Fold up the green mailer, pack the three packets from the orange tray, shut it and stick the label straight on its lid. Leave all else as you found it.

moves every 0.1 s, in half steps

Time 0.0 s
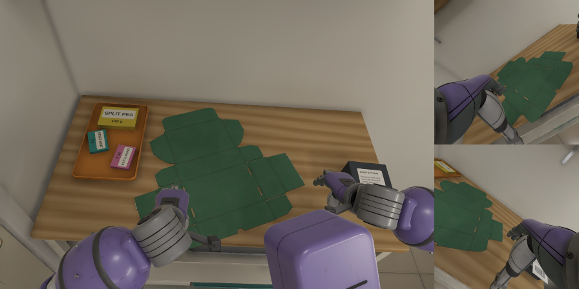C553 R581677340500600500499500600096t515488623i521606624m504606625r487607622e652651300 L493668320500600500501500400096t515512623i521394624m504394625r487393622e436661267

hold
R500496500 L500496500
R499488498e496504507 L499488498e502496508
R499476498e493502512 L499476498e503490512
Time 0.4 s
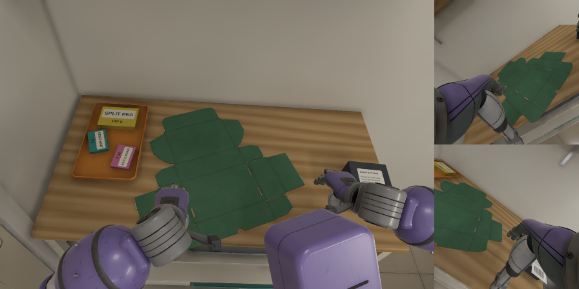C553 R581675339500600500499500600096t515488623i521606624m504606625r487607622e652652301 L493666319500600500501500400096t515512623i521394624m504394625r487393622e436660268

R500466500e492492508 L500468500e503480512
R500458500e491484506 L500458500e505472513
R500450500502500499500e489478507 L502448499e508468516
R500454500e491476504 L502454499e507468513
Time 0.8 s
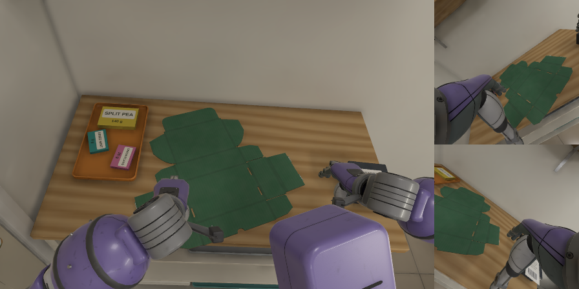C553 R581666339500600501499499600096t515488623i521606624m504606625r487607622e650648303 L493656319500600500501500400096t515512623i521394624m504394625r487393622e438654271

R500460500e494474502 L500460500502500499500e504470507
R500458500e494470502 L498458501e503468505
R500456500e494468500 L500458500e505464505
R500460500e494472500 L500460500e503466503
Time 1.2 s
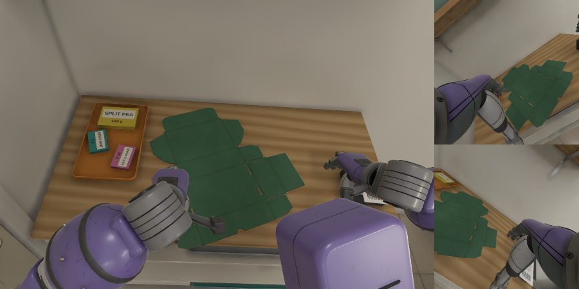C553 R581656339500600501499499600096t515488623i521606624m504606625r487607622e649642303 L493647319501600501501501400096t515512623i521394624m504394625r487393622e439647272

R500464500e494474502 L500464500e505468505
R500460500e494470500 L500460500e505464505
R500462500e496470499 L500462500e505466503
R500466500e496474499 L500466500e503470503
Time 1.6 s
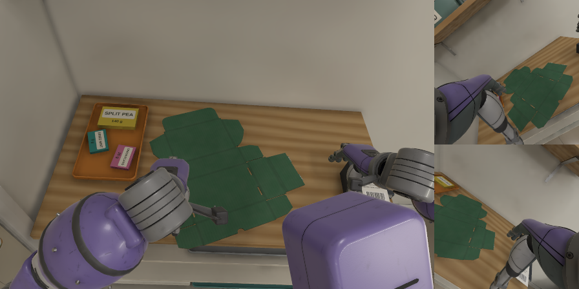C553 R581648339500600501499499600096t515488623i521606624m504606625r487607622e647636303 L493639319500600501501501400096t515512623i521394624m504394625r487393622e440640273

R500460500e494470500 L500460500e505466505
R500464500e496472499 L500464500e505468503
R500470500e496476499 L500470500e502472501
R500464500e496472499 L500464500e505468503
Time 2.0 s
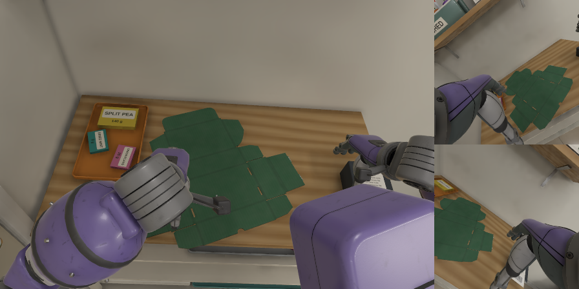C553 R581641339500600501499499600096t515488623i521606624m504606625r487607622e646630303 L493631319500600501501501400096t515512623i521394624m504394625r487393622e440634274

R498462501e496470499 L500462500e505468503
R500468500e496474499 L500468500e505472503
R500466500e496474499 L500466500e505470503
R500464500e495472497 L500464500e504466501
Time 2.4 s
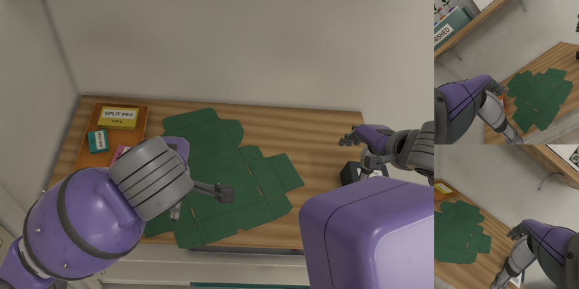C553 R581633339500600501499499600096t515488623i521606624m504606625r487607622e645624302 L493623319501600501501501400096t515512623i521394624m504394625r487393622e441627274

R500462500e493470498 L500462500e504464499
R500466500e493476498 L500466500e504468501
R500474500e495480497 L500474500e503474495
R501486502498500501500e495490497 L501486502498500501500e501480496
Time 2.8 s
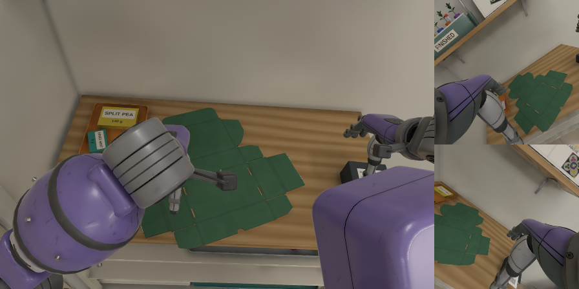C553 R581626339500600501499499600096t515488623i521606624m504606625r487607622e644618302 L493617319501600501501501400096t515512623i521394624m504394625r487393622e442620274

R499498502e494504502 L499496502e503496503
R499502502 L501500502
hold
L500496500
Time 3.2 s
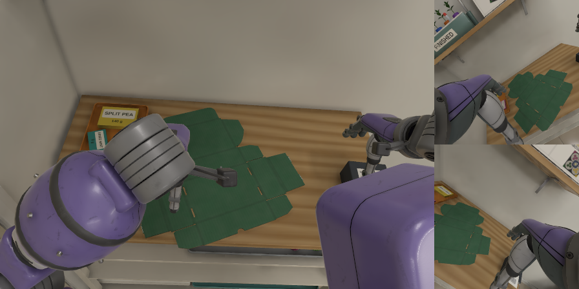C553 R581627340500600500499500600096t515488623i521606624m504606625r487607622e643619302 L493617320500600500501500400096t515512623i521394624m504394625r487393622e442620274

hold
hold
B505497508
B514492523
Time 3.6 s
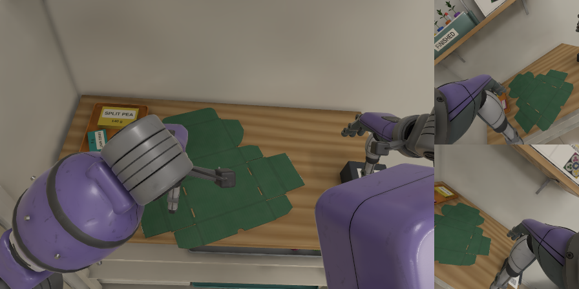C553 R580626341500600500497500600096t515488623i521606624m504606625r487607622e643619303 L492617319500600500502500400096t515512623i521394624m504394625r487393622e442620274

B525487540
R504502507 B535483555
B541481564
B542480567
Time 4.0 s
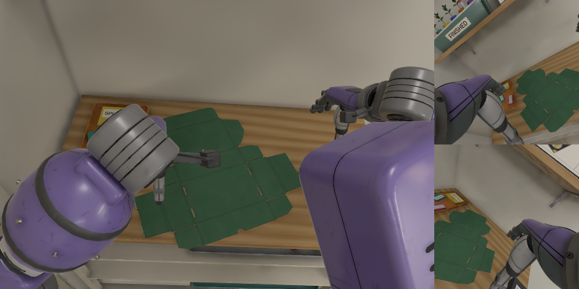C553 R566627359500600500481500598096t515488623i521606624m504606625r487607622e636619329 L483617324500600500519500402096t515512623i521394624m504394625r487393622e441620270

B541480565
B537482558
B529486547
B519491531
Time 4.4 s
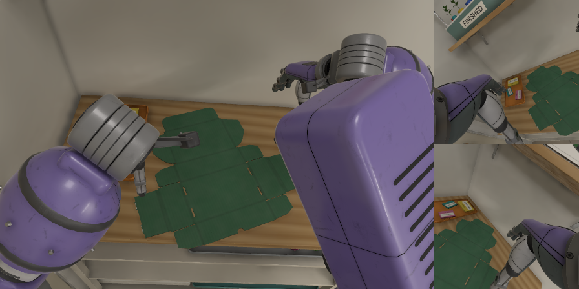C553 R550627374500600499465500594096t515488623i521606624m504606625r487607622e622619357 L474617326500600500535500406096t515512623i521394624m504394625r487393622e441620265

B508496515
hold
hold
hold
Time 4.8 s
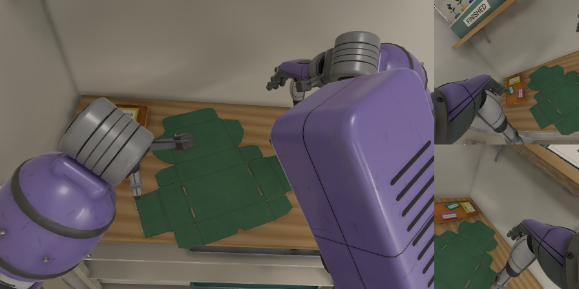C553 R548626373500600500464500593096t515488623i521606624m504606625r487607622e620619361 L473617324500600500536500407096t515512623i521394624m504394625r487393622e441620264

hold
hold
hold
hold
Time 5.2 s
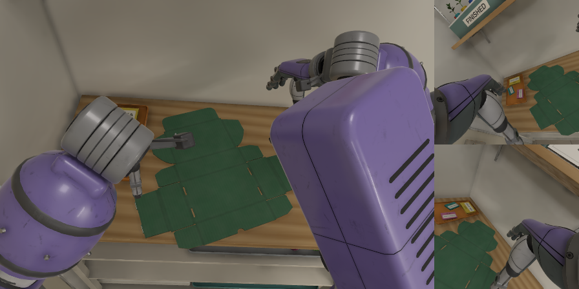C553 R548626374500600500464500593096t515488623i521606624m504606625r487607622e620619361 L472617324500600500536500407096t515512623i521394624m504394625r487393622e441620264

hold
Li498500500m500512501r500507501
Li496500500m500543488r500533498
Li495500500m501558464r502561474
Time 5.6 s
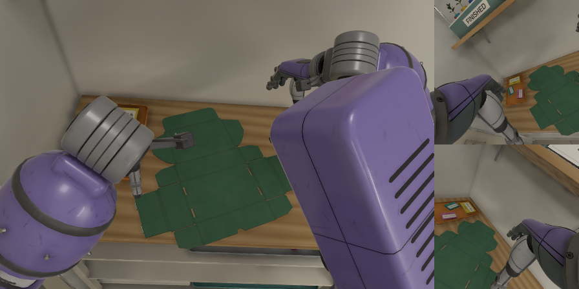C553 R548626374500600500464500593096t515488623i521606624m504606625r487607622e620619361 L472617325500600500536500407087t515512623i518395624m504426620r487417622e441620264

Lm502543455r502554453
Li498500500m502519466r504528451
Lm501504486r501507474
Lm500502493
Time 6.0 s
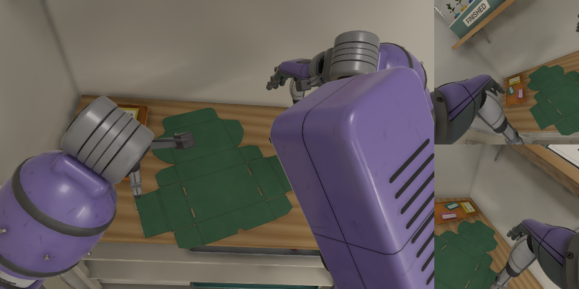C553 R548626374500600500464500593096t515488623i521606624m504606625r487607622e620619361 L472617325500600500536500407072t515512623i515395624m506456578r490460570e441620264

Lm500500496r500500495
Rm500499500 Lm500500497
Ri498500500m500488501r500494501
Ri496500500m500457488r500467498
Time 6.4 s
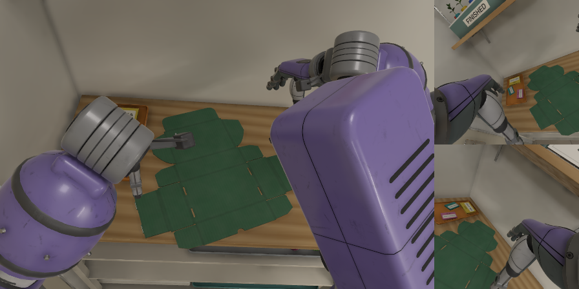C553 R548626374500600500464500593096t515488623i520606624m504598626r487602622e620619361 L472617325500600500536500407072t515512623i515394624m506456575r490460566e441620264

Ri495500500m502442464r502439474
Rm502458455r502446453
Ri498500500m502482466r505472451
Rr501493474
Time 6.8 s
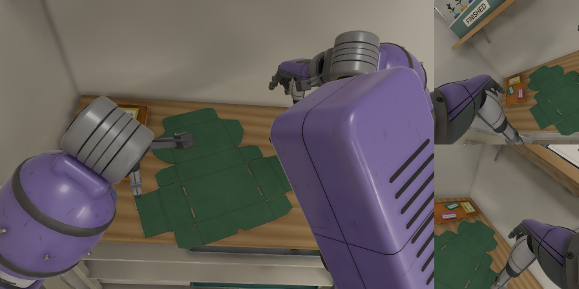C553 R548626374500600500464500593072t515488623i516605624m506545580r490540573e620619361 L472617325500600500536500407072t515512623i515394624m506456575r490460566e441620264

Rm500498493
Rr500500495
hold
R499502502499498498500
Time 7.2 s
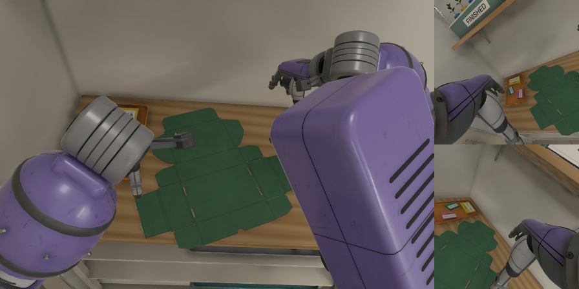C553 R548626374500600500464500593072t515488623i515606624m506543575r490540566e620619361 L472617325500600500536500407072t515512623i515394624m506456575r490460566e441620264

R498506507497492497500
R497510511495486495500e494512502
R498514515492480494500e497522503
R495518522490476492500e490522503
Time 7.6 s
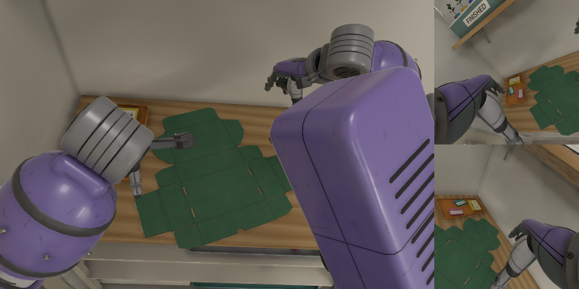C553 R548629377504600495453506588072t515488623i515606624m506543575r490540566e619621361 L472617325500600500536500407072t515512623i515394624m506456575r490460566e441620264

R494526526490470492500e490526503
R495530530488464493500e492532502
R499538535488458493500e490538503
R498542540488456495500e490538501
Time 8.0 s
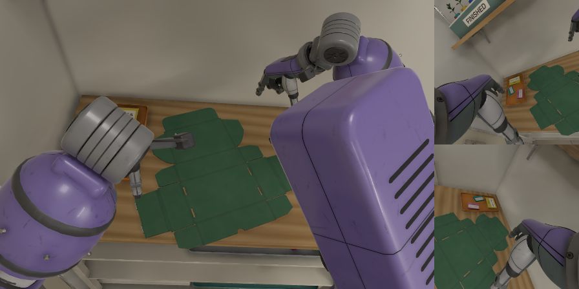C553 R547636383512599489431517571072t515488623i515606624m506543575r490540566e617628361 L472617325500600500536500407072t515512623i515394624m506456575r490460566e441620264

R499552544489452499500e489542499
R501558545490450503500e491544498
R504568547491448504500e491550496
R506574546494450508500e490550494
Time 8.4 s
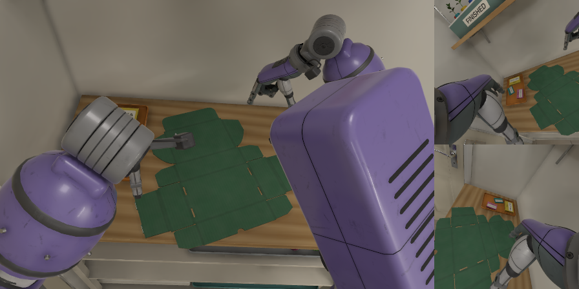C553 R548649393515598486410519539072t515488623i515606624m506543575r490540566e615638361 L473617325500600500536500407072t515512623i515394624m506456575r490460566e441620264

R506582546497450513500e492550492
R509586543500454515500e493550489
R512594538500456516500e493550487
R513598534503460518500e495548487
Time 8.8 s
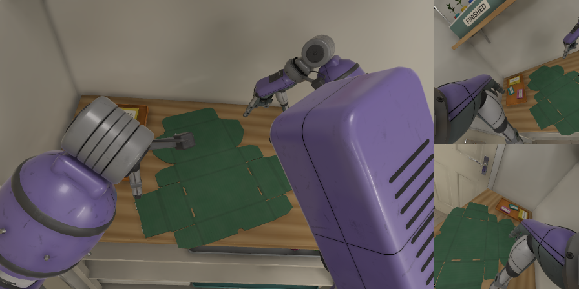C553 R549669402508599489401508507072t515488623i515606624m506543575r490540566e613649359 L472617325500600500536500407072t515512623i515394624m506456575r490460566e441620264

R511594528505466519500e495542487
R514594523505470519500e495542487
R515590517506472517500e496538486
R513582511508478514500e498532486
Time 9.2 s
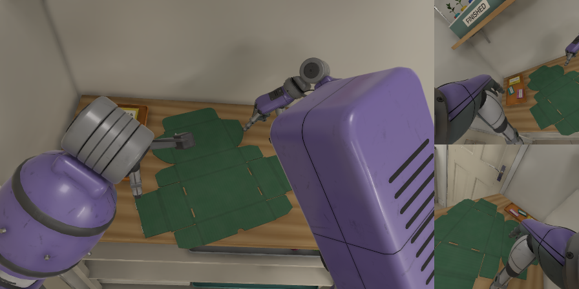C553 R552688407496600493401495485072t515488623i515606624m506543575r490540566e612657356 L472617325500600500536500407072t515512623i515394624m506456575r490460566e441620264

R512572507508482514500e498528486
R510560506507486513500e499524490
R509552502504490509500e500520492
R506536500503492505500e498514494
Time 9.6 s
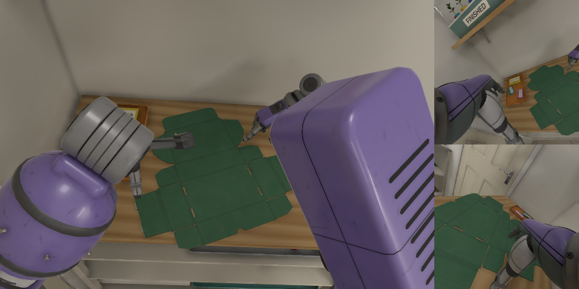C553 R554701408488599496404487476072t515488623i515606624m506543575r490540566e611663353 L472617325500600500536500407072t515512623i515394624m506456575r490460566e441620264

R504518501503496503500e499506496
hold
hold
hold
hold
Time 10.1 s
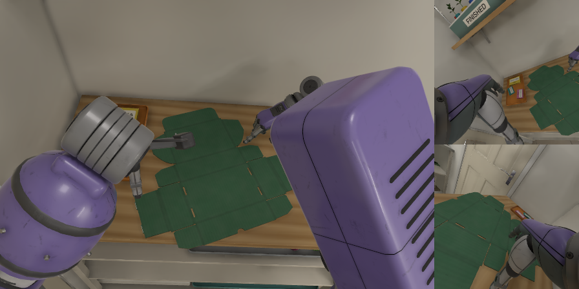C553 R554702408487599497404487474072t515488623i515606624m506543575r490540566e611663353 L473617325500600500536500407072t515512623i515394624m506456575r490460566e441620264

L501530518502514499500t500498501i500502501e493512475
L501560537502530499500t500493502i500507502e490528461
L498574542502536499500t500488501i500512501e493536467
R500500500 L499572544504536499500t500487501i500512501e495538472
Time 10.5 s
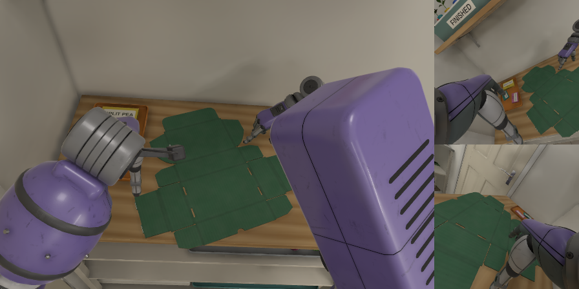C553 R554702408487599497404487474072t515488623i515606624m506543575r490540566e611663353 L473627331501600501519501402062t515506625i515403626m506456575r490460566e440624259

L501574543503536497500i500508498e497542480
L501574543503536497500i499509489e499542490
L501572543506536498500i500511483
L501572543506534498500t500500497i501510485
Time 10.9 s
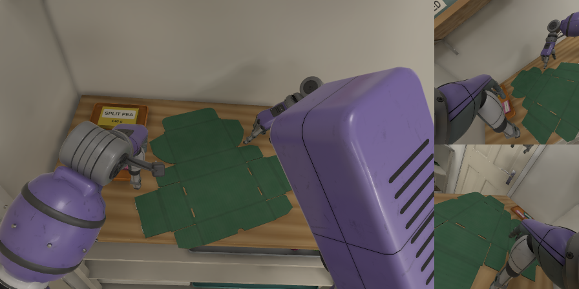C553 R554703408487599497404487474072t515488623i515606624m506543575r490540566e611664353 L473643340502600503492504400043t515496625i515419616m506456575r490460566e440633257

L501572543504534499500t500496493i501503493
L501572543504534499500t500491486i500503498
L501572543504536499500t500489484i500503499
L501572543504536499500t501490488
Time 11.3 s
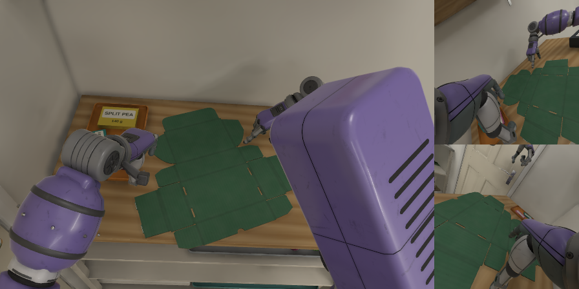C553 R554702408487599497404487474072t515488623i515606624m506543575r490540566e611664353 L473658349505600505467506406031t516487612i516424608m506456575r490460566e441640260

L501572543504536499500t500495499i501506498m500500499r500500499
L499574546504536499500t500501499i500501500r501500500
L499572544504534499500t500499498i500499500
L501570543504534499500t500495497i500504499m500500499r500500499
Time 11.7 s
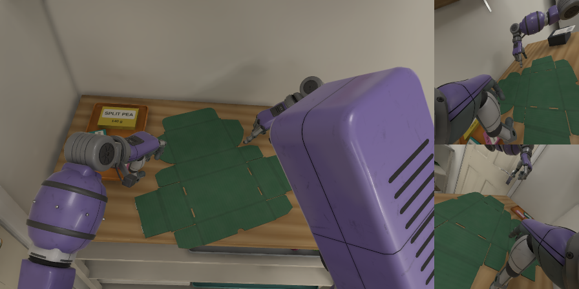C553 R554702408487599497404487474072t515488623i515606624m506543575r490540566e611664353 L473674359507600506444509418026t516483608i517427607m506456574r491460566e445649268

L501572543504536499500t500501499i500499500m500500501r499500500
L501570543504536501500t500499499i500499500m500500501
L501572543504536501500t500501500i499496501r500500501
L499572544504534499500
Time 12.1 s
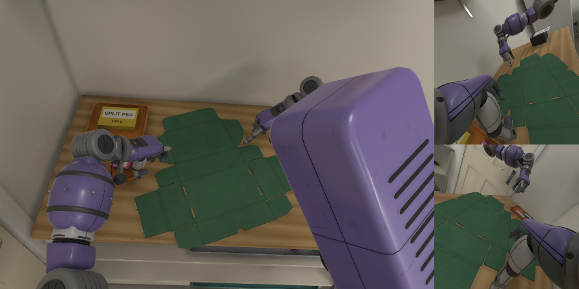C553 R554702408487599497404487474072t515488623i515606624m506543575r490540566e611664353 L473689368510599506424511436024t516481606i516426607m506456574r490460566e452655280

L499572546504534499500
L500566541504534501500
L500540525502520501500
L498514509501506502500
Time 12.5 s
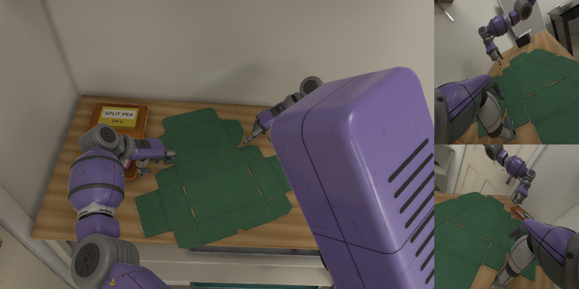C553 R554703408487599497404487474072t515488623i515606624m506543575r490540566e611664353 L474702377512599506412514454025t516481606i516425608m506456574r490460566e462657295

hold
hold
R500506500t500503501i500498501 L501526502
R498510501t500508502i500492502 L503550503500500500500
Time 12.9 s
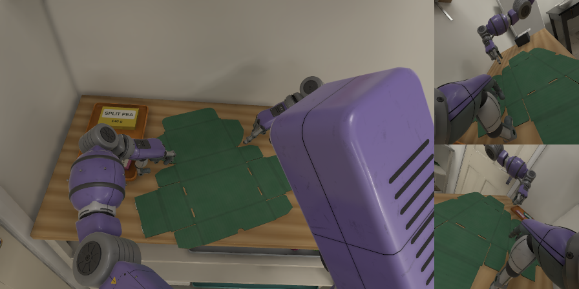C553 R554703408487599497404487474071t515488623i515605624m506543575r490540566e611664353 L473704377511599506412513455025t516481606i516425608m506456574r490460566e462657296

R498514501t500511501i500488501 L505560503
R498512501t500512500i500489500 L501554504
R499514498t500509498i500493498 L503536503
R500514500t500509493i500492490 L502520501
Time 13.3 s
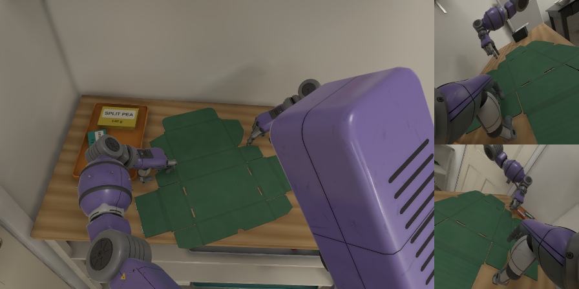C553 R554706408487599497404487474049t515503624i515590625m506543575r490540566e611665353 L474715377512599506412513455025t516481606i516425608m506456574r490460566e466661298

R498514501t500512485i500488482 L500510500
R498512501t501510485i501490485 L500508500
R499512498t501509489i501496492 L501506502
R500512500t500504495i500497498 L501506502
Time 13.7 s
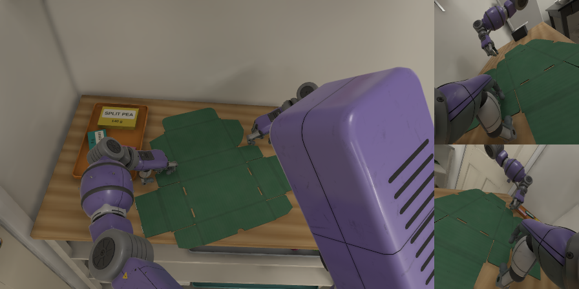C553 R553709407487599497404487474029t516516608i516577608m506543575r490540566e610665352 L474717377512599506412513455025t516481606i516425608m506456574r490460566e467661299

R498512501 L500506500
R498514501t500502499m500500499 L500506500
R500514500t500505499i500496499m500500497r500500498 L500506500
R500512500t500501500i500499500m500500499r499500500 L502506501
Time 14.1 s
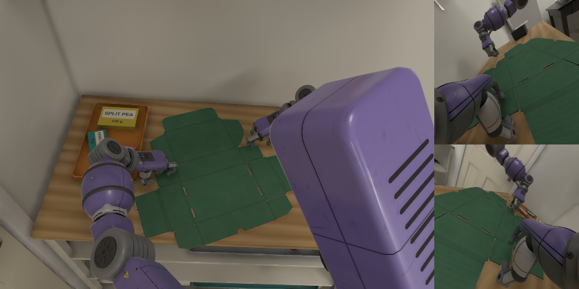C553 R553711408487599497404487474024t516520606i516574607m506543574r490540565e609666352 L474718377512599506412513455025t516481606i516425608m506456574r490460566e468661299

R498512499m500500501r500500501 L502506501
R498514499r500500501 L500506500
R500514500 L500504500
R500516500 L500504500
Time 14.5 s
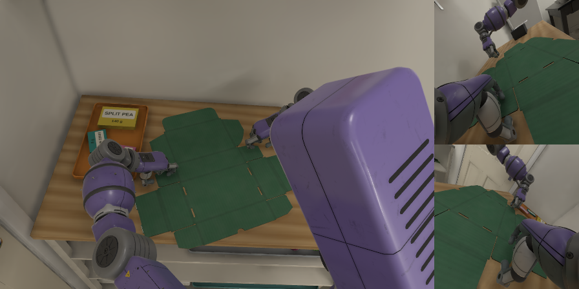C553 R553714407487599497404487474024t516520606i516574607m506543574r490540566e608666352 L475720378512599506412513455025t516481606i516425608m506456574r490460566e469662299

R498522499 L500504500
R496528499 L500504500
R496526499 L500504500
R498520499 L502504499t501500500
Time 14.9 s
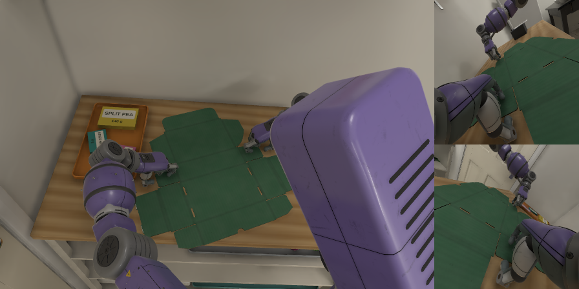C553 R552719407487599497404487474024t516520606i516574607m506543574r490540566e606667351 L475720378512599506412513455025t516481606i516425608m506456574r490460566e469662300

R493512498 L507504502
R489504497 L511504503
R484504494 L514502505
R484502494499500502500 L514500505501502498500e500498500
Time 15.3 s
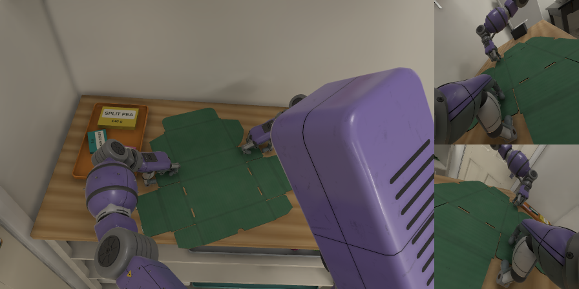C553 R550720407488599497404487474024t516520606i516574607m506543574r490540566e605667351 L477720378511599506412513455025t516481606i516425608m506456574r490460566e469662300

R491492496495500514500 L509490504507500488500e498498499
R495482497492500527500 L505480503512500476500e499502496
R498476499492500533500t501501500 L504476501517500469500e500506500
R497474497490500534500t501502499 L506476500516500467500t500497499
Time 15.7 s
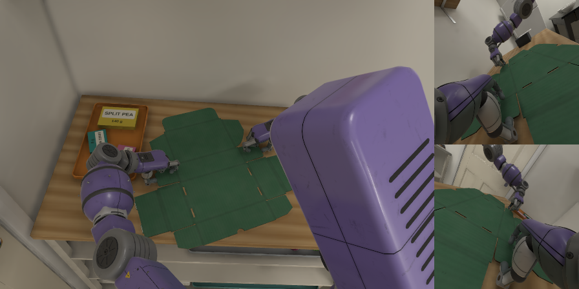C553 R550717406473596493407472476027t516517607i516574607m506543574r490540566e606667351 L477717379525596513415528456027t517483607i516425608m506456574r490460566e469662299

R491466496492502533500t501503499 L509468504515498469500
R482458494493504529500 L518460508514496474500
R466454490496508517500t501504498 L532454512508492483500t501496498
R450456484498512507500t499503499i500499500 L548456519502488493500t500497499i500501500
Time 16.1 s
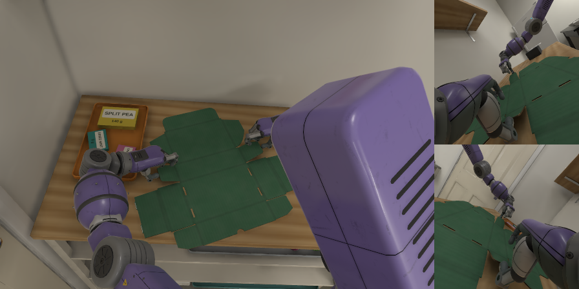C553 R547708406456589491413455480026t517517607i516574607m506543574r490540566e608669349 L480708380540589523422546457026t517482606i516425608m506456574r490460566e467664296

R438470477497514505500t500504499i500500501 L560470524501486498500t500496499i501503499m500500499r500500499
R431488474499514502500t499502500i500498500 L565488527501486498500t500496500i501505499m500500497r500500497
R431508474m500500499 L565506527t500496500i501505498
R434522476498504501500t500502501i501493498m500500498r500500498 L564520525499496498500t500497501i500506499m500500497r500500497
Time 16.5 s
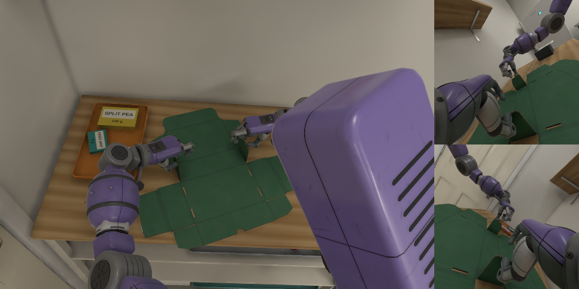C553 R534703401455589494412454488020t517523605i517573608m506543574r490540566e608676344 L492703385538589526427546450017t517475605i517430606m506456572r490460564e467669292

R441530478m500500497r500500497 L560532524m500500497r500500497e523516510
R452536481t500502500i500497499m500500497r500500497 L550536518i500502501m500500497
R465550484501500502500t500503500i500498500m500500497r500500497 L536550511t500502501i499497502m500500504r500500504
R479548491i500498500r500501498 L520550507t500504501i499495501
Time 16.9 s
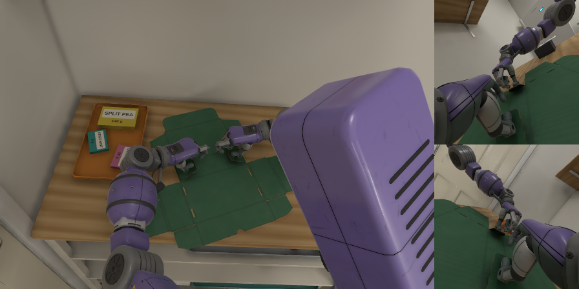C553 R524712397454589494412453489015t516525606i517567606m506543571r490540562e601679342 L503711389538588527427547450014t517474606i517433607m506457570r490460562e473672295

R498506499i500499500m501500500r500501500 L504506501t500505501
R512452505t500497501i499503501m500500503r500500503 L488452495t501505501
R525428510t500495501i499506501m500500504r500499504e531486515 L473428491t501505500i500498500
R535430514t500497500i499504501 L464432487t500503500i500498500
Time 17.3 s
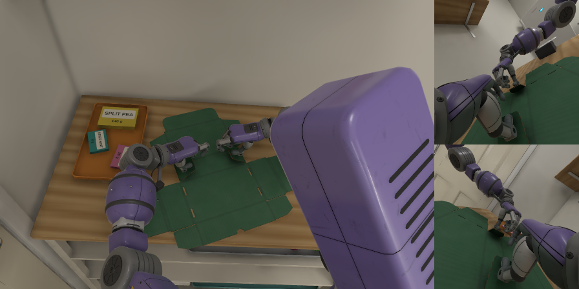C553 R525706397454589495412454489017t516524606i517569607m506543572r490540564e604679343 L501706388538588527427547450022t517480607i517428607m506456574r490460566e470671293

R545444515499496496500t500496500i499504500m500500502r500500502 L456444482497504503500t500501499i500498500
R551458514502490491500 L455458477494508508500t499500500
R554472511504484484500i500503500 L455472470491516515500
R555486504505480478500t500498500 L454486466490522519500i499499500
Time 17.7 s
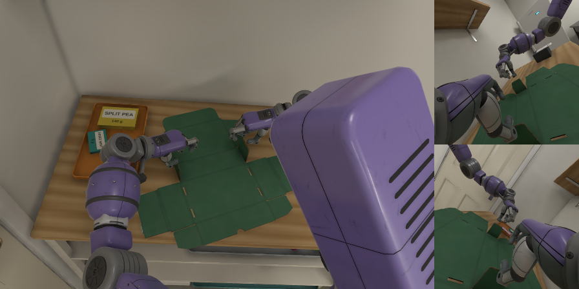C553 R536696400460591493410459483023t516520606i516573607m506543574r490540566e609673347 L492696383534591522422541453024t516481606i517427607m506456574r490460566e464665292

R556492502504478476500t500499500i500501500 L454492465489524521500i500499500e482458511
R554492502504478476500 L458494465487522522500
R533496502502486485500 L474494480
L492498494497504505500
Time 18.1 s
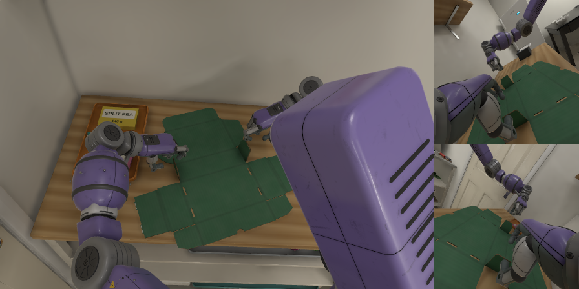C553 R547695400475596491409474469024t516519606i517574607m506543574r490540566e611666351 L483695376524596511411526462024t516481607i517426607m506456574r490460566e461658294

hold
hold
L500500500
hold
R511500479501500498500 L504502476
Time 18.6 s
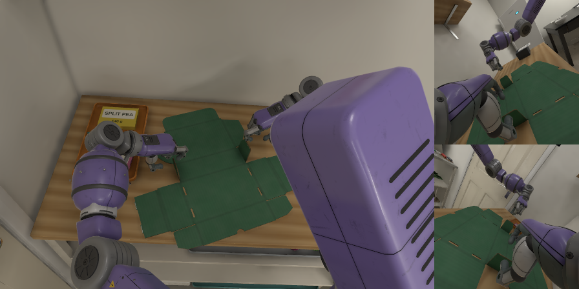C553 R547695400475597491409474469024t516519606i517574607m506543574r490540566e611666351 L483695376523597510411526462024t516481607i517426607m506456574r490460566e461658294

R532502440501502496500 L514504434499498502500
R551506408501502496500 L523506399497498505500
R556504397501502496500 L527504388497498505500e451510391
R554504399500502494500 L527504390497498505500e456496394
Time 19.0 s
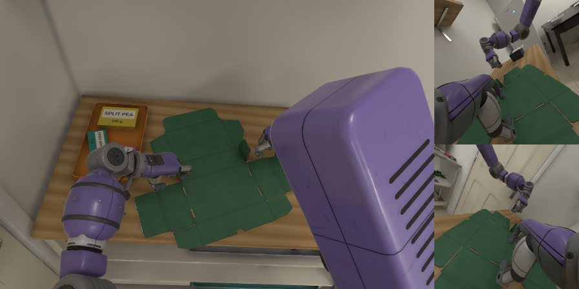C553 R556696384479598494407478470024t516519606i517574607m506543574r490540566e627677341 L487696358520598510411522461024t516481607i517426607m506456574r490460566e452662275

R553506402500502494500 L526506392497498505500e465488397
R551518408500504494500 L522518401495498505500e474486408
R545540420500504494500 L515540415495496505500e484486422
R537570443500504492500 L507570440495496505500
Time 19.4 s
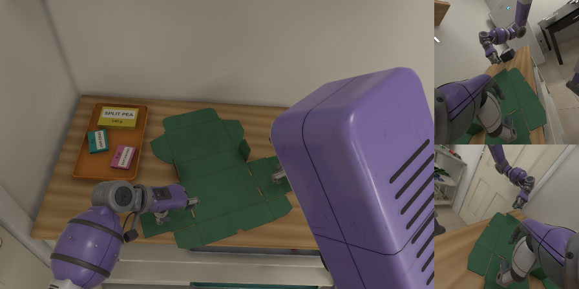C553 R567700365484599496405483472024t516519606i517574607m506543574r490540566e644681327 L492700337515599507411517458024t516481607i517426607m506456574r490460566e446659254

R523590476500504492500 L494590479495496505500
R511590493500504494500 L492590500497496505500
R500562500 L498560507
R498538499 L502538501
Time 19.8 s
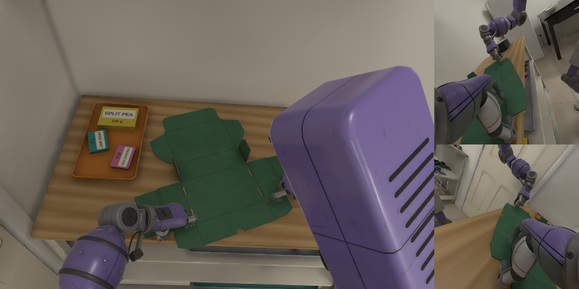C553 R570717362488599496404487475024t516519606i517574607m506543574r490540566e647685319 L491717334512599506411513456024t516481607i517426607m506456574r490460566e449664252

R498524499 L502524501500500500500
R495516497 L505516503
R489506497 L509506504
R486504493 L514504505
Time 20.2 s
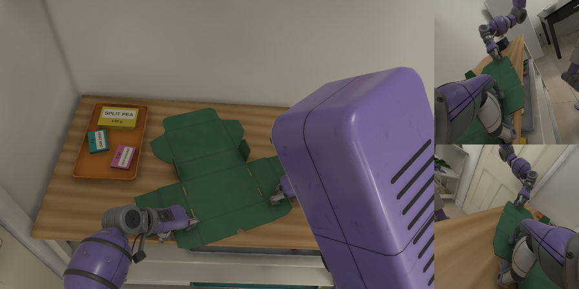C553 R569720361488599497404488475024t516520606i517574607m506543574r490540566e646686319 L492720335511599506411513455024t516481606i517426607m506456574r490460566e450665253

R484502494 L516502506
R486496495498500509500 L513496503502500493500
R493486498493500520500 L506486500510500481500
R496480499492500531500 L504478501513500472500
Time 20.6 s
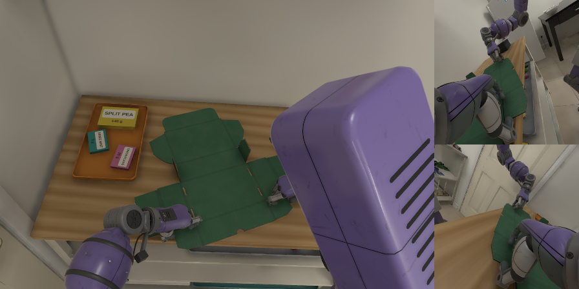C553 R567719360482598495405481475027t516517607i517574607m506543574r490540566e645687318 L494719335517598509412519456026t516483608i517426607m506456574r490460566e450666252

R498476499491500535500 L504474501516500467500t501498499
R495472497491502535500 L506470500516500467500t501497498
R488462495492504531500t500504498 L511464503513496472500
R475456490493506522500 L525456508511492479500t501496498e499498488
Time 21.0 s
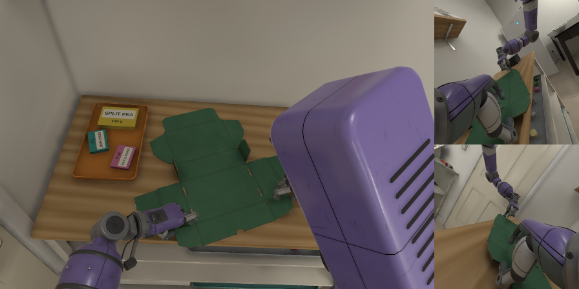C553 R566712360459591490412458478027t517517607i517574607m506543574r490540566e646688314 L494712336537591520419542458027t516483607i517426607m506456574r490460566e451668247

R459454484497510511500 L541454514505490488500t501496498
R443462480499514504500 L555462521501488496500t500497500i500502500
R434480478499514502500t501502500 L562478525499486498500t502500500i499500500
R432496476499512502500t500499501i500499500 L567494526501488498500t501502502i500501500
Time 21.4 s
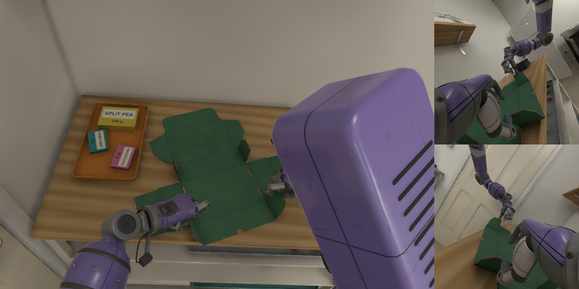C553 R557703357455589494412454486021t516523604i517574607m506543574r490540566e644690312 L504703340538589525425546452021t516477605i516427607m506456574r490460566e450666247

R434514478t501500501i501495499m500500499r500500499 L566514524t500500501i500503499m500500499r500500499
R439526479t500504500i501491498m500500497r500500497 L562528523499498498500t500496500i501509497m500500497r500500497
R445530479t500503500i500496499 L555530521t500496500i501505499
R456542480501502502500t500503500i500498500m500500497r500500497 L543542516m500500497r500499497
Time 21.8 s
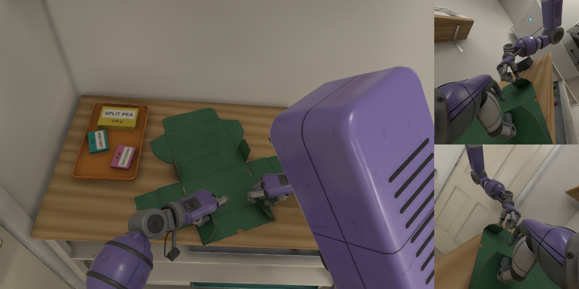C553 R544708352454589494412454489015t516525605i517567606m506543572r490540564e637694311 L516707345538589526427546450015t516475605i518433605m506456572r490460563e454672253

R472554487t500503500i500498500m500500497r500501498 L529554509t501498500i500501501m500500498e522528513
R488532495t500502500i500498500m500500498 L513532503e509512504
R505476503500500500500t501499501i500501501m500500501r500500501 L495476497t500501500i499499501m500500501r500500502e489486497
R519436510t500495501i499506501m500500504r500499503 L480436493t500505501i499495501m500500504r500501504e475466492
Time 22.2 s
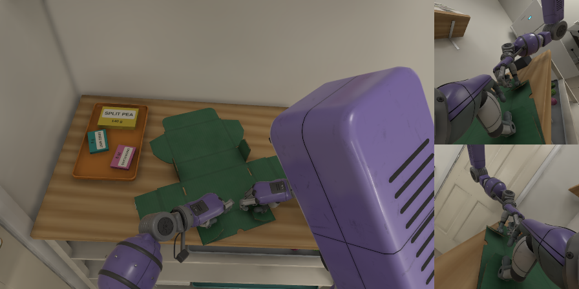C553 R541712351454588494412453490013t517527606i517566606m506543570r490541562e635696309 L520712346538588526427547450013t517473605i517433607m506456570r490459562e455674255

R530428513t500494501i499506501m500500505r500499504 L468428490i499494501m500500504r500501504e471460485
R539436515499498498500t499495500i499505500 L461438485498502501500t499505501i499495501m500500503e473460484
R544452520500494494500t500497500 L455452485497506505500t500503500
R548466525503488487500t500498500i500502500 L450466484495512512500t500502500i500498500
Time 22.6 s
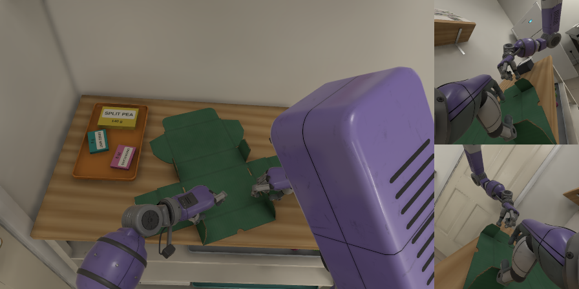C553 R549698354456589494411455488022t516521606i517573607m506543574r490540566e640691315 L511698343537589525425545451023t516479606i516427608m506456574r490460566e450665252

R546482527503482481500 L452482481490518517500
R547490529505478478500t500499500 L450490482489522520500t500501500
R546494527504476476500 L450492482487522522500
R536494520503482481500 L461494483490518517500
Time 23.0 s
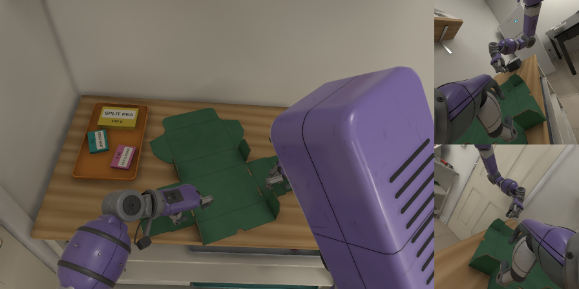C553 R560695360471595492409470473024t517520606i517574607m506543575r490540566e643683326 L500695338527595513414530460024t517481606i517426608m506456574r490460566e447660254

R519496510501492489500
L495500497499502502500
R500500500
hold
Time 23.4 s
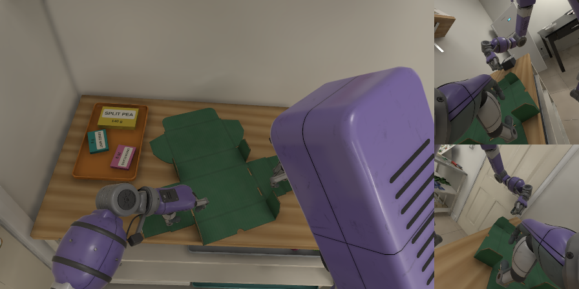C553 R562695361476597491408474469024t517519606i517574607m506543575r490540566e643681328 L498695337524597510411526463024t517481606i517426608m506456574r490460566e446659255

R506502521501500498500 L482502511499500502500
R519502557504502493500 L450502530496496507500
R527504582505506488500 L425502544495494512500
R531506589505506486500 L419506546495494514500
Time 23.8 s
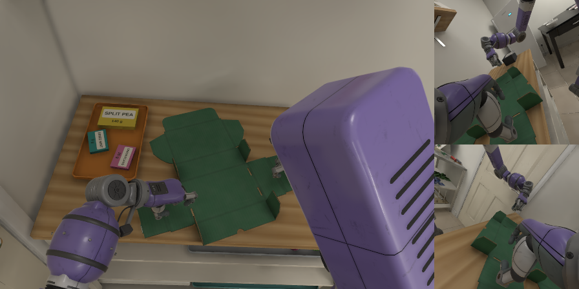C553 R566695372480598494407479471024t517519606i517574607m506543575r490540566e641678333 L488695342519598508411521460024t517481606i517426608m506456574r490460566e447658259

R536518582503504489500 L421518537495496512500
R539538570502500491500 L425538528496500509500
R539560556502498493500 L432560516497502505500
R540572543503496495500 L441572505499504504500e509512518
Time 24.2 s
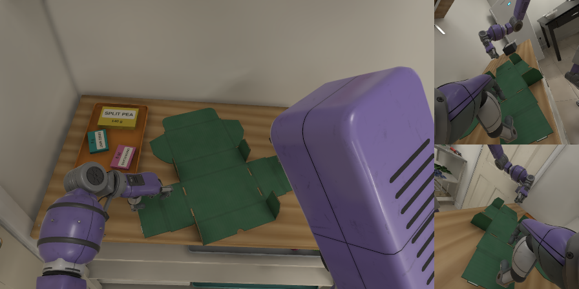C553 R574703387487599495405486471024t517519606i517574607m506543575r490540566e638674339 L472703348513599506410514459024t517481606i517426608m506456574r490460566e449660266

R535574530501494498500 L454576499501506502500e510514516
R521566517 L471566501501504502500
R508554508502498499500 L488556501
R501542502 L498542501
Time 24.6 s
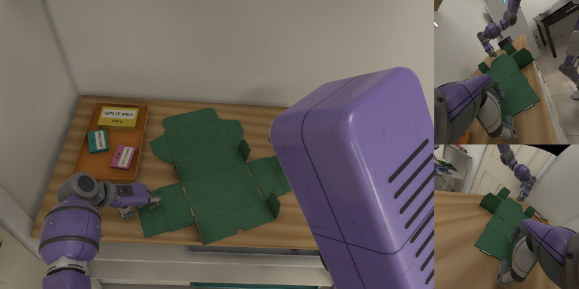C553 R579718392488599495406487468024t517519606i517574607m506543575r490540566e635676339 L465718348512599505409513462024t517481606i517426608m506456574r490460566e451663270

R491524498 L509524504
R482508492 L518508508
R481498490498500507500 L520496505502500493500
R488488495492500518500 L511486503508500482500
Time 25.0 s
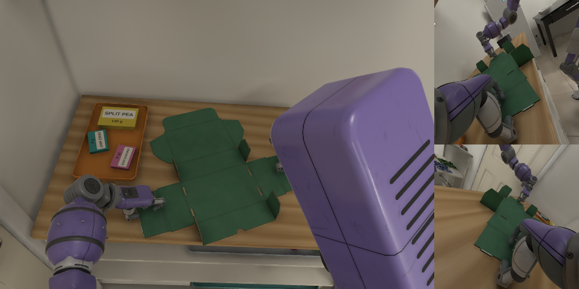C553 R577720391487599495406486468025t516519606i517574607m506543575r490540566e634677338 L467720349513599506409515461025t517481606i517426608m506456574r490460566e452665270

R495480497489500530500 L505478503511500472500
R498476499490500534500 L504476501514500467500
R495472497490500534500t500502499 L507472502514502467500t500497499
R489464497488500532500t500503499 L509464504513502470500t499497499
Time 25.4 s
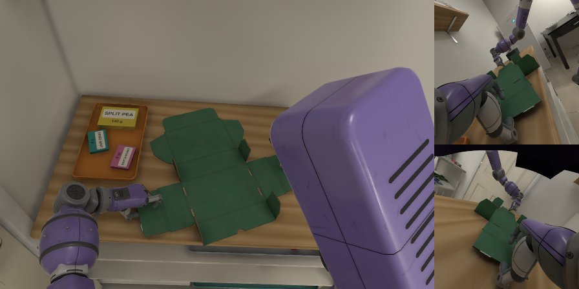C553 R576715391465593489412464470027t517517607i517574607m506543575r490540566e633678338 L468715350534593514414537464027t517483607i517426608m506456574r490460566e454667270

R479458491490500523500i500499500 L521456509509500477500i500502500
R468456488t499506498i500496499m500500498r500500499 L534456512t499494499i500504499m500500498r500500499
R454462481t499506499m500500497r500500498 L546462517m500500497r500500498
R443472480499498502500t500506499r500500497 L555472521501502498500t500493499i500503499r500500497e501498502
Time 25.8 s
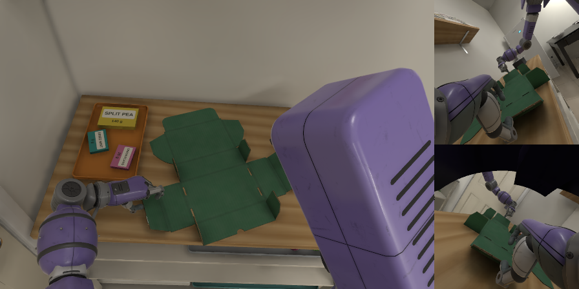C553 R571705389457589486416454472023t517520606i517571607m506543573r490540565e633678337 L473705351542589518418546465023t516481606i517429607m506456573r490460565e453667269

R441488478t500505500i500497500m500500498 L560488524t501494499i501503499m500500498r500499498e503504505
R438502477t500504500i500497500m500500498r500501498 L560502524t501495500i501503499r500499498e509512510
R441514478t500503500i501496499 L557514522t501497500i501504499m500500498e514518513
R443524480t501502501i501495499m500500498 L555522521t500498501i500504499r500500499e518518514
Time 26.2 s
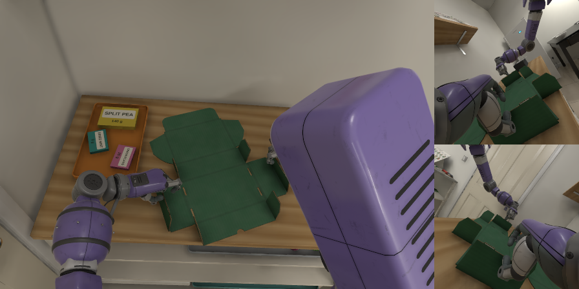C553 R559704384456589485416454471013t517528604i517567606m506543570r490541562e629681336 L485704356543589518418546466012t517472604i518433606m506456570r490459562e454668271

R450532482t500496503i499502502m500500504r500499504 L550532518t500497501i500505499m500500498r500500498e520520513
R459538484t500495503i499504502 L543540514t500506503i499496502m500500505r500501504e520522513
R470534487t500494503 L530536511t500508503m500500505
R488516495t500496502 L514516505t500509503
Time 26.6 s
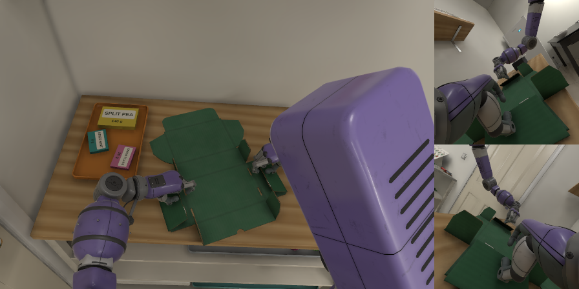C553 R550711381456588484416453471017t517525606i517569608m506543574r490540566e624684335 L494711359543588518418547466015t517474606i517432607m506457573r490460565e458672274

R511490503 L489488497
R536460513 L464460487
R557444522 L441446478t500502501
R571452527t500499500 L429452473t500501500
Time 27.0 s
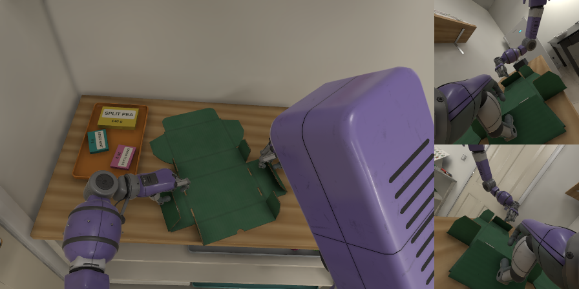C553 R557704383456588485416453471020t517522608i517570608m506543574r490540566e628682336 L487704357543588518418547466021t517479608i517430608m506456574r490460566e455669271

R567454526499500498500 L434454476
R548448519501500496500t500502499 L452446481499500502500t500497499
R525450508505502488500 L477448490493498512500
R498468494508502475500 L505468497488498526500t500497499e481464497
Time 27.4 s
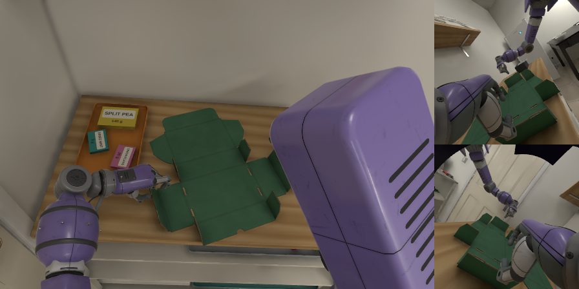C553 R568694387459590487414457471018t517523607i517570608m506543574r490540566e634676339 L476694353539590517417543464019t517477607i517430608m506456574r490460566e451663268

R484482488510504466500 L521484503486496533500t500499499i500501500e484466502
R478484487511504464500 L524486504484496535500t500497499i501504499m500500499r500500499
R482490488509504471500 L519488503489496528500t500499500i500500501m500500501r500499500
R492494494505502486500 L511494501495498514500i500499500m500500501r500500501
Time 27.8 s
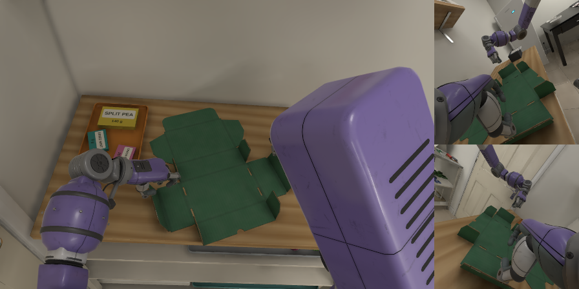C553 R565691385482598494406481471018t517524607i517570608m506543574r490540566e634673342 L480691353517598508411519459015t517475606i517433607m506456574r490460566e448657270

Lr500500501
R500500500500500500500 Lt500501500
hold
Rt500500501i500501502
Rt501495508i499508510
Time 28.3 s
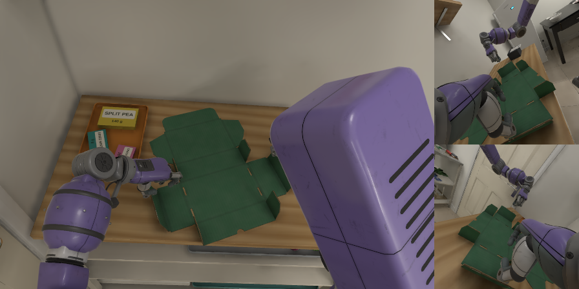C553 R565691385484599495406483472019t517523607i517571609m506543574r490540566e634673342 L480691353516598508411517459017t517476606i517431607m506456575r490460566e448656270

Rt502482516i498521516
Rt499471515i499528513
Rt498471507i500522505
Rt498483501
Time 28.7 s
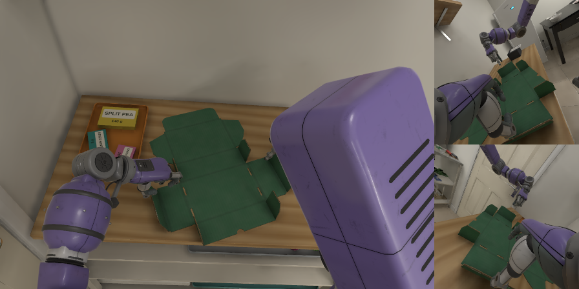C553 R565691385484599495406483471065t516493624i515601625m506543574r490540566e634673342 L480691353516598508411517459017t517476606i517431607m506456575r490460566e448656270

Rt498493499i500506499
Rt499497499
hold
hold
Lt500501503i499497504
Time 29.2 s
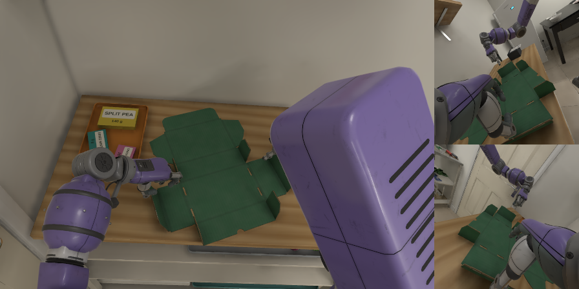C553 R565691385484599495406483471072t515488623i515606624m506543574r490540566e634673342 L480691353516598508411517459017t517476606i517431607m506456575r490460566e448656270

Lt501509512i498488514
Lt501522517i498475517
Lt501531513i499473511
Lt500525505i501479502
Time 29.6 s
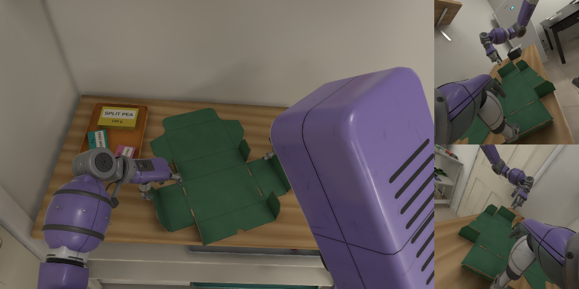C553 R565691385484599495406483471072t515488623i515606624m506543574r490540566e634673342 L480691353516598508411517459052t518497624i515405625m506456575r490460566e448656270

Lt497514499
Lt497506499i500496499
hold
hold
hold
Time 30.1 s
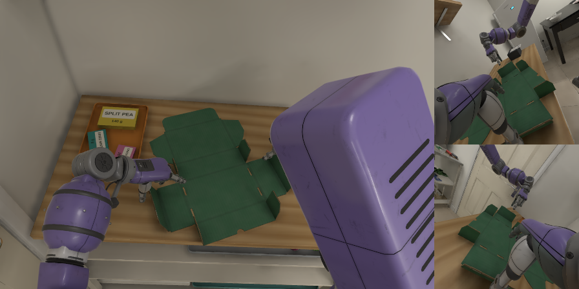C553 R565691385484599495406483471072t515488623i515606624m506543574r490540566e634673342 L480691353516598508411517459071t515512623i515396624m506456575r490460566e448656270

R504502501t500504501i500499500 L543502516500500506500t500495501i500501500
R507506502499500502500t500513502i500494502 L587506533502502514500t500491501i500505501
R511508503499498502500t500517502i500489502 L610506544503504518500t500492501i500505501
R511506503499498502500t500514501i500485501 L606506543502502516500i500502500
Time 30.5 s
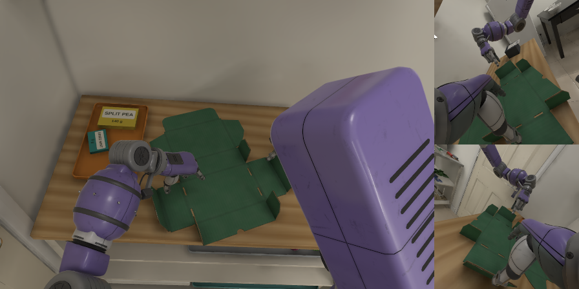C553 R566692385482598494406481471053t515502625i515596626m506543574r490540566e634673341 L498692360506599508409509460058t515504624i515405627m506456575r490460566e452658278

R509504502t500511500i500489500 L603512539502502516500i500499499e535504565
R509506502501500502500t500511499i500491499 L596524537502502516500e541506562
R509506502t500513500i500489500 L571554527503502512500i500496498e537520540
R509506502499500502500t500512500i500488500 L541584516i500496498
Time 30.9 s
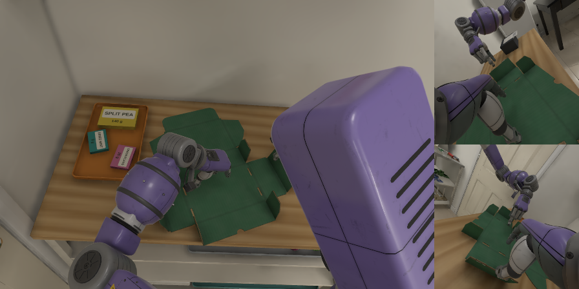C553 R568693385481598494406480471032t515516624i515581626m506543574r490540566e636673341 L515701367496599509408500462057t515503624i515407627m506456575r490460566e460660290

R509506502499498502500t500510500i500488500 L518596506501500502500i500495498
R509506502499498502500t500508500i500488500 L504586501t500494501i500497499m500500499r500500499
R509506502t500501500i500494500 L499564498t499500500i500493498
R511506501501500502500t500506499i500492499m500500499r500500499 L498544499t500501500i500496498
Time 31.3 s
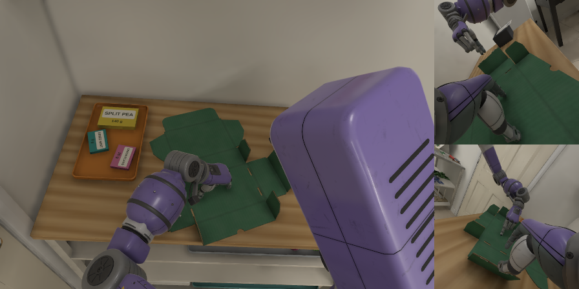C553 R570694386479598493407478470018t515524625i515570626m506543574r490540566e636673340 L517716367496599510408500462055t515502625i515407627m506456574r490460566e464668289

R511506501501500502500t500501500i500497500m500500501r500501500 L498524501i500496498
R509508504499498502500t500504500i500497500m500500501r500501500
R508508506t500505499i500494499m500501500r500500499 Li500495498
R508506506499500502500t501517496i502483495m500500497r500500497
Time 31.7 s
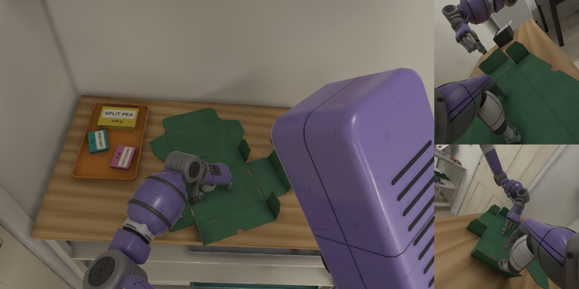C553 R572696386478597493408477469009t515530624i516563625m506544574r490541565e637674339 L517716367496599510408501462055t515503624i515408627m506456574r490460566e465668289

R507506504499500502500t500501500i500498500m500500499r500499500 Lt500497501i500493499
R507506504t500496501i499506501m500500501 Lt500488501i500502500m500500498r500500498
R508508506499498502500t499492502r500500502 Lt500479501i500512501m500500497r500500497
R508510506i499504501 Lt501474500i501520501m500500497r500500497
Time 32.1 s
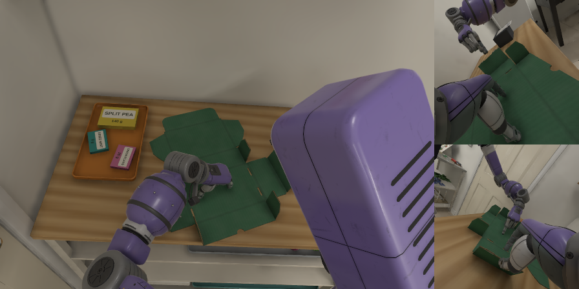C553 R574697386476597492408474469010t515529624i515564625m506544574r490540566e638674339 L517716367496599510408501462054t515501625i515406627m506456572r490460563e465668289

R499526502 Lt501477501i501517502m500500497r500500497
R489542499t500501500 Lt501483500i501513501m500500497r500500497
R485544498t500501500 Lt501491501i500507501m500500497r500500497
R487532499 Lt501496500i500504500m500500497r500499497
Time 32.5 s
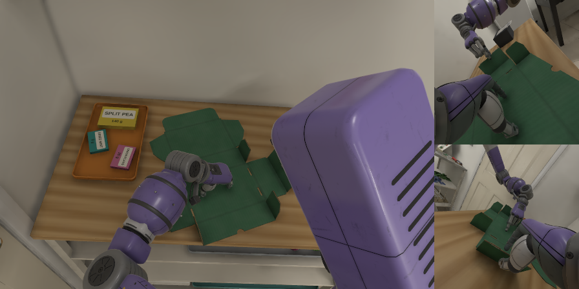C553 R573704386476597491408474469010t515529624i515565625m506544574r490540566e637676337 L517715368496599510408500462044t514492626i515410628m506456568r490460560e465668290

R492518500 Lt501501500i500501500m500500497r500499497
Lt501504500i500498499m500500497
Lt501505500i500497499m500499498r500499499
Rt500502500i500497500 Lt501507500i500496499m500500501r500499501
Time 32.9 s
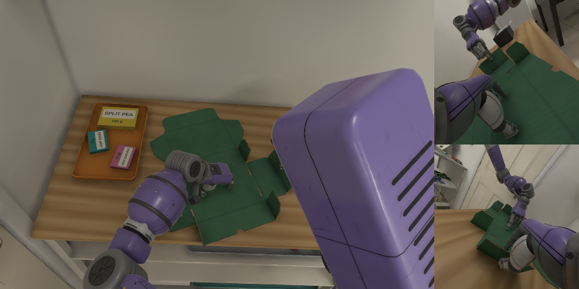C553 R572706385476597492408474469010t515530624i515565625m506544574r490540566e636677337 L517715368496599510408500462044t514492625i515410627m506456565r490458557e465668290

Rt500505500i501495500 Li500495499m500500503r500500503
Ri501495500 Lt501508499m500500504r500501504
Rt500504500i501495500 Lt501508499i500496499m500500503
Rt500504500i500495500 Lt501508499m500500503r500501503
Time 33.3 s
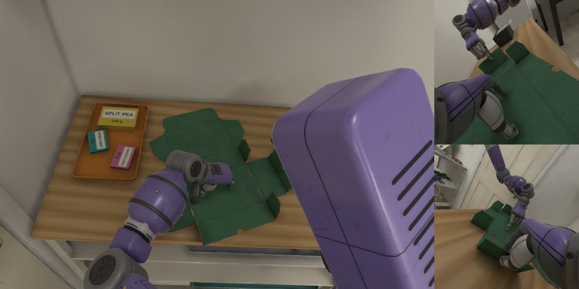C553 R572706385476597492408474469002t515535624i516559626m506544574r490540566e636677337 L517716368495599510408500462047t514494625i515406626m506456569r490459561e465668290

Rt500504500i500495500
Rt500504500i500495500 Lt501508500m500500502r500500502
Rt500504500i501494500 Lm500500502
R497498503501500498500t500504500 Lr500500501
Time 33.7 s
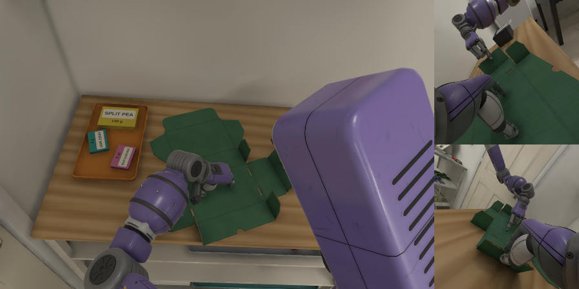C553 R572706385476597492408475469000t515538625i516554626m506544574r490540566e636677337 L517716368495599510408499461048t514494625i515405626m506456572r490459563e465668290

R487482497505500488500t500505498i501494498 L490526494t501508499
R474466494509500477500t502516493i503484493m500500497r500500497 Lr500500501
R466460490508500469500t503526488i505475487
R462460489510500466500t503527487i505473486m500500497r500500497 Lm500500501
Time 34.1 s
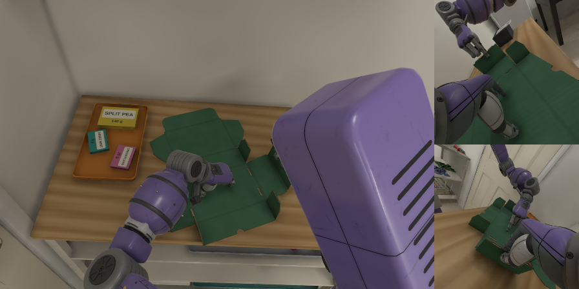C553 R568699384493600497406493468000t515540624i517552625m506544572r490540563e635674340 L517716368495599510408499461048t514494625i515405626m506456572r490459564e465668290

R460464488512500466500m500500497r500500497
R457466486512500466500m500500497
R453470485510500466500m500500497r500500497
R446476483510500468500m500500497r500501497e445470535
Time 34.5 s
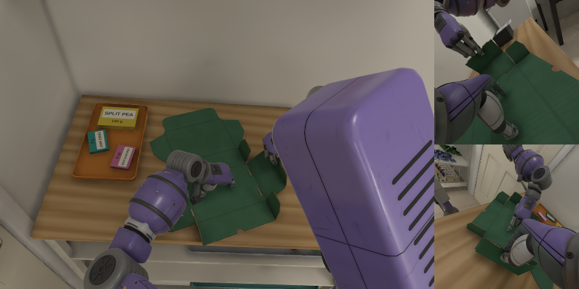C553 R559692381518598506407519469000t515541624i517552625m506544568r490541560e626669347 L517716368495599510408499461048t514494625i515405626m506456573r490459564e465668290

R434478478511500470500e443462535
R423482474508500475500m500500497r500501497e432464532
R416496472505500486500
R428508477t504525488m500500497r500501498
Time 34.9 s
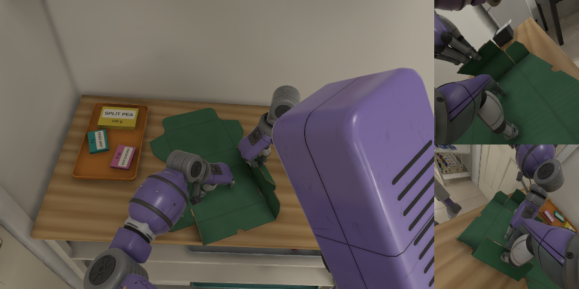C553 R544690375533594511411535470000t515541623i516553626m506544565r490542557e612663353 L517716368495599510408499461048t514494625i515405626m506456573r490459564e465668290

R489506499
R554504523
R586518536
R583528534t503519492i504479490m500501500
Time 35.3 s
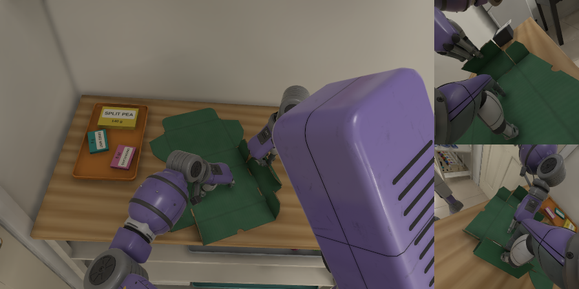C553 R555692379532594511411534470000t515541623i516553626m506544563r490542556e618663352 L517716368495599510408499461048t514494625i515405626m506456573r490459564e465668290

R551522522t501506498i501493497
Rt500499500i500501500m500499500
Rt500499500m500499500
Rt500499500i500502500
Rt500499500i499502500
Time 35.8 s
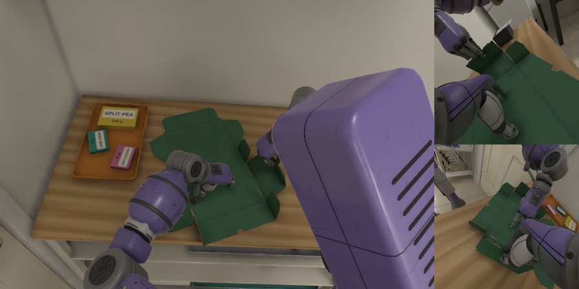C553 R559694381532594511411534470000t515538624i516555626m506544563r490542556e623664351 L517716368495599510408499461048t514494625i515405626m506456573r490459564e465668290

Rt500495500i499507500m500500502r500499502
Rt500494500r500499505
Rm500499506r500498506
Rr500499506
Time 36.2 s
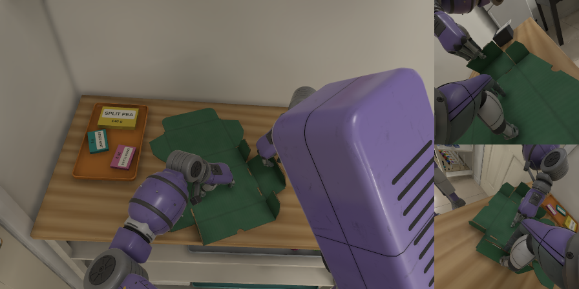C553 R559694381532594511411534470004t515533624i515561626m507543566r490541561e623664351 L517716368495599510408499461048t514494625i515405626m506456573r490459564e465668290

R497496503t501498501i500502500m500500503r500499505
R489468499499500502500t500495501i499505500m500500502e495480512
R482442501497500505500t500498500i499502499m500500502e497462519
R479454524498498515500t500498500i500502500m500500502r500500501e500468516
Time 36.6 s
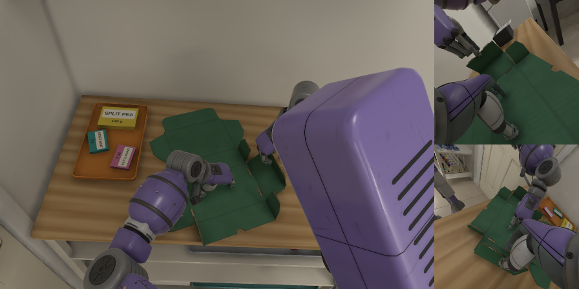C553 R557687380530595510410532470010t515529625i515565626m507543571r490540565e622660353 L517716368495599510408499461048t514494625i515405626m506456573r490459564e465668290

R482484552496498526500m500500502
R484500566498498532500i500501500m500500502
R481502569498500533500m500500502
R470514568500500531500
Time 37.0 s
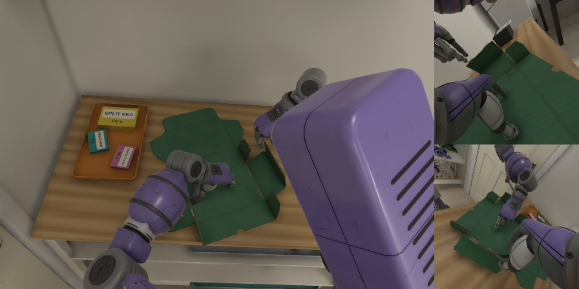C553 R553685392509599509406512468010t515529625i515565625m507543573r490540566e621659354 L517716368495599510408499461048t514494625i515405626m506456573r490459564e465668290

R457528565503498526500
R443542552506498517500
R439550536508500508500
R457536519507500502500
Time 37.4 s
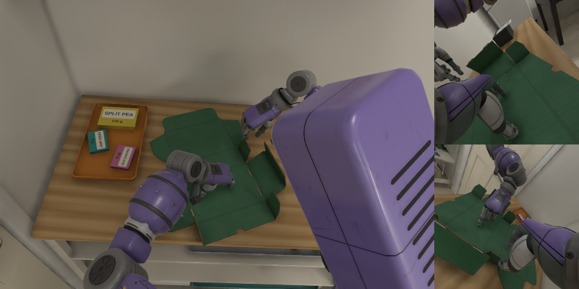C553 R544691403496599511405500468011t515529625i515566625m507543574r490540566e611660355 L517716368495599510408499461048t514494625i515405626m506456573r490459564e465668290

hold
R497502503
hold
R499506502t500501500i500498500
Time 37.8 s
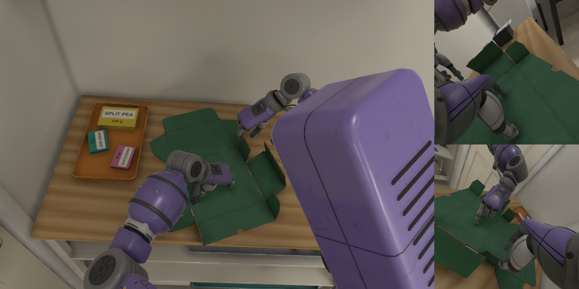C553 R540694404495599513405500468011t515529625i515566625m507543574r490540566e610660355 L517716368495599510408499461048t514494625i515405626m506456573r490459564e465668290

R497526503
R497548505
R495552505t500501500
R495536505
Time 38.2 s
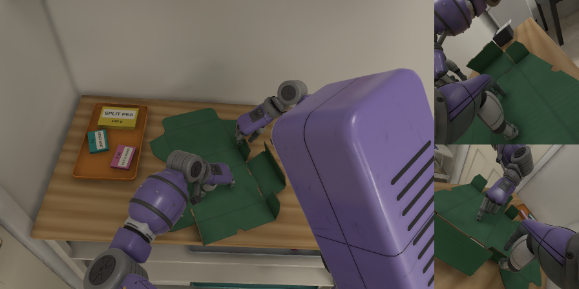C553 R540702405495599513405500468009t515530625i515564625m507543574r490540566e608663354 L517716368495599510408499461048t514494625i515405626m506456573r490459564e465668290

R497520503
R498510501
hold
Rt500503500i500498500
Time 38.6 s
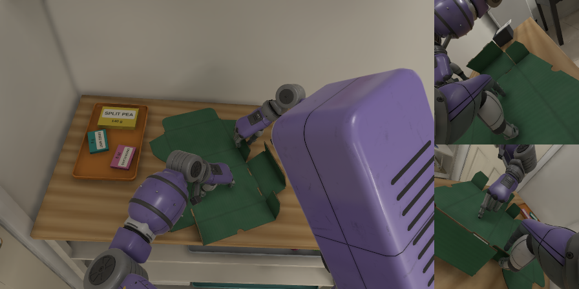C553 R539705405495599513405500468008t515530625i515564625m507543574r490540566e608664353 L517716368495599510408499461048t514494625i515405626m506456573r490459564e465668290

Rt500505500i500495500
Rt500506500
Rt500505500i501495500
Rt500505500i501495500
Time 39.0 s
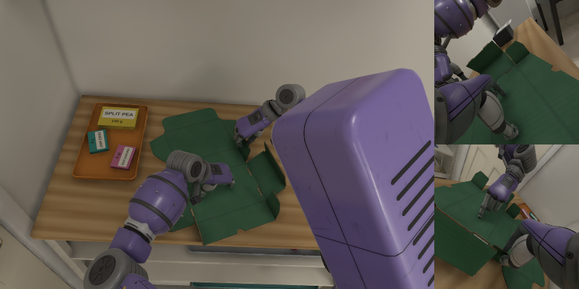C553 R539705405495599513405500468000t515536625i516559625m507543574r490540566e608664353 L517716368495599510408499461048t514494625i515405626m506456573r490459564e465668290

Rt500505500i501495500
Rt500505500i501495500
Ri500495500
Rt501509497i501492497r500500499
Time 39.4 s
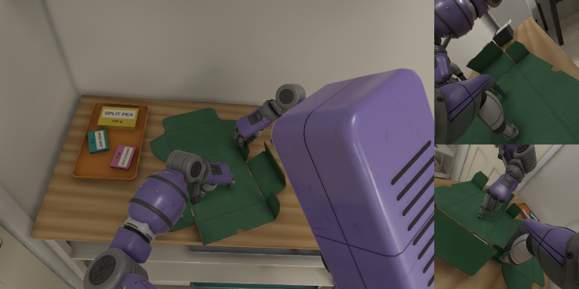C553 R539704405495599513405500468000t515539625i517555626m507543574r490540566e608664353 L517716368495599510408499461048t514494625i515405626m506456573r490459564e465668290

R499502502t502518493i503484493m500500497r500500497
R499502502502500499500t502524489i504479489
R500496494503500497500m500500497r500500497
R502490483505500497500i503477489m500500497r500500497
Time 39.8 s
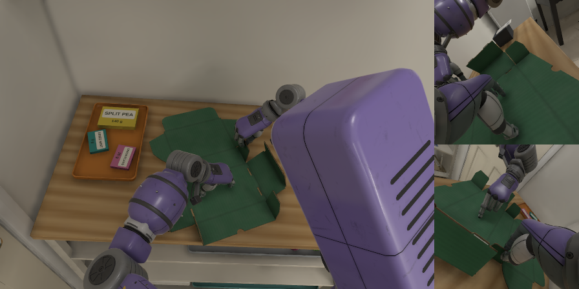C553 R540704404496599514405501468000t515542624i517554625m507543571r490540563e609664353 L517716368495599510408499461048t514494625i515405626m506456573r490459564e465668290

R504488474507502496500m500500497
R504488468507502496500m500500497r500500497
R506490466507500494500
R507492463507500494500m500500497r500501497
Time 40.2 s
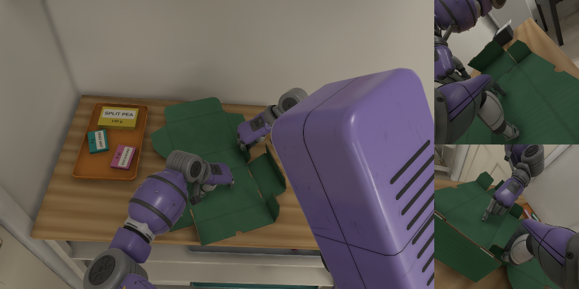C553 R541702398500598520405506469000t515542624i516554626m507543567r490540559e615667351 L517716368495599510408500462051t514496625i516404626m506456573r490459564e465668290

R507494463509502494500
R509498463509502494500
R509502463507500494500t503522491m500501498r500501499
R509508465507500494500
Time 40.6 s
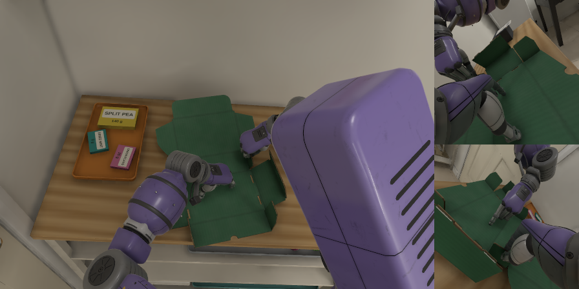C553 R543702391504596528405512471000t515542624i516554626m507544565r490541557e622669348 L517716367496599510408500462056t516500624i516403626m506456573r490459564e465668290

R509518465507502494500
R509528465507502494500m500501499r500501499
R510536466504502493500
R511542470504502491500
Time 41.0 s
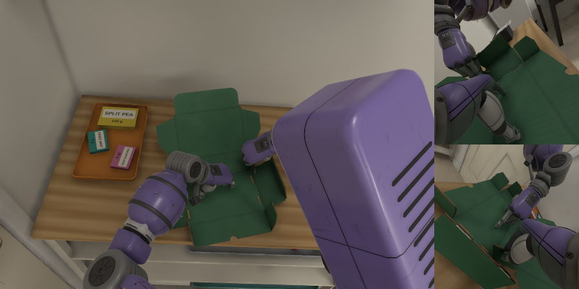C553 R545703385507594534405516474000t514542624i516554625m507545563r490543556e626672345 L517716367496599510408500462056t515500624i516403625m506456573r490459564e465668290

R511546479504502491500e515510486
R509546487502500493500
R508538498500500494500
R503532503t503525489i504480491
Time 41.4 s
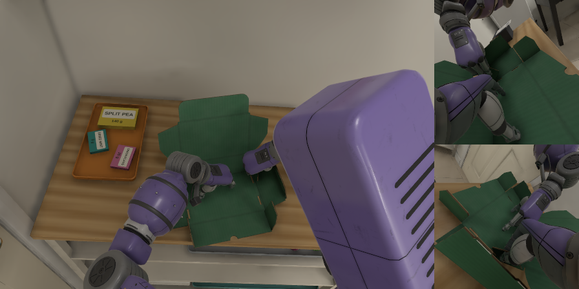C553 R547707380510592538405520475000t516539625i517551624m507545563r490543556e629673343 L517716367495599510408500462055t515500624i515403625m506456573r490459564e465668290

hold
R501522512
R500508525494500500500
R495494538488498503500
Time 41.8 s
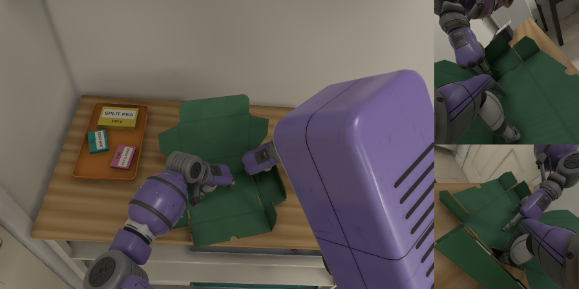C553 R546706381509593537405520475000t516538625i517550624m507545563r490543556e628672344 L517716367495599510408500462055t515500624i515403625m506456573r490459564e465668290

R489490546485496506500
R488488549485496506500
R485488547487498505500 L492524500
R485484547489498507500t501520492i503486493
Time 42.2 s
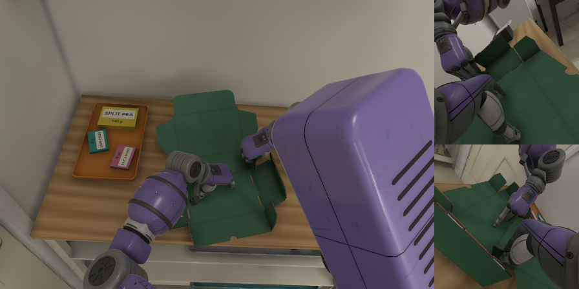C553 R544703390505596526405513471000t516539625i517551625m507545563r490543556e622669348 L517716367496599510408500462056t516501624i515403625m506456573r490459564e465668290

R487486530t500507498i501495498
R495488514t500499500i500499500
R499492502t499497500i500499499
R500498500500500500500t499497500i500500499
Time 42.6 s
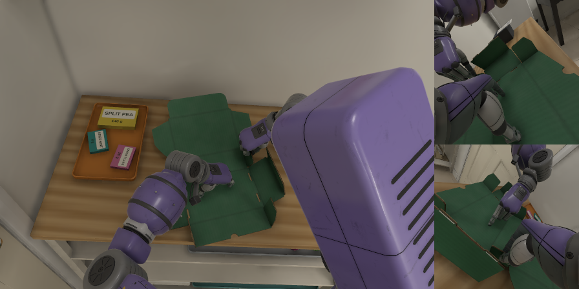C553 R542701394502597525405510470000t516537625i516553625m507545563r490543556e620668350 L517716368495599510408500461056t515501624i513404625m506456573r490459564e465668290

Rt500498500i500501499
Rt500495500i499506500m500500502r500499502
Rt500495499i499509500m500501504r500499505
Rt499496499i499508501m500499506r500499505
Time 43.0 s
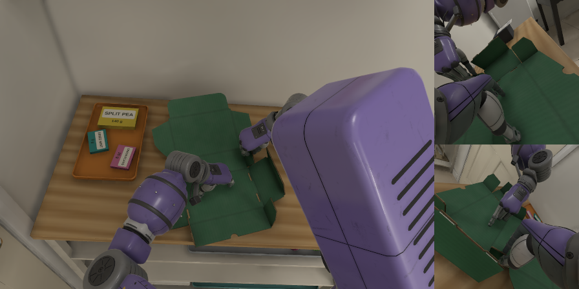C553 R542701393502597525405510470004t516532625i516557624m507545565r490542558e620668349 L517716368495599510408500461056t515502624i513404625m506456573r490459564e465668290

Rt499499499m500499504r500499506
R499496502t499498500i499504501m499498505r500499505
R499456502t500498500i500504500r500499504
R501420496498500499500i500503500m500499504
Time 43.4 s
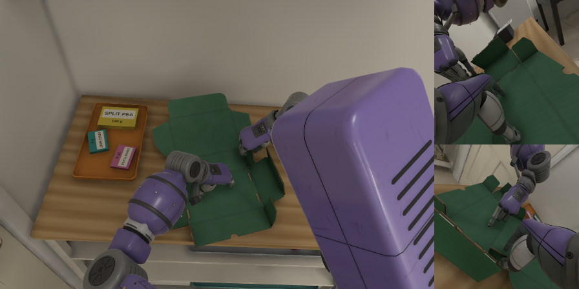C553 R542697393502597524405510470009t515529624i515564625m506543571r490540565e620666350 L517716368495599510408500461056t515502624i513404625m506456573r490459564e465668290

R518438464494500500500m500500502
R534482431488500501500m500500502
R544506414484500500500
R543508410484498500500
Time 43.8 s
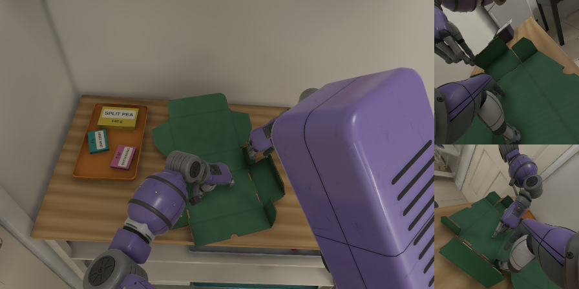C553 R549689381502598518405507469011t515529624i516565625m506543574r490540566e628666348 L517716368495599510408500461056t515502624i513404625m506456573r490459564e465668290

R540514407486498502500
R538518408489500505500
R538524406491500506500
R534522415493498506500
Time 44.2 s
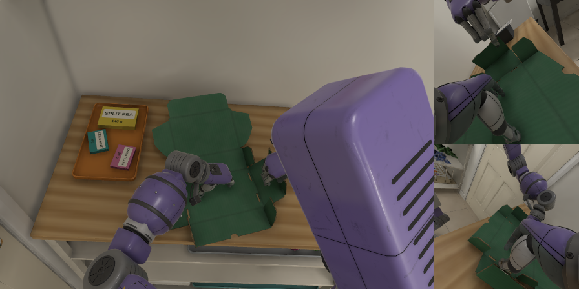C553 R557693360499599511405502469011t515529624i516565625m506543574r490540566e642670339 L517716368495599510408500461057t515502624i513404625m506456573r490459564e465668290

R519516446
R504506484
hold
hold
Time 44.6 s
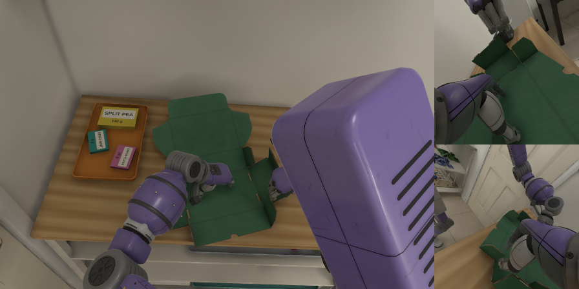C553 R560694353497600509405500468011t515529624i516565625m506543574r490540566e647670336 L517716368495599510408500461057t515502624i513404625m506456573r490459564e465668290

hold
hold
R499502502
R499504502
hold
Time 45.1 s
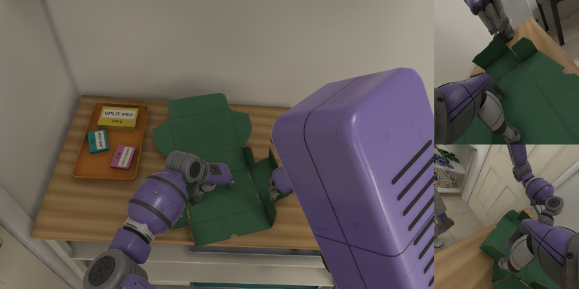C553 R559695353497600509405500468011t515529624i516565625m506543574r490540566e647671336 L517716368495599510408500461057t515502624i513404625m506456573r490459564e465668290

R499502502
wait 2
R493524487498506501500t500503499i500498499
R487546474498514501500t500507498i500494498m500500498r500500499
R488548470500514500500t500501500i499500500m500501500r500500501
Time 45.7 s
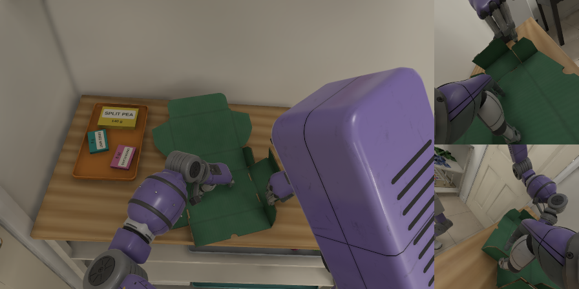C553 R558700350498600508404500472007t515532624i516563624m506543574r490540566e647673333 L517716368495599510408500461057t515502624i513404625m506456573r490459564e465668290

R491534480500510500500t500506499i500495499m500500499r500500499
R494520491t501511497i502489497m500500497r500500497
R498508499t502516495i503484495
Rt499493502i499506502m500500502r500500502
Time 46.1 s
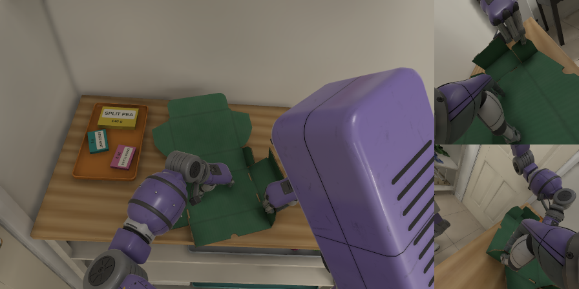C553 R557704347498600508403500477000t516540622i517554622m506543571r490540563e648675330 L517716368495599510408500461057t515502624i513404625m506456573r490459564e465668290

Rt499494502i498507502r500500503
Rt500502500i500499500m500500501r500500501
Rt501515495i502486495m500500497r500500497
Rt500499501i500502501m500500501r500500501
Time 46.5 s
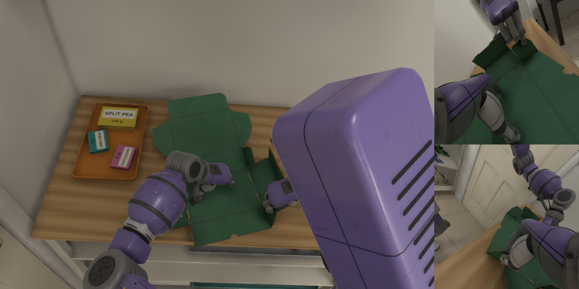C553 R557704347498600508403500476000t516540622i517555623m506543572r490540564e648675330 L517716368495599510408500461057t515502624i513404625m506456573r490459564e465668290

Rt500496502i499506502r500500502
Rt500503499i500498499m500500501r500500501
Rt501514495i502487495m500500497r500500497
Rt502517493i503484494
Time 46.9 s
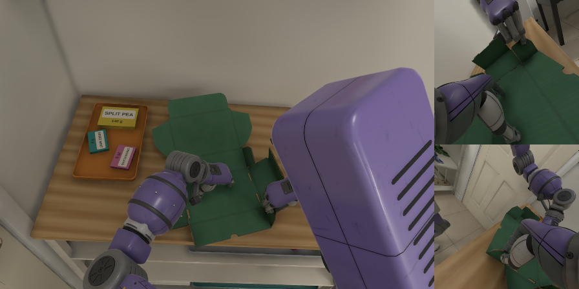C553 R557704347498600508403500476000t515541622i516555623m507543573r490540565e648675330 L517716368495599510408500461057t515502624i513404625m506456573r490459564e465668290

Rt500498501i499504501m500500501r500500501
Rt500504499i500497499m500500501r500500501
Rt501511496i501490496m500500497r500501498
Rt502514494i503487495m500500497r500500497
Rt502514494i502487495m500500497r500500497
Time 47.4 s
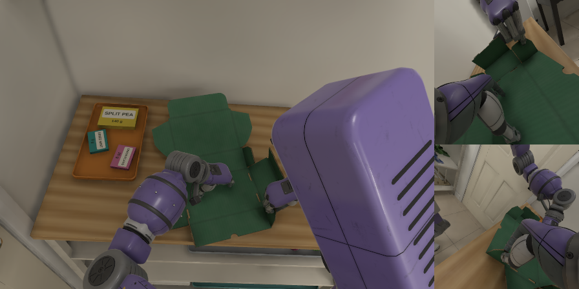C553 R557704347498600508403500476000t515542622i517555623m507543570r490541562e648675330 L517716368495599510408500461057t515502624i513404625m506456573r490459564e465668290

R494496510499500498500m500500497r500500497
R490492517501500496500m500500497
R486490524502502493500m500500497r500501497
R483488529502502491500m500500497r500501497
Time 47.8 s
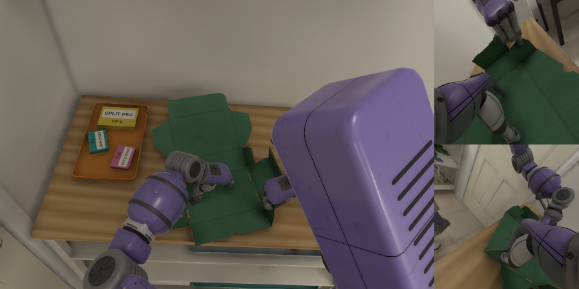C553 R556703350501600509403503477000t516542622i517555623m507544567r490541559e645675333 L517716368495599511408500461056t515502624i513404625m506456573r490459564e465668290

R482492534502500491500
R482494536502500493500m500501498r500501498
R485498537502502493500
R485502539502502493500
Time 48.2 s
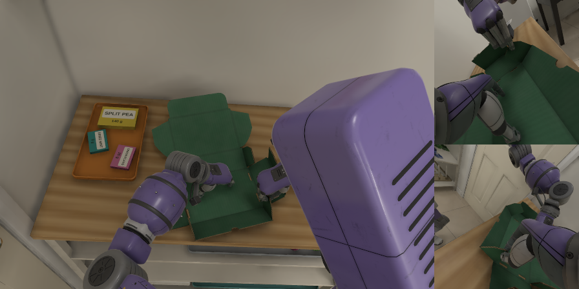C553 R553701356506599509403508477000t517542622i517554623m507544564r490542556e638674338 L517716368495599511408500461056t515501624i513404625m506456573r490459564e465668290

R486506541504500491500
R488512540504500491500t500514495m500501499r500501500
R487516536502502493500
R489520536502502493500
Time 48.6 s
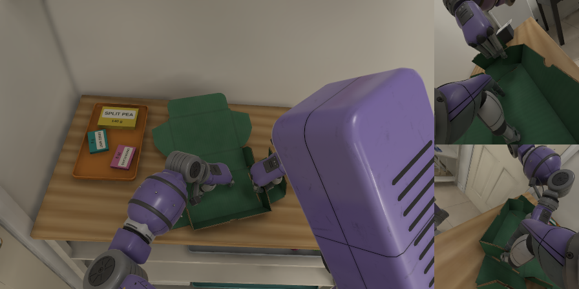C553 R550702363512599511404514478000t516541623i517554623m507545563r490543556e632674342 L517716368495599511408500461056t515501624i513404625m506456573r490459564e465668290

R490524532504500493500
R491526529504500491500
R492526525502502493500
R495524520502502493500
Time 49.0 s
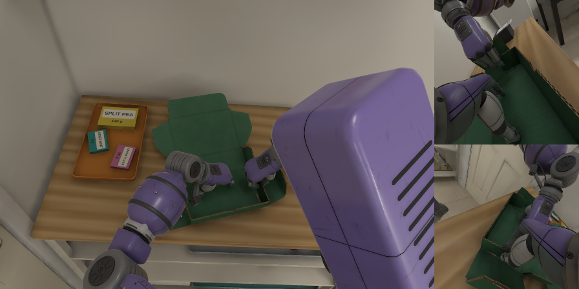C553 R549707369517598512404520479000t515541623i517554623m507546563r490543556e627673343 L517716368495599511408500461056t515501624i513404625m506456573r490459564e465668290

R497516511 L495518495
Rt501516493 L495512495
L495506497
L497494497
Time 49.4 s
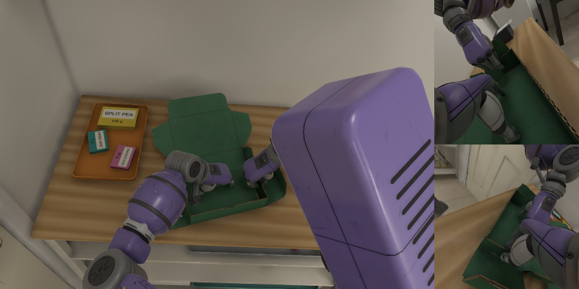C553 R548708370519597513405521479000t515541623i517554623m507546563r490543556e626674344 L517716368495599510408499461056t515501624i514403625m506456573r490459564e465668290

R501504502 L497462497
L496428499t500493500i500503500
L489430499504504501500t500486500i500509501m500500499r500500499
L481448499507510502500t500499500i500501500m500500501r500501502
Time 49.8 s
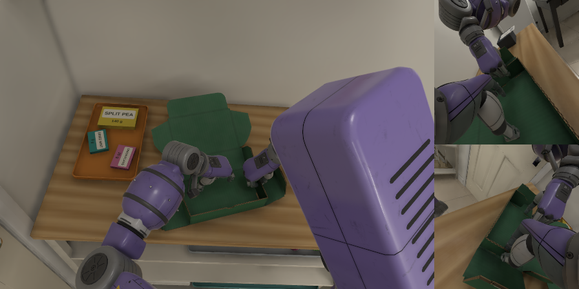C553 R548708370519597513405521479000t515541623i517554623m507546563r490543556e626674344 L515704367495599511407500462048t515495624i515407626m506456573r490459564e462664290

L475460500507512502500t500498500i500504500
L473462501507510502500t500495500i500507499
L470464504507508502500t500489500i500509500
L466466505507508502500t500490500i500510500e482476494
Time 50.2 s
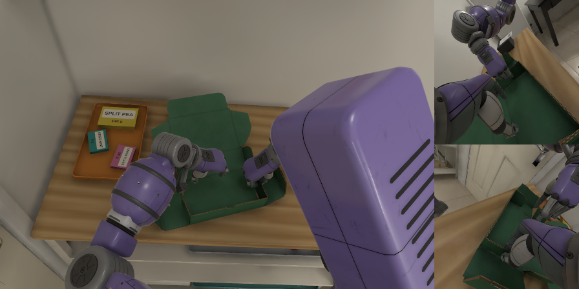C553 R548708370519597513405521479000t515541623i517554623m507546563r490543556e626674344 L510696367494598517405500469038t515489625i515415626m506456574r490460566e459660289

L461474508507508502500t500490500i500511500
Rt503516494 L463484510504506501500t500491500i500511500
L479492507t500491500i500513500
L495500503t500492500i500506500
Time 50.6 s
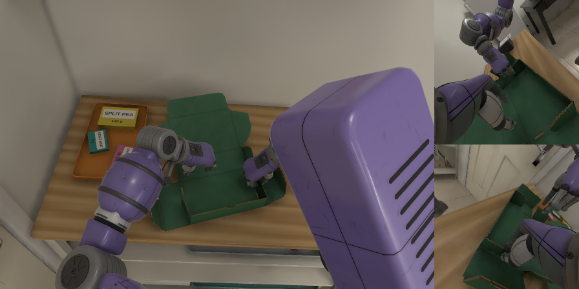C553 R548708370519597513405521479000t515541623i517554623m507546563r490543556e626674344 L503692369494598521404500474020t515477625i515429626m506456574r490460566e457657288

Lt500496500i500506500
R500500500 L500500500t500499499i500505499
Lt501492497i501512497m500500499r500499498
Lt502484496i503517495m500500497r500500497
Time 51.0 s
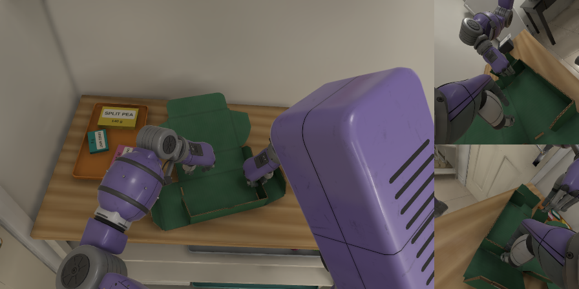C553 R548707370519597513405522479000t515541623i517554623m507546563r490543556e626673344 L503691369494598521404500474009t515471624i515438625m506456574r490460566e457657288

Lt502482495i503516494r500500497
Lm500500497r500500497
Lt499511503i498486504m500500502r500500502
R502508499 L499502502r500500503
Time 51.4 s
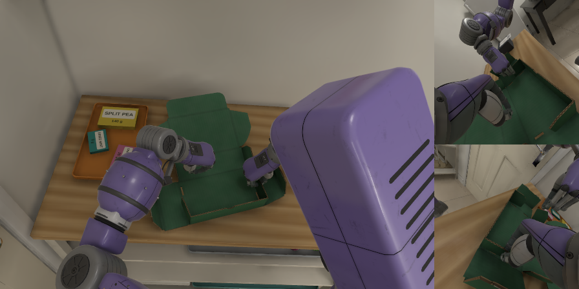C553 R548707370519597513405522479000t515541623i517554623m507546563r490543556e626673344 L503691369494598521404500474000t516461621i517447622m506456571r490460563e457657288

R502512499 L493502504t499511503i498488503
L480500509502502499500i499496501m500500502
R501508498500500500500 L462496514
L455494516502502501500
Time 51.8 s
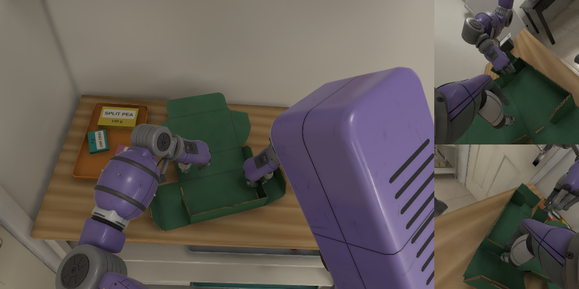C553 R548708370519597513405521479000t515541623i517554623m507546563r490543556e626674344 L498691371495598522403500474011t515472624i515435626m506456574r490460566e457656288

Rt504516493i502490496 L455496518
L457498517502502501500
L456496515
L473496509
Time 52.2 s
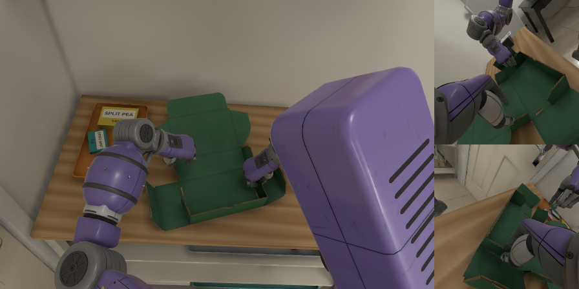C553 R548708370519597513404521479000t515541623i517554623m507546563r490543556e627674344 L489690374494597523403500476012t515472624i515435626m506456574r490460566e456654290

hold
R503508497 L500500500
hold
hold
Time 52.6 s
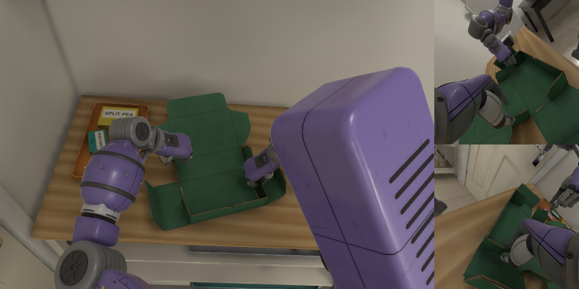C553 R548708370519597513404521479000t515541623i517554623m507546563r490543556e627674344 L488690375494597523403500476011t515472624i515435626m506456574r490460566e457654290

L498530501t500498500i500501500
L498556501500498500500t500499500
L498558501t500495499i500505499m500500499
L498540501502498499500t500499500i500502500m500501500
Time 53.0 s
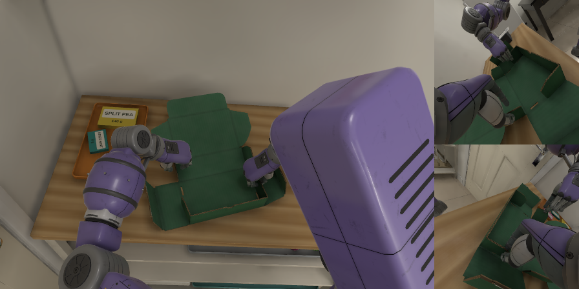C553 R548708370519597513404521479000t515541623i517554623m507546563r490543556e627674344 L487699375494597523403500475009t515470624i515436625m506456574r490460566e458658289

L500522500
Li500499500
hold
Lt500498500i500503500m500499500
Lt500495500i500504500
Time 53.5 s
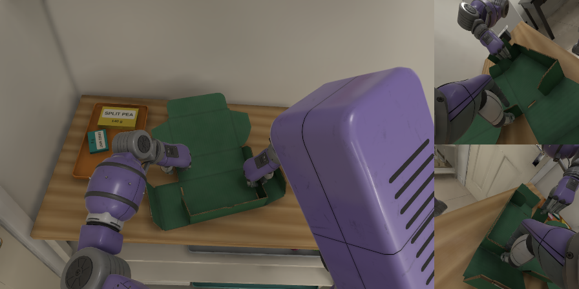C553 R548708370519597513404521479000t515541623i517554623m507546563r490543556e627674344 L487701375494597524403500474006t515469624i516438625m506457574r490460566e458659288

Lt500495500i500504500
Lt500495500i501505500
Lt500495500i501505500
Lt500495500i501505500
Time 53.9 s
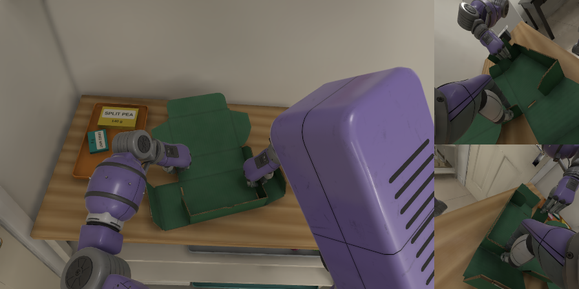C553 R548708370519597513404521479000t515541623i517554623m507546563r490543556e627674344 L487701375494597524403500474000t515462625i516444626m506456574r490460566e458659288

Lt499495500i500505500
Lt500498500
Lt501490496i502510496m500500499r500500499
Lt503479491i504520490m500500497r500500497
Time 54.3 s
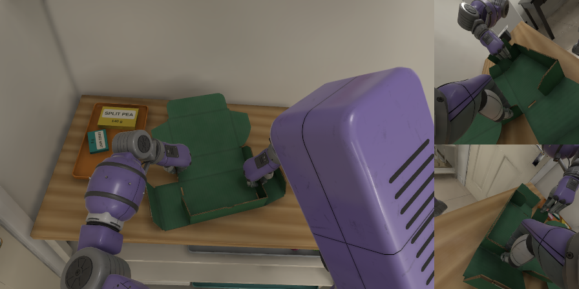C553 R548708370519597513404521479000t515541623i517554623m507546563r490543556e627674344 L487701375494597524403500474000t515461625i517447626m506456574r490460565e458659288

Rt504517493 Lt504472486i506526485
L506502490504498501500i505525486m500500497r500500497
L513506478509498504500t503473487i505526486m500500497r500500497
L516512465514496505500m500500497
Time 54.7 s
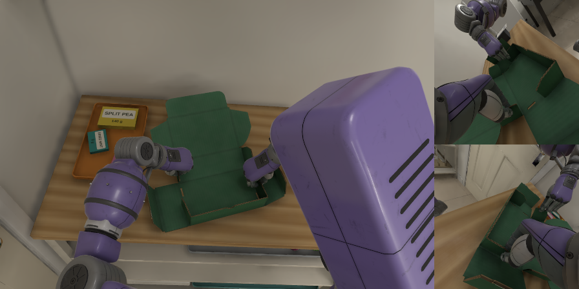C553 R548708370519597513404521479000t516541623i517554623m507546563r490543556e627674344 L489702372492596529404500473000t515459624i517447625m506456570r490460561e456660285

L521520460518494506500t503474488m500500497r500500497e474512439
L520528458518494506500
L518538456518496506500m500500497r500499497
L514546459518496506500
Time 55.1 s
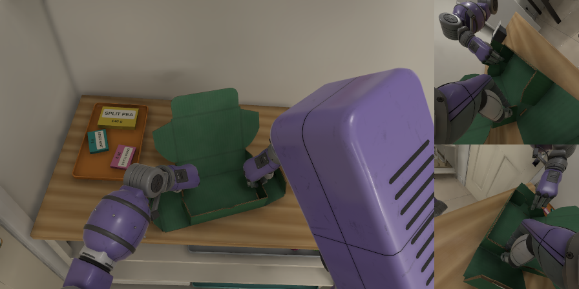C553 R548708370519597513404521479000t515542623i517554623m507546563r490543556e627674344 L492706364486590542405500469000t515459624i517447625m506456566r490459558e452663272

L512548466518496506500t504474488m500500497
L507536480m500500497r500499499
hold
hold
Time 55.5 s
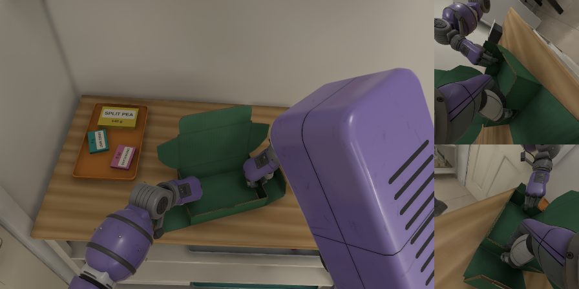C553 R548708370519597513404521479000t515542623i517554623m507546563r490543556e627674344 L494710361484586548405500467000t515459624i517447625m507456563r490458556e451665264

L500508500498500501500m500499499r500499499
hold
hold
Rt505517492i501490496 L497510497507506496500
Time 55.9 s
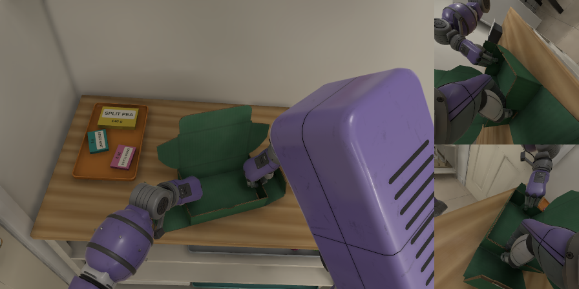C553 R548708370519597513404521479000t515542623i517554623m507546563r490543556e627674344 L494710361484586549405501468000t515459624i517447625m507455562r490457556e451665264

L495514495514510492500
L494514493518512491500
L495514495521512493500
L497514495521512494500
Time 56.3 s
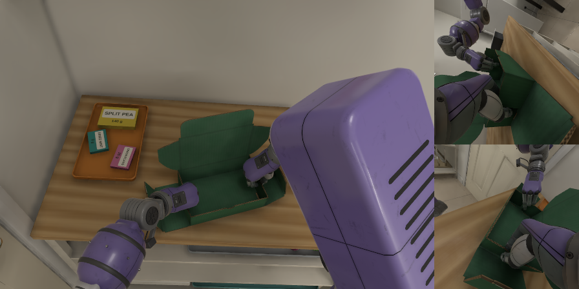C553 R548708370519597513404521479000t516541623i517554623m507546563r490543556e627674344 L493712360493578562403510477000t515458624i517447625m507455562r490457556e450666258

L497512495520510497500
L497512497523508500500
L498510499521504503500
L498510499513502503500
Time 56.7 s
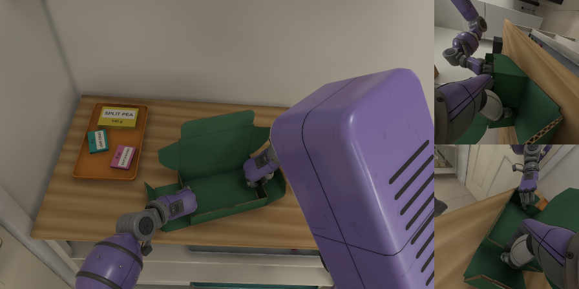C553 R548708370519597513404521479000t516541623i517554623m507546563r490543556e627674344 L493712360496567574402513483000t515458624i517447625m506455562r490457556e451668253

Rt504513495i501493498
Rt501504498i500498499 L500510500
Rt500499500i500501500
Rt500499500i500501500
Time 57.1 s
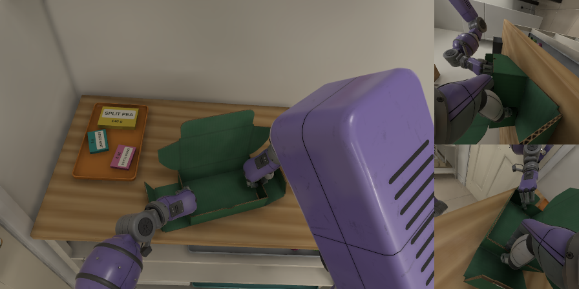C553 R548709370519597513405521479000t515540623i516555623m507546563r490543556e627674344 L493712360496566575402513483000t515458624i517447625m506455562r490457556e451669252

Rt501499500i500502500
Rt501499500
R500494500t501498500i500502500
R500462500t500492500i499506501m500500502r500499503 Lt505475488i505527486
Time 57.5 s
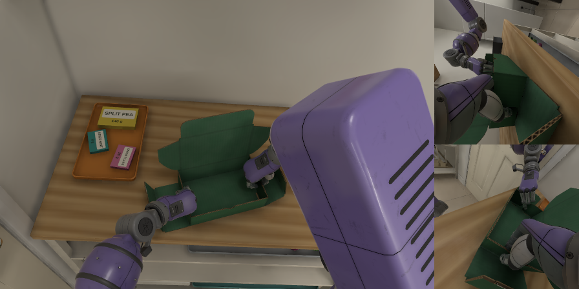C553 R549708370519597513405521479000t516538623i517558623m507546563r490543556e627674344 L493712360496566575402513483000t515458624i517447625m506455562r490457556e451668252

R498432501t499492501i499507502m500498507r500497506
R500448500t499493501m500499504r500497507
R500482500i499503501m499499506r500499505
Rt500498500m499500505r500500504
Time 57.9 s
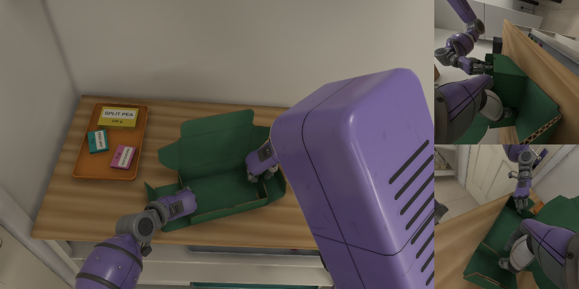C553 R549699370519597513405521479009t515530624i515564625m506544570r490540563e626671346 L493712360496566575402513484000t515458623i516447625m506455562r490457556e451668252

Rm500500505
R501496502499498502500t500499500r500500502
R504470507491498513500m500500502
R512444513485498521500
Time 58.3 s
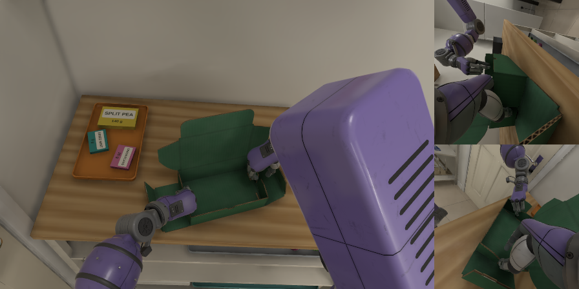C553 R549695370513599509404515478011t515529624i515565625m506544574r490540566e627670346 L493712360496566575402513484000t515458623i516447625m506455562r490457556e451668252

R522438519482498527500
R530448521483498529500
R543468524485500531500
R552484526488502532500
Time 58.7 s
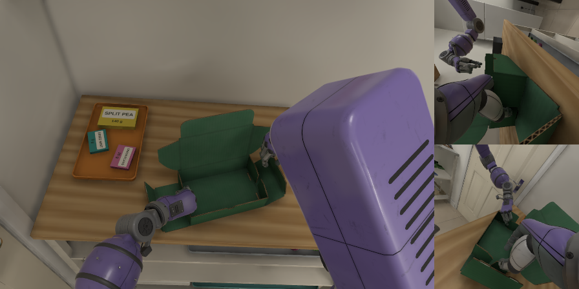C553 R556685375491600498403490476011t515529624i515565625m506544574r490540566e634669345 L493712360496566575402513484000t515458623i516447625m506455562r490457556e451668252

R558500526490500534500
R554512523492500533500
R546522519492498533500
R541532514490498534500
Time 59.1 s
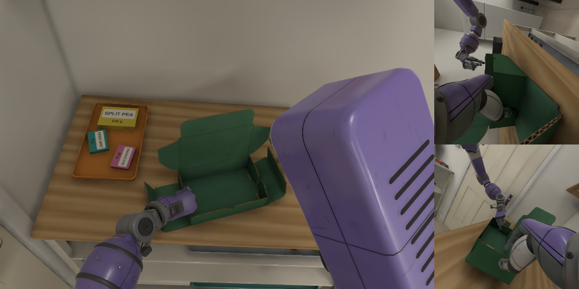C553 R566687379466594491409465477011t515529624i515565625m506544574r490540566e644672337 L493712360496566575402513484000t515458623i516447625m506455562r490457556e451668252

R536546511490496532500
R530558511492496531500
R520574507494498526500
R507578502495500520500
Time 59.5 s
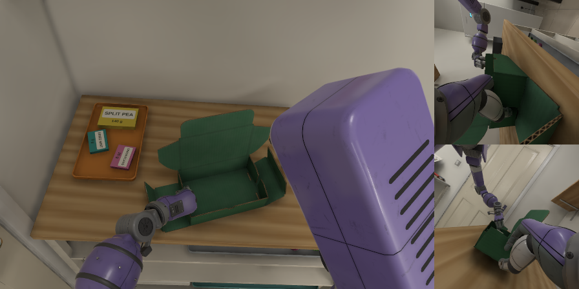C553 R571700380447583486419445478011t515529624i515565625m506544574r490540566e644679330 L493712360496566575402513484000t515458623i516447625m506455562r490457556e451668252

R486550495
R469512492
R462488489
R462480489500500500500i500501500
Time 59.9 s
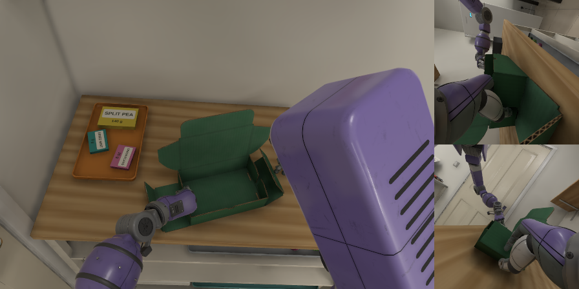C553 R565702378445582485421443479010t515529624i515564625m506544574r490540566e640683329 L493712360496566575402513484000t515458623i516447625m506455562r490457556e451668252

R460482488
R460486488i500502500 Lt505476489i506528485
R460492490498500507500
R460498490497500513500
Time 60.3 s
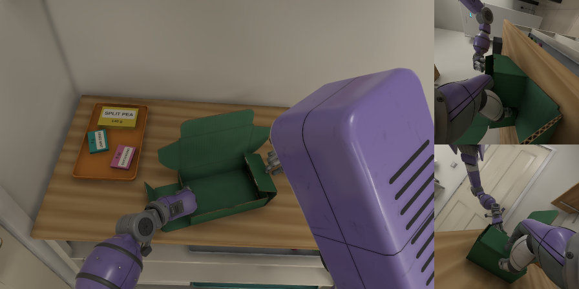C553 R556699376442580484423440479011t515529624i515565625m506544574r490540566e637684329 L493712360496566575402513484000t515458624i516447625m506455562r490457556e451668252

R464504489497500511500i499502501
R466504490499500504500
R471502493503500489500
R473500492508500473500
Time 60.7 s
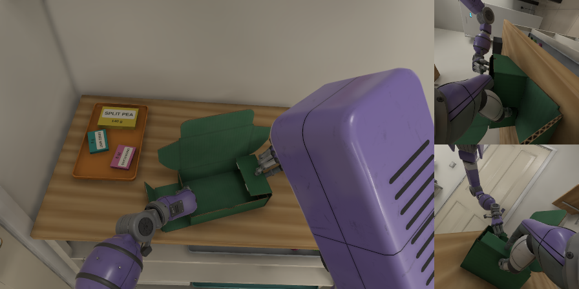C553 R550700374444581485422442479012t515528624i515567626m506544574r490540566e633686329 L493712360496566575402513484000t515458624i516447625m506455562r490457556e451668252

R478502493509500465500t500500501
R483508496509500465500e503472528
R489518499508500473500
R494528500504500484500i500499500
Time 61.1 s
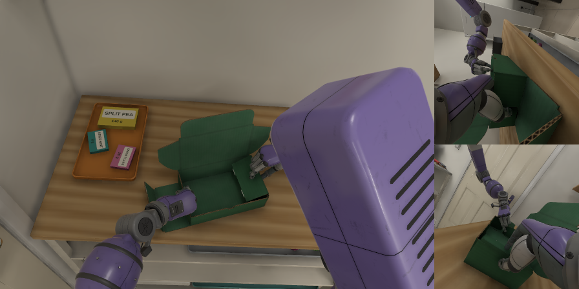C553 R547703373463592490411462476012t515528625i515567626m506544574r490540566e634681334 L493712360496566575402513484000t515458624i516447625m506455562r490457556e451668252

R500532500499500504500
R505526503493500522500t500503499i500497499
R509520502492496527500t501510498i502490498m500500499r500500499
R508518500495494520500m500500498r500500498
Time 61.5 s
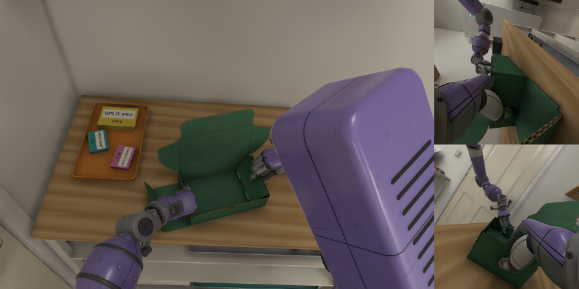C553 R548706373452586486417450476009t515531624i515566626m506544573r490540565e633684331 L493712360496566575402513484000t515458624i516447625m506455562r490457556e451668252

R503516497497496511500t501508498m500500497r500500497
Rt500504499i501490497r500500497
R499516496498498499500i501490497m500499498
R497522497499498496500
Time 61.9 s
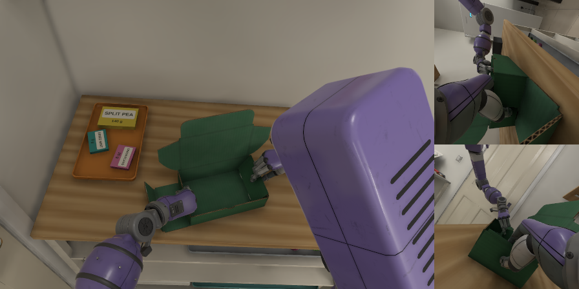C553 R548707373450585485419447475006t515534623i515565626m506545570r490540562e632685330 L493712360496566575402513484000t515458624i516447625m506455562r490457556e451668252

R497528497500498494500t502504499i502489497m500499499r500501499
R499534496500500492500t501506498m500499499
R497536497501500487500
R497536497503500481500t501507499i502488497m500499499r500500498
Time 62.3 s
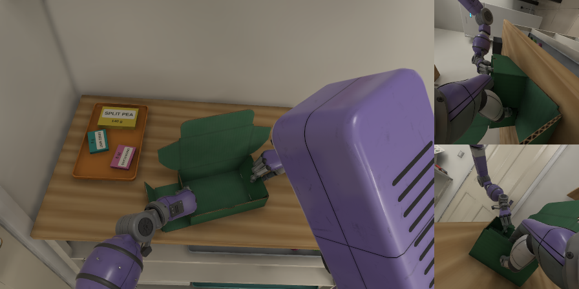C553 R548707373454588488416453474006t515535623i515565625m506546567r490541561e632684331 L493712360496566575402513483000t515458624i516447625m506455562r490457556e451668252

R497536495502498477500t501507498i502487496
R497536495502498475500t501508498i502486496m500498500
R495538495502500475500t501509498i502485496m500498500r500501499
R497538495504500474500t501510497i502485495m500498500r500501499
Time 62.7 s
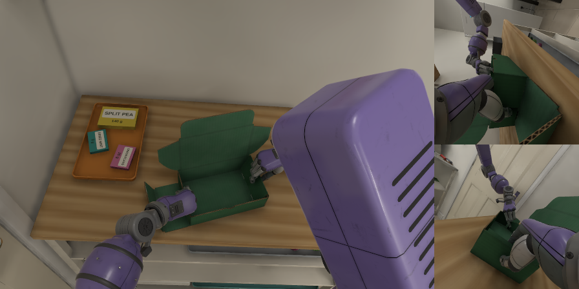C553 R548708373468595492410468472004t515535623i516562625m506546564r490542559e632682334 L493712360496566575402513483000t515458624i516447625m506455562r490457556e451668252

R497538497502500477500t501512496i502485495r500501498
R497538497502500477500
R497538497502498475500t501514496i502485495m500499501
R499538496502498477500
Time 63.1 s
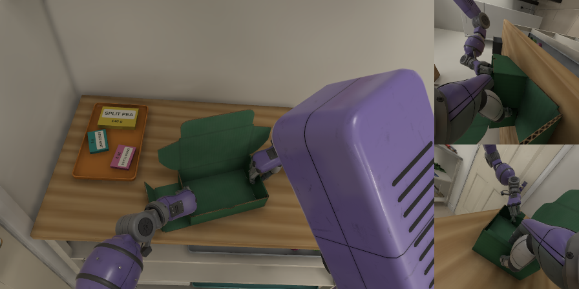C553 R548708373484599497406483471001t516536622i516558623m507546562r490543557e631679337 L493712360496566575402513483000t515458624i516447625m506455562r490457556e451669252

R499538496500500485500t501514495i502486495m500499501r500500499
hold
hold
hold
Rt501507498i501495498m500500501
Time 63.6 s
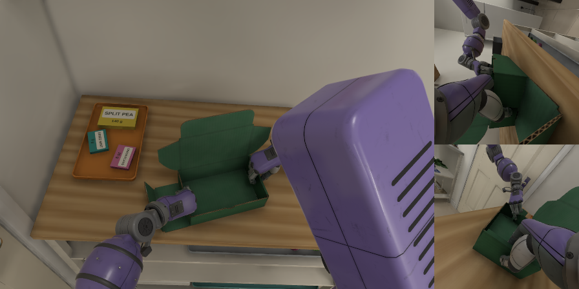C553 R547709373487599498405487471000t516536622i516556623m507546561r490543557e630678338 L493712360496566575402513484000t515458624i516447625m506455562r490457556e451668252

Rt500500501i500501500
R503536497497500495500t500499500
R503536497497500490500i500501500
R503534497499500488500m500500502
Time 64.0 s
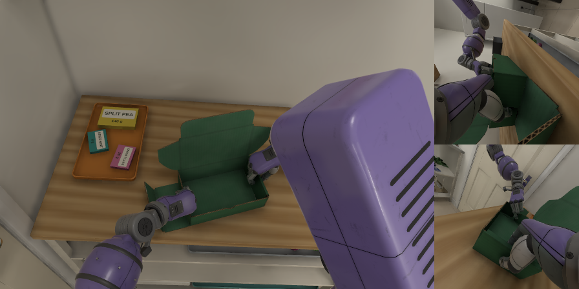C553 R547709373490599499405490471005t515532623i516558623m507546559r490543557e629678339 L492712360496566575402513484000t515458624i516447625m506455562r490457556e451668252

R503532497499500488500t500502499i500501500m500500502r500500501
R505532497499500490500m500500503
Rm500500504
Rt500503500m500500505 Lt505477489i506529484
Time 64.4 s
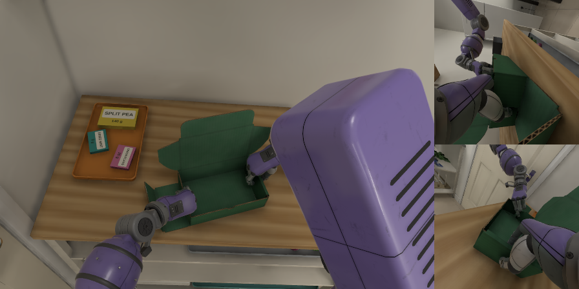C553 R547710373495600501404496471005t515532623i516559623m507545558r490543557e628678340 L492712360496566575402513484000t515458624i516447625m506455562r490457556e451668252

R508530498495500497500m500500506
Rm500501507
Rt500504499
R505522497m499501508
R505510497
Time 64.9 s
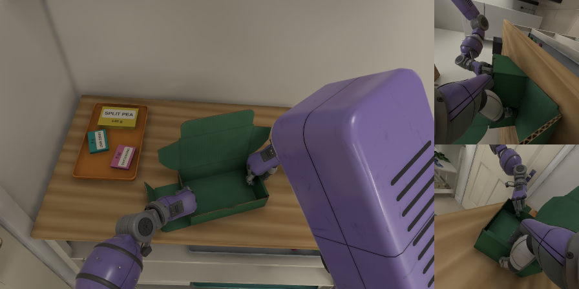C553 R547709373496600501404497471005t515533623i516559623m506545560r490543558e628677340 L493712360496566575402513484000t515459624i517447625m506455562r490457556e451668252

R503504497t500497500i499506501m500499509r500499501
R503504497t500491501i499512502m500501511r500498504
Rt500488501i499512502m500501513r500499505
Rt500491501i500507501m499503517r500499506
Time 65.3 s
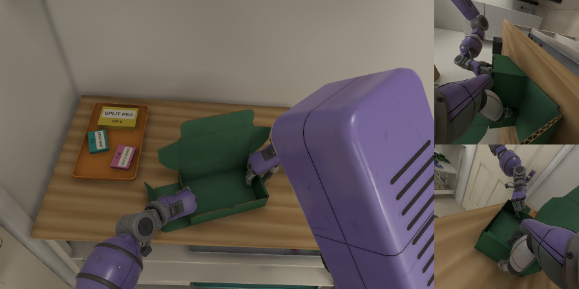C553 R548708373496600500404496471020t515524624i515572625m507545568r490541562e629677340 L493712360496566575402513484000t515459624i517447625m506455562r490457556e451668252

Ri500502500m499503515
R499516498498498499500m499504515r500499503
R498494499m499504514
R498450499m499504515r500500501
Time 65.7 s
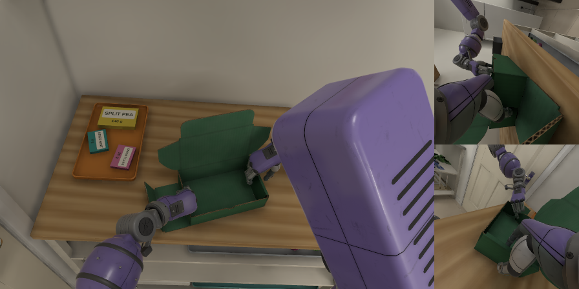C553 R548705372496600499405496470024t515521624i515573625m505547582r490540566e629676341 L493712360496566575402513484000t515459624i517447625m506455562r490457556e451668252

R496436499m500505511
R500458500m501498497
Rm501496491
R501500502m500496491
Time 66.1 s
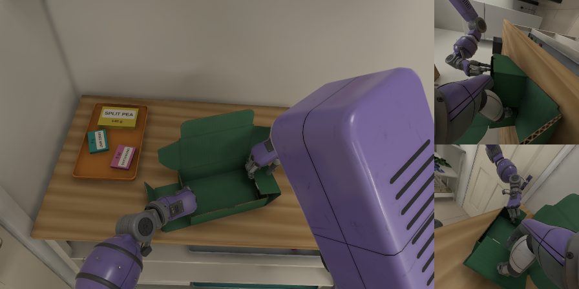C553 R548698372497600499405497470023t515521624i515572625m506545580r490540566e628673343 L493712360496566575402513484000t515459624i517447625m506455562r490457556e451668252

Rm500498493
Rm500498496
Rm500499498
R512502505498502509500
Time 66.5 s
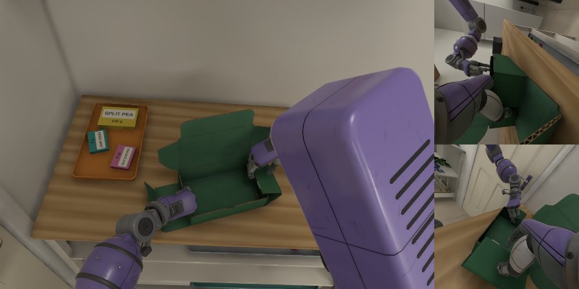C553 R548697372496600499405496470022t515521624i515572625m506544575r490540566e628673343 L493712360496566575402513484000t515459624i517447625m506455562r490457556e451668252

R536504513493502522500t501508499i501492499m500500498r500500499
R554508517490504532500t500502500i500498500m500500499r500501500
R559508520489504536500t500505499i500495499r500500499
R552510518489504538500t501510498i501490498m500500497r500500497
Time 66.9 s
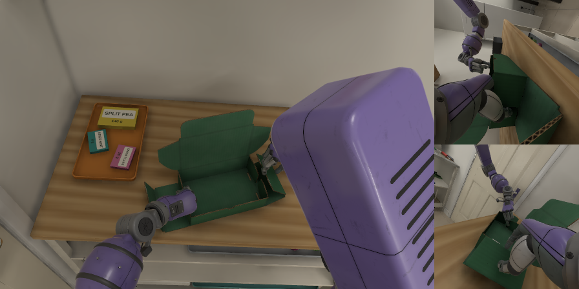C553 R558698376473596493408472474015t515526624i516568625m506543573r490540565e638676337 L493712360496566575402513484000t515459624i517447625m506455562r490457556e451668252

R538514513489502538500t501516495i502483495r500500497
R523516509489502536500t501507498i501493498m500500497r500500497
R509518504489500536500t499500501i499500501m500500497r500500497
R502520501489500536500t499495502i499504502m500500497r500501497
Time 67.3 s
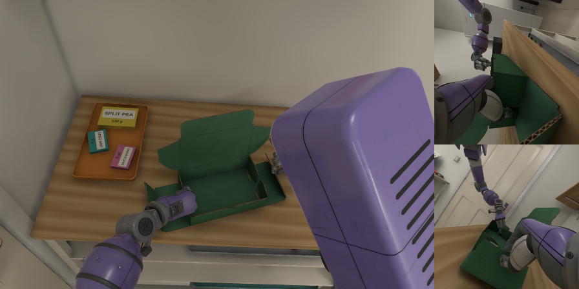C553 R561701377447584486419445478002t516535622i516560623m506544569r490541561e640681330 L493712360496566575402513484000t515459624i517447625m506455562r490457556e451668252

R498522501491500535500t499498502
R489516497493500529500t499494502i499506502m500500506r500499506
R473508492494500518500i499506502r500499506
R501502502500500500500t500496501 L501500502
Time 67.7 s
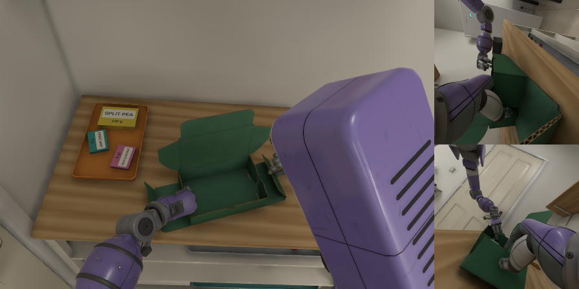C553 R561702377436575484427434480011t515529624i515566626m507543574r490540565e637685327 L493711360496566575402513484000t515459624i517447625m506455562r490457556e451668252

Ri499502500
Ri499500500
Ri500498500
hold
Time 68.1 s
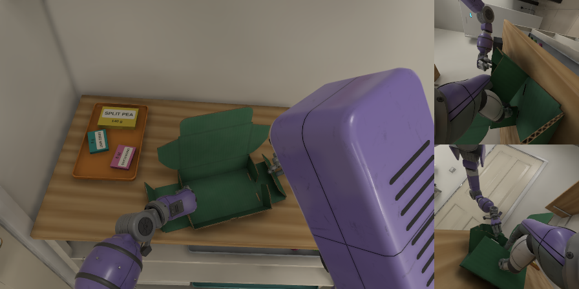C553 R561702377436575484428434480012t515528624i515567626m507544574r490540566e637685327 L493711360496566575402513484000t515459624i517447625m507455562r490457556e451668252

hold
Ri500498499e516486506
Re533470514
Re538462519
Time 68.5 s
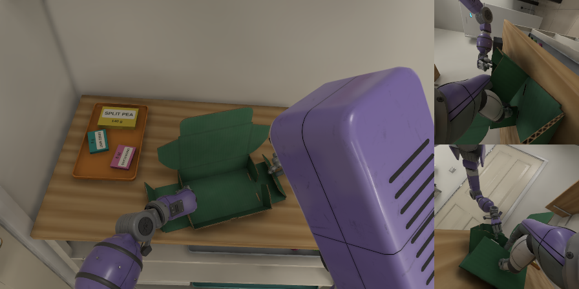C553 R561702377436575484428434480012t515528624i515565625m507544574r490540566e640683328 L493711360496566575402513484000t515459624i517447625m507455562r490457556e451668252

R500500500e534460520
Re530460519
Re526460520
Re523460519
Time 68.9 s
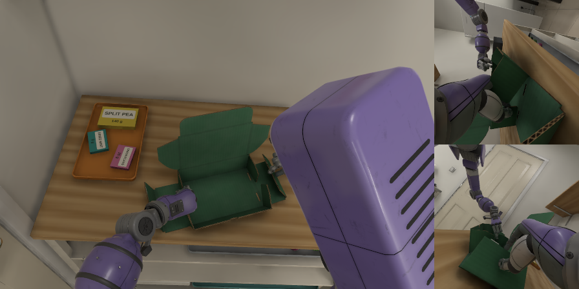C553 R561702377436575484428434480011t515528624i515565625m507544574r490540566e647674333 L493711360496566575402513484000t515459624i517447625m507455562r490457556e451668252

Re516470514
Lt504477490i506529484
hold
hold
hold
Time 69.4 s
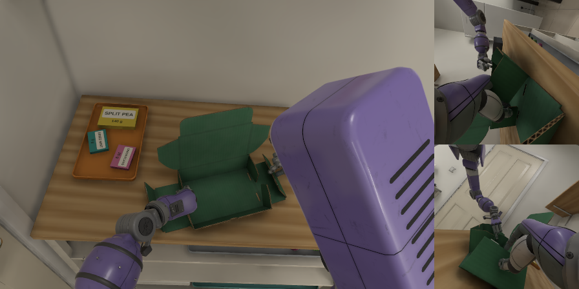C553 R561702377436575484428434480011t515528624i515565625m507544574r490540566e649670334 L493711360496566575402513484000t515459624i517448625m507455562r490457556e451668252

R491484496502500485500t500504500i500501500
R482468492505500472500t500505500
R473468492508500467500
R471480491510500466500t500504500
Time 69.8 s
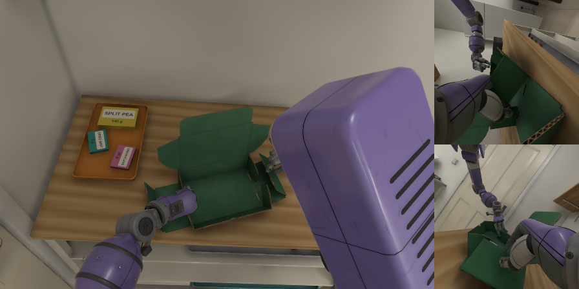C553 R558698376449585486418447478008t515532624i515566625m507544574r490540566e650664338 L493711360496566575402513484000t515459624i517448625m507455562r490457556e451668252

R471488491512500468500t500504500i500501500
R469492492512502468500t500503499i500497499
R466496490512502468500t501511496i502487497m500500498r500500498e479470532
R466496490512502468500t500498500i500497500m499500500r500500501e471472532
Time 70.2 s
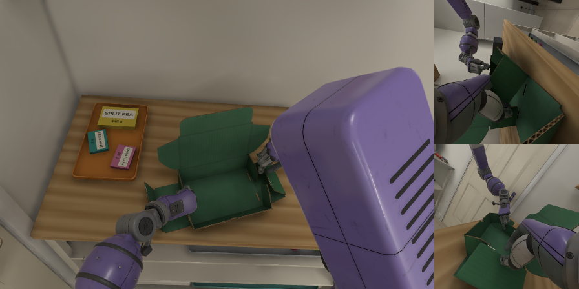C553 R552696374471596495408471475000t515538623i516561624m507544574r490540565e647658344 L493711360496566575402513484000t515459624i517448625m507455562r490457556e451668252

R466496488512500468500i500500501r500500501e463476532
R464496489512500468500i499505502m500500501
R466500490512502468500t500495501i500501501
R466500490512502468500t500495501i500502501
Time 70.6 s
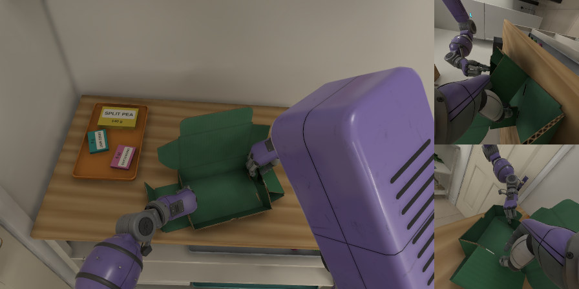C553 R546696372495600504403497474005t515533624i516562625m506544574r490540566e638654351 L493711360496566575402513484000t515459624i517448625m507455562r490457556e451668252

R465498491512502468500t500495500
R466498490513502470500i499501500
R480498495508500482500t500499500
R494500500t500501500
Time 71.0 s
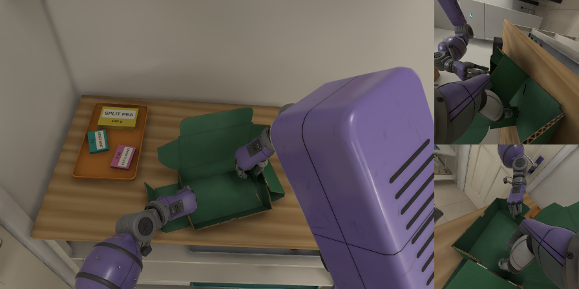C553 R540695371515598512405518476010t515528624i515563626m506544574r490540566e626650356 L493711360496566575402513484000t515459624i517448625m507455562r490457556e451668252

R500502500500500500500t500502500
R500500500
hold
hold
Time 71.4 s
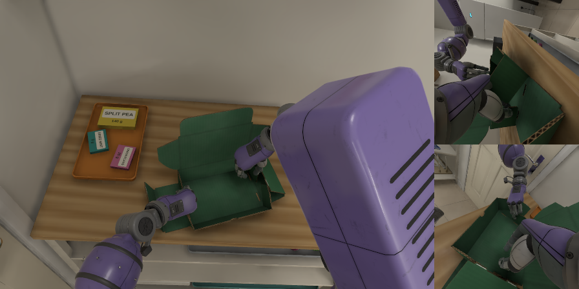C553 R540695371515598512405518476008t515530624i515563626m506544574r490540566e626650356 L493711360496566575402513484000t515459624i517448625m507455562r490457556e451668252

hold
hold
R502500499
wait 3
R503512489
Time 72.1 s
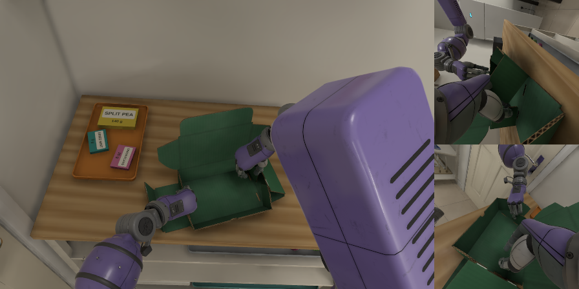C553 R540695371515598512405518476008t515530624i515563626m506544574r490540566e626650356 L493711360496566575402513484000t515459624i517448625m507455562r490457556e451668252

R509522479501500502500
R517524479
R521520486
R528512497
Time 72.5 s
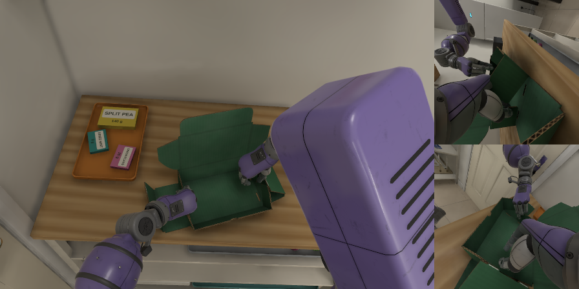C553 R544700367514598513404517476008t515530624i515563626m506544574r490540566e631653354 L493711360496566575402513484000t515459624i517448625m507455562r490457556e451668252

R532506504
R533504502
R529506491
R518510483
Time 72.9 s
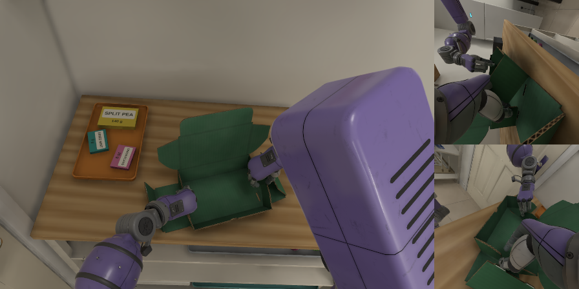C553 R550701366514598513404517476008t515530624i515563626m506544574r490540566e637652352 L493711360496566575402513484000t515459624i517448625m507455562r490457556e451668252

R509510479
R504508484e508496498
hold
hold
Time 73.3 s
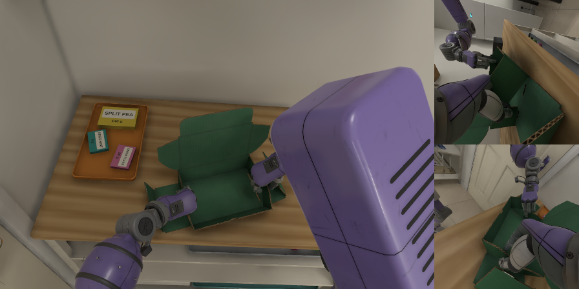C553 R552702363514598513405517476008t515530624i515563626m506544574r490540566e639652351 L493711360496566575402513484000t515459624i517448625m507455562r490457556e451668252

hold
Rt500505500i501494500
hold
Rt500505500i501494500
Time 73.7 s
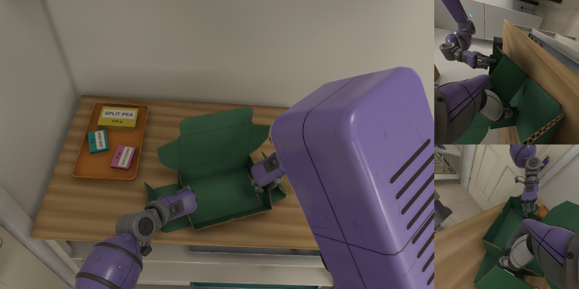C553 R552702363514598513405517476002t515534624i516558626m506544574r490540566e639652351 L493711360496566575402513484000t515459624i517448625m507455562r490457556e451668252

Rt500504500i501494500
Rt500504500i501494500
Rt500505500i501494499
Rt500503500i500497499 L501504502494498500500
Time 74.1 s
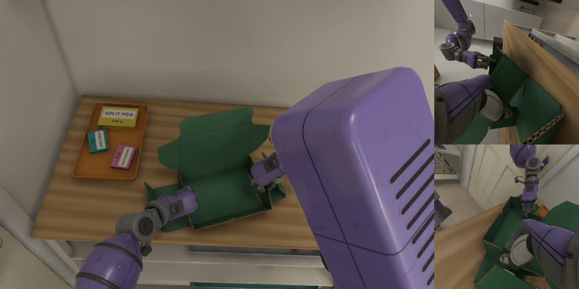C553 R552702363514598513405517476000t515537625i517553626m506544574r490540566e639652351 L493711360496567574402513483000t515459624i517448625m507455562r490457556e451668252

Rt501510496i502488495m500500499r500500499 L501504504482494501500
Rt502520491i504479490m500500497r500500497 L501504504474490503500
Rt503527486i505472485 L503504505469488502500
R499502504t503527487i505473486m500500497r500500497 L503504505468488502500
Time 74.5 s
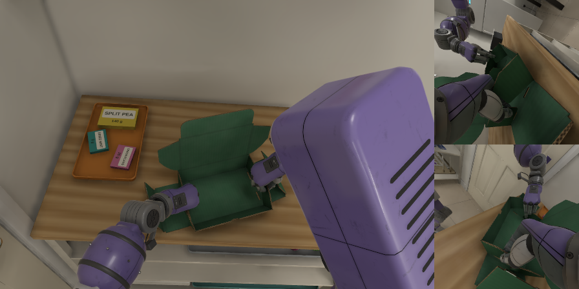C553 R552702363514598513404517476000t516539624i517551625m506544572r490540563e639652351 L493711360491579560404508474000t515459624i517448625m507455562r490457556e450666257

R498504507m500500497r500500497 L502504506468490502500
R495508512501500498500m500500497 L501504504476492502500t506476489
R493510514m500500497r500500497
R491514515
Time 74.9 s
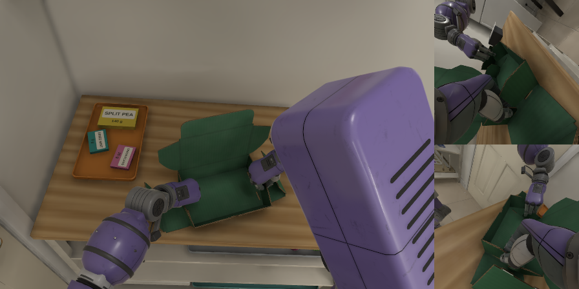C553 R550704365515598513405518476000t515539624i517551625m506544568r490540560e637653351 L493711360487586549405503469000t515460624i517448625m507455562r490457556e451665263

R489516515501500498500m500500497r500501497
R490520517501500496500
R492522518i505475487m500500497r500501498
R495522514501500498500
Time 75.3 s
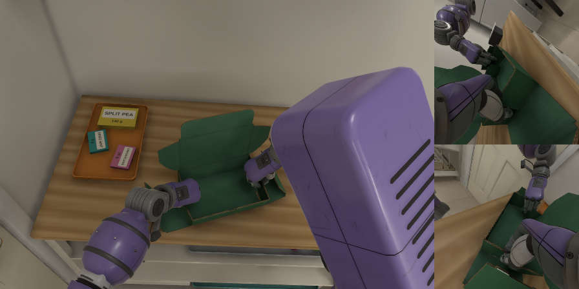C553 R548707369517598513405520476000t515538624i517550625m506544565r490542557e634654353 L493711360487586549405503469000t515460624i517448625m507455562r490457556e451665263

R499520511
R498518509i505477487m500501498r500501499
hold
hold
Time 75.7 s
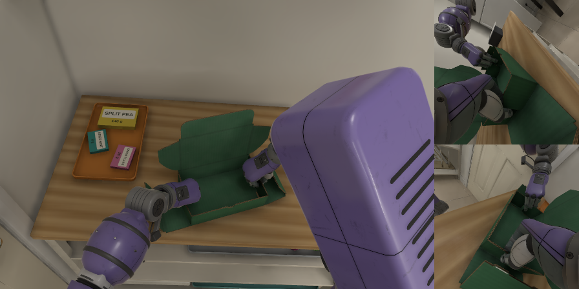C553 R548708370517598514405520476000t514537624i517549624m506545562r490543556e632655353 L493711360487586549405503469000t515460624i517448625m507455562r490457556e451665263

hold
Rt505528487i504478489 L499506498506504498500
L498508499515508494500
L497510497519508493500
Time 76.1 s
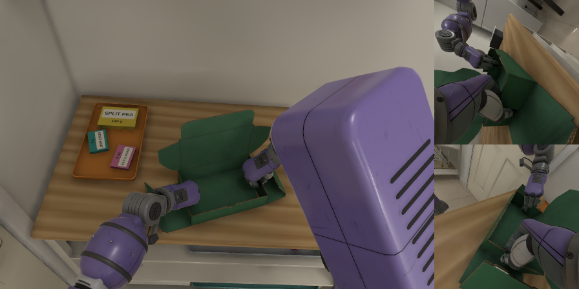C553 R548708370517598514405520476000t514538624i517550625m506545562r490543556e632655353 L493712360491582556404508473000t515460624i517448625m507455562r490457556e450665260

Rt505529486i504477488r500501500 L497510497521508494500
L499510498520508497500
Rt506528487 L498508499520506499500
L498508499523504502500
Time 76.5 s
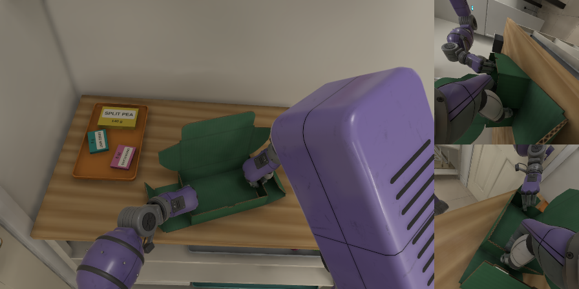C553 R548708370517598514405520476000t515538624i517550625m506545562r490544556e632655353 L493712360495572569403513479000t515460624i517448625m507455562r490457556e451667255

L499508498522504505500
L500508500513502503500
Rt504522491i503483492
Rt501508498i501494498
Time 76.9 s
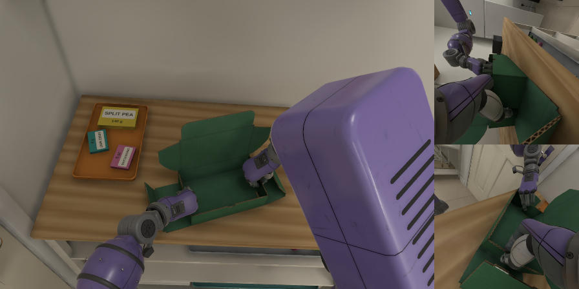C553 R548709370517598514405520476000t514538624i517550625m506545562r490544556e632655353 L493712360495566575403513482000t516460624i517448625m506455562r490457556e451668252

Rt500499500i500501500
Rt500499500i500501500
Rt501499500i500502500
Rt501499500i500502500
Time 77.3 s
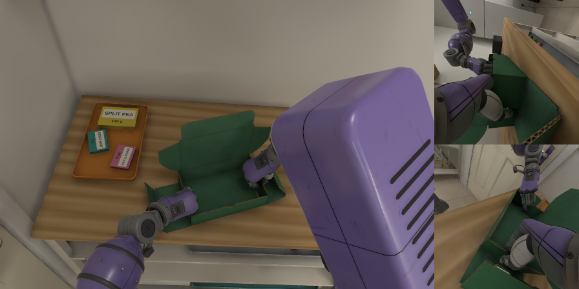C553 R548709370517597514405520476000t514535625i517552625m506545562r490544556e632655352 L493712360495566575403513481000t516460624i517448625m506455562r490457556e451668252

Rt500495500i499508500m500500502r500499501
Rt500494500i498511500r500498505
Rt500496500i498508501m500500505r500499505
Rt501500500m500499508r500499505
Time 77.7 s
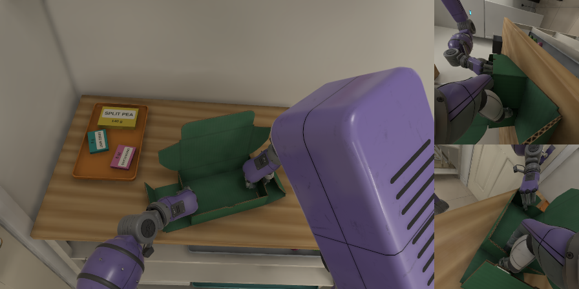C553 R548709370517597514405520476009t514530625i515562626m506545566r490542561e632655352 L493712360495566575403513481000t516460624i517448625m506455562r490457556e451668252

R501496502t501499500i500503500r500499505
R501476502i500503500m500501504
R501454502498500501500t500498500m500500502r500499503
R503444505490500511500m500500502
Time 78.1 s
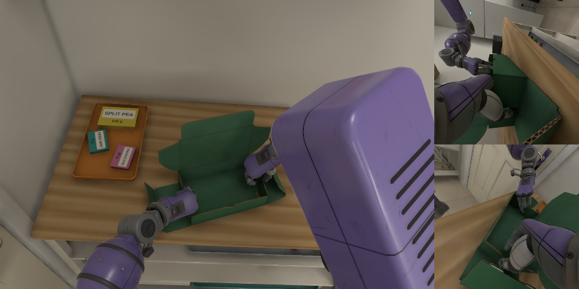C553 R548703370516598513405519476011t515529625i515565626m507544572r490540565e633653353 L493712360495566575403513481000t516460624i517448625m506455562r490457556e451668252

R509446510483498523500
R514448513480498528500
R512454513482496525500m500499501
R506470509488498518500
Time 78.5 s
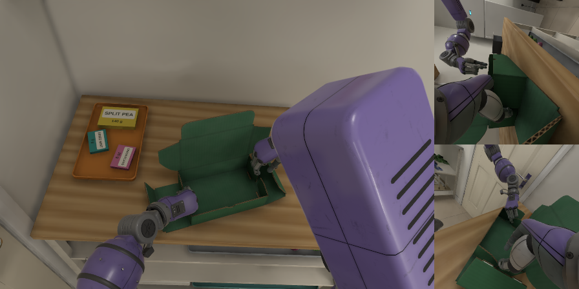C553 R550692372498600500404498473011t515528625i515565626m507544574r490540566e639651351 L493712360495566575403513482000t516460624i517448625m506455562r490457556e451668252

hold
hold
hold
hold
R537500517495500514500
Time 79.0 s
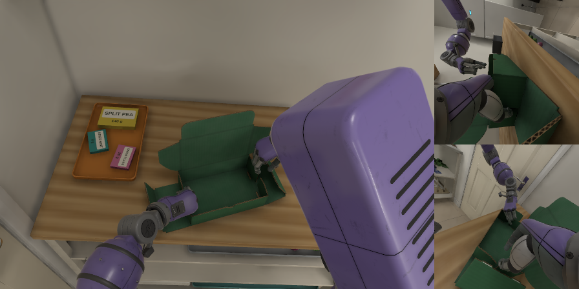C553 R550692372496600499404496473011t515528625i515565626m507543574r490540566e640651351 L493712360495566575403513481000t516460624i517448625m506455562r490457556e451668252

R575504534491500529500
R597524539490500534500e572508452
R591546534492500531500e556514454
R573568527493500529500e532528463
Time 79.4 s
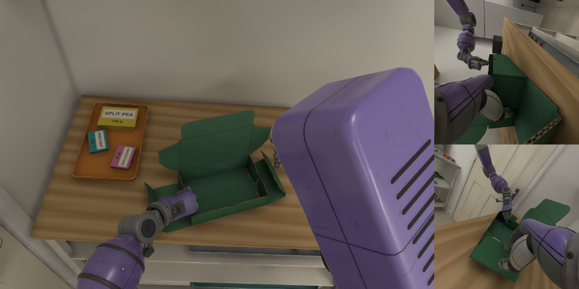C553 R567696379474596493407473474011t515528625i515565626m507543574r490540566e653654342 L493712360495566575403513481000t516460624i517448625m506455562r490457556e451668252

R550580518494500524500e506538476
R525576510496500516500
R505560503497500511500
R487528497498500509500
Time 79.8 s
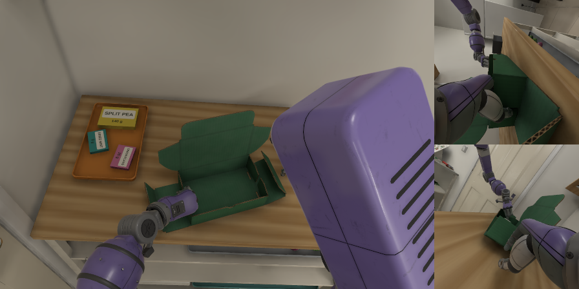C553 R573711381461591489412459475011t515528625i515565626m507543574r490540566e653661338 L493712360495566575403513481000t516459624i517448625m506455562r490457556e451668252

R476500494498500509500
R473482492497500511500
R475478492495500514500
R473478491495498514500i499505501
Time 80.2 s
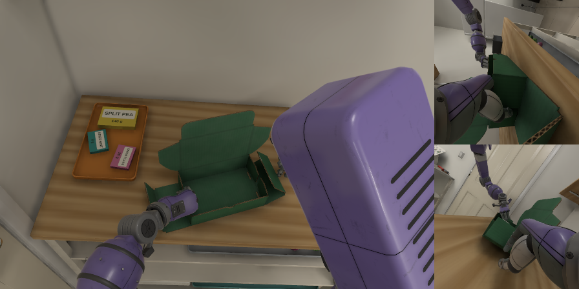C553 R568708380453587487416451477009t515528625i516560625m507543574r490540566e651664337 L493712360495566575403513482000t516460624i517448625m506455562r490457556e451668252

R468480490496498516500i499507501
R475480492494500518500i499508501
R486480495495500520500i499507501 Lt504476489
R489482497493500522500i499505500
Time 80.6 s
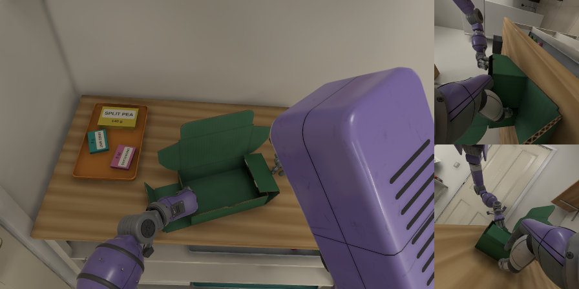C553 R564703378442580484423440478012t515528625i515566625m507543574r490540566e650666336 L493712360495566575403513481000t516459624i517448625m506455562r490457556e451668252

R486490495493500522500i499503500
Ri500499500e494508500
R496500501499500504500i500497500
hold
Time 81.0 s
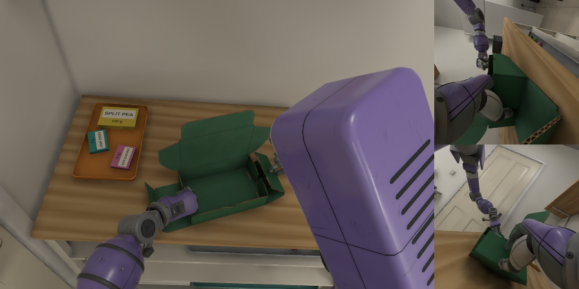C553 R561702378434573482430432480012t515528625i515567626m507543574r490540566e649669336 L493712360495566575403513481000t515459624i517448625m506455562r490457556e451668252

R498500501i500498500
R502502501499500498500
R518506506503500489500
R532512512505500478500
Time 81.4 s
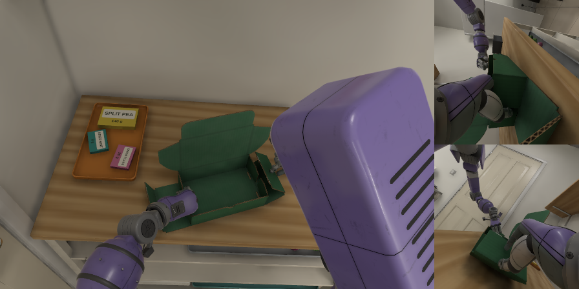C553 R563702378437575483427434479012t515528625i515566626m507543574r490540566e649668336 L493712360495566575403513481000t515459624i517448625m506455562r490457556e451668252

R536520513508500473500
R532526512508500473500
R523530509507500478500
R512528505506500482500
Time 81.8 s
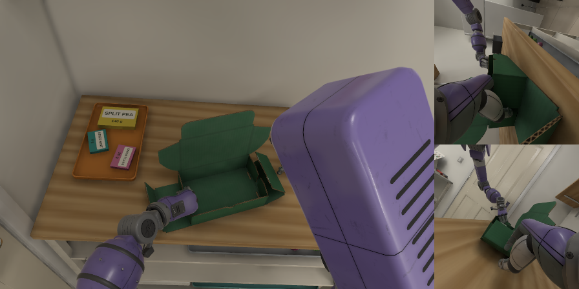C553 R570708381452587487417450476012t515528625i515566626m507543574r490540566e652664337 L493712360495566575403513481000t515459624i517448625m506455562r490457556e451668252

R493512498502500491500
R475494492499500502500
R466482490497500511500e493504504
R464480489496500516500e492506502
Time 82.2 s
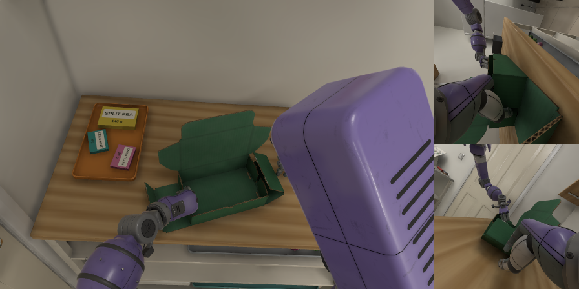C553 R567707380452587487417450477009t515528625i516561625m507543574r490540566e651664337 L493712360495566575403513481000t515459624i517448625m506455562r490457556e451668252

R460484488496500516500i499505501
R457490486496500516500i499505501
R460492488495500514500i499505501
R462494487496500509500
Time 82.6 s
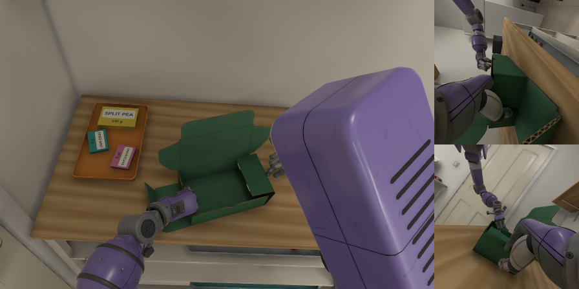C553 R559704377443580484423440478011t515528625i515564625m507543574r490540566e648667337 L493712360495566575403513481000t515459624i517448625m506455562r490457556e451668252

R469488492
R476482494
R476486494504500491500i500503500
R471494491507500478500
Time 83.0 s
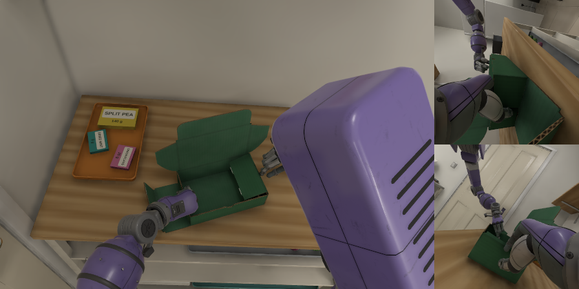C553 R553701375443581484422441478010t515528625i515562625m507543574r490540566e647667338 L493712360495566575403513481000t516460624i517448625m506455562r490457556e451668252

R466500490508500469500i499507501
R469504492510500466500i499509502
R476512494507500471500i498510502e484472527
R484518496504500483500i498512502
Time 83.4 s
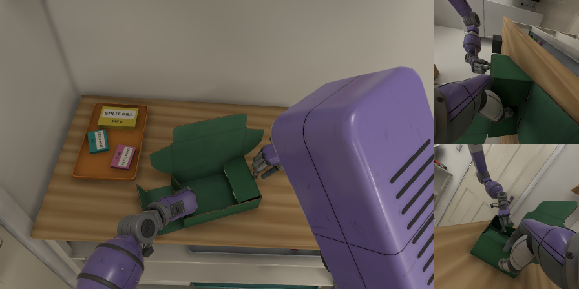C553 R548702374462592489411461475008t515528625i516559624m507543574r490540566e645661344 L492712360494566575403513481000t517460624i516447625m506455562r490457556e451668252

R496528499499500504500i498514503 L504506499
R500536500495500520500t500504500i498508503
R498530499497498511500t500506500i499502502
R497512497502496493500t500506500i500497501 Lt502476490
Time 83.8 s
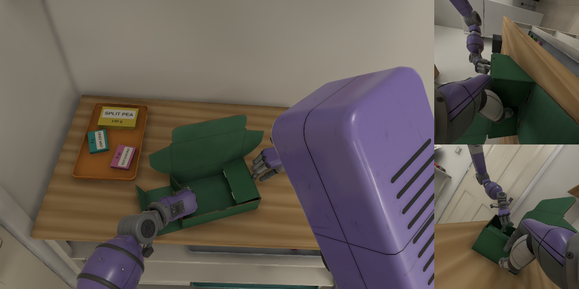C553 R548706374456589488414455475006t515531625i515561625m507543574r490540566e644665342 L492712360494566575403512481000t517460624i516447625m506455562r490457556e451668252

R497510495506496482500t500506500i501496500
R497504497505496480500t500505500i501495500
Rt500505500i500496500
Rt500505500i500496501
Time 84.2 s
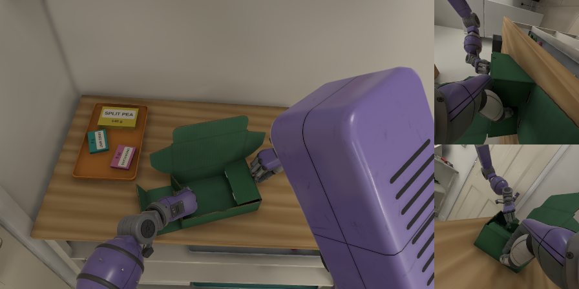C553 R548707373467594490411465472000t515538625i517554625m507543574r490540566e643662344 L492712360494566575403513481000t517459624i516447625m506455562r490457556e451668252

Rt500505500i500497500
Rt500505499i501496499
Rt501515494i502486494m500500498r500500498
Rt500508497i501493498m500500497r500500497
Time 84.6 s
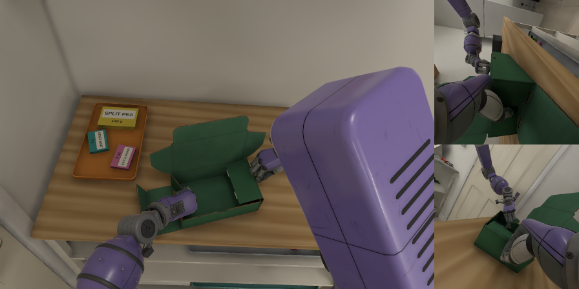C553 R548707373467594490411465472000t515541625i517551625m507543574r490540565e643662344 L493712360494566575403513481000t517459624i516447625m506455562r490457556e451668252

R502502501t501505498i501496499m500500497r500500497
R514506505i501496499m500500497r500500497 Lt501476490i506530483
R527510508t501505498m500500497
R535514509t500505499i500499500r500501499
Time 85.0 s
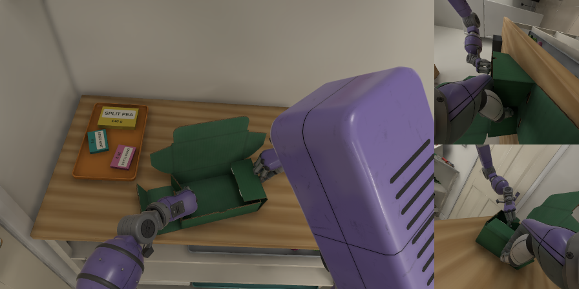C553 R551708374467594490411465472000t515539625i517550625m507543570r490540561e644662343 L493712360494566575403513481000t517459624i517447625m506455562r490457556e451668252

R538518511t500506498i500498499m500501500r500501501
R536526511t500507498m500500501r500500501
R532524510501500496500t501506498
R526488506503502487500t500501499i500501500m500500501
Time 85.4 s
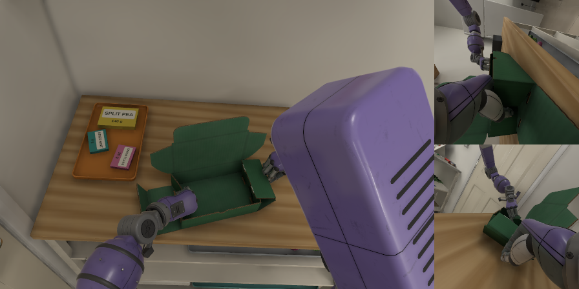C553 R559712376467594490410466472000t515541624i517552625m507543570r490541562e647663341 L493712360494566575403513481000t517459624i517447625m506455562r490457556e451668252

R519448501507506478500t500492500i499509501m500500502r500500502e526450512
R505426497509508471500t500487500i499514500m500500504r500500504e520438520
R492432492508508467500t500488500
R477444490508506467500
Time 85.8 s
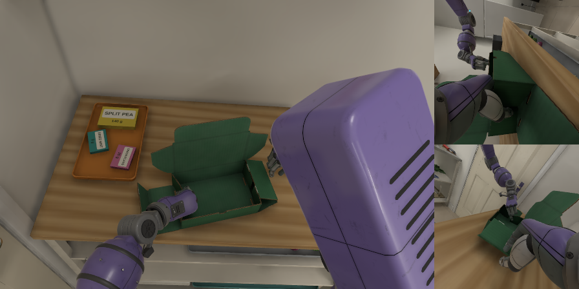C553 R561701376483598496405483474006t515532624i516562626m507543573r490541565e650652345 L493712360494566575403513481000t516459624i517447625m506455562r490457556e451668252

R466458488508504467500i499503500 Lt500477490
R457468486507502465500
R453474485509500463500
R451482486509500465500
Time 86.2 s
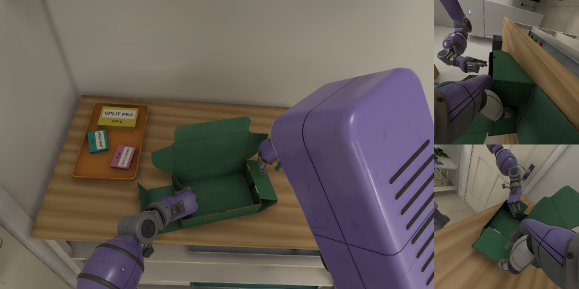C553 R554692373513599503404513476013t515527624i515566626m507543574r490541566e638646353 L493712360494566575403513481000t516459624i517447625m506455562r490457556e451668252

R453486487508500467500t500501500
R453494487507500465500
R455502487509500465500
R456510489509500465500e405478516
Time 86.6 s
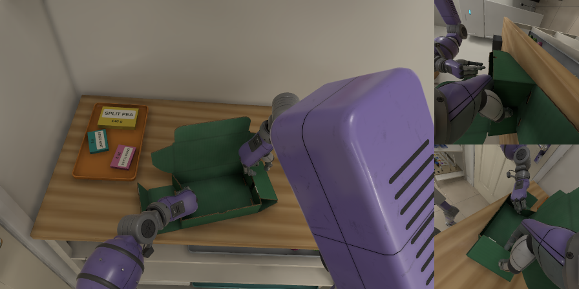C553 R545690370537592509410538478012t515528624i515566626m507543574r490541566e620642360 L493712360494566575403513481000t516459624i517447625m506455562r490457556e451668252

R458512488508500467500
R474506494505500480500
hold
hold
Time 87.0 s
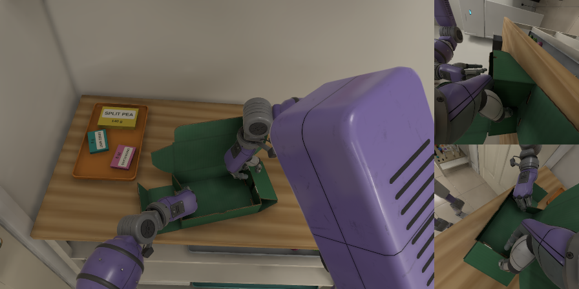C553 R540691369552584513418554480012t515528624i515566626m507543574r490541566e606640361 L493712360494566575403513481000t516459624i517447625m506455562r490457556e451668252

hold
hold
R490514492503502489500
R484528488506504476500t500499500
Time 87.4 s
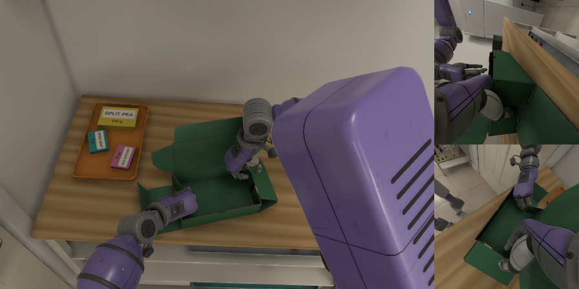C553 R539692368554583513419556481012t515528624i515566626m507543574r490541566e605640361 L493712360494566575403513481000t516459624i517447625m506455562r490457556e451668252

R496534491504504476500t500501500
R512532499504504483500
R526526504502502491500
R527518508
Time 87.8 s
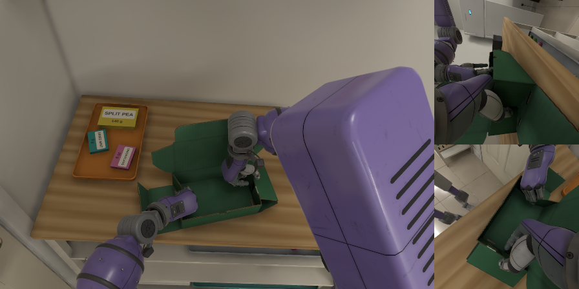C553 R541698367565574514427567485011t515529624i515566626m507543574r490541566e600642360 L493712360494566575403513481000t516459624i517447625m506455562r490457556e451668252

R518508506500500500500
hold
hold
Rt500501500i500498500
Rt500504500i500495500
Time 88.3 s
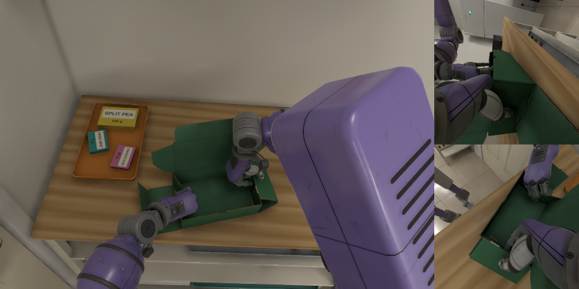C553 R544699368565574514427567485011t515529624i515566626m507543574r490541566e602642360 L493712360494566575403513481000t516459624i517447625m506455562r490457556e451668252

hold
Rt500503500i501495500
Rt500503500i501495500
Rt500503500i501495500
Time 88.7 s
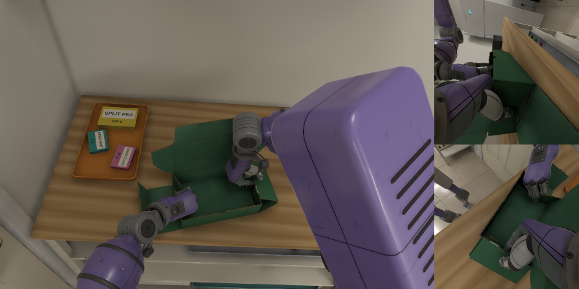C553 R544699368565574514427567485003t515533624i516560626m507543574r490541566e602642360 L493712360494566575403513481000t516459624i517447625m506455562r490457556e451668252

Rt500503500i500495500 Lt499477490i506530482
Rt500503500i500495500
Rt500503500i501495499
Rt500504500i501496499
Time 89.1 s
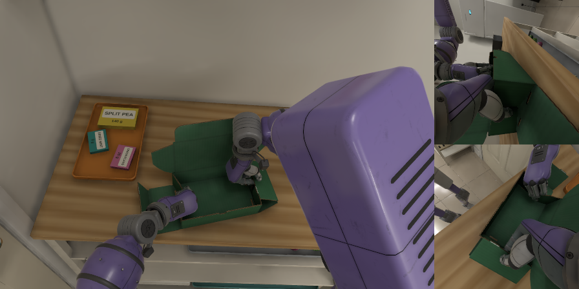C553 R544699368565574514427567485000t515537624i517553626m507543574r490541566e602642360 L493712360494566575403513481000t516459624i517447625m506455562r490457556e451668252

Rt500501500i500498500
R509490502499500504500t501507497i501491497m500500499r500500499
R518478506497500513500t502515494i503482493m500500497r500500497
R522476507496500524500t502522491i504478489
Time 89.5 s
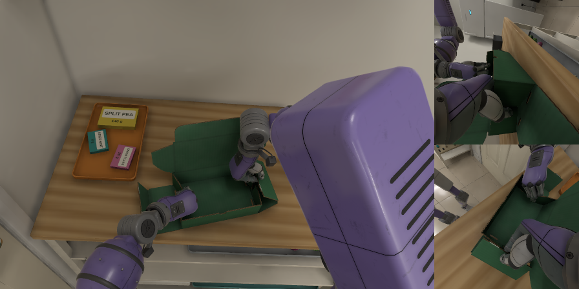C553 R546696368560579513423562484000t515538624i517551625m507544572r490541564e606642360 L493712360494566575403513481000t516459624i517447625m506455562r490457556e451668252

R522482507493500531500t502521491i504480490m500500497r500500497
R522486507491500535500t502522491m500500497r500500497
R522488507491500537500m500500497e581506487
R522490507493500537500t502521491i504480490m500500497r500500497e580506483
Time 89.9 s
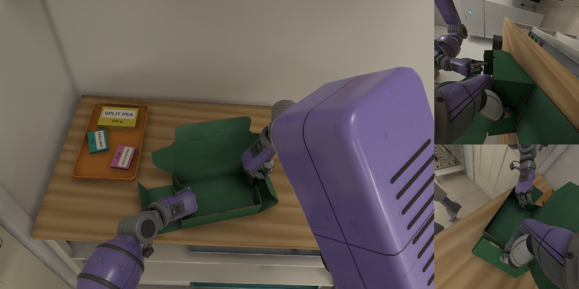C553 R550694369537592509410538481000t515539624i517551625m507544568r490541561e623643359 L493712360494566575403513481000t516459624i517447625m506455562r490457556e451668252

R522492507493500535500
R522492507491500535500m500500497r500501497
R522492507493500535500t502516494i503484493
R514496505495500522500t501505498i501494498m500500501r500500501
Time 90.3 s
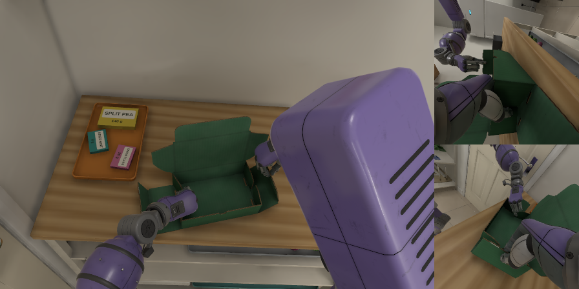C553 R554692370513599504403513480000t515539624i517551625m507544565r490542558e638645353 L493712360494566575403513481000t516459624i517447625m506455562r490457556e451668252

Rt500499500i500501500
Rt500499500i500501500
Rt500499500i500502500
Rt500498500i500502500
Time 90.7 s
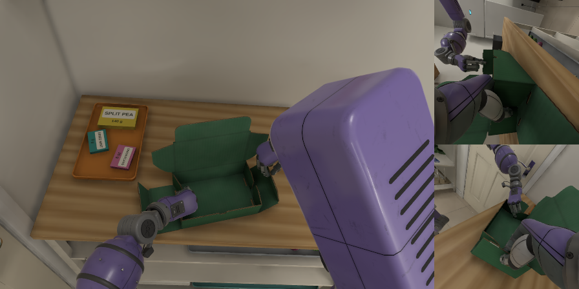C553 R554692370512599503403512480000t515537624i517554625m507544567r490541560e640646353 L493712360494566575403513481000t516459624i517447625m506455562r490457556e451668252

Rt500494500i499507499m500500501r500500501
Rt500493500i499509499m500499503r500499504
R500500500t500496500i499508500m500499504r500499505
Ri499504501
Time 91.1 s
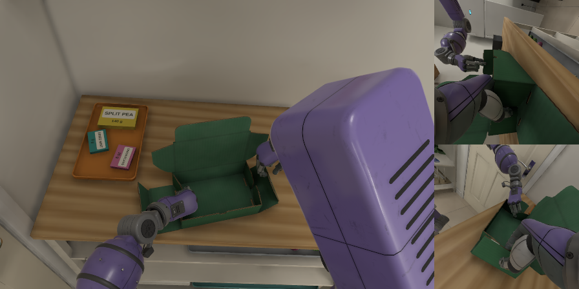C553 R554692370512599503403512480007t515531624i516563625m507543571r490540564e640646353 L493712360494566575403513481000t516459624i517447625m506455562r490457556e451668252

R500496500t500498501i499503501m500500502r500500502
R489468499m500500502r500500501
R483440496r500500501
R484452496m499501502
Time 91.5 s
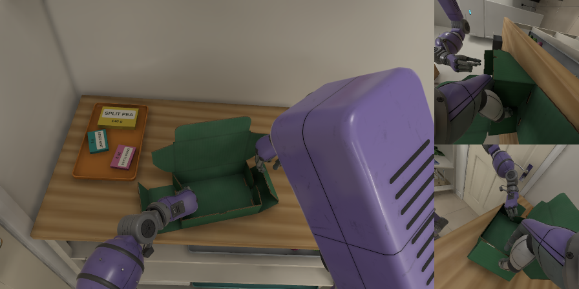C553 R551684370512599503403512480010t515529625i515565626m507543573r490540565e638643354 L493712360494566575403513481000t516459624i517447625m506455562r490457556e451668252

hold
hold
R501500502
hold
R503502503499500502500
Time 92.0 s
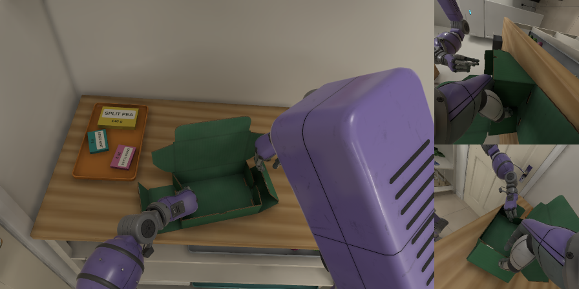C553 R551683369512599503403512480011t515529625i515565626m506543574r490540566e637643354 L493712360494566575403513481000t516459624i517447625m506455562r490457556e451668252

R522508507496500516500
R544516509493500531500
R554522509491502537500
R552526509492502539500
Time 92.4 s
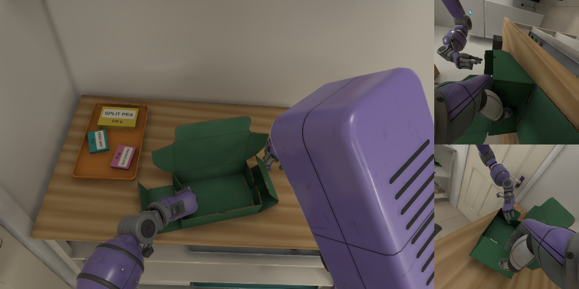C553 R558686371493600499402493480011t515529625i515565626m506543574r490540566e650646347 L493712360494566575403513481000t516459624i517447625m506455562r490457556e451668252

R539532508492500539500
R527540508492500539500e539520459
R516548504492500539500
R509552504493500537500
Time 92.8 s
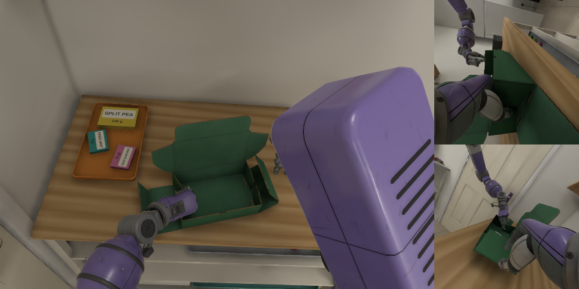C553 R563694372465593493409464482011t515529625i515565626m506543574r490540566e659651338 L493712360494566575403513481000t516459624i517447625m506455562r490457556e451668252

R509558502493500537500
R507552502495500536500
R494534500495500528500
R480516495497500519500
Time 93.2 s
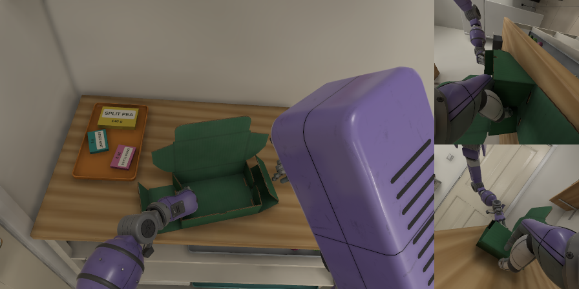C553 R564703372444582489419443484011t515529625i515565626m506543574r490540566e658662333 L493712360494566575403513481000t516459624i517447625m506455562r490457556e451668252

R472500495498500515500
R471496493496500517500
R471492493496500517500e482534492
R471494493497500513500i500501500 Lt498478490i506531482
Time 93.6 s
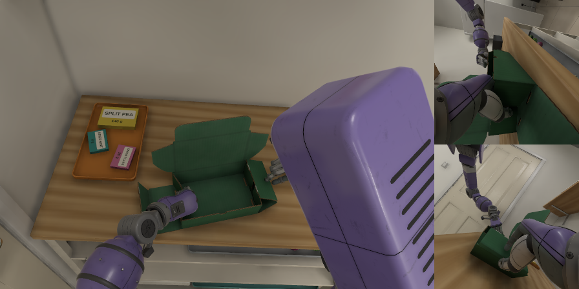C553 R557703370433573487429431486011t515529625i515565626m506543574r490540566e654668332 L493712360494566575403513481000t516459624i517447625m506455562r490457556e451668252

R469496493498500509500
R467496494
R467496494499500498500
R469496493501500496500t500500499
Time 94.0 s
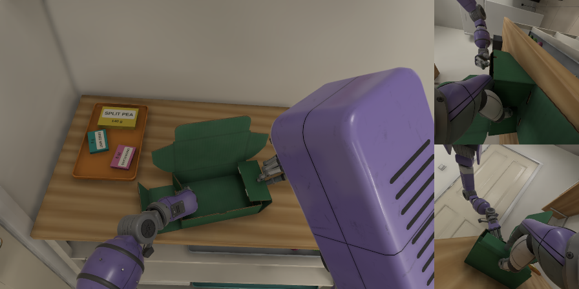C553 R551702369430570486431429486011t515528625i515566626m506544574r490540566e651671332 L493712360494566575403513481000t515459624i517447625m506455562r490457556e451668252

R481500497501500496500
R494500500
hold
hold
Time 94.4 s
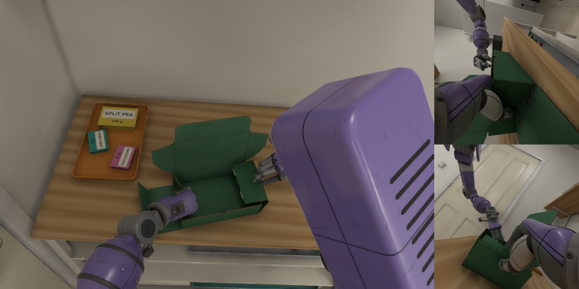C553 R548701368432572486430430486012t515528624i515566626m506544574r490540566e650671333 L493712360494566575403513481000t515459624i517447625m506455562r490457556e451668252

R494500500503500487500
R487498497505500472500t500501500
R483494498508500467500
R483496498508500467500i500499499
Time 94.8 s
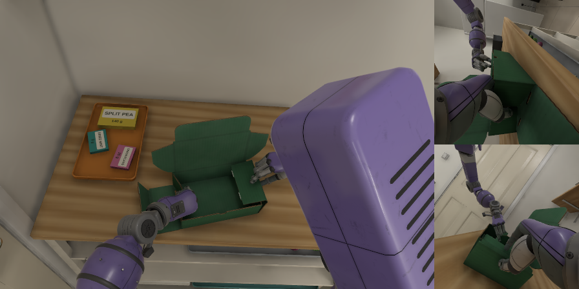C553 R546701368444582489419443484012t515527624i515566626m506544574r490540566e650666337 L493712360494566575403513481000t515459624i517447625m506455562r490457556e451668252

R481500497506500467500e487456538
R481504497505500470500
R485514498505500478500t500504500i500498500
R491524498t501507499i501494499m500500498r500500498
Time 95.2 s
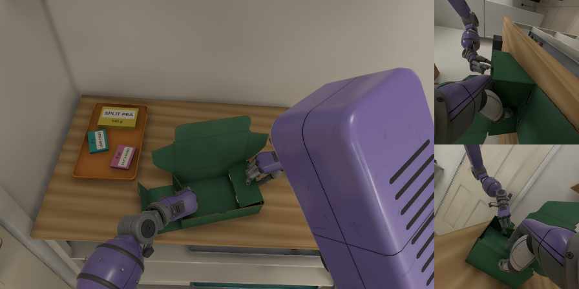C553 R543702367462592493409462482011t515528624i515565625m506544574r490540566e647658344 L493712360494566575403513481000t515459624i517447625m506455562r490457556e451668252

R500526500498500509500m500500497r500500497
R504524501495500520500t501506499i501494499m500500497
R504516501499498511500t500506499i500494499m500500497r500501498
R500508500502496493500t500506498i500493498
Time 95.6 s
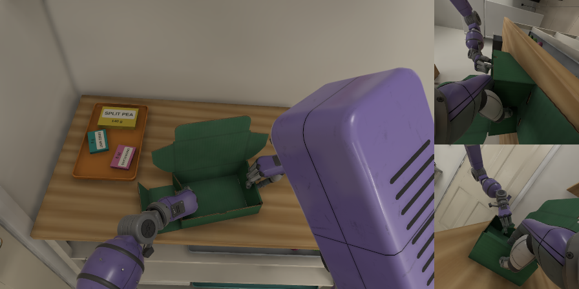C553 R544706367456589491412455482005t515533624i516561625m506544571r490540563e647663341 L493712360494566575403513481000t515459624i517447625m506455562r490457556e451668252

R498504499504496483500t501507498i501491498r500501499
R498502499504496483500t501508498i501491498m500500499r500500499
R499502498501496489500t501509498i501492498
Rt501510497i501491497m500500499r500500499
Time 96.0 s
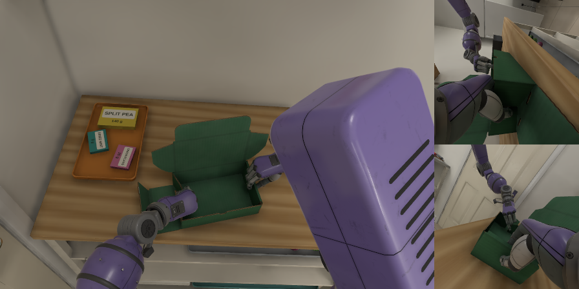C553 R544707367466594492409466478000t515535623i516557624m506544569r490541561e645660344 L493712360494566575403513481000t515459624i517447625m506455562r490457556e451668252

Rt502512497i502490497m500500499
Rt502512496i502489496m500500499r500501499
Rt502513496i502487495m500500499
Rt501515495i502485494m500500499r500500499
Rt502516495m500500499r500500499
R498510499499500498500t502517494i503483493m500500499
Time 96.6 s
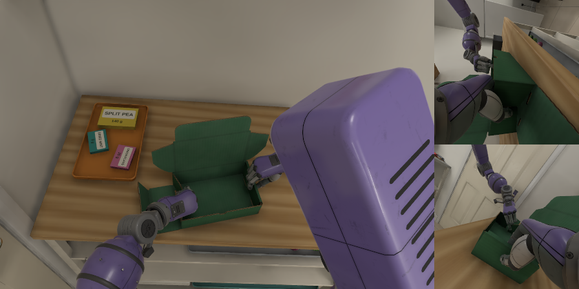C553 R544707367467594492409466478000t515537623i516556624m506544567r490542560e645660344 L493712360494566575403513481000t515459624i517447625m506455562r490457556e451668252

R498518499501500496500
R498526499501500496500t503519493i504481492m500501498r500500499
R497532497500500494500
R495532497501500487500t502519492i502479490r500501498
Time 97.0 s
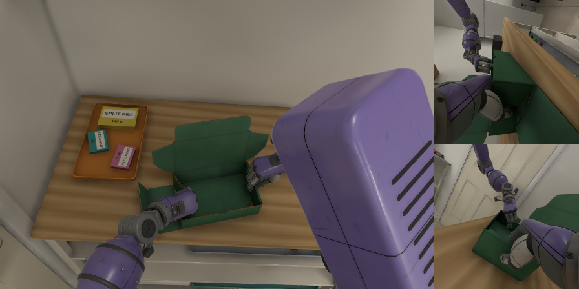C553 R544708367469595494408468478000t517540622i522557625m506545565r490542559e645659345 L493712360494566575403513481000t515459624i517447625m506455562r490457556e451668252

R494532493503500481500t501519492i498477489m500500499e483488515
R494532491504500476500t501520491i498476488
R492534494504498474500 Lt500477490
R493536496502498475500t502522491i502474487r500500499
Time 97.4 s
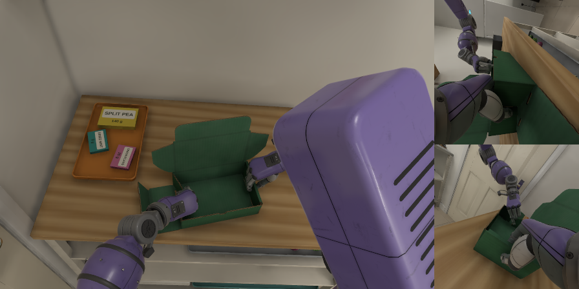C553 R544708367482598497404482478000t516540622i518557625m506545563r490543557e642655348 L493712359494566575403513481000t515460624i517447625m506455562r490457556e451668252

R493536496502500477500t503523490i504473487m500500501
R495536497502500485500
R498536499
hold
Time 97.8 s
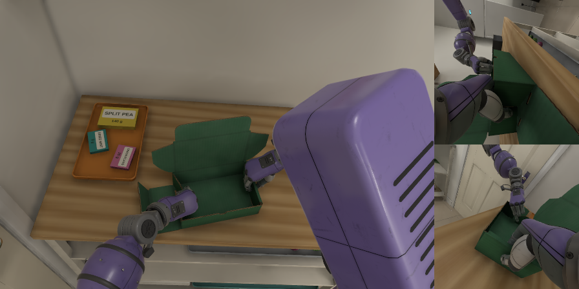C553 R544708367491600499403492478000t514538622i516555624m506545562r490543556e639653350 L493712359494566575403513481000t515460624i517447625m506455562r490457556e451668252

hold
Rt503522491i504479490m500501500
Rt503520492i504481491
R500536500498500494500t503519493i503482492
R500536500499500490500t503518494i503484493m500499501
R500536500499498490500t502517494
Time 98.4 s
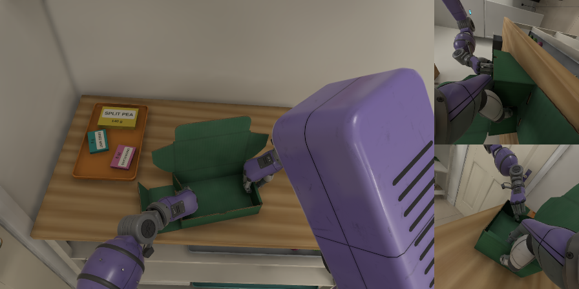C553 R543709367495600500403495478000t515536623i520554624m506546560r490543556e638653351 L493712359494566575403513481000t515459624i517447625m506455562r490457556e451668252

R501536498499498490500i498486494
Rt502517494
hold
Ri501487495
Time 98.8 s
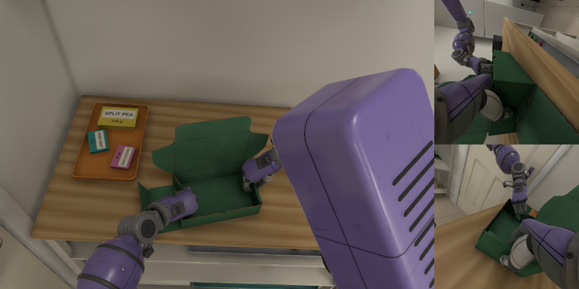C553 R543709367497600501403497477000t515536623i518554624m506546560r490543556e637653352 L493712359494566575403513481000t515459624i517447625m506455562r490457556e451668252

hold
Rt501512496i500490496m500500502
Rt500504499i500497499m500500501
Rt500499500i501500500
Ri501502500
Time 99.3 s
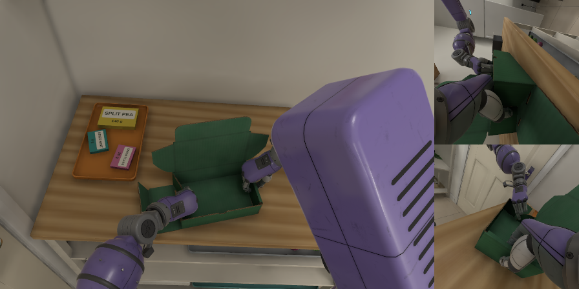C553 R543710367497600501403497477002t515532624i518554624m506545558r490543556e636653352 L493712359494566575403513481000t515459624i517447625m506455563r490457556e451668252

Rt500500499i500503500m500500502
Rt500500499i500503500m500500502
Rt500499500i500504501m500500504r500500501
hold
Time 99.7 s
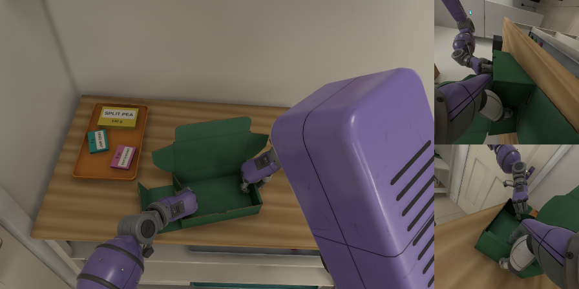C553 R543710367497600501403498477007t515530623i518558624m507545557r490543557e636653352 L493712359494566575403513481000t515459624i517447625m506455563r490457556e451668252

Rm500501506
R510530499496500499500i500501500
R510530499496500501500m500501507
hold
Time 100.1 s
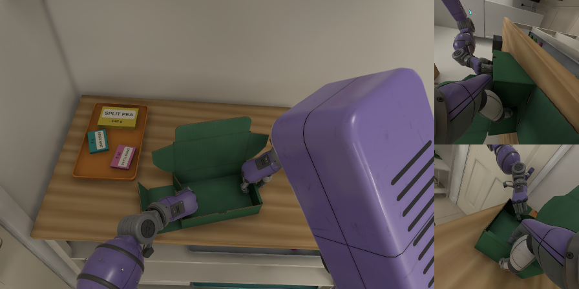C553 R543710367496600501403496477007t515530624i518560624m507545558r490543557e636653352 L493712359494566575403513481000t515459624i517447625m506455563r490457556e451668252

Rm500501508
Rm499501508
Rm499500507
Rm499500508
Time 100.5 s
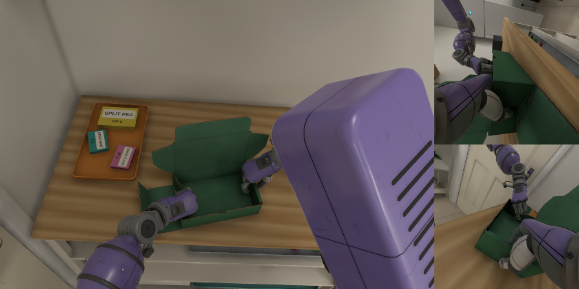C553 R543710367495600501403496477007t515530624i518560624m506545559r490543557e637653351 L493712359494566575403513481000t515459624i517447625m506455563r490457556e451668252

R506516498
R506504498t500498500i499503500m500500509r500499501
R504504499t500492501i499510501m500501512r500498504
Rt500491501i498511501m500502516r500499505
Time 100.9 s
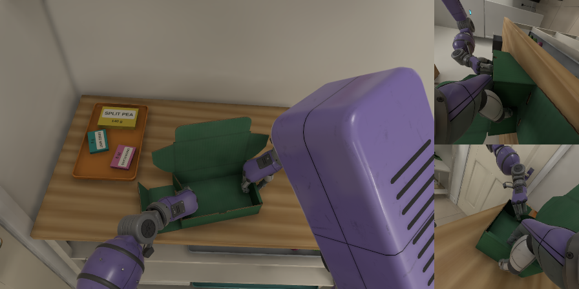C553 R544709366496600500403496477015t515526624i517566625m506545566r490541560e637653351 L493712359494566574403513481000t515459624i517447625m506455563r490457556e451668252

Rm500500517r500499506
Ri498504500m500503517r500499505
Ri499502500m499505516
Rm499506515
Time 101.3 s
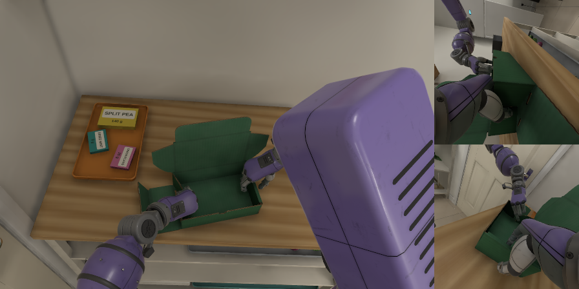C553 R544708367496600501403496477022t515521625i515573625m506543574r490540566e638652351 L493712359494566575403513481000t515459624i517447625m506455563r490457556e451668252

Rm499506514
R499516498
R499502498
R498486499m499505511
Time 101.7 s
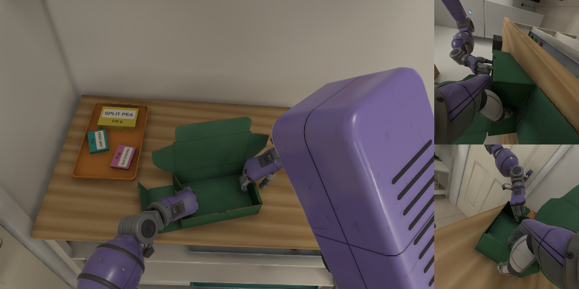C553 R544707366496600500403496477024t515521625i515573625m506547583r490540566e638652351 L493712360494566575403513481000t515459624i517447625m506455563r490457556e451668252

R498488501m499505510
Rm500498496
Rm501496491
Rm501496491
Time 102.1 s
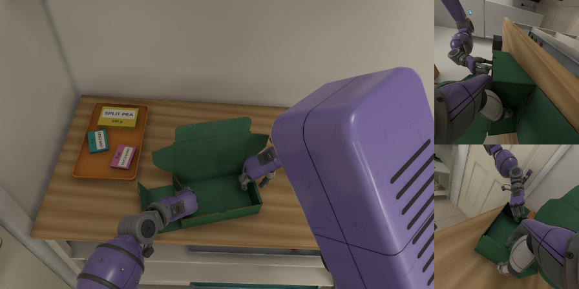C553 R544705366497600500403497477023t515521625i515573625m506545580r490540566e638651352 L493712359494567574403513481000t515459624i517447625m506455563r490457556e451668252

R498496501500502500500t500503500i500497500m500497492 Lt500483494i504524488
R492470500500510500500t500509500i500492500 Lt500494498i501509497
R484448500500518500500t500503500i500498500 L498506501498502501500t500501500i500499500
R475454498499528498500t501512497i501489497m500500498r500500499e493474512 L484502500485506498500t500501500i500499500
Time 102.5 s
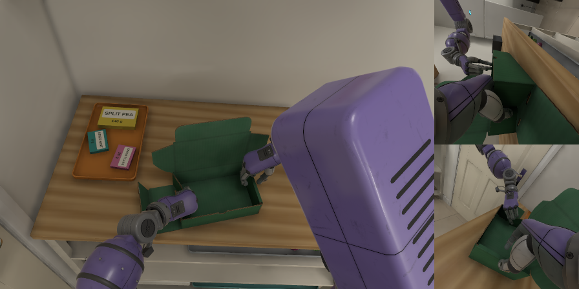C553 R542698366497600500401497486014t515527624i515568625m506543574r490540566e638649352 L493712359495568573402513482000t515460624i516445626m506455563r490457556e451668252

R468474498499534498500t500497500i500502500m500501500r500500501 L471494501472510497500t500502500i500499499
R467488498499536498500m500500501r500500501 L473478501467506498500t500503500i500499499
R465490499499538498500t500492501i499507501m500500501 L484460500465500499500t500506500i500495500m500500502r500501502
R467496498499538498500t500492500i499508500 L491450498463496501500t500508500i499492500r500501505e485458539
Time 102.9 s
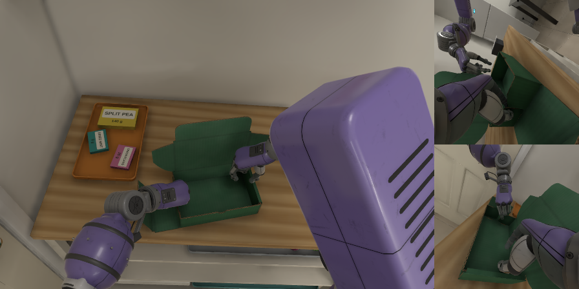C553 R534695366499600500401499513018t515524624i515570625m506544574r490540566e634647355 L488707358498584554402510482002t515465624i516442625m507455564r490458557e449663258

R467500498500536500500t500498500i499502500 L493446496463494501500t500503500i499496500m500501507r500501505
R466508496500536500500t500494500i500506500 L482452492464494497500t500504500i499496500m500503506r500501506
R468520498499536498500t500498500i500502500 L472464487465496491500t500503500i499497500m500501507r500501505
R473550499499530498500t500492500i500507500 L465468484468498488500m500500505r500501504
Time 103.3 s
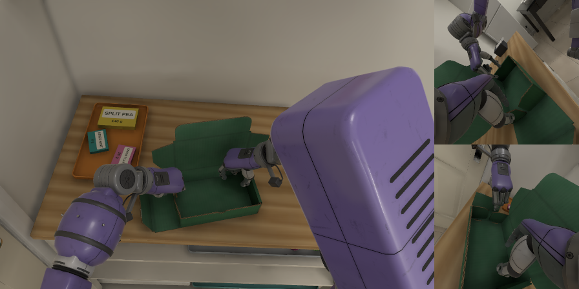C553 R527698366500600500408500539026t515518624i515576625m506544574r490540566e626650356 L483697355500595530403508476009t515470624i515436625m507457571r490459564e447656266

R481578499500522500500t500491500i500509500e475542492 L458474482469498483500t500502500i500498500
R491586498t500492500 L440490483474500478500r500500501
R498578499 L423506483479504474500r500500501
R499562498500500500500 L421526483481504474500m499500501
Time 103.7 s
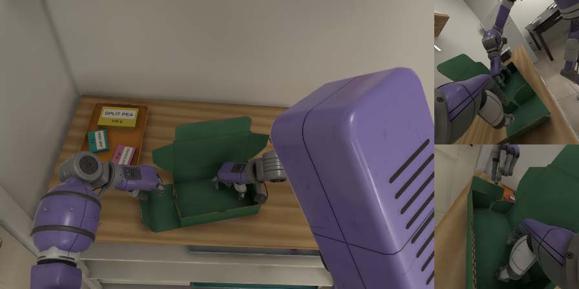C553 R526715365500600500411500545039t515510624i515584625m506544574r490540566e622659354 L470696351517598512405520475011t515471624i515435625m507457573r490460566e447654269

R500542500 L434538486484504479500t500499500i500501500
R502528501 L467544492491502488500t500496499i500503499
L498546501t500499500i500501500
Ri500503500 L507532504t500496499i500503499
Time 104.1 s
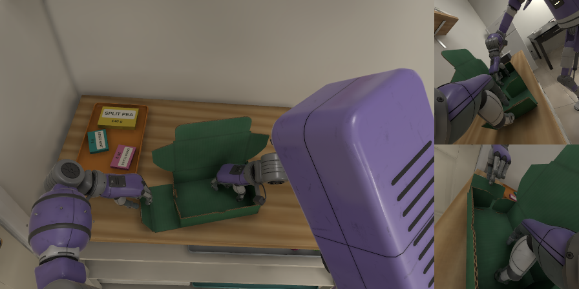C553 R525716366499600500411499545041t515507624i515582625m506544574r490540566e622660353 L465705349525597507407526475008t515469624i516436625m506457574r490460566e450658274

Rt501503501i500504501 L503514503500500500500t501492498i501508498m500500497r500500497
Rt501504501 Lt501488496i502512496
Ri500505501 Lt499503501i499497501m500500501r500500501
R506528498t501505500i500506500 Lt499503503i499496503
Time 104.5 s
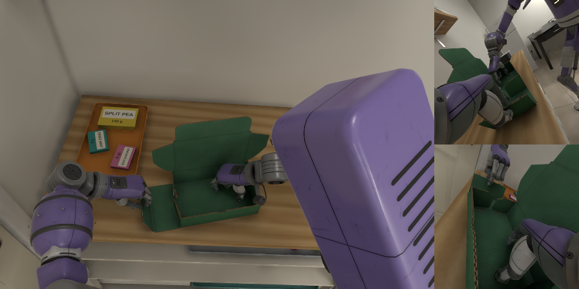C553 R525715366499600500411499545040t515507624i515582626m506544574r490540566e622660353 L466705349525597507407526475000t515464623i516441624m506457573r490460565e450658274

Lt500503501i499497501m500500502r500500502
Rt501505500i500507500 Lt502486495i502514495m500500498r500500498
Lt500498500i500501500m500499500r500501500
Rt501505501i500507500 Lt499501502i499498502m500500501r500500501
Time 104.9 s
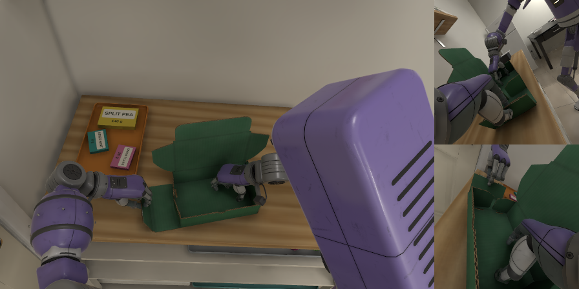C553 R525716366499600500411499545040t515508624i515583625m506544574r490540566e622660353 L466705349525597507407526475000t516462623i516444624m506456573r490460565e450658274

Lt500499500i499500500m500500501r500500501
Rt501506501i500507500 Lt502484494i503515494m500500497r500499498
Ri500508500 Lt503474488i505525488m500500497r500500497
Rt501506500 Lm500500497r500500497
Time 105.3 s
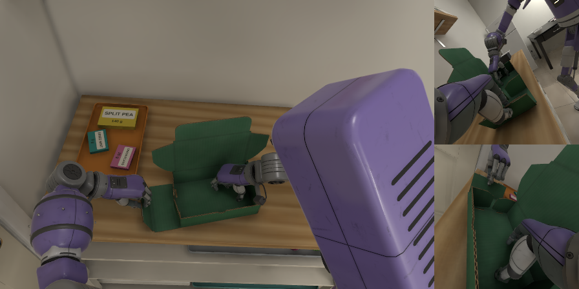C553 R525715366500600500411500545040t515509625i515583625m506544574r490540566e622660353 L466705349525597507407526475000t516458622i517446623m506456571r490460564e450658274

L501498504499500502500t502478490m500500497r500500497
Ri500508500 L510482506496500509500i504520490m500500497r500500497e491482496
Ri500509500 L521464509495500520500t503478490m500500497r500500497
L532458510492500527500m500500497r500500497
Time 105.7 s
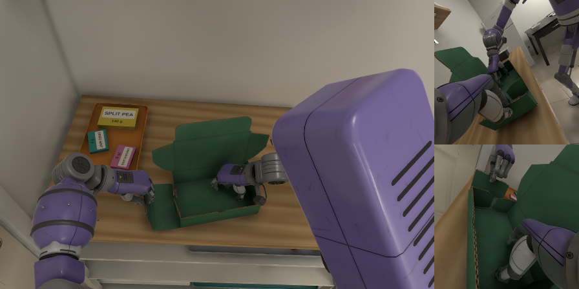C553 R525715365499600500411499545040t515509624i515583626m506544574r490540566e622660353 L469700349515599504405516474000t516458623i517446623m506456568r490460560e449655274

Ri500509499 L538460513492500531500
Rt502506500 L538464513490500534500m500500497r500499497
L540468512490500534500
Rt501507500i500495500r500500499 L547474515492500533500m500500497
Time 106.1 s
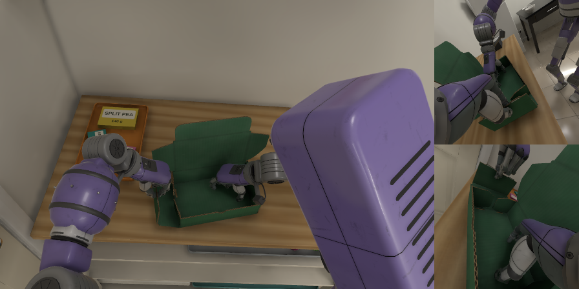C553 R525716366500600500411500545044t515508624i515590625m506544574r490540566e622660353 L476693351490599497404490474000t516458623i517446624m506456565r490459557e448650277

Rt501513500i501486501m500500497r500500497 L554476517492500533500t503479490m500499498r500499499
Rt501518499i501480500 L565480520490500534500
Rm500500497r500500497 L576486522491500529500
Rt502519499i502482499m500500497r500500497 L580496523496500517500e533492556
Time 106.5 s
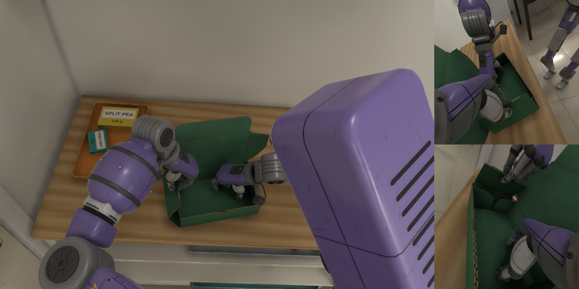C553 R525715366499600500411499545033t514514624i515579625m506544571r490540563e622660353 L490689354468594491409467475000t516458622i517446624m506455563r490458556e453647288

Rt501512499i501489499m500500497r500500497 L571506519e528498542
Rt501505500i501497500m500500497r500500497 L507506504
Rt500499500i500503500m500500497r500500497 L440504491499500496500
Rt500496501i500505501m500500497r500501498 L405514483500500492500i504522489r500499500
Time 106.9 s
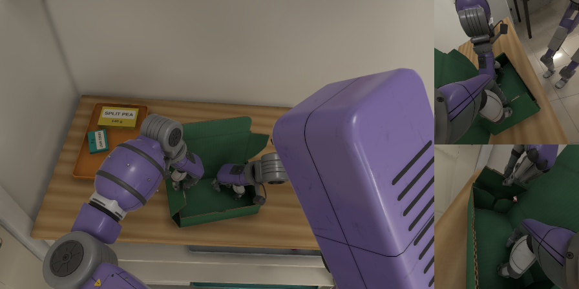C553 R525716366499600500411499545025t515519623i516574624m506544567r490540559e622660353 L488690354467594491409466475000t516457622i517446624m506455563r490458556e454646290

Rt500495501i500506501 L407528483503500487500t502485493i503517492
Rt500494501i500507501m500500501r500501501 L439524489t501495498i501506498
Ri500508501m500500502r500500502 Lt500501500i500499500r500501500
Rt500493501m500500503r500500503 Li500498500
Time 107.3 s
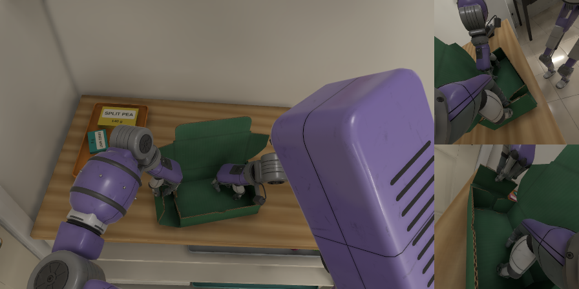C553 R525716366499600500411499545025t515518623i516573625m506544567r490541560e622660353 L478694352472596493408471475000t516460623i517444624m506455563r490457556e450647283

Ri499509501m500500503r500500503 Lt500501500i499498500
Rm500500503 Li499498500
Rr500500502 L499496502t500502500i500498500
Rt500492501m500500502 L505468505499500498500t500509501i500492501m500502503r500501504
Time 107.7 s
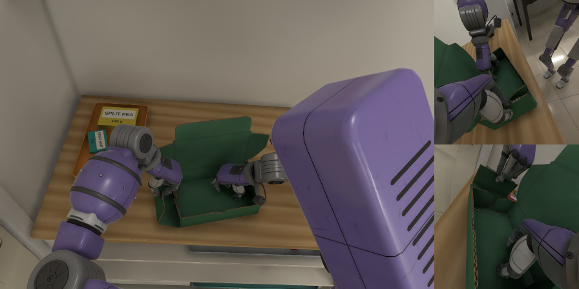C553 R525716366499600500411499545026t515518623i516574625m506544571r490541563e622660353 L478693352472596492408471475000t516461623i516442624m506455563r490458556e450647283

L512442505501500496500t499510501i499492501m500502505r500501505
Ri500509501r500499501 L511454503t499509501m500501508r500502506
Rm500500501 Lr500501506
L499502502m500500504
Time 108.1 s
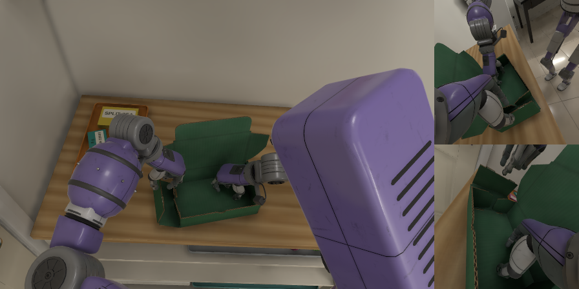C553 R525716366499600501411499545026t515518624i516574625m506544572r490540564e622660353 L480685352474596493407473475011t515471624i515434625m506457571r490460564e450645284

Lt500502500m500500502r500500503
Lm500500502
hold
Rr500500501 L499502504m500499502
L499504504
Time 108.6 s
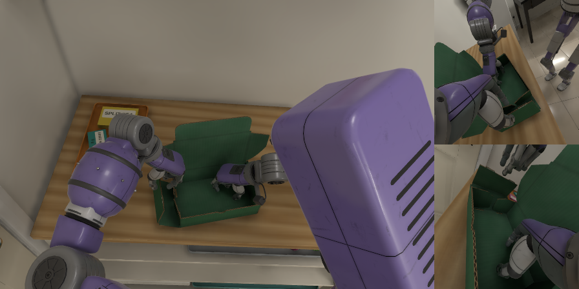C553 R525715366499600501411499545027t515518624i516576625m506544572r490540565e622660353 L480685352474596493407473475012t515473624i515434625m506457574r490460566e450645284

hold
L499502502
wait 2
L495498503504500484500i500501500
L488496503507500471500t501493499i501507499m500500499r500499499
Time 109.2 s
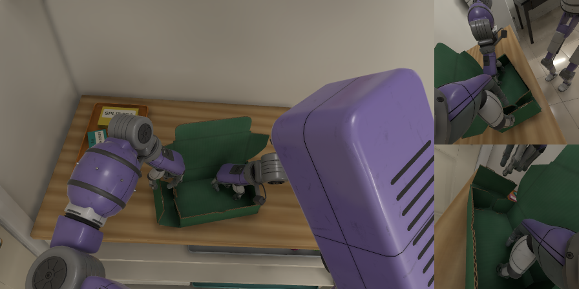C553 R525715366499600501411499545027t515518624i516576625m506544572r490540565e622660353 L480685353478597494406477475012t515473624i515434625m506456574r490460566e450645283

L482496501509498465500t500499500i500501500m499500500r500499500e488508470
L484496500509498465500t501493499i501507498m500500499r500500499
L484496502510498466500t500503501i499497501m500500501r500500501
L482500503510500466500
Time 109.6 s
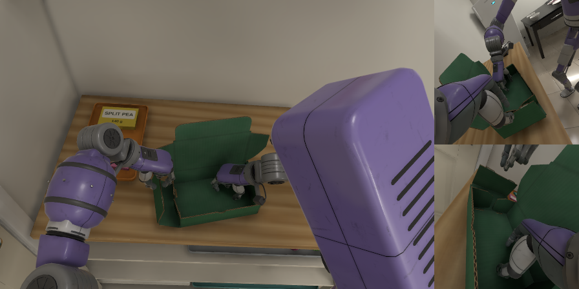C553 R525715366499600501411499545027t515518624i516576625m506544572r490540565e622660353 L478684353503600501404503473005t516468623i516439624m506456574r490460565e448648278

L480504501509500465500r500500501
L479508497507500465500
L474516496508502467500
L470526497508502467500
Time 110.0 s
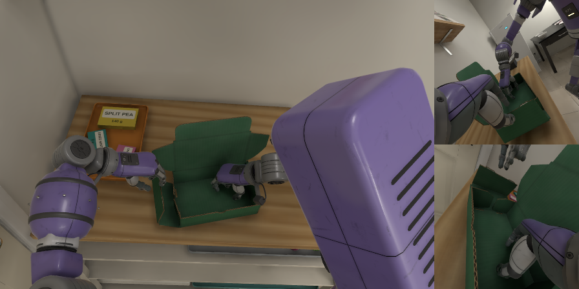C553 R525715366499600501411499545027t515518624i516576625m506544572r490540565e622660353 L474685352529595508408530475011t515472624i515435626m506456575r490460566e448652275

L468540496508502467500
L468554496508504467500
L472572497507502471500
L483582498507502478500
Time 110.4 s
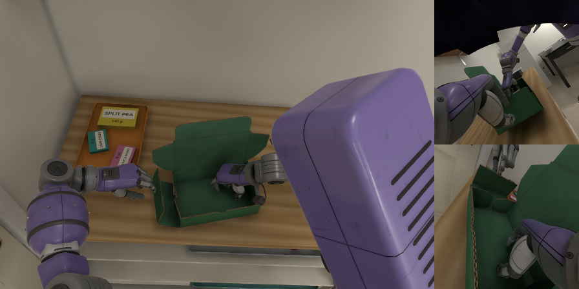C553 R525715366499600501411499545027t515518624i516576625m506544572r490540565e622660353 L469695351551585513418553479011t515472624i515435626m506456575r490460566e453659279

L507554502503500487500
L529514509e502510493
L540494510e493504481
L542490510e494506483
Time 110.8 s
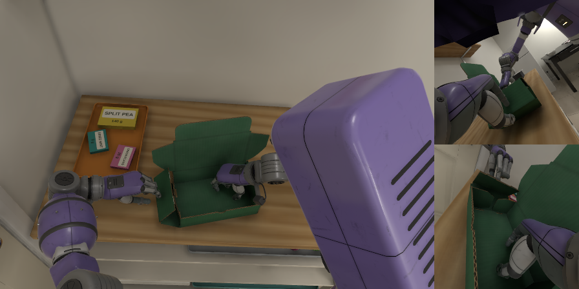C553 R525715366499600501411499545027t515518624i516576625m506544572r490540565e622660353 L473701352556582514421558480011t515472624i515435626m506456575r490460566e455663280

L542492512501500498500e499510488
L542496512502500491500i500499500
L540502510503500487500
L535506509503500487500
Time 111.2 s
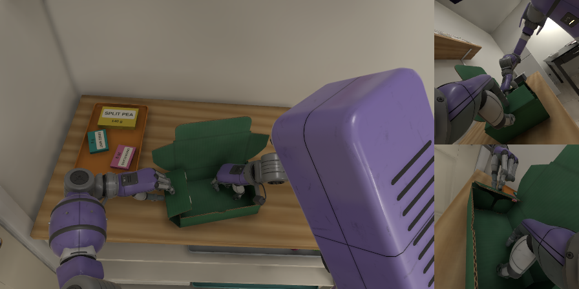C553 R525715366499600501411499545027t515518624i516576625m506544572r490540565e622660353 L483700354560578515424562481011t515472624i515435626m506456575r490460566e456666278

L532504510499500504500
L527500509494500526500t500499500
L522502507491500535500i500499499
L518508506491500535500
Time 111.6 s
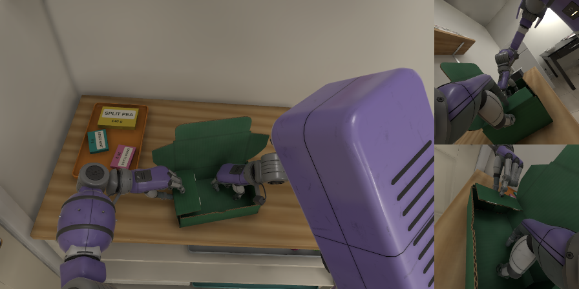C553 R525715366499600501411499545027t515518624i516576625m506544572r490540565e622660353 L488700355549586512416551479012t515472624i515434625m506456575r490460566e455665277

L512520505492500531500
L505530505495500520500t500498500
L501532502501500496500t500493498i500505499m500500498r500500499
L494528502505500478500i501506499m500500497r500500497e511518501
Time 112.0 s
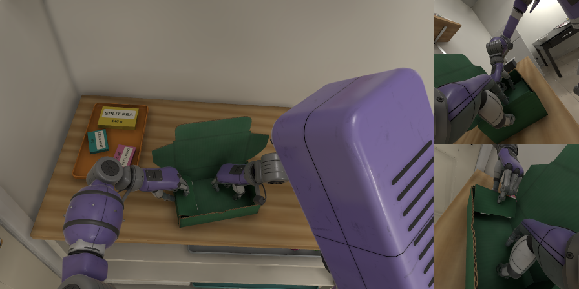C553 R525715366499600501411499545027t515518624i516576625m506544572r490540565e622660353 L489705356538592510411539477011t515471624i515434624m506456574r490460566e455664277

L494518500503502487500m500500497
L500512500498504507500i501505499m500500498
L504506499496504517500t501496500i501505499m500500498r500500499
L504504499496504517500t501495500i500506499r500500499
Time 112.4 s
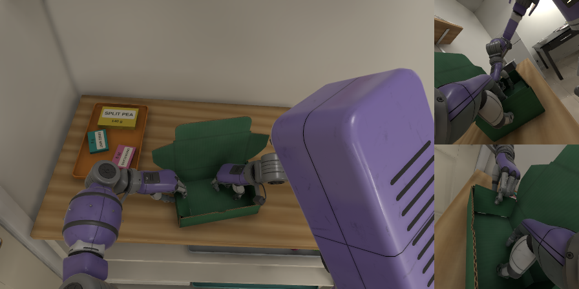C553 R525715366499600501411499545027t515518624i516576625m506544572r490540565e622660353 L489706355538592509410539479006t515467623i516437624m506456571r490460563e455664278

L502506499497504511500t502494499i501507499m500500498r500499498
L500506500t502492498i501509498
Lt502490497i501511497
Lt502489497i501512497m500500499r500500499
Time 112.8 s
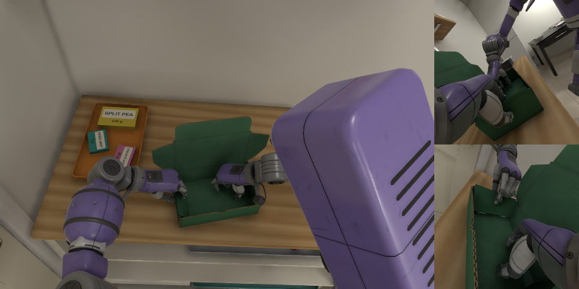C553 R525715366499600501411499545027t515518624i516576625m506544572r490540565e622660353 L489706355533594508408534480004t515466623i515438624m507456569r490459561e454663278

Lt502488496i502513496
Lt503487496i503514495m500500499r500500499
Lt503485496i503515495m500500499r500500499
Lt503485495i503516494m500500498
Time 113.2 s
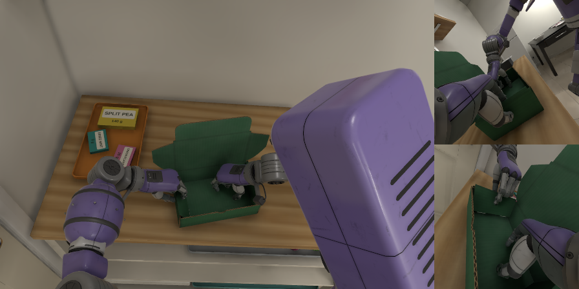C553 R525715366499600501411499545027t515518624i516576625m506544572r490540565e622660353 L489706355533594508408534480003t515466624i516438625m507456568r490459560e454663278

L500506500498500501500t503483495i502517494r500500499
L502506499497500511500
L504506501495500522500t503482493i503519493m500500499r500499499
L504508501494502526500t504481493i504520492r500499499
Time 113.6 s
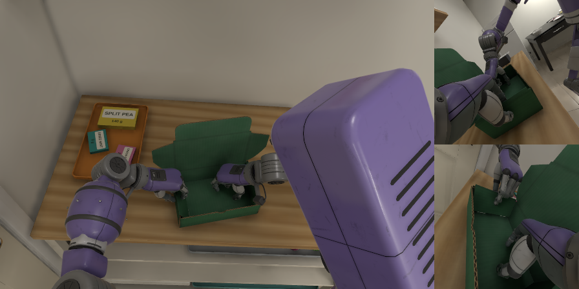C553 R525715366499600501411499545027t515518624i516576625m506544572r490540565e622660353 L489706355523597506405523479003t515465624i516439624m507456566r490458559e454661279

L504510501492502527500t504480492i504521492r500499499
L504510501492500527500t503479491i503521491m500499499r500500499
L504510499492500527500t503477491i502522491
hold
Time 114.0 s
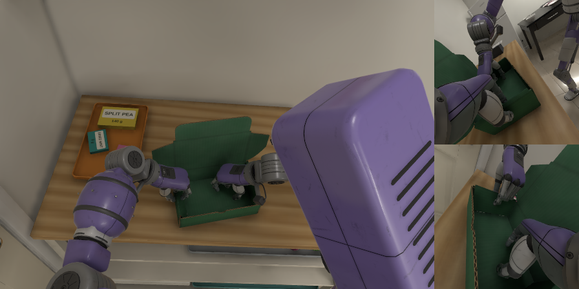C553 R525715366499600501411499545027t515518624i516577625m506544572r490540565e622660353 L489707355505600502402505479002t515466624i516441623m507455565r490458558e453658281

L500510500498500507500t504475489i504521491m500500499r500500499
L498510499t504473488i504522490
L498510499498500501500
Lt505473488i504523490m500500499r500499499
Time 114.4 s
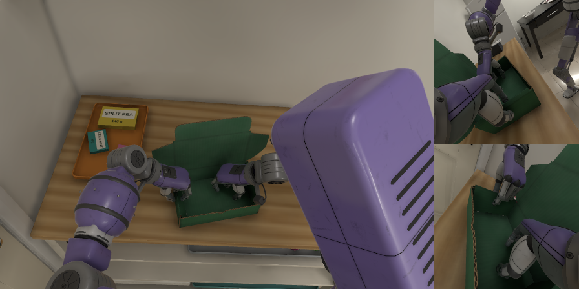C553 R525715366499600501411499545027t515518624i516576625m506544572r490540565e622660353 L489707356503600502402504478002t516465623i519441624m507455564r490458557e453658281

hold
hold
L499512498
L499516498497500503500
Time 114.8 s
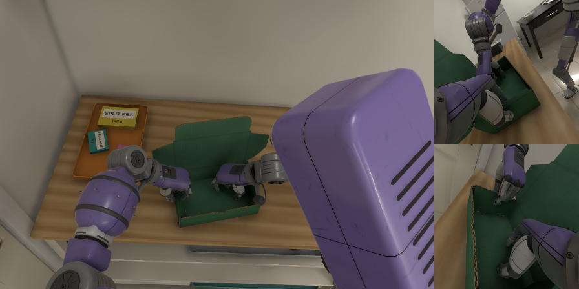C553 R525715366499600501411499545027t515518624i516577625m506544572r490540565e622660353 L489707355503600502402503478001t515465623i516441623m507455563r490457556e453658281

L499518498495500505500
L500520500497502505500
L499524498497502505500
L499526498497500505500
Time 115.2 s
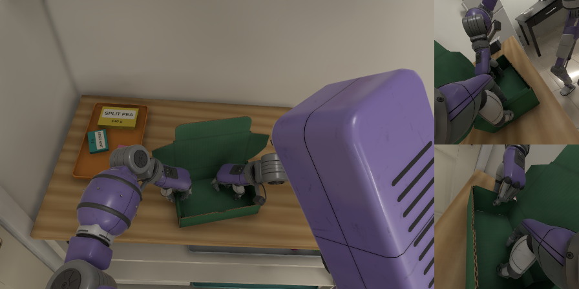C553 R525715366499600501411499545027t515518624i516577625m506544572r490540565e622660353 L489707355499600501402500479000t516464623i516442623m507455563r490457556e453657282

Lt503474488m500500499
hold
hold
hold
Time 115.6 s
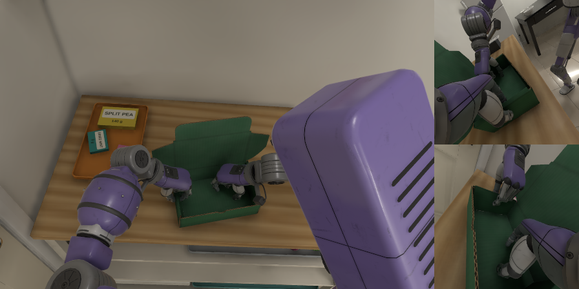C553 R525715366499600501411499545027t515518624i516577625m506544572r490540565e622660353 L489707355499600501402499478000t515464623i516443623m507455562r490457556e453657282

hold
L502526499497502505500
L502530499496500507500
L502532499494500510500
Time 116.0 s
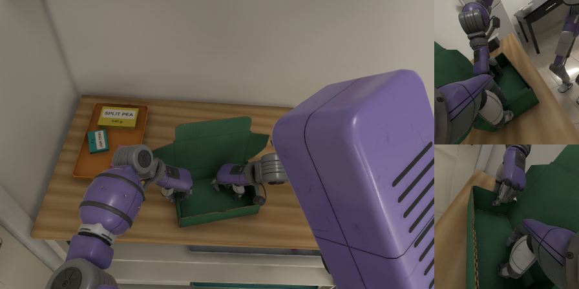C553 R525715366499600501411499545027t515518624i516577625m506544572r490540565e622660353 L489708355495600500403495478000t515464623i516444623m507455562r490457556e453657282

L502534499494500510500
L501536498494502510500
L501538498496502507500
hold
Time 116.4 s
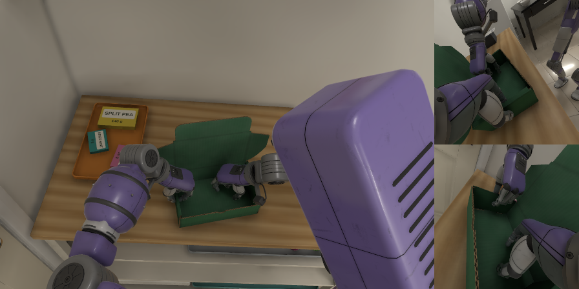C553 R525715366499600501411499545027t515518624i516577625m506544572r490540565e622660353 L489709356489599499403489478000t516465623i517447621m507455562r490457556e454657284

L499532498496500501500
Li503516493
hold
Lt503475490i503514494
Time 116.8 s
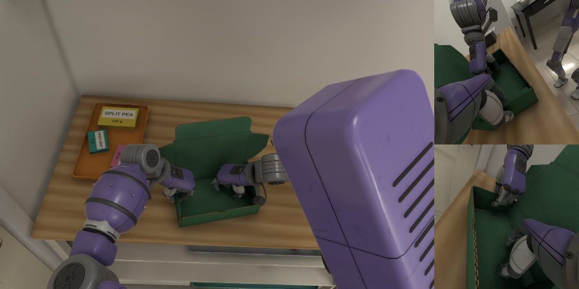C553 R525715366499600501411499545027t515518624i516577625m506544572r490540565e622660353 L489709356488599499403488478000t516465623i518447621m507455562r490457556e454657284

L499532496t502478491i502512495
L499534496t501480493i499510496
L498532494497502497500t501481493i497509497
Lt501486496i500506498e501506498
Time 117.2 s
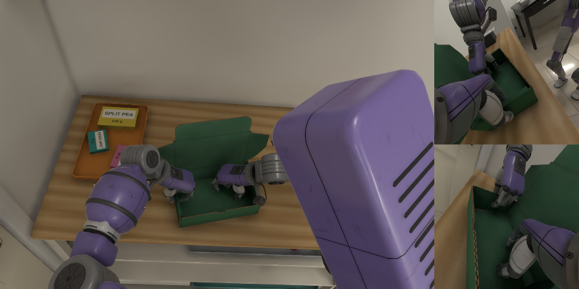C553 R525715366499600501411499545027t515519624i516577625m506544572r490540565e622660353 L489710356489599499403489478000t515466623i518448621m507454560r490457556e454657284

L497532497t501495498i501502499m500500501
L497530497t501500500i502499500
Lt501500499i502498500
Lm500500502
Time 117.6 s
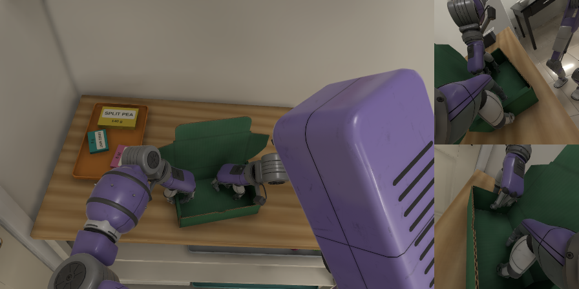C553 R525715366499600501411499545027t515518624i516577625m506544572r490540565e622660353 L490711356489599499403489479004t515470623i520446621m507455558r490457556e454657284

L493526496497500497500m500500504
L493526496497500495500
Lt500497500i495490503m499501517r500503510
L493526496497500497500t500493499i496494502m499501515r500503508
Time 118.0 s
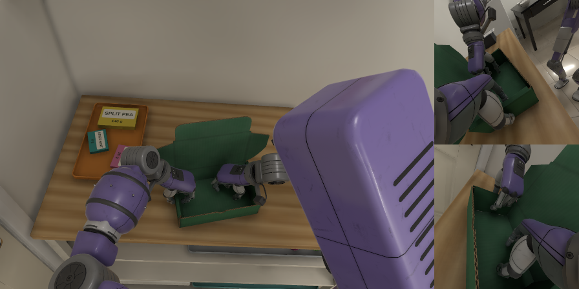C553 R525715366499600501411499545027t515519624i516577625m506544572r490540565e622660353 L490711356490600500403490479008t515471624i518439623m506456560r490459560e454657284

Lt501487497i498502500m500500511r500501503
Lt501486497m500499505r500499498
Lt501488497i500505499m500500502
L493524496t500492498i499500500m500500502r500499497
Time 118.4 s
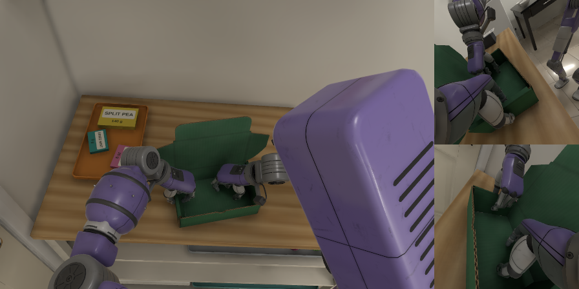C553 R525715366499600501411499545027t515519624i516577625m506544572r490540565e622660353 L490711356490600500403490479007t515470624i516441623m506454561r490458559e454657284

L491512496497498495500t500494499i499498501
L491500496t501492498i500499500m500502504r500500499
L493500496498500494500t502483495i502510497m500502504
L493502498t503474490i504522491
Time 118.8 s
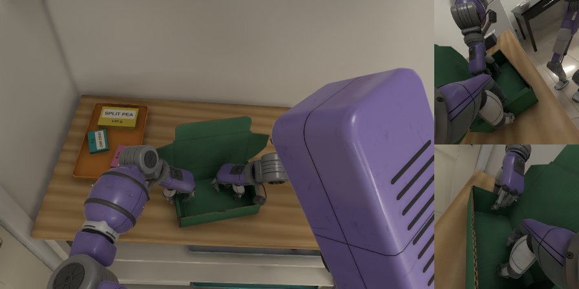C553 R525715366499600501411499545027t515518624i516577625m506544572r490540565e622660353 L490710356492600499402492479005t515468624i517442623m506454564r490458558e454657283

Lt503471488i504523489m500501501r500500499
L493504498498498494500t503470487i502520490m500501500
L493500498500498485500t503469487i502517492m500502500r500499498
L491494496504500474500t504469487i502513494m500502500
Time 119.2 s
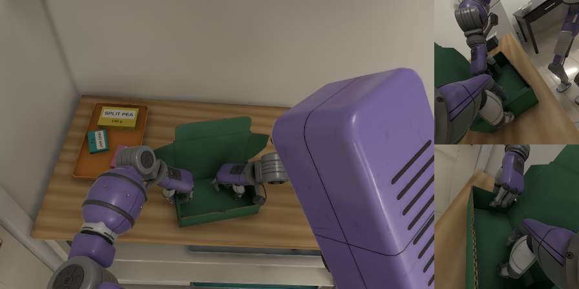C553 R525715366499600500411499545027t516518624i516577625m506544572r490540565e622660353 L490710355497600500402497479002t515468624i522449621m506452564r490457556e454657283

L489492497506500467500t504468486
L489494497506498466500t505467485
L491494498506498466500t505469486i498514493m500502500
L494494500507500469500i498515492
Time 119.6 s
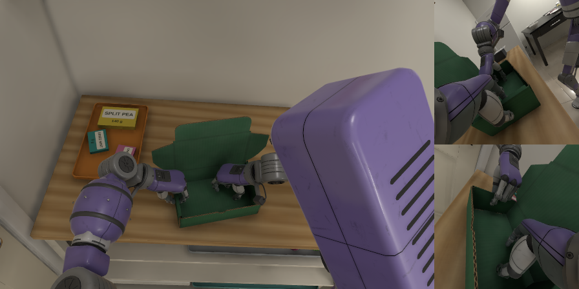C553 R525715366499600501411499545027t515518624i516576625m506544572r490540565e622660353 L489709355519598505404519479001t515466624i520447623m506453563r490457556e454661279

L496496501503500481500t506470486
Lt506467485i500520490
L498496501499500496500
L499496498499500496500t505467485
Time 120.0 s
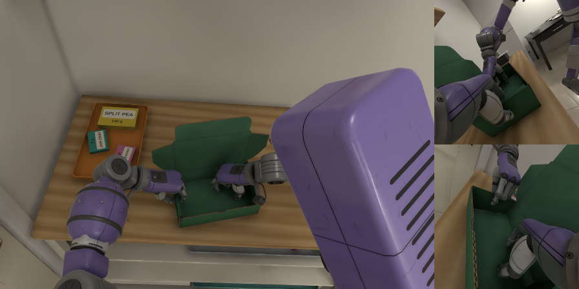C553 R525715366499600501411499545028t515517624i516576625m506544572r490540565e622660353 L489708355524597506405525479000t515465624i518446623m506453562r490457556e454662279

Li502520490
L501498502t508468486i503519491
L501504504t508469486i503517491
L501512504498500501500t508470487i503516492
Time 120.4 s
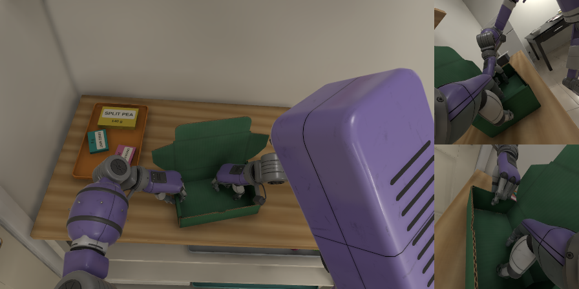C553 R525715366499600501411499545027t515518624i516576625m506544572r490540565e622660353 L489709355525597506406526479000t515465624i517446623m506454562r490457556e454662278

L501520502499500502500t508471487
L501526502499500502500t508471488
L501530502496500507500i502515493
L501532504493500514500t503473489i503516492
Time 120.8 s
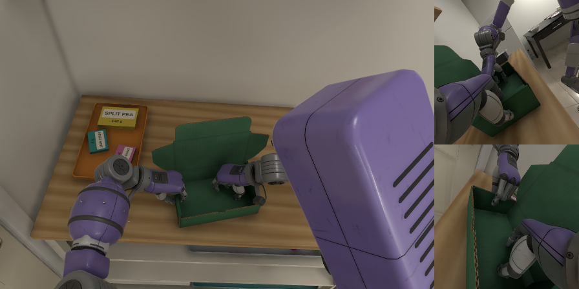C553 R525715366499600501411499545027t515518624i516577625m506544572r490540565e622660353 L489709355520598506404521480000t515465624i517446623m506453561r490457556e454662279

L503532503494500516500e500494508
L503534503493500514500
hold
L501534502495500503500
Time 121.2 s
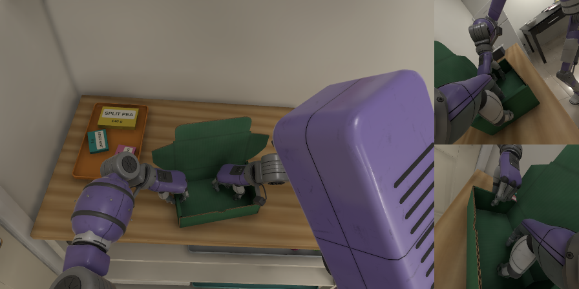C553 R525715365499600501411499545027t515519624i516577625m506544572r490540565e622660353 L489709355513599505403513479000t515465624i517446623m506454560r490457556e453660280

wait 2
Lt501486496i501508497m500500502
Lt500499500i500501500m500500501
Lt500501500i500499500
Lt500501500i500498500m500500501
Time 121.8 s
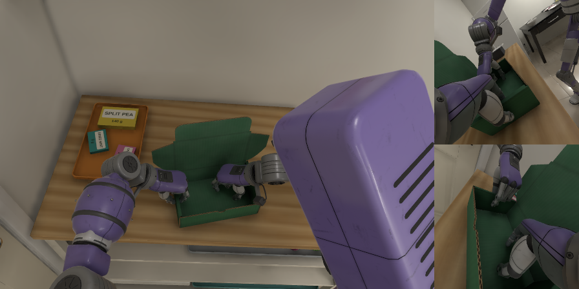C553 R525715365499600501411499545027t515519624i516577625m506544572r490540565e622660353 L489709355512599504403513480003t514468625i517446623m506454559r490457556e454660280

L496532501t500500499i500497500
Lt500501499i499496500m500500502
Lt500503499r500500501
Lm500500504
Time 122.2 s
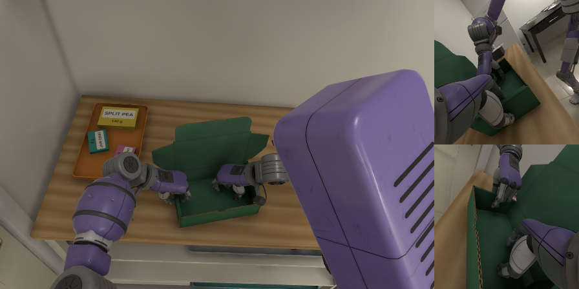C553 R525715366499600501411499545027t515519624i516577625m506544572r490540565e622660353 L490710355512599505403513480007t514471624i516442623m506455557r490457556e454660280

L494530500494498502500
L494530500495498503500m500500505
L494532500495500503500m499500506
hold
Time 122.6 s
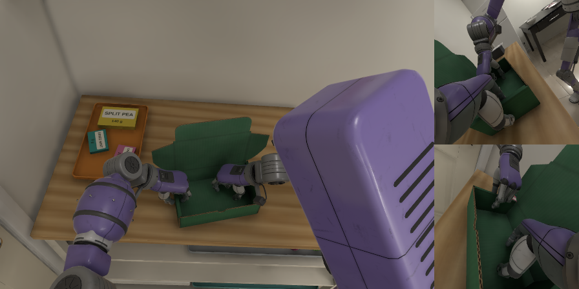C553 R525715365499600501411499545027t515519624i516577625m506544572r490540565e622660353 L490710355511599505403512479009t514472624i516441623m506455557r490457557e454660280

L496530499494500502500t500499500m499500507
L496530501m500500507
Lm500500508
L496522499m500499508
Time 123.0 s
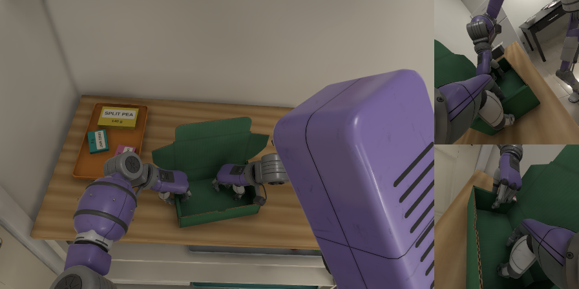C553 R525715366499600501411499545027t515519624i516577625m506544572r490540565e622660353 L490710355511599505403511479008t514471624i516441623m506455558r490457557e454660280

L496510499m500499508
L496504499t501507501i500491502m500499513r500502504
Lt500508501i499488502m500499516r500502506
Lm500498518r500502507
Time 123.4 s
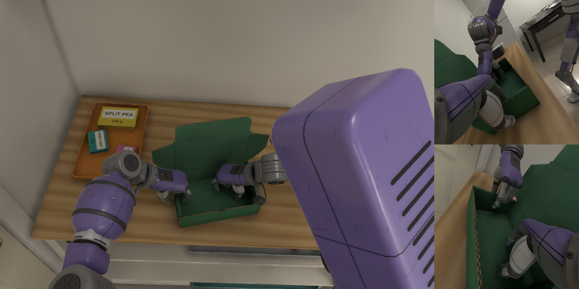C553 R525715366499600501411499545027t515518624i516577625m506544572r490540565e622660353 L489709355510599504403511479017t515476624i516433625m506455568r490459560e453659280

Lt500503500i499495500m500497516r500501505
Li500498500m499496515
hold
Li500499500r500500501
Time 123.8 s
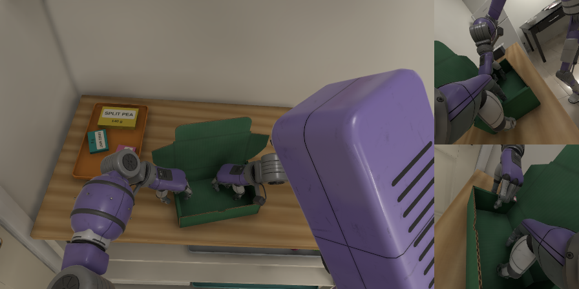C553 R525715366499600501411499545027t515518624i516577625m506544572r490540565e622660353 L489707355511599504403511479022t515479624i515428625m506456576r490460565e453659280

hold
L502512499495500505500
L504492499494500510500
L504484499494500510500m500498507
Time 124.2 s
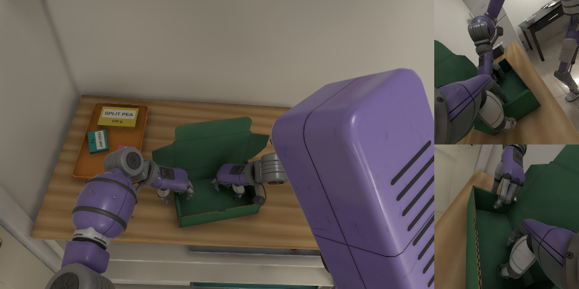C553 R525715366499600501411499545027t515518624i516577625m506544572r490540565e622660353 L489706355507600502403507479024t515479624i515427625m506452585r490460566e453658280

L499486502m500503494
L498498501499500502500m501504490
Lm500503491
hold
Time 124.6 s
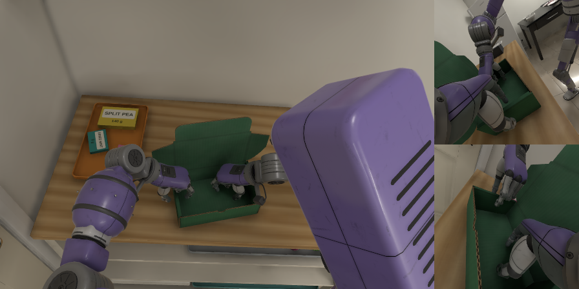C553 R525715366499600501411499545027t515518624i516577625m506544572r490540565e622660353 L489705355505600502402505478022t515479624i515427625m506456576r490460566e452657280

R508522498 L498486501498498501500
R508510498 L495456497498492501500m500500499
R506488498 L481438490500482500500
R504458499i499505500 L458444482500474500500
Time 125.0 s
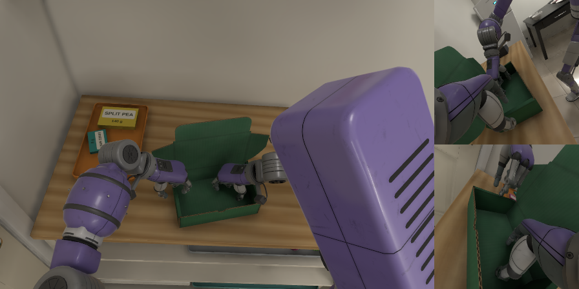C553 R526713365500600500411500545037t515511624i516582626m506544573r490540565e622660353 L486695353504600502405505469022t515479624i515427625m506456574r490460566e450654278

R501426498500496500500t500499500i499501500m500500502r500500501e506458515 L436462477498468501500e469468446
R503410497500492500500t500498500i500502500e509448518 L426478476498466501500
R515412496501486502500e522448513 L420486477498464501500
R533432493501476502500t500499500 L425492480500464500500
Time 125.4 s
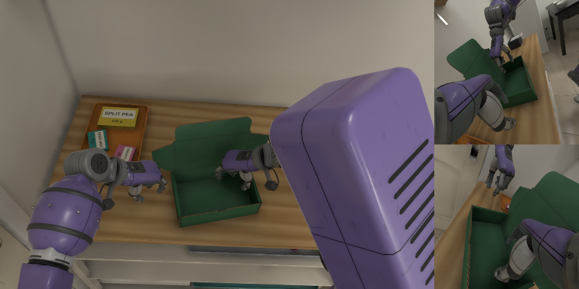C553 R528695365499600501407499538040t515509624i515584626m506543574r490540566e625650356 L470690349504600502416504446022t515479624i515427625m506456574r490460566e444648266

R546448492499468504500 L428492492501464502500
R547464492499466504500 L437496510499466502500
R550472493500466506500 L446498537497464503500
R550474493500466506500 L454500563497464503500
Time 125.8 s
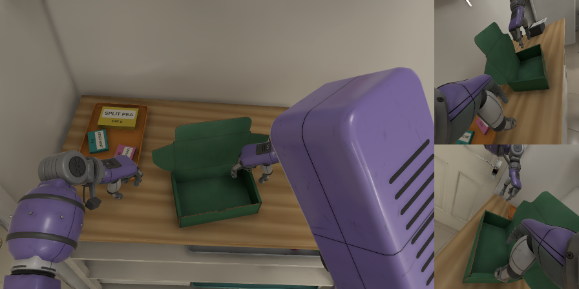C553 R538687363495600501401495514040t515509624i515584626m506544574r490540566e637644354 L457688353502600501433502426022t515479624i515427625m506456574r490460566e443646262

R548474494499466504500 L465502581499466502500
R548474494501466504500 L468502591499466502500
R536480495501474504500 L470502590499466502500e525494572
R520490497 L468502591499464502500e529488579
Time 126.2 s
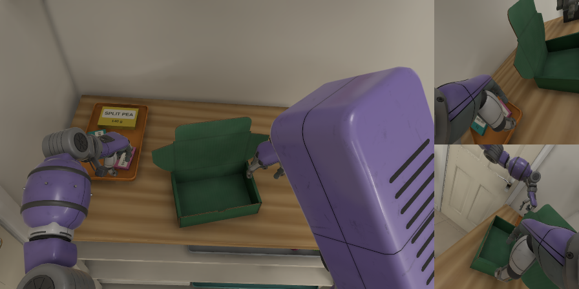C553 R547682362491600500401491492040t515509624i515584626m506544574r490540566e646641350 L450688371501600500454500411022t515479624i515427625m506456574r490460566e447646277

L475500571499472502500
L489502536
R498502501
hold
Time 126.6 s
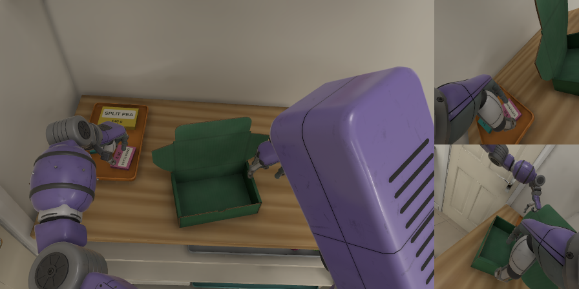C553 R547682362491600500401491492040t515509624i515584626m506544574r490540566e647641350 L447688378501600499463499407022t515479624i515427625m506456574r490460566e451645286

L500500500501500502500
hold
hold
L502502499
hold
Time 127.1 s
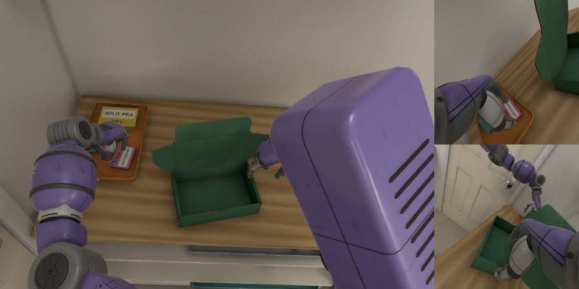C553 R547682362491600500401491493040t515509624i515584626m506544574r490540566e647641350 L447688378500600499463499407022t515479624i515427625m506456574r490460566e451645285

hold
hold
R499500498
Le509522504
Le515536509
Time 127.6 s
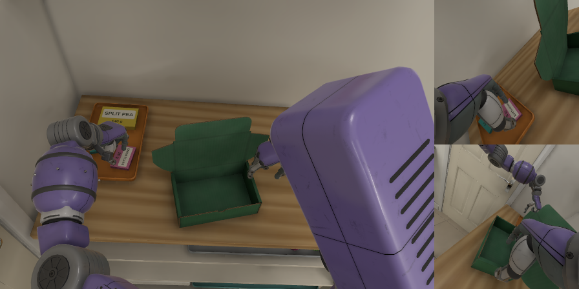C553 R547682361491600500401491493040t515509624i515584626m506544574r490540566e647641350 L447688378500600499463499407022t515479624i515427625m506456574r490460566e451646286

Le517538510
Le519534510
Le522532513
Le524532514
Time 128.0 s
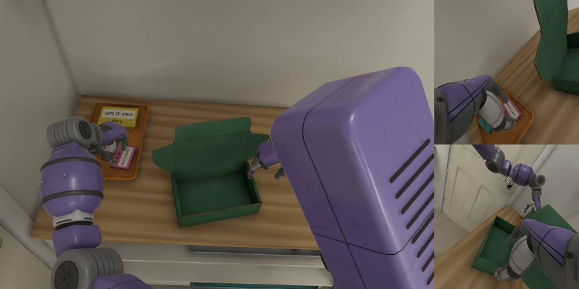C553 R547682361491600500401491493040t515509624i515584626m506544574r490540566e647640350 L447689378500600499463500407022t515479624i515427625m506456574r490460566e455654288

Le525530516
Le525528518
Le528526520
L500500500e523520517
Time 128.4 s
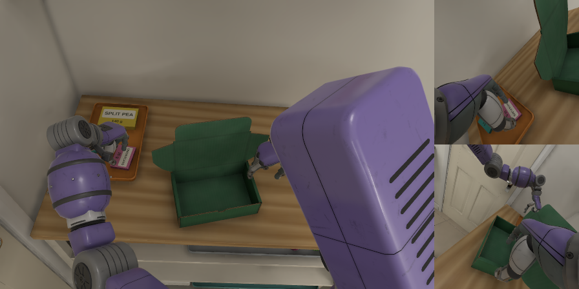C553 R547682361491600500401492493040t515509624i515584626m506544574r490540566e647641350 L447689378500600499463500407022t515479624i515427625m506456574r490460566e461660292

hold
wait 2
Li500499500
Lt500505501i500493502m500500507
Lt500516501i502485502m499496524
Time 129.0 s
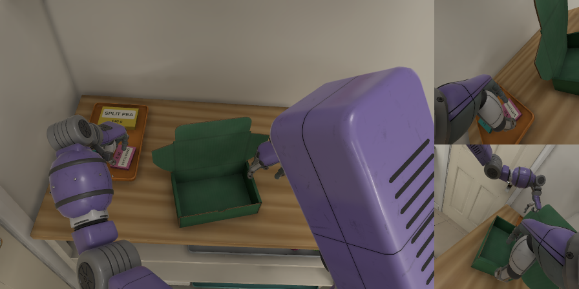C553 R547682361491600500401491493040t515509624i515584626m506544574r490540566e647641350 L447689378500600499463499407024t515480625i515425626m506457576r490460566e462661293

Lt500526500i506475500m498472544
Lt500527498i505476498m498448541
Li506484497m501448523
Lm502464506
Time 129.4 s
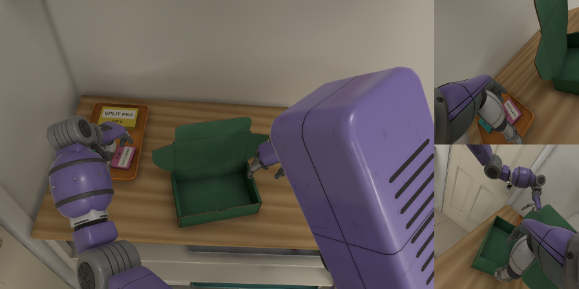C553 R547682361491600500401491493040t515509624i515584626m506544574r490540566e647641350 L447689378500600499463499407091t515510624i521397625m504410625r490460566e462661293

Lm502483500
Li501497499
hold
hold
hold
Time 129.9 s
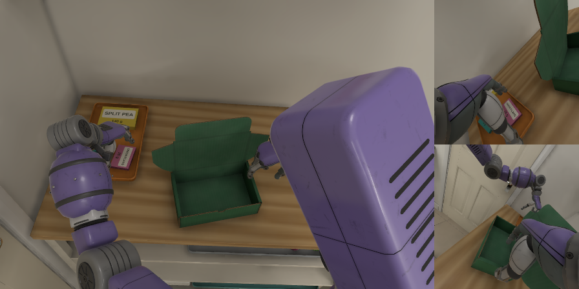C553 R547682361491600500401491493040t515509624i515584626m506544574r490540566e647641350 L447689378500600499463499407096t515512623i524396625m506393625r490460566e462661293

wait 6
L497500497500498500500 B500501498
L497500495 B500502496
L494500491500498500500 B500502495
L493500489500498500500 B501503494
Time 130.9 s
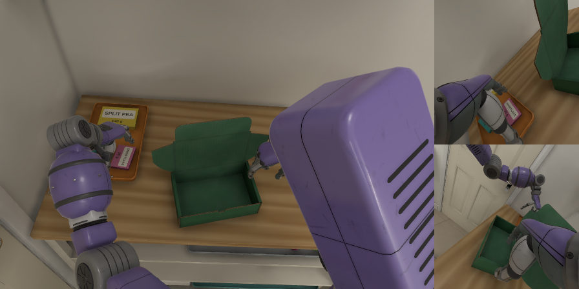C553 R547682361491600500401491494040t515509624i515584626m506544574r490540566e647641349 L447689378500600499463499407096t515512623i524396625m506393625r490460566e462662292

L493500487500496500500 B501504492
L490502486500496500500 B501504490
L489502482500496500500 B500505488
L489498480500494500500 B501506487
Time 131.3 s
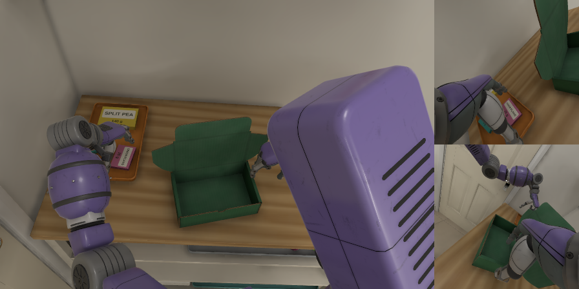C553 R549682362491600500400491497040t515509624i515584626m506544574r490540566e648641347 L447689378500600499463499407096t515512623i524396625m506393625r490460566e460663292

R500500500 L488500478500494500500 B501506486
L486502477500494500500 B501507484
L485500475500492500500 B501508483
L482500472500492500500 B501508482
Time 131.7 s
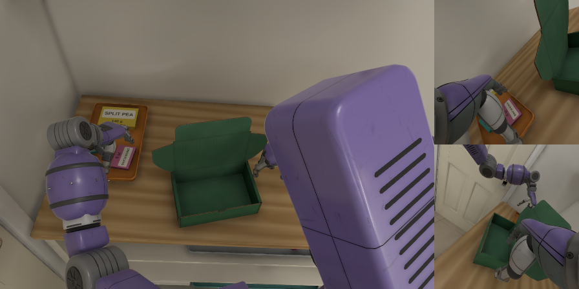C553 R551682362491600500400491501040t515509624i515584626m506544574r490540566e649641342 L447689378500600500463499407096t515512623i524396625m506393625r490460566e456665291

L482500470500492500500 B501509481
L482500472500492500500 B501509480
L484500469499492498500 B502509479
L481500466499492498500 B502510478
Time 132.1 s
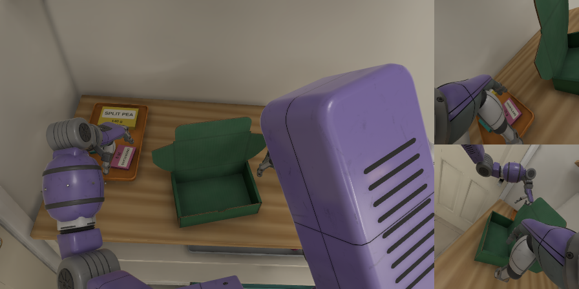C553 R554682362491600501401491508040t515509624i515584626m506544574r490540566e651641336 L447688378500600500464500407096t515512623i524396625m506393625r490460566e452668291

L481500466500492500500 B502511477
L478502464500490500500 B501511477
L480502464500490500500 B501510476
L480500464498490501500 B502511475
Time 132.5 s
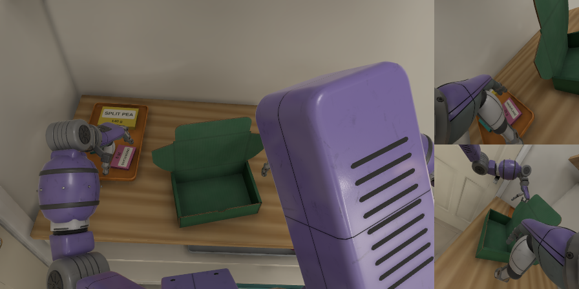C553 R557682361492600502401491515040t515509624i515584626m506544574r490540566e652641329 L447689378500600500463500407096t515512623i524396625m506393625r490460566e447670290

L480500464498490501500 B502511475
L476502463500490500500 B502511476
L477500460500490500500 B502511475
L480498464500490500500 B501511476
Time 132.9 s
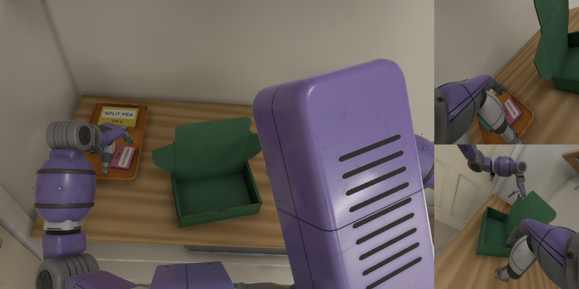C553 R560682361492600502403491522040t515509624i515584626m506544574r490540566e653641322 L447689378500600500464500407096t515512623i524396625m506393625r490460566e441671290

L481500466500490500500 B501511476
L480502464499490498500 B502511475
L478500464499490498500 B502511476
L481500466498492501500 B502511477
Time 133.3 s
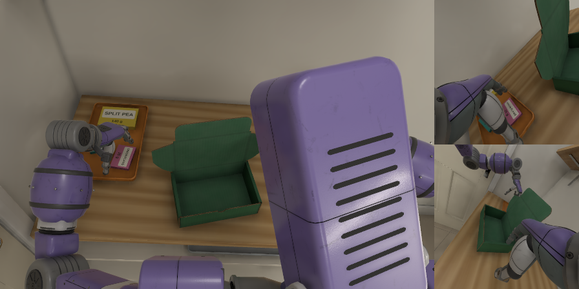C553 R564682361492600503405491529040t515509624i515584626m506544574r490540566e653641315 L447689378500600500464500407096t515512623i524396625m506393625r490460566e437672290

L480500464498492501500 B501510477
L481500468500492500500 B501509478
L483500467500492500500 B501510479
L484500469500492500500 B502510480
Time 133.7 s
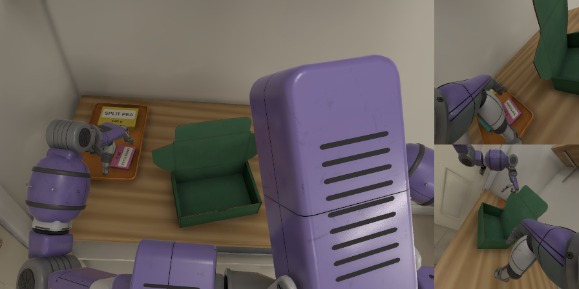C553 R567682359492600503407491535040t515509624i515584626m506544574r490540566e653641308 L447689377500600500463500407096t515512623i524396625m506393625r490460566e432672290

L482502472500492500500 B502509481
L483500475498492501500 B501508482
L487500474498494501500 B501507483
L487500474500494500500 B501507484
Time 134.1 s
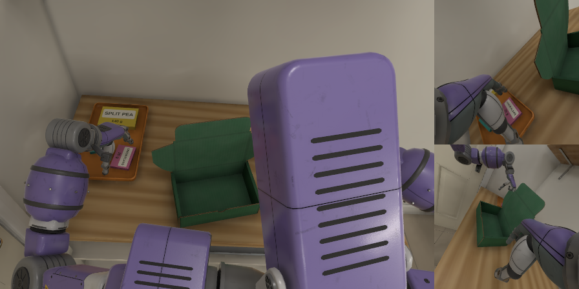C553 R569682359492600504409491540040t515509624i515584626m506544574r490540566e652641303 L447689377500600500463500407096t515512623i524396625m506393625r490460566e430673291

L488500478500494500500 B501507485
L487500483500494500500 B501506487
L490500484500496500500 B501505489
L492500486500496500500 B500504490
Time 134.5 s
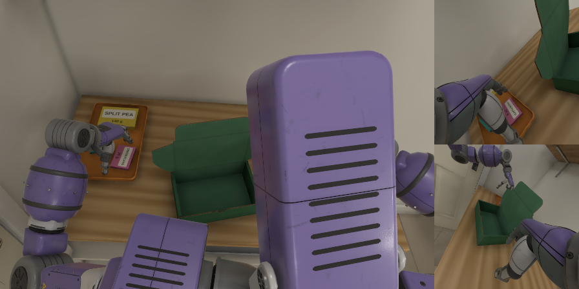C553 R571682358492600504410491544040t515509624i515584626m506544574r490540566e651641299 L446689378500600500464500407096t515512623i524396625m506393625r490460566e428674291

L495500487 B500504491
L495500489500498500500 B500503493
L496502493498498501500 B501502495
L497500495 B501502497
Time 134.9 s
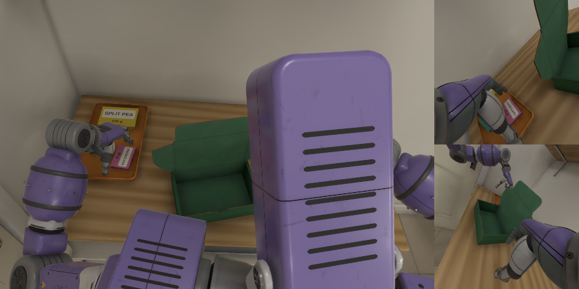C553 R571682358493600504411491545040t515509624i515584626m506544574r490540566e651641296 L447689378500600499463499407096t515512623i524396625m506393625r490460566e428675292

B500501498
hold
hold
hold
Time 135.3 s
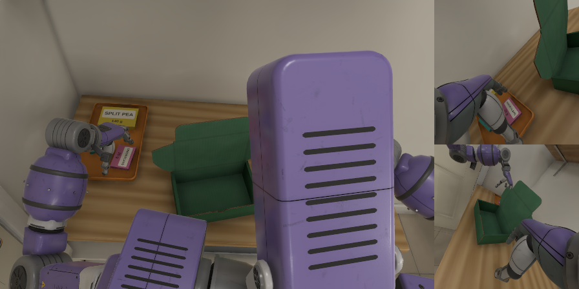C553 R572682358493600504411491545040t515509624i515584626m506544574r490540566e651641296 L447689377500600499463499407096t515512623i524396625m506393625r490460566e428675292

hold
hold
hold
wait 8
L491502544500492500500t500497501i500502501m500502500
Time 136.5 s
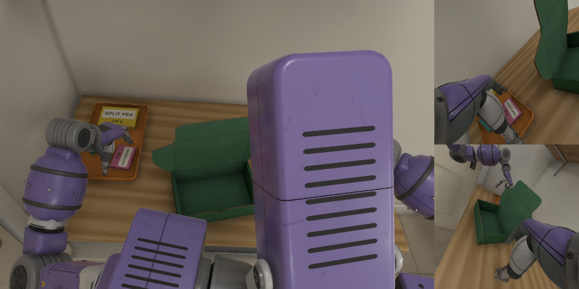C553 R572682358493600504411491545040t515509624i515584626m506544574r490540566e651641296 L447689378500600499463499407096t515512623i524396625m506393625r490460566e428675292

L481504586500484500500t500494502i500501501
L475504604500482500500t500490503i500503501m500503501r500500498
L476504605502480499500t500499500i500501500m500501500r499500500
L476502607502480501500t500497501i500501500m500502500r500500499
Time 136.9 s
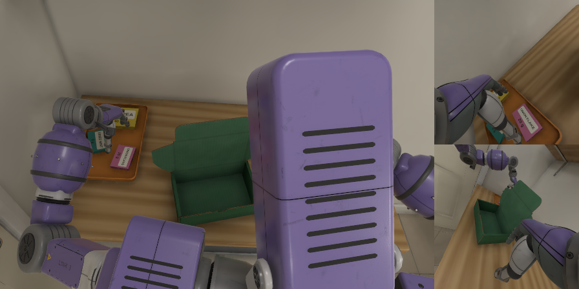C553 R572682358493600504411492546040t515509624i515584626m506544574r490540566e651641296 L442690398500600499475499403092t515504625i523399626m506396626r490460565e429669307

L478502605502480501500t500494501i500502500m500504500r500500498
L476504607502480501500t500503499i500497499m500501500r500500501
L477504603502482501500
L477504603502482501500r500500502
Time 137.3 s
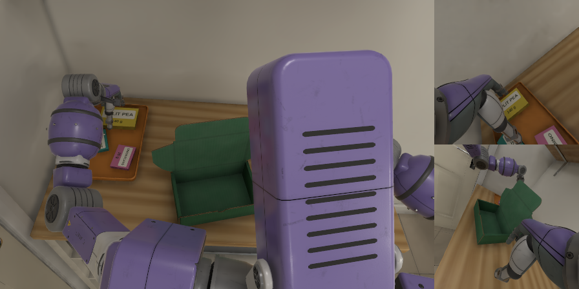C553 R572682358493600504411492545040t515509624i515584626m506544574r490540566e651641296 L437690420500600499489499401091t515506625i523402627m506398626r490460566e439663327

L479504596502482501500
L487502563502488501500
hold
L499500502
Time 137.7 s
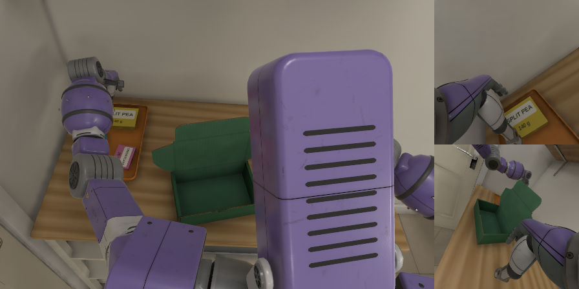C553 R572682358493600504411492545040t515509624i515584626m506544574r490540566e651641296 L434691433500600499498499400094t515508624i523402627m506398625r490460566e448654339

hold
L501504502i501496499
L500540506
L499580511
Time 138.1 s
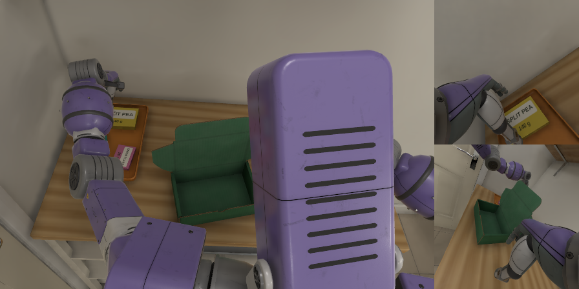C553 R572682358493600504411491545040t515509624i515584626m506544574r490540566e651641296 L434694434500600500497500400095t515508624i524399626m506398625r490460566e448654339

L498584509500498500500
L498564507t500501500
L499532504
L501512502
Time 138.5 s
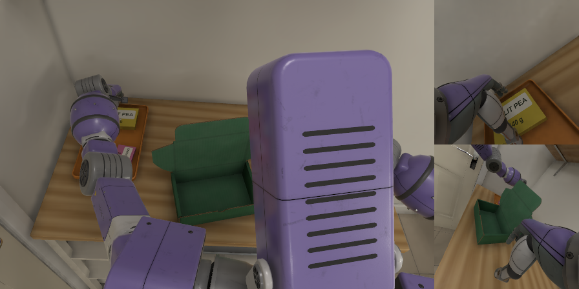C553 R572682358493600504411492545040t515509624i515584626m506544574r490540566e651641296 L434708436500600500498500400096t515509624i524398625m506398625r490460566e452655341

hold
hold
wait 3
L499498498
hold
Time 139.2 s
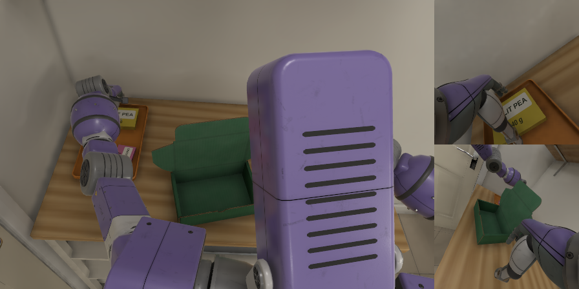C553 R572682358493600504411491545040t515509624i515584626m506544574r490540566e651641296 L434708435500600500498500400096t515509624i524398625m506398625r490460566e452655341

hold
hold
L499518498t500498501i500499500
L497534497500502500500t500499500i500501500
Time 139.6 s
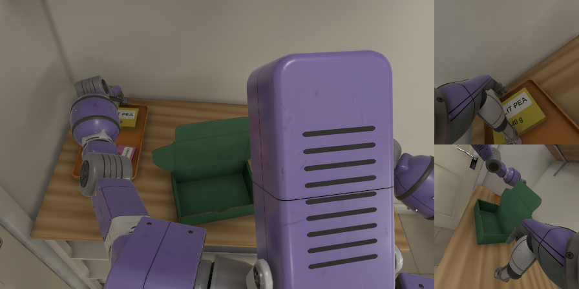C553 R572682358493600504411491545040t515509624i515584626m506544574r490540566e651641296 L433709435500600500498500400096t515509624i524398625m506398625r490460566e452656341

L497538497
L500528500
L500516500i500496499
Li500495498
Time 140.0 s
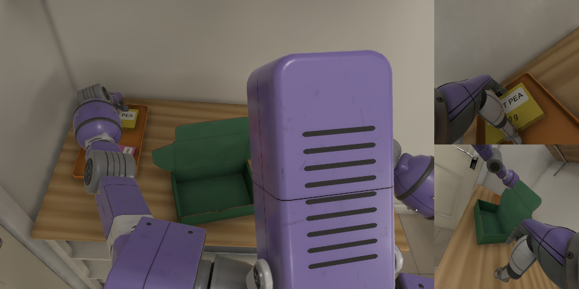C553 R572682358493600504411491545040t515509624i515584626m506544574r490540566e651641296 L433715435500600500497500400094t515509624i524401626m506399626r490460566e454655342

hold
Lt500498501i500499500m500502500
Lt500496500i500501499m500504499
Lt500496500m500504500
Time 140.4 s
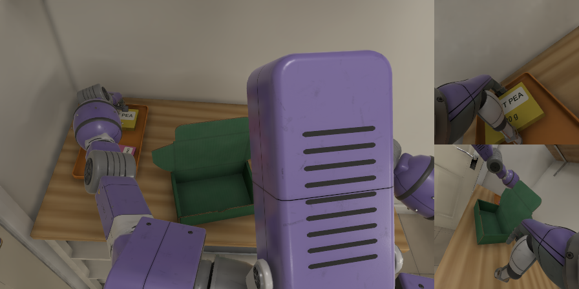C553 R572682358493600504411491545040t515509624i515584626m506544574r490540566e651641296 L433715435500600500498500400091t515506625i524400626m506401625r490460566e454655342

Lt500497499i500503499m500505500
Lt500496500i500504500m500506500
Lt500501500i500506500
Li500505500m501500500
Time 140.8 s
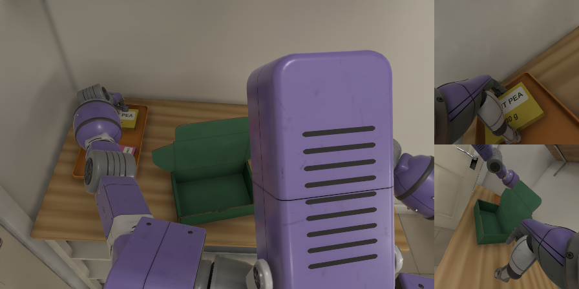C553 R572682358493600504411491545040t515509624i515584626m506544574r490540566e651641296 L433715435500600500497500400083t515504624i523405625m506406625r490460566e454655342

Li500505500m500499500
Lt501490501i500501500m500503500r500500499
Lt501481502i500504501m500508500r500500497
Lt501476501i500508501m500510500
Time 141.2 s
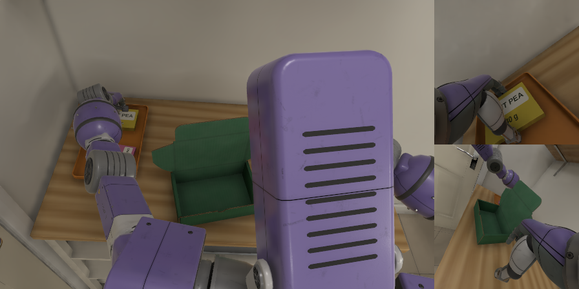C553 R572682358493600504411491545040t515509624i515584626m506544574r490540566e651641296 L433715435500600500497500400081t515502624i524406625m506406625r490460565e454655342

Lt500480501i499510501r500500497
Li499511501m500511500r500500497
hold
Lr500500497
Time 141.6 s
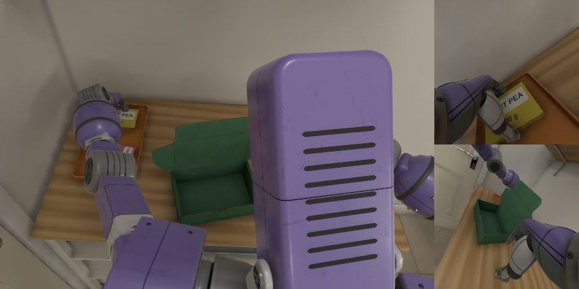C553 R572682358493600504411491545040t515509624i515584626m506544574r490540566e651641296 L433715435500600500497500400079t515501625i524407626m507407625r490460561e454655342

L500496500
L500470500r500499497
L500438500
L501410496
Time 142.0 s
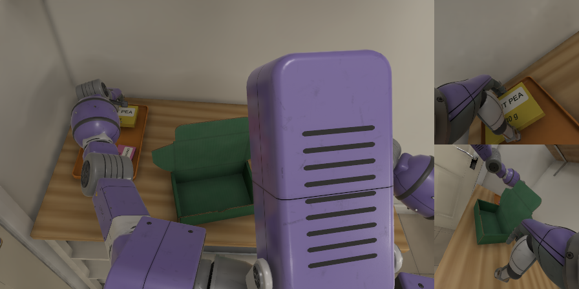C553 R572682358493600504411491545040t515509624i515584626m506544574r490540566e651641296 L433709435500600500498500400079t515501625i524407626m507407626r490459558e452656340

L503398489500502500500r500499498
L507404465500510500500
L514424436499520498500
L522454410499528498500
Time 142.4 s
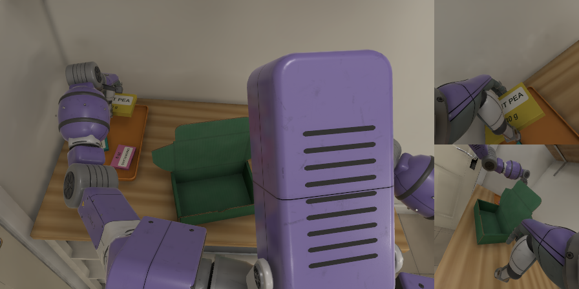C553 R572682358493600504411491545040t515509624i515584626m506544574r490540566e651641296 L435689428499600500491500400079t515501625i524407626m507407626r490458556e443659333

L527480396499532498500
L529498389498534499500
L529502389498534499500
L527504390498534499500
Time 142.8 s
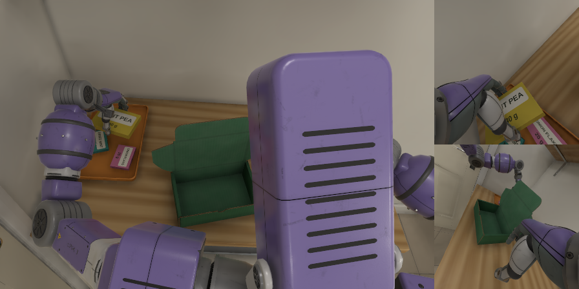C553 R572682358492600504411491545040t515509624i515584626m506544574r490540566e651641296 L441687405499600501467500406079t515501625i524407626m507407626r490458556e432666314

L526504392499532498500
L528504392499534498500e479524419
L528506392498534499500e489526426
L528506394498532499500e496526429
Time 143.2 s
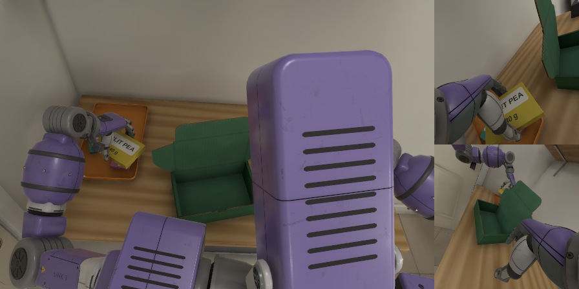C553 R572682358492600504411491545040t515509624i515584626m506544574r490540566e651641296 L447688382500600501446501416079t515501625i524407626m507407626r490458556e427671297

L527504390498534499500e502526427
L527502390498534499500
L531504395498532499500
L543506404498534499500
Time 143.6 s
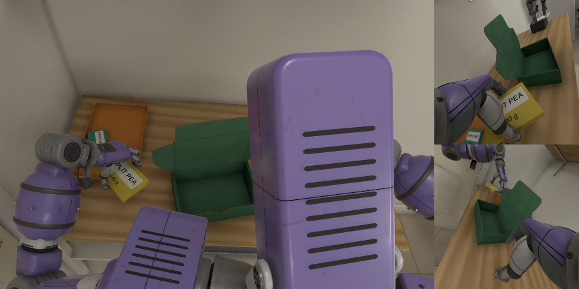C553 R572682358493600504411491545040t515509624i515584626m506544574r490540566e651641296 L453688359500600501427500431079t515501625i524407626m507407626r490458556e428677281

L561506416498536501500
L583506454498534501500
L601506490499530498500
L608506518499524498500e503500559
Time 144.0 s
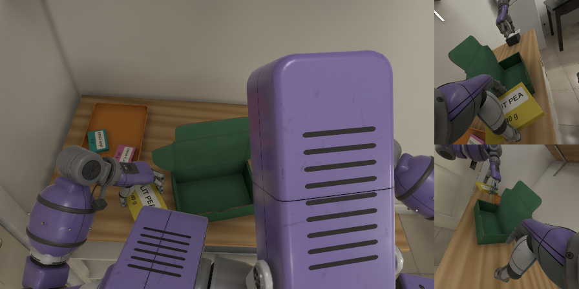C553 R572682358493600504411492545040t515509624i515584626m506544574r490540566e651641296 L470690348499600501413499451079t515501625i524407626m507407626r490458556e429679279

L606506528499520498500e508500579
L608504534499520498500e517500589
L606504535499520498500e529504589
L607502536501518498500e546512591
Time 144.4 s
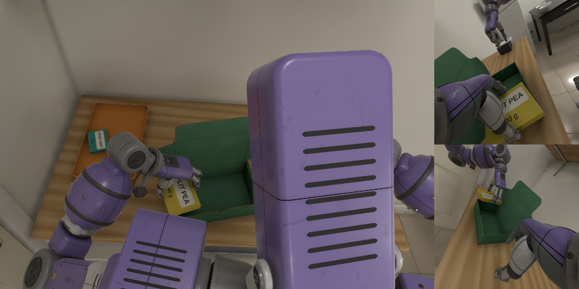C553 R571682358493600504411492545040t515509624i515584626m506544574r490540566e651640296 L493691354499600500406499465079t515501625i524407626m507407626r490458556e433679297

L608504536501518496500e562518587
L601504532501518496500e568518578
L583502526501514498500
L550500516499508498500
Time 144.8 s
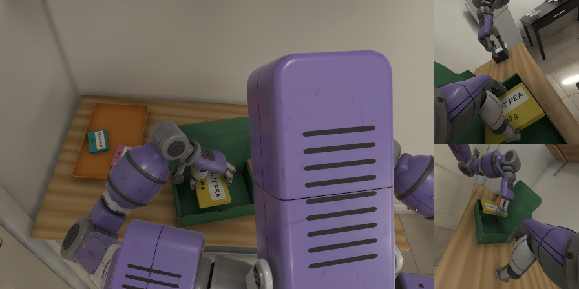C553 R572682358493600504411492545040t515509624i515584626m506544574r490540566e651641296 L514692360499600500403499477079t515501625i524407626m507407626r490458556e446682314

L518498508
hold
L500500500502500499500
hold
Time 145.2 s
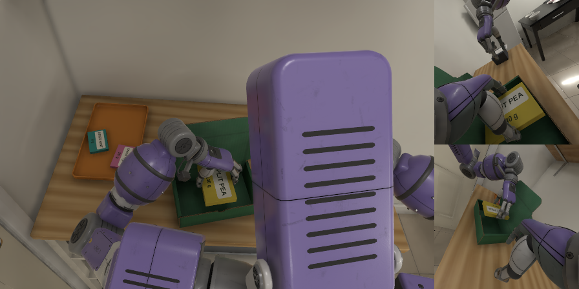C553 R571682358493600504411492545040t515509624i515584626m506544574r490540566e651641296 L516692361500600500402500478079t515501625i524407626m507407626r490458556e447682315

hold
L499542504
L498582507
L498594507
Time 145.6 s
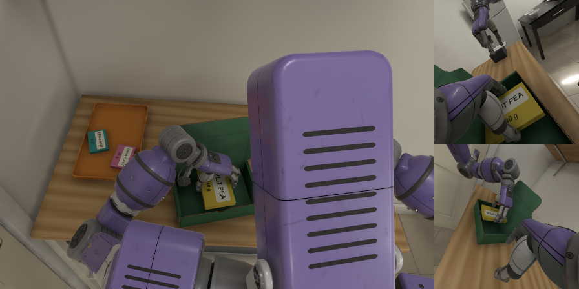C553 R572682358493600504411491545040t515509624i515584626m506544574r490540566e651641296 L516701362500600500402500478079t515501625i524407626m507407626r490458556e447685311

L498582507
L499564504
L499544502t501486501i500508501m499508500r500499500
L499522502t500495500i500503500m500503500
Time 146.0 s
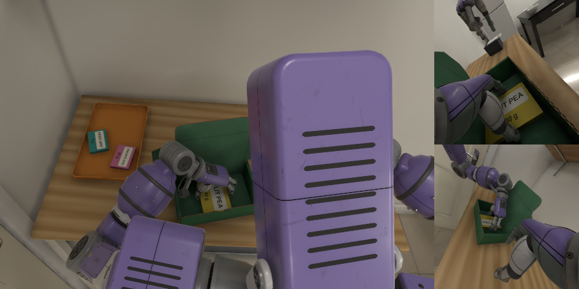C553 R572682358493600504411491545040t515509624i515584626m506544574r490540566e651641296 L515715363500600500402500478079t515501625i524407626m506407626r490458556e447688306

Lt500501500i500499500m500499500r500501500
L500506500t500501500r500501500
Lt500501500i500498500m500498500
Lt500501500i500498500m500497500
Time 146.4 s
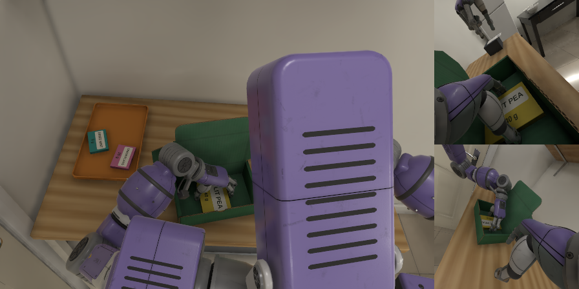C553 R572682358493600504411491545040t515509624i515584626m506544574r490540566e651641296 L516716363500600501402501478084t515504624i524405626m507406625r490458556e447688306

Lt500504500i500494500m500491500r500500502
Lt500505499m500490500r500501505
Lt500503500i500496500m500490500r500502506
Lm500491500r500501506
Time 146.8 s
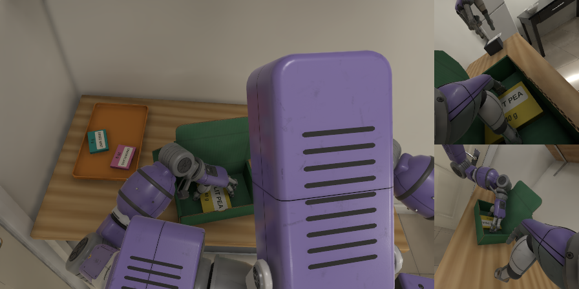C553 R571682358493600504411491545040t515509624i515584626m506544574r490540566e651641296 L515716363501600501402501478096t515509624i524398625m507398625r490460561e447688305

Li500499500r500500505
Lm499495500
Lm499497500r500500502
Lm499499501
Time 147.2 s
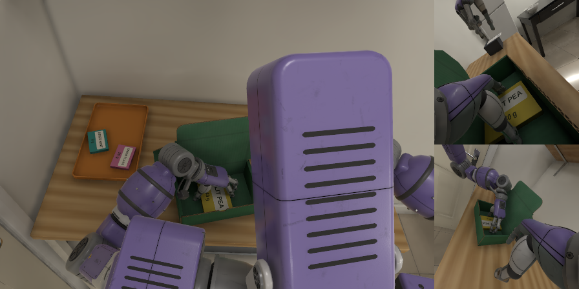C553 R572682358493600504411491545040t515509624i515584626m506544574r490540566e651641296 L516716363501600501402501478096t515509624i524397625m506394625r490460566e447688305

Lt500498501i500499500
Lt500494502i500502501m500504501r500500499
Lt500492502m500505501r500500497
L500498500
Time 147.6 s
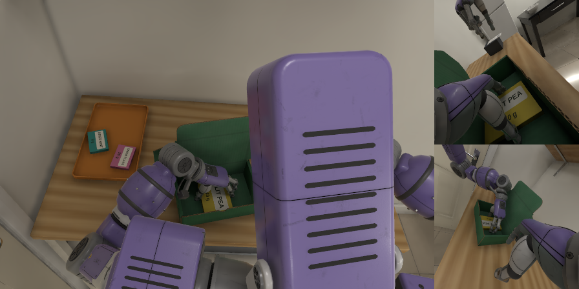C553 R572682358493600504411491545040t515509624i515584626m506544574r490540566e651641296 L516716363501600501402501478092t515504625i524399626m506395625r490460564e447688305

L499470498t500495501i500502500m500505500r500500497
L503434495t500495501m500504500r500500497e502490524
L505408495t500507498i500498499m500499499r500500503e505482536
L500400494t500509498e500476541
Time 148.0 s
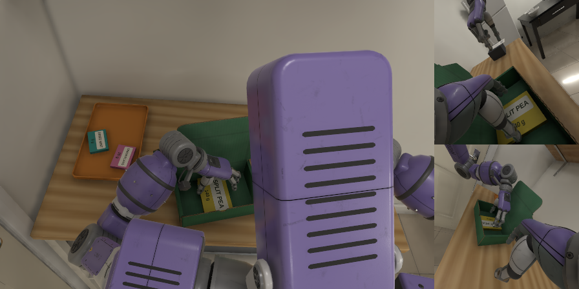C553 R572682358493600504411491545040t515509624i515584626m506544574r490540566e651641296 L516701362500600501402500478089t515503625i524399625m506398625r490460563e448686310

L474410488498498501500r500500504e479472524
L445430477498496501500t500504499i500498500e460472496
L418462472500494500500i500499500e442476459
L405488469500494500500m500499500
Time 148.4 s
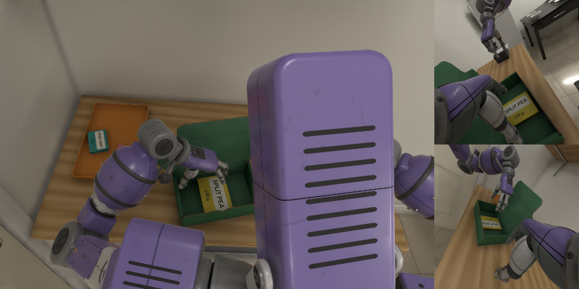C553 R572682358492600504411491545040t515509624i515584626m506544574r490540566e651641296 L503688358500600501403500475096t515509624i524397625m506397625r490460566e440680309

L398502466498494501500
L396502467498494501500t500501500i500499500e449484414
L394502467500492500500e465492414
L397504469500492500500i500499500m500499500e477498419
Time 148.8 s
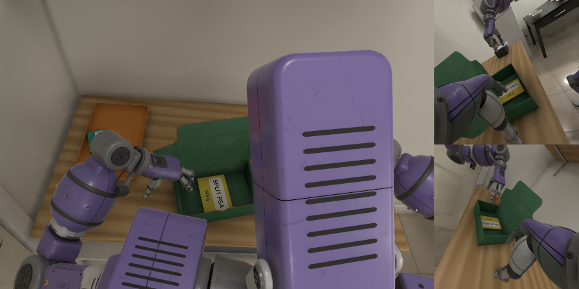C553 R572682358492600504411491545040t515509624i515584626m506544574r490540566e651641296 L484689351501600501404501471096t515510624i524396625m506396625r490460566e429677291

L397504469499492502500e488500429
L398504475499490502500
L406506495498482501500
L425510522498472501500
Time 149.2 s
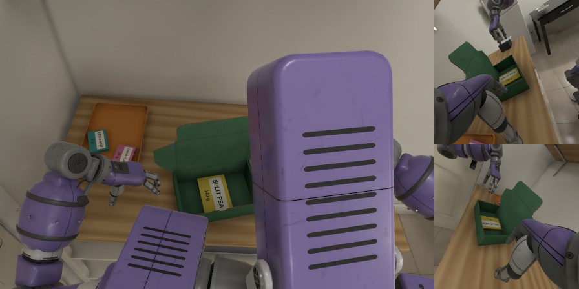C553 R572682358493600504411491545040t515509624i515584626m506544574r490540566e651641296 L461689347501600501409501460096t515510624i524396625m506396625r490460566e428677278

L448510545499464502500
L469510556499462502500
L479510561501464502500
L481510563500464500500
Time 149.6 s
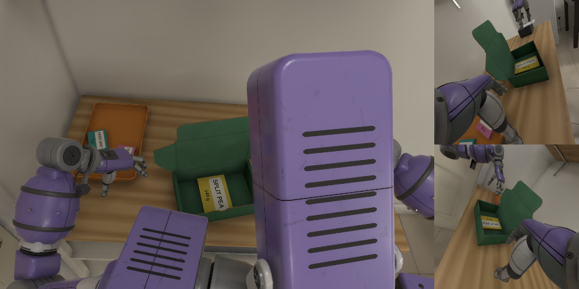C553 R572682358493600504411491545040t515509624i515584626m506544574r490540566e651641296 L453691359500600500423500436096t515510624i524396625m506396625r490460566e427676281

L482508565500462500500
L484508564502462501500
L485510562502464501500e508504531
L483510562502462499500
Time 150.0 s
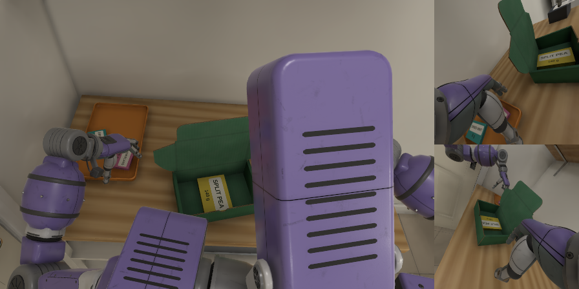C553 R572682358493600504411492545040t515509624i515584626m506544574r490540566e651641296 L450693373500600500443500418096t515510624i524396625m506396625r490460566e427676288

L482510565502462499500
L482508565500462500500
L484508564500462500500
L485508562502464501500
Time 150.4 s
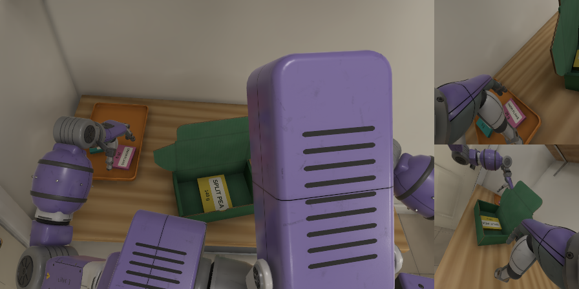C553 R572682358493600504411492545040t515509624i515584626m506544574r490540566e651641296 L446695387500600499468499405096t515510624i524396625m506396625r490460566e429675296

L486508557502466501500
L486508551500470500500
L492506531500482500500
hold
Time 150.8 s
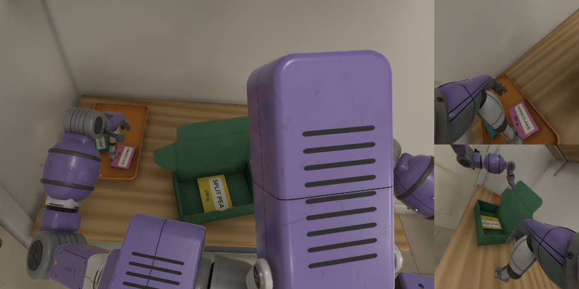C553 R572682358493600504411492545040t515509624i515584626m506544574r490540566e651641296 L443696395500600499485499401096t515510624i524396625m506396625r490460566e432675303

L500500500
hold
L500506500
L501534502500498500500
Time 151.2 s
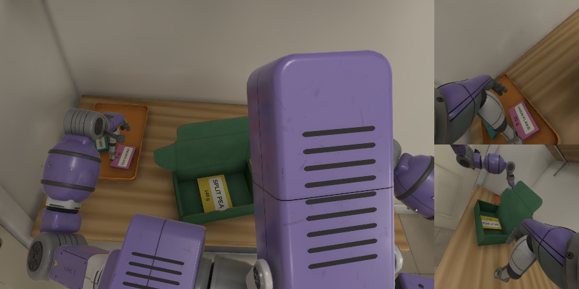C553 R572682358493600504411491545040t515509624i515584626m506544574r490540566e651641296 L443697395500600500485500401096t515510624i524396625m506396625r490460566e432675303

L502562501
L502572499500498500500
L500562500
L500550500
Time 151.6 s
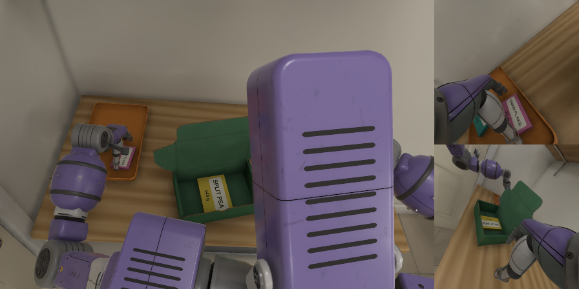C553 R572682358493600504411491545040t515509624i515584626m506544574r490540566e651641296 L444711395500600500486500401096t515510624i524396625m506396625r490460566e435680300

L500538500
L500520500
hold
hold
Lt500495501i500503501m500503500
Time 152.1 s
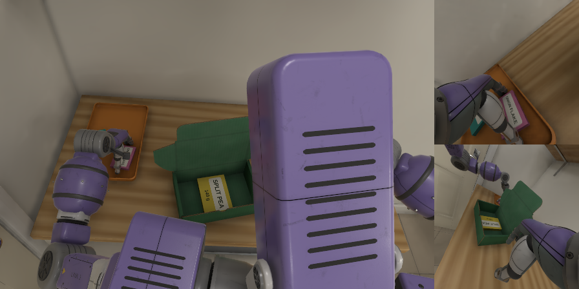C553 R572682358493600504411491545040t515509624i515584626m506544574r490540566e651641296 L444715395500600500486500401096t515510624i524396625m506396625r490460566e436681299

Lt500493501i500505501m500506501
Lt500494500i500504500m500506500
Lt500496500i500503500m500505500
Lt500496500i500503500m500504500
Lt500495500i500504500m500505500
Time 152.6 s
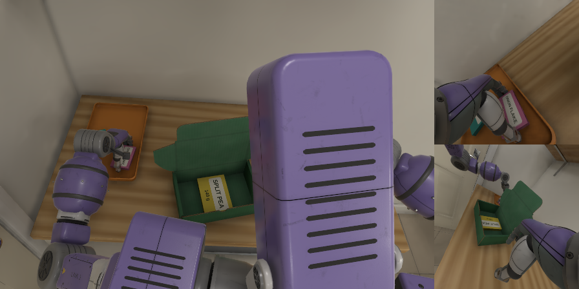C553 R572682358493600504411491545040t515509624i515584626m506544574r490540566e651641296 L444715395500600500486500401084t515502624i524402626m506403625r490460566e436681299

Lt500498500m500505500
Li500499500m501500500
Lt500491501i500501500m500503500r500500499
Lt500482501i499506501m500506500r500500497
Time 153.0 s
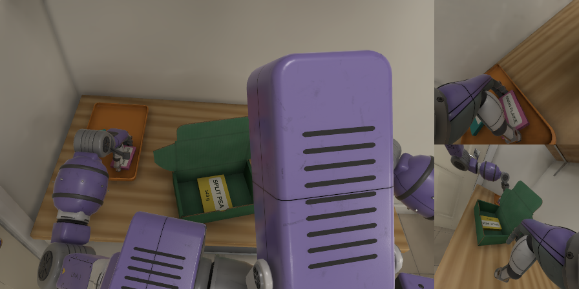C553 R572682358493600504411491545040t515509624i515584626m506544574r490540566e651641296 L444715395500600500486500401082t515501624i524403626m506404625r490460566e436681299

Lt501479501i499509502m500510500
Lr500500497
Lt501481500i500510501m500512500r500500497
hold
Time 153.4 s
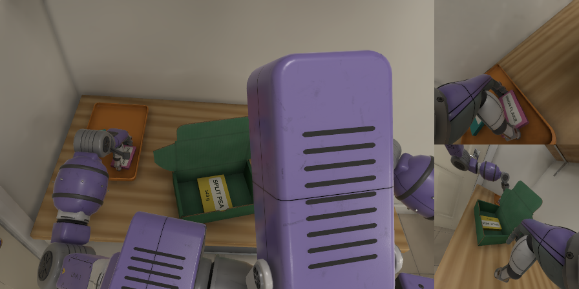C553 R572682358493600504411491545040t515509624i515584626m506544574r490540566e651641296 L444715395500600500486500401079t515498625i524404626m506404625r490460562e436681299

Lr500500497
L500496500t500481500
L500470500i499508501r500499497e500496506
L500438500
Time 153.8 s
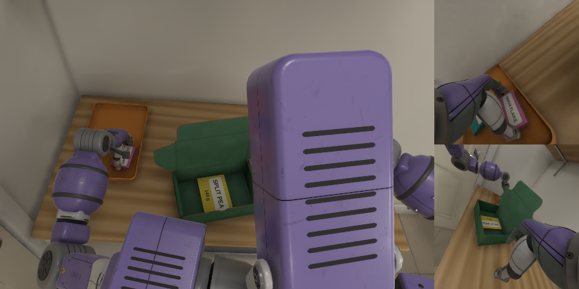C553 R572682358493600504411491545040t515509624i515584626m506544574r490540566e651641296 L444713395500600500486500401078t515499625i524405626m506405626r490459558e436681300

L501410498
L503398489500504500500r500499499
L510408468500516500500
L516428444500528500500
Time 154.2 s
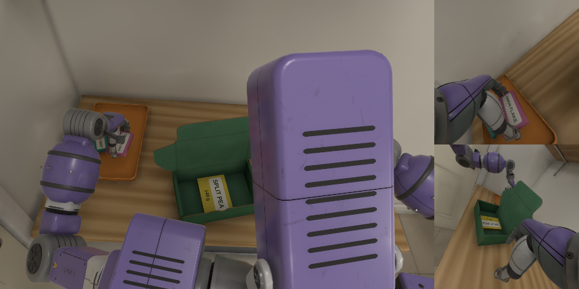C553 R572682358493600504411491545040t515509624i515584626m506544574r490540566e651641296 L445693392500600500482500402078t515499625i523405626m506405626r490458557e431674302

L519458429500536500500i500508501r500499499
L521484422498538501500
L522498418498540499500
L523506420498538499500e503520450
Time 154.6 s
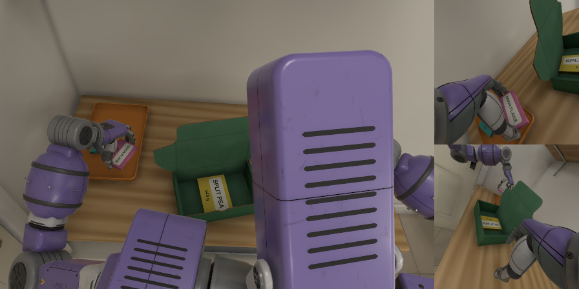C553 R572682358492600504411491545040t515509624i515584626m506544574r490540566e651641296 L449687376499600501456500410078t515499625i524405626m506405626r490457556e427674292

L523508420499540498500
L523508420498540501500
L523506420498540501500
L527506423498538499500
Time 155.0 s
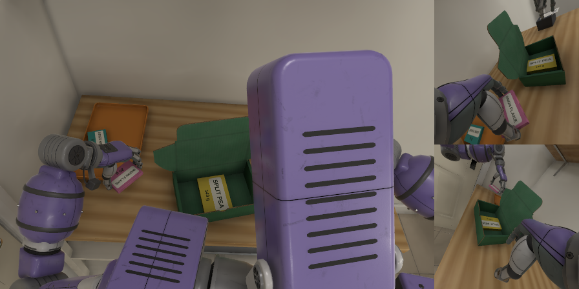C553 R572682358493600504411491545040t515509624i515584626m506544574r490540566e651641296 L454688359499600501432500427078t515499625i524405626m506405626r490457556e428678281

L540508432498538499500
L556508444498540499500
L579508469498536499500
L598508495499530498500e503504536
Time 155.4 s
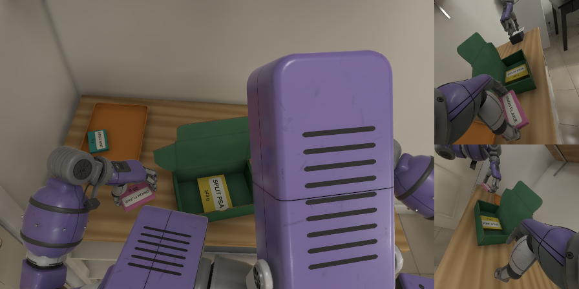C553 R571682358493600504411491545040t515509624i515584626m506544574r490540566e651641296 L466689348500600500415500448078t515499625i524405626m506405626r490457556e429679277

L608506518500524500500e506500563
L606506528500520500500e507498577
L608506534499518498500e518498586
L606506535499518498500e533508588
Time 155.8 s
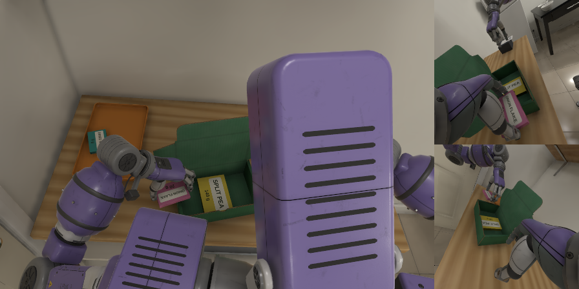C553 R572682358493600504411492545040t515509624i515584626m506544574r490540566e651641296 L488691352499600499407499463078t515499625i524405626m506405626r490457556e431679293

L608504536501518498500e551514592
L608506536501516498500e564518587
L599504532501514498500e569516573
L584502528501514498500e563512560
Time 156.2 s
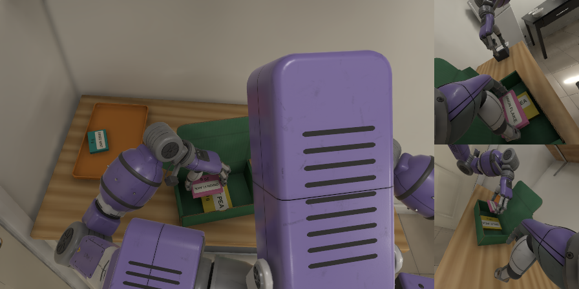C553 R572682358493600504411492545040t515509624i515584626m506544574r490540566e651641296 L510692360499600500403499475078t515499625i524405626m506405626r490457556e443682311

L552502516
hold
hold
L500500500
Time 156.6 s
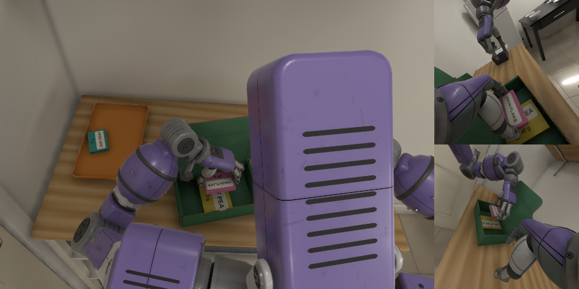C553 R571682358493600504411492545040t515509624i515584626m506544574r490540566e651641296 L517692362500600500402500478078t515499625i524405626m506405626r490457556e448683316

L501506502
L499538504
L498570507
L498576507
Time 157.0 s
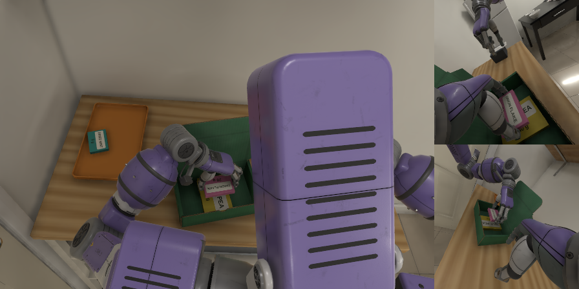C553 R572682358493600504411491545040t515509624i515584626m506544574r490540566e651641296 L517700362500600500402500478078t515499625i524405626m506405626r490457556e448685312

L498564507
L500552506
L499534504t500486501i500506501m499508500
L498520501t500495500i500502500m500503500
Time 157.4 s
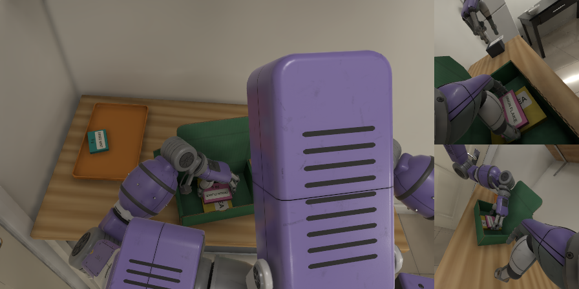C553 R572682358493600504411491545040t515509624i515584626m506544574r490540566e651641296 L517711364500600500402500478079t515499625i524405626m506405626r490457556e448687308

Lt500501500i500499500m500499500
Lt500501500i500499500m500499500
Lt500501500i500499500m500499500
L500502500t500502500i500498500m500498500
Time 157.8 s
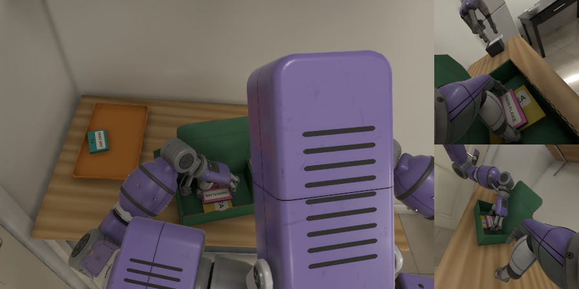C553 R572682358493600504411491545040t515509624i515584626m506544574r490540566e651641296 L517712364500600500402500478084t515501624i524403626m506403625r490457556e448687308

Lt500506500i500497500m500494500r500501502
Lt500508499i500495500r500501505
Lm500497500r500503506
Lt500502500i500499500r500502506
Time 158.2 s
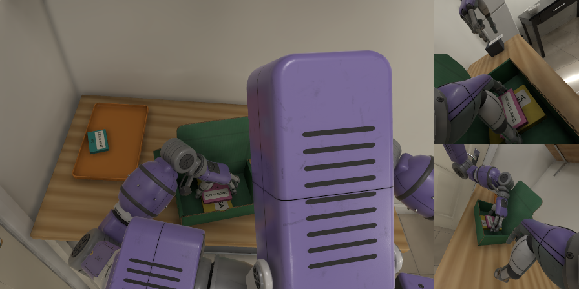C553 R572682358493600504411491545040t515509624i515584626m506544574r490540566e651641296 L517712364500600500402500478096t515509624i524397625m506397625r490459560e448687308

Lr500501505
hold
Lr500500502
hold
hold
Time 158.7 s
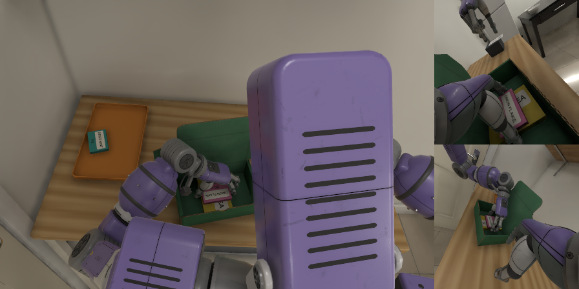C553 R572682358493600504411491545040t515509624i515584626m506544574r490540566e651641296 L517712364500600500402500478096t515509624i524398625m506397625r490460566e448687308

L501464498
L500426494
L494404491e496478534
L480402487500498500500i500499500e491474529
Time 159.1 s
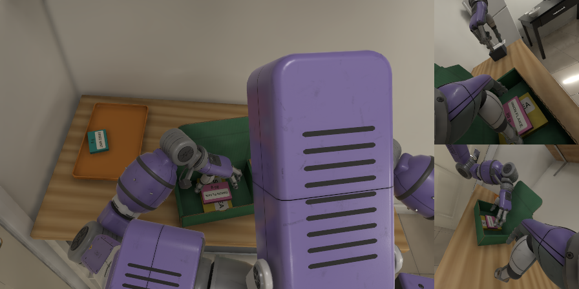C553 R572682358493600504411491545040t515509624i515584626m506544574r490540566e651641296 L516699363500600501402500478096t515509624i524398625m506397625r490460566e447684312

L449428478498494501500e464474497
L418460470498492501500m500499500e438474460
L400486466498490501500e430478429
L394498465500490500500t500501500e435480416
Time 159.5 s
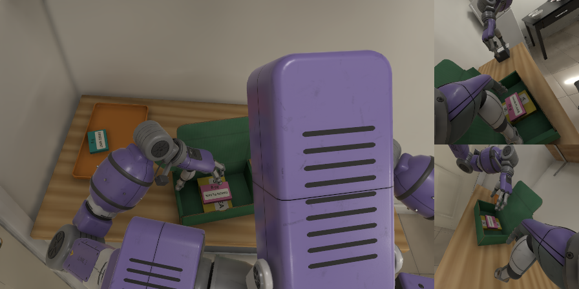C553 R571682358492600504411491545040t515509624i515584626m506544574r490540566e651641296 L501688357500600500404500472096t515509624i524398626m506397625r490460566e437679305

L394502465500490500500e447484408
L394504465498490501500e462490411
L394502467499490502500i500498499e481496418
L393504468499490502500m500499500e491502424
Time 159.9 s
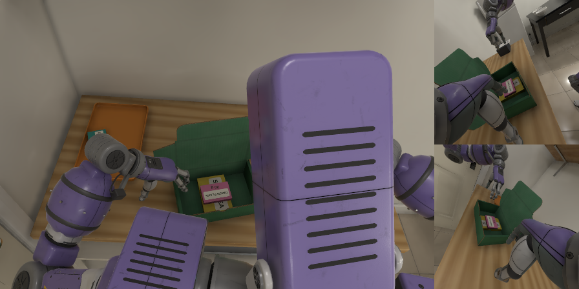C553 R572682358492600504411491545040t515509624i515584626m506544574r490540566e651641296 L478689349500600500406501465096t515510624i524398626m506397625r490460566e429677286

L393506478498484501500
L399508493498478501500t500501500
L416506520501470502500
L437508543501464502500
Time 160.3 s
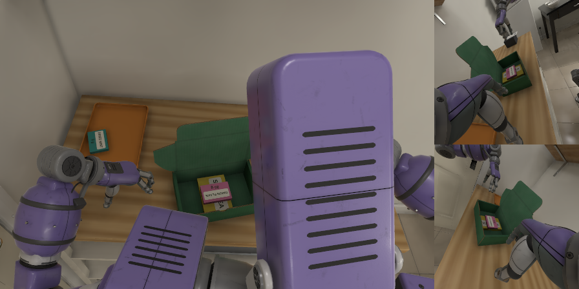C553 R572682358493600504411491545040t515509624i515584626m506544574r490540566e651641296 L457689348501600501413501451096t515511623i524400626m506396625r490460566e428678276

L455508557499462502500
L462508560498462501500
L464508561500460500500
L466508560501462502500
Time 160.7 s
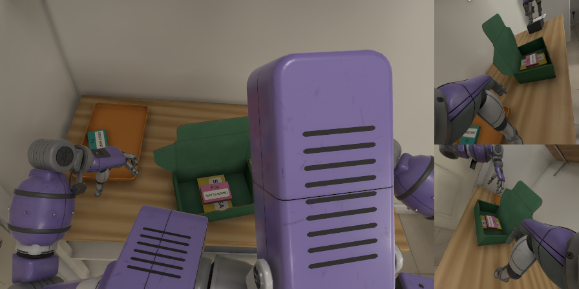C553 R572682358493600504411491545040t515509624i515584626m506544574r490540566e651641296 L448691360501600499430500428096t515511623i524400626m506396625r490460566e427676281

L465506563502460501500
L465506565502460501500
L467508562500462500500
L466508560500462500500e505498536
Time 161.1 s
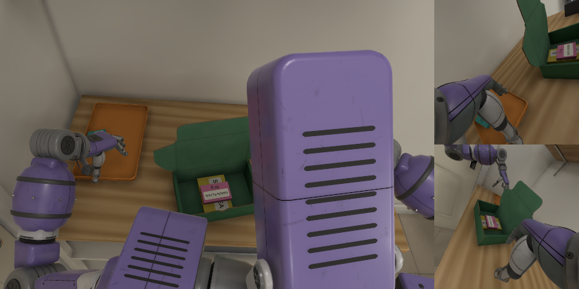C553 R572682358493600504411492545040t515509624i515584626m506544574r490540566e651641296 L441692374500600499453500412096t515511623i524400626m506396625r490460566e427675287

L465508563502460501500
L469506562502462501500
L467506562502462501500
L466508560500462500500
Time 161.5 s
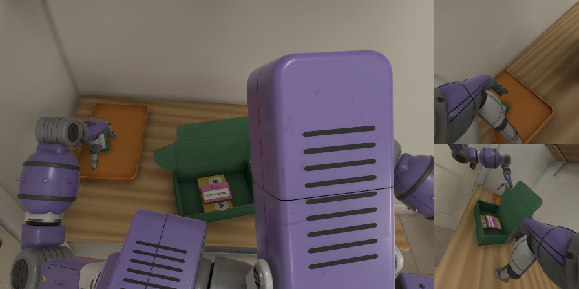C553 R572682358493600504411492545040t515509624i515584626m506544574r490540566e651641296 L433694387500600500481500402096t515511623i524400626m506396625r490460566e428673296

L466508560500462500500
L467506562502460501500
L467506562502462501500
L467508562501462502500
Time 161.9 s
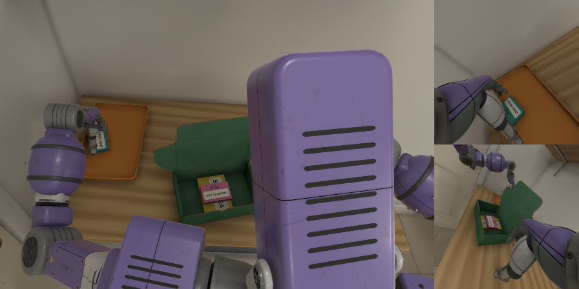C553 R572682358493600504411492545040t515509624i515584626m506544574r490540566e651641296 L426695400500600500509500400096t515511623i524400626m506396625r490460566e430671306

L469506558501464502500
L474506550502470499500
L485504529502482499500
hold
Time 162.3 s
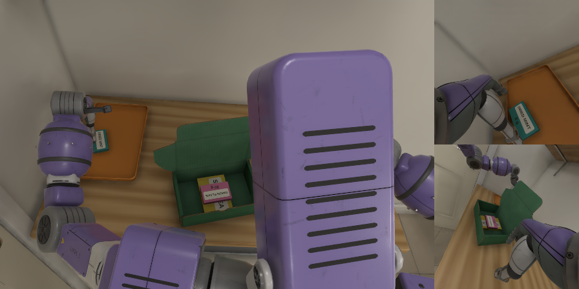C553 R572682358493600504411492545040t515509624i515584626m506544574r490540566e651641296 L420696410501600500530500405096t515511623i524400626m506396625r490460566e434669316

hold
hold
hold
hold
L502534501
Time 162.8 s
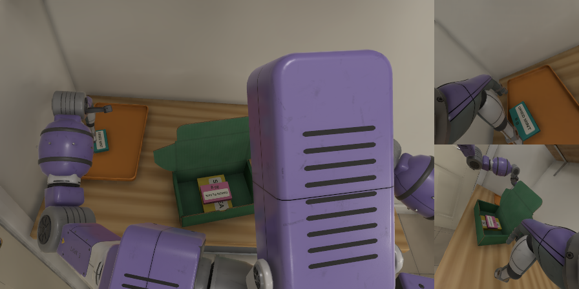C553 R572682358493600504411491545040t515509624i515584626m506544574r490540566e651641296 L420696410500600500530500405096t515511623i524400626m506396625r490460566e434669315

L502566501
L502576499500502500500
L500564500
L500550500
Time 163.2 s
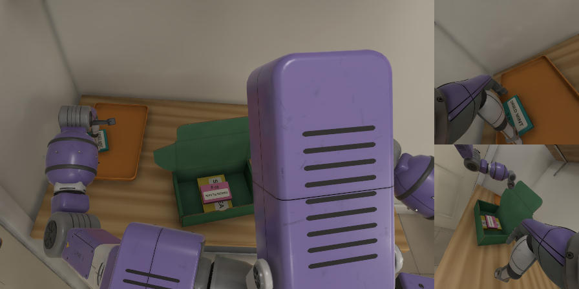C553 R572682358493600504411491545040t515509624i515584626m506544574r490540566e651641296 L421710410500600500529500404096t515511623i524400626m506396625r490460566e437674314

L500536500
L500520500
hold
hold
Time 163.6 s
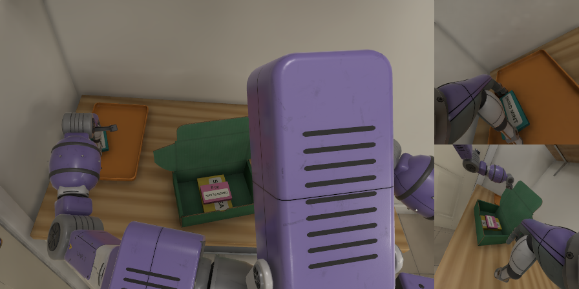C553 R572682358493600504411491545040t515509624i515584626m506544574r490540566e651641296 L421715410500600500529500404096t515511623i524400626m506396625r490460566e438675313

Lt500496501i500498499m500502500
Lt500494501i500500499m500505500
Lt500494501i500500499
Li500498499m500505500
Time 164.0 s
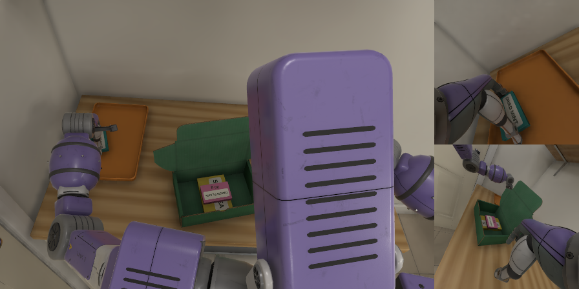C553 R572682358493600504411491545040t515509624i515584626m506544574r490540566e651641296 L421715410500600500529500404088t515506624i523404627m506400625r490460566e438675313

Lt500499500i500497498m500505500
Lt500503500i500492498m500505500
Lm500505500
Lm500505500
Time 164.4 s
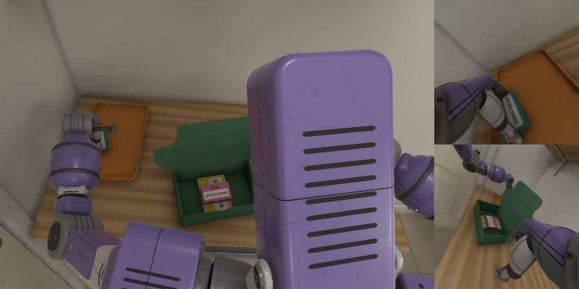C553 R572682358493600504411491545040t515509624i515584626m506544574r490540566e651641296 L421715410500600500529500404091t515508624i523398625m506407625r490460566e438675313

Lm500505500
Lm500505500
Lm500505500
Lt500496501i500501500m500501500
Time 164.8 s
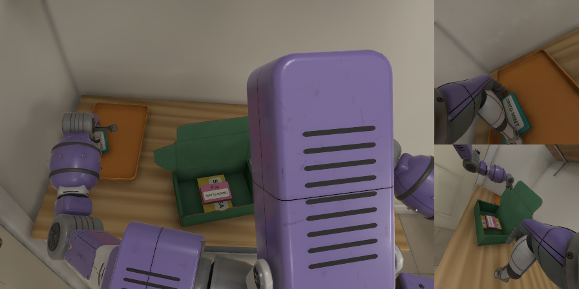C553 R572682358493600504411491545040t515509624i515584626m506544574r490540566e651641296 L421715410500600500529500404090t515509624i523397625m506411626r490460566e438675313

Lt500489502i500504501m500502499r500500498
Lt500483503i500506501m500505499r500500497
Li500503501m500508500r500500497
Lt500489502m500511499r500500497
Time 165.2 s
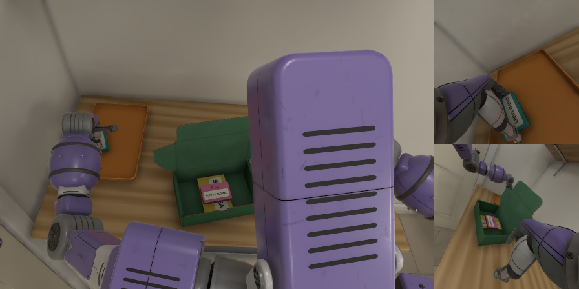C553 R572682358493600504411491545040t515509624i515584626m506544574r490540566e651641296 L421715410500600500529500404081t515503625i523405627m506408625r490460563e438675313

Lr500500497
Lt499491501r500500497
Lr500499497
Lt499487502i500502500m500512499r500499497
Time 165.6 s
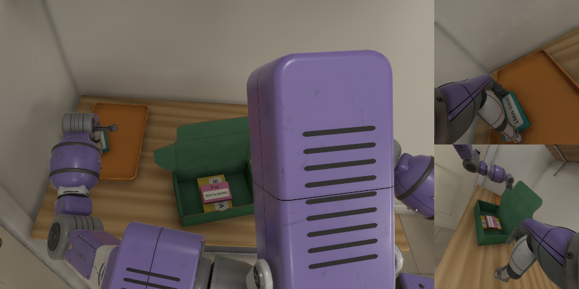C553 R572682358493600504411491545040t515509624i515584626m506544574r490540566e651641296 L421715410500600500529500404082t515504625i523404627m506409625r490459559e438675313

Lt499484502i500503501m500513499
L500498500r500499498
Lt499483502i500503501m500514499
Lr500499499
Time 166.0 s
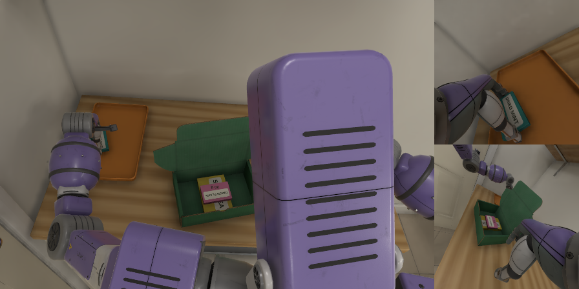C553 R572682358493600504411491545040t515509624i515584626m506544574r490540566e651641296 L421715410500600500529500404080t515503626i523406628m506409625r490458556e438675313

Lr500499499
hold
hold
L500472500
L499440498
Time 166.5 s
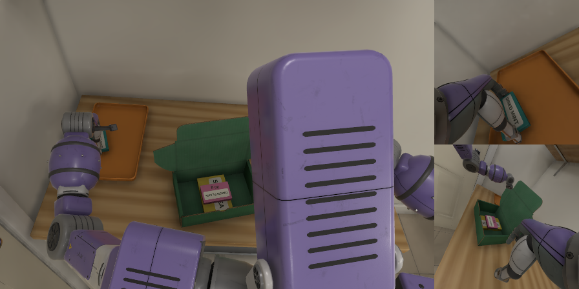C553 R572682358493600504411492545040t515509624i515584626m506544574r490540566e651641296 L421713410500600500529500404080t515503625i523407628m506409625r490457556e438675313

L501412498
L504402493498504501500
L514408476498514501500
L525424454500524500500
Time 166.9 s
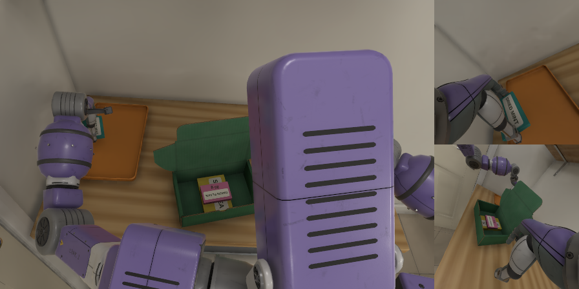C553 R572682358493600504411491545040t515509624i515584626m506544574r490540566e651641296 L422693408500600500525500403080t515503625i523407628m506409625r490457555e433669314

L533452438500532500500
L538480430499536498500
L543496425498538499500
L543502425498538501500e491522442
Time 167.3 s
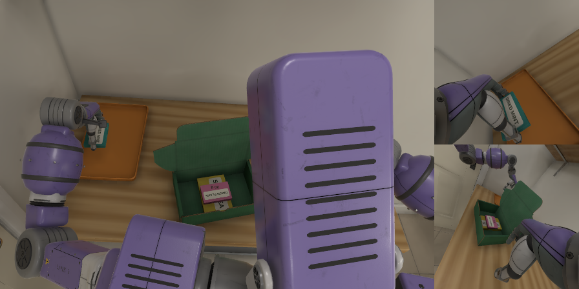C553 R572682358493600504411491545040t515509624i515584626m506544574r490540566e651641296 L430687393500600501501501400080t515503625i523407628m506409625r490457555e428670302

L541506425498538501500e499526447
L541506425498538499500
L539504428499536498500
L541506427499536498500
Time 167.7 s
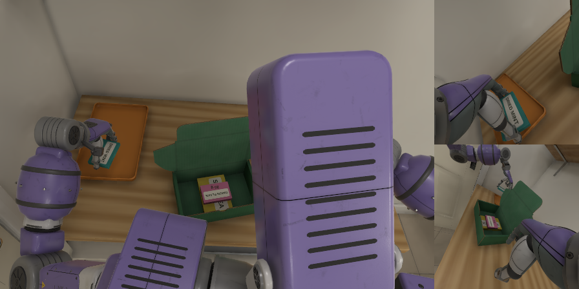C553 R572682358493600504411491545040t515509624i515584626m506544574r490540566e651641296 L439687378499600501474501404080t515503625i523407628m506409625r490457555e428675291

L541506425498538499500
L541506425498538499500
L539506428498538499500
L543506427498538499500
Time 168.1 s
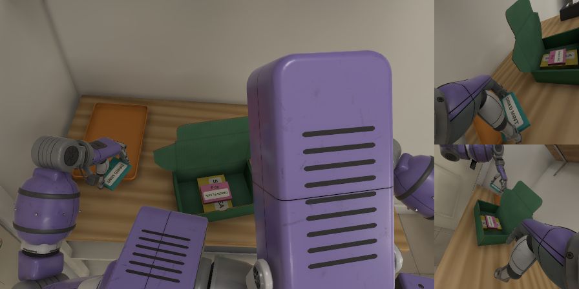C553 R572682358493600504411491545040t515509624i515584626m506544574r490540566e651641296 L448688362500600501448500415080t515503625i523407628m506409625r490457555e429679281

L544506431498538501500
L549506436500538500500
L561506449499536498500
L575506464498536499500
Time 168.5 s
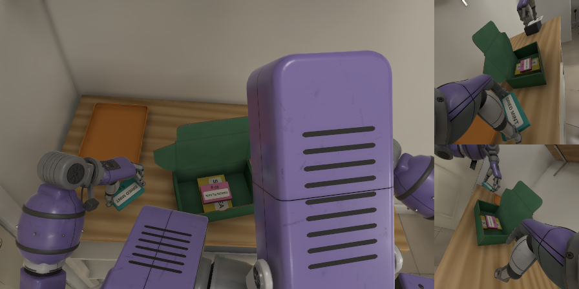C553 R572682358493600504411491545040t515509624i515584626m506544574r490540566e651641296 L459689349499600501427500432080t515503625i523407628m506409625r490457555e431681274

L588506490498532499500e501502529
L600506511499530498500e499498554
L601504523499526498500e500494570
L603504531499524498500e507494581
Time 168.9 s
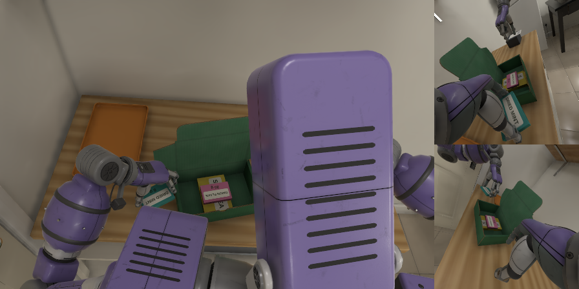C553 R572682358493600504411492545040t515509624i515584626m506544574r490540566e651641296 L479690349500600500413500450080t515503625i523407628m506409625r490457555e431680283

L602504534500522500500t499484502e519498590
L602504534500522500500e534504590
L604506535501522498500e548512591
L602504536501522498500e561516585
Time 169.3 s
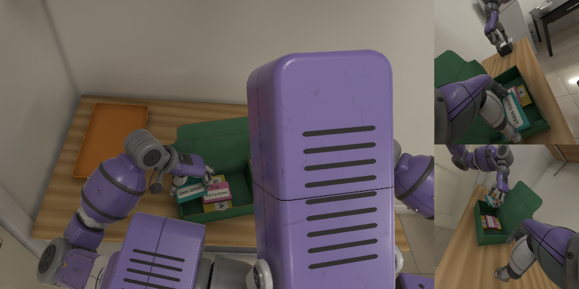C553 R572682358493600504411492545040t515509624i515584626m506544574r490540566e651641296 L501691356499600500406499466080t514503625i523407628m506410625r490457555e437681303

L592504530501520498500
L579502525501518498500
L547502515
L516500506
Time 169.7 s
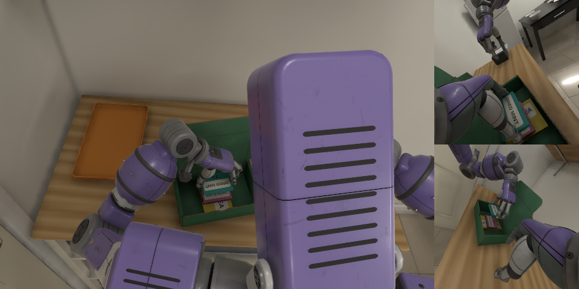C553 R572682358493600504411492545040t515509624i515584626m506544574r490540566e651641296 L517692361500600500402500478080t514503625i523407628m506410625r490457555e448683316

hold
hold
L500534506
L499564511
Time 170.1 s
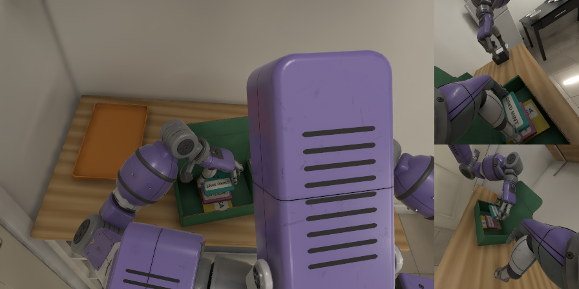C553 R572682358493600504411491545040t515509624i515584626m506544574r490540566e651641296 L517695362500600500403500477080t514503625i523407628m506410625r490457555e449684314

L496568509500502500500
L498556507
L499544504
L501530502t500488501i500501500m500510499
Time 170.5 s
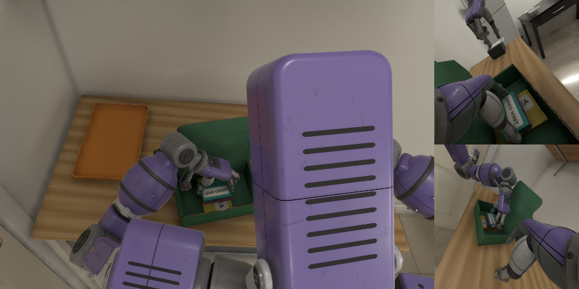C553 R572682358493600504411491545040t515509624i515584626m506544574r490540566e651641296 L517707364500600500402500478080t514503625i523407628m506410625r490457555e448686310

L500516500t500496501m500503500
Lt500500501i500499500m500499500
Lt500500501m500498500
Lt501500500i500498500m500498500
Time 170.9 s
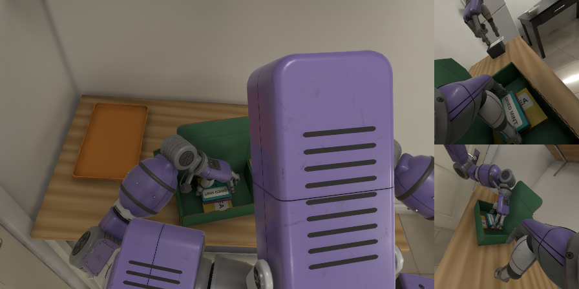C553 R572682358493600504411491546040t515509624i515584626m506544574r490540566e651641296 L517709364500600500402500478085t514507625i523406628m506408625r490457555e448687309

Lt500501500m500497500
Lm500496501
Lm500496501
hold
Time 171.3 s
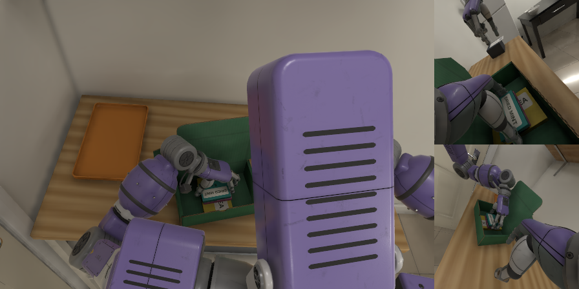C553 R572682358493600504411491545040t515509624i515584626m506544574r490540566e651641296 L517709364500600500402500478089t514508624i523405627m506403626r490457555e448687309

hold
Lm500501499
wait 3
Lt501499500
hold
hold
Li501501500
hold
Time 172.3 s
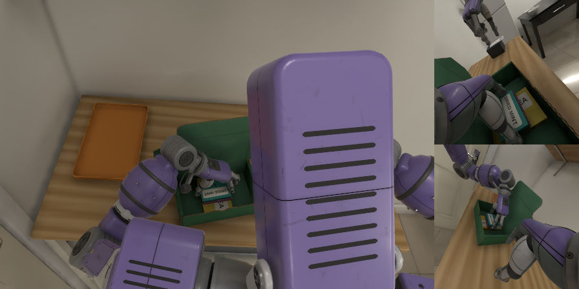C553 R572682358493600504411491545040t515509624i515584626m506544574r490540566e651641296 L517709364500600500402500478088t515508624i523406628m506405625r490457555e448687309

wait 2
Li500499500
hold
Lt500498500
hold
Li499500500
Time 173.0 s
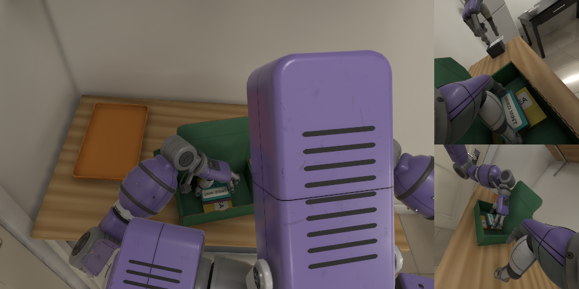C553 R572682358493600504411491545040t515509624i515584626m506544574r490540566e651641296 L517709364500600500402500478087t515507624i524405627m506405625r490457555e448687309

hold
Lt499499500
Lt500497500
Lt500496501
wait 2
Lt500498500
Li500502500
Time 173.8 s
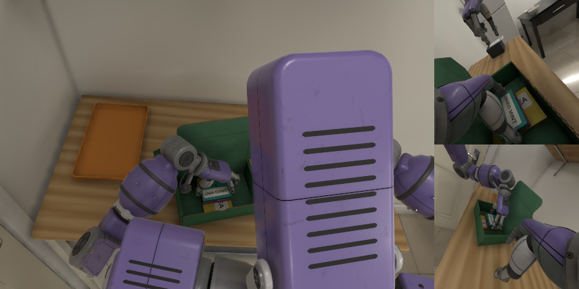C553 R572682358493600504411491545040t515509624i515584626m506544574r490540566e651641296 L517709364500600500402500478086t515505624i523404627m506405625r490457555e448687309

hold
hold
hold
Li501501501
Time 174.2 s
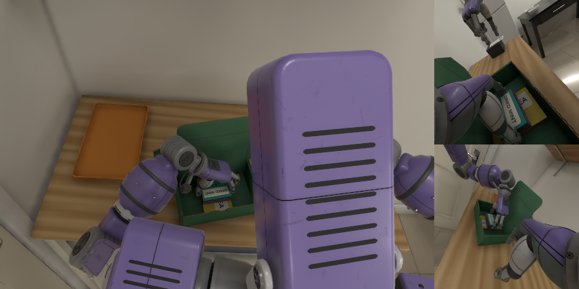C553 R572682358493600504411491545040t515509624i515584626m506544574r490540566e651641296 L517709364500600500402500478085t515505624i523405627m506405625r490457555e448687309

hold
hold
hold
hold
Li499502500
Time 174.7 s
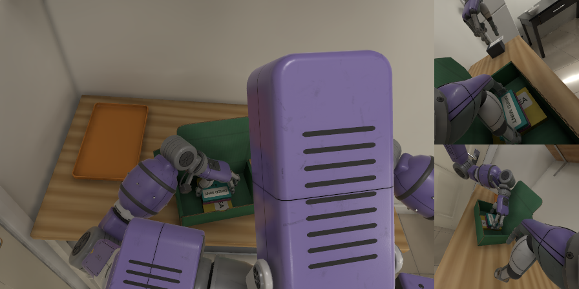C553 R572682358493600504411491545040t515509624i515584626m506544574r490540566e651641296 L517709364500600500402500478085t515505624i524405627m506405625r490457555e448687309

hold
Lt501499500
hold
hold
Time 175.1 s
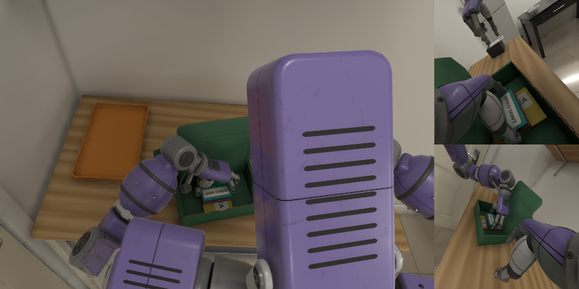C553 R572682358493600504411491545040t515509624i515584626m506544574r490540566e651641296 L517709364500600500402500478085t515505624i523406627m506405625r490457555e448687309

Li500502500
Lt500499501i500504501
Li500505501
Li499506501
Li499506500
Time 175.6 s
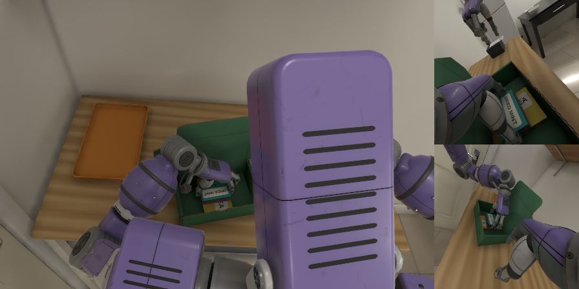C553 R572682358493600504411491545040t515509624i515584626m506544574r490540566e651641296 L517709364500600500402500478085t515507624i523409628m506405625r490457555e448687309

Li499506500
Li500507501
Li500507501
Li500508501
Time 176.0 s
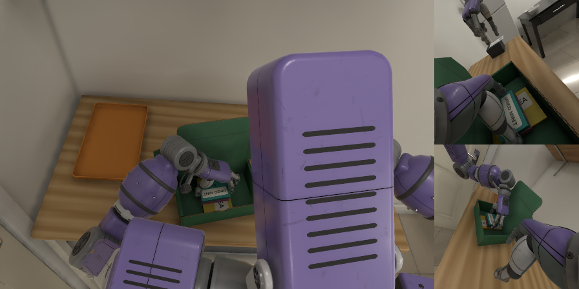C553 R572682358493600504411491545040t515509624i515584626m506544574r490540566e651641296 L517709364500600500402500478085t515508624i523411628m506405625r490457555e448687309

Li499508501
Li499509501
Lt500495501
hold
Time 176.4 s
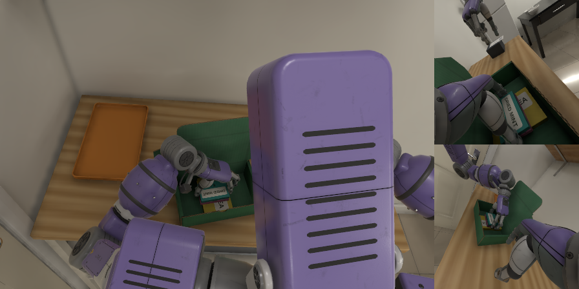C553 R572682358493600504411491545040t515509624i515584626m506544574r490540566e651641296 L517709364500600500402500478086t515510623i522413629m506405625r490457555e448687309

hold
Li500506500
hold
hold
Lt500494501
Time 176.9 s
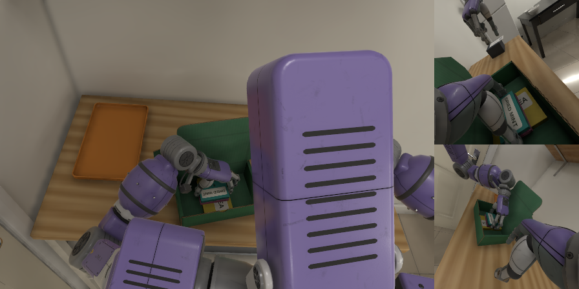C553 R572682358493600504411491545040t515509624i515584626m506544574r490540566e651641296 L517709364500600500402500478086t514509623i523413628m506405625r490457555e448687309

hold
Li499507500
hold
hold
hold
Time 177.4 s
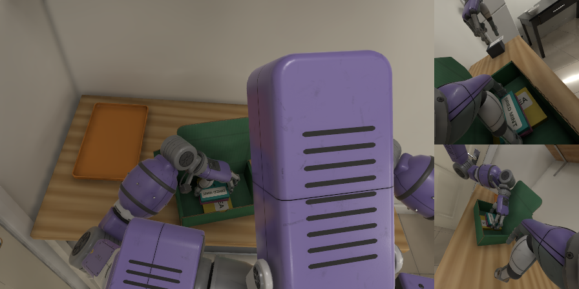C553 R572682358493600504411491545040t515509624i515584626m506544574r490540566e651641296 L517709364500600500402500478085t514509623i522413628m506405625r490457555e448687309

hold
hold
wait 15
Lt501494501
Li500507501
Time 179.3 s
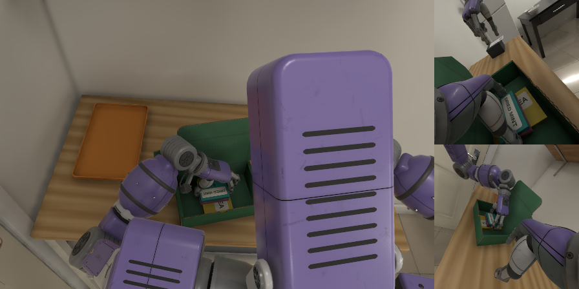C553 R572682358493600504411491545040t515509624i515584626m506544574r490540566e651641296 L517709364500600500402500478085t514509623i522413628m506405625r490457555e448687309

hold
hold
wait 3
Li499507500
hold
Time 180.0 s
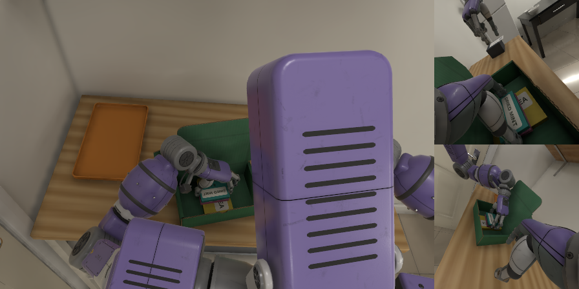C553 R572682358493600504411491545040t515509624i515584626m506544574r490540566e651641296 L517709364500600500402500478085t515508623i523412628m506405625r490457555e448687309

hold
Li499508500
Li499509501
hold
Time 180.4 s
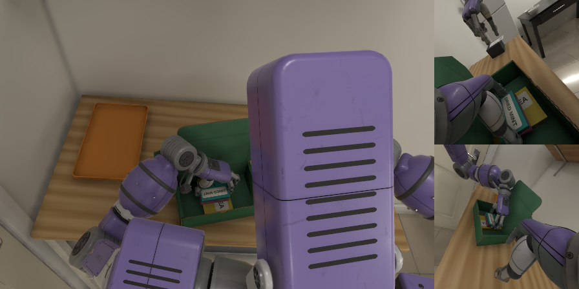C553 R572682358493600504411491545040t515509624i515584626m506544574r490540566e651641296 L517709364500600500402500478085t515508623i522412628m506405625r490457555e448687309

hold
Li500508500
hold
Li500507500
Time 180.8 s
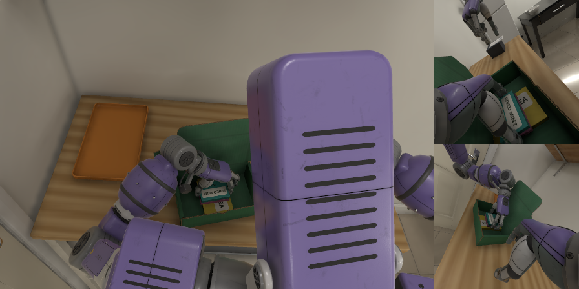C553 R572682358493600504411491545040t515509624i515584626m506544574r490540566e651641296 L517709364500600500402500478084t515508623i523412628m506405625r490457555e448687309

Li500508500
Lt500496501
hold
Li499507501
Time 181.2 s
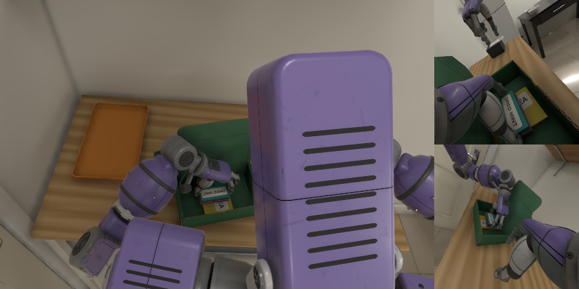C553 R572682358493600504411491545040t515509624i515584626m506544574r490540566e651641296 L517709364500600500402500478085t514509623i523413628m506405625r490457555e448687309

hold
hold
Li499507500
hold
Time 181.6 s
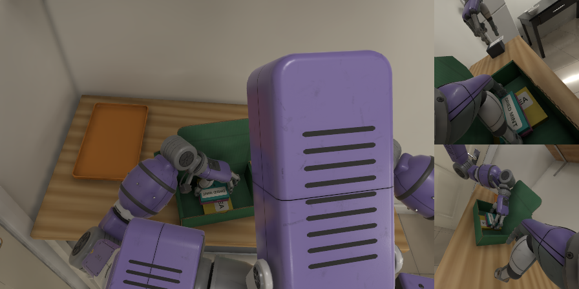C553 R572682358493600504411491545040t515509624i515584626m506544574r490540566e651641296 L517709364500600500402500478085t514509623i523413628m506405625r490457555e448687309

hold
Li499508500
Lt500491502i499507500m500504500
Lt500495501i499505500m500497500r500500501
Lt500496500i500500501m500490500r500501505
Lt501498500i500497499m500488500r500502507
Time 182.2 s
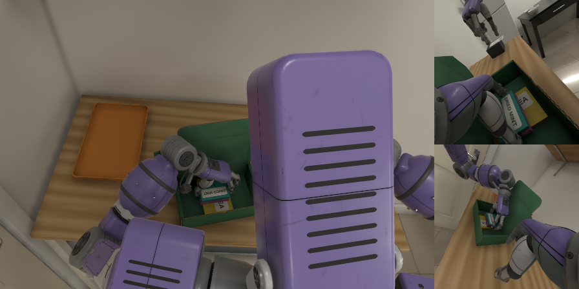C553 R572682358493600504411491545040t515509624i515584626m506544574r490540566e651641296 L517709364500600500402500478088t514508623i522410628m506399625r490458559e448687309

Li500496499r500502507
Lt501499501i501495498r500501505
Li501492498r500500503
Lt501499500i501489497r500500502
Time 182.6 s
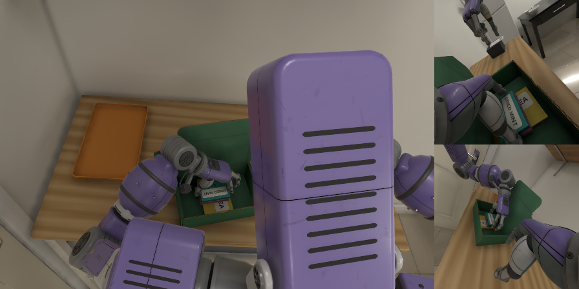C553 R572682358493600504411491545040t515509624i515584626m506544574r490540566e651641296 L517709364500600500402500478094t515509623i523406628m506394625r490459565e448687309

Lt501499500i501488496
Li501489496
Lt500503500
Lt499504500
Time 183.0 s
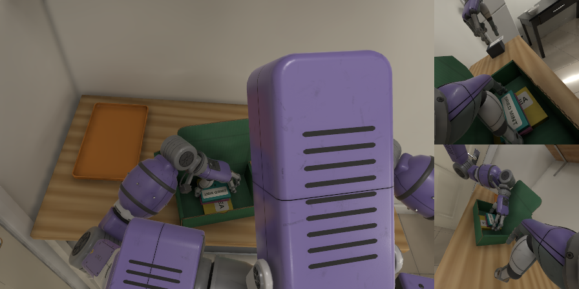C553 R572682358493600504411491545040t515509624i515584626m506544574r490540566e651641296 L517709364500600500402500478096t516510623i523398626m506394625r490460566e448687309

hold
hold
hold
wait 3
L501478496
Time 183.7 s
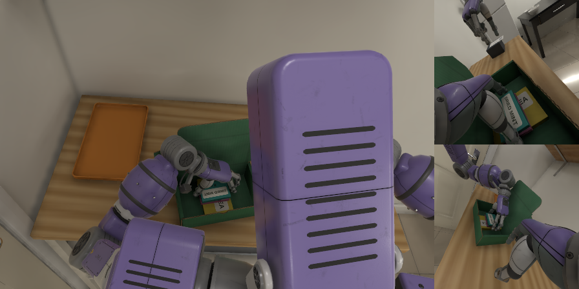C553 R572682358493600504411491545040t515509624i515584626m506544574r490540566e651641296 L517709364500600500402500478096t515512623i523398626m506394625r490460566e448687309

L503456489
L504438483e503490518
L505432480
L505432480
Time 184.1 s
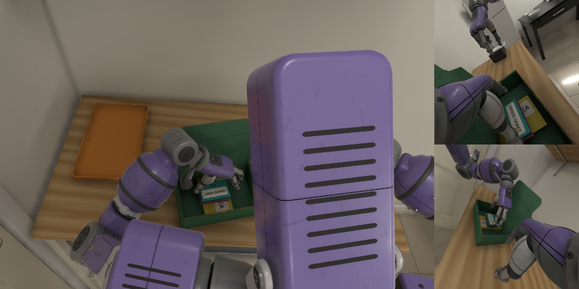C553 R572682358493600504411491545040t515509624i515584626m506544574r490540566e651641296 L517697360500600500402500478096t515512623i523398626m506394625r490460566e448685312

L504440483
L501464489
L501488496
hold
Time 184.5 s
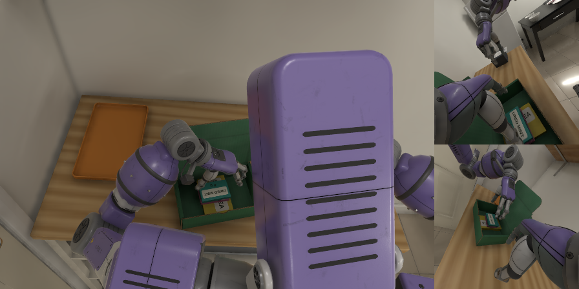C553 R572682358493600504411491545040t515509624i515584626m506544574r490540566e651641296 L518689358500600500402500478096t515512623i523398626m506394625r490460566e448682316

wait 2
B499499501
B494495510
B485488526
B474479543
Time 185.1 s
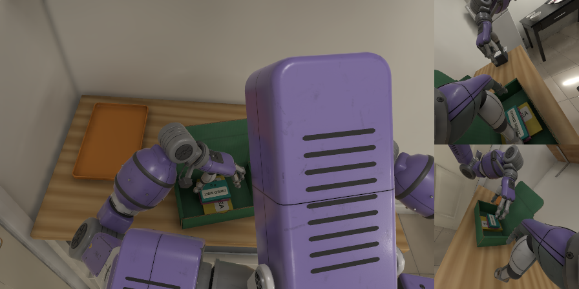C553 R569682357493600504410492543040t515509624i515584626m506544574r490540566e651641297 L516690355500600500403500475096t515512623i523398626m506394625r490460566e448682310

B465472556
B462469562
B462468563
B465471559
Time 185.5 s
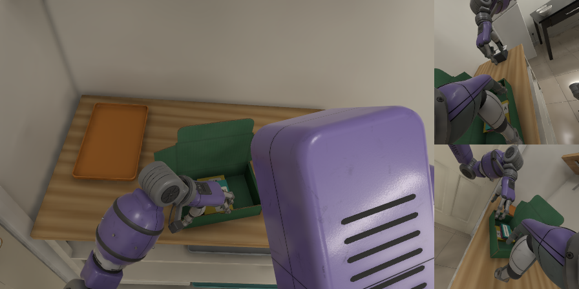C553 R561682343492600503404492526040t515509624i515584626m506544574r490540566e652641300 L509689332500600500409500458096t515512623i523398626m506394625r490460566e450683277

B472477548
B482485532
B492494513
hold
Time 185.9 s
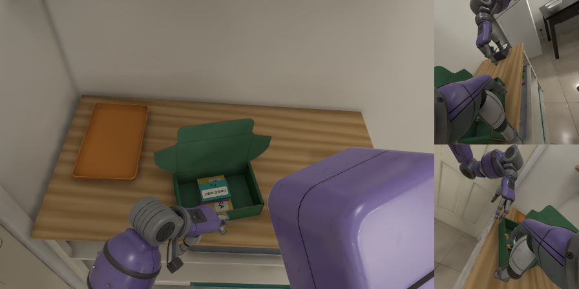C553 R558682335492600502402491516040t515509624i515584626m506544574r490540566e652641302 L507689319500600501414500449096t515512623i523398626m506394625r490460566e454683258

hold
hold
hold
hold
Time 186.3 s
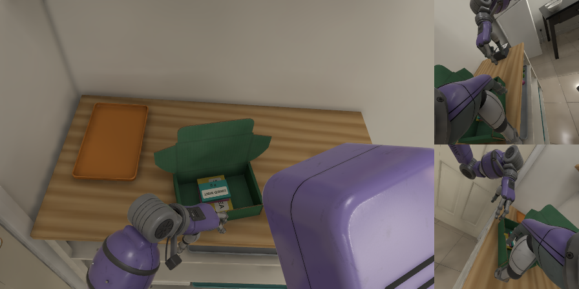C553 R558682336492600502402491516040t515509624i515584626m506544574r490540566e652641302 L507689320500600500414500450096t515512623i523398626m506394625r490460566e453682259

hold
hold
Li500496499m500501500
Li498496499m499515500
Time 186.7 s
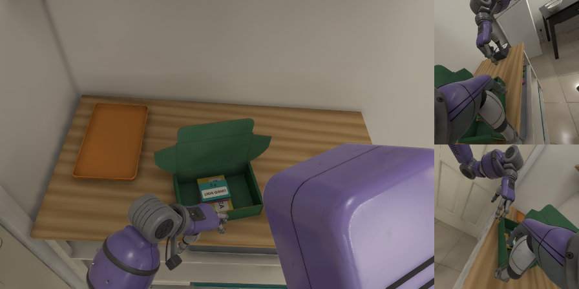C553 R558682336492600502402491516040t515509624i515584626m506544574r490540566e652641302 L507689320500600500414500450096t515512623i523397625m506394625r490460566e453683259

Li495497499m499547485
Li493499499m500554465
Li494499499m501540454
Lm502516466
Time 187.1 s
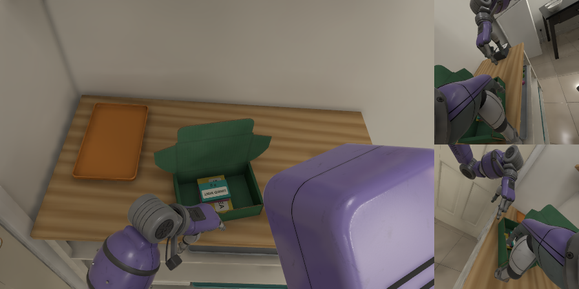C553 R558682336492600502402491516040t515509624i515584626m506544574r490540566e652641302 L507689320500600500414500450074t515512623i516395624m505452591r490460566e453683259

hold
Lm500501494
Lm500501498
hold
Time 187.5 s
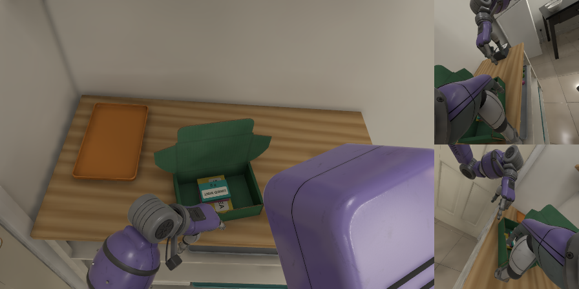C553 R558682336492600502402491516040t515509624i515584626m506544574r490540566e652641302 L507689320500600500414500450072t515512623i515394624m506456574r490460566e453683259

Le481484499
Le458460496
Le447444495
Le447438495
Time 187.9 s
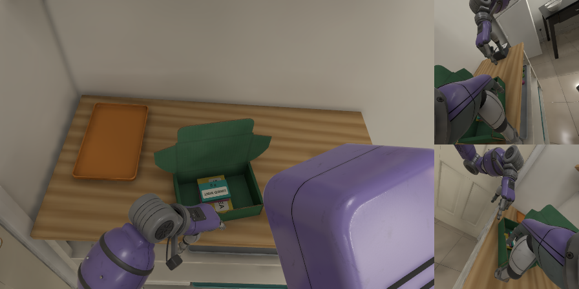C553 R558682336492600502402491516040t515509624i515584626m506544574r490540566e652641302 L507689320500600500414500450072t515512623i515394624m506457574r490460566e446675258

Le454438497
Le458440498
Le467444500
hold
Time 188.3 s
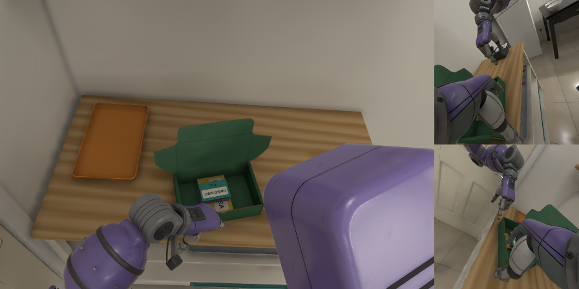C553 R558682336492600502402492516040t515509624i515584626m506544574r490540566e652641302 L506689320499600500414500450072t515512623i515394624m506457574r490460566e437663258

hold
hold
hold
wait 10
R484514541500486500500t500503500i500498500 L499474513507486496500t500498501i500509502
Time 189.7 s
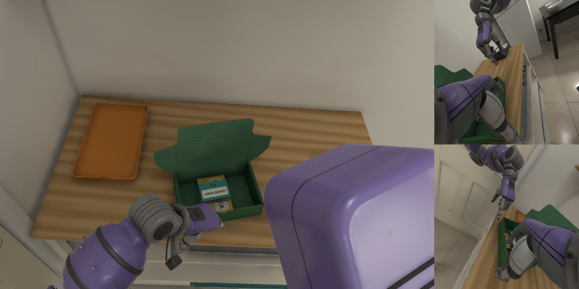C553 R558682336492600502402491516040t515509624i515584626m506544574r490540566e652641302 L507689320500600500414500450072t515512623i515394624m506457574r490460566e437662258

R468530583500472500500t500508500i500493500 L499450527512472491500t500492501i500514502
R460540591499464498500t500512500i500489500 L499440535513468488500t500488501i500516501
R461548582501464496500t500511500i500489500 L499440535513468488500t500487501i500512500
R466562559500466494500t500502499i500496499 L500440531516468490500i500511500
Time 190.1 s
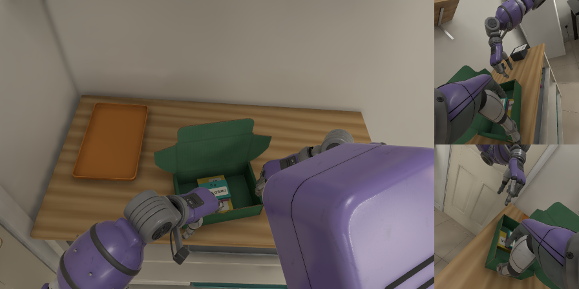C553 R550690354493600499401493492024t515520625i515574626m506543574r490540566e634646313 L507677327506599510427511432051t515501626i515412625m506457574r490460566e436660259

R473574538502472491500t501509498i501490498m500500497r500500498 L499440529516468490500i500512500
R485580521502482493500t500502500i500497500m501500500r499500500e448524514 L500438531516468490500t500497498i500511500
R496572507t500502501i499497501m500500501r500500501 L500440533516468490500t500492499i500505500
R501544502t499501501i499498501r500500501 L500440533513466488500t500490500i500503500
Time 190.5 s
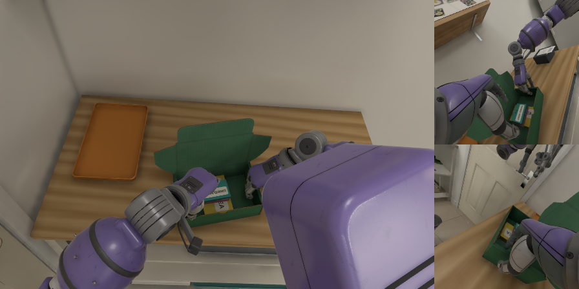C553 R546706359497600499402497478017t515524624i516569625m507543574r490540566e622652317 L506664334510597524447525419037t515493624i515425625m506457574r490460566e437659263

R502516499t500503500i500495500 L500442533513468488500t500489500
R502520501t500505500i500493500m500500501 L501444535514468490500t500498500i500505499
R502534501500500500500t500505500i500494500 L502446539514466492500t501491499i501512498m500500498r500500498
R504534501t500504500i501494500 L504454547513464493500t500497500i500499500m499500500r500500501
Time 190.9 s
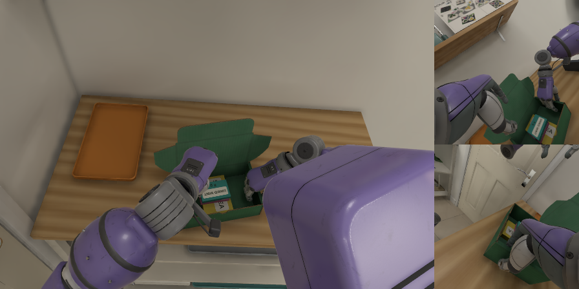C553 R545709359496600500403496478009t515529624i515562626m507543568r490540566e621654316 L507652342510593535470537412026t515484624i516430625m506457574r490460565e442659271

Rt500504500i501493500 L506466556511464493500t500497500i500499501m500500501r500500501
Rt500499500i501494500 L509480568507464496500i499493501
Ri501493500 L511490576504464499500
Rt500504499i500496499 L512496579502464501500e558486564
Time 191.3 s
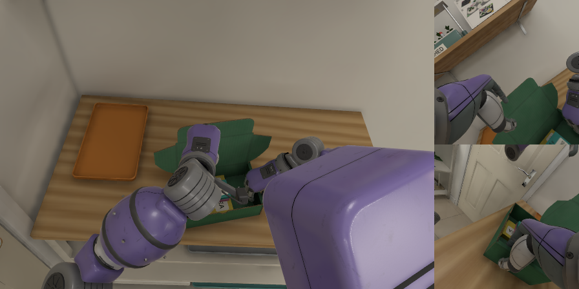C553 R545709359496600501403496478006t515529625i517555626m507544567r490540566e621654316 L508646355503591542496542409025t515481624i515426625m506457575r490460566e452659285

Rt500513497i501489496m500500506r500500498 L512506586501462502500t500497500i500502500e561486559
Rt502522494i503483492m500500503r500500497 L508526585500468500500t500494499i500506499m500500499r500500499e555496544
Rt503528490i505478488m500500501r500500497 L504544580500474500500t500498500i500502500r500501500
Rm500499500r500500497 L499554560501484502500t500498500i500502500r500501500
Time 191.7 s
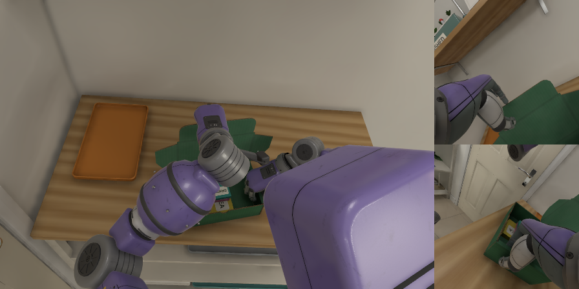C553 R545709359496600501403496478001t515531624i517550624m507545565r490540563e621654316 L509650372492591541518542411019t515477624i515429625m506457574r490460566e464658295

Ri504480489m500499499r500500497 L497552538t500490498i501510498m500500498r500500498
Rm500499499r500500497 L498542517t501480495i503522494m500500497r500500497
Rr500500497 Lt501490498i503518497m500500497r500500497
Lt500504501i502510499m500500497r500500497
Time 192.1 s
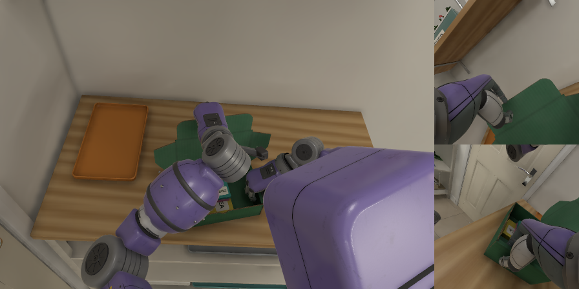C553 R546710359497600501402497478001t515532624i517550624m507546563r490540560e621654316 L508653377490589545520546413006t516463621i514427624m507457571r490460563e465659295

Rm500499500r500501497 L503534503r500499498
hold
hold
Rr500501499
Lm500500501
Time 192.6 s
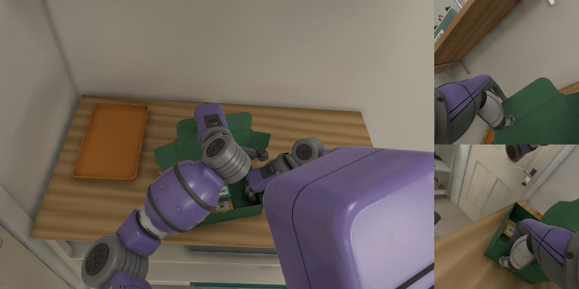C553 R546710359497600500402497478001t515532624i517551624m507547563r490542556e621654316 L508654377490589545520546413018t515472623i513421625m507457569r490459561e465660295

Lr500500501
Rr500501499
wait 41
L502530493500502500500
L507532478514502505500
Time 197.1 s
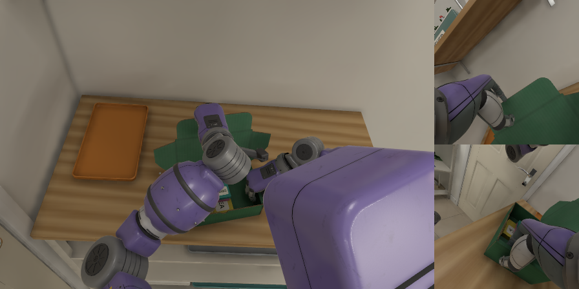C553 R546710359496600500402497478001t515532624i517551624m507547563r490543555e621654316 L509654377490588547520548415018t515472623i513421625m507457570r490459562e465661294

L509534465522502507500
L510536460527502508500
L509536465529502507500e478538454
L508536473529500509500e481532457
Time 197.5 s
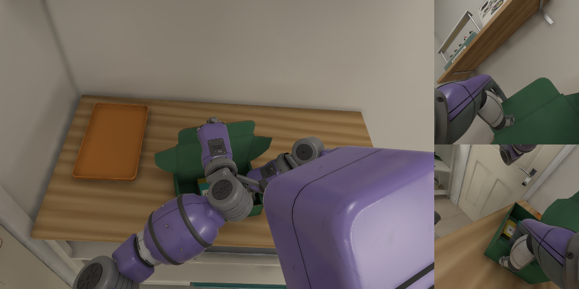C553 R546710359496600500402497478001t515533624i517551624m507547563r490543555e621654316 L510655369486573567517568429018t515472623i514421625m507457570r490459562e460668286

L507536480527500509500
L506536482527502508500
L506534484529502507500
L505534486529500509500
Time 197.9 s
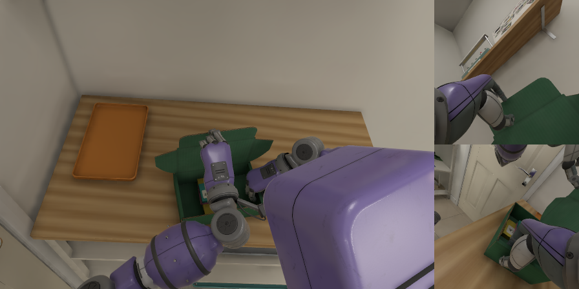C553 R546710359496600500402497478001t515533624i517551624m507547563r490543555e621654316 L511658365482553583513585448018t515472623i514421625m507457570r490459562e459675278

L503534487529500509500
L503534489531502508500e496522468
L504536491531502508500e499518473
L502536493529500509500e505518480
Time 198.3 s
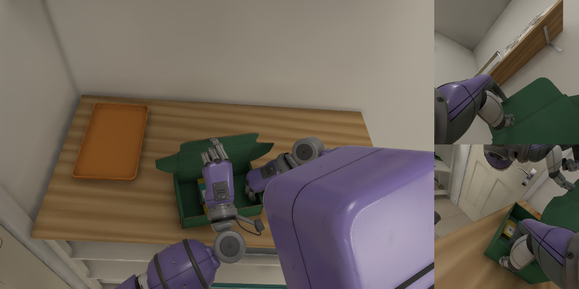C553 R546710359497600500402497478001t515533624i517551624m507546563r490543555e621654316 L512661362479528594507596472018t515472623i514421625m507457570r490459562e458680272

L501540498529500509500e509518485
L501546502531500508500e514518490
L498554509527500508500e520516497
L497564519520500507500e524514504
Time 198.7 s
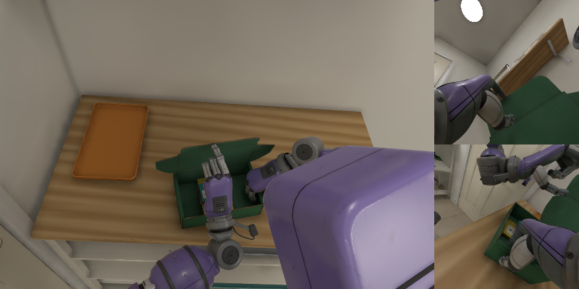C553 R546710359496600501402497478001t515533624i517551624m507546563r490543555e621654316 L512665361478502598501600498022t515472623i514412626m507457570r490459562e461683270

L495562522512500505500
L496546517
L497530511494500500500
Lt500499500i501511499
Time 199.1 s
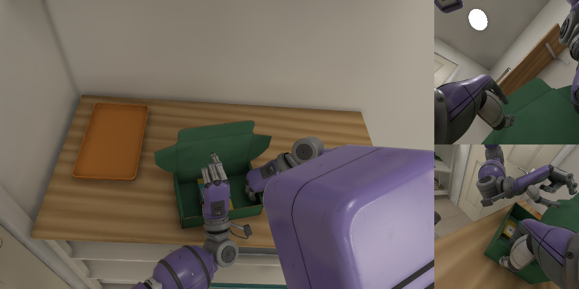C553 R546710359496600500402497478001t515533624i517551624m507546562r490543555e621654316 L512672364478495598499600505012t515472623i516433624m507457570r490459562e465684271

L500500500496500499500t500497500i500505500m500500499r500500499
L501496496494500500500t500504501i500498501m500500504r500500504
L502492491494500500500i499495501
L502492491494500500500m500499503
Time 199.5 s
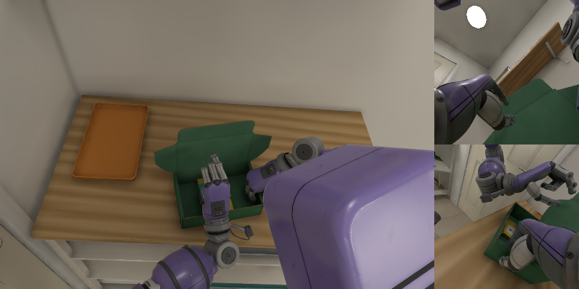C553 R546710359496600500402497478001t515533624i517551624m507546562r490543555e621654316 L512671362478499598500600501014t515474624i516433625m507457573r490459565e463684270

L502490491494500500500m500499502r500500501
L502490491493500498500
L502492493
L502498499498500501500
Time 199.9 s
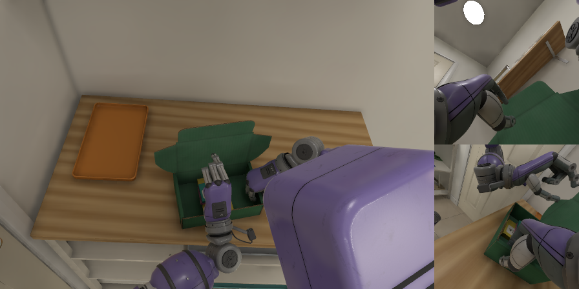C553 R546710359496600500402497478001t515533624i517551624m507546562r490543555e621654316 L512669360478503598501600497017t515476624i515430625m507456574r490459566e462684269

L501502502498500501500
hold
hold
L501502504
L501500504498500501500t500503500i500497500
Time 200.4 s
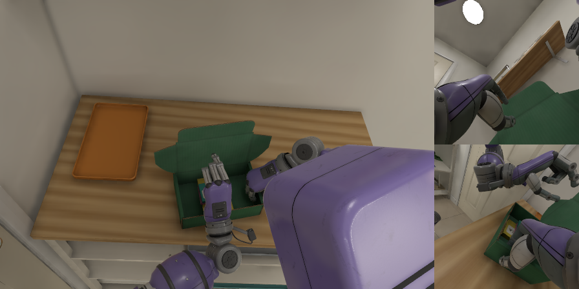C553 R546710359496600500402497478001t515533624i517551624m507546562r490543555e621654316 L512669360478504598501600497017t515476624i515430625m507456575r490459566e462684269

L499486504484500496500
L499470504471500493500
L501464502463500493500
L501464502463500493500e489482513
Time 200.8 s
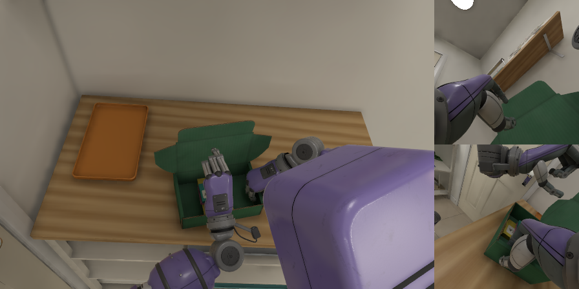C553 R546710359496600500402497478001t515533624i517551624m507546562r490543555e621654316 L512664360479522595505598479021t515478624i515428625m507456575r490459566e459682268

L501464504463500491500e492478525
L500466506463500491500
L501468510463500493500
L499468513463500493500
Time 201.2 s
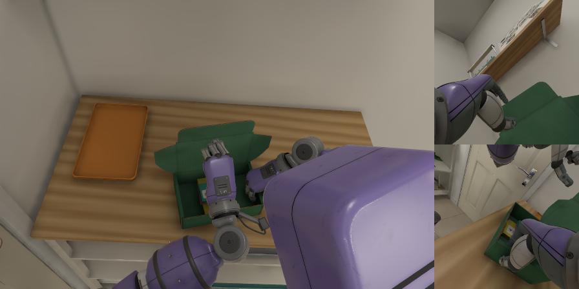C553 R546710359496600500402497478001t515533624i517551624m507546562r490543555e621654316 L512657361481548586511588454022t515479624i515428625m507456575r490459566e459678275

L499472519463500491500
L496476526463500491500e510464547
L494478533463500491500e511458549
L493482535463500493500
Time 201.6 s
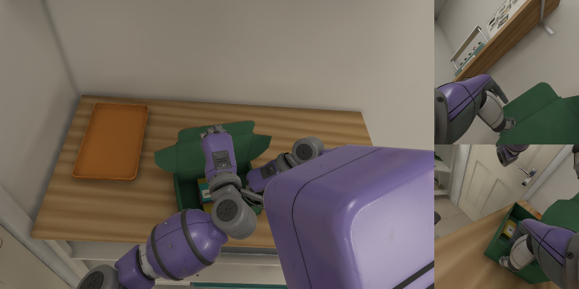C553 R546710359496600500402497478001t515533624i517551624m507546562r490543555e621654316 L511652365485570570516571432022t515479624i515428625m507456575r490459566e462670284

L494484539463502493500
L492486541463500491500t500498500i500502500
L491498544463500491500t500496500i500504500m500500499
L493512545465500493500t500489498i501510498m500500497r500500497
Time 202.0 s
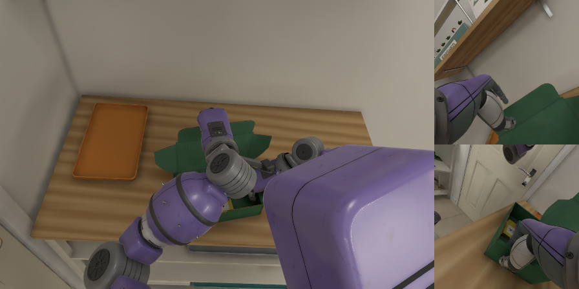C553 R546710359496600500402497478001t515533624i517551624m507546562r490543555e621654316 L510650372489587548519549415019t515477624i515429625m507456574r490459566e466662294

L494528539476500494500t500497500i500503500m499500500r500501500
L494536526487500497500t500497500i500504500m499500500
L498528515t501490498i501511498m500500499r500500499
Lt500501500i499500500m500500501r500499500
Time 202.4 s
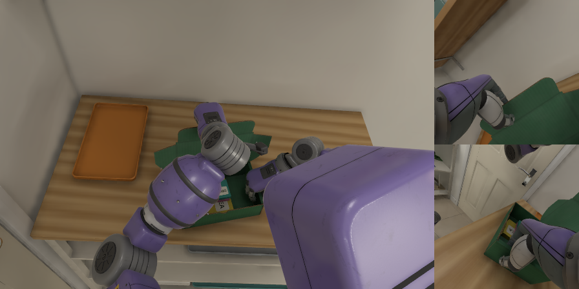C553 R546710359496600500402497478001t515533624i517551624m507546562r490543555e621654316 L509656377492593537520537409008t515469623i516437624m506456573r490460565e469661296

L501504502500500500500
L499502502t499506502
Lt500500501i500500501r500500501
Lt500496501i500503501
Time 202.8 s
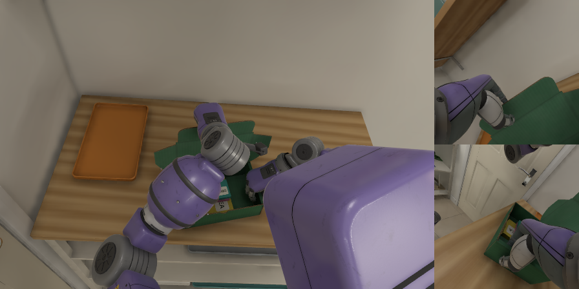C553 R546710359496600500402497478001t515533624i517551624m507546562r490543555e621654316 L509656377492593537520537409012t515472624i515434625m506456574r490459566e469661296

Lt500494500i500504500
Lt500495500i501506500
Lt500495500i501506500
Lt500496500i501505500
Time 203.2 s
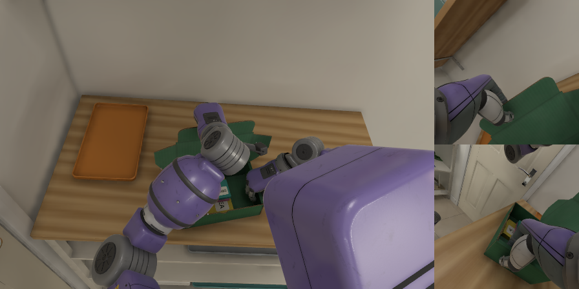C553 R546710359496600500402497478001t515533624i517551624m507546562r490543555e621654316 L509656377492593537520538409002t515466625i516441626m506456574r490459566e469661296

Lt500495500i501506500
Lt500495500i501506500
Lt500495500i501506500
Lt500498499i500503499
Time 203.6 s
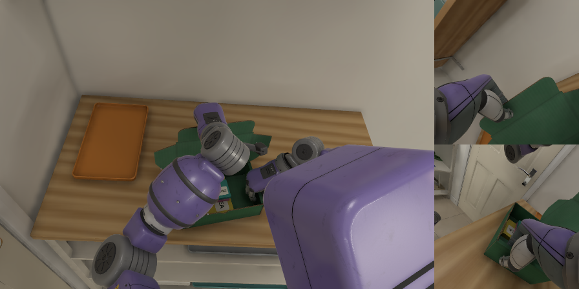C553 R546710359496600500402497478001t515533624i517551624m507546562r490543555e621654316 L509656377492593537520538409000t515462625i517446626m506456574r490459566e469661296

Lt501485494i502516493m500500498r500500498
Lt503472486i505528485m500500497r500500497
L502502499t505464480i508535479m500500497
L505504488506500500500m500500497r500500497
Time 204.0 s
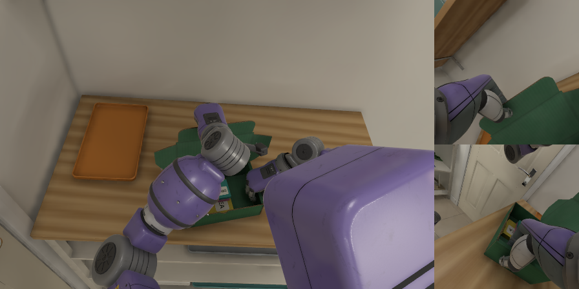C553 R546710359496600500402497478001t515533624i517551624m507546562r490543555e621654316 L509656377492593537520538410000t515459624i517448625m506456571r490459563e469661296

L508506473513500503500i508534479m500500497r500500497
L508510467517500504500i508535478m500500497e479522474
L508512467520500505500m500500497r500500497
L508518467524500506500
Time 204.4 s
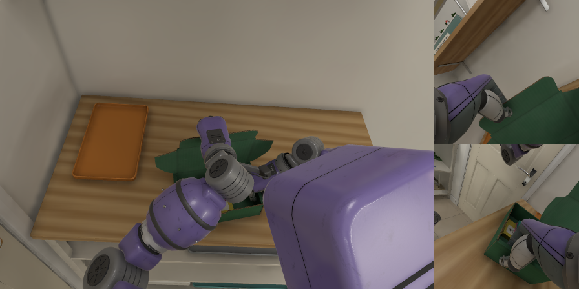C553 R546710359496600500402497478001t515533624i517551624m507546562r490543555e621654316 L510657370489586550519551416000t515459623i516448625m506456568r490459559e465666291

L508522469527500508500t505467482m500500497r500499497
L508524473529500507500
L507526478531500507500m500500497r500499498
L506528482533500508500
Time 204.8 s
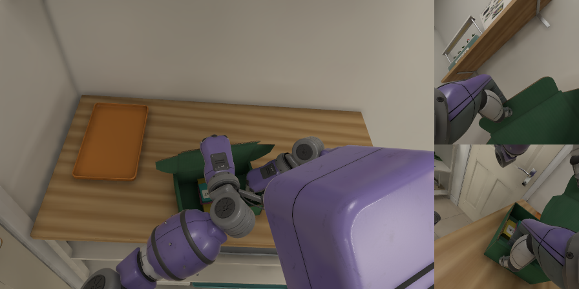C553 R546710359496600500402497478001t515533624i517551624m507546562r490543555e621654316 L512659364485571569516571431000t515458623i516447626m506456564r490458557e462673282

L503528487535500509500e485530456
L502530491535500509500m500499499r500499499e487526458
L502530493533500508500e492526461
L503530495533500508500e497524464
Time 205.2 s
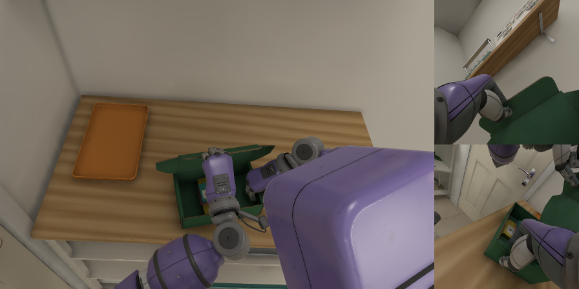C553 R546710359496600500402497478001t515533624i517551624m507546562r490543555e621654316 L512661361482549585511587453000t515458623i516447626m506455563r490457556e460679274

L501532498531500508500
L501526502518500506500
L500518506505500503500
hold
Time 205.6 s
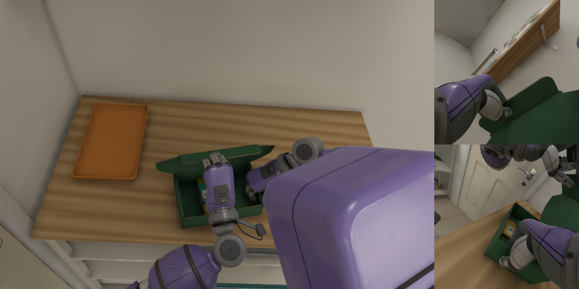C553 R546710359496600500402497478001t515533624i517551624m507546562r490543555e621654316 L513663360480536591508593465000t515457623i516447626m506455563r490457556e460682269

hold
L500524506511500503500
L499536504524500506500
L499542504531500508500t504469483
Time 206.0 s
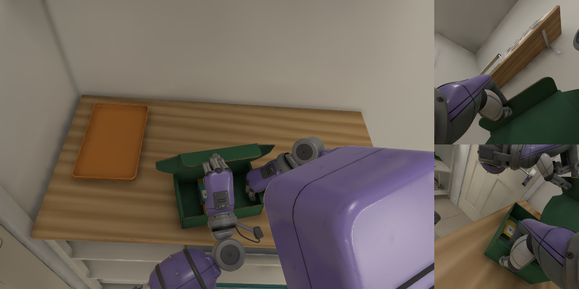C553 R546710359496600500402497478001t515533624i517551624m507546562r490543555e621654316 L513665360480524595506597477000t515457623i516447626m506455563r490457556e460683268

L498542507531500508500
L499542511531498508500
L498544515529498507500
L497544521520500507500
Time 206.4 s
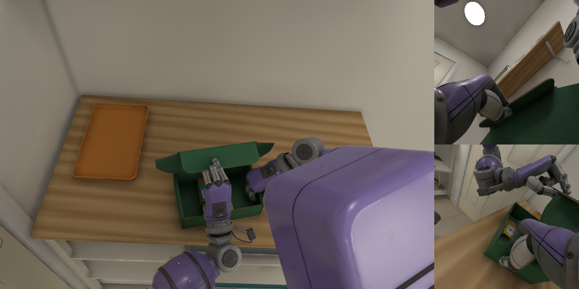C553 R546710359496600500402497478001t515533624i517551624m507546562r490543555e621654316 L512671361478499598501600501000t515459624i516447626m506455563r490457556e464686267

L496540526509502504500
L497530519502500501500
hold
hold
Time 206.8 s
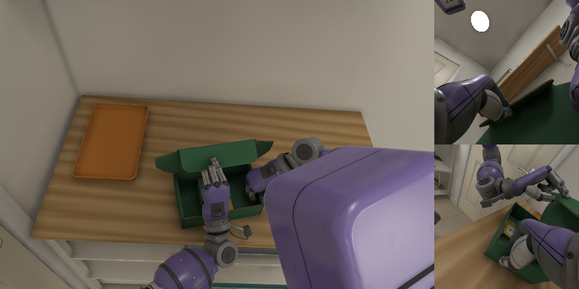C553 R546710359496600500402497478001t515533624i517551624m507546562r490543555e621654316 L512673363479493598499600507000t515458624i516446626m506455563r490457556e466687269

hold
hold
L499502504487500499500e487494499
L501486502481500497500
L499476504476498496500
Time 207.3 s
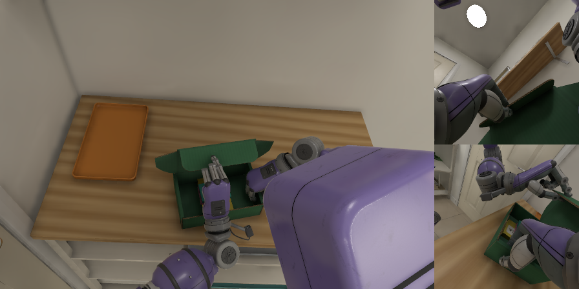C553 R546710359496600500402497478001t515533624i517551624m507546562r490543555e621654316 L512670363479501598501600500000t515459624i516447626m506455563r490457556e464686269

L500472506474498496500
L499472511472500495500
L499474511472500495500t503474488i506528485
L500484508481500497500t501491497i502510496
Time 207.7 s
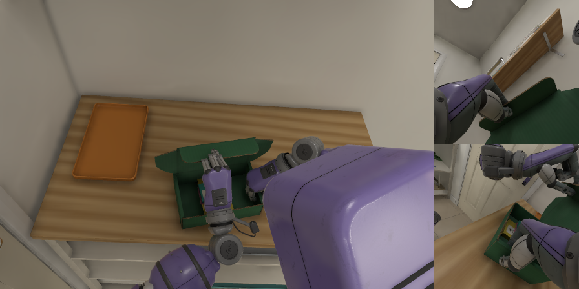C553 R546710359496600500402497478001t515533624i517551624m507546562r490543555e621654316 L512664364479519596505598481000t515459624i516447626m506455563r490457556e462684268

Lt500501500i500499500
Lt500501500i500499500
Lt500502500i500499500
Lt500503500i500499499
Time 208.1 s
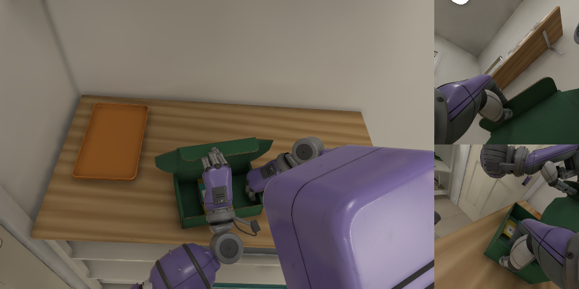C553 R546710359496600500402497478001t515533624i517551624m507546562r490543555e621654316 L512664364479521595505598479000t515461624i516444626m506455563r490457556e461684269

Lt500506500i499495499m500500502r500501502
Lt500509500i498490499m500499504r500501505
Li498490499m500500505r500501505
Li499492499m500502507r500501506
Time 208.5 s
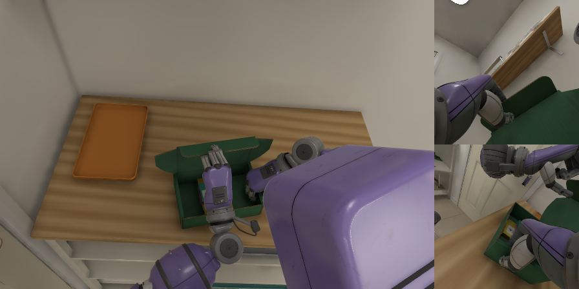C553 R546710359496600500402497478001t515533624i517551624m507546562r490543555e621654316 L512664364479521595505598479010t515469624i515434625m506455568r490458561e461684269

L499500498t500504500i500498500r500501505
R508508498 L493490475496500499500t500508501i500495501m500501504r500501504
R508498498t502519493i503484492m500499500 L486482452493498496500t500506501i500498501m500500502e473494476
R508496498t501506499i501494498m500499500 L477482450492492484500t500508500i500495500m500500502r500500501
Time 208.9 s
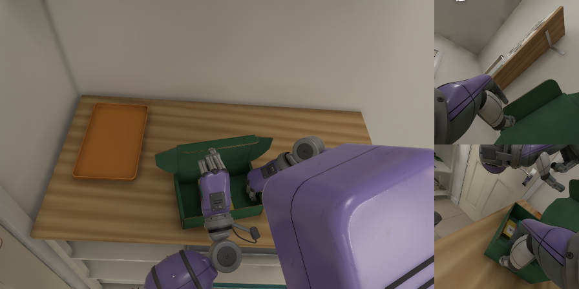C553 R546709359497600500402497478001t515533624i517552625m507546563r490543555e622654316 L510662357479525594508597476018t515476625i515429625m506457573r490460565e458683266

R504490499t500499500i500499500m500501500 L474490457495486472500r500500501
R503454495t500498500i500500499m500501500 L475498469498480469500i500497500
R504420493501504502500t500501499i500498499 L476504479500480469500
R515426496500514508500t500500499i500499499e544468493 L478506485502480467500
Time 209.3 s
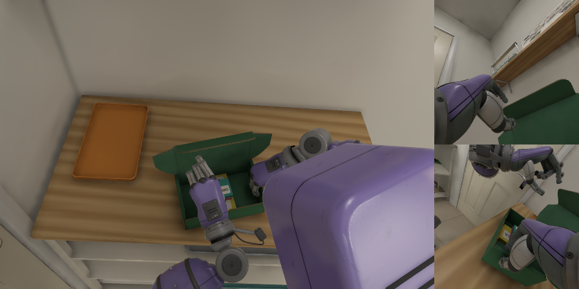C553 R547698358495600500402496481004t515531624i517553625m507547563r490543555e625650316 L504662351473532591533592477024t514481624i515426625m506457574r490460566e462688262

R525452502500526516500t500497500i500503500r500500501 L478506487502480468500
R532468504499532519500t500491500i499513500m500498503r500498504 L479506491502478468500
R533468506499532521500t500487501i499519501m500498507r500497506 L479508491502478468500e534516506
R530468505499532521500i499517501m500499505r500498506 L477508490502480468500
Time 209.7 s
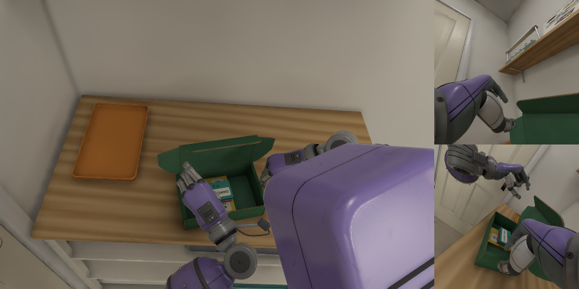C553 R553690359482598503402482503020t515521624i516567625m507545568r490540560e638648311 L499663348468537587557581486024t514481624i515426625m506457574r490460566e469692263

R528470505501532520500t500496500m499499506r500499506 L477508490502480468500
R527472508499534519500m499499505 L477508490502480467500
R523474510494534518500m500499505r500500503 L477506491502480468500e547520498
R518478512490532517500m500500502 L477506491502480468500e563526490
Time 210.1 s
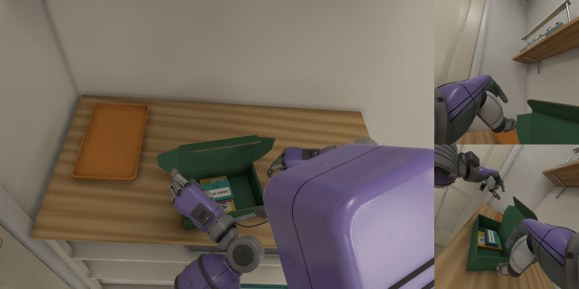C553 R558684361470595506409469528024t515519624i515574625m506543574r490540565e648648303 L494665346466544583576565497024t514481624i515426625m506457574r490460566e477695262

R512482513490532517500m500500501 L477508491500480467500e563524490
R508484516488534516500 L473508492500482467500
R506486517485532514500 L470508495500486467500
R505488519485532514500 L467508500495496466500
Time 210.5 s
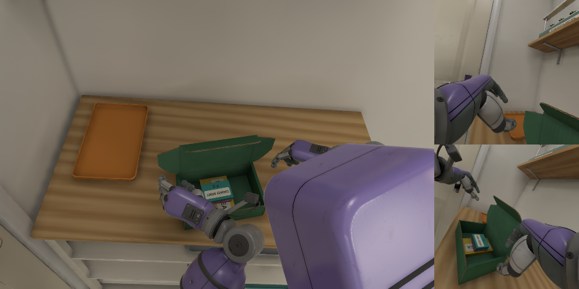C553 R560680365461592506423463552024t515519624i515574625m506543574r490540566e651647300 L488667345469553579590544506024t514481624i515426625m506457574r490460566e487699262

R503490520485530514500 L465506507491506467500
R501490518483530513500 L467504515491516471500
R501490518483530513500e504486501 L470502520491526480500
R501488520483532513500 L473502524490532486500e471498491
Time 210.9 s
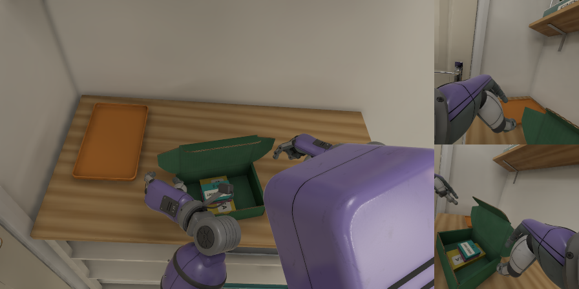C553 R560678369453588504440464572024t515519624i515574625m506543574r490540566e652645300 L482668348491563577596526490024t514481624i515426625m506457574r490460566e485698262

R501490518483532513500 L475502525491536490500
R499490519483532515500 L477502524492536492500
R499492519483530515500 L479502524490536492500
R499490519481532513500 L480502526490536492500
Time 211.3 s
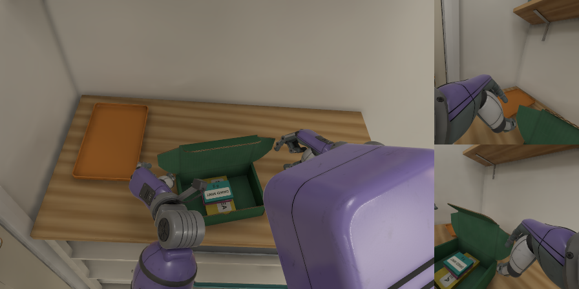C553 R560675373445583505462470588024t515519624i515574625m506543574r490540566e652645300 L478668354516568572591518463024t514481624i515426625m506457574r490460566e477696260

R501490520481532513500 L478500526491536490500
R501490520483532515500 L478502526491536490500
R501492518483532515500 L480502528492536492500
R499490519483530513500 L480502528492536492500e453472508
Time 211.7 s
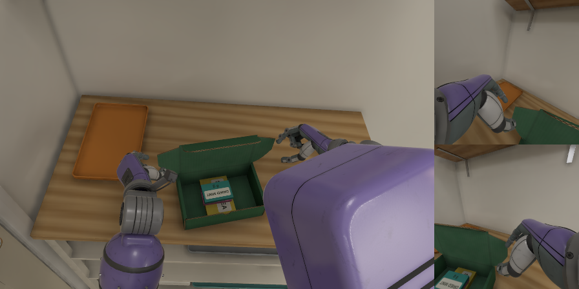C553 R559673377438578508487480597024t515519624i515574625m506543574r490540566e650647301 L475669359538571560579509439024t514481624i515426625m506457574r490460566e468692261

R499490519481530513500 L478502528491536490500e453468510
R501492518481532513500 L478502526491536490500
R501490518483532513500 L482502525492534492500
R501490518483532513500 L489502515495520495500
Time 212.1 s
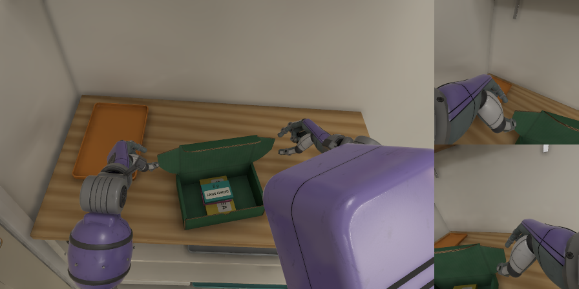C553 R559670381433573513511493599024t515519624i515574625m506543574r490540566e647649303 L471669364555571544562500421024t514481624i515426625m506457574r490460566e460685265

R498490517485528512500 L495500505
R501494510490518509500 L500500500
L500500500500500500500
hold
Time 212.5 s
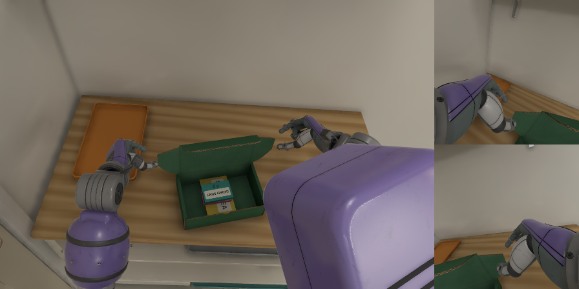C553 R559669383431571516522500598024t515519624i515574625m506543574r490540566e645650305 L471669364556571543561500421024t514481624i515426625m506457574r490460566e459684265

hold
R483524505500502500500t500503500i500497500 L526522512500496500500t501497500i500503500
R469544508t500504500i500496500 L547542523502494499500t501494499i501505499r500500499
R467546509500502500500t501514497i501486497m500500498r500501498e474520511 L546544525t500498500i500502500r500501500
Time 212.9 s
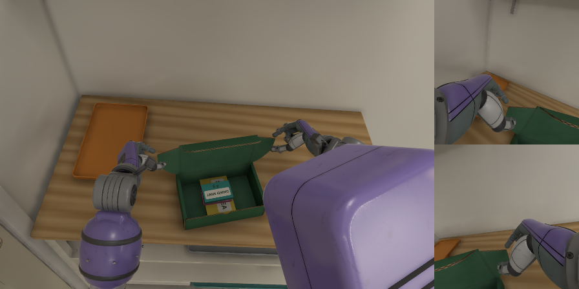C553 R555675385431571516523500597020t515522624i516571625m506543574r490540566e642653306 L477675367555570545563500422019t515477624i516429625m506457574r490460566e463686266

R473532507t500503500i500498500m500500501r500500501 L530532521t500497500i500504500r500501500
R482516503t500507499i500493499m500500499r500500499 L515518511t501487497i501514497m500500498r500500498
Rt499496501i499505501m500500501r500500501 L505508503t500501500i500501500m500500501r500499500
Lt501491498i501508498m500500499r500499499
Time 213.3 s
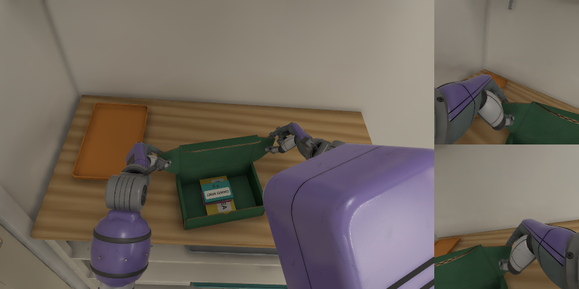C553 R552678385431571517523500597012t515527623i516566625m506543573r490540565e639655307 L480678369555570545563500422011t515472623i516435624m506457574r490460565e466688266

Rt500499501i500500501 Lt499504502i499497502m500500501r500500501
Rt500503501 Lt499500501i499501501
Ri500496500 Lt499500501i499500501
Rt500505500i500495500 Lt500496500i500504500
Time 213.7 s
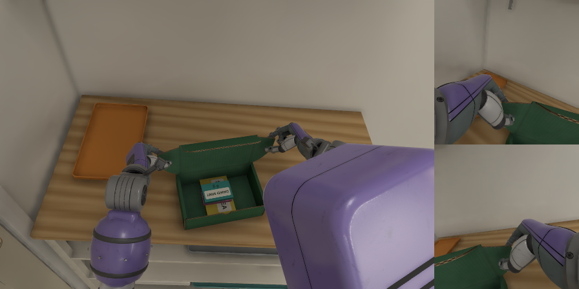C553 R552678385431571517523500597010t515529625i516565626m506543574r490540566e639655307 L480678369555570545563500422009t515471624i515436625m506457574r490460566e466688266

Rt500505500i500495500 Li500505500
Rt500505500i500495500 Lt500496500i500505500
Rt500504500i500494500 Li501505500
Rt500505500i501494500 Lt500497500i501505500
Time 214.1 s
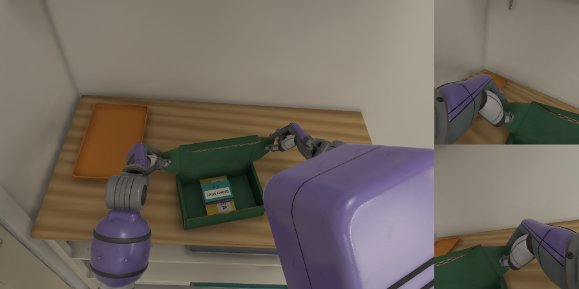C553 R552678385431571517523500597001t515535624i516558626m506543574r490540566e639655307 L480678369555570545563500422002t515466624i516443626m506457574r490460566e466688266

Rt500505500i501494500 Lt500497500i501505500
Rt500505500i501494500 Lt500497500i500505500
Rt500505500i500499500 Lt500497501i500505500
Rt500501499i500496499 Lt500497500
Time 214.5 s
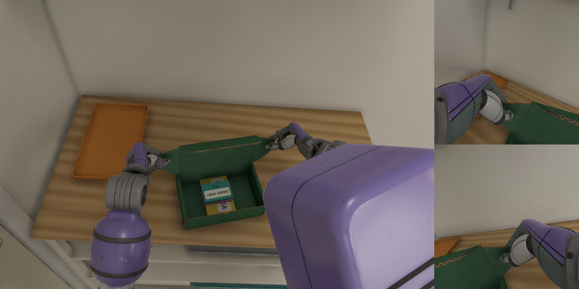C553 R552678385431571517523500597000t515539625i516555626m506543574r490540566e639654307 L480678369555570545563500422000t515464625i516447626m506457574r490460566e466688266

Rt501512495i502486494m500500499r500500499 Lt500496499i501507498
Rt503523490i505474488m500500497r500500497 Lt502483493i503517493m500500498r500500498
Rt504530485i506470483 Lt503472487i505526486m500500497r500500497
Ri506471484m500500497r500500497 Lt504470485i505528484m500500497r500500497
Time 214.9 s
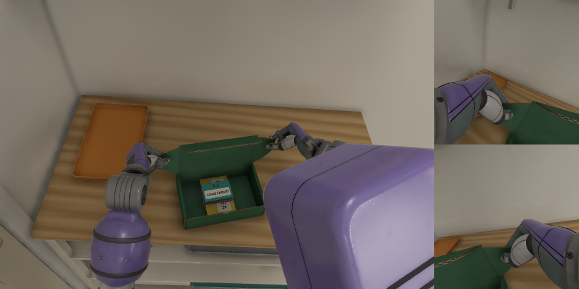C553 R552678385431571516523500597000t514540624i517552625m506543571r490540563e639655307 L480678369555570545563500422000t515462624i518450625m506457572r490460564e466688266

R500500500500502500500m500500497r500500497 L499500498500496500500t504470486m500500497r500500497
R500500494501516502500m500500497 L502500493501484498500m500500497r500500497
R502500485502530506500t505528486m500500497r500500497 L505500486503472497500m500500497r500500497
R501500481504538507500 L506502484505464495500t505471486i505528485m500500497r500499497
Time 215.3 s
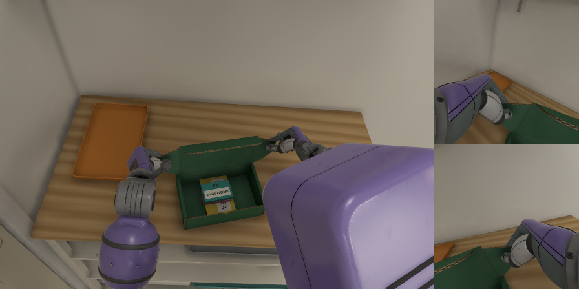C553 R552678383432569527537500593000t514541624i517552625m506543567r490541559e638657307 L480678368550569553573500432000t514462624i517450625m506457568r490460560e469691265

R499502482506538509500m500500497r500501497 L508502483509464494500
R497502482507536511500 L508502483511464493500t506471486m500500497r500499498
R497502480507536513500t507528486m500500497r500501498e476530496 L511502485511464493500
R494502479510534514500 L514504484514466492500t507471486m500499497r500499498
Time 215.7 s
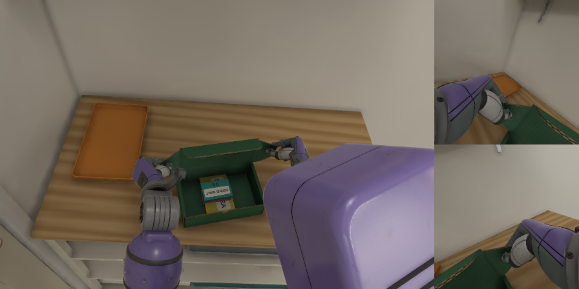C553 R552678380437561548561500580000t513541623i517552625m506543564r490542557e634664305 L482678365537562569588500453000t513462624i517450625m506457565r490459557e480697262

R492504475512532513500 L518504481517468494500e544524472
R486506471515532517500m500501499r500501499 L524506479521468493500e532520465
R480504470517528516500 L528506482521474493500e528516466
R482504480511516510500 L522504490515486494500e519510478
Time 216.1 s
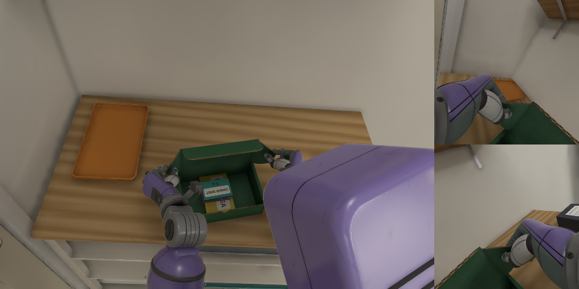C553 R550679375444549567576500564000t514542623i517553626m506544563r490543556e627673303 L485679361524549584596500473000t514460623i517449625m506456563r490458556e488701255

L512504497506496498500
L507502502
R494500500
hold
R493500498501498502500 L506502500
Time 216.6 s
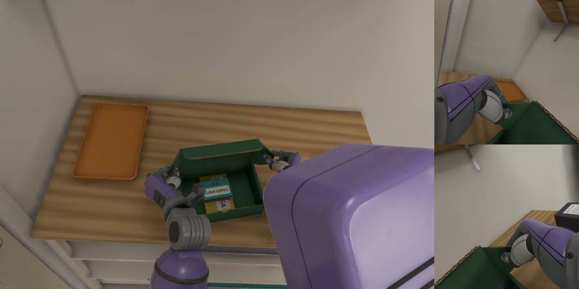C553 R550679375445548568577500563000t514542623i517553625m506544563r490543556e626674303 L485679361523548585597500474000t514460623i517449625m506456563r490458556e489702254

R488506493503502503500 L510506499504498499500e504502493
R480510489507506504500 L515512496510494497500t507473487i506529484m500499500r500499500e509506485
R478510485510508506500 L520512497512492497500e510506483
R477508483510508508500 L524510498512492497500e511506487
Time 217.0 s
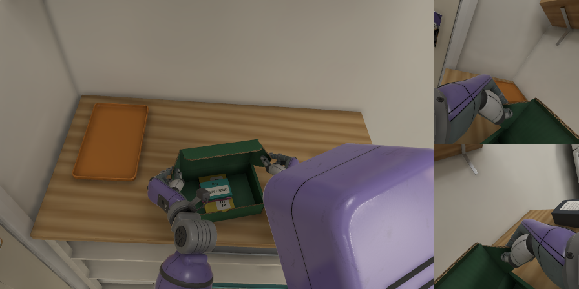C553 R548680373447543573581500559000t515541623i517553625m506544563r490543556e622677302 L487680360519543588598500479000t515461623i517449625m506455563r490457556e490702251

R476506486510508508500 L526506497512492497500e514504490
R474506486508510506500 L529508499510492497500e517504494
R472504489508508506500 L527506501510492497500e514502496
R472508489510506506500e465524486 L527508499512494497500e507502494
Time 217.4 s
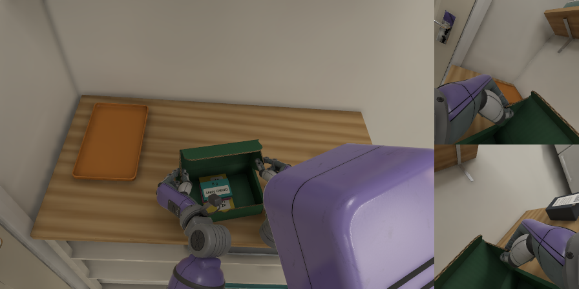C553 R545681371451535580586500552000t517540624i516553625m506544563r490543556e616681301 L491680360512535593599500487000t517462624i517450625m506455563r490457556e493703250

R482516480509502504500e477536469 L524518490510498497500e489502480
R490526470507498504500e493540456 L521528478508502498500e471502468
R493532467e503536454 L518534473e464500464
R496538468e506528461 L516540473502506499500e473500461
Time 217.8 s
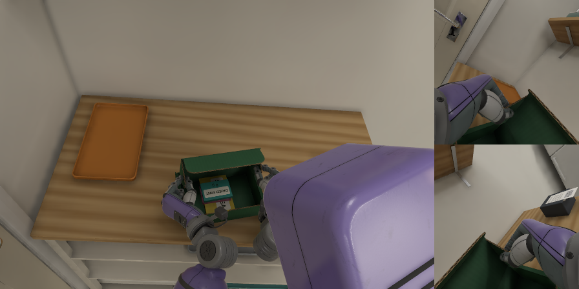C553 R545684366453529584587500549000t517541624i516553626m506544563r490543556e613688293 L493684355509529595600500490000t517461624i517448626m506455563r490457556e489703244

R495540472 L512544476e486502462
R495544474 L511546480e493502465
R494546479 L511548485e496502468
R494546483498494499500e507516471 L509548487e497500472
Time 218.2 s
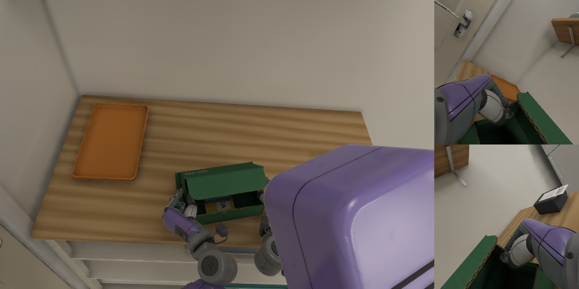C553 R546692361453528584587500549000t516540624i517553626m506544563r490543556e615691287 L494691350510528596599501490000t517461624i517449626m506455563r490457556e487704237

R493534489e502514477 L509536494e496500485
hold
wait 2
L505508503t502478491i504523489
L504508501t500492497i501508497
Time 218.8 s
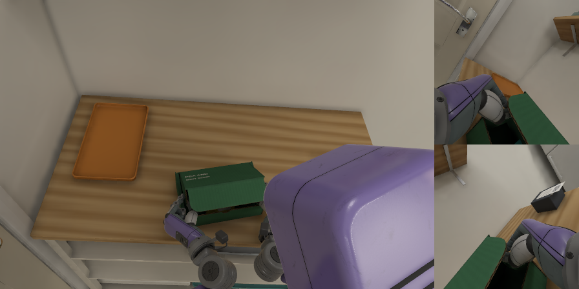C553 R546695360453528584587499549000t516540624i517553626m506544563r490543556e615693284 L494695349510528596599501489000t517461624i517449626m506455563r490457556e487704234

L504506499t500501500i500499500
L503506495t500501500
R492506500 L502502485t500502500i500499500
L501496473t500502500i500500499
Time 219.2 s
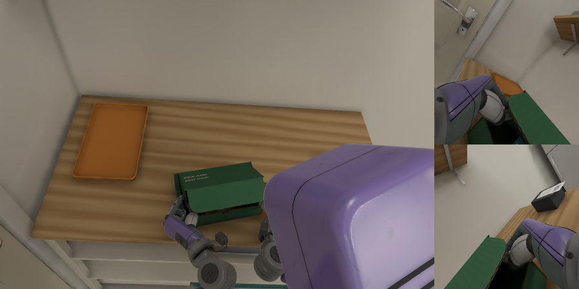C553 R546695360453528584587500549000t516540624i517553626m506544563r490543556e615693284 L495695347511529595599500488000t517463624i516444627m506455563r490457556e487704233

L502490458t499506500i499495499m500500502r500501501
L498484453498502501500t499503500i499497498r500502504
L491480471489512505500t499507500i499492498m500501506r500501505e458488482
L480480495479522507500t499511501i499488500m500500504r500501505e428480508
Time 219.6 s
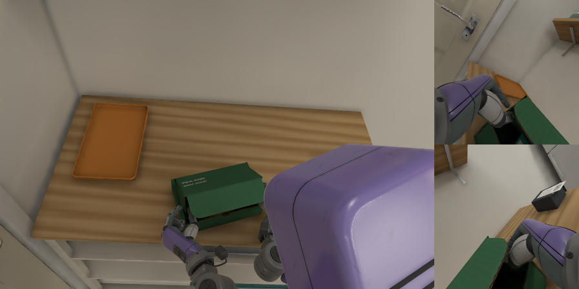C553 R545695360452528583587500550000t516540624i517552625m506544563r490543556e615693284 L494692339515532593599501484006t516468624i516439625m507455566r490459560e483702226

L475478508476528510500t499515501i499486501m500501507r500501505
L478478510476530510500t500510500i500491501m500501504r500501504
L479478507476530510500t500504500m500501504r500501503
L479478507476528510500r500500502
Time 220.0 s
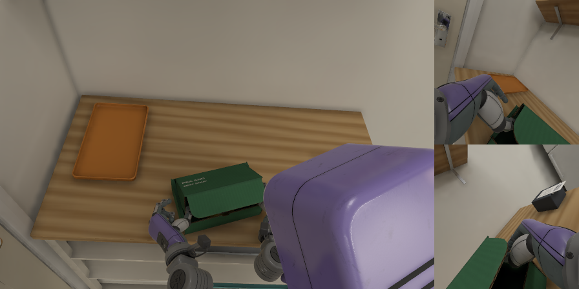C553 R545695360452528583587500550000t516540624i517552625m506544563r490543556e615693284 L490688340530550581593504463025t515481624i515426626m507456573r490460565e465696231

L480476509476528510500
L484476510474528513500m500500501e424444540
L488476509475528515500
L492474510475528515500
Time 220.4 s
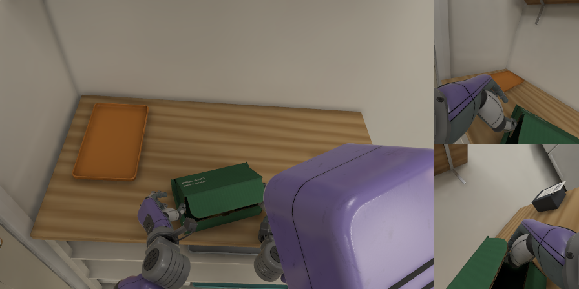C553 R545695360452528583587500550000t516540624i517552625m506544563r490543556e615693284 L487684341539567563583504444025t515481625i515426626m507457574r490460566e450684240

L499470511478526518500
L507468511478526520500
L513468511481524523500
L520466511482524525500
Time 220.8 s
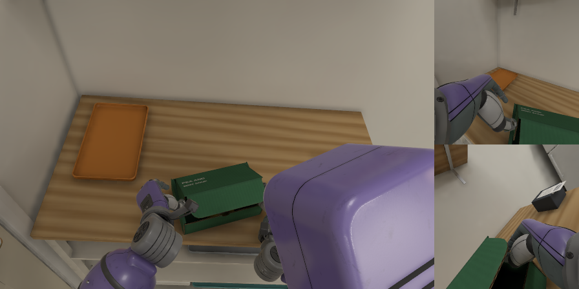C553 R545695360452528583587500550000t516540624i517552625m506544563r490543556e615693284 L488677343538581544570505429025t515481625i515426626m507457574r490460566e444676252

L526466512484524527500
L530470511487524528500
L535480509489522528500
L539484508491522529500
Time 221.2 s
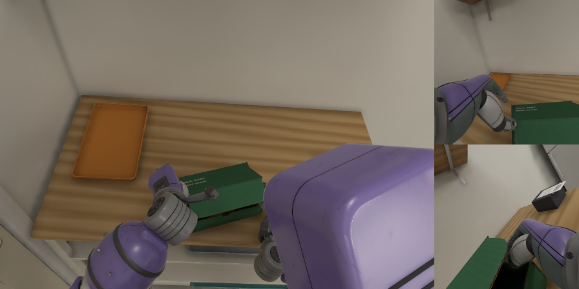C553 R545695360452528583587500550000t516540624i517552625m506544563r490543556e615693284 L494672344526592529555511417025t515481625i515426626m507457574r490460566e446670267

L545492507495524530500
L549498506500524531500
L553502505502522531500
Rt502522491i504477489 L557506506502522531500
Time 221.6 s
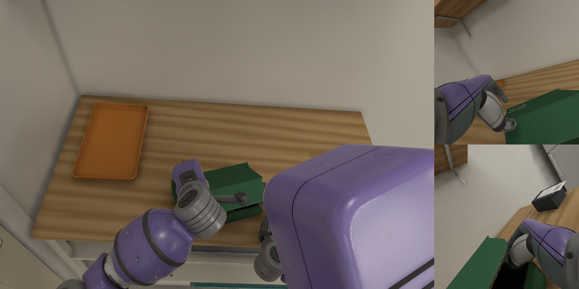C553 R545695360452528583587500550000t516540624i517552625m506544563r490543556e615693284 L504671345509597525536520409025t515481625i515426626m507457574r490460566e452668278

R498506499t501508497i501492497 L567514510503522528500e536494544
R499506498t500499500i500501500 L573520512507520527500
R501506496t500499500i500501500 L568524513508512516500
R502504493t500499500i500502500 L555524513508504506500
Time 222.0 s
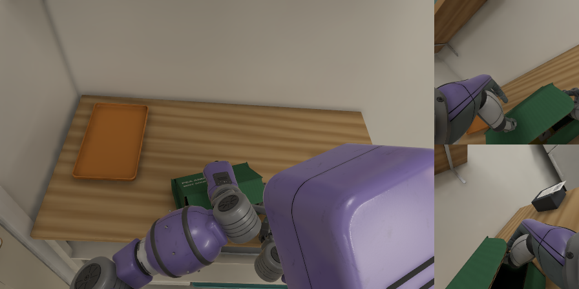C553 R546696359452529583586500551000t516538624i517554626m506544563r490543556e616693284 L517675348494596528520529406025t515481625i515426626m507457574r490460566e461668286

R506498484t500499500i500502500 L533516508
R510492475t500495499i499506499m500500502r500499502
R517488461t499488500i498511500m500498504r500499505
R522484457498498499500t499497500i499503500m500499507r500499505e529498484
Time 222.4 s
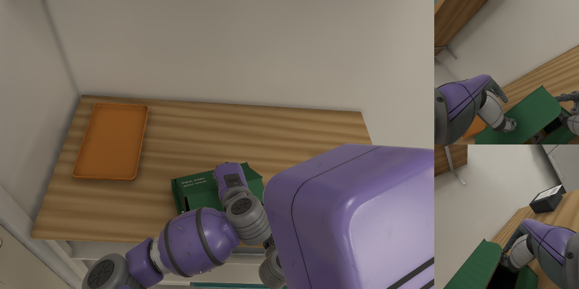C553 R548694354451529582586500551005t516533624i516560625m506544565r490542558e619694281 L522677349494595530520531407024t515481625i515426626m507457574r490460566e465670288

R526484479492488494500t499496500i499504500m500500505r500499506e544484501
R526486504486478487500t499500500m500500503r500499505e557470514
R529484515483474484500t500499500m500500502r500499504e563460519
R527482516481474484500m500500502e561454521 Lt500500499
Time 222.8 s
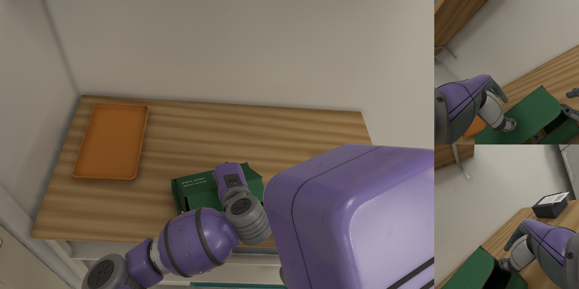C553 R553691352444540573579498562009t515529624i515564625m506543570r490540565e630689283 L522677349494595530520531407024t515481625i515426626m507457574r490460566e464670287

R527484516481472482500m500500502r500500501
R525484518481472482500m500500502r500500501
R523484525483472482500m500500502
R518486530485470483500m500500502
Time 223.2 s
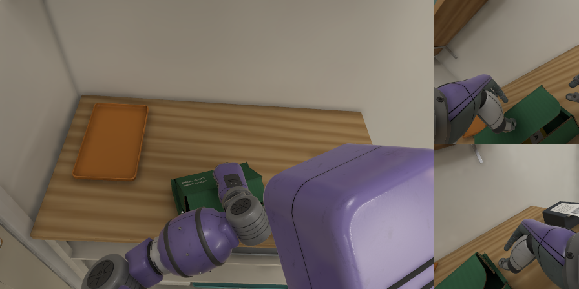C553 R558688355437556554564498577009t515529624i515564625m507543573r490540566e642678288 L522677349494595530520531407024t515480624i515426626m507457574r490460566e464670287

R512486538488468485500
R506486546488468487500 Lt500501501
R500486556490468486500e515446533
R497488561494468485500e505448536
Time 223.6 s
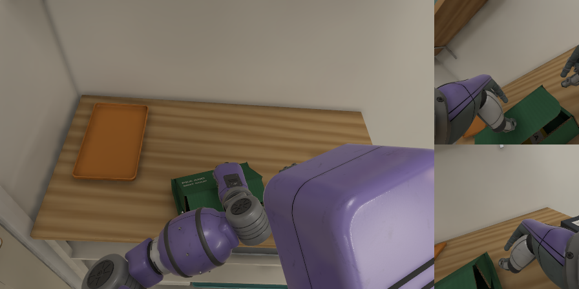C553 R559686364434567533544499590009t515529624i515564625m507543574r490540566e647666293 L522677349494595530520531407024t515480624i515426626m507457574r490460566e464670287

R496488563494466485500
R494490564495466487500
R485492562495468487500
R474496558494468485500
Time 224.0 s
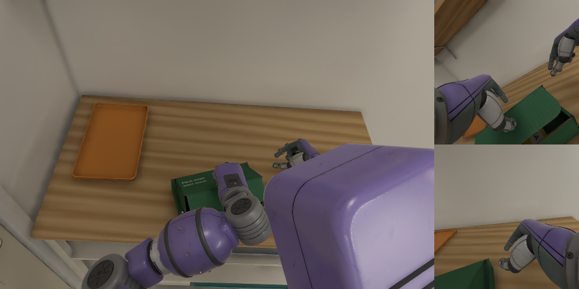C553 R558684377435575514521499598009t515529624i515564625m507543574r490540566e644657302 L522677349494595530520531407024t515480624i515426626m507457574r490460566e464669287

R459500550495468483500
R446506545495470481500
R436510541494470479500
R434512540494470479500
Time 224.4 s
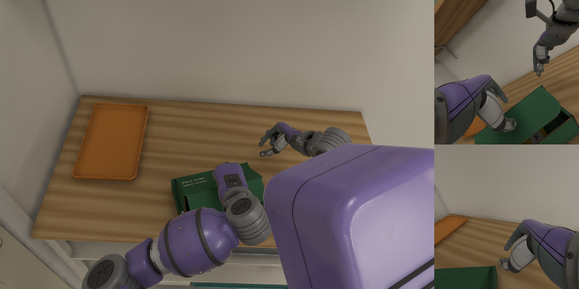C553 R547685387445583497498503600009t515529624i515564625m507543574r490540566e630652313 L522677349494595530520531407024t515480625i515426626m507457574r490460566e464669287

R428514539496470478500
R425516536496472478500
R418526519495478483500
R409540501494484485500e391488516 Lt499502500
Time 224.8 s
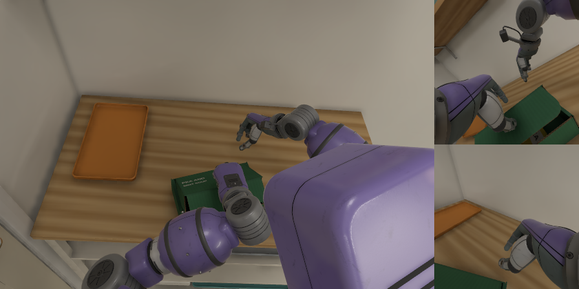C553 R534688393458589484480507598009t515529624i515564625m507543574r490540566e607648321 L522677349494595530520531407024t515481625i515426626m507457574r490460566e464669287

R416556487496492486500
R431560481497498490500
R461560479
R487552483499500498500
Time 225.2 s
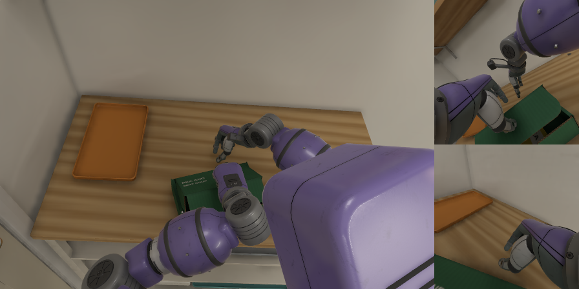C553 R517701389466592479475513596009t515529624i515564625m507543574r490540566e591650321 L521677349494595530520531407026t515482624i515426626m507457574r490460566e465670287

R500530492 Lt499500500
R501510496 Lt500499500
hold
hold
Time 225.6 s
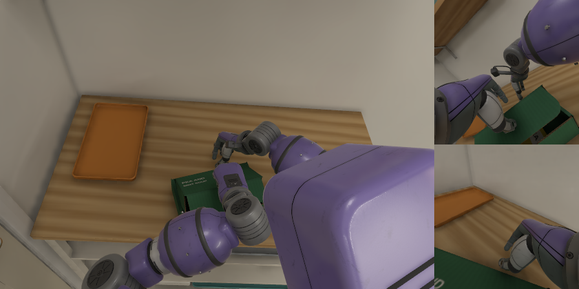C553 R517705387467592479475513596009t515529624i515564625m507543574r490540566e592652320 L522677349494595530520531407025t514482624i515426626m507457574r490460566e464670287

Lt501499500
hold
R501500502
R501500504 L501502502
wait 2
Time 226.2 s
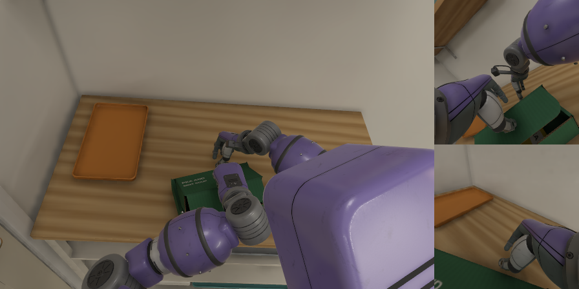C553 R517705388467592479475513596009t515529624i515564625m507543574r490540566e591652320 L522677349494595530520531407025t515481625i515426626m507457574r490460566e465670287

Lt501498500
hold
R495500497500498500500 L498506494502494499500
R487500491500492500500 L499512482504484501500
R482500486500488500500 L499520480507482502500
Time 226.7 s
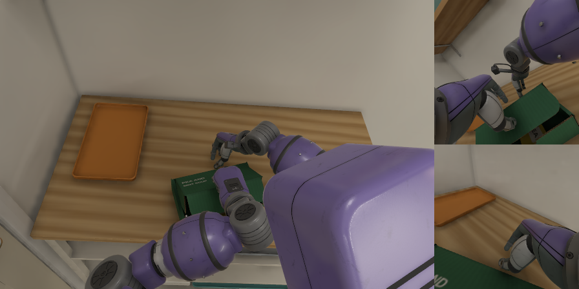C553 R515705387468592478471513595009t515529624i515564625m507543574r490540566e591652320 L521678347491595531526533409023t515479624i515426626m507457574r490460566e466671287

R480500487500486500500 L499524490509490504500
R483500490500490500500 L499526498514496505500t500502500
L499526502514500505500
L499526504514500505500e488506487
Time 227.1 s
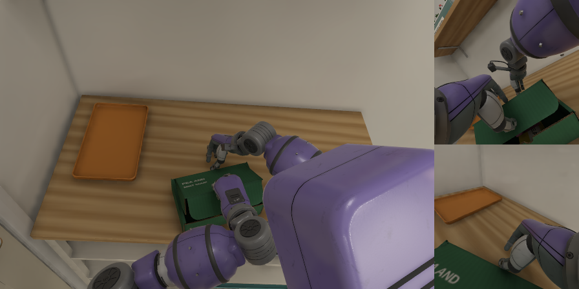C553 R513705385469592476466513593009t515529624i515564625m507543574r490540566e588652320 L521683346488591540527541413024t516481624i515426626m507457574r490460566e466674285

L498528507514500505500
L495532512511500503500
L492536518
L492530518
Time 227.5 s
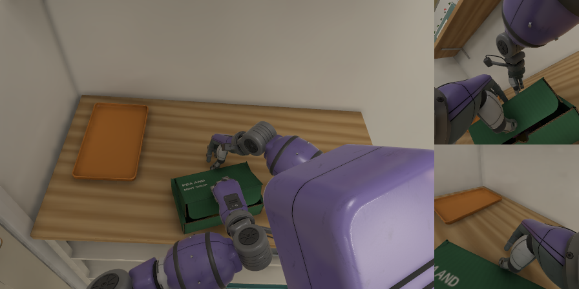C553 R513705385469592476466513593008t515531624i515564625m507543574r490540566e589652320 L520689349486588545527547416026t515483624i515426626m507457574r490460566e464676282

L495516512
Rt500498501 Lt500498500
Rt500497501 Lt500497500
Rt499497501
Rt499496500 L497508505t500496500
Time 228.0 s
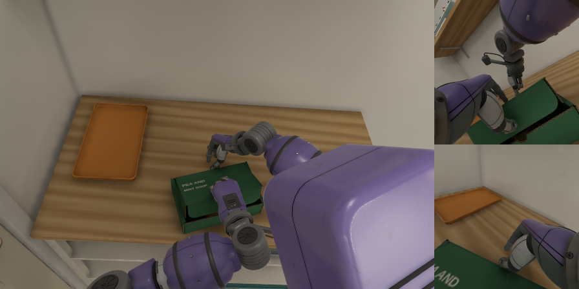C553 R513705385469592476466513593008t515531624i515564625m507543574r490540566e588652320 L520690350486588545527547416027t515483624i515426626m507457574r490460566e464676281

L496516509500502500500
L496522507t500495500
Rt499495501 L496524501t500494499m499500500
L499524496
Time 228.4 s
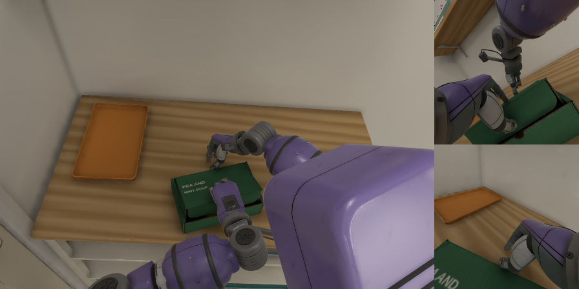C553 R513705385469592476466513593008t515531624i515564625m507543574r490540566e588652320 L520694350487588545526547415027t515483625i515425626m506457574r490460566e463677280

Rt499495501 L500524494t500494499
Rt500494501 L501520489494500500500t500496500i500502500
L504510483481500497500t500492499i500509499m501500499r500500499e502496506
L504508483476500494500i501512498m501500497r500500498e502494508
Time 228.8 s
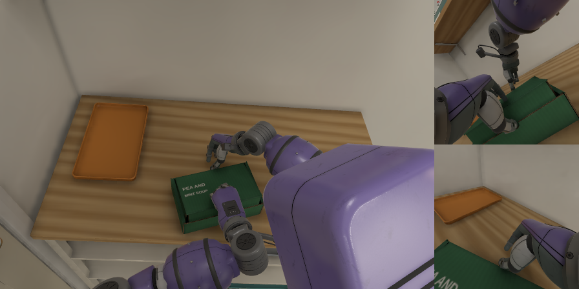C553 R513705385469592476466513593011t515528624i515564625m507543574r490540566e588652320 L521697347488591540526542413028t515482624i515421626m506457574r490460566e464678279

L503516487482500494500r500500497e501500502
Rt500502500 L502528491m500500497e500506494
Rt500503499 L501536496496500499500i501509499r500500498
R502484508t500503499 L500530500t501495500
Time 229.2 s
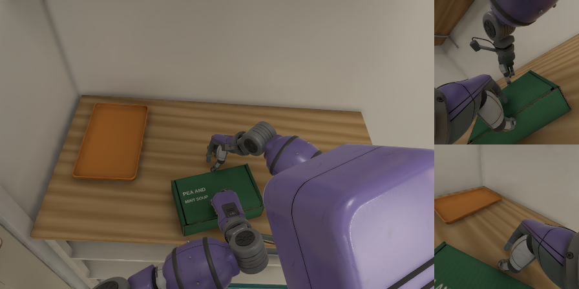C553 R513705385469592476466513593012t515527625i515564625m507543574r490540566e589652320 L522701345490594534528535411021t515478624i515427625m506456570r490460563e464679278

R505462519t500502500 Lt501496500m500500499r500499498
R519444518 Lt501495500i501508499m500500498r500499498
R548436500499500496500e561468513 Lt501497500i501508499m500500497r500499497
R574440481500500492500 L495504505t501498500i501507499m500500497
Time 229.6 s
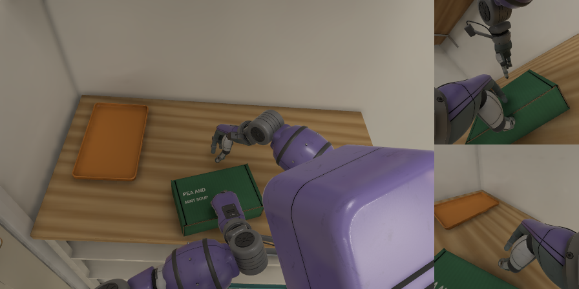C553 R518694386470592476466513593010t515529625i515564625m507543574r490540566e594647322 L522701344491594534528535410021t514477624i515426625m506456568r490458560e464679278

R586448465500500492500 L491480506501500502500t502499500i501505499
R588454458500500492500 L480450509505500503500t501500500i500502500m500499500r500500501
R585456455498498492500 L465424509509500502500t500504501i499495501m500501507r500502507
R587456453497498490500 L447426503511504503500i500495501e449462495
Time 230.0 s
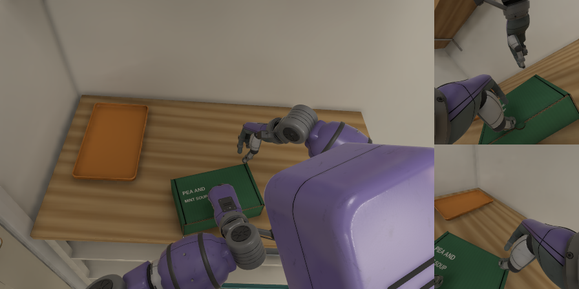C553 R536684379475594477467514593010t515529625i515564625m507543574r490540566e616643321 L518692346489593536527538411020t515478624i515429625m507456568r490459561e461675279

R591456452497498490500e588474479 L425444499516506504500m500500506r500501505e425456466
R567468464498498492500e565476481 L412462496517506504500t500501500e414456440
R532484481 L403468494517506504500e412452424
L403474494518508506500e418446416
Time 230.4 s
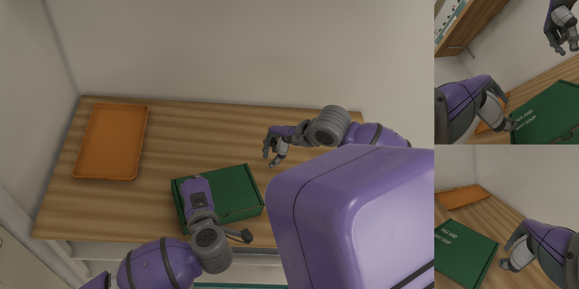C553 R550677371480595476467516593010t515529625i515564625m507543574r490540566e629639317 L499682346488587547522549415024t515481625i515426625m507457574r490460566e443666268

L406472495518508506500e427438411
L424478495513506503500e450446428
R502500499 L466490496506502500500e477472467
hold
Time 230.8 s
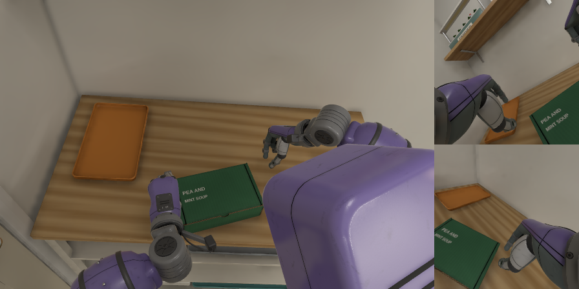C553 R550677371481595476467517593010t515529625i515564625m507543574r490540566e629639317 L485677345488582556517557420024t515481624i515426625m507457574r490460566e433655254

hold
hold
R528506487514506496500t500499500i500501500
R556514475529514492500
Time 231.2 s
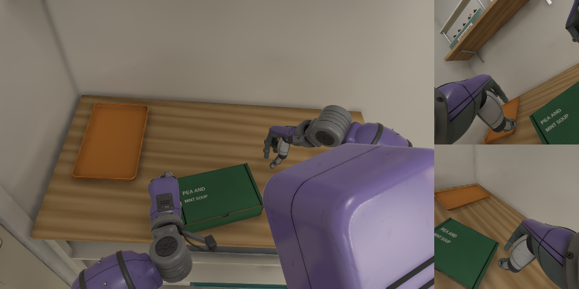C553 R552677370481596479468514594010t515529625i515565625m507543574r490540566e632639316 L485677345488582556517557420024t515481624i515426625m507457574r490460566e433655254

R570518467535516491500
R568516468533514491500
R566516468531514492500 L498500501
R567518470531516492500
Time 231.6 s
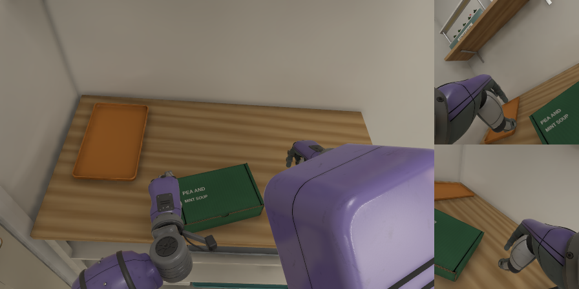C553 R568681365487599507480491598011t515528625i515565625m507543574r490540566e648642305 L485677345488582556517557420024t515481624i515426625m507457574r490460566e433655254

R567518470533516491500
R569520470532516490500
R566518468532514490500
R567518470533514491500e539506444
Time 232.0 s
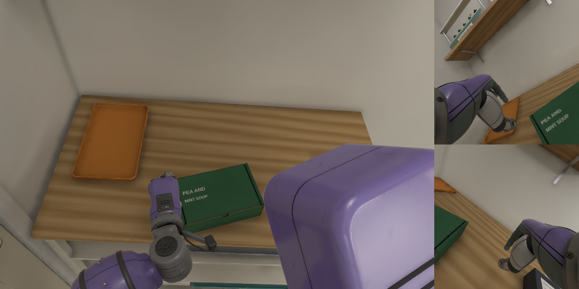C553 R582685359495595531490469594011t515528625i515565625m507543574r490540566e658645294 L485677345488582556517557420024t515481624i515426625m507457574r490460566e433655254

R567520470533516491500e536504447
R567520470533516491500
R565520471533516491500
R567520472534516489500
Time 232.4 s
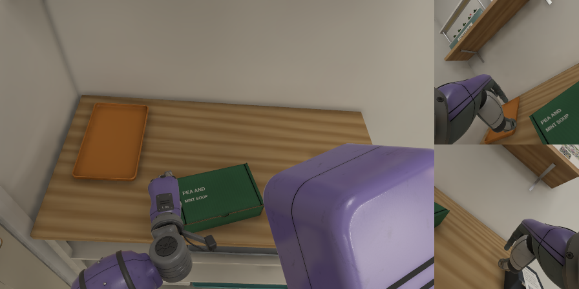C553 R597688353506585553498447585011t515528625i515565625m507543574r490540566e665646282 L485677345488582556517557420024t515481624i515426625m507457574r490460566e433655254

R565518473534516489500
R567520472535516491500
R565520473533516491500
R565520473533516491500
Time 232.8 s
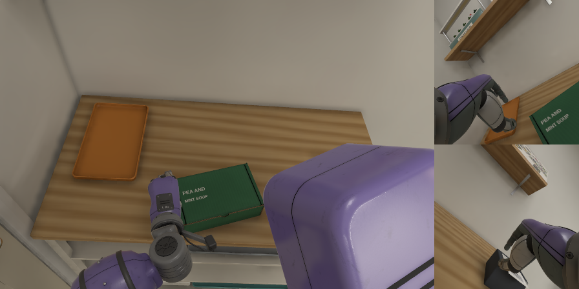C553 R612692348518568571502428569011t515528625i515565625m507543574r490540566e669648274 L485677345488582556517557420024t515481624i515426625m507457574r490460566e433655254

R565522473534516489500
R563522473532514490500
R562520476531514492500e497516495
R556516477529514492500e494516500
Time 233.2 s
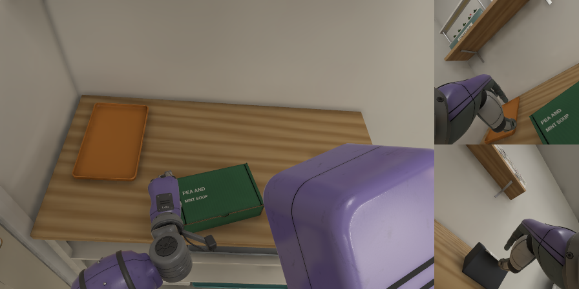C553 R626696342530548582504413549011t515528625i515565625m507543574r490540566e669651271 L485677345488582556517557420024t515481624i515426625m507457574r490460566e433655254

R532508488517508495500
hold
R500502500
hold
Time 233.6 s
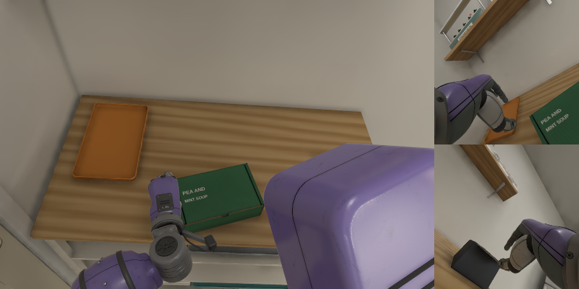C553 R630697341534541585503409542011t515528625i515565625m507543574r490540566e668652271 L485677345488582556517557420024t515481624i515426625m507457574r490460566e433655254

R502502506
R503514536
R503526565500502500500
R501522568
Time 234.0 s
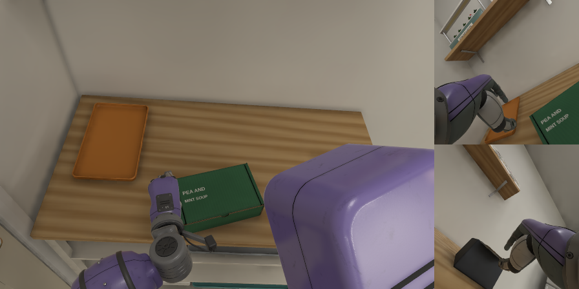C553 R631700348534541585504409542011t515528625i515565625m507543574r490540566e666655273 L485677345488582556517557420024t515481624i515426625m507457574r490460566e433655254

R502510549
R502504522
hold
hold
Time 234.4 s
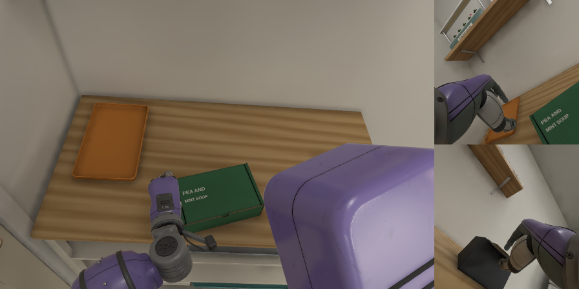C553 R631701354535541584504409542011t515528625i515565625m507543574r490540566e665657275 L485677345488582556517557420024t515481624i515426625m507457574r490460566e433655254

Rt500504500i500498500
Rt500506500i500496500
Rt500506500i500496500
Rt500505500i500495500
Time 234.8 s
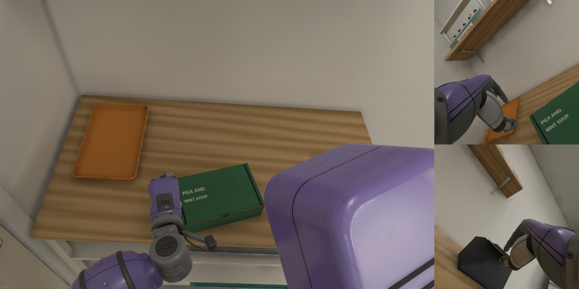C553 R631701354535541584504409542003t515534625i515562625m507543574r490540566e665657275 L485677345488582556517557420024t515481624i515426625m507457574r490460566e433655254

Rt500505500i501495500
Rt500505500i501495500
Rt500505500i501495500
Rt500505500i500497500
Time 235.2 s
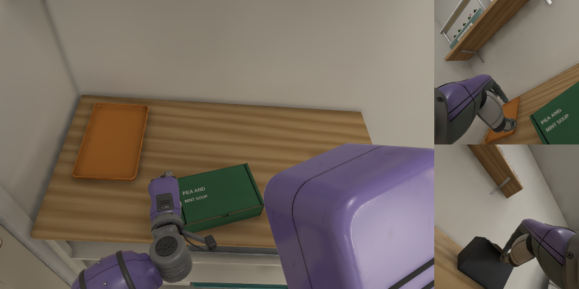C553 R631701354535541584504409542000t515540625i516557626m507543574r490540566e665657275 L485677345488582556517557420024t515481624i515426625m507457574r490460566e433655254

R499498498t500503499i500497499
R499492488t500506497i501493497m500500498r500500498
R497482474t501510495i502489495m500500497r500500497
R495464456t500509496i502490496m500500497r500500497
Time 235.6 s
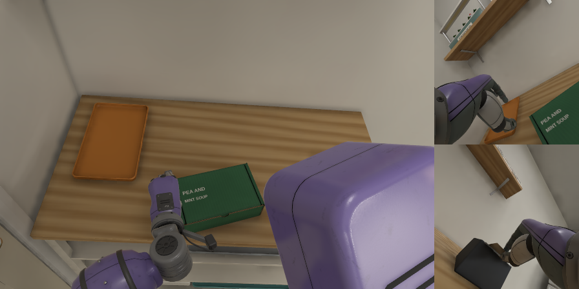C553 R631699352535541584504410542000t516542623i516555625m507543572r490540564e666655274 L485677346488582556517557420024t515481624i515426625m507457574r490460566e433655254

R495442448i502490497m500500497r500500497
R493428448m500500497r500500497
R486424452m500500497r500500497
R460436465502496499500m500500497r500500497
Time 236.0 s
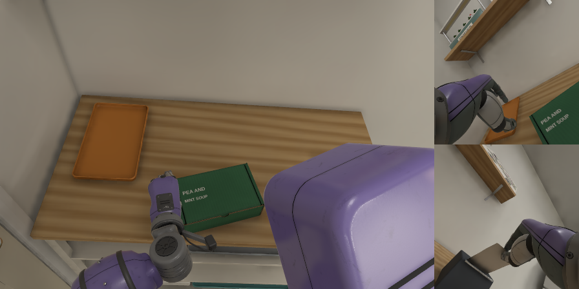C553 R628683340534541584504410543000t516543623i517554625m507543568r490540560e671647268 L485677345488582556517557420024t515481624i515426625m507457574r490460566e433655254

R432452478502492499500t500508497m500500497r500501497e492510517
R412476494502490499500e477540537
R404494506500490500500m500500497r500501498e463556549
R404502512500490500500
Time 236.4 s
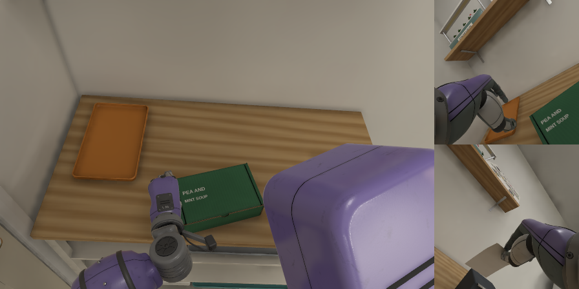C553 R609679339529541587501409543000t516543623i517554625m507543565r490541557e666654275 L485677345488582556517557420024t515481624i515426625m507457574r490460566e433655254

R402502513500490500500
R400502512500490500500m500501499r500501499
R402502511500490500500e440564532 L500502500498500499500t500497500i499502500
R404502511500488500500e437566520 L498502507488500495500t500491500i499508500
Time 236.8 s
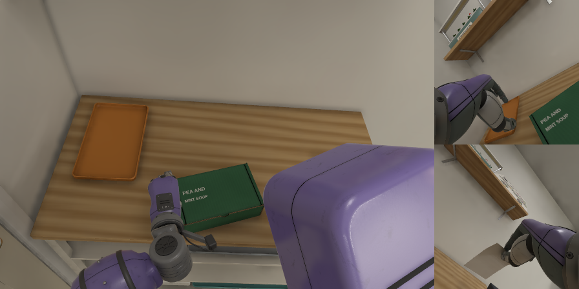C553 R588679342523541588498410542000t516543623i517554625m507544563r490542556e654668284 L485678345489583554518556419022t515479624i515427625m507457574r490460566e433655254

R404504511500488500500e434562515 L497500511477500490500t500488500i500512500
R404502511500490500500e427554523 L497500513469500485500t500498500i500502500
R404500511500490500500e425540530 L498500515469500485500t501494499i501506499m500500499r500500499
R404502511500488500500e425532530 L499504513469500485500t500497500i500504500m499500500r500499500
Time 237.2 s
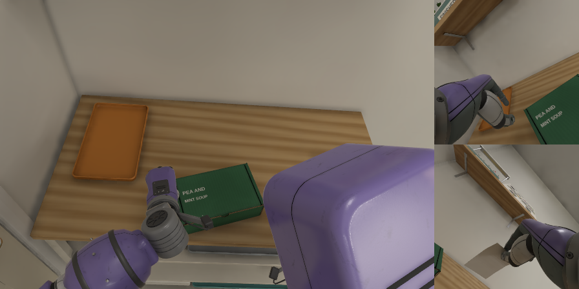C553 R566680344516541590494409542000t516543623i517554625m507544563r490543556e638679289 L485678348498594535522535409009t515471624i515436625m507456574r490460566e433653259

R402502511500488500500e423526528 L499500513469500485500t500497499i500504499
R404502511500488500500e422522526 L497500513469502485500t501494498i501506498m500500498r500500498
R402502511500488500500e422516524 L497502513469500485500t500501500i500499500m500500501r500501500
R402502511500490500500e421512521 L497504513470500487500t500498500i500502500m501500500
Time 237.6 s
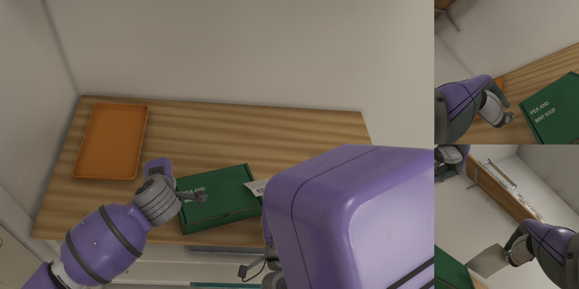C553 R545680347509541591491409541000t516543623i517554625m507544563r490543556e621684295 L485679349508599513525511404004t515467623i516439624m506457574r490460565e434650265

R404500511500490500500e420508517 L498502515470500487500t500494499i500506499m500500498r500499498
R405502510500488500500e425506515 L497504513469500485500t501491497i502509497r500500497
R407502510500488500500e429502512 L499504513469500485500t500502501i500497501m500500501r500500501
R446500506 L499504513470500487500
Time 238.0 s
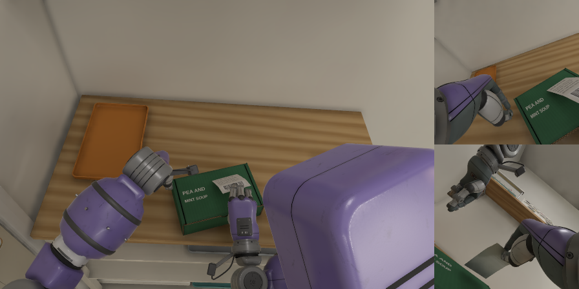C553 R525680349503540591488409540000t516543623i517554625m507544563r490543556e604686298 L484679351519598491524486404000t516463623i517443624m506457573r490460565e438649272

R480500503 L499502513472500487500
L500502508482502492500i499498501
R502500499
L498500501500500500500
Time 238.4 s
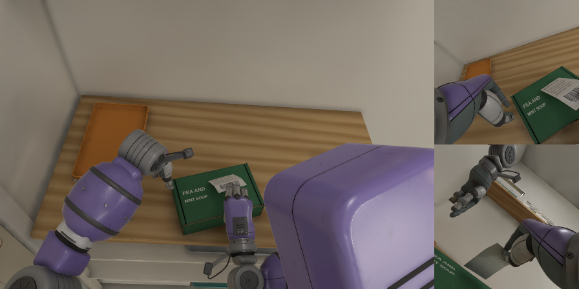C553 R524680349502541591488409540000t516543623i517554625m507544563r490543556e602686298 L485680352523595479522474406004t515467624i515439626m507457574r490460566e441648277

hold
R501500502 L505502503
R496504516 L534506512497500497500
R493510529t501508497i501491496m500501499r500501500 L564512525492502492500
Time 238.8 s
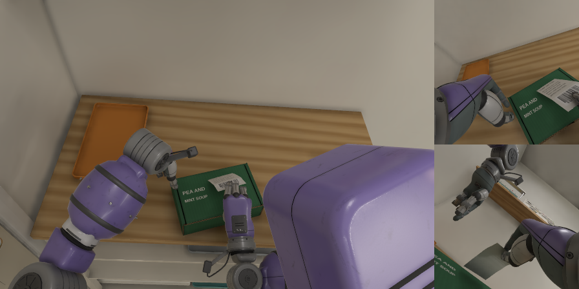C553 R524681351502540591488409540000t516543623i517554625m507544563r490543556e602686298 L489680354525594478522472406004t515467624i515439626m507457574r490460566e442649279

R493518529501502502500 L578514531489504490500
R494526518 L581514533489502490500
R498530501 L580514531491502490500
R505532486 L580514529491502490500
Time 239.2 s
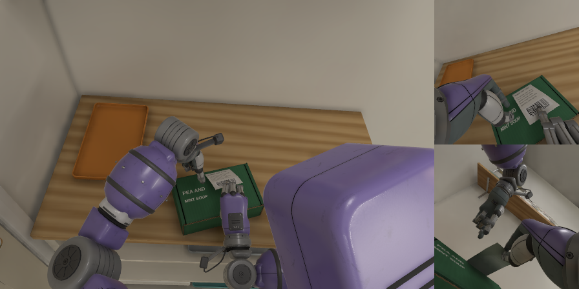C553 R523687354503540592489409540000t516543623i517554625m507545563r490543556e600686297 L507684361532590470517463409004t515467624i515439626m507457574r490460566e454652290

R506534482e506508490 L580514529491502490500
R506536482e504508491 L575518526491502490500
R504536484 L551544512
R503534489 L519568493e504528491
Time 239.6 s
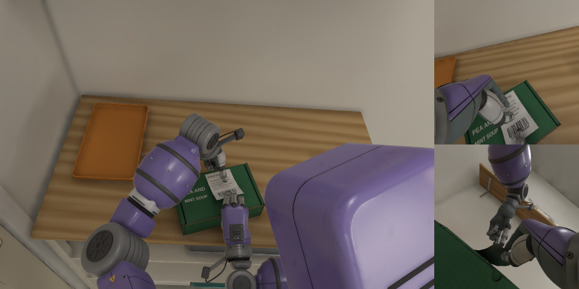C553 R524694350503540592489409540000t516543623i517554625m507545563r490543556e601689295 L520691364536586465514457411004t515467624i515439626m507457574r490460566e466654297

R500522492 L502566485
L501548487
L503524495
R501498502t501506498i501493497
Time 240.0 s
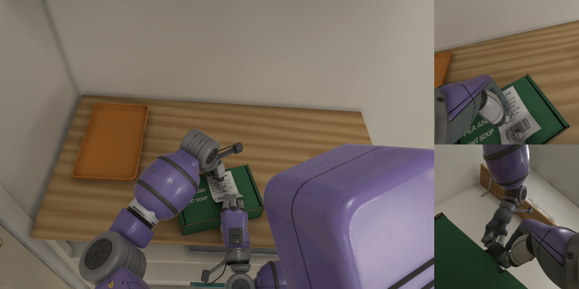C553 R524696349503540591489409540000t516543623i517554625m507545563r490543556e601689294 L520698363536587466514458410002t515467624i516443624m507457574r490460566e464658295

R499492504t500502499i500498499 Li499495501
R500484506t500499500i500501500 Li499493501
R500488506t500499500i500501500 Li499492502
R499494504t500498500i500502500
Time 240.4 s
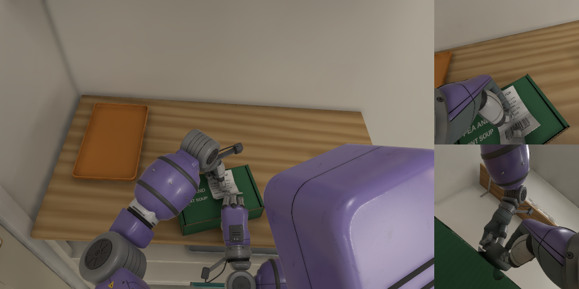C553 R524694350503540591489409540000t516541623i516555625m507545563r490543556e601689294 L520698363536587466514458410002t515467624i516443624m507456574r490460566e465658295

R498486507t500498500i500502500 Li499491503
R498472509t500493500i499506500m500500502r500499501 L499506498i498490503
R498464507t500492500r500498505 Li498489503
R501464502t499492500i499505501m500499505r500499505 Li498488503
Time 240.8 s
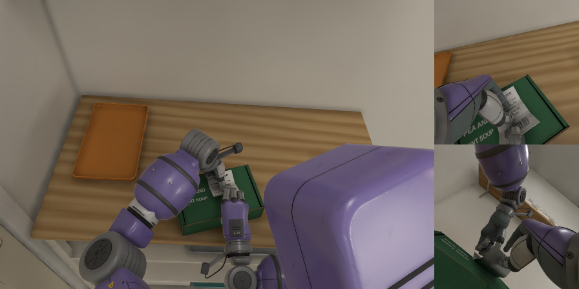C553 R524689352503541591489409541010t516528625i516561625m507545564r490542559e601688296 L520698363536587466514458410003t515468624i516441625m507456574r490460566e464658295

R502468491t499496500m500498508r500499505e504490509 Li498488502
R505472480500500500500t499503499m500499505r500499505e506494507 Lt499500500i498488502
R507478469t499508498i500501500m499501504r500499504e508500500 Li498488502
R508486467t498509498m499500502r500499503 Li498488502
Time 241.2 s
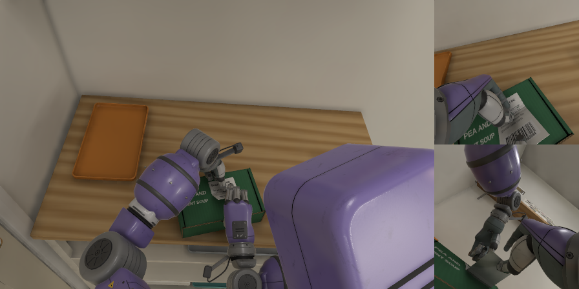C553 R525684347503541591488409541016t516522625i515563626m506544571r490541565e602687297 L520698362536586465514458410003t515468624i516442624m507456574r490460566e465658295

R505492478t498510498m500500502
Rt498511498m500500502 Li498485503
Rt499509498m500500502
R500500500t500506499 Li498486503
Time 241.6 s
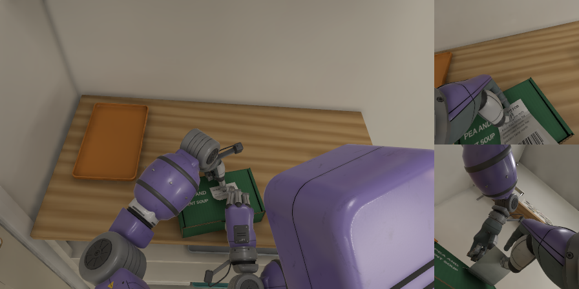C553 R525683345503540591489409540005t514534623i515564626m506544574r490540566e603687296 L520698363536587466514459410004t515468624i516440625m507456574r490460566e464658295

hold
Rt500501501
Rt500499501 Li497486502
Rt500498501
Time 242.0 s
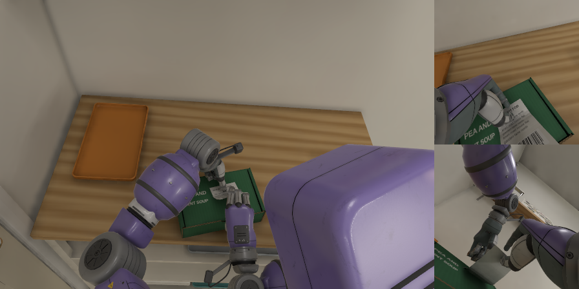C553 R525683345503541591489409541004t514535624i515564626m506544574r490540566e603687296 L520698362536587466514459410004t515468624i515440625m507456574r490460566e464658295

Rt501497501
Rt501497501
Rt501497500 Li497485502
R501500502t500497500
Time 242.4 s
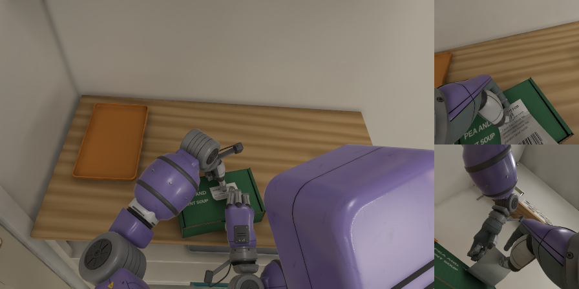C553 R525683345503541591489409541008t515531624i515564626m506544574r490540566e603687296 L520698362536587466514459410005t515468624i515440626m507456574r490460566e464658295

hold
hold
hold
R501512498
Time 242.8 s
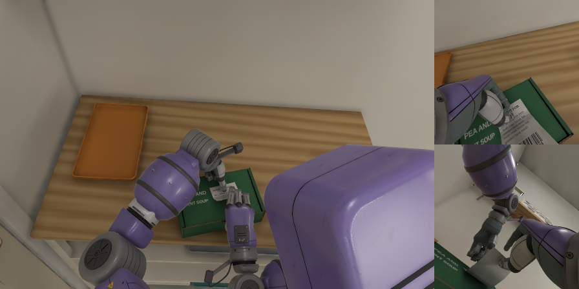C553 R525683345503540591489409541009t515530624i515564626m506544574r490540566e603687296 L520698362536587466514459410005t515468624i515439626m507456574r490460566e464658295

R503522495
R502526493 Li497484502
R502526493
R504526493
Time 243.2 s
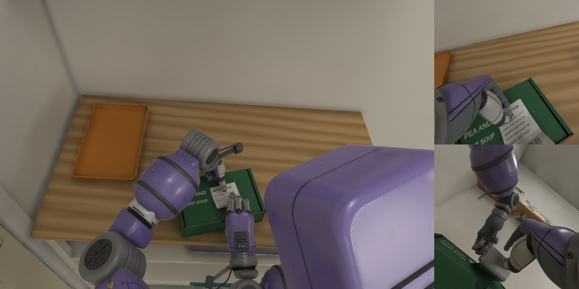C553 R526689343503540591489409541009t515530624i515564626m506544574r490540566e603689294 L520698362536587466514459410005t515468624i515439626m507456574r490460566e464658295

R504524493
hold
R500506500t499501500
hold
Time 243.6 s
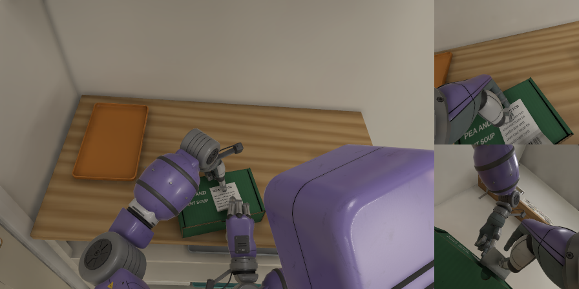C553 R526691342503540591489409541009t515530624i515564626m506544574r490540566e604690292 L520698362536587466514459410005t515468624i515439626m507456574r490460566e464658295

Rt499500500i500495500
Li497484501
Ri501494500
Ri501494500
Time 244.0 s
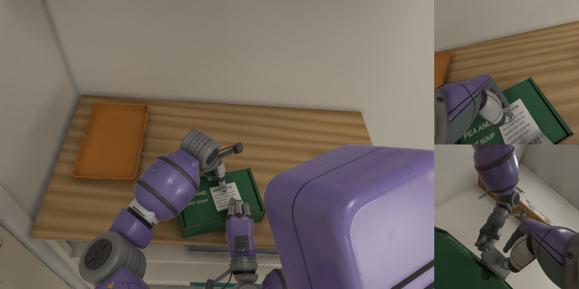C553 R526691342503541591489409541006t515530624i516558626m506544574r490540566e604690292 L520698362536587466514459410005t515468624i515439625m507456574r490460566e464658295

Ri501494500 Li497484502
Ri501494500
Rt500503499i500497498
Rt501508498i501494497m500500498r500500498
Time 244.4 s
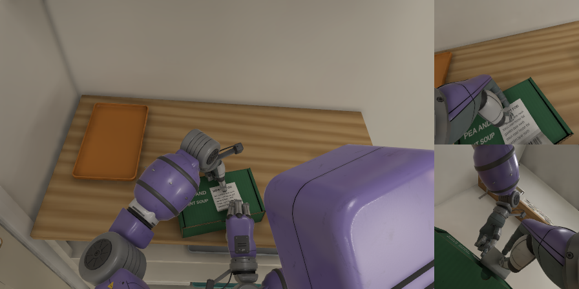C553 R526691342503541591489409541001t515532624i517551625m506544574r490540566e604690292 L520698362536587466514458410005t515468624i515438625m507456574r490460566e464658295

Rt500507498m500500497r500500497 Li497484503
Rt500506499i500496499m500500497r500500497
Rt501506499i501495498m500500497r500500497
Rt501507498i501493497m500500497r500500497
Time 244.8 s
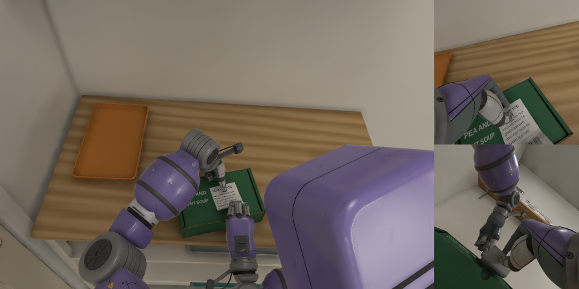C553 R526691342503541591489409541000t515535624i517550624m506544570r490540562e604690292 L520698362536587466514459410005t515468624i515438625m507456574r490460566e464658295

Rt501507498i501492497m500500497r500500497
Rt501508498m500500497r500501497
Rm500500497r500501497
Ri501492497m500500497
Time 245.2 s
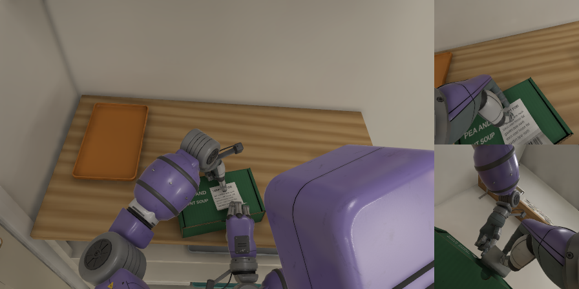C553 R526691342503541591489409541000t515535624i517550624m506544566r490541558e604690292 L520698362536587466514459410005t515468624i515438625m507456574r490460566e464658295

Rt501508498m500500497r500501498
R499502504t501509498i501491497
Rm500501498r500501499
R499502504
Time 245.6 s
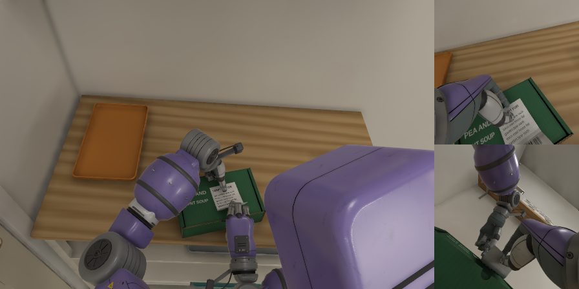C553 R526691342503541591489409541000t515535624i517550625m506545563r490542556e604690292 L520698362536587466514459410005t515468624i515438625m507456574r490460566e464658295

Rt501510497i502490496r500501499
Li498485502
hold
L498508499
L498506499
L498502501
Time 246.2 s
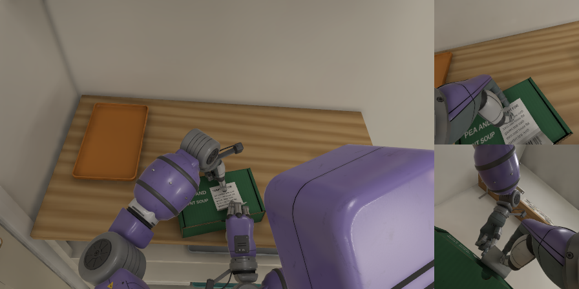C553 R526691343503541591489409541000t515535624i517549625m506545563r490543555e604690292 L520697362536587466514458410006t515468624i515437626m507456574r490460566e464658295

L498498501
L499488504i498488502
L497480505i498492501
L499482504i499497501
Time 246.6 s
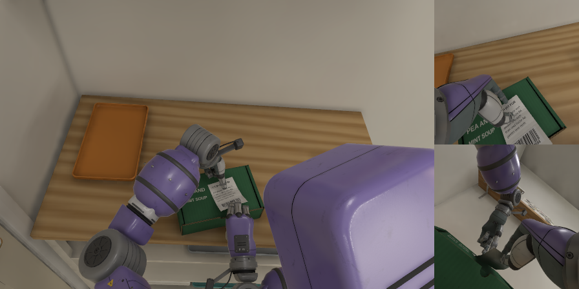C553 R526691343503541591489409541000t515536624i518547624m506545563r490543555e604690292 L520694363536587465514458410012t515468624i513425628m507456574r490460566e464657295

Li501509499
Li501511498
Rt502510497 Li501509498
L498500501500502500500t500502500
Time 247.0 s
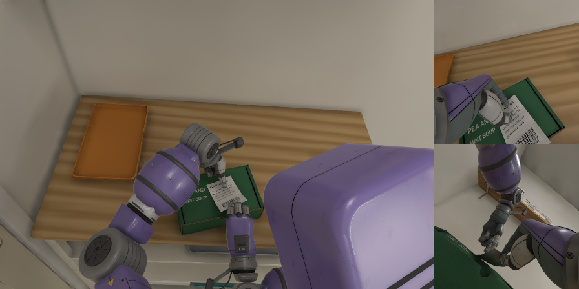C553 R526691343503541591489409541000t515537624i518547624m506545563r490543555e604690292 L520694363536587465514458410006t515468624i515436626m507457574r490460566e465656296

R499504504499504504500 L498498507t500503500i500500499
R496508507498508509500 L499496513500504500500
R494510508497510511500 L500496515500506500500
R494510508497510511500 L497496513
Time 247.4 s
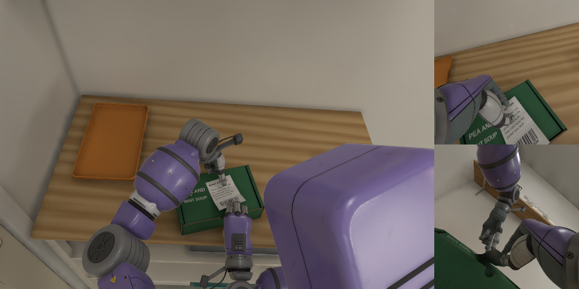C553 R526693344505542590496410542000t515537624i518547624m506545563r490543555e600691291 L520693365535587464511458410009t514470624i515436625m507456574r490460566e466655297

R496510509497512511500e475502498 L498498509500502500500
R496510509497512511500
R494510508497510511500
R494510508498508509500
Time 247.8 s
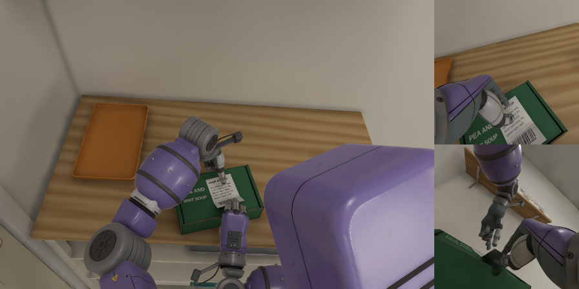C553 R525695346509545589507411544000t515537624i518547624m506545563r490543555e595692290 L520693366535586464511458410009t514471624i515436625m507456574r490460566e467655298

R497506505500506506500
R501502502499502502500
R500500500
hold
hold
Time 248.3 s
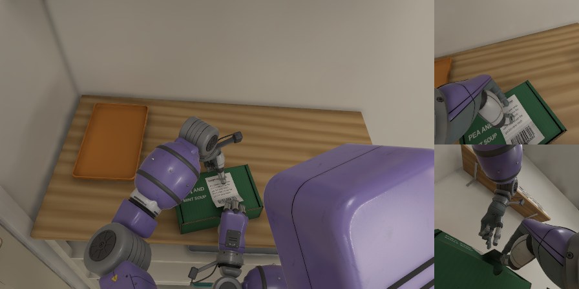C553 R525695347510545589510411545000t515537624i518547624m506545563r490543555e593692290 L520693366535587464511458410009t514471624i515436625m507456574r490460566e467655298

hold
Rt503510497i501493497
R499498498
hold
hold
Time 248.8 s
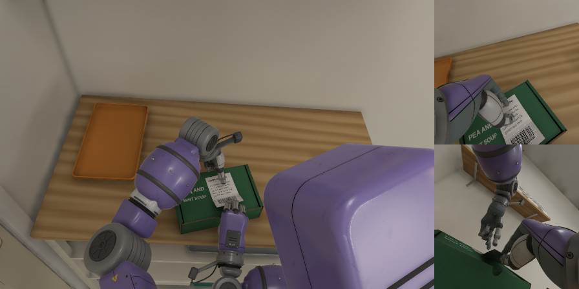C553 R525695346510545589510411545000t515537624i518547624m506545563r490543555e593692290 L520693366535586464511458410009t514471624i515436625m507456574r490460566e467655298

hold
R497498503500504500500
R495496503500506500500
R493496506500506500500
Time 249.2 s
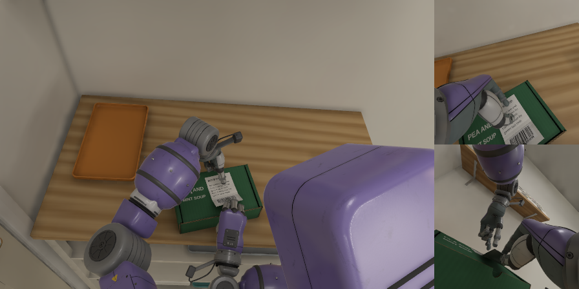C553 R524695347512545588511411544000t515537624i518548624m506545563r490543555e591692289 L520693366535587464511458410009t514471624i515436625m507456574r490460566e467655298

R496496507500506500500
hold
R498500501500502500500
hold
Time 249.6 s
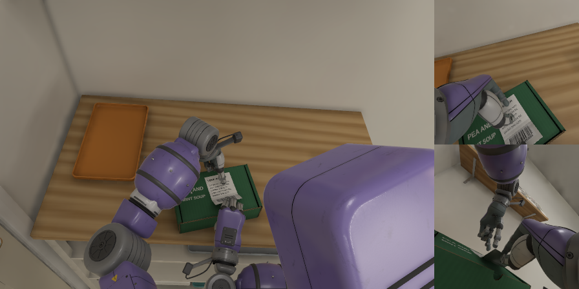C553 R523694348514546588512411544000t515537624i518548624m506545563r490543555e589692289 L520693366535587464511458410009t514471624i515436625m507456574r490460566e467655298

hold
Rt504509497 L466504490500502500500
L437510479
L429514475
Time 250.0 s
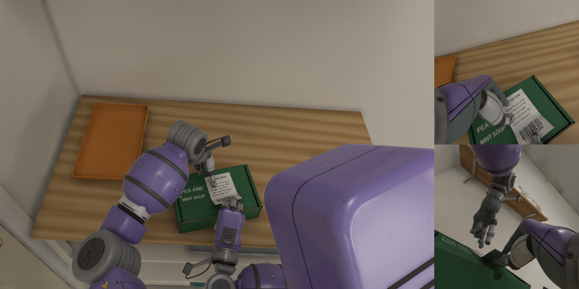C553 R523694347514546588512411544000t515537624i518548624m506545563r490543555e589692289 L511694363534587464510458410009t515471624i515436625m507456574r490460566e462656294

L439516479499502498500
L462522487
L480526495
R496500501500504500500 L491518498
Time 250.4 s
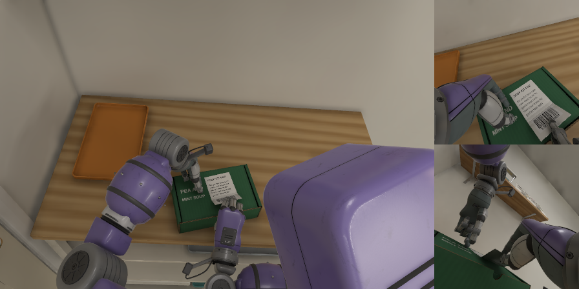C553 R523694347515545588512411544000t515537624i518548624m506545563r490543555e589692289 L504698361535586464509458410008t515471624i516439624m507456574r490460566e456658289

R494500500500506500500e482504488 L496510499
R491500498500508500500e479508483
R491500498500506500500e479508483 Li499495502
R494500500500504500500 Li499493502
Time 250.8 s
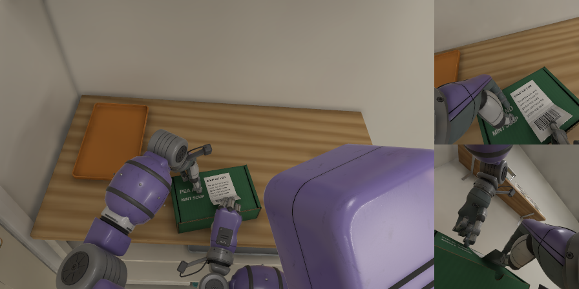C553 R522694347519546587514411544000t515537624i518548624m506545563r490543555e585693286 L503698361535586464509458410007t515471624i516441624m507456574r490460566e456658289

Li498492502
Li498491502
Li498490502
Rt504507498i500494498 Li498489502
Rt501502499i500498499 Li498488502
Rt500499500i501500500 Li498488503
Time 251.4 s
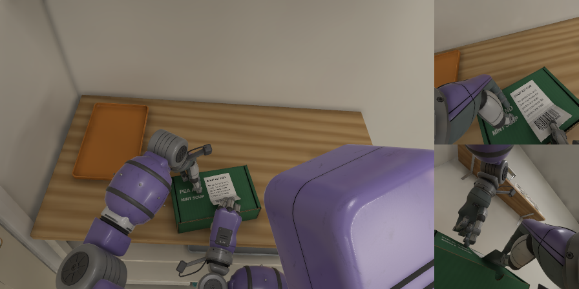C553 R522694347520546587514411543000t514536624i517548624m506545563r490543555e584693286 L503698361535586464509458410007t515471624i516440624m507456574r490460566e456658289

Rt500499500i500501500 Li498487503
Rt501498500i500502500 Li498486503
Rt501497500i500503500 Li498485502
Rt501494500i499508500m500500502r500499502
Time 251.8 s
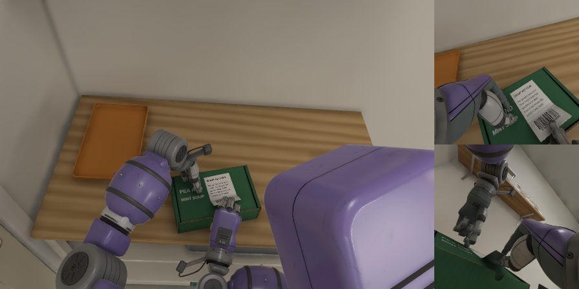C553 R522694347519546587514411543000t513534624i518551624m506545563r490543555e584693286 L503698361535586464509458410008t515471624i516439625m507456574r490460566e456658289

Rt502492501i498511501r500499505 Li498484502
Rt502492501i498510501m500499507r500498507 Li497483502
Rt503493501i499507501m500499504r500498506
Rm500499507r500499505 Li497482503
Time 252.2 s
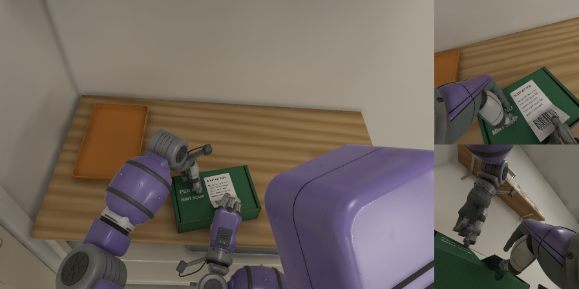C553 R522694347519545587514411543013t513526624i516562625m506544569r490540563e585693286 L503698361535586463509458410008t515471624i516439624m507456574r490460566e456658289

Rt504497500m500500505 Li497482503
Rt505499500m500499504r500500502 Li497481503
Rm500500502
Rt504501500r500500501 Li497480502
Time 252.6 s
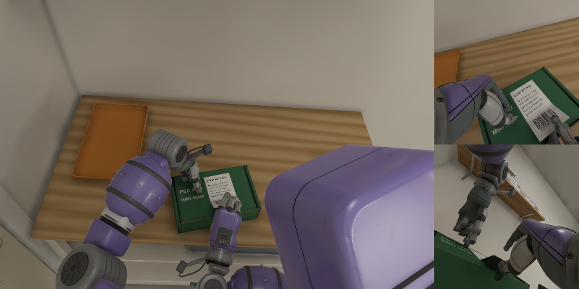C553 R522694347519545587514411543014t514524624i516563626m506543574r490540565e585693286 L503698361535586463509458410008t515471624i515439625m507456574r490460566e456658289

R498500501t504501500 Li497479502
R500498494t504501500
R502496485t503501500 Li497478502
R501496481t503501500
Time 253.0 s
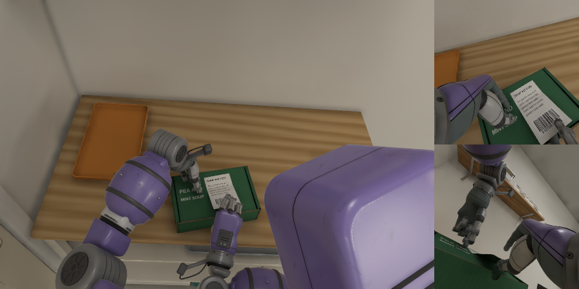C553 R523694345519546587514411543013t518525624i516563626m506543574r490540566e585694286 L503698361535586463509458410008t515471624i515438625m507456574r490460566e456658289

R503494481t501502500e504510483 Li497477501
R502496485t499502500
Rt496503500 Li497477501
Rt494503500 Li497477502
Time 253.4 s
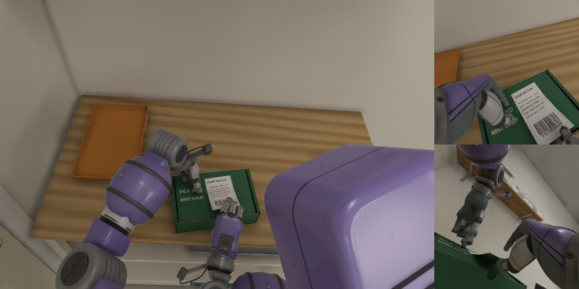C553 R523693343519545587514411543011t517527625i516563626m506543574r490540566e585695283 L503698361535586463509458410009t515471624i515436624m507456574r490460566e456658289

hold
Rt498502500i499500500 Li497478502
hold
R501502504
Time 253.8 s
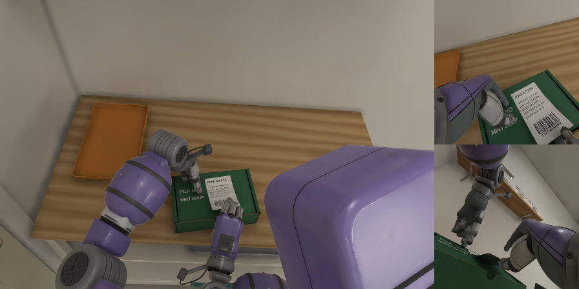C553 R523693343519545587514411543009t515529625i515563626m506543574r490540566e586695283 L503698360535586464509458410009t515471624i515436625m507456574r490460566e456658289

R500502506
Li497477502
hold
R501502502
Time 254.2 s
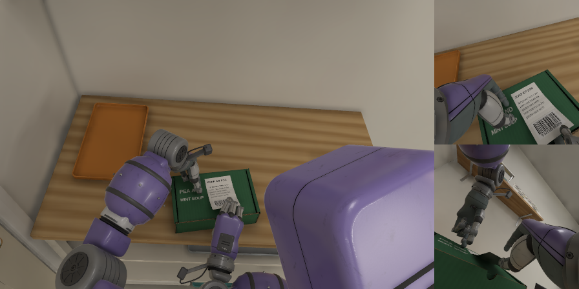C553 R523693343519545587514411543009t515530625i515563626m506543574r490540566e585695283 L503697360535586464509458410009t515471624i515436625m507456574r490460566e456658289

hold
Li497478502
L501506502
L501492502i497479502
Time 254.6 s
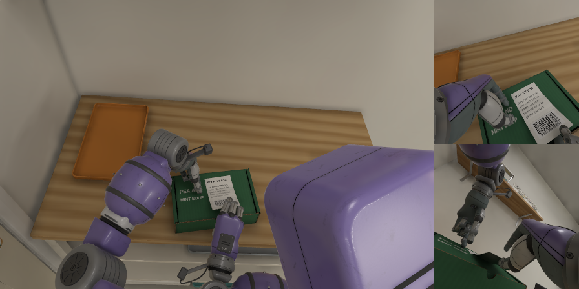C553 R523693343519545587514411543009t515530625i515563626m506543574r490540566e586695283 L504697360535586463509458410011t515471624i515433626m507456574r490460566e456658289

L518486506498502501500i497480502
L550492510498508501500i498486501e527490526
L569502511500512500500i499494500
L565512510500512500500i500499500
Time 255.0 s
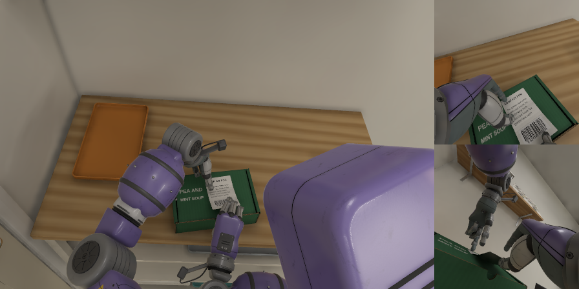C553 R523693343519545587514411543009t515530625i515563626m506543574r490540566e586695283 L513695362532587462504458409017t515471624i513422627m507456574r490460566e460656293

L545524507498508501500i501503500
L525532502i501503500
R499500498 L514534498i500502500
R500500492e501508487 Li500499500
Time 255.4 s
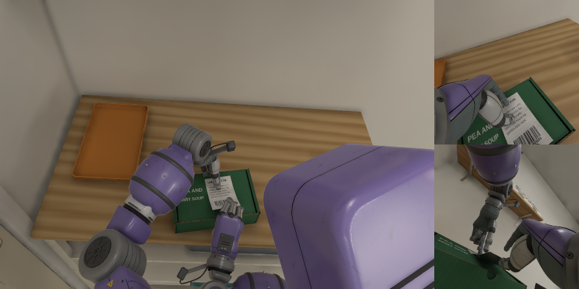C553 R523693343519545587514411543009t515530625i515563626m506543574r490540566e586695283 L517697364531587462502459409009t515471624i515437625m507457574r490460566e465657295

R503500487e501512481
R502500485e503512479 L506520490
R503498487e502510483
R503498487 Li499491502
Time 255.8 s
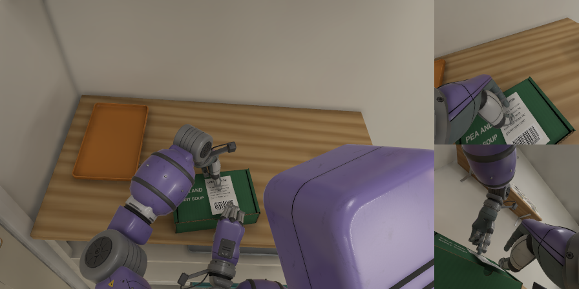C553 R524693339519546587514411543009t515530625i515563626m506543574r490540566e586697279 L517698364532587462502459409008t515471624i516439624m507457574r490460566e465657295

R501498489 Li498490503
Li498489503
Li498488503
hold
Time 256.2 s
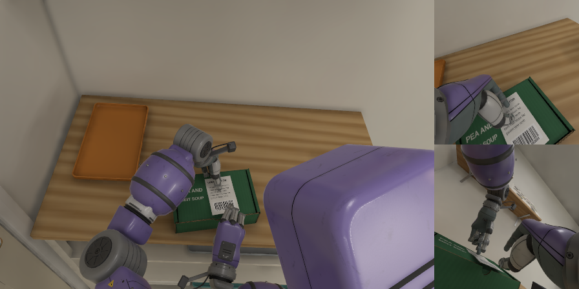C553 R524693338519546587514411543009t515530625i515563626m506543574r490540566e586698278 L517698364532587462502459409008t515471624i515439625m507457574r490460566e465657295

Li498487502
Li498486502
hold
R502500499 Li498485502
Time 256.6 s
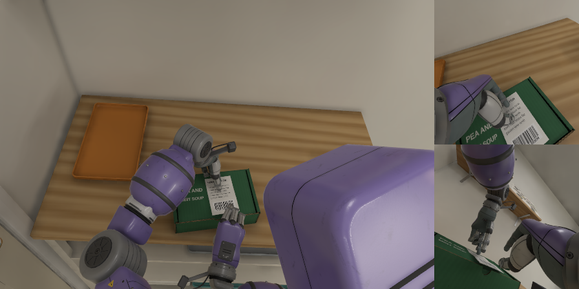C553 R524693338519546587514411543009t515530625i515563626m506543574r490540566e586698278 L517698364532587462502459409008t515471624i515438625m507457574r490460566e465657295

hold
R500500500 Li498485502
Li498484502
hold
R502498501500498500500t500499500i500502500 L502518493499500502500i498483502
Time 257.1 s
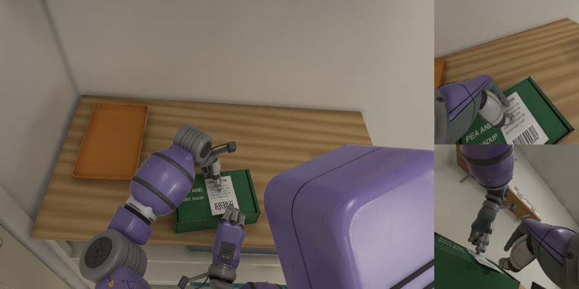C553 R524692338519546587514411543009t515530625i515563626m506543574r490540566e586698278 L517698364531587462502459409008t515471624i515438625m507456574r490460566e465657295

R508488500496486499500t500493500i500508500 L504520493508498506500
R515476496491474498500t500487500i500513500 L506520490519494510500
R521470494489468497500t500484500i500516500 L506520490523494510500i498482503
R523470494487466497500t500482500i500517500 L506520490526494512500
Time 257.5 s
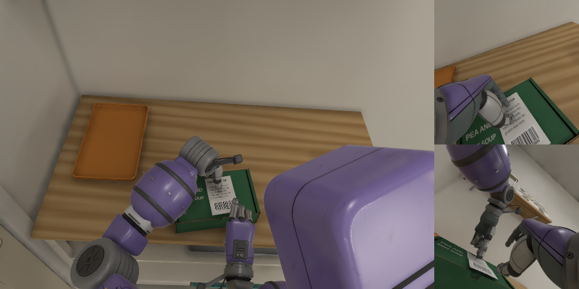C553 R527687337503551586504414551031t515515625i515579626m506544574r490540566e597698280 L518698363527594477507475404008t515471624i516438624m507456574r490460566e461659292

R527470501487468497500t500482500i500517500e578484521 L506520490526492512500i497481503
R535470509486470495500t500487499i500513499e581476526 L506520492523492510500
R553472528484474496500e592466528 L505522495523494510500i497481502
R568476546483478496500i500502500e602456527 L505522495523494510500t501503500i498479502
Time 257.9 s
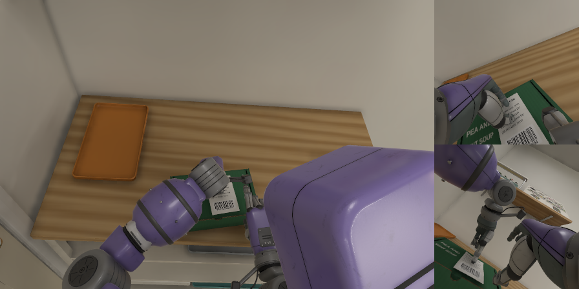C553 R535681339487560579490420560054t515500624i515594625m506544574r490540566e615693285 L518699362519598499514496401009t515471624i515436625m507456574r490460566e458662288

R578478560483484496500t500499500e604444527 L505520495514496507500t500508500i498472500
R581482564483486496500e601436523 Lt500514500i499465498
R579482566483488496500e597428516 L501520498t501522500i501463495
R579482566483490496500e593422509 L499518496t500521500i502464493
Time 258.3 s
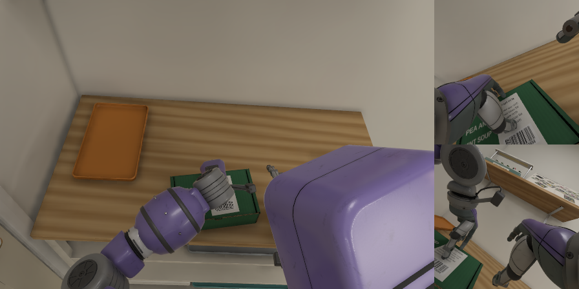C553 R552677353482570569481429567054t515499624i515594626m506544574r490540566e637680290 L519699362517598504515501401041t516484624i515400623m507456574r490460566e457664286

R581482566483490496500e587416502 L499516496t500522499i502474492
R575486559484490496500e575422495 L502514493t499523499i500505502
R549488537489494499500 L504514491t499521498i499517506
L504514491t498516498i499518506
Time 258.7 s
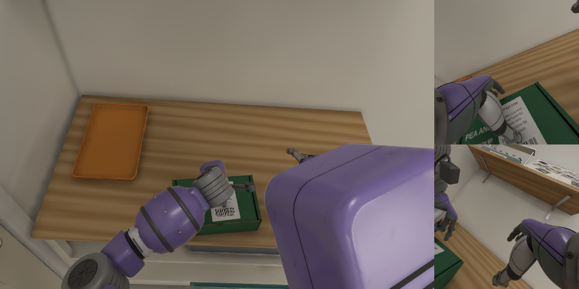C553 R565674362479577561476436573054t515499624i515594626m506544574r490540566e652664290 L519700361518598502515499401063t516506624i515400624m507456574r490460566e457664286

L502510491
L502508493t498504499
L503506495t498498500
L502506493t498496500i500501500
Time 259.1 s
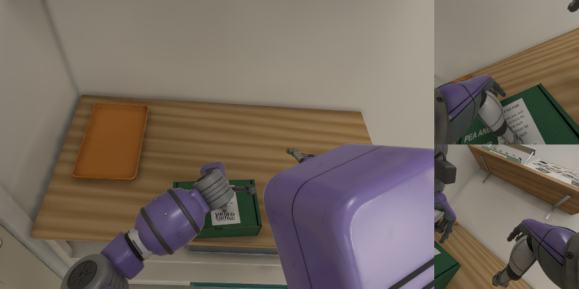C553 R565674362479577561476436573054t515499624i515594626m506544574r490540566e652664290 L519700360518598502515499401065t515511623i515405626m507456574r490460566e457664285

L502506493t499494501
L502506493t499493501
L502508493t500492501
Lt500492501
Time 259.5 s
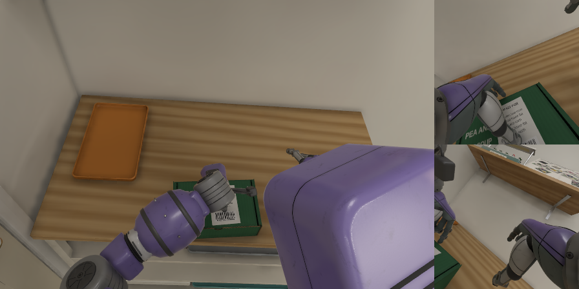C553 R565674362480577561476436573054t515499624i515594626m506544574r490540566e652664290 L520700358518598502515499401059t514505623i515406626m507456574r490460566e457664285

L501508496t500493501
L501508496t500493501
L503510495t500493501
Lt501493501
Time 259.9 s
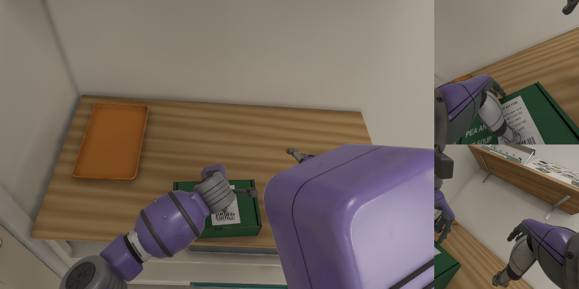C553 R565674362480577561476436573054t515499624i515594626m506544574r490540566e652664290 L520700357518598502515499401057t514503624i515405625m507456574r490460566e456664285

L503510495t501493501
L503510495t501493501
L501508496t502493501
L500504500
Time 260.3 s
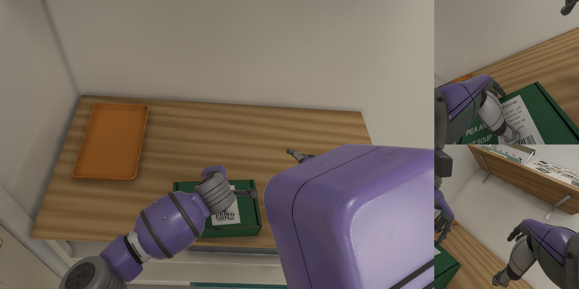C553 R565675362480577561476436573054t515499624i515594626m506544574r490540566e652664290 L520700357518598501515499401055t514500624i515404625m507456574r490460566e456664285

L501502502
L501498502t502495501i500503500
L501496502i501503500
L501494502t501499500i500501500
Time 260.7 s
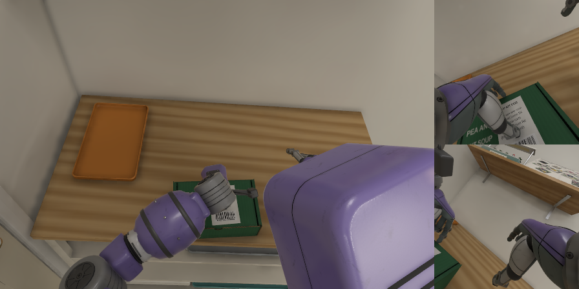C553 R565675362480577561476436573054t515499624i515594626m506544574r490540566e652664290 L520699357517598502515499401049t516496625i515407625m507456574r490460566e456664285

L501486502t500504499i500499500e498488507
L501476502t499505499
L500466500
L495460497t499503500i500499500
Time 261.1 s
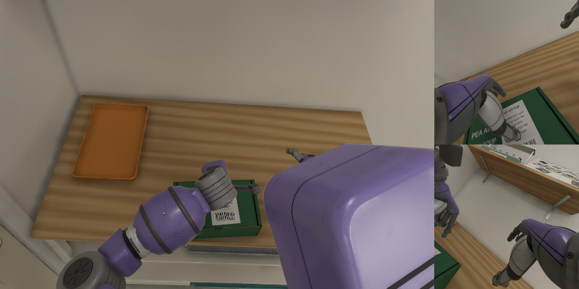C553 R565674362480577561476436573054t515499624i515594626m506544574r490540566e652664290 L520693357517598502515500401054t515500624i515406625m507456574r490460566e456662286

L468454488t500506500i500495500
L437450479
L423452473
L420452471
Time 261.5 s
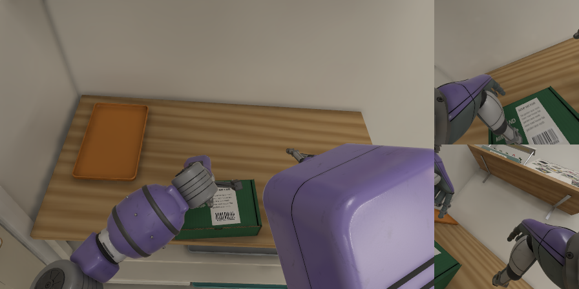C553 R565674362479577561476436573054t515499624i515594626m506544574r490540566e652664290 L507683353517598503515500401062t515506624i515401625m507456574r490460566e447656281

L422452471e444460451
L423452473e448456450
L421448473
L429454473
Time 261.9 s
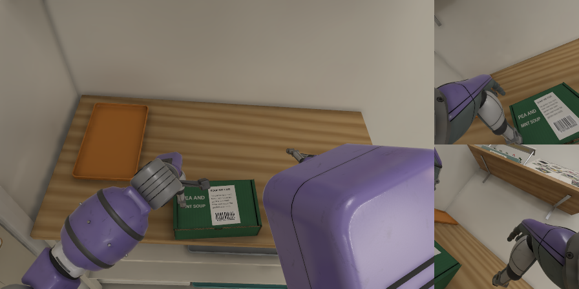C553 R565675362479577561476436573054t515499624i515594626m506544574r490540566e652665290 L490672347517598503515500401062t515506624i515401625m507456574r490460566e436648270

L454472483
L484492496
hold
hold
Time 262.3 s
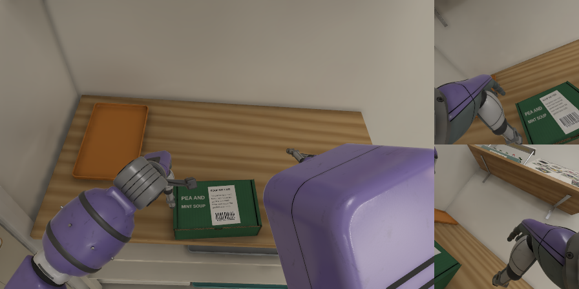C553 R565675362480577561476436573054t515499624i515594626m506544574r490540566e652665290 L486670345518598502515500401062t515506624i515401625m507456574r490460566e433645265

hold
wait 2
R499500498
hold
hold
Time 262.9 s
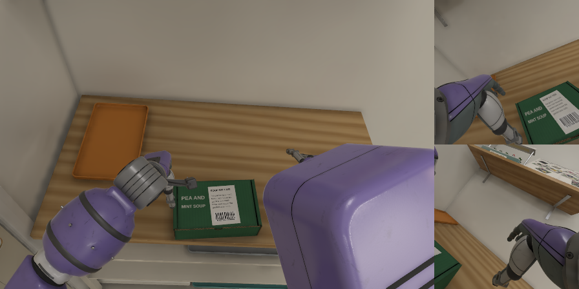C553 R565674362480577561476436573054t515499624i515594626m506544574r490540566e652665290 L486670345517598502515500401062t515506624i515401625m507456574r490460566e433645265

hold
L540522504502502501500t500493500i500506500
L581544510502504501500t500488500i500512500
L602554513502506499500t500488500i500512500
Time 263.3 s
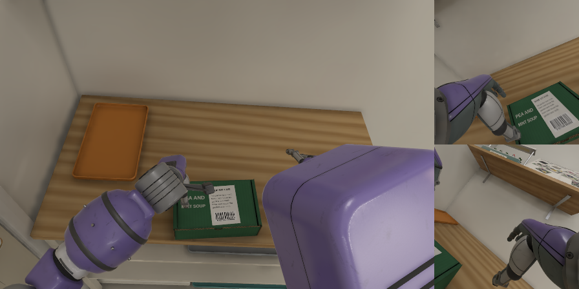C553 R565675362480577561476436573054t515499624i515594626m506544574r490540566e652665290 L497676347517598503513501401048t515497624i515410625m507456574r490460566e437649270

L601554513502506499500t500489501i500510501m500500499r500500499
L596556512504506501500t500498500i500501500m499500500r500500501e554540548
L592560511504506501500t500492500i500507500r500500499e554540542
L572570508t501481498i502519498m500500497r500500497e545542523
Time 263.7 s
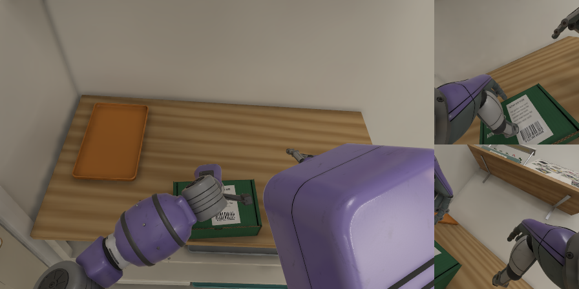C553 R565675362480577561476436573054t515499624i515594626m506544574r490540566e652664290 L517688349517598504509503400035t515488625i515419626m506456574r490460565e448658281

L545578505t500498500i500503500m500500501r500499500e530542505
L519566501502502499500t499508500i499492500r500500501
L507550502i499487500m500500502r500500502
L499526513
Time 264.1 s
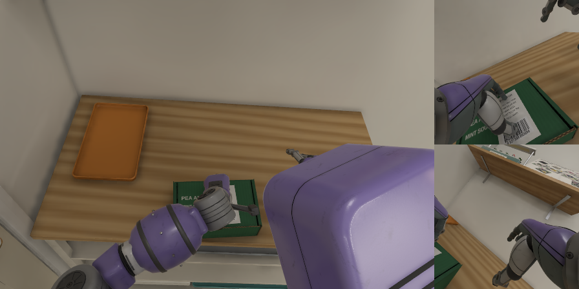C553 R565674362480577561476436573054t515499624i515594626m506544574r490540566e652664290 L521699351517598505508504400039t514490624i515416625m506457574r490460566e453665281

L497520519
L497518528
L495518530t501497500
L494518533t501493501i500494501
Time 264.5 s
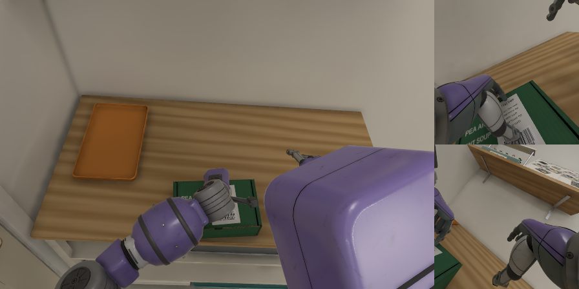C553 R565674361480577561476436573054t515499624i515594626m506544574r490540566e652664290 L521699355517598505508503400047t515500624i515419625m506457574r490460566e455665283

L493518531t501491501i500493501
L495516522t500488501i500492501
L497514511t499486500i499490500
L497510503t499485500i499490500
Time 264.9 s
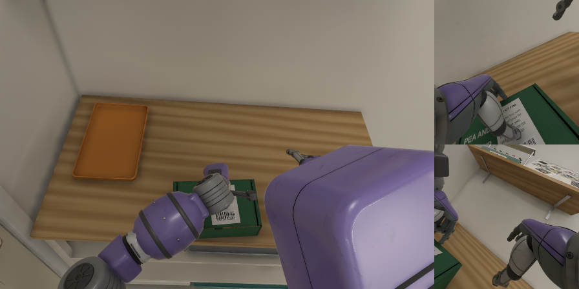C553 R565674362480577561476436573054t515499624i515594626m506544574r490540566e652664290 L521699359517598504508503400049t516499624i515413626m506457574r490460566e456664284

L497508503t499485500i500496500
L497504503t498484500i500502500
L498500501t498486500i500504500
L498492501t498489500
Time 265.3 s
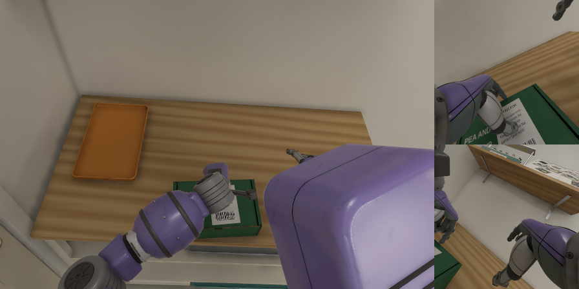C553 R565675362480577561476436573054t515499624i515594626m506544574r490540566e652664290 L521699359517598504508503400035t515485624i515414626m506457574r490460566e456664285

L498480501
L498466501t500503500
L493456498t500509500i500499500e490476509
L466452490498500501500t501515500i500494500e469468493
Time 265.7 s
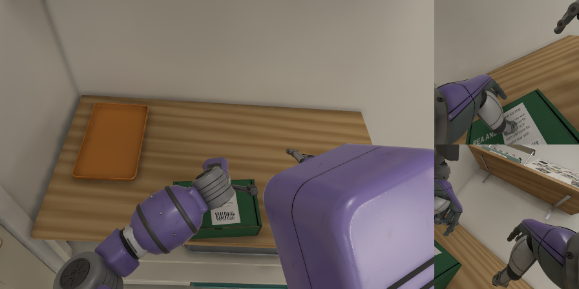C553 R565675362480577561476436573054t515499624i515594626m506544574r490540566e652665290 L519691358517598505508504400037t514488624i515414626m506457574r490460566e455661286

L437452481t500517500i500489500
L420448477498500499500t500513500
L417448476t500507500
L420450477498500499500
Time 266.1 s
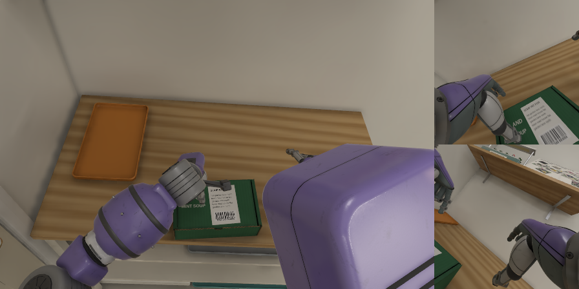C553 R565674362479577561476436573054t515499624i515594626m506544574r490540566e652665290 L503680353517598504508502400058t514503624i515404626m506457574r490460566e444654278

L420450477496500501500
L422450477496502501500
L427454480
L453470487
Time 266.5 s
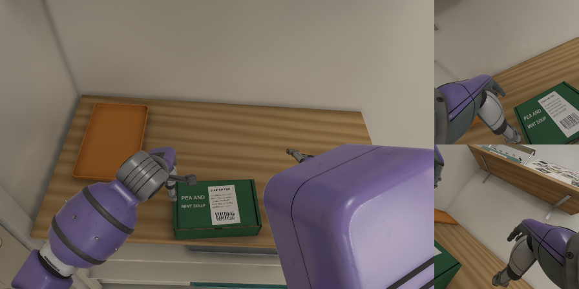C553 R565674362479577561476436573054t515499624i515594626m506544574r490540566e652665290 L486670349517598502507501400058t515503624i515404626m506457574r490460566e435646268

L484492496
hold
hold
L500500500
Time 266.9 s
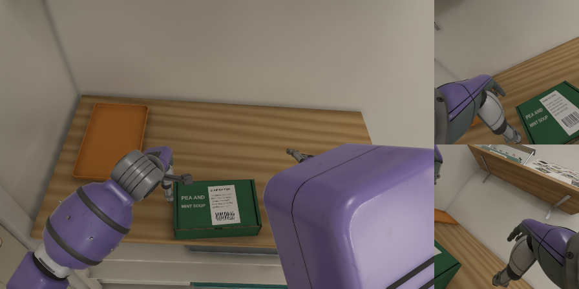C553 R565675362480577561476436573054t515499624i515594626m506544574r490540566e652665290 L486670349517598502507500400058t515503624i515404626m506457574r490460566e434646267

hold
hold
hold
hold
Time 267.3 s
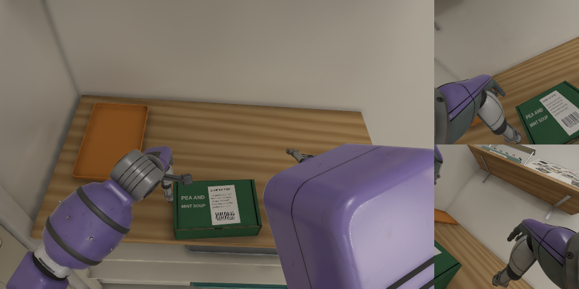C553 R565675362480577561476436573054t515499624i515594626m506544574r490540566e652665290 L486670349517598502507500400058t515503624i515404626m506457574r490460566e434646267

hold
hold
hold
hold
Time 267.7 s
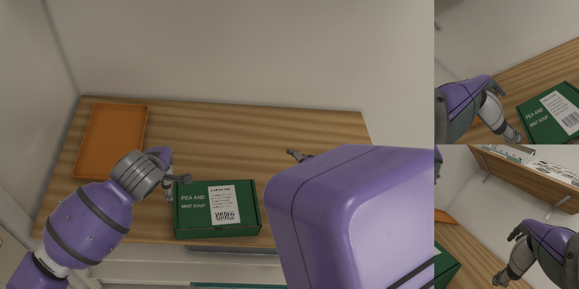C553 R565674362480577561476436573054t515499624i515594626m506544574r490540566e652665290 L486670349517598502507500400058t515503624i515404626m506457574r490460566e434646267

done
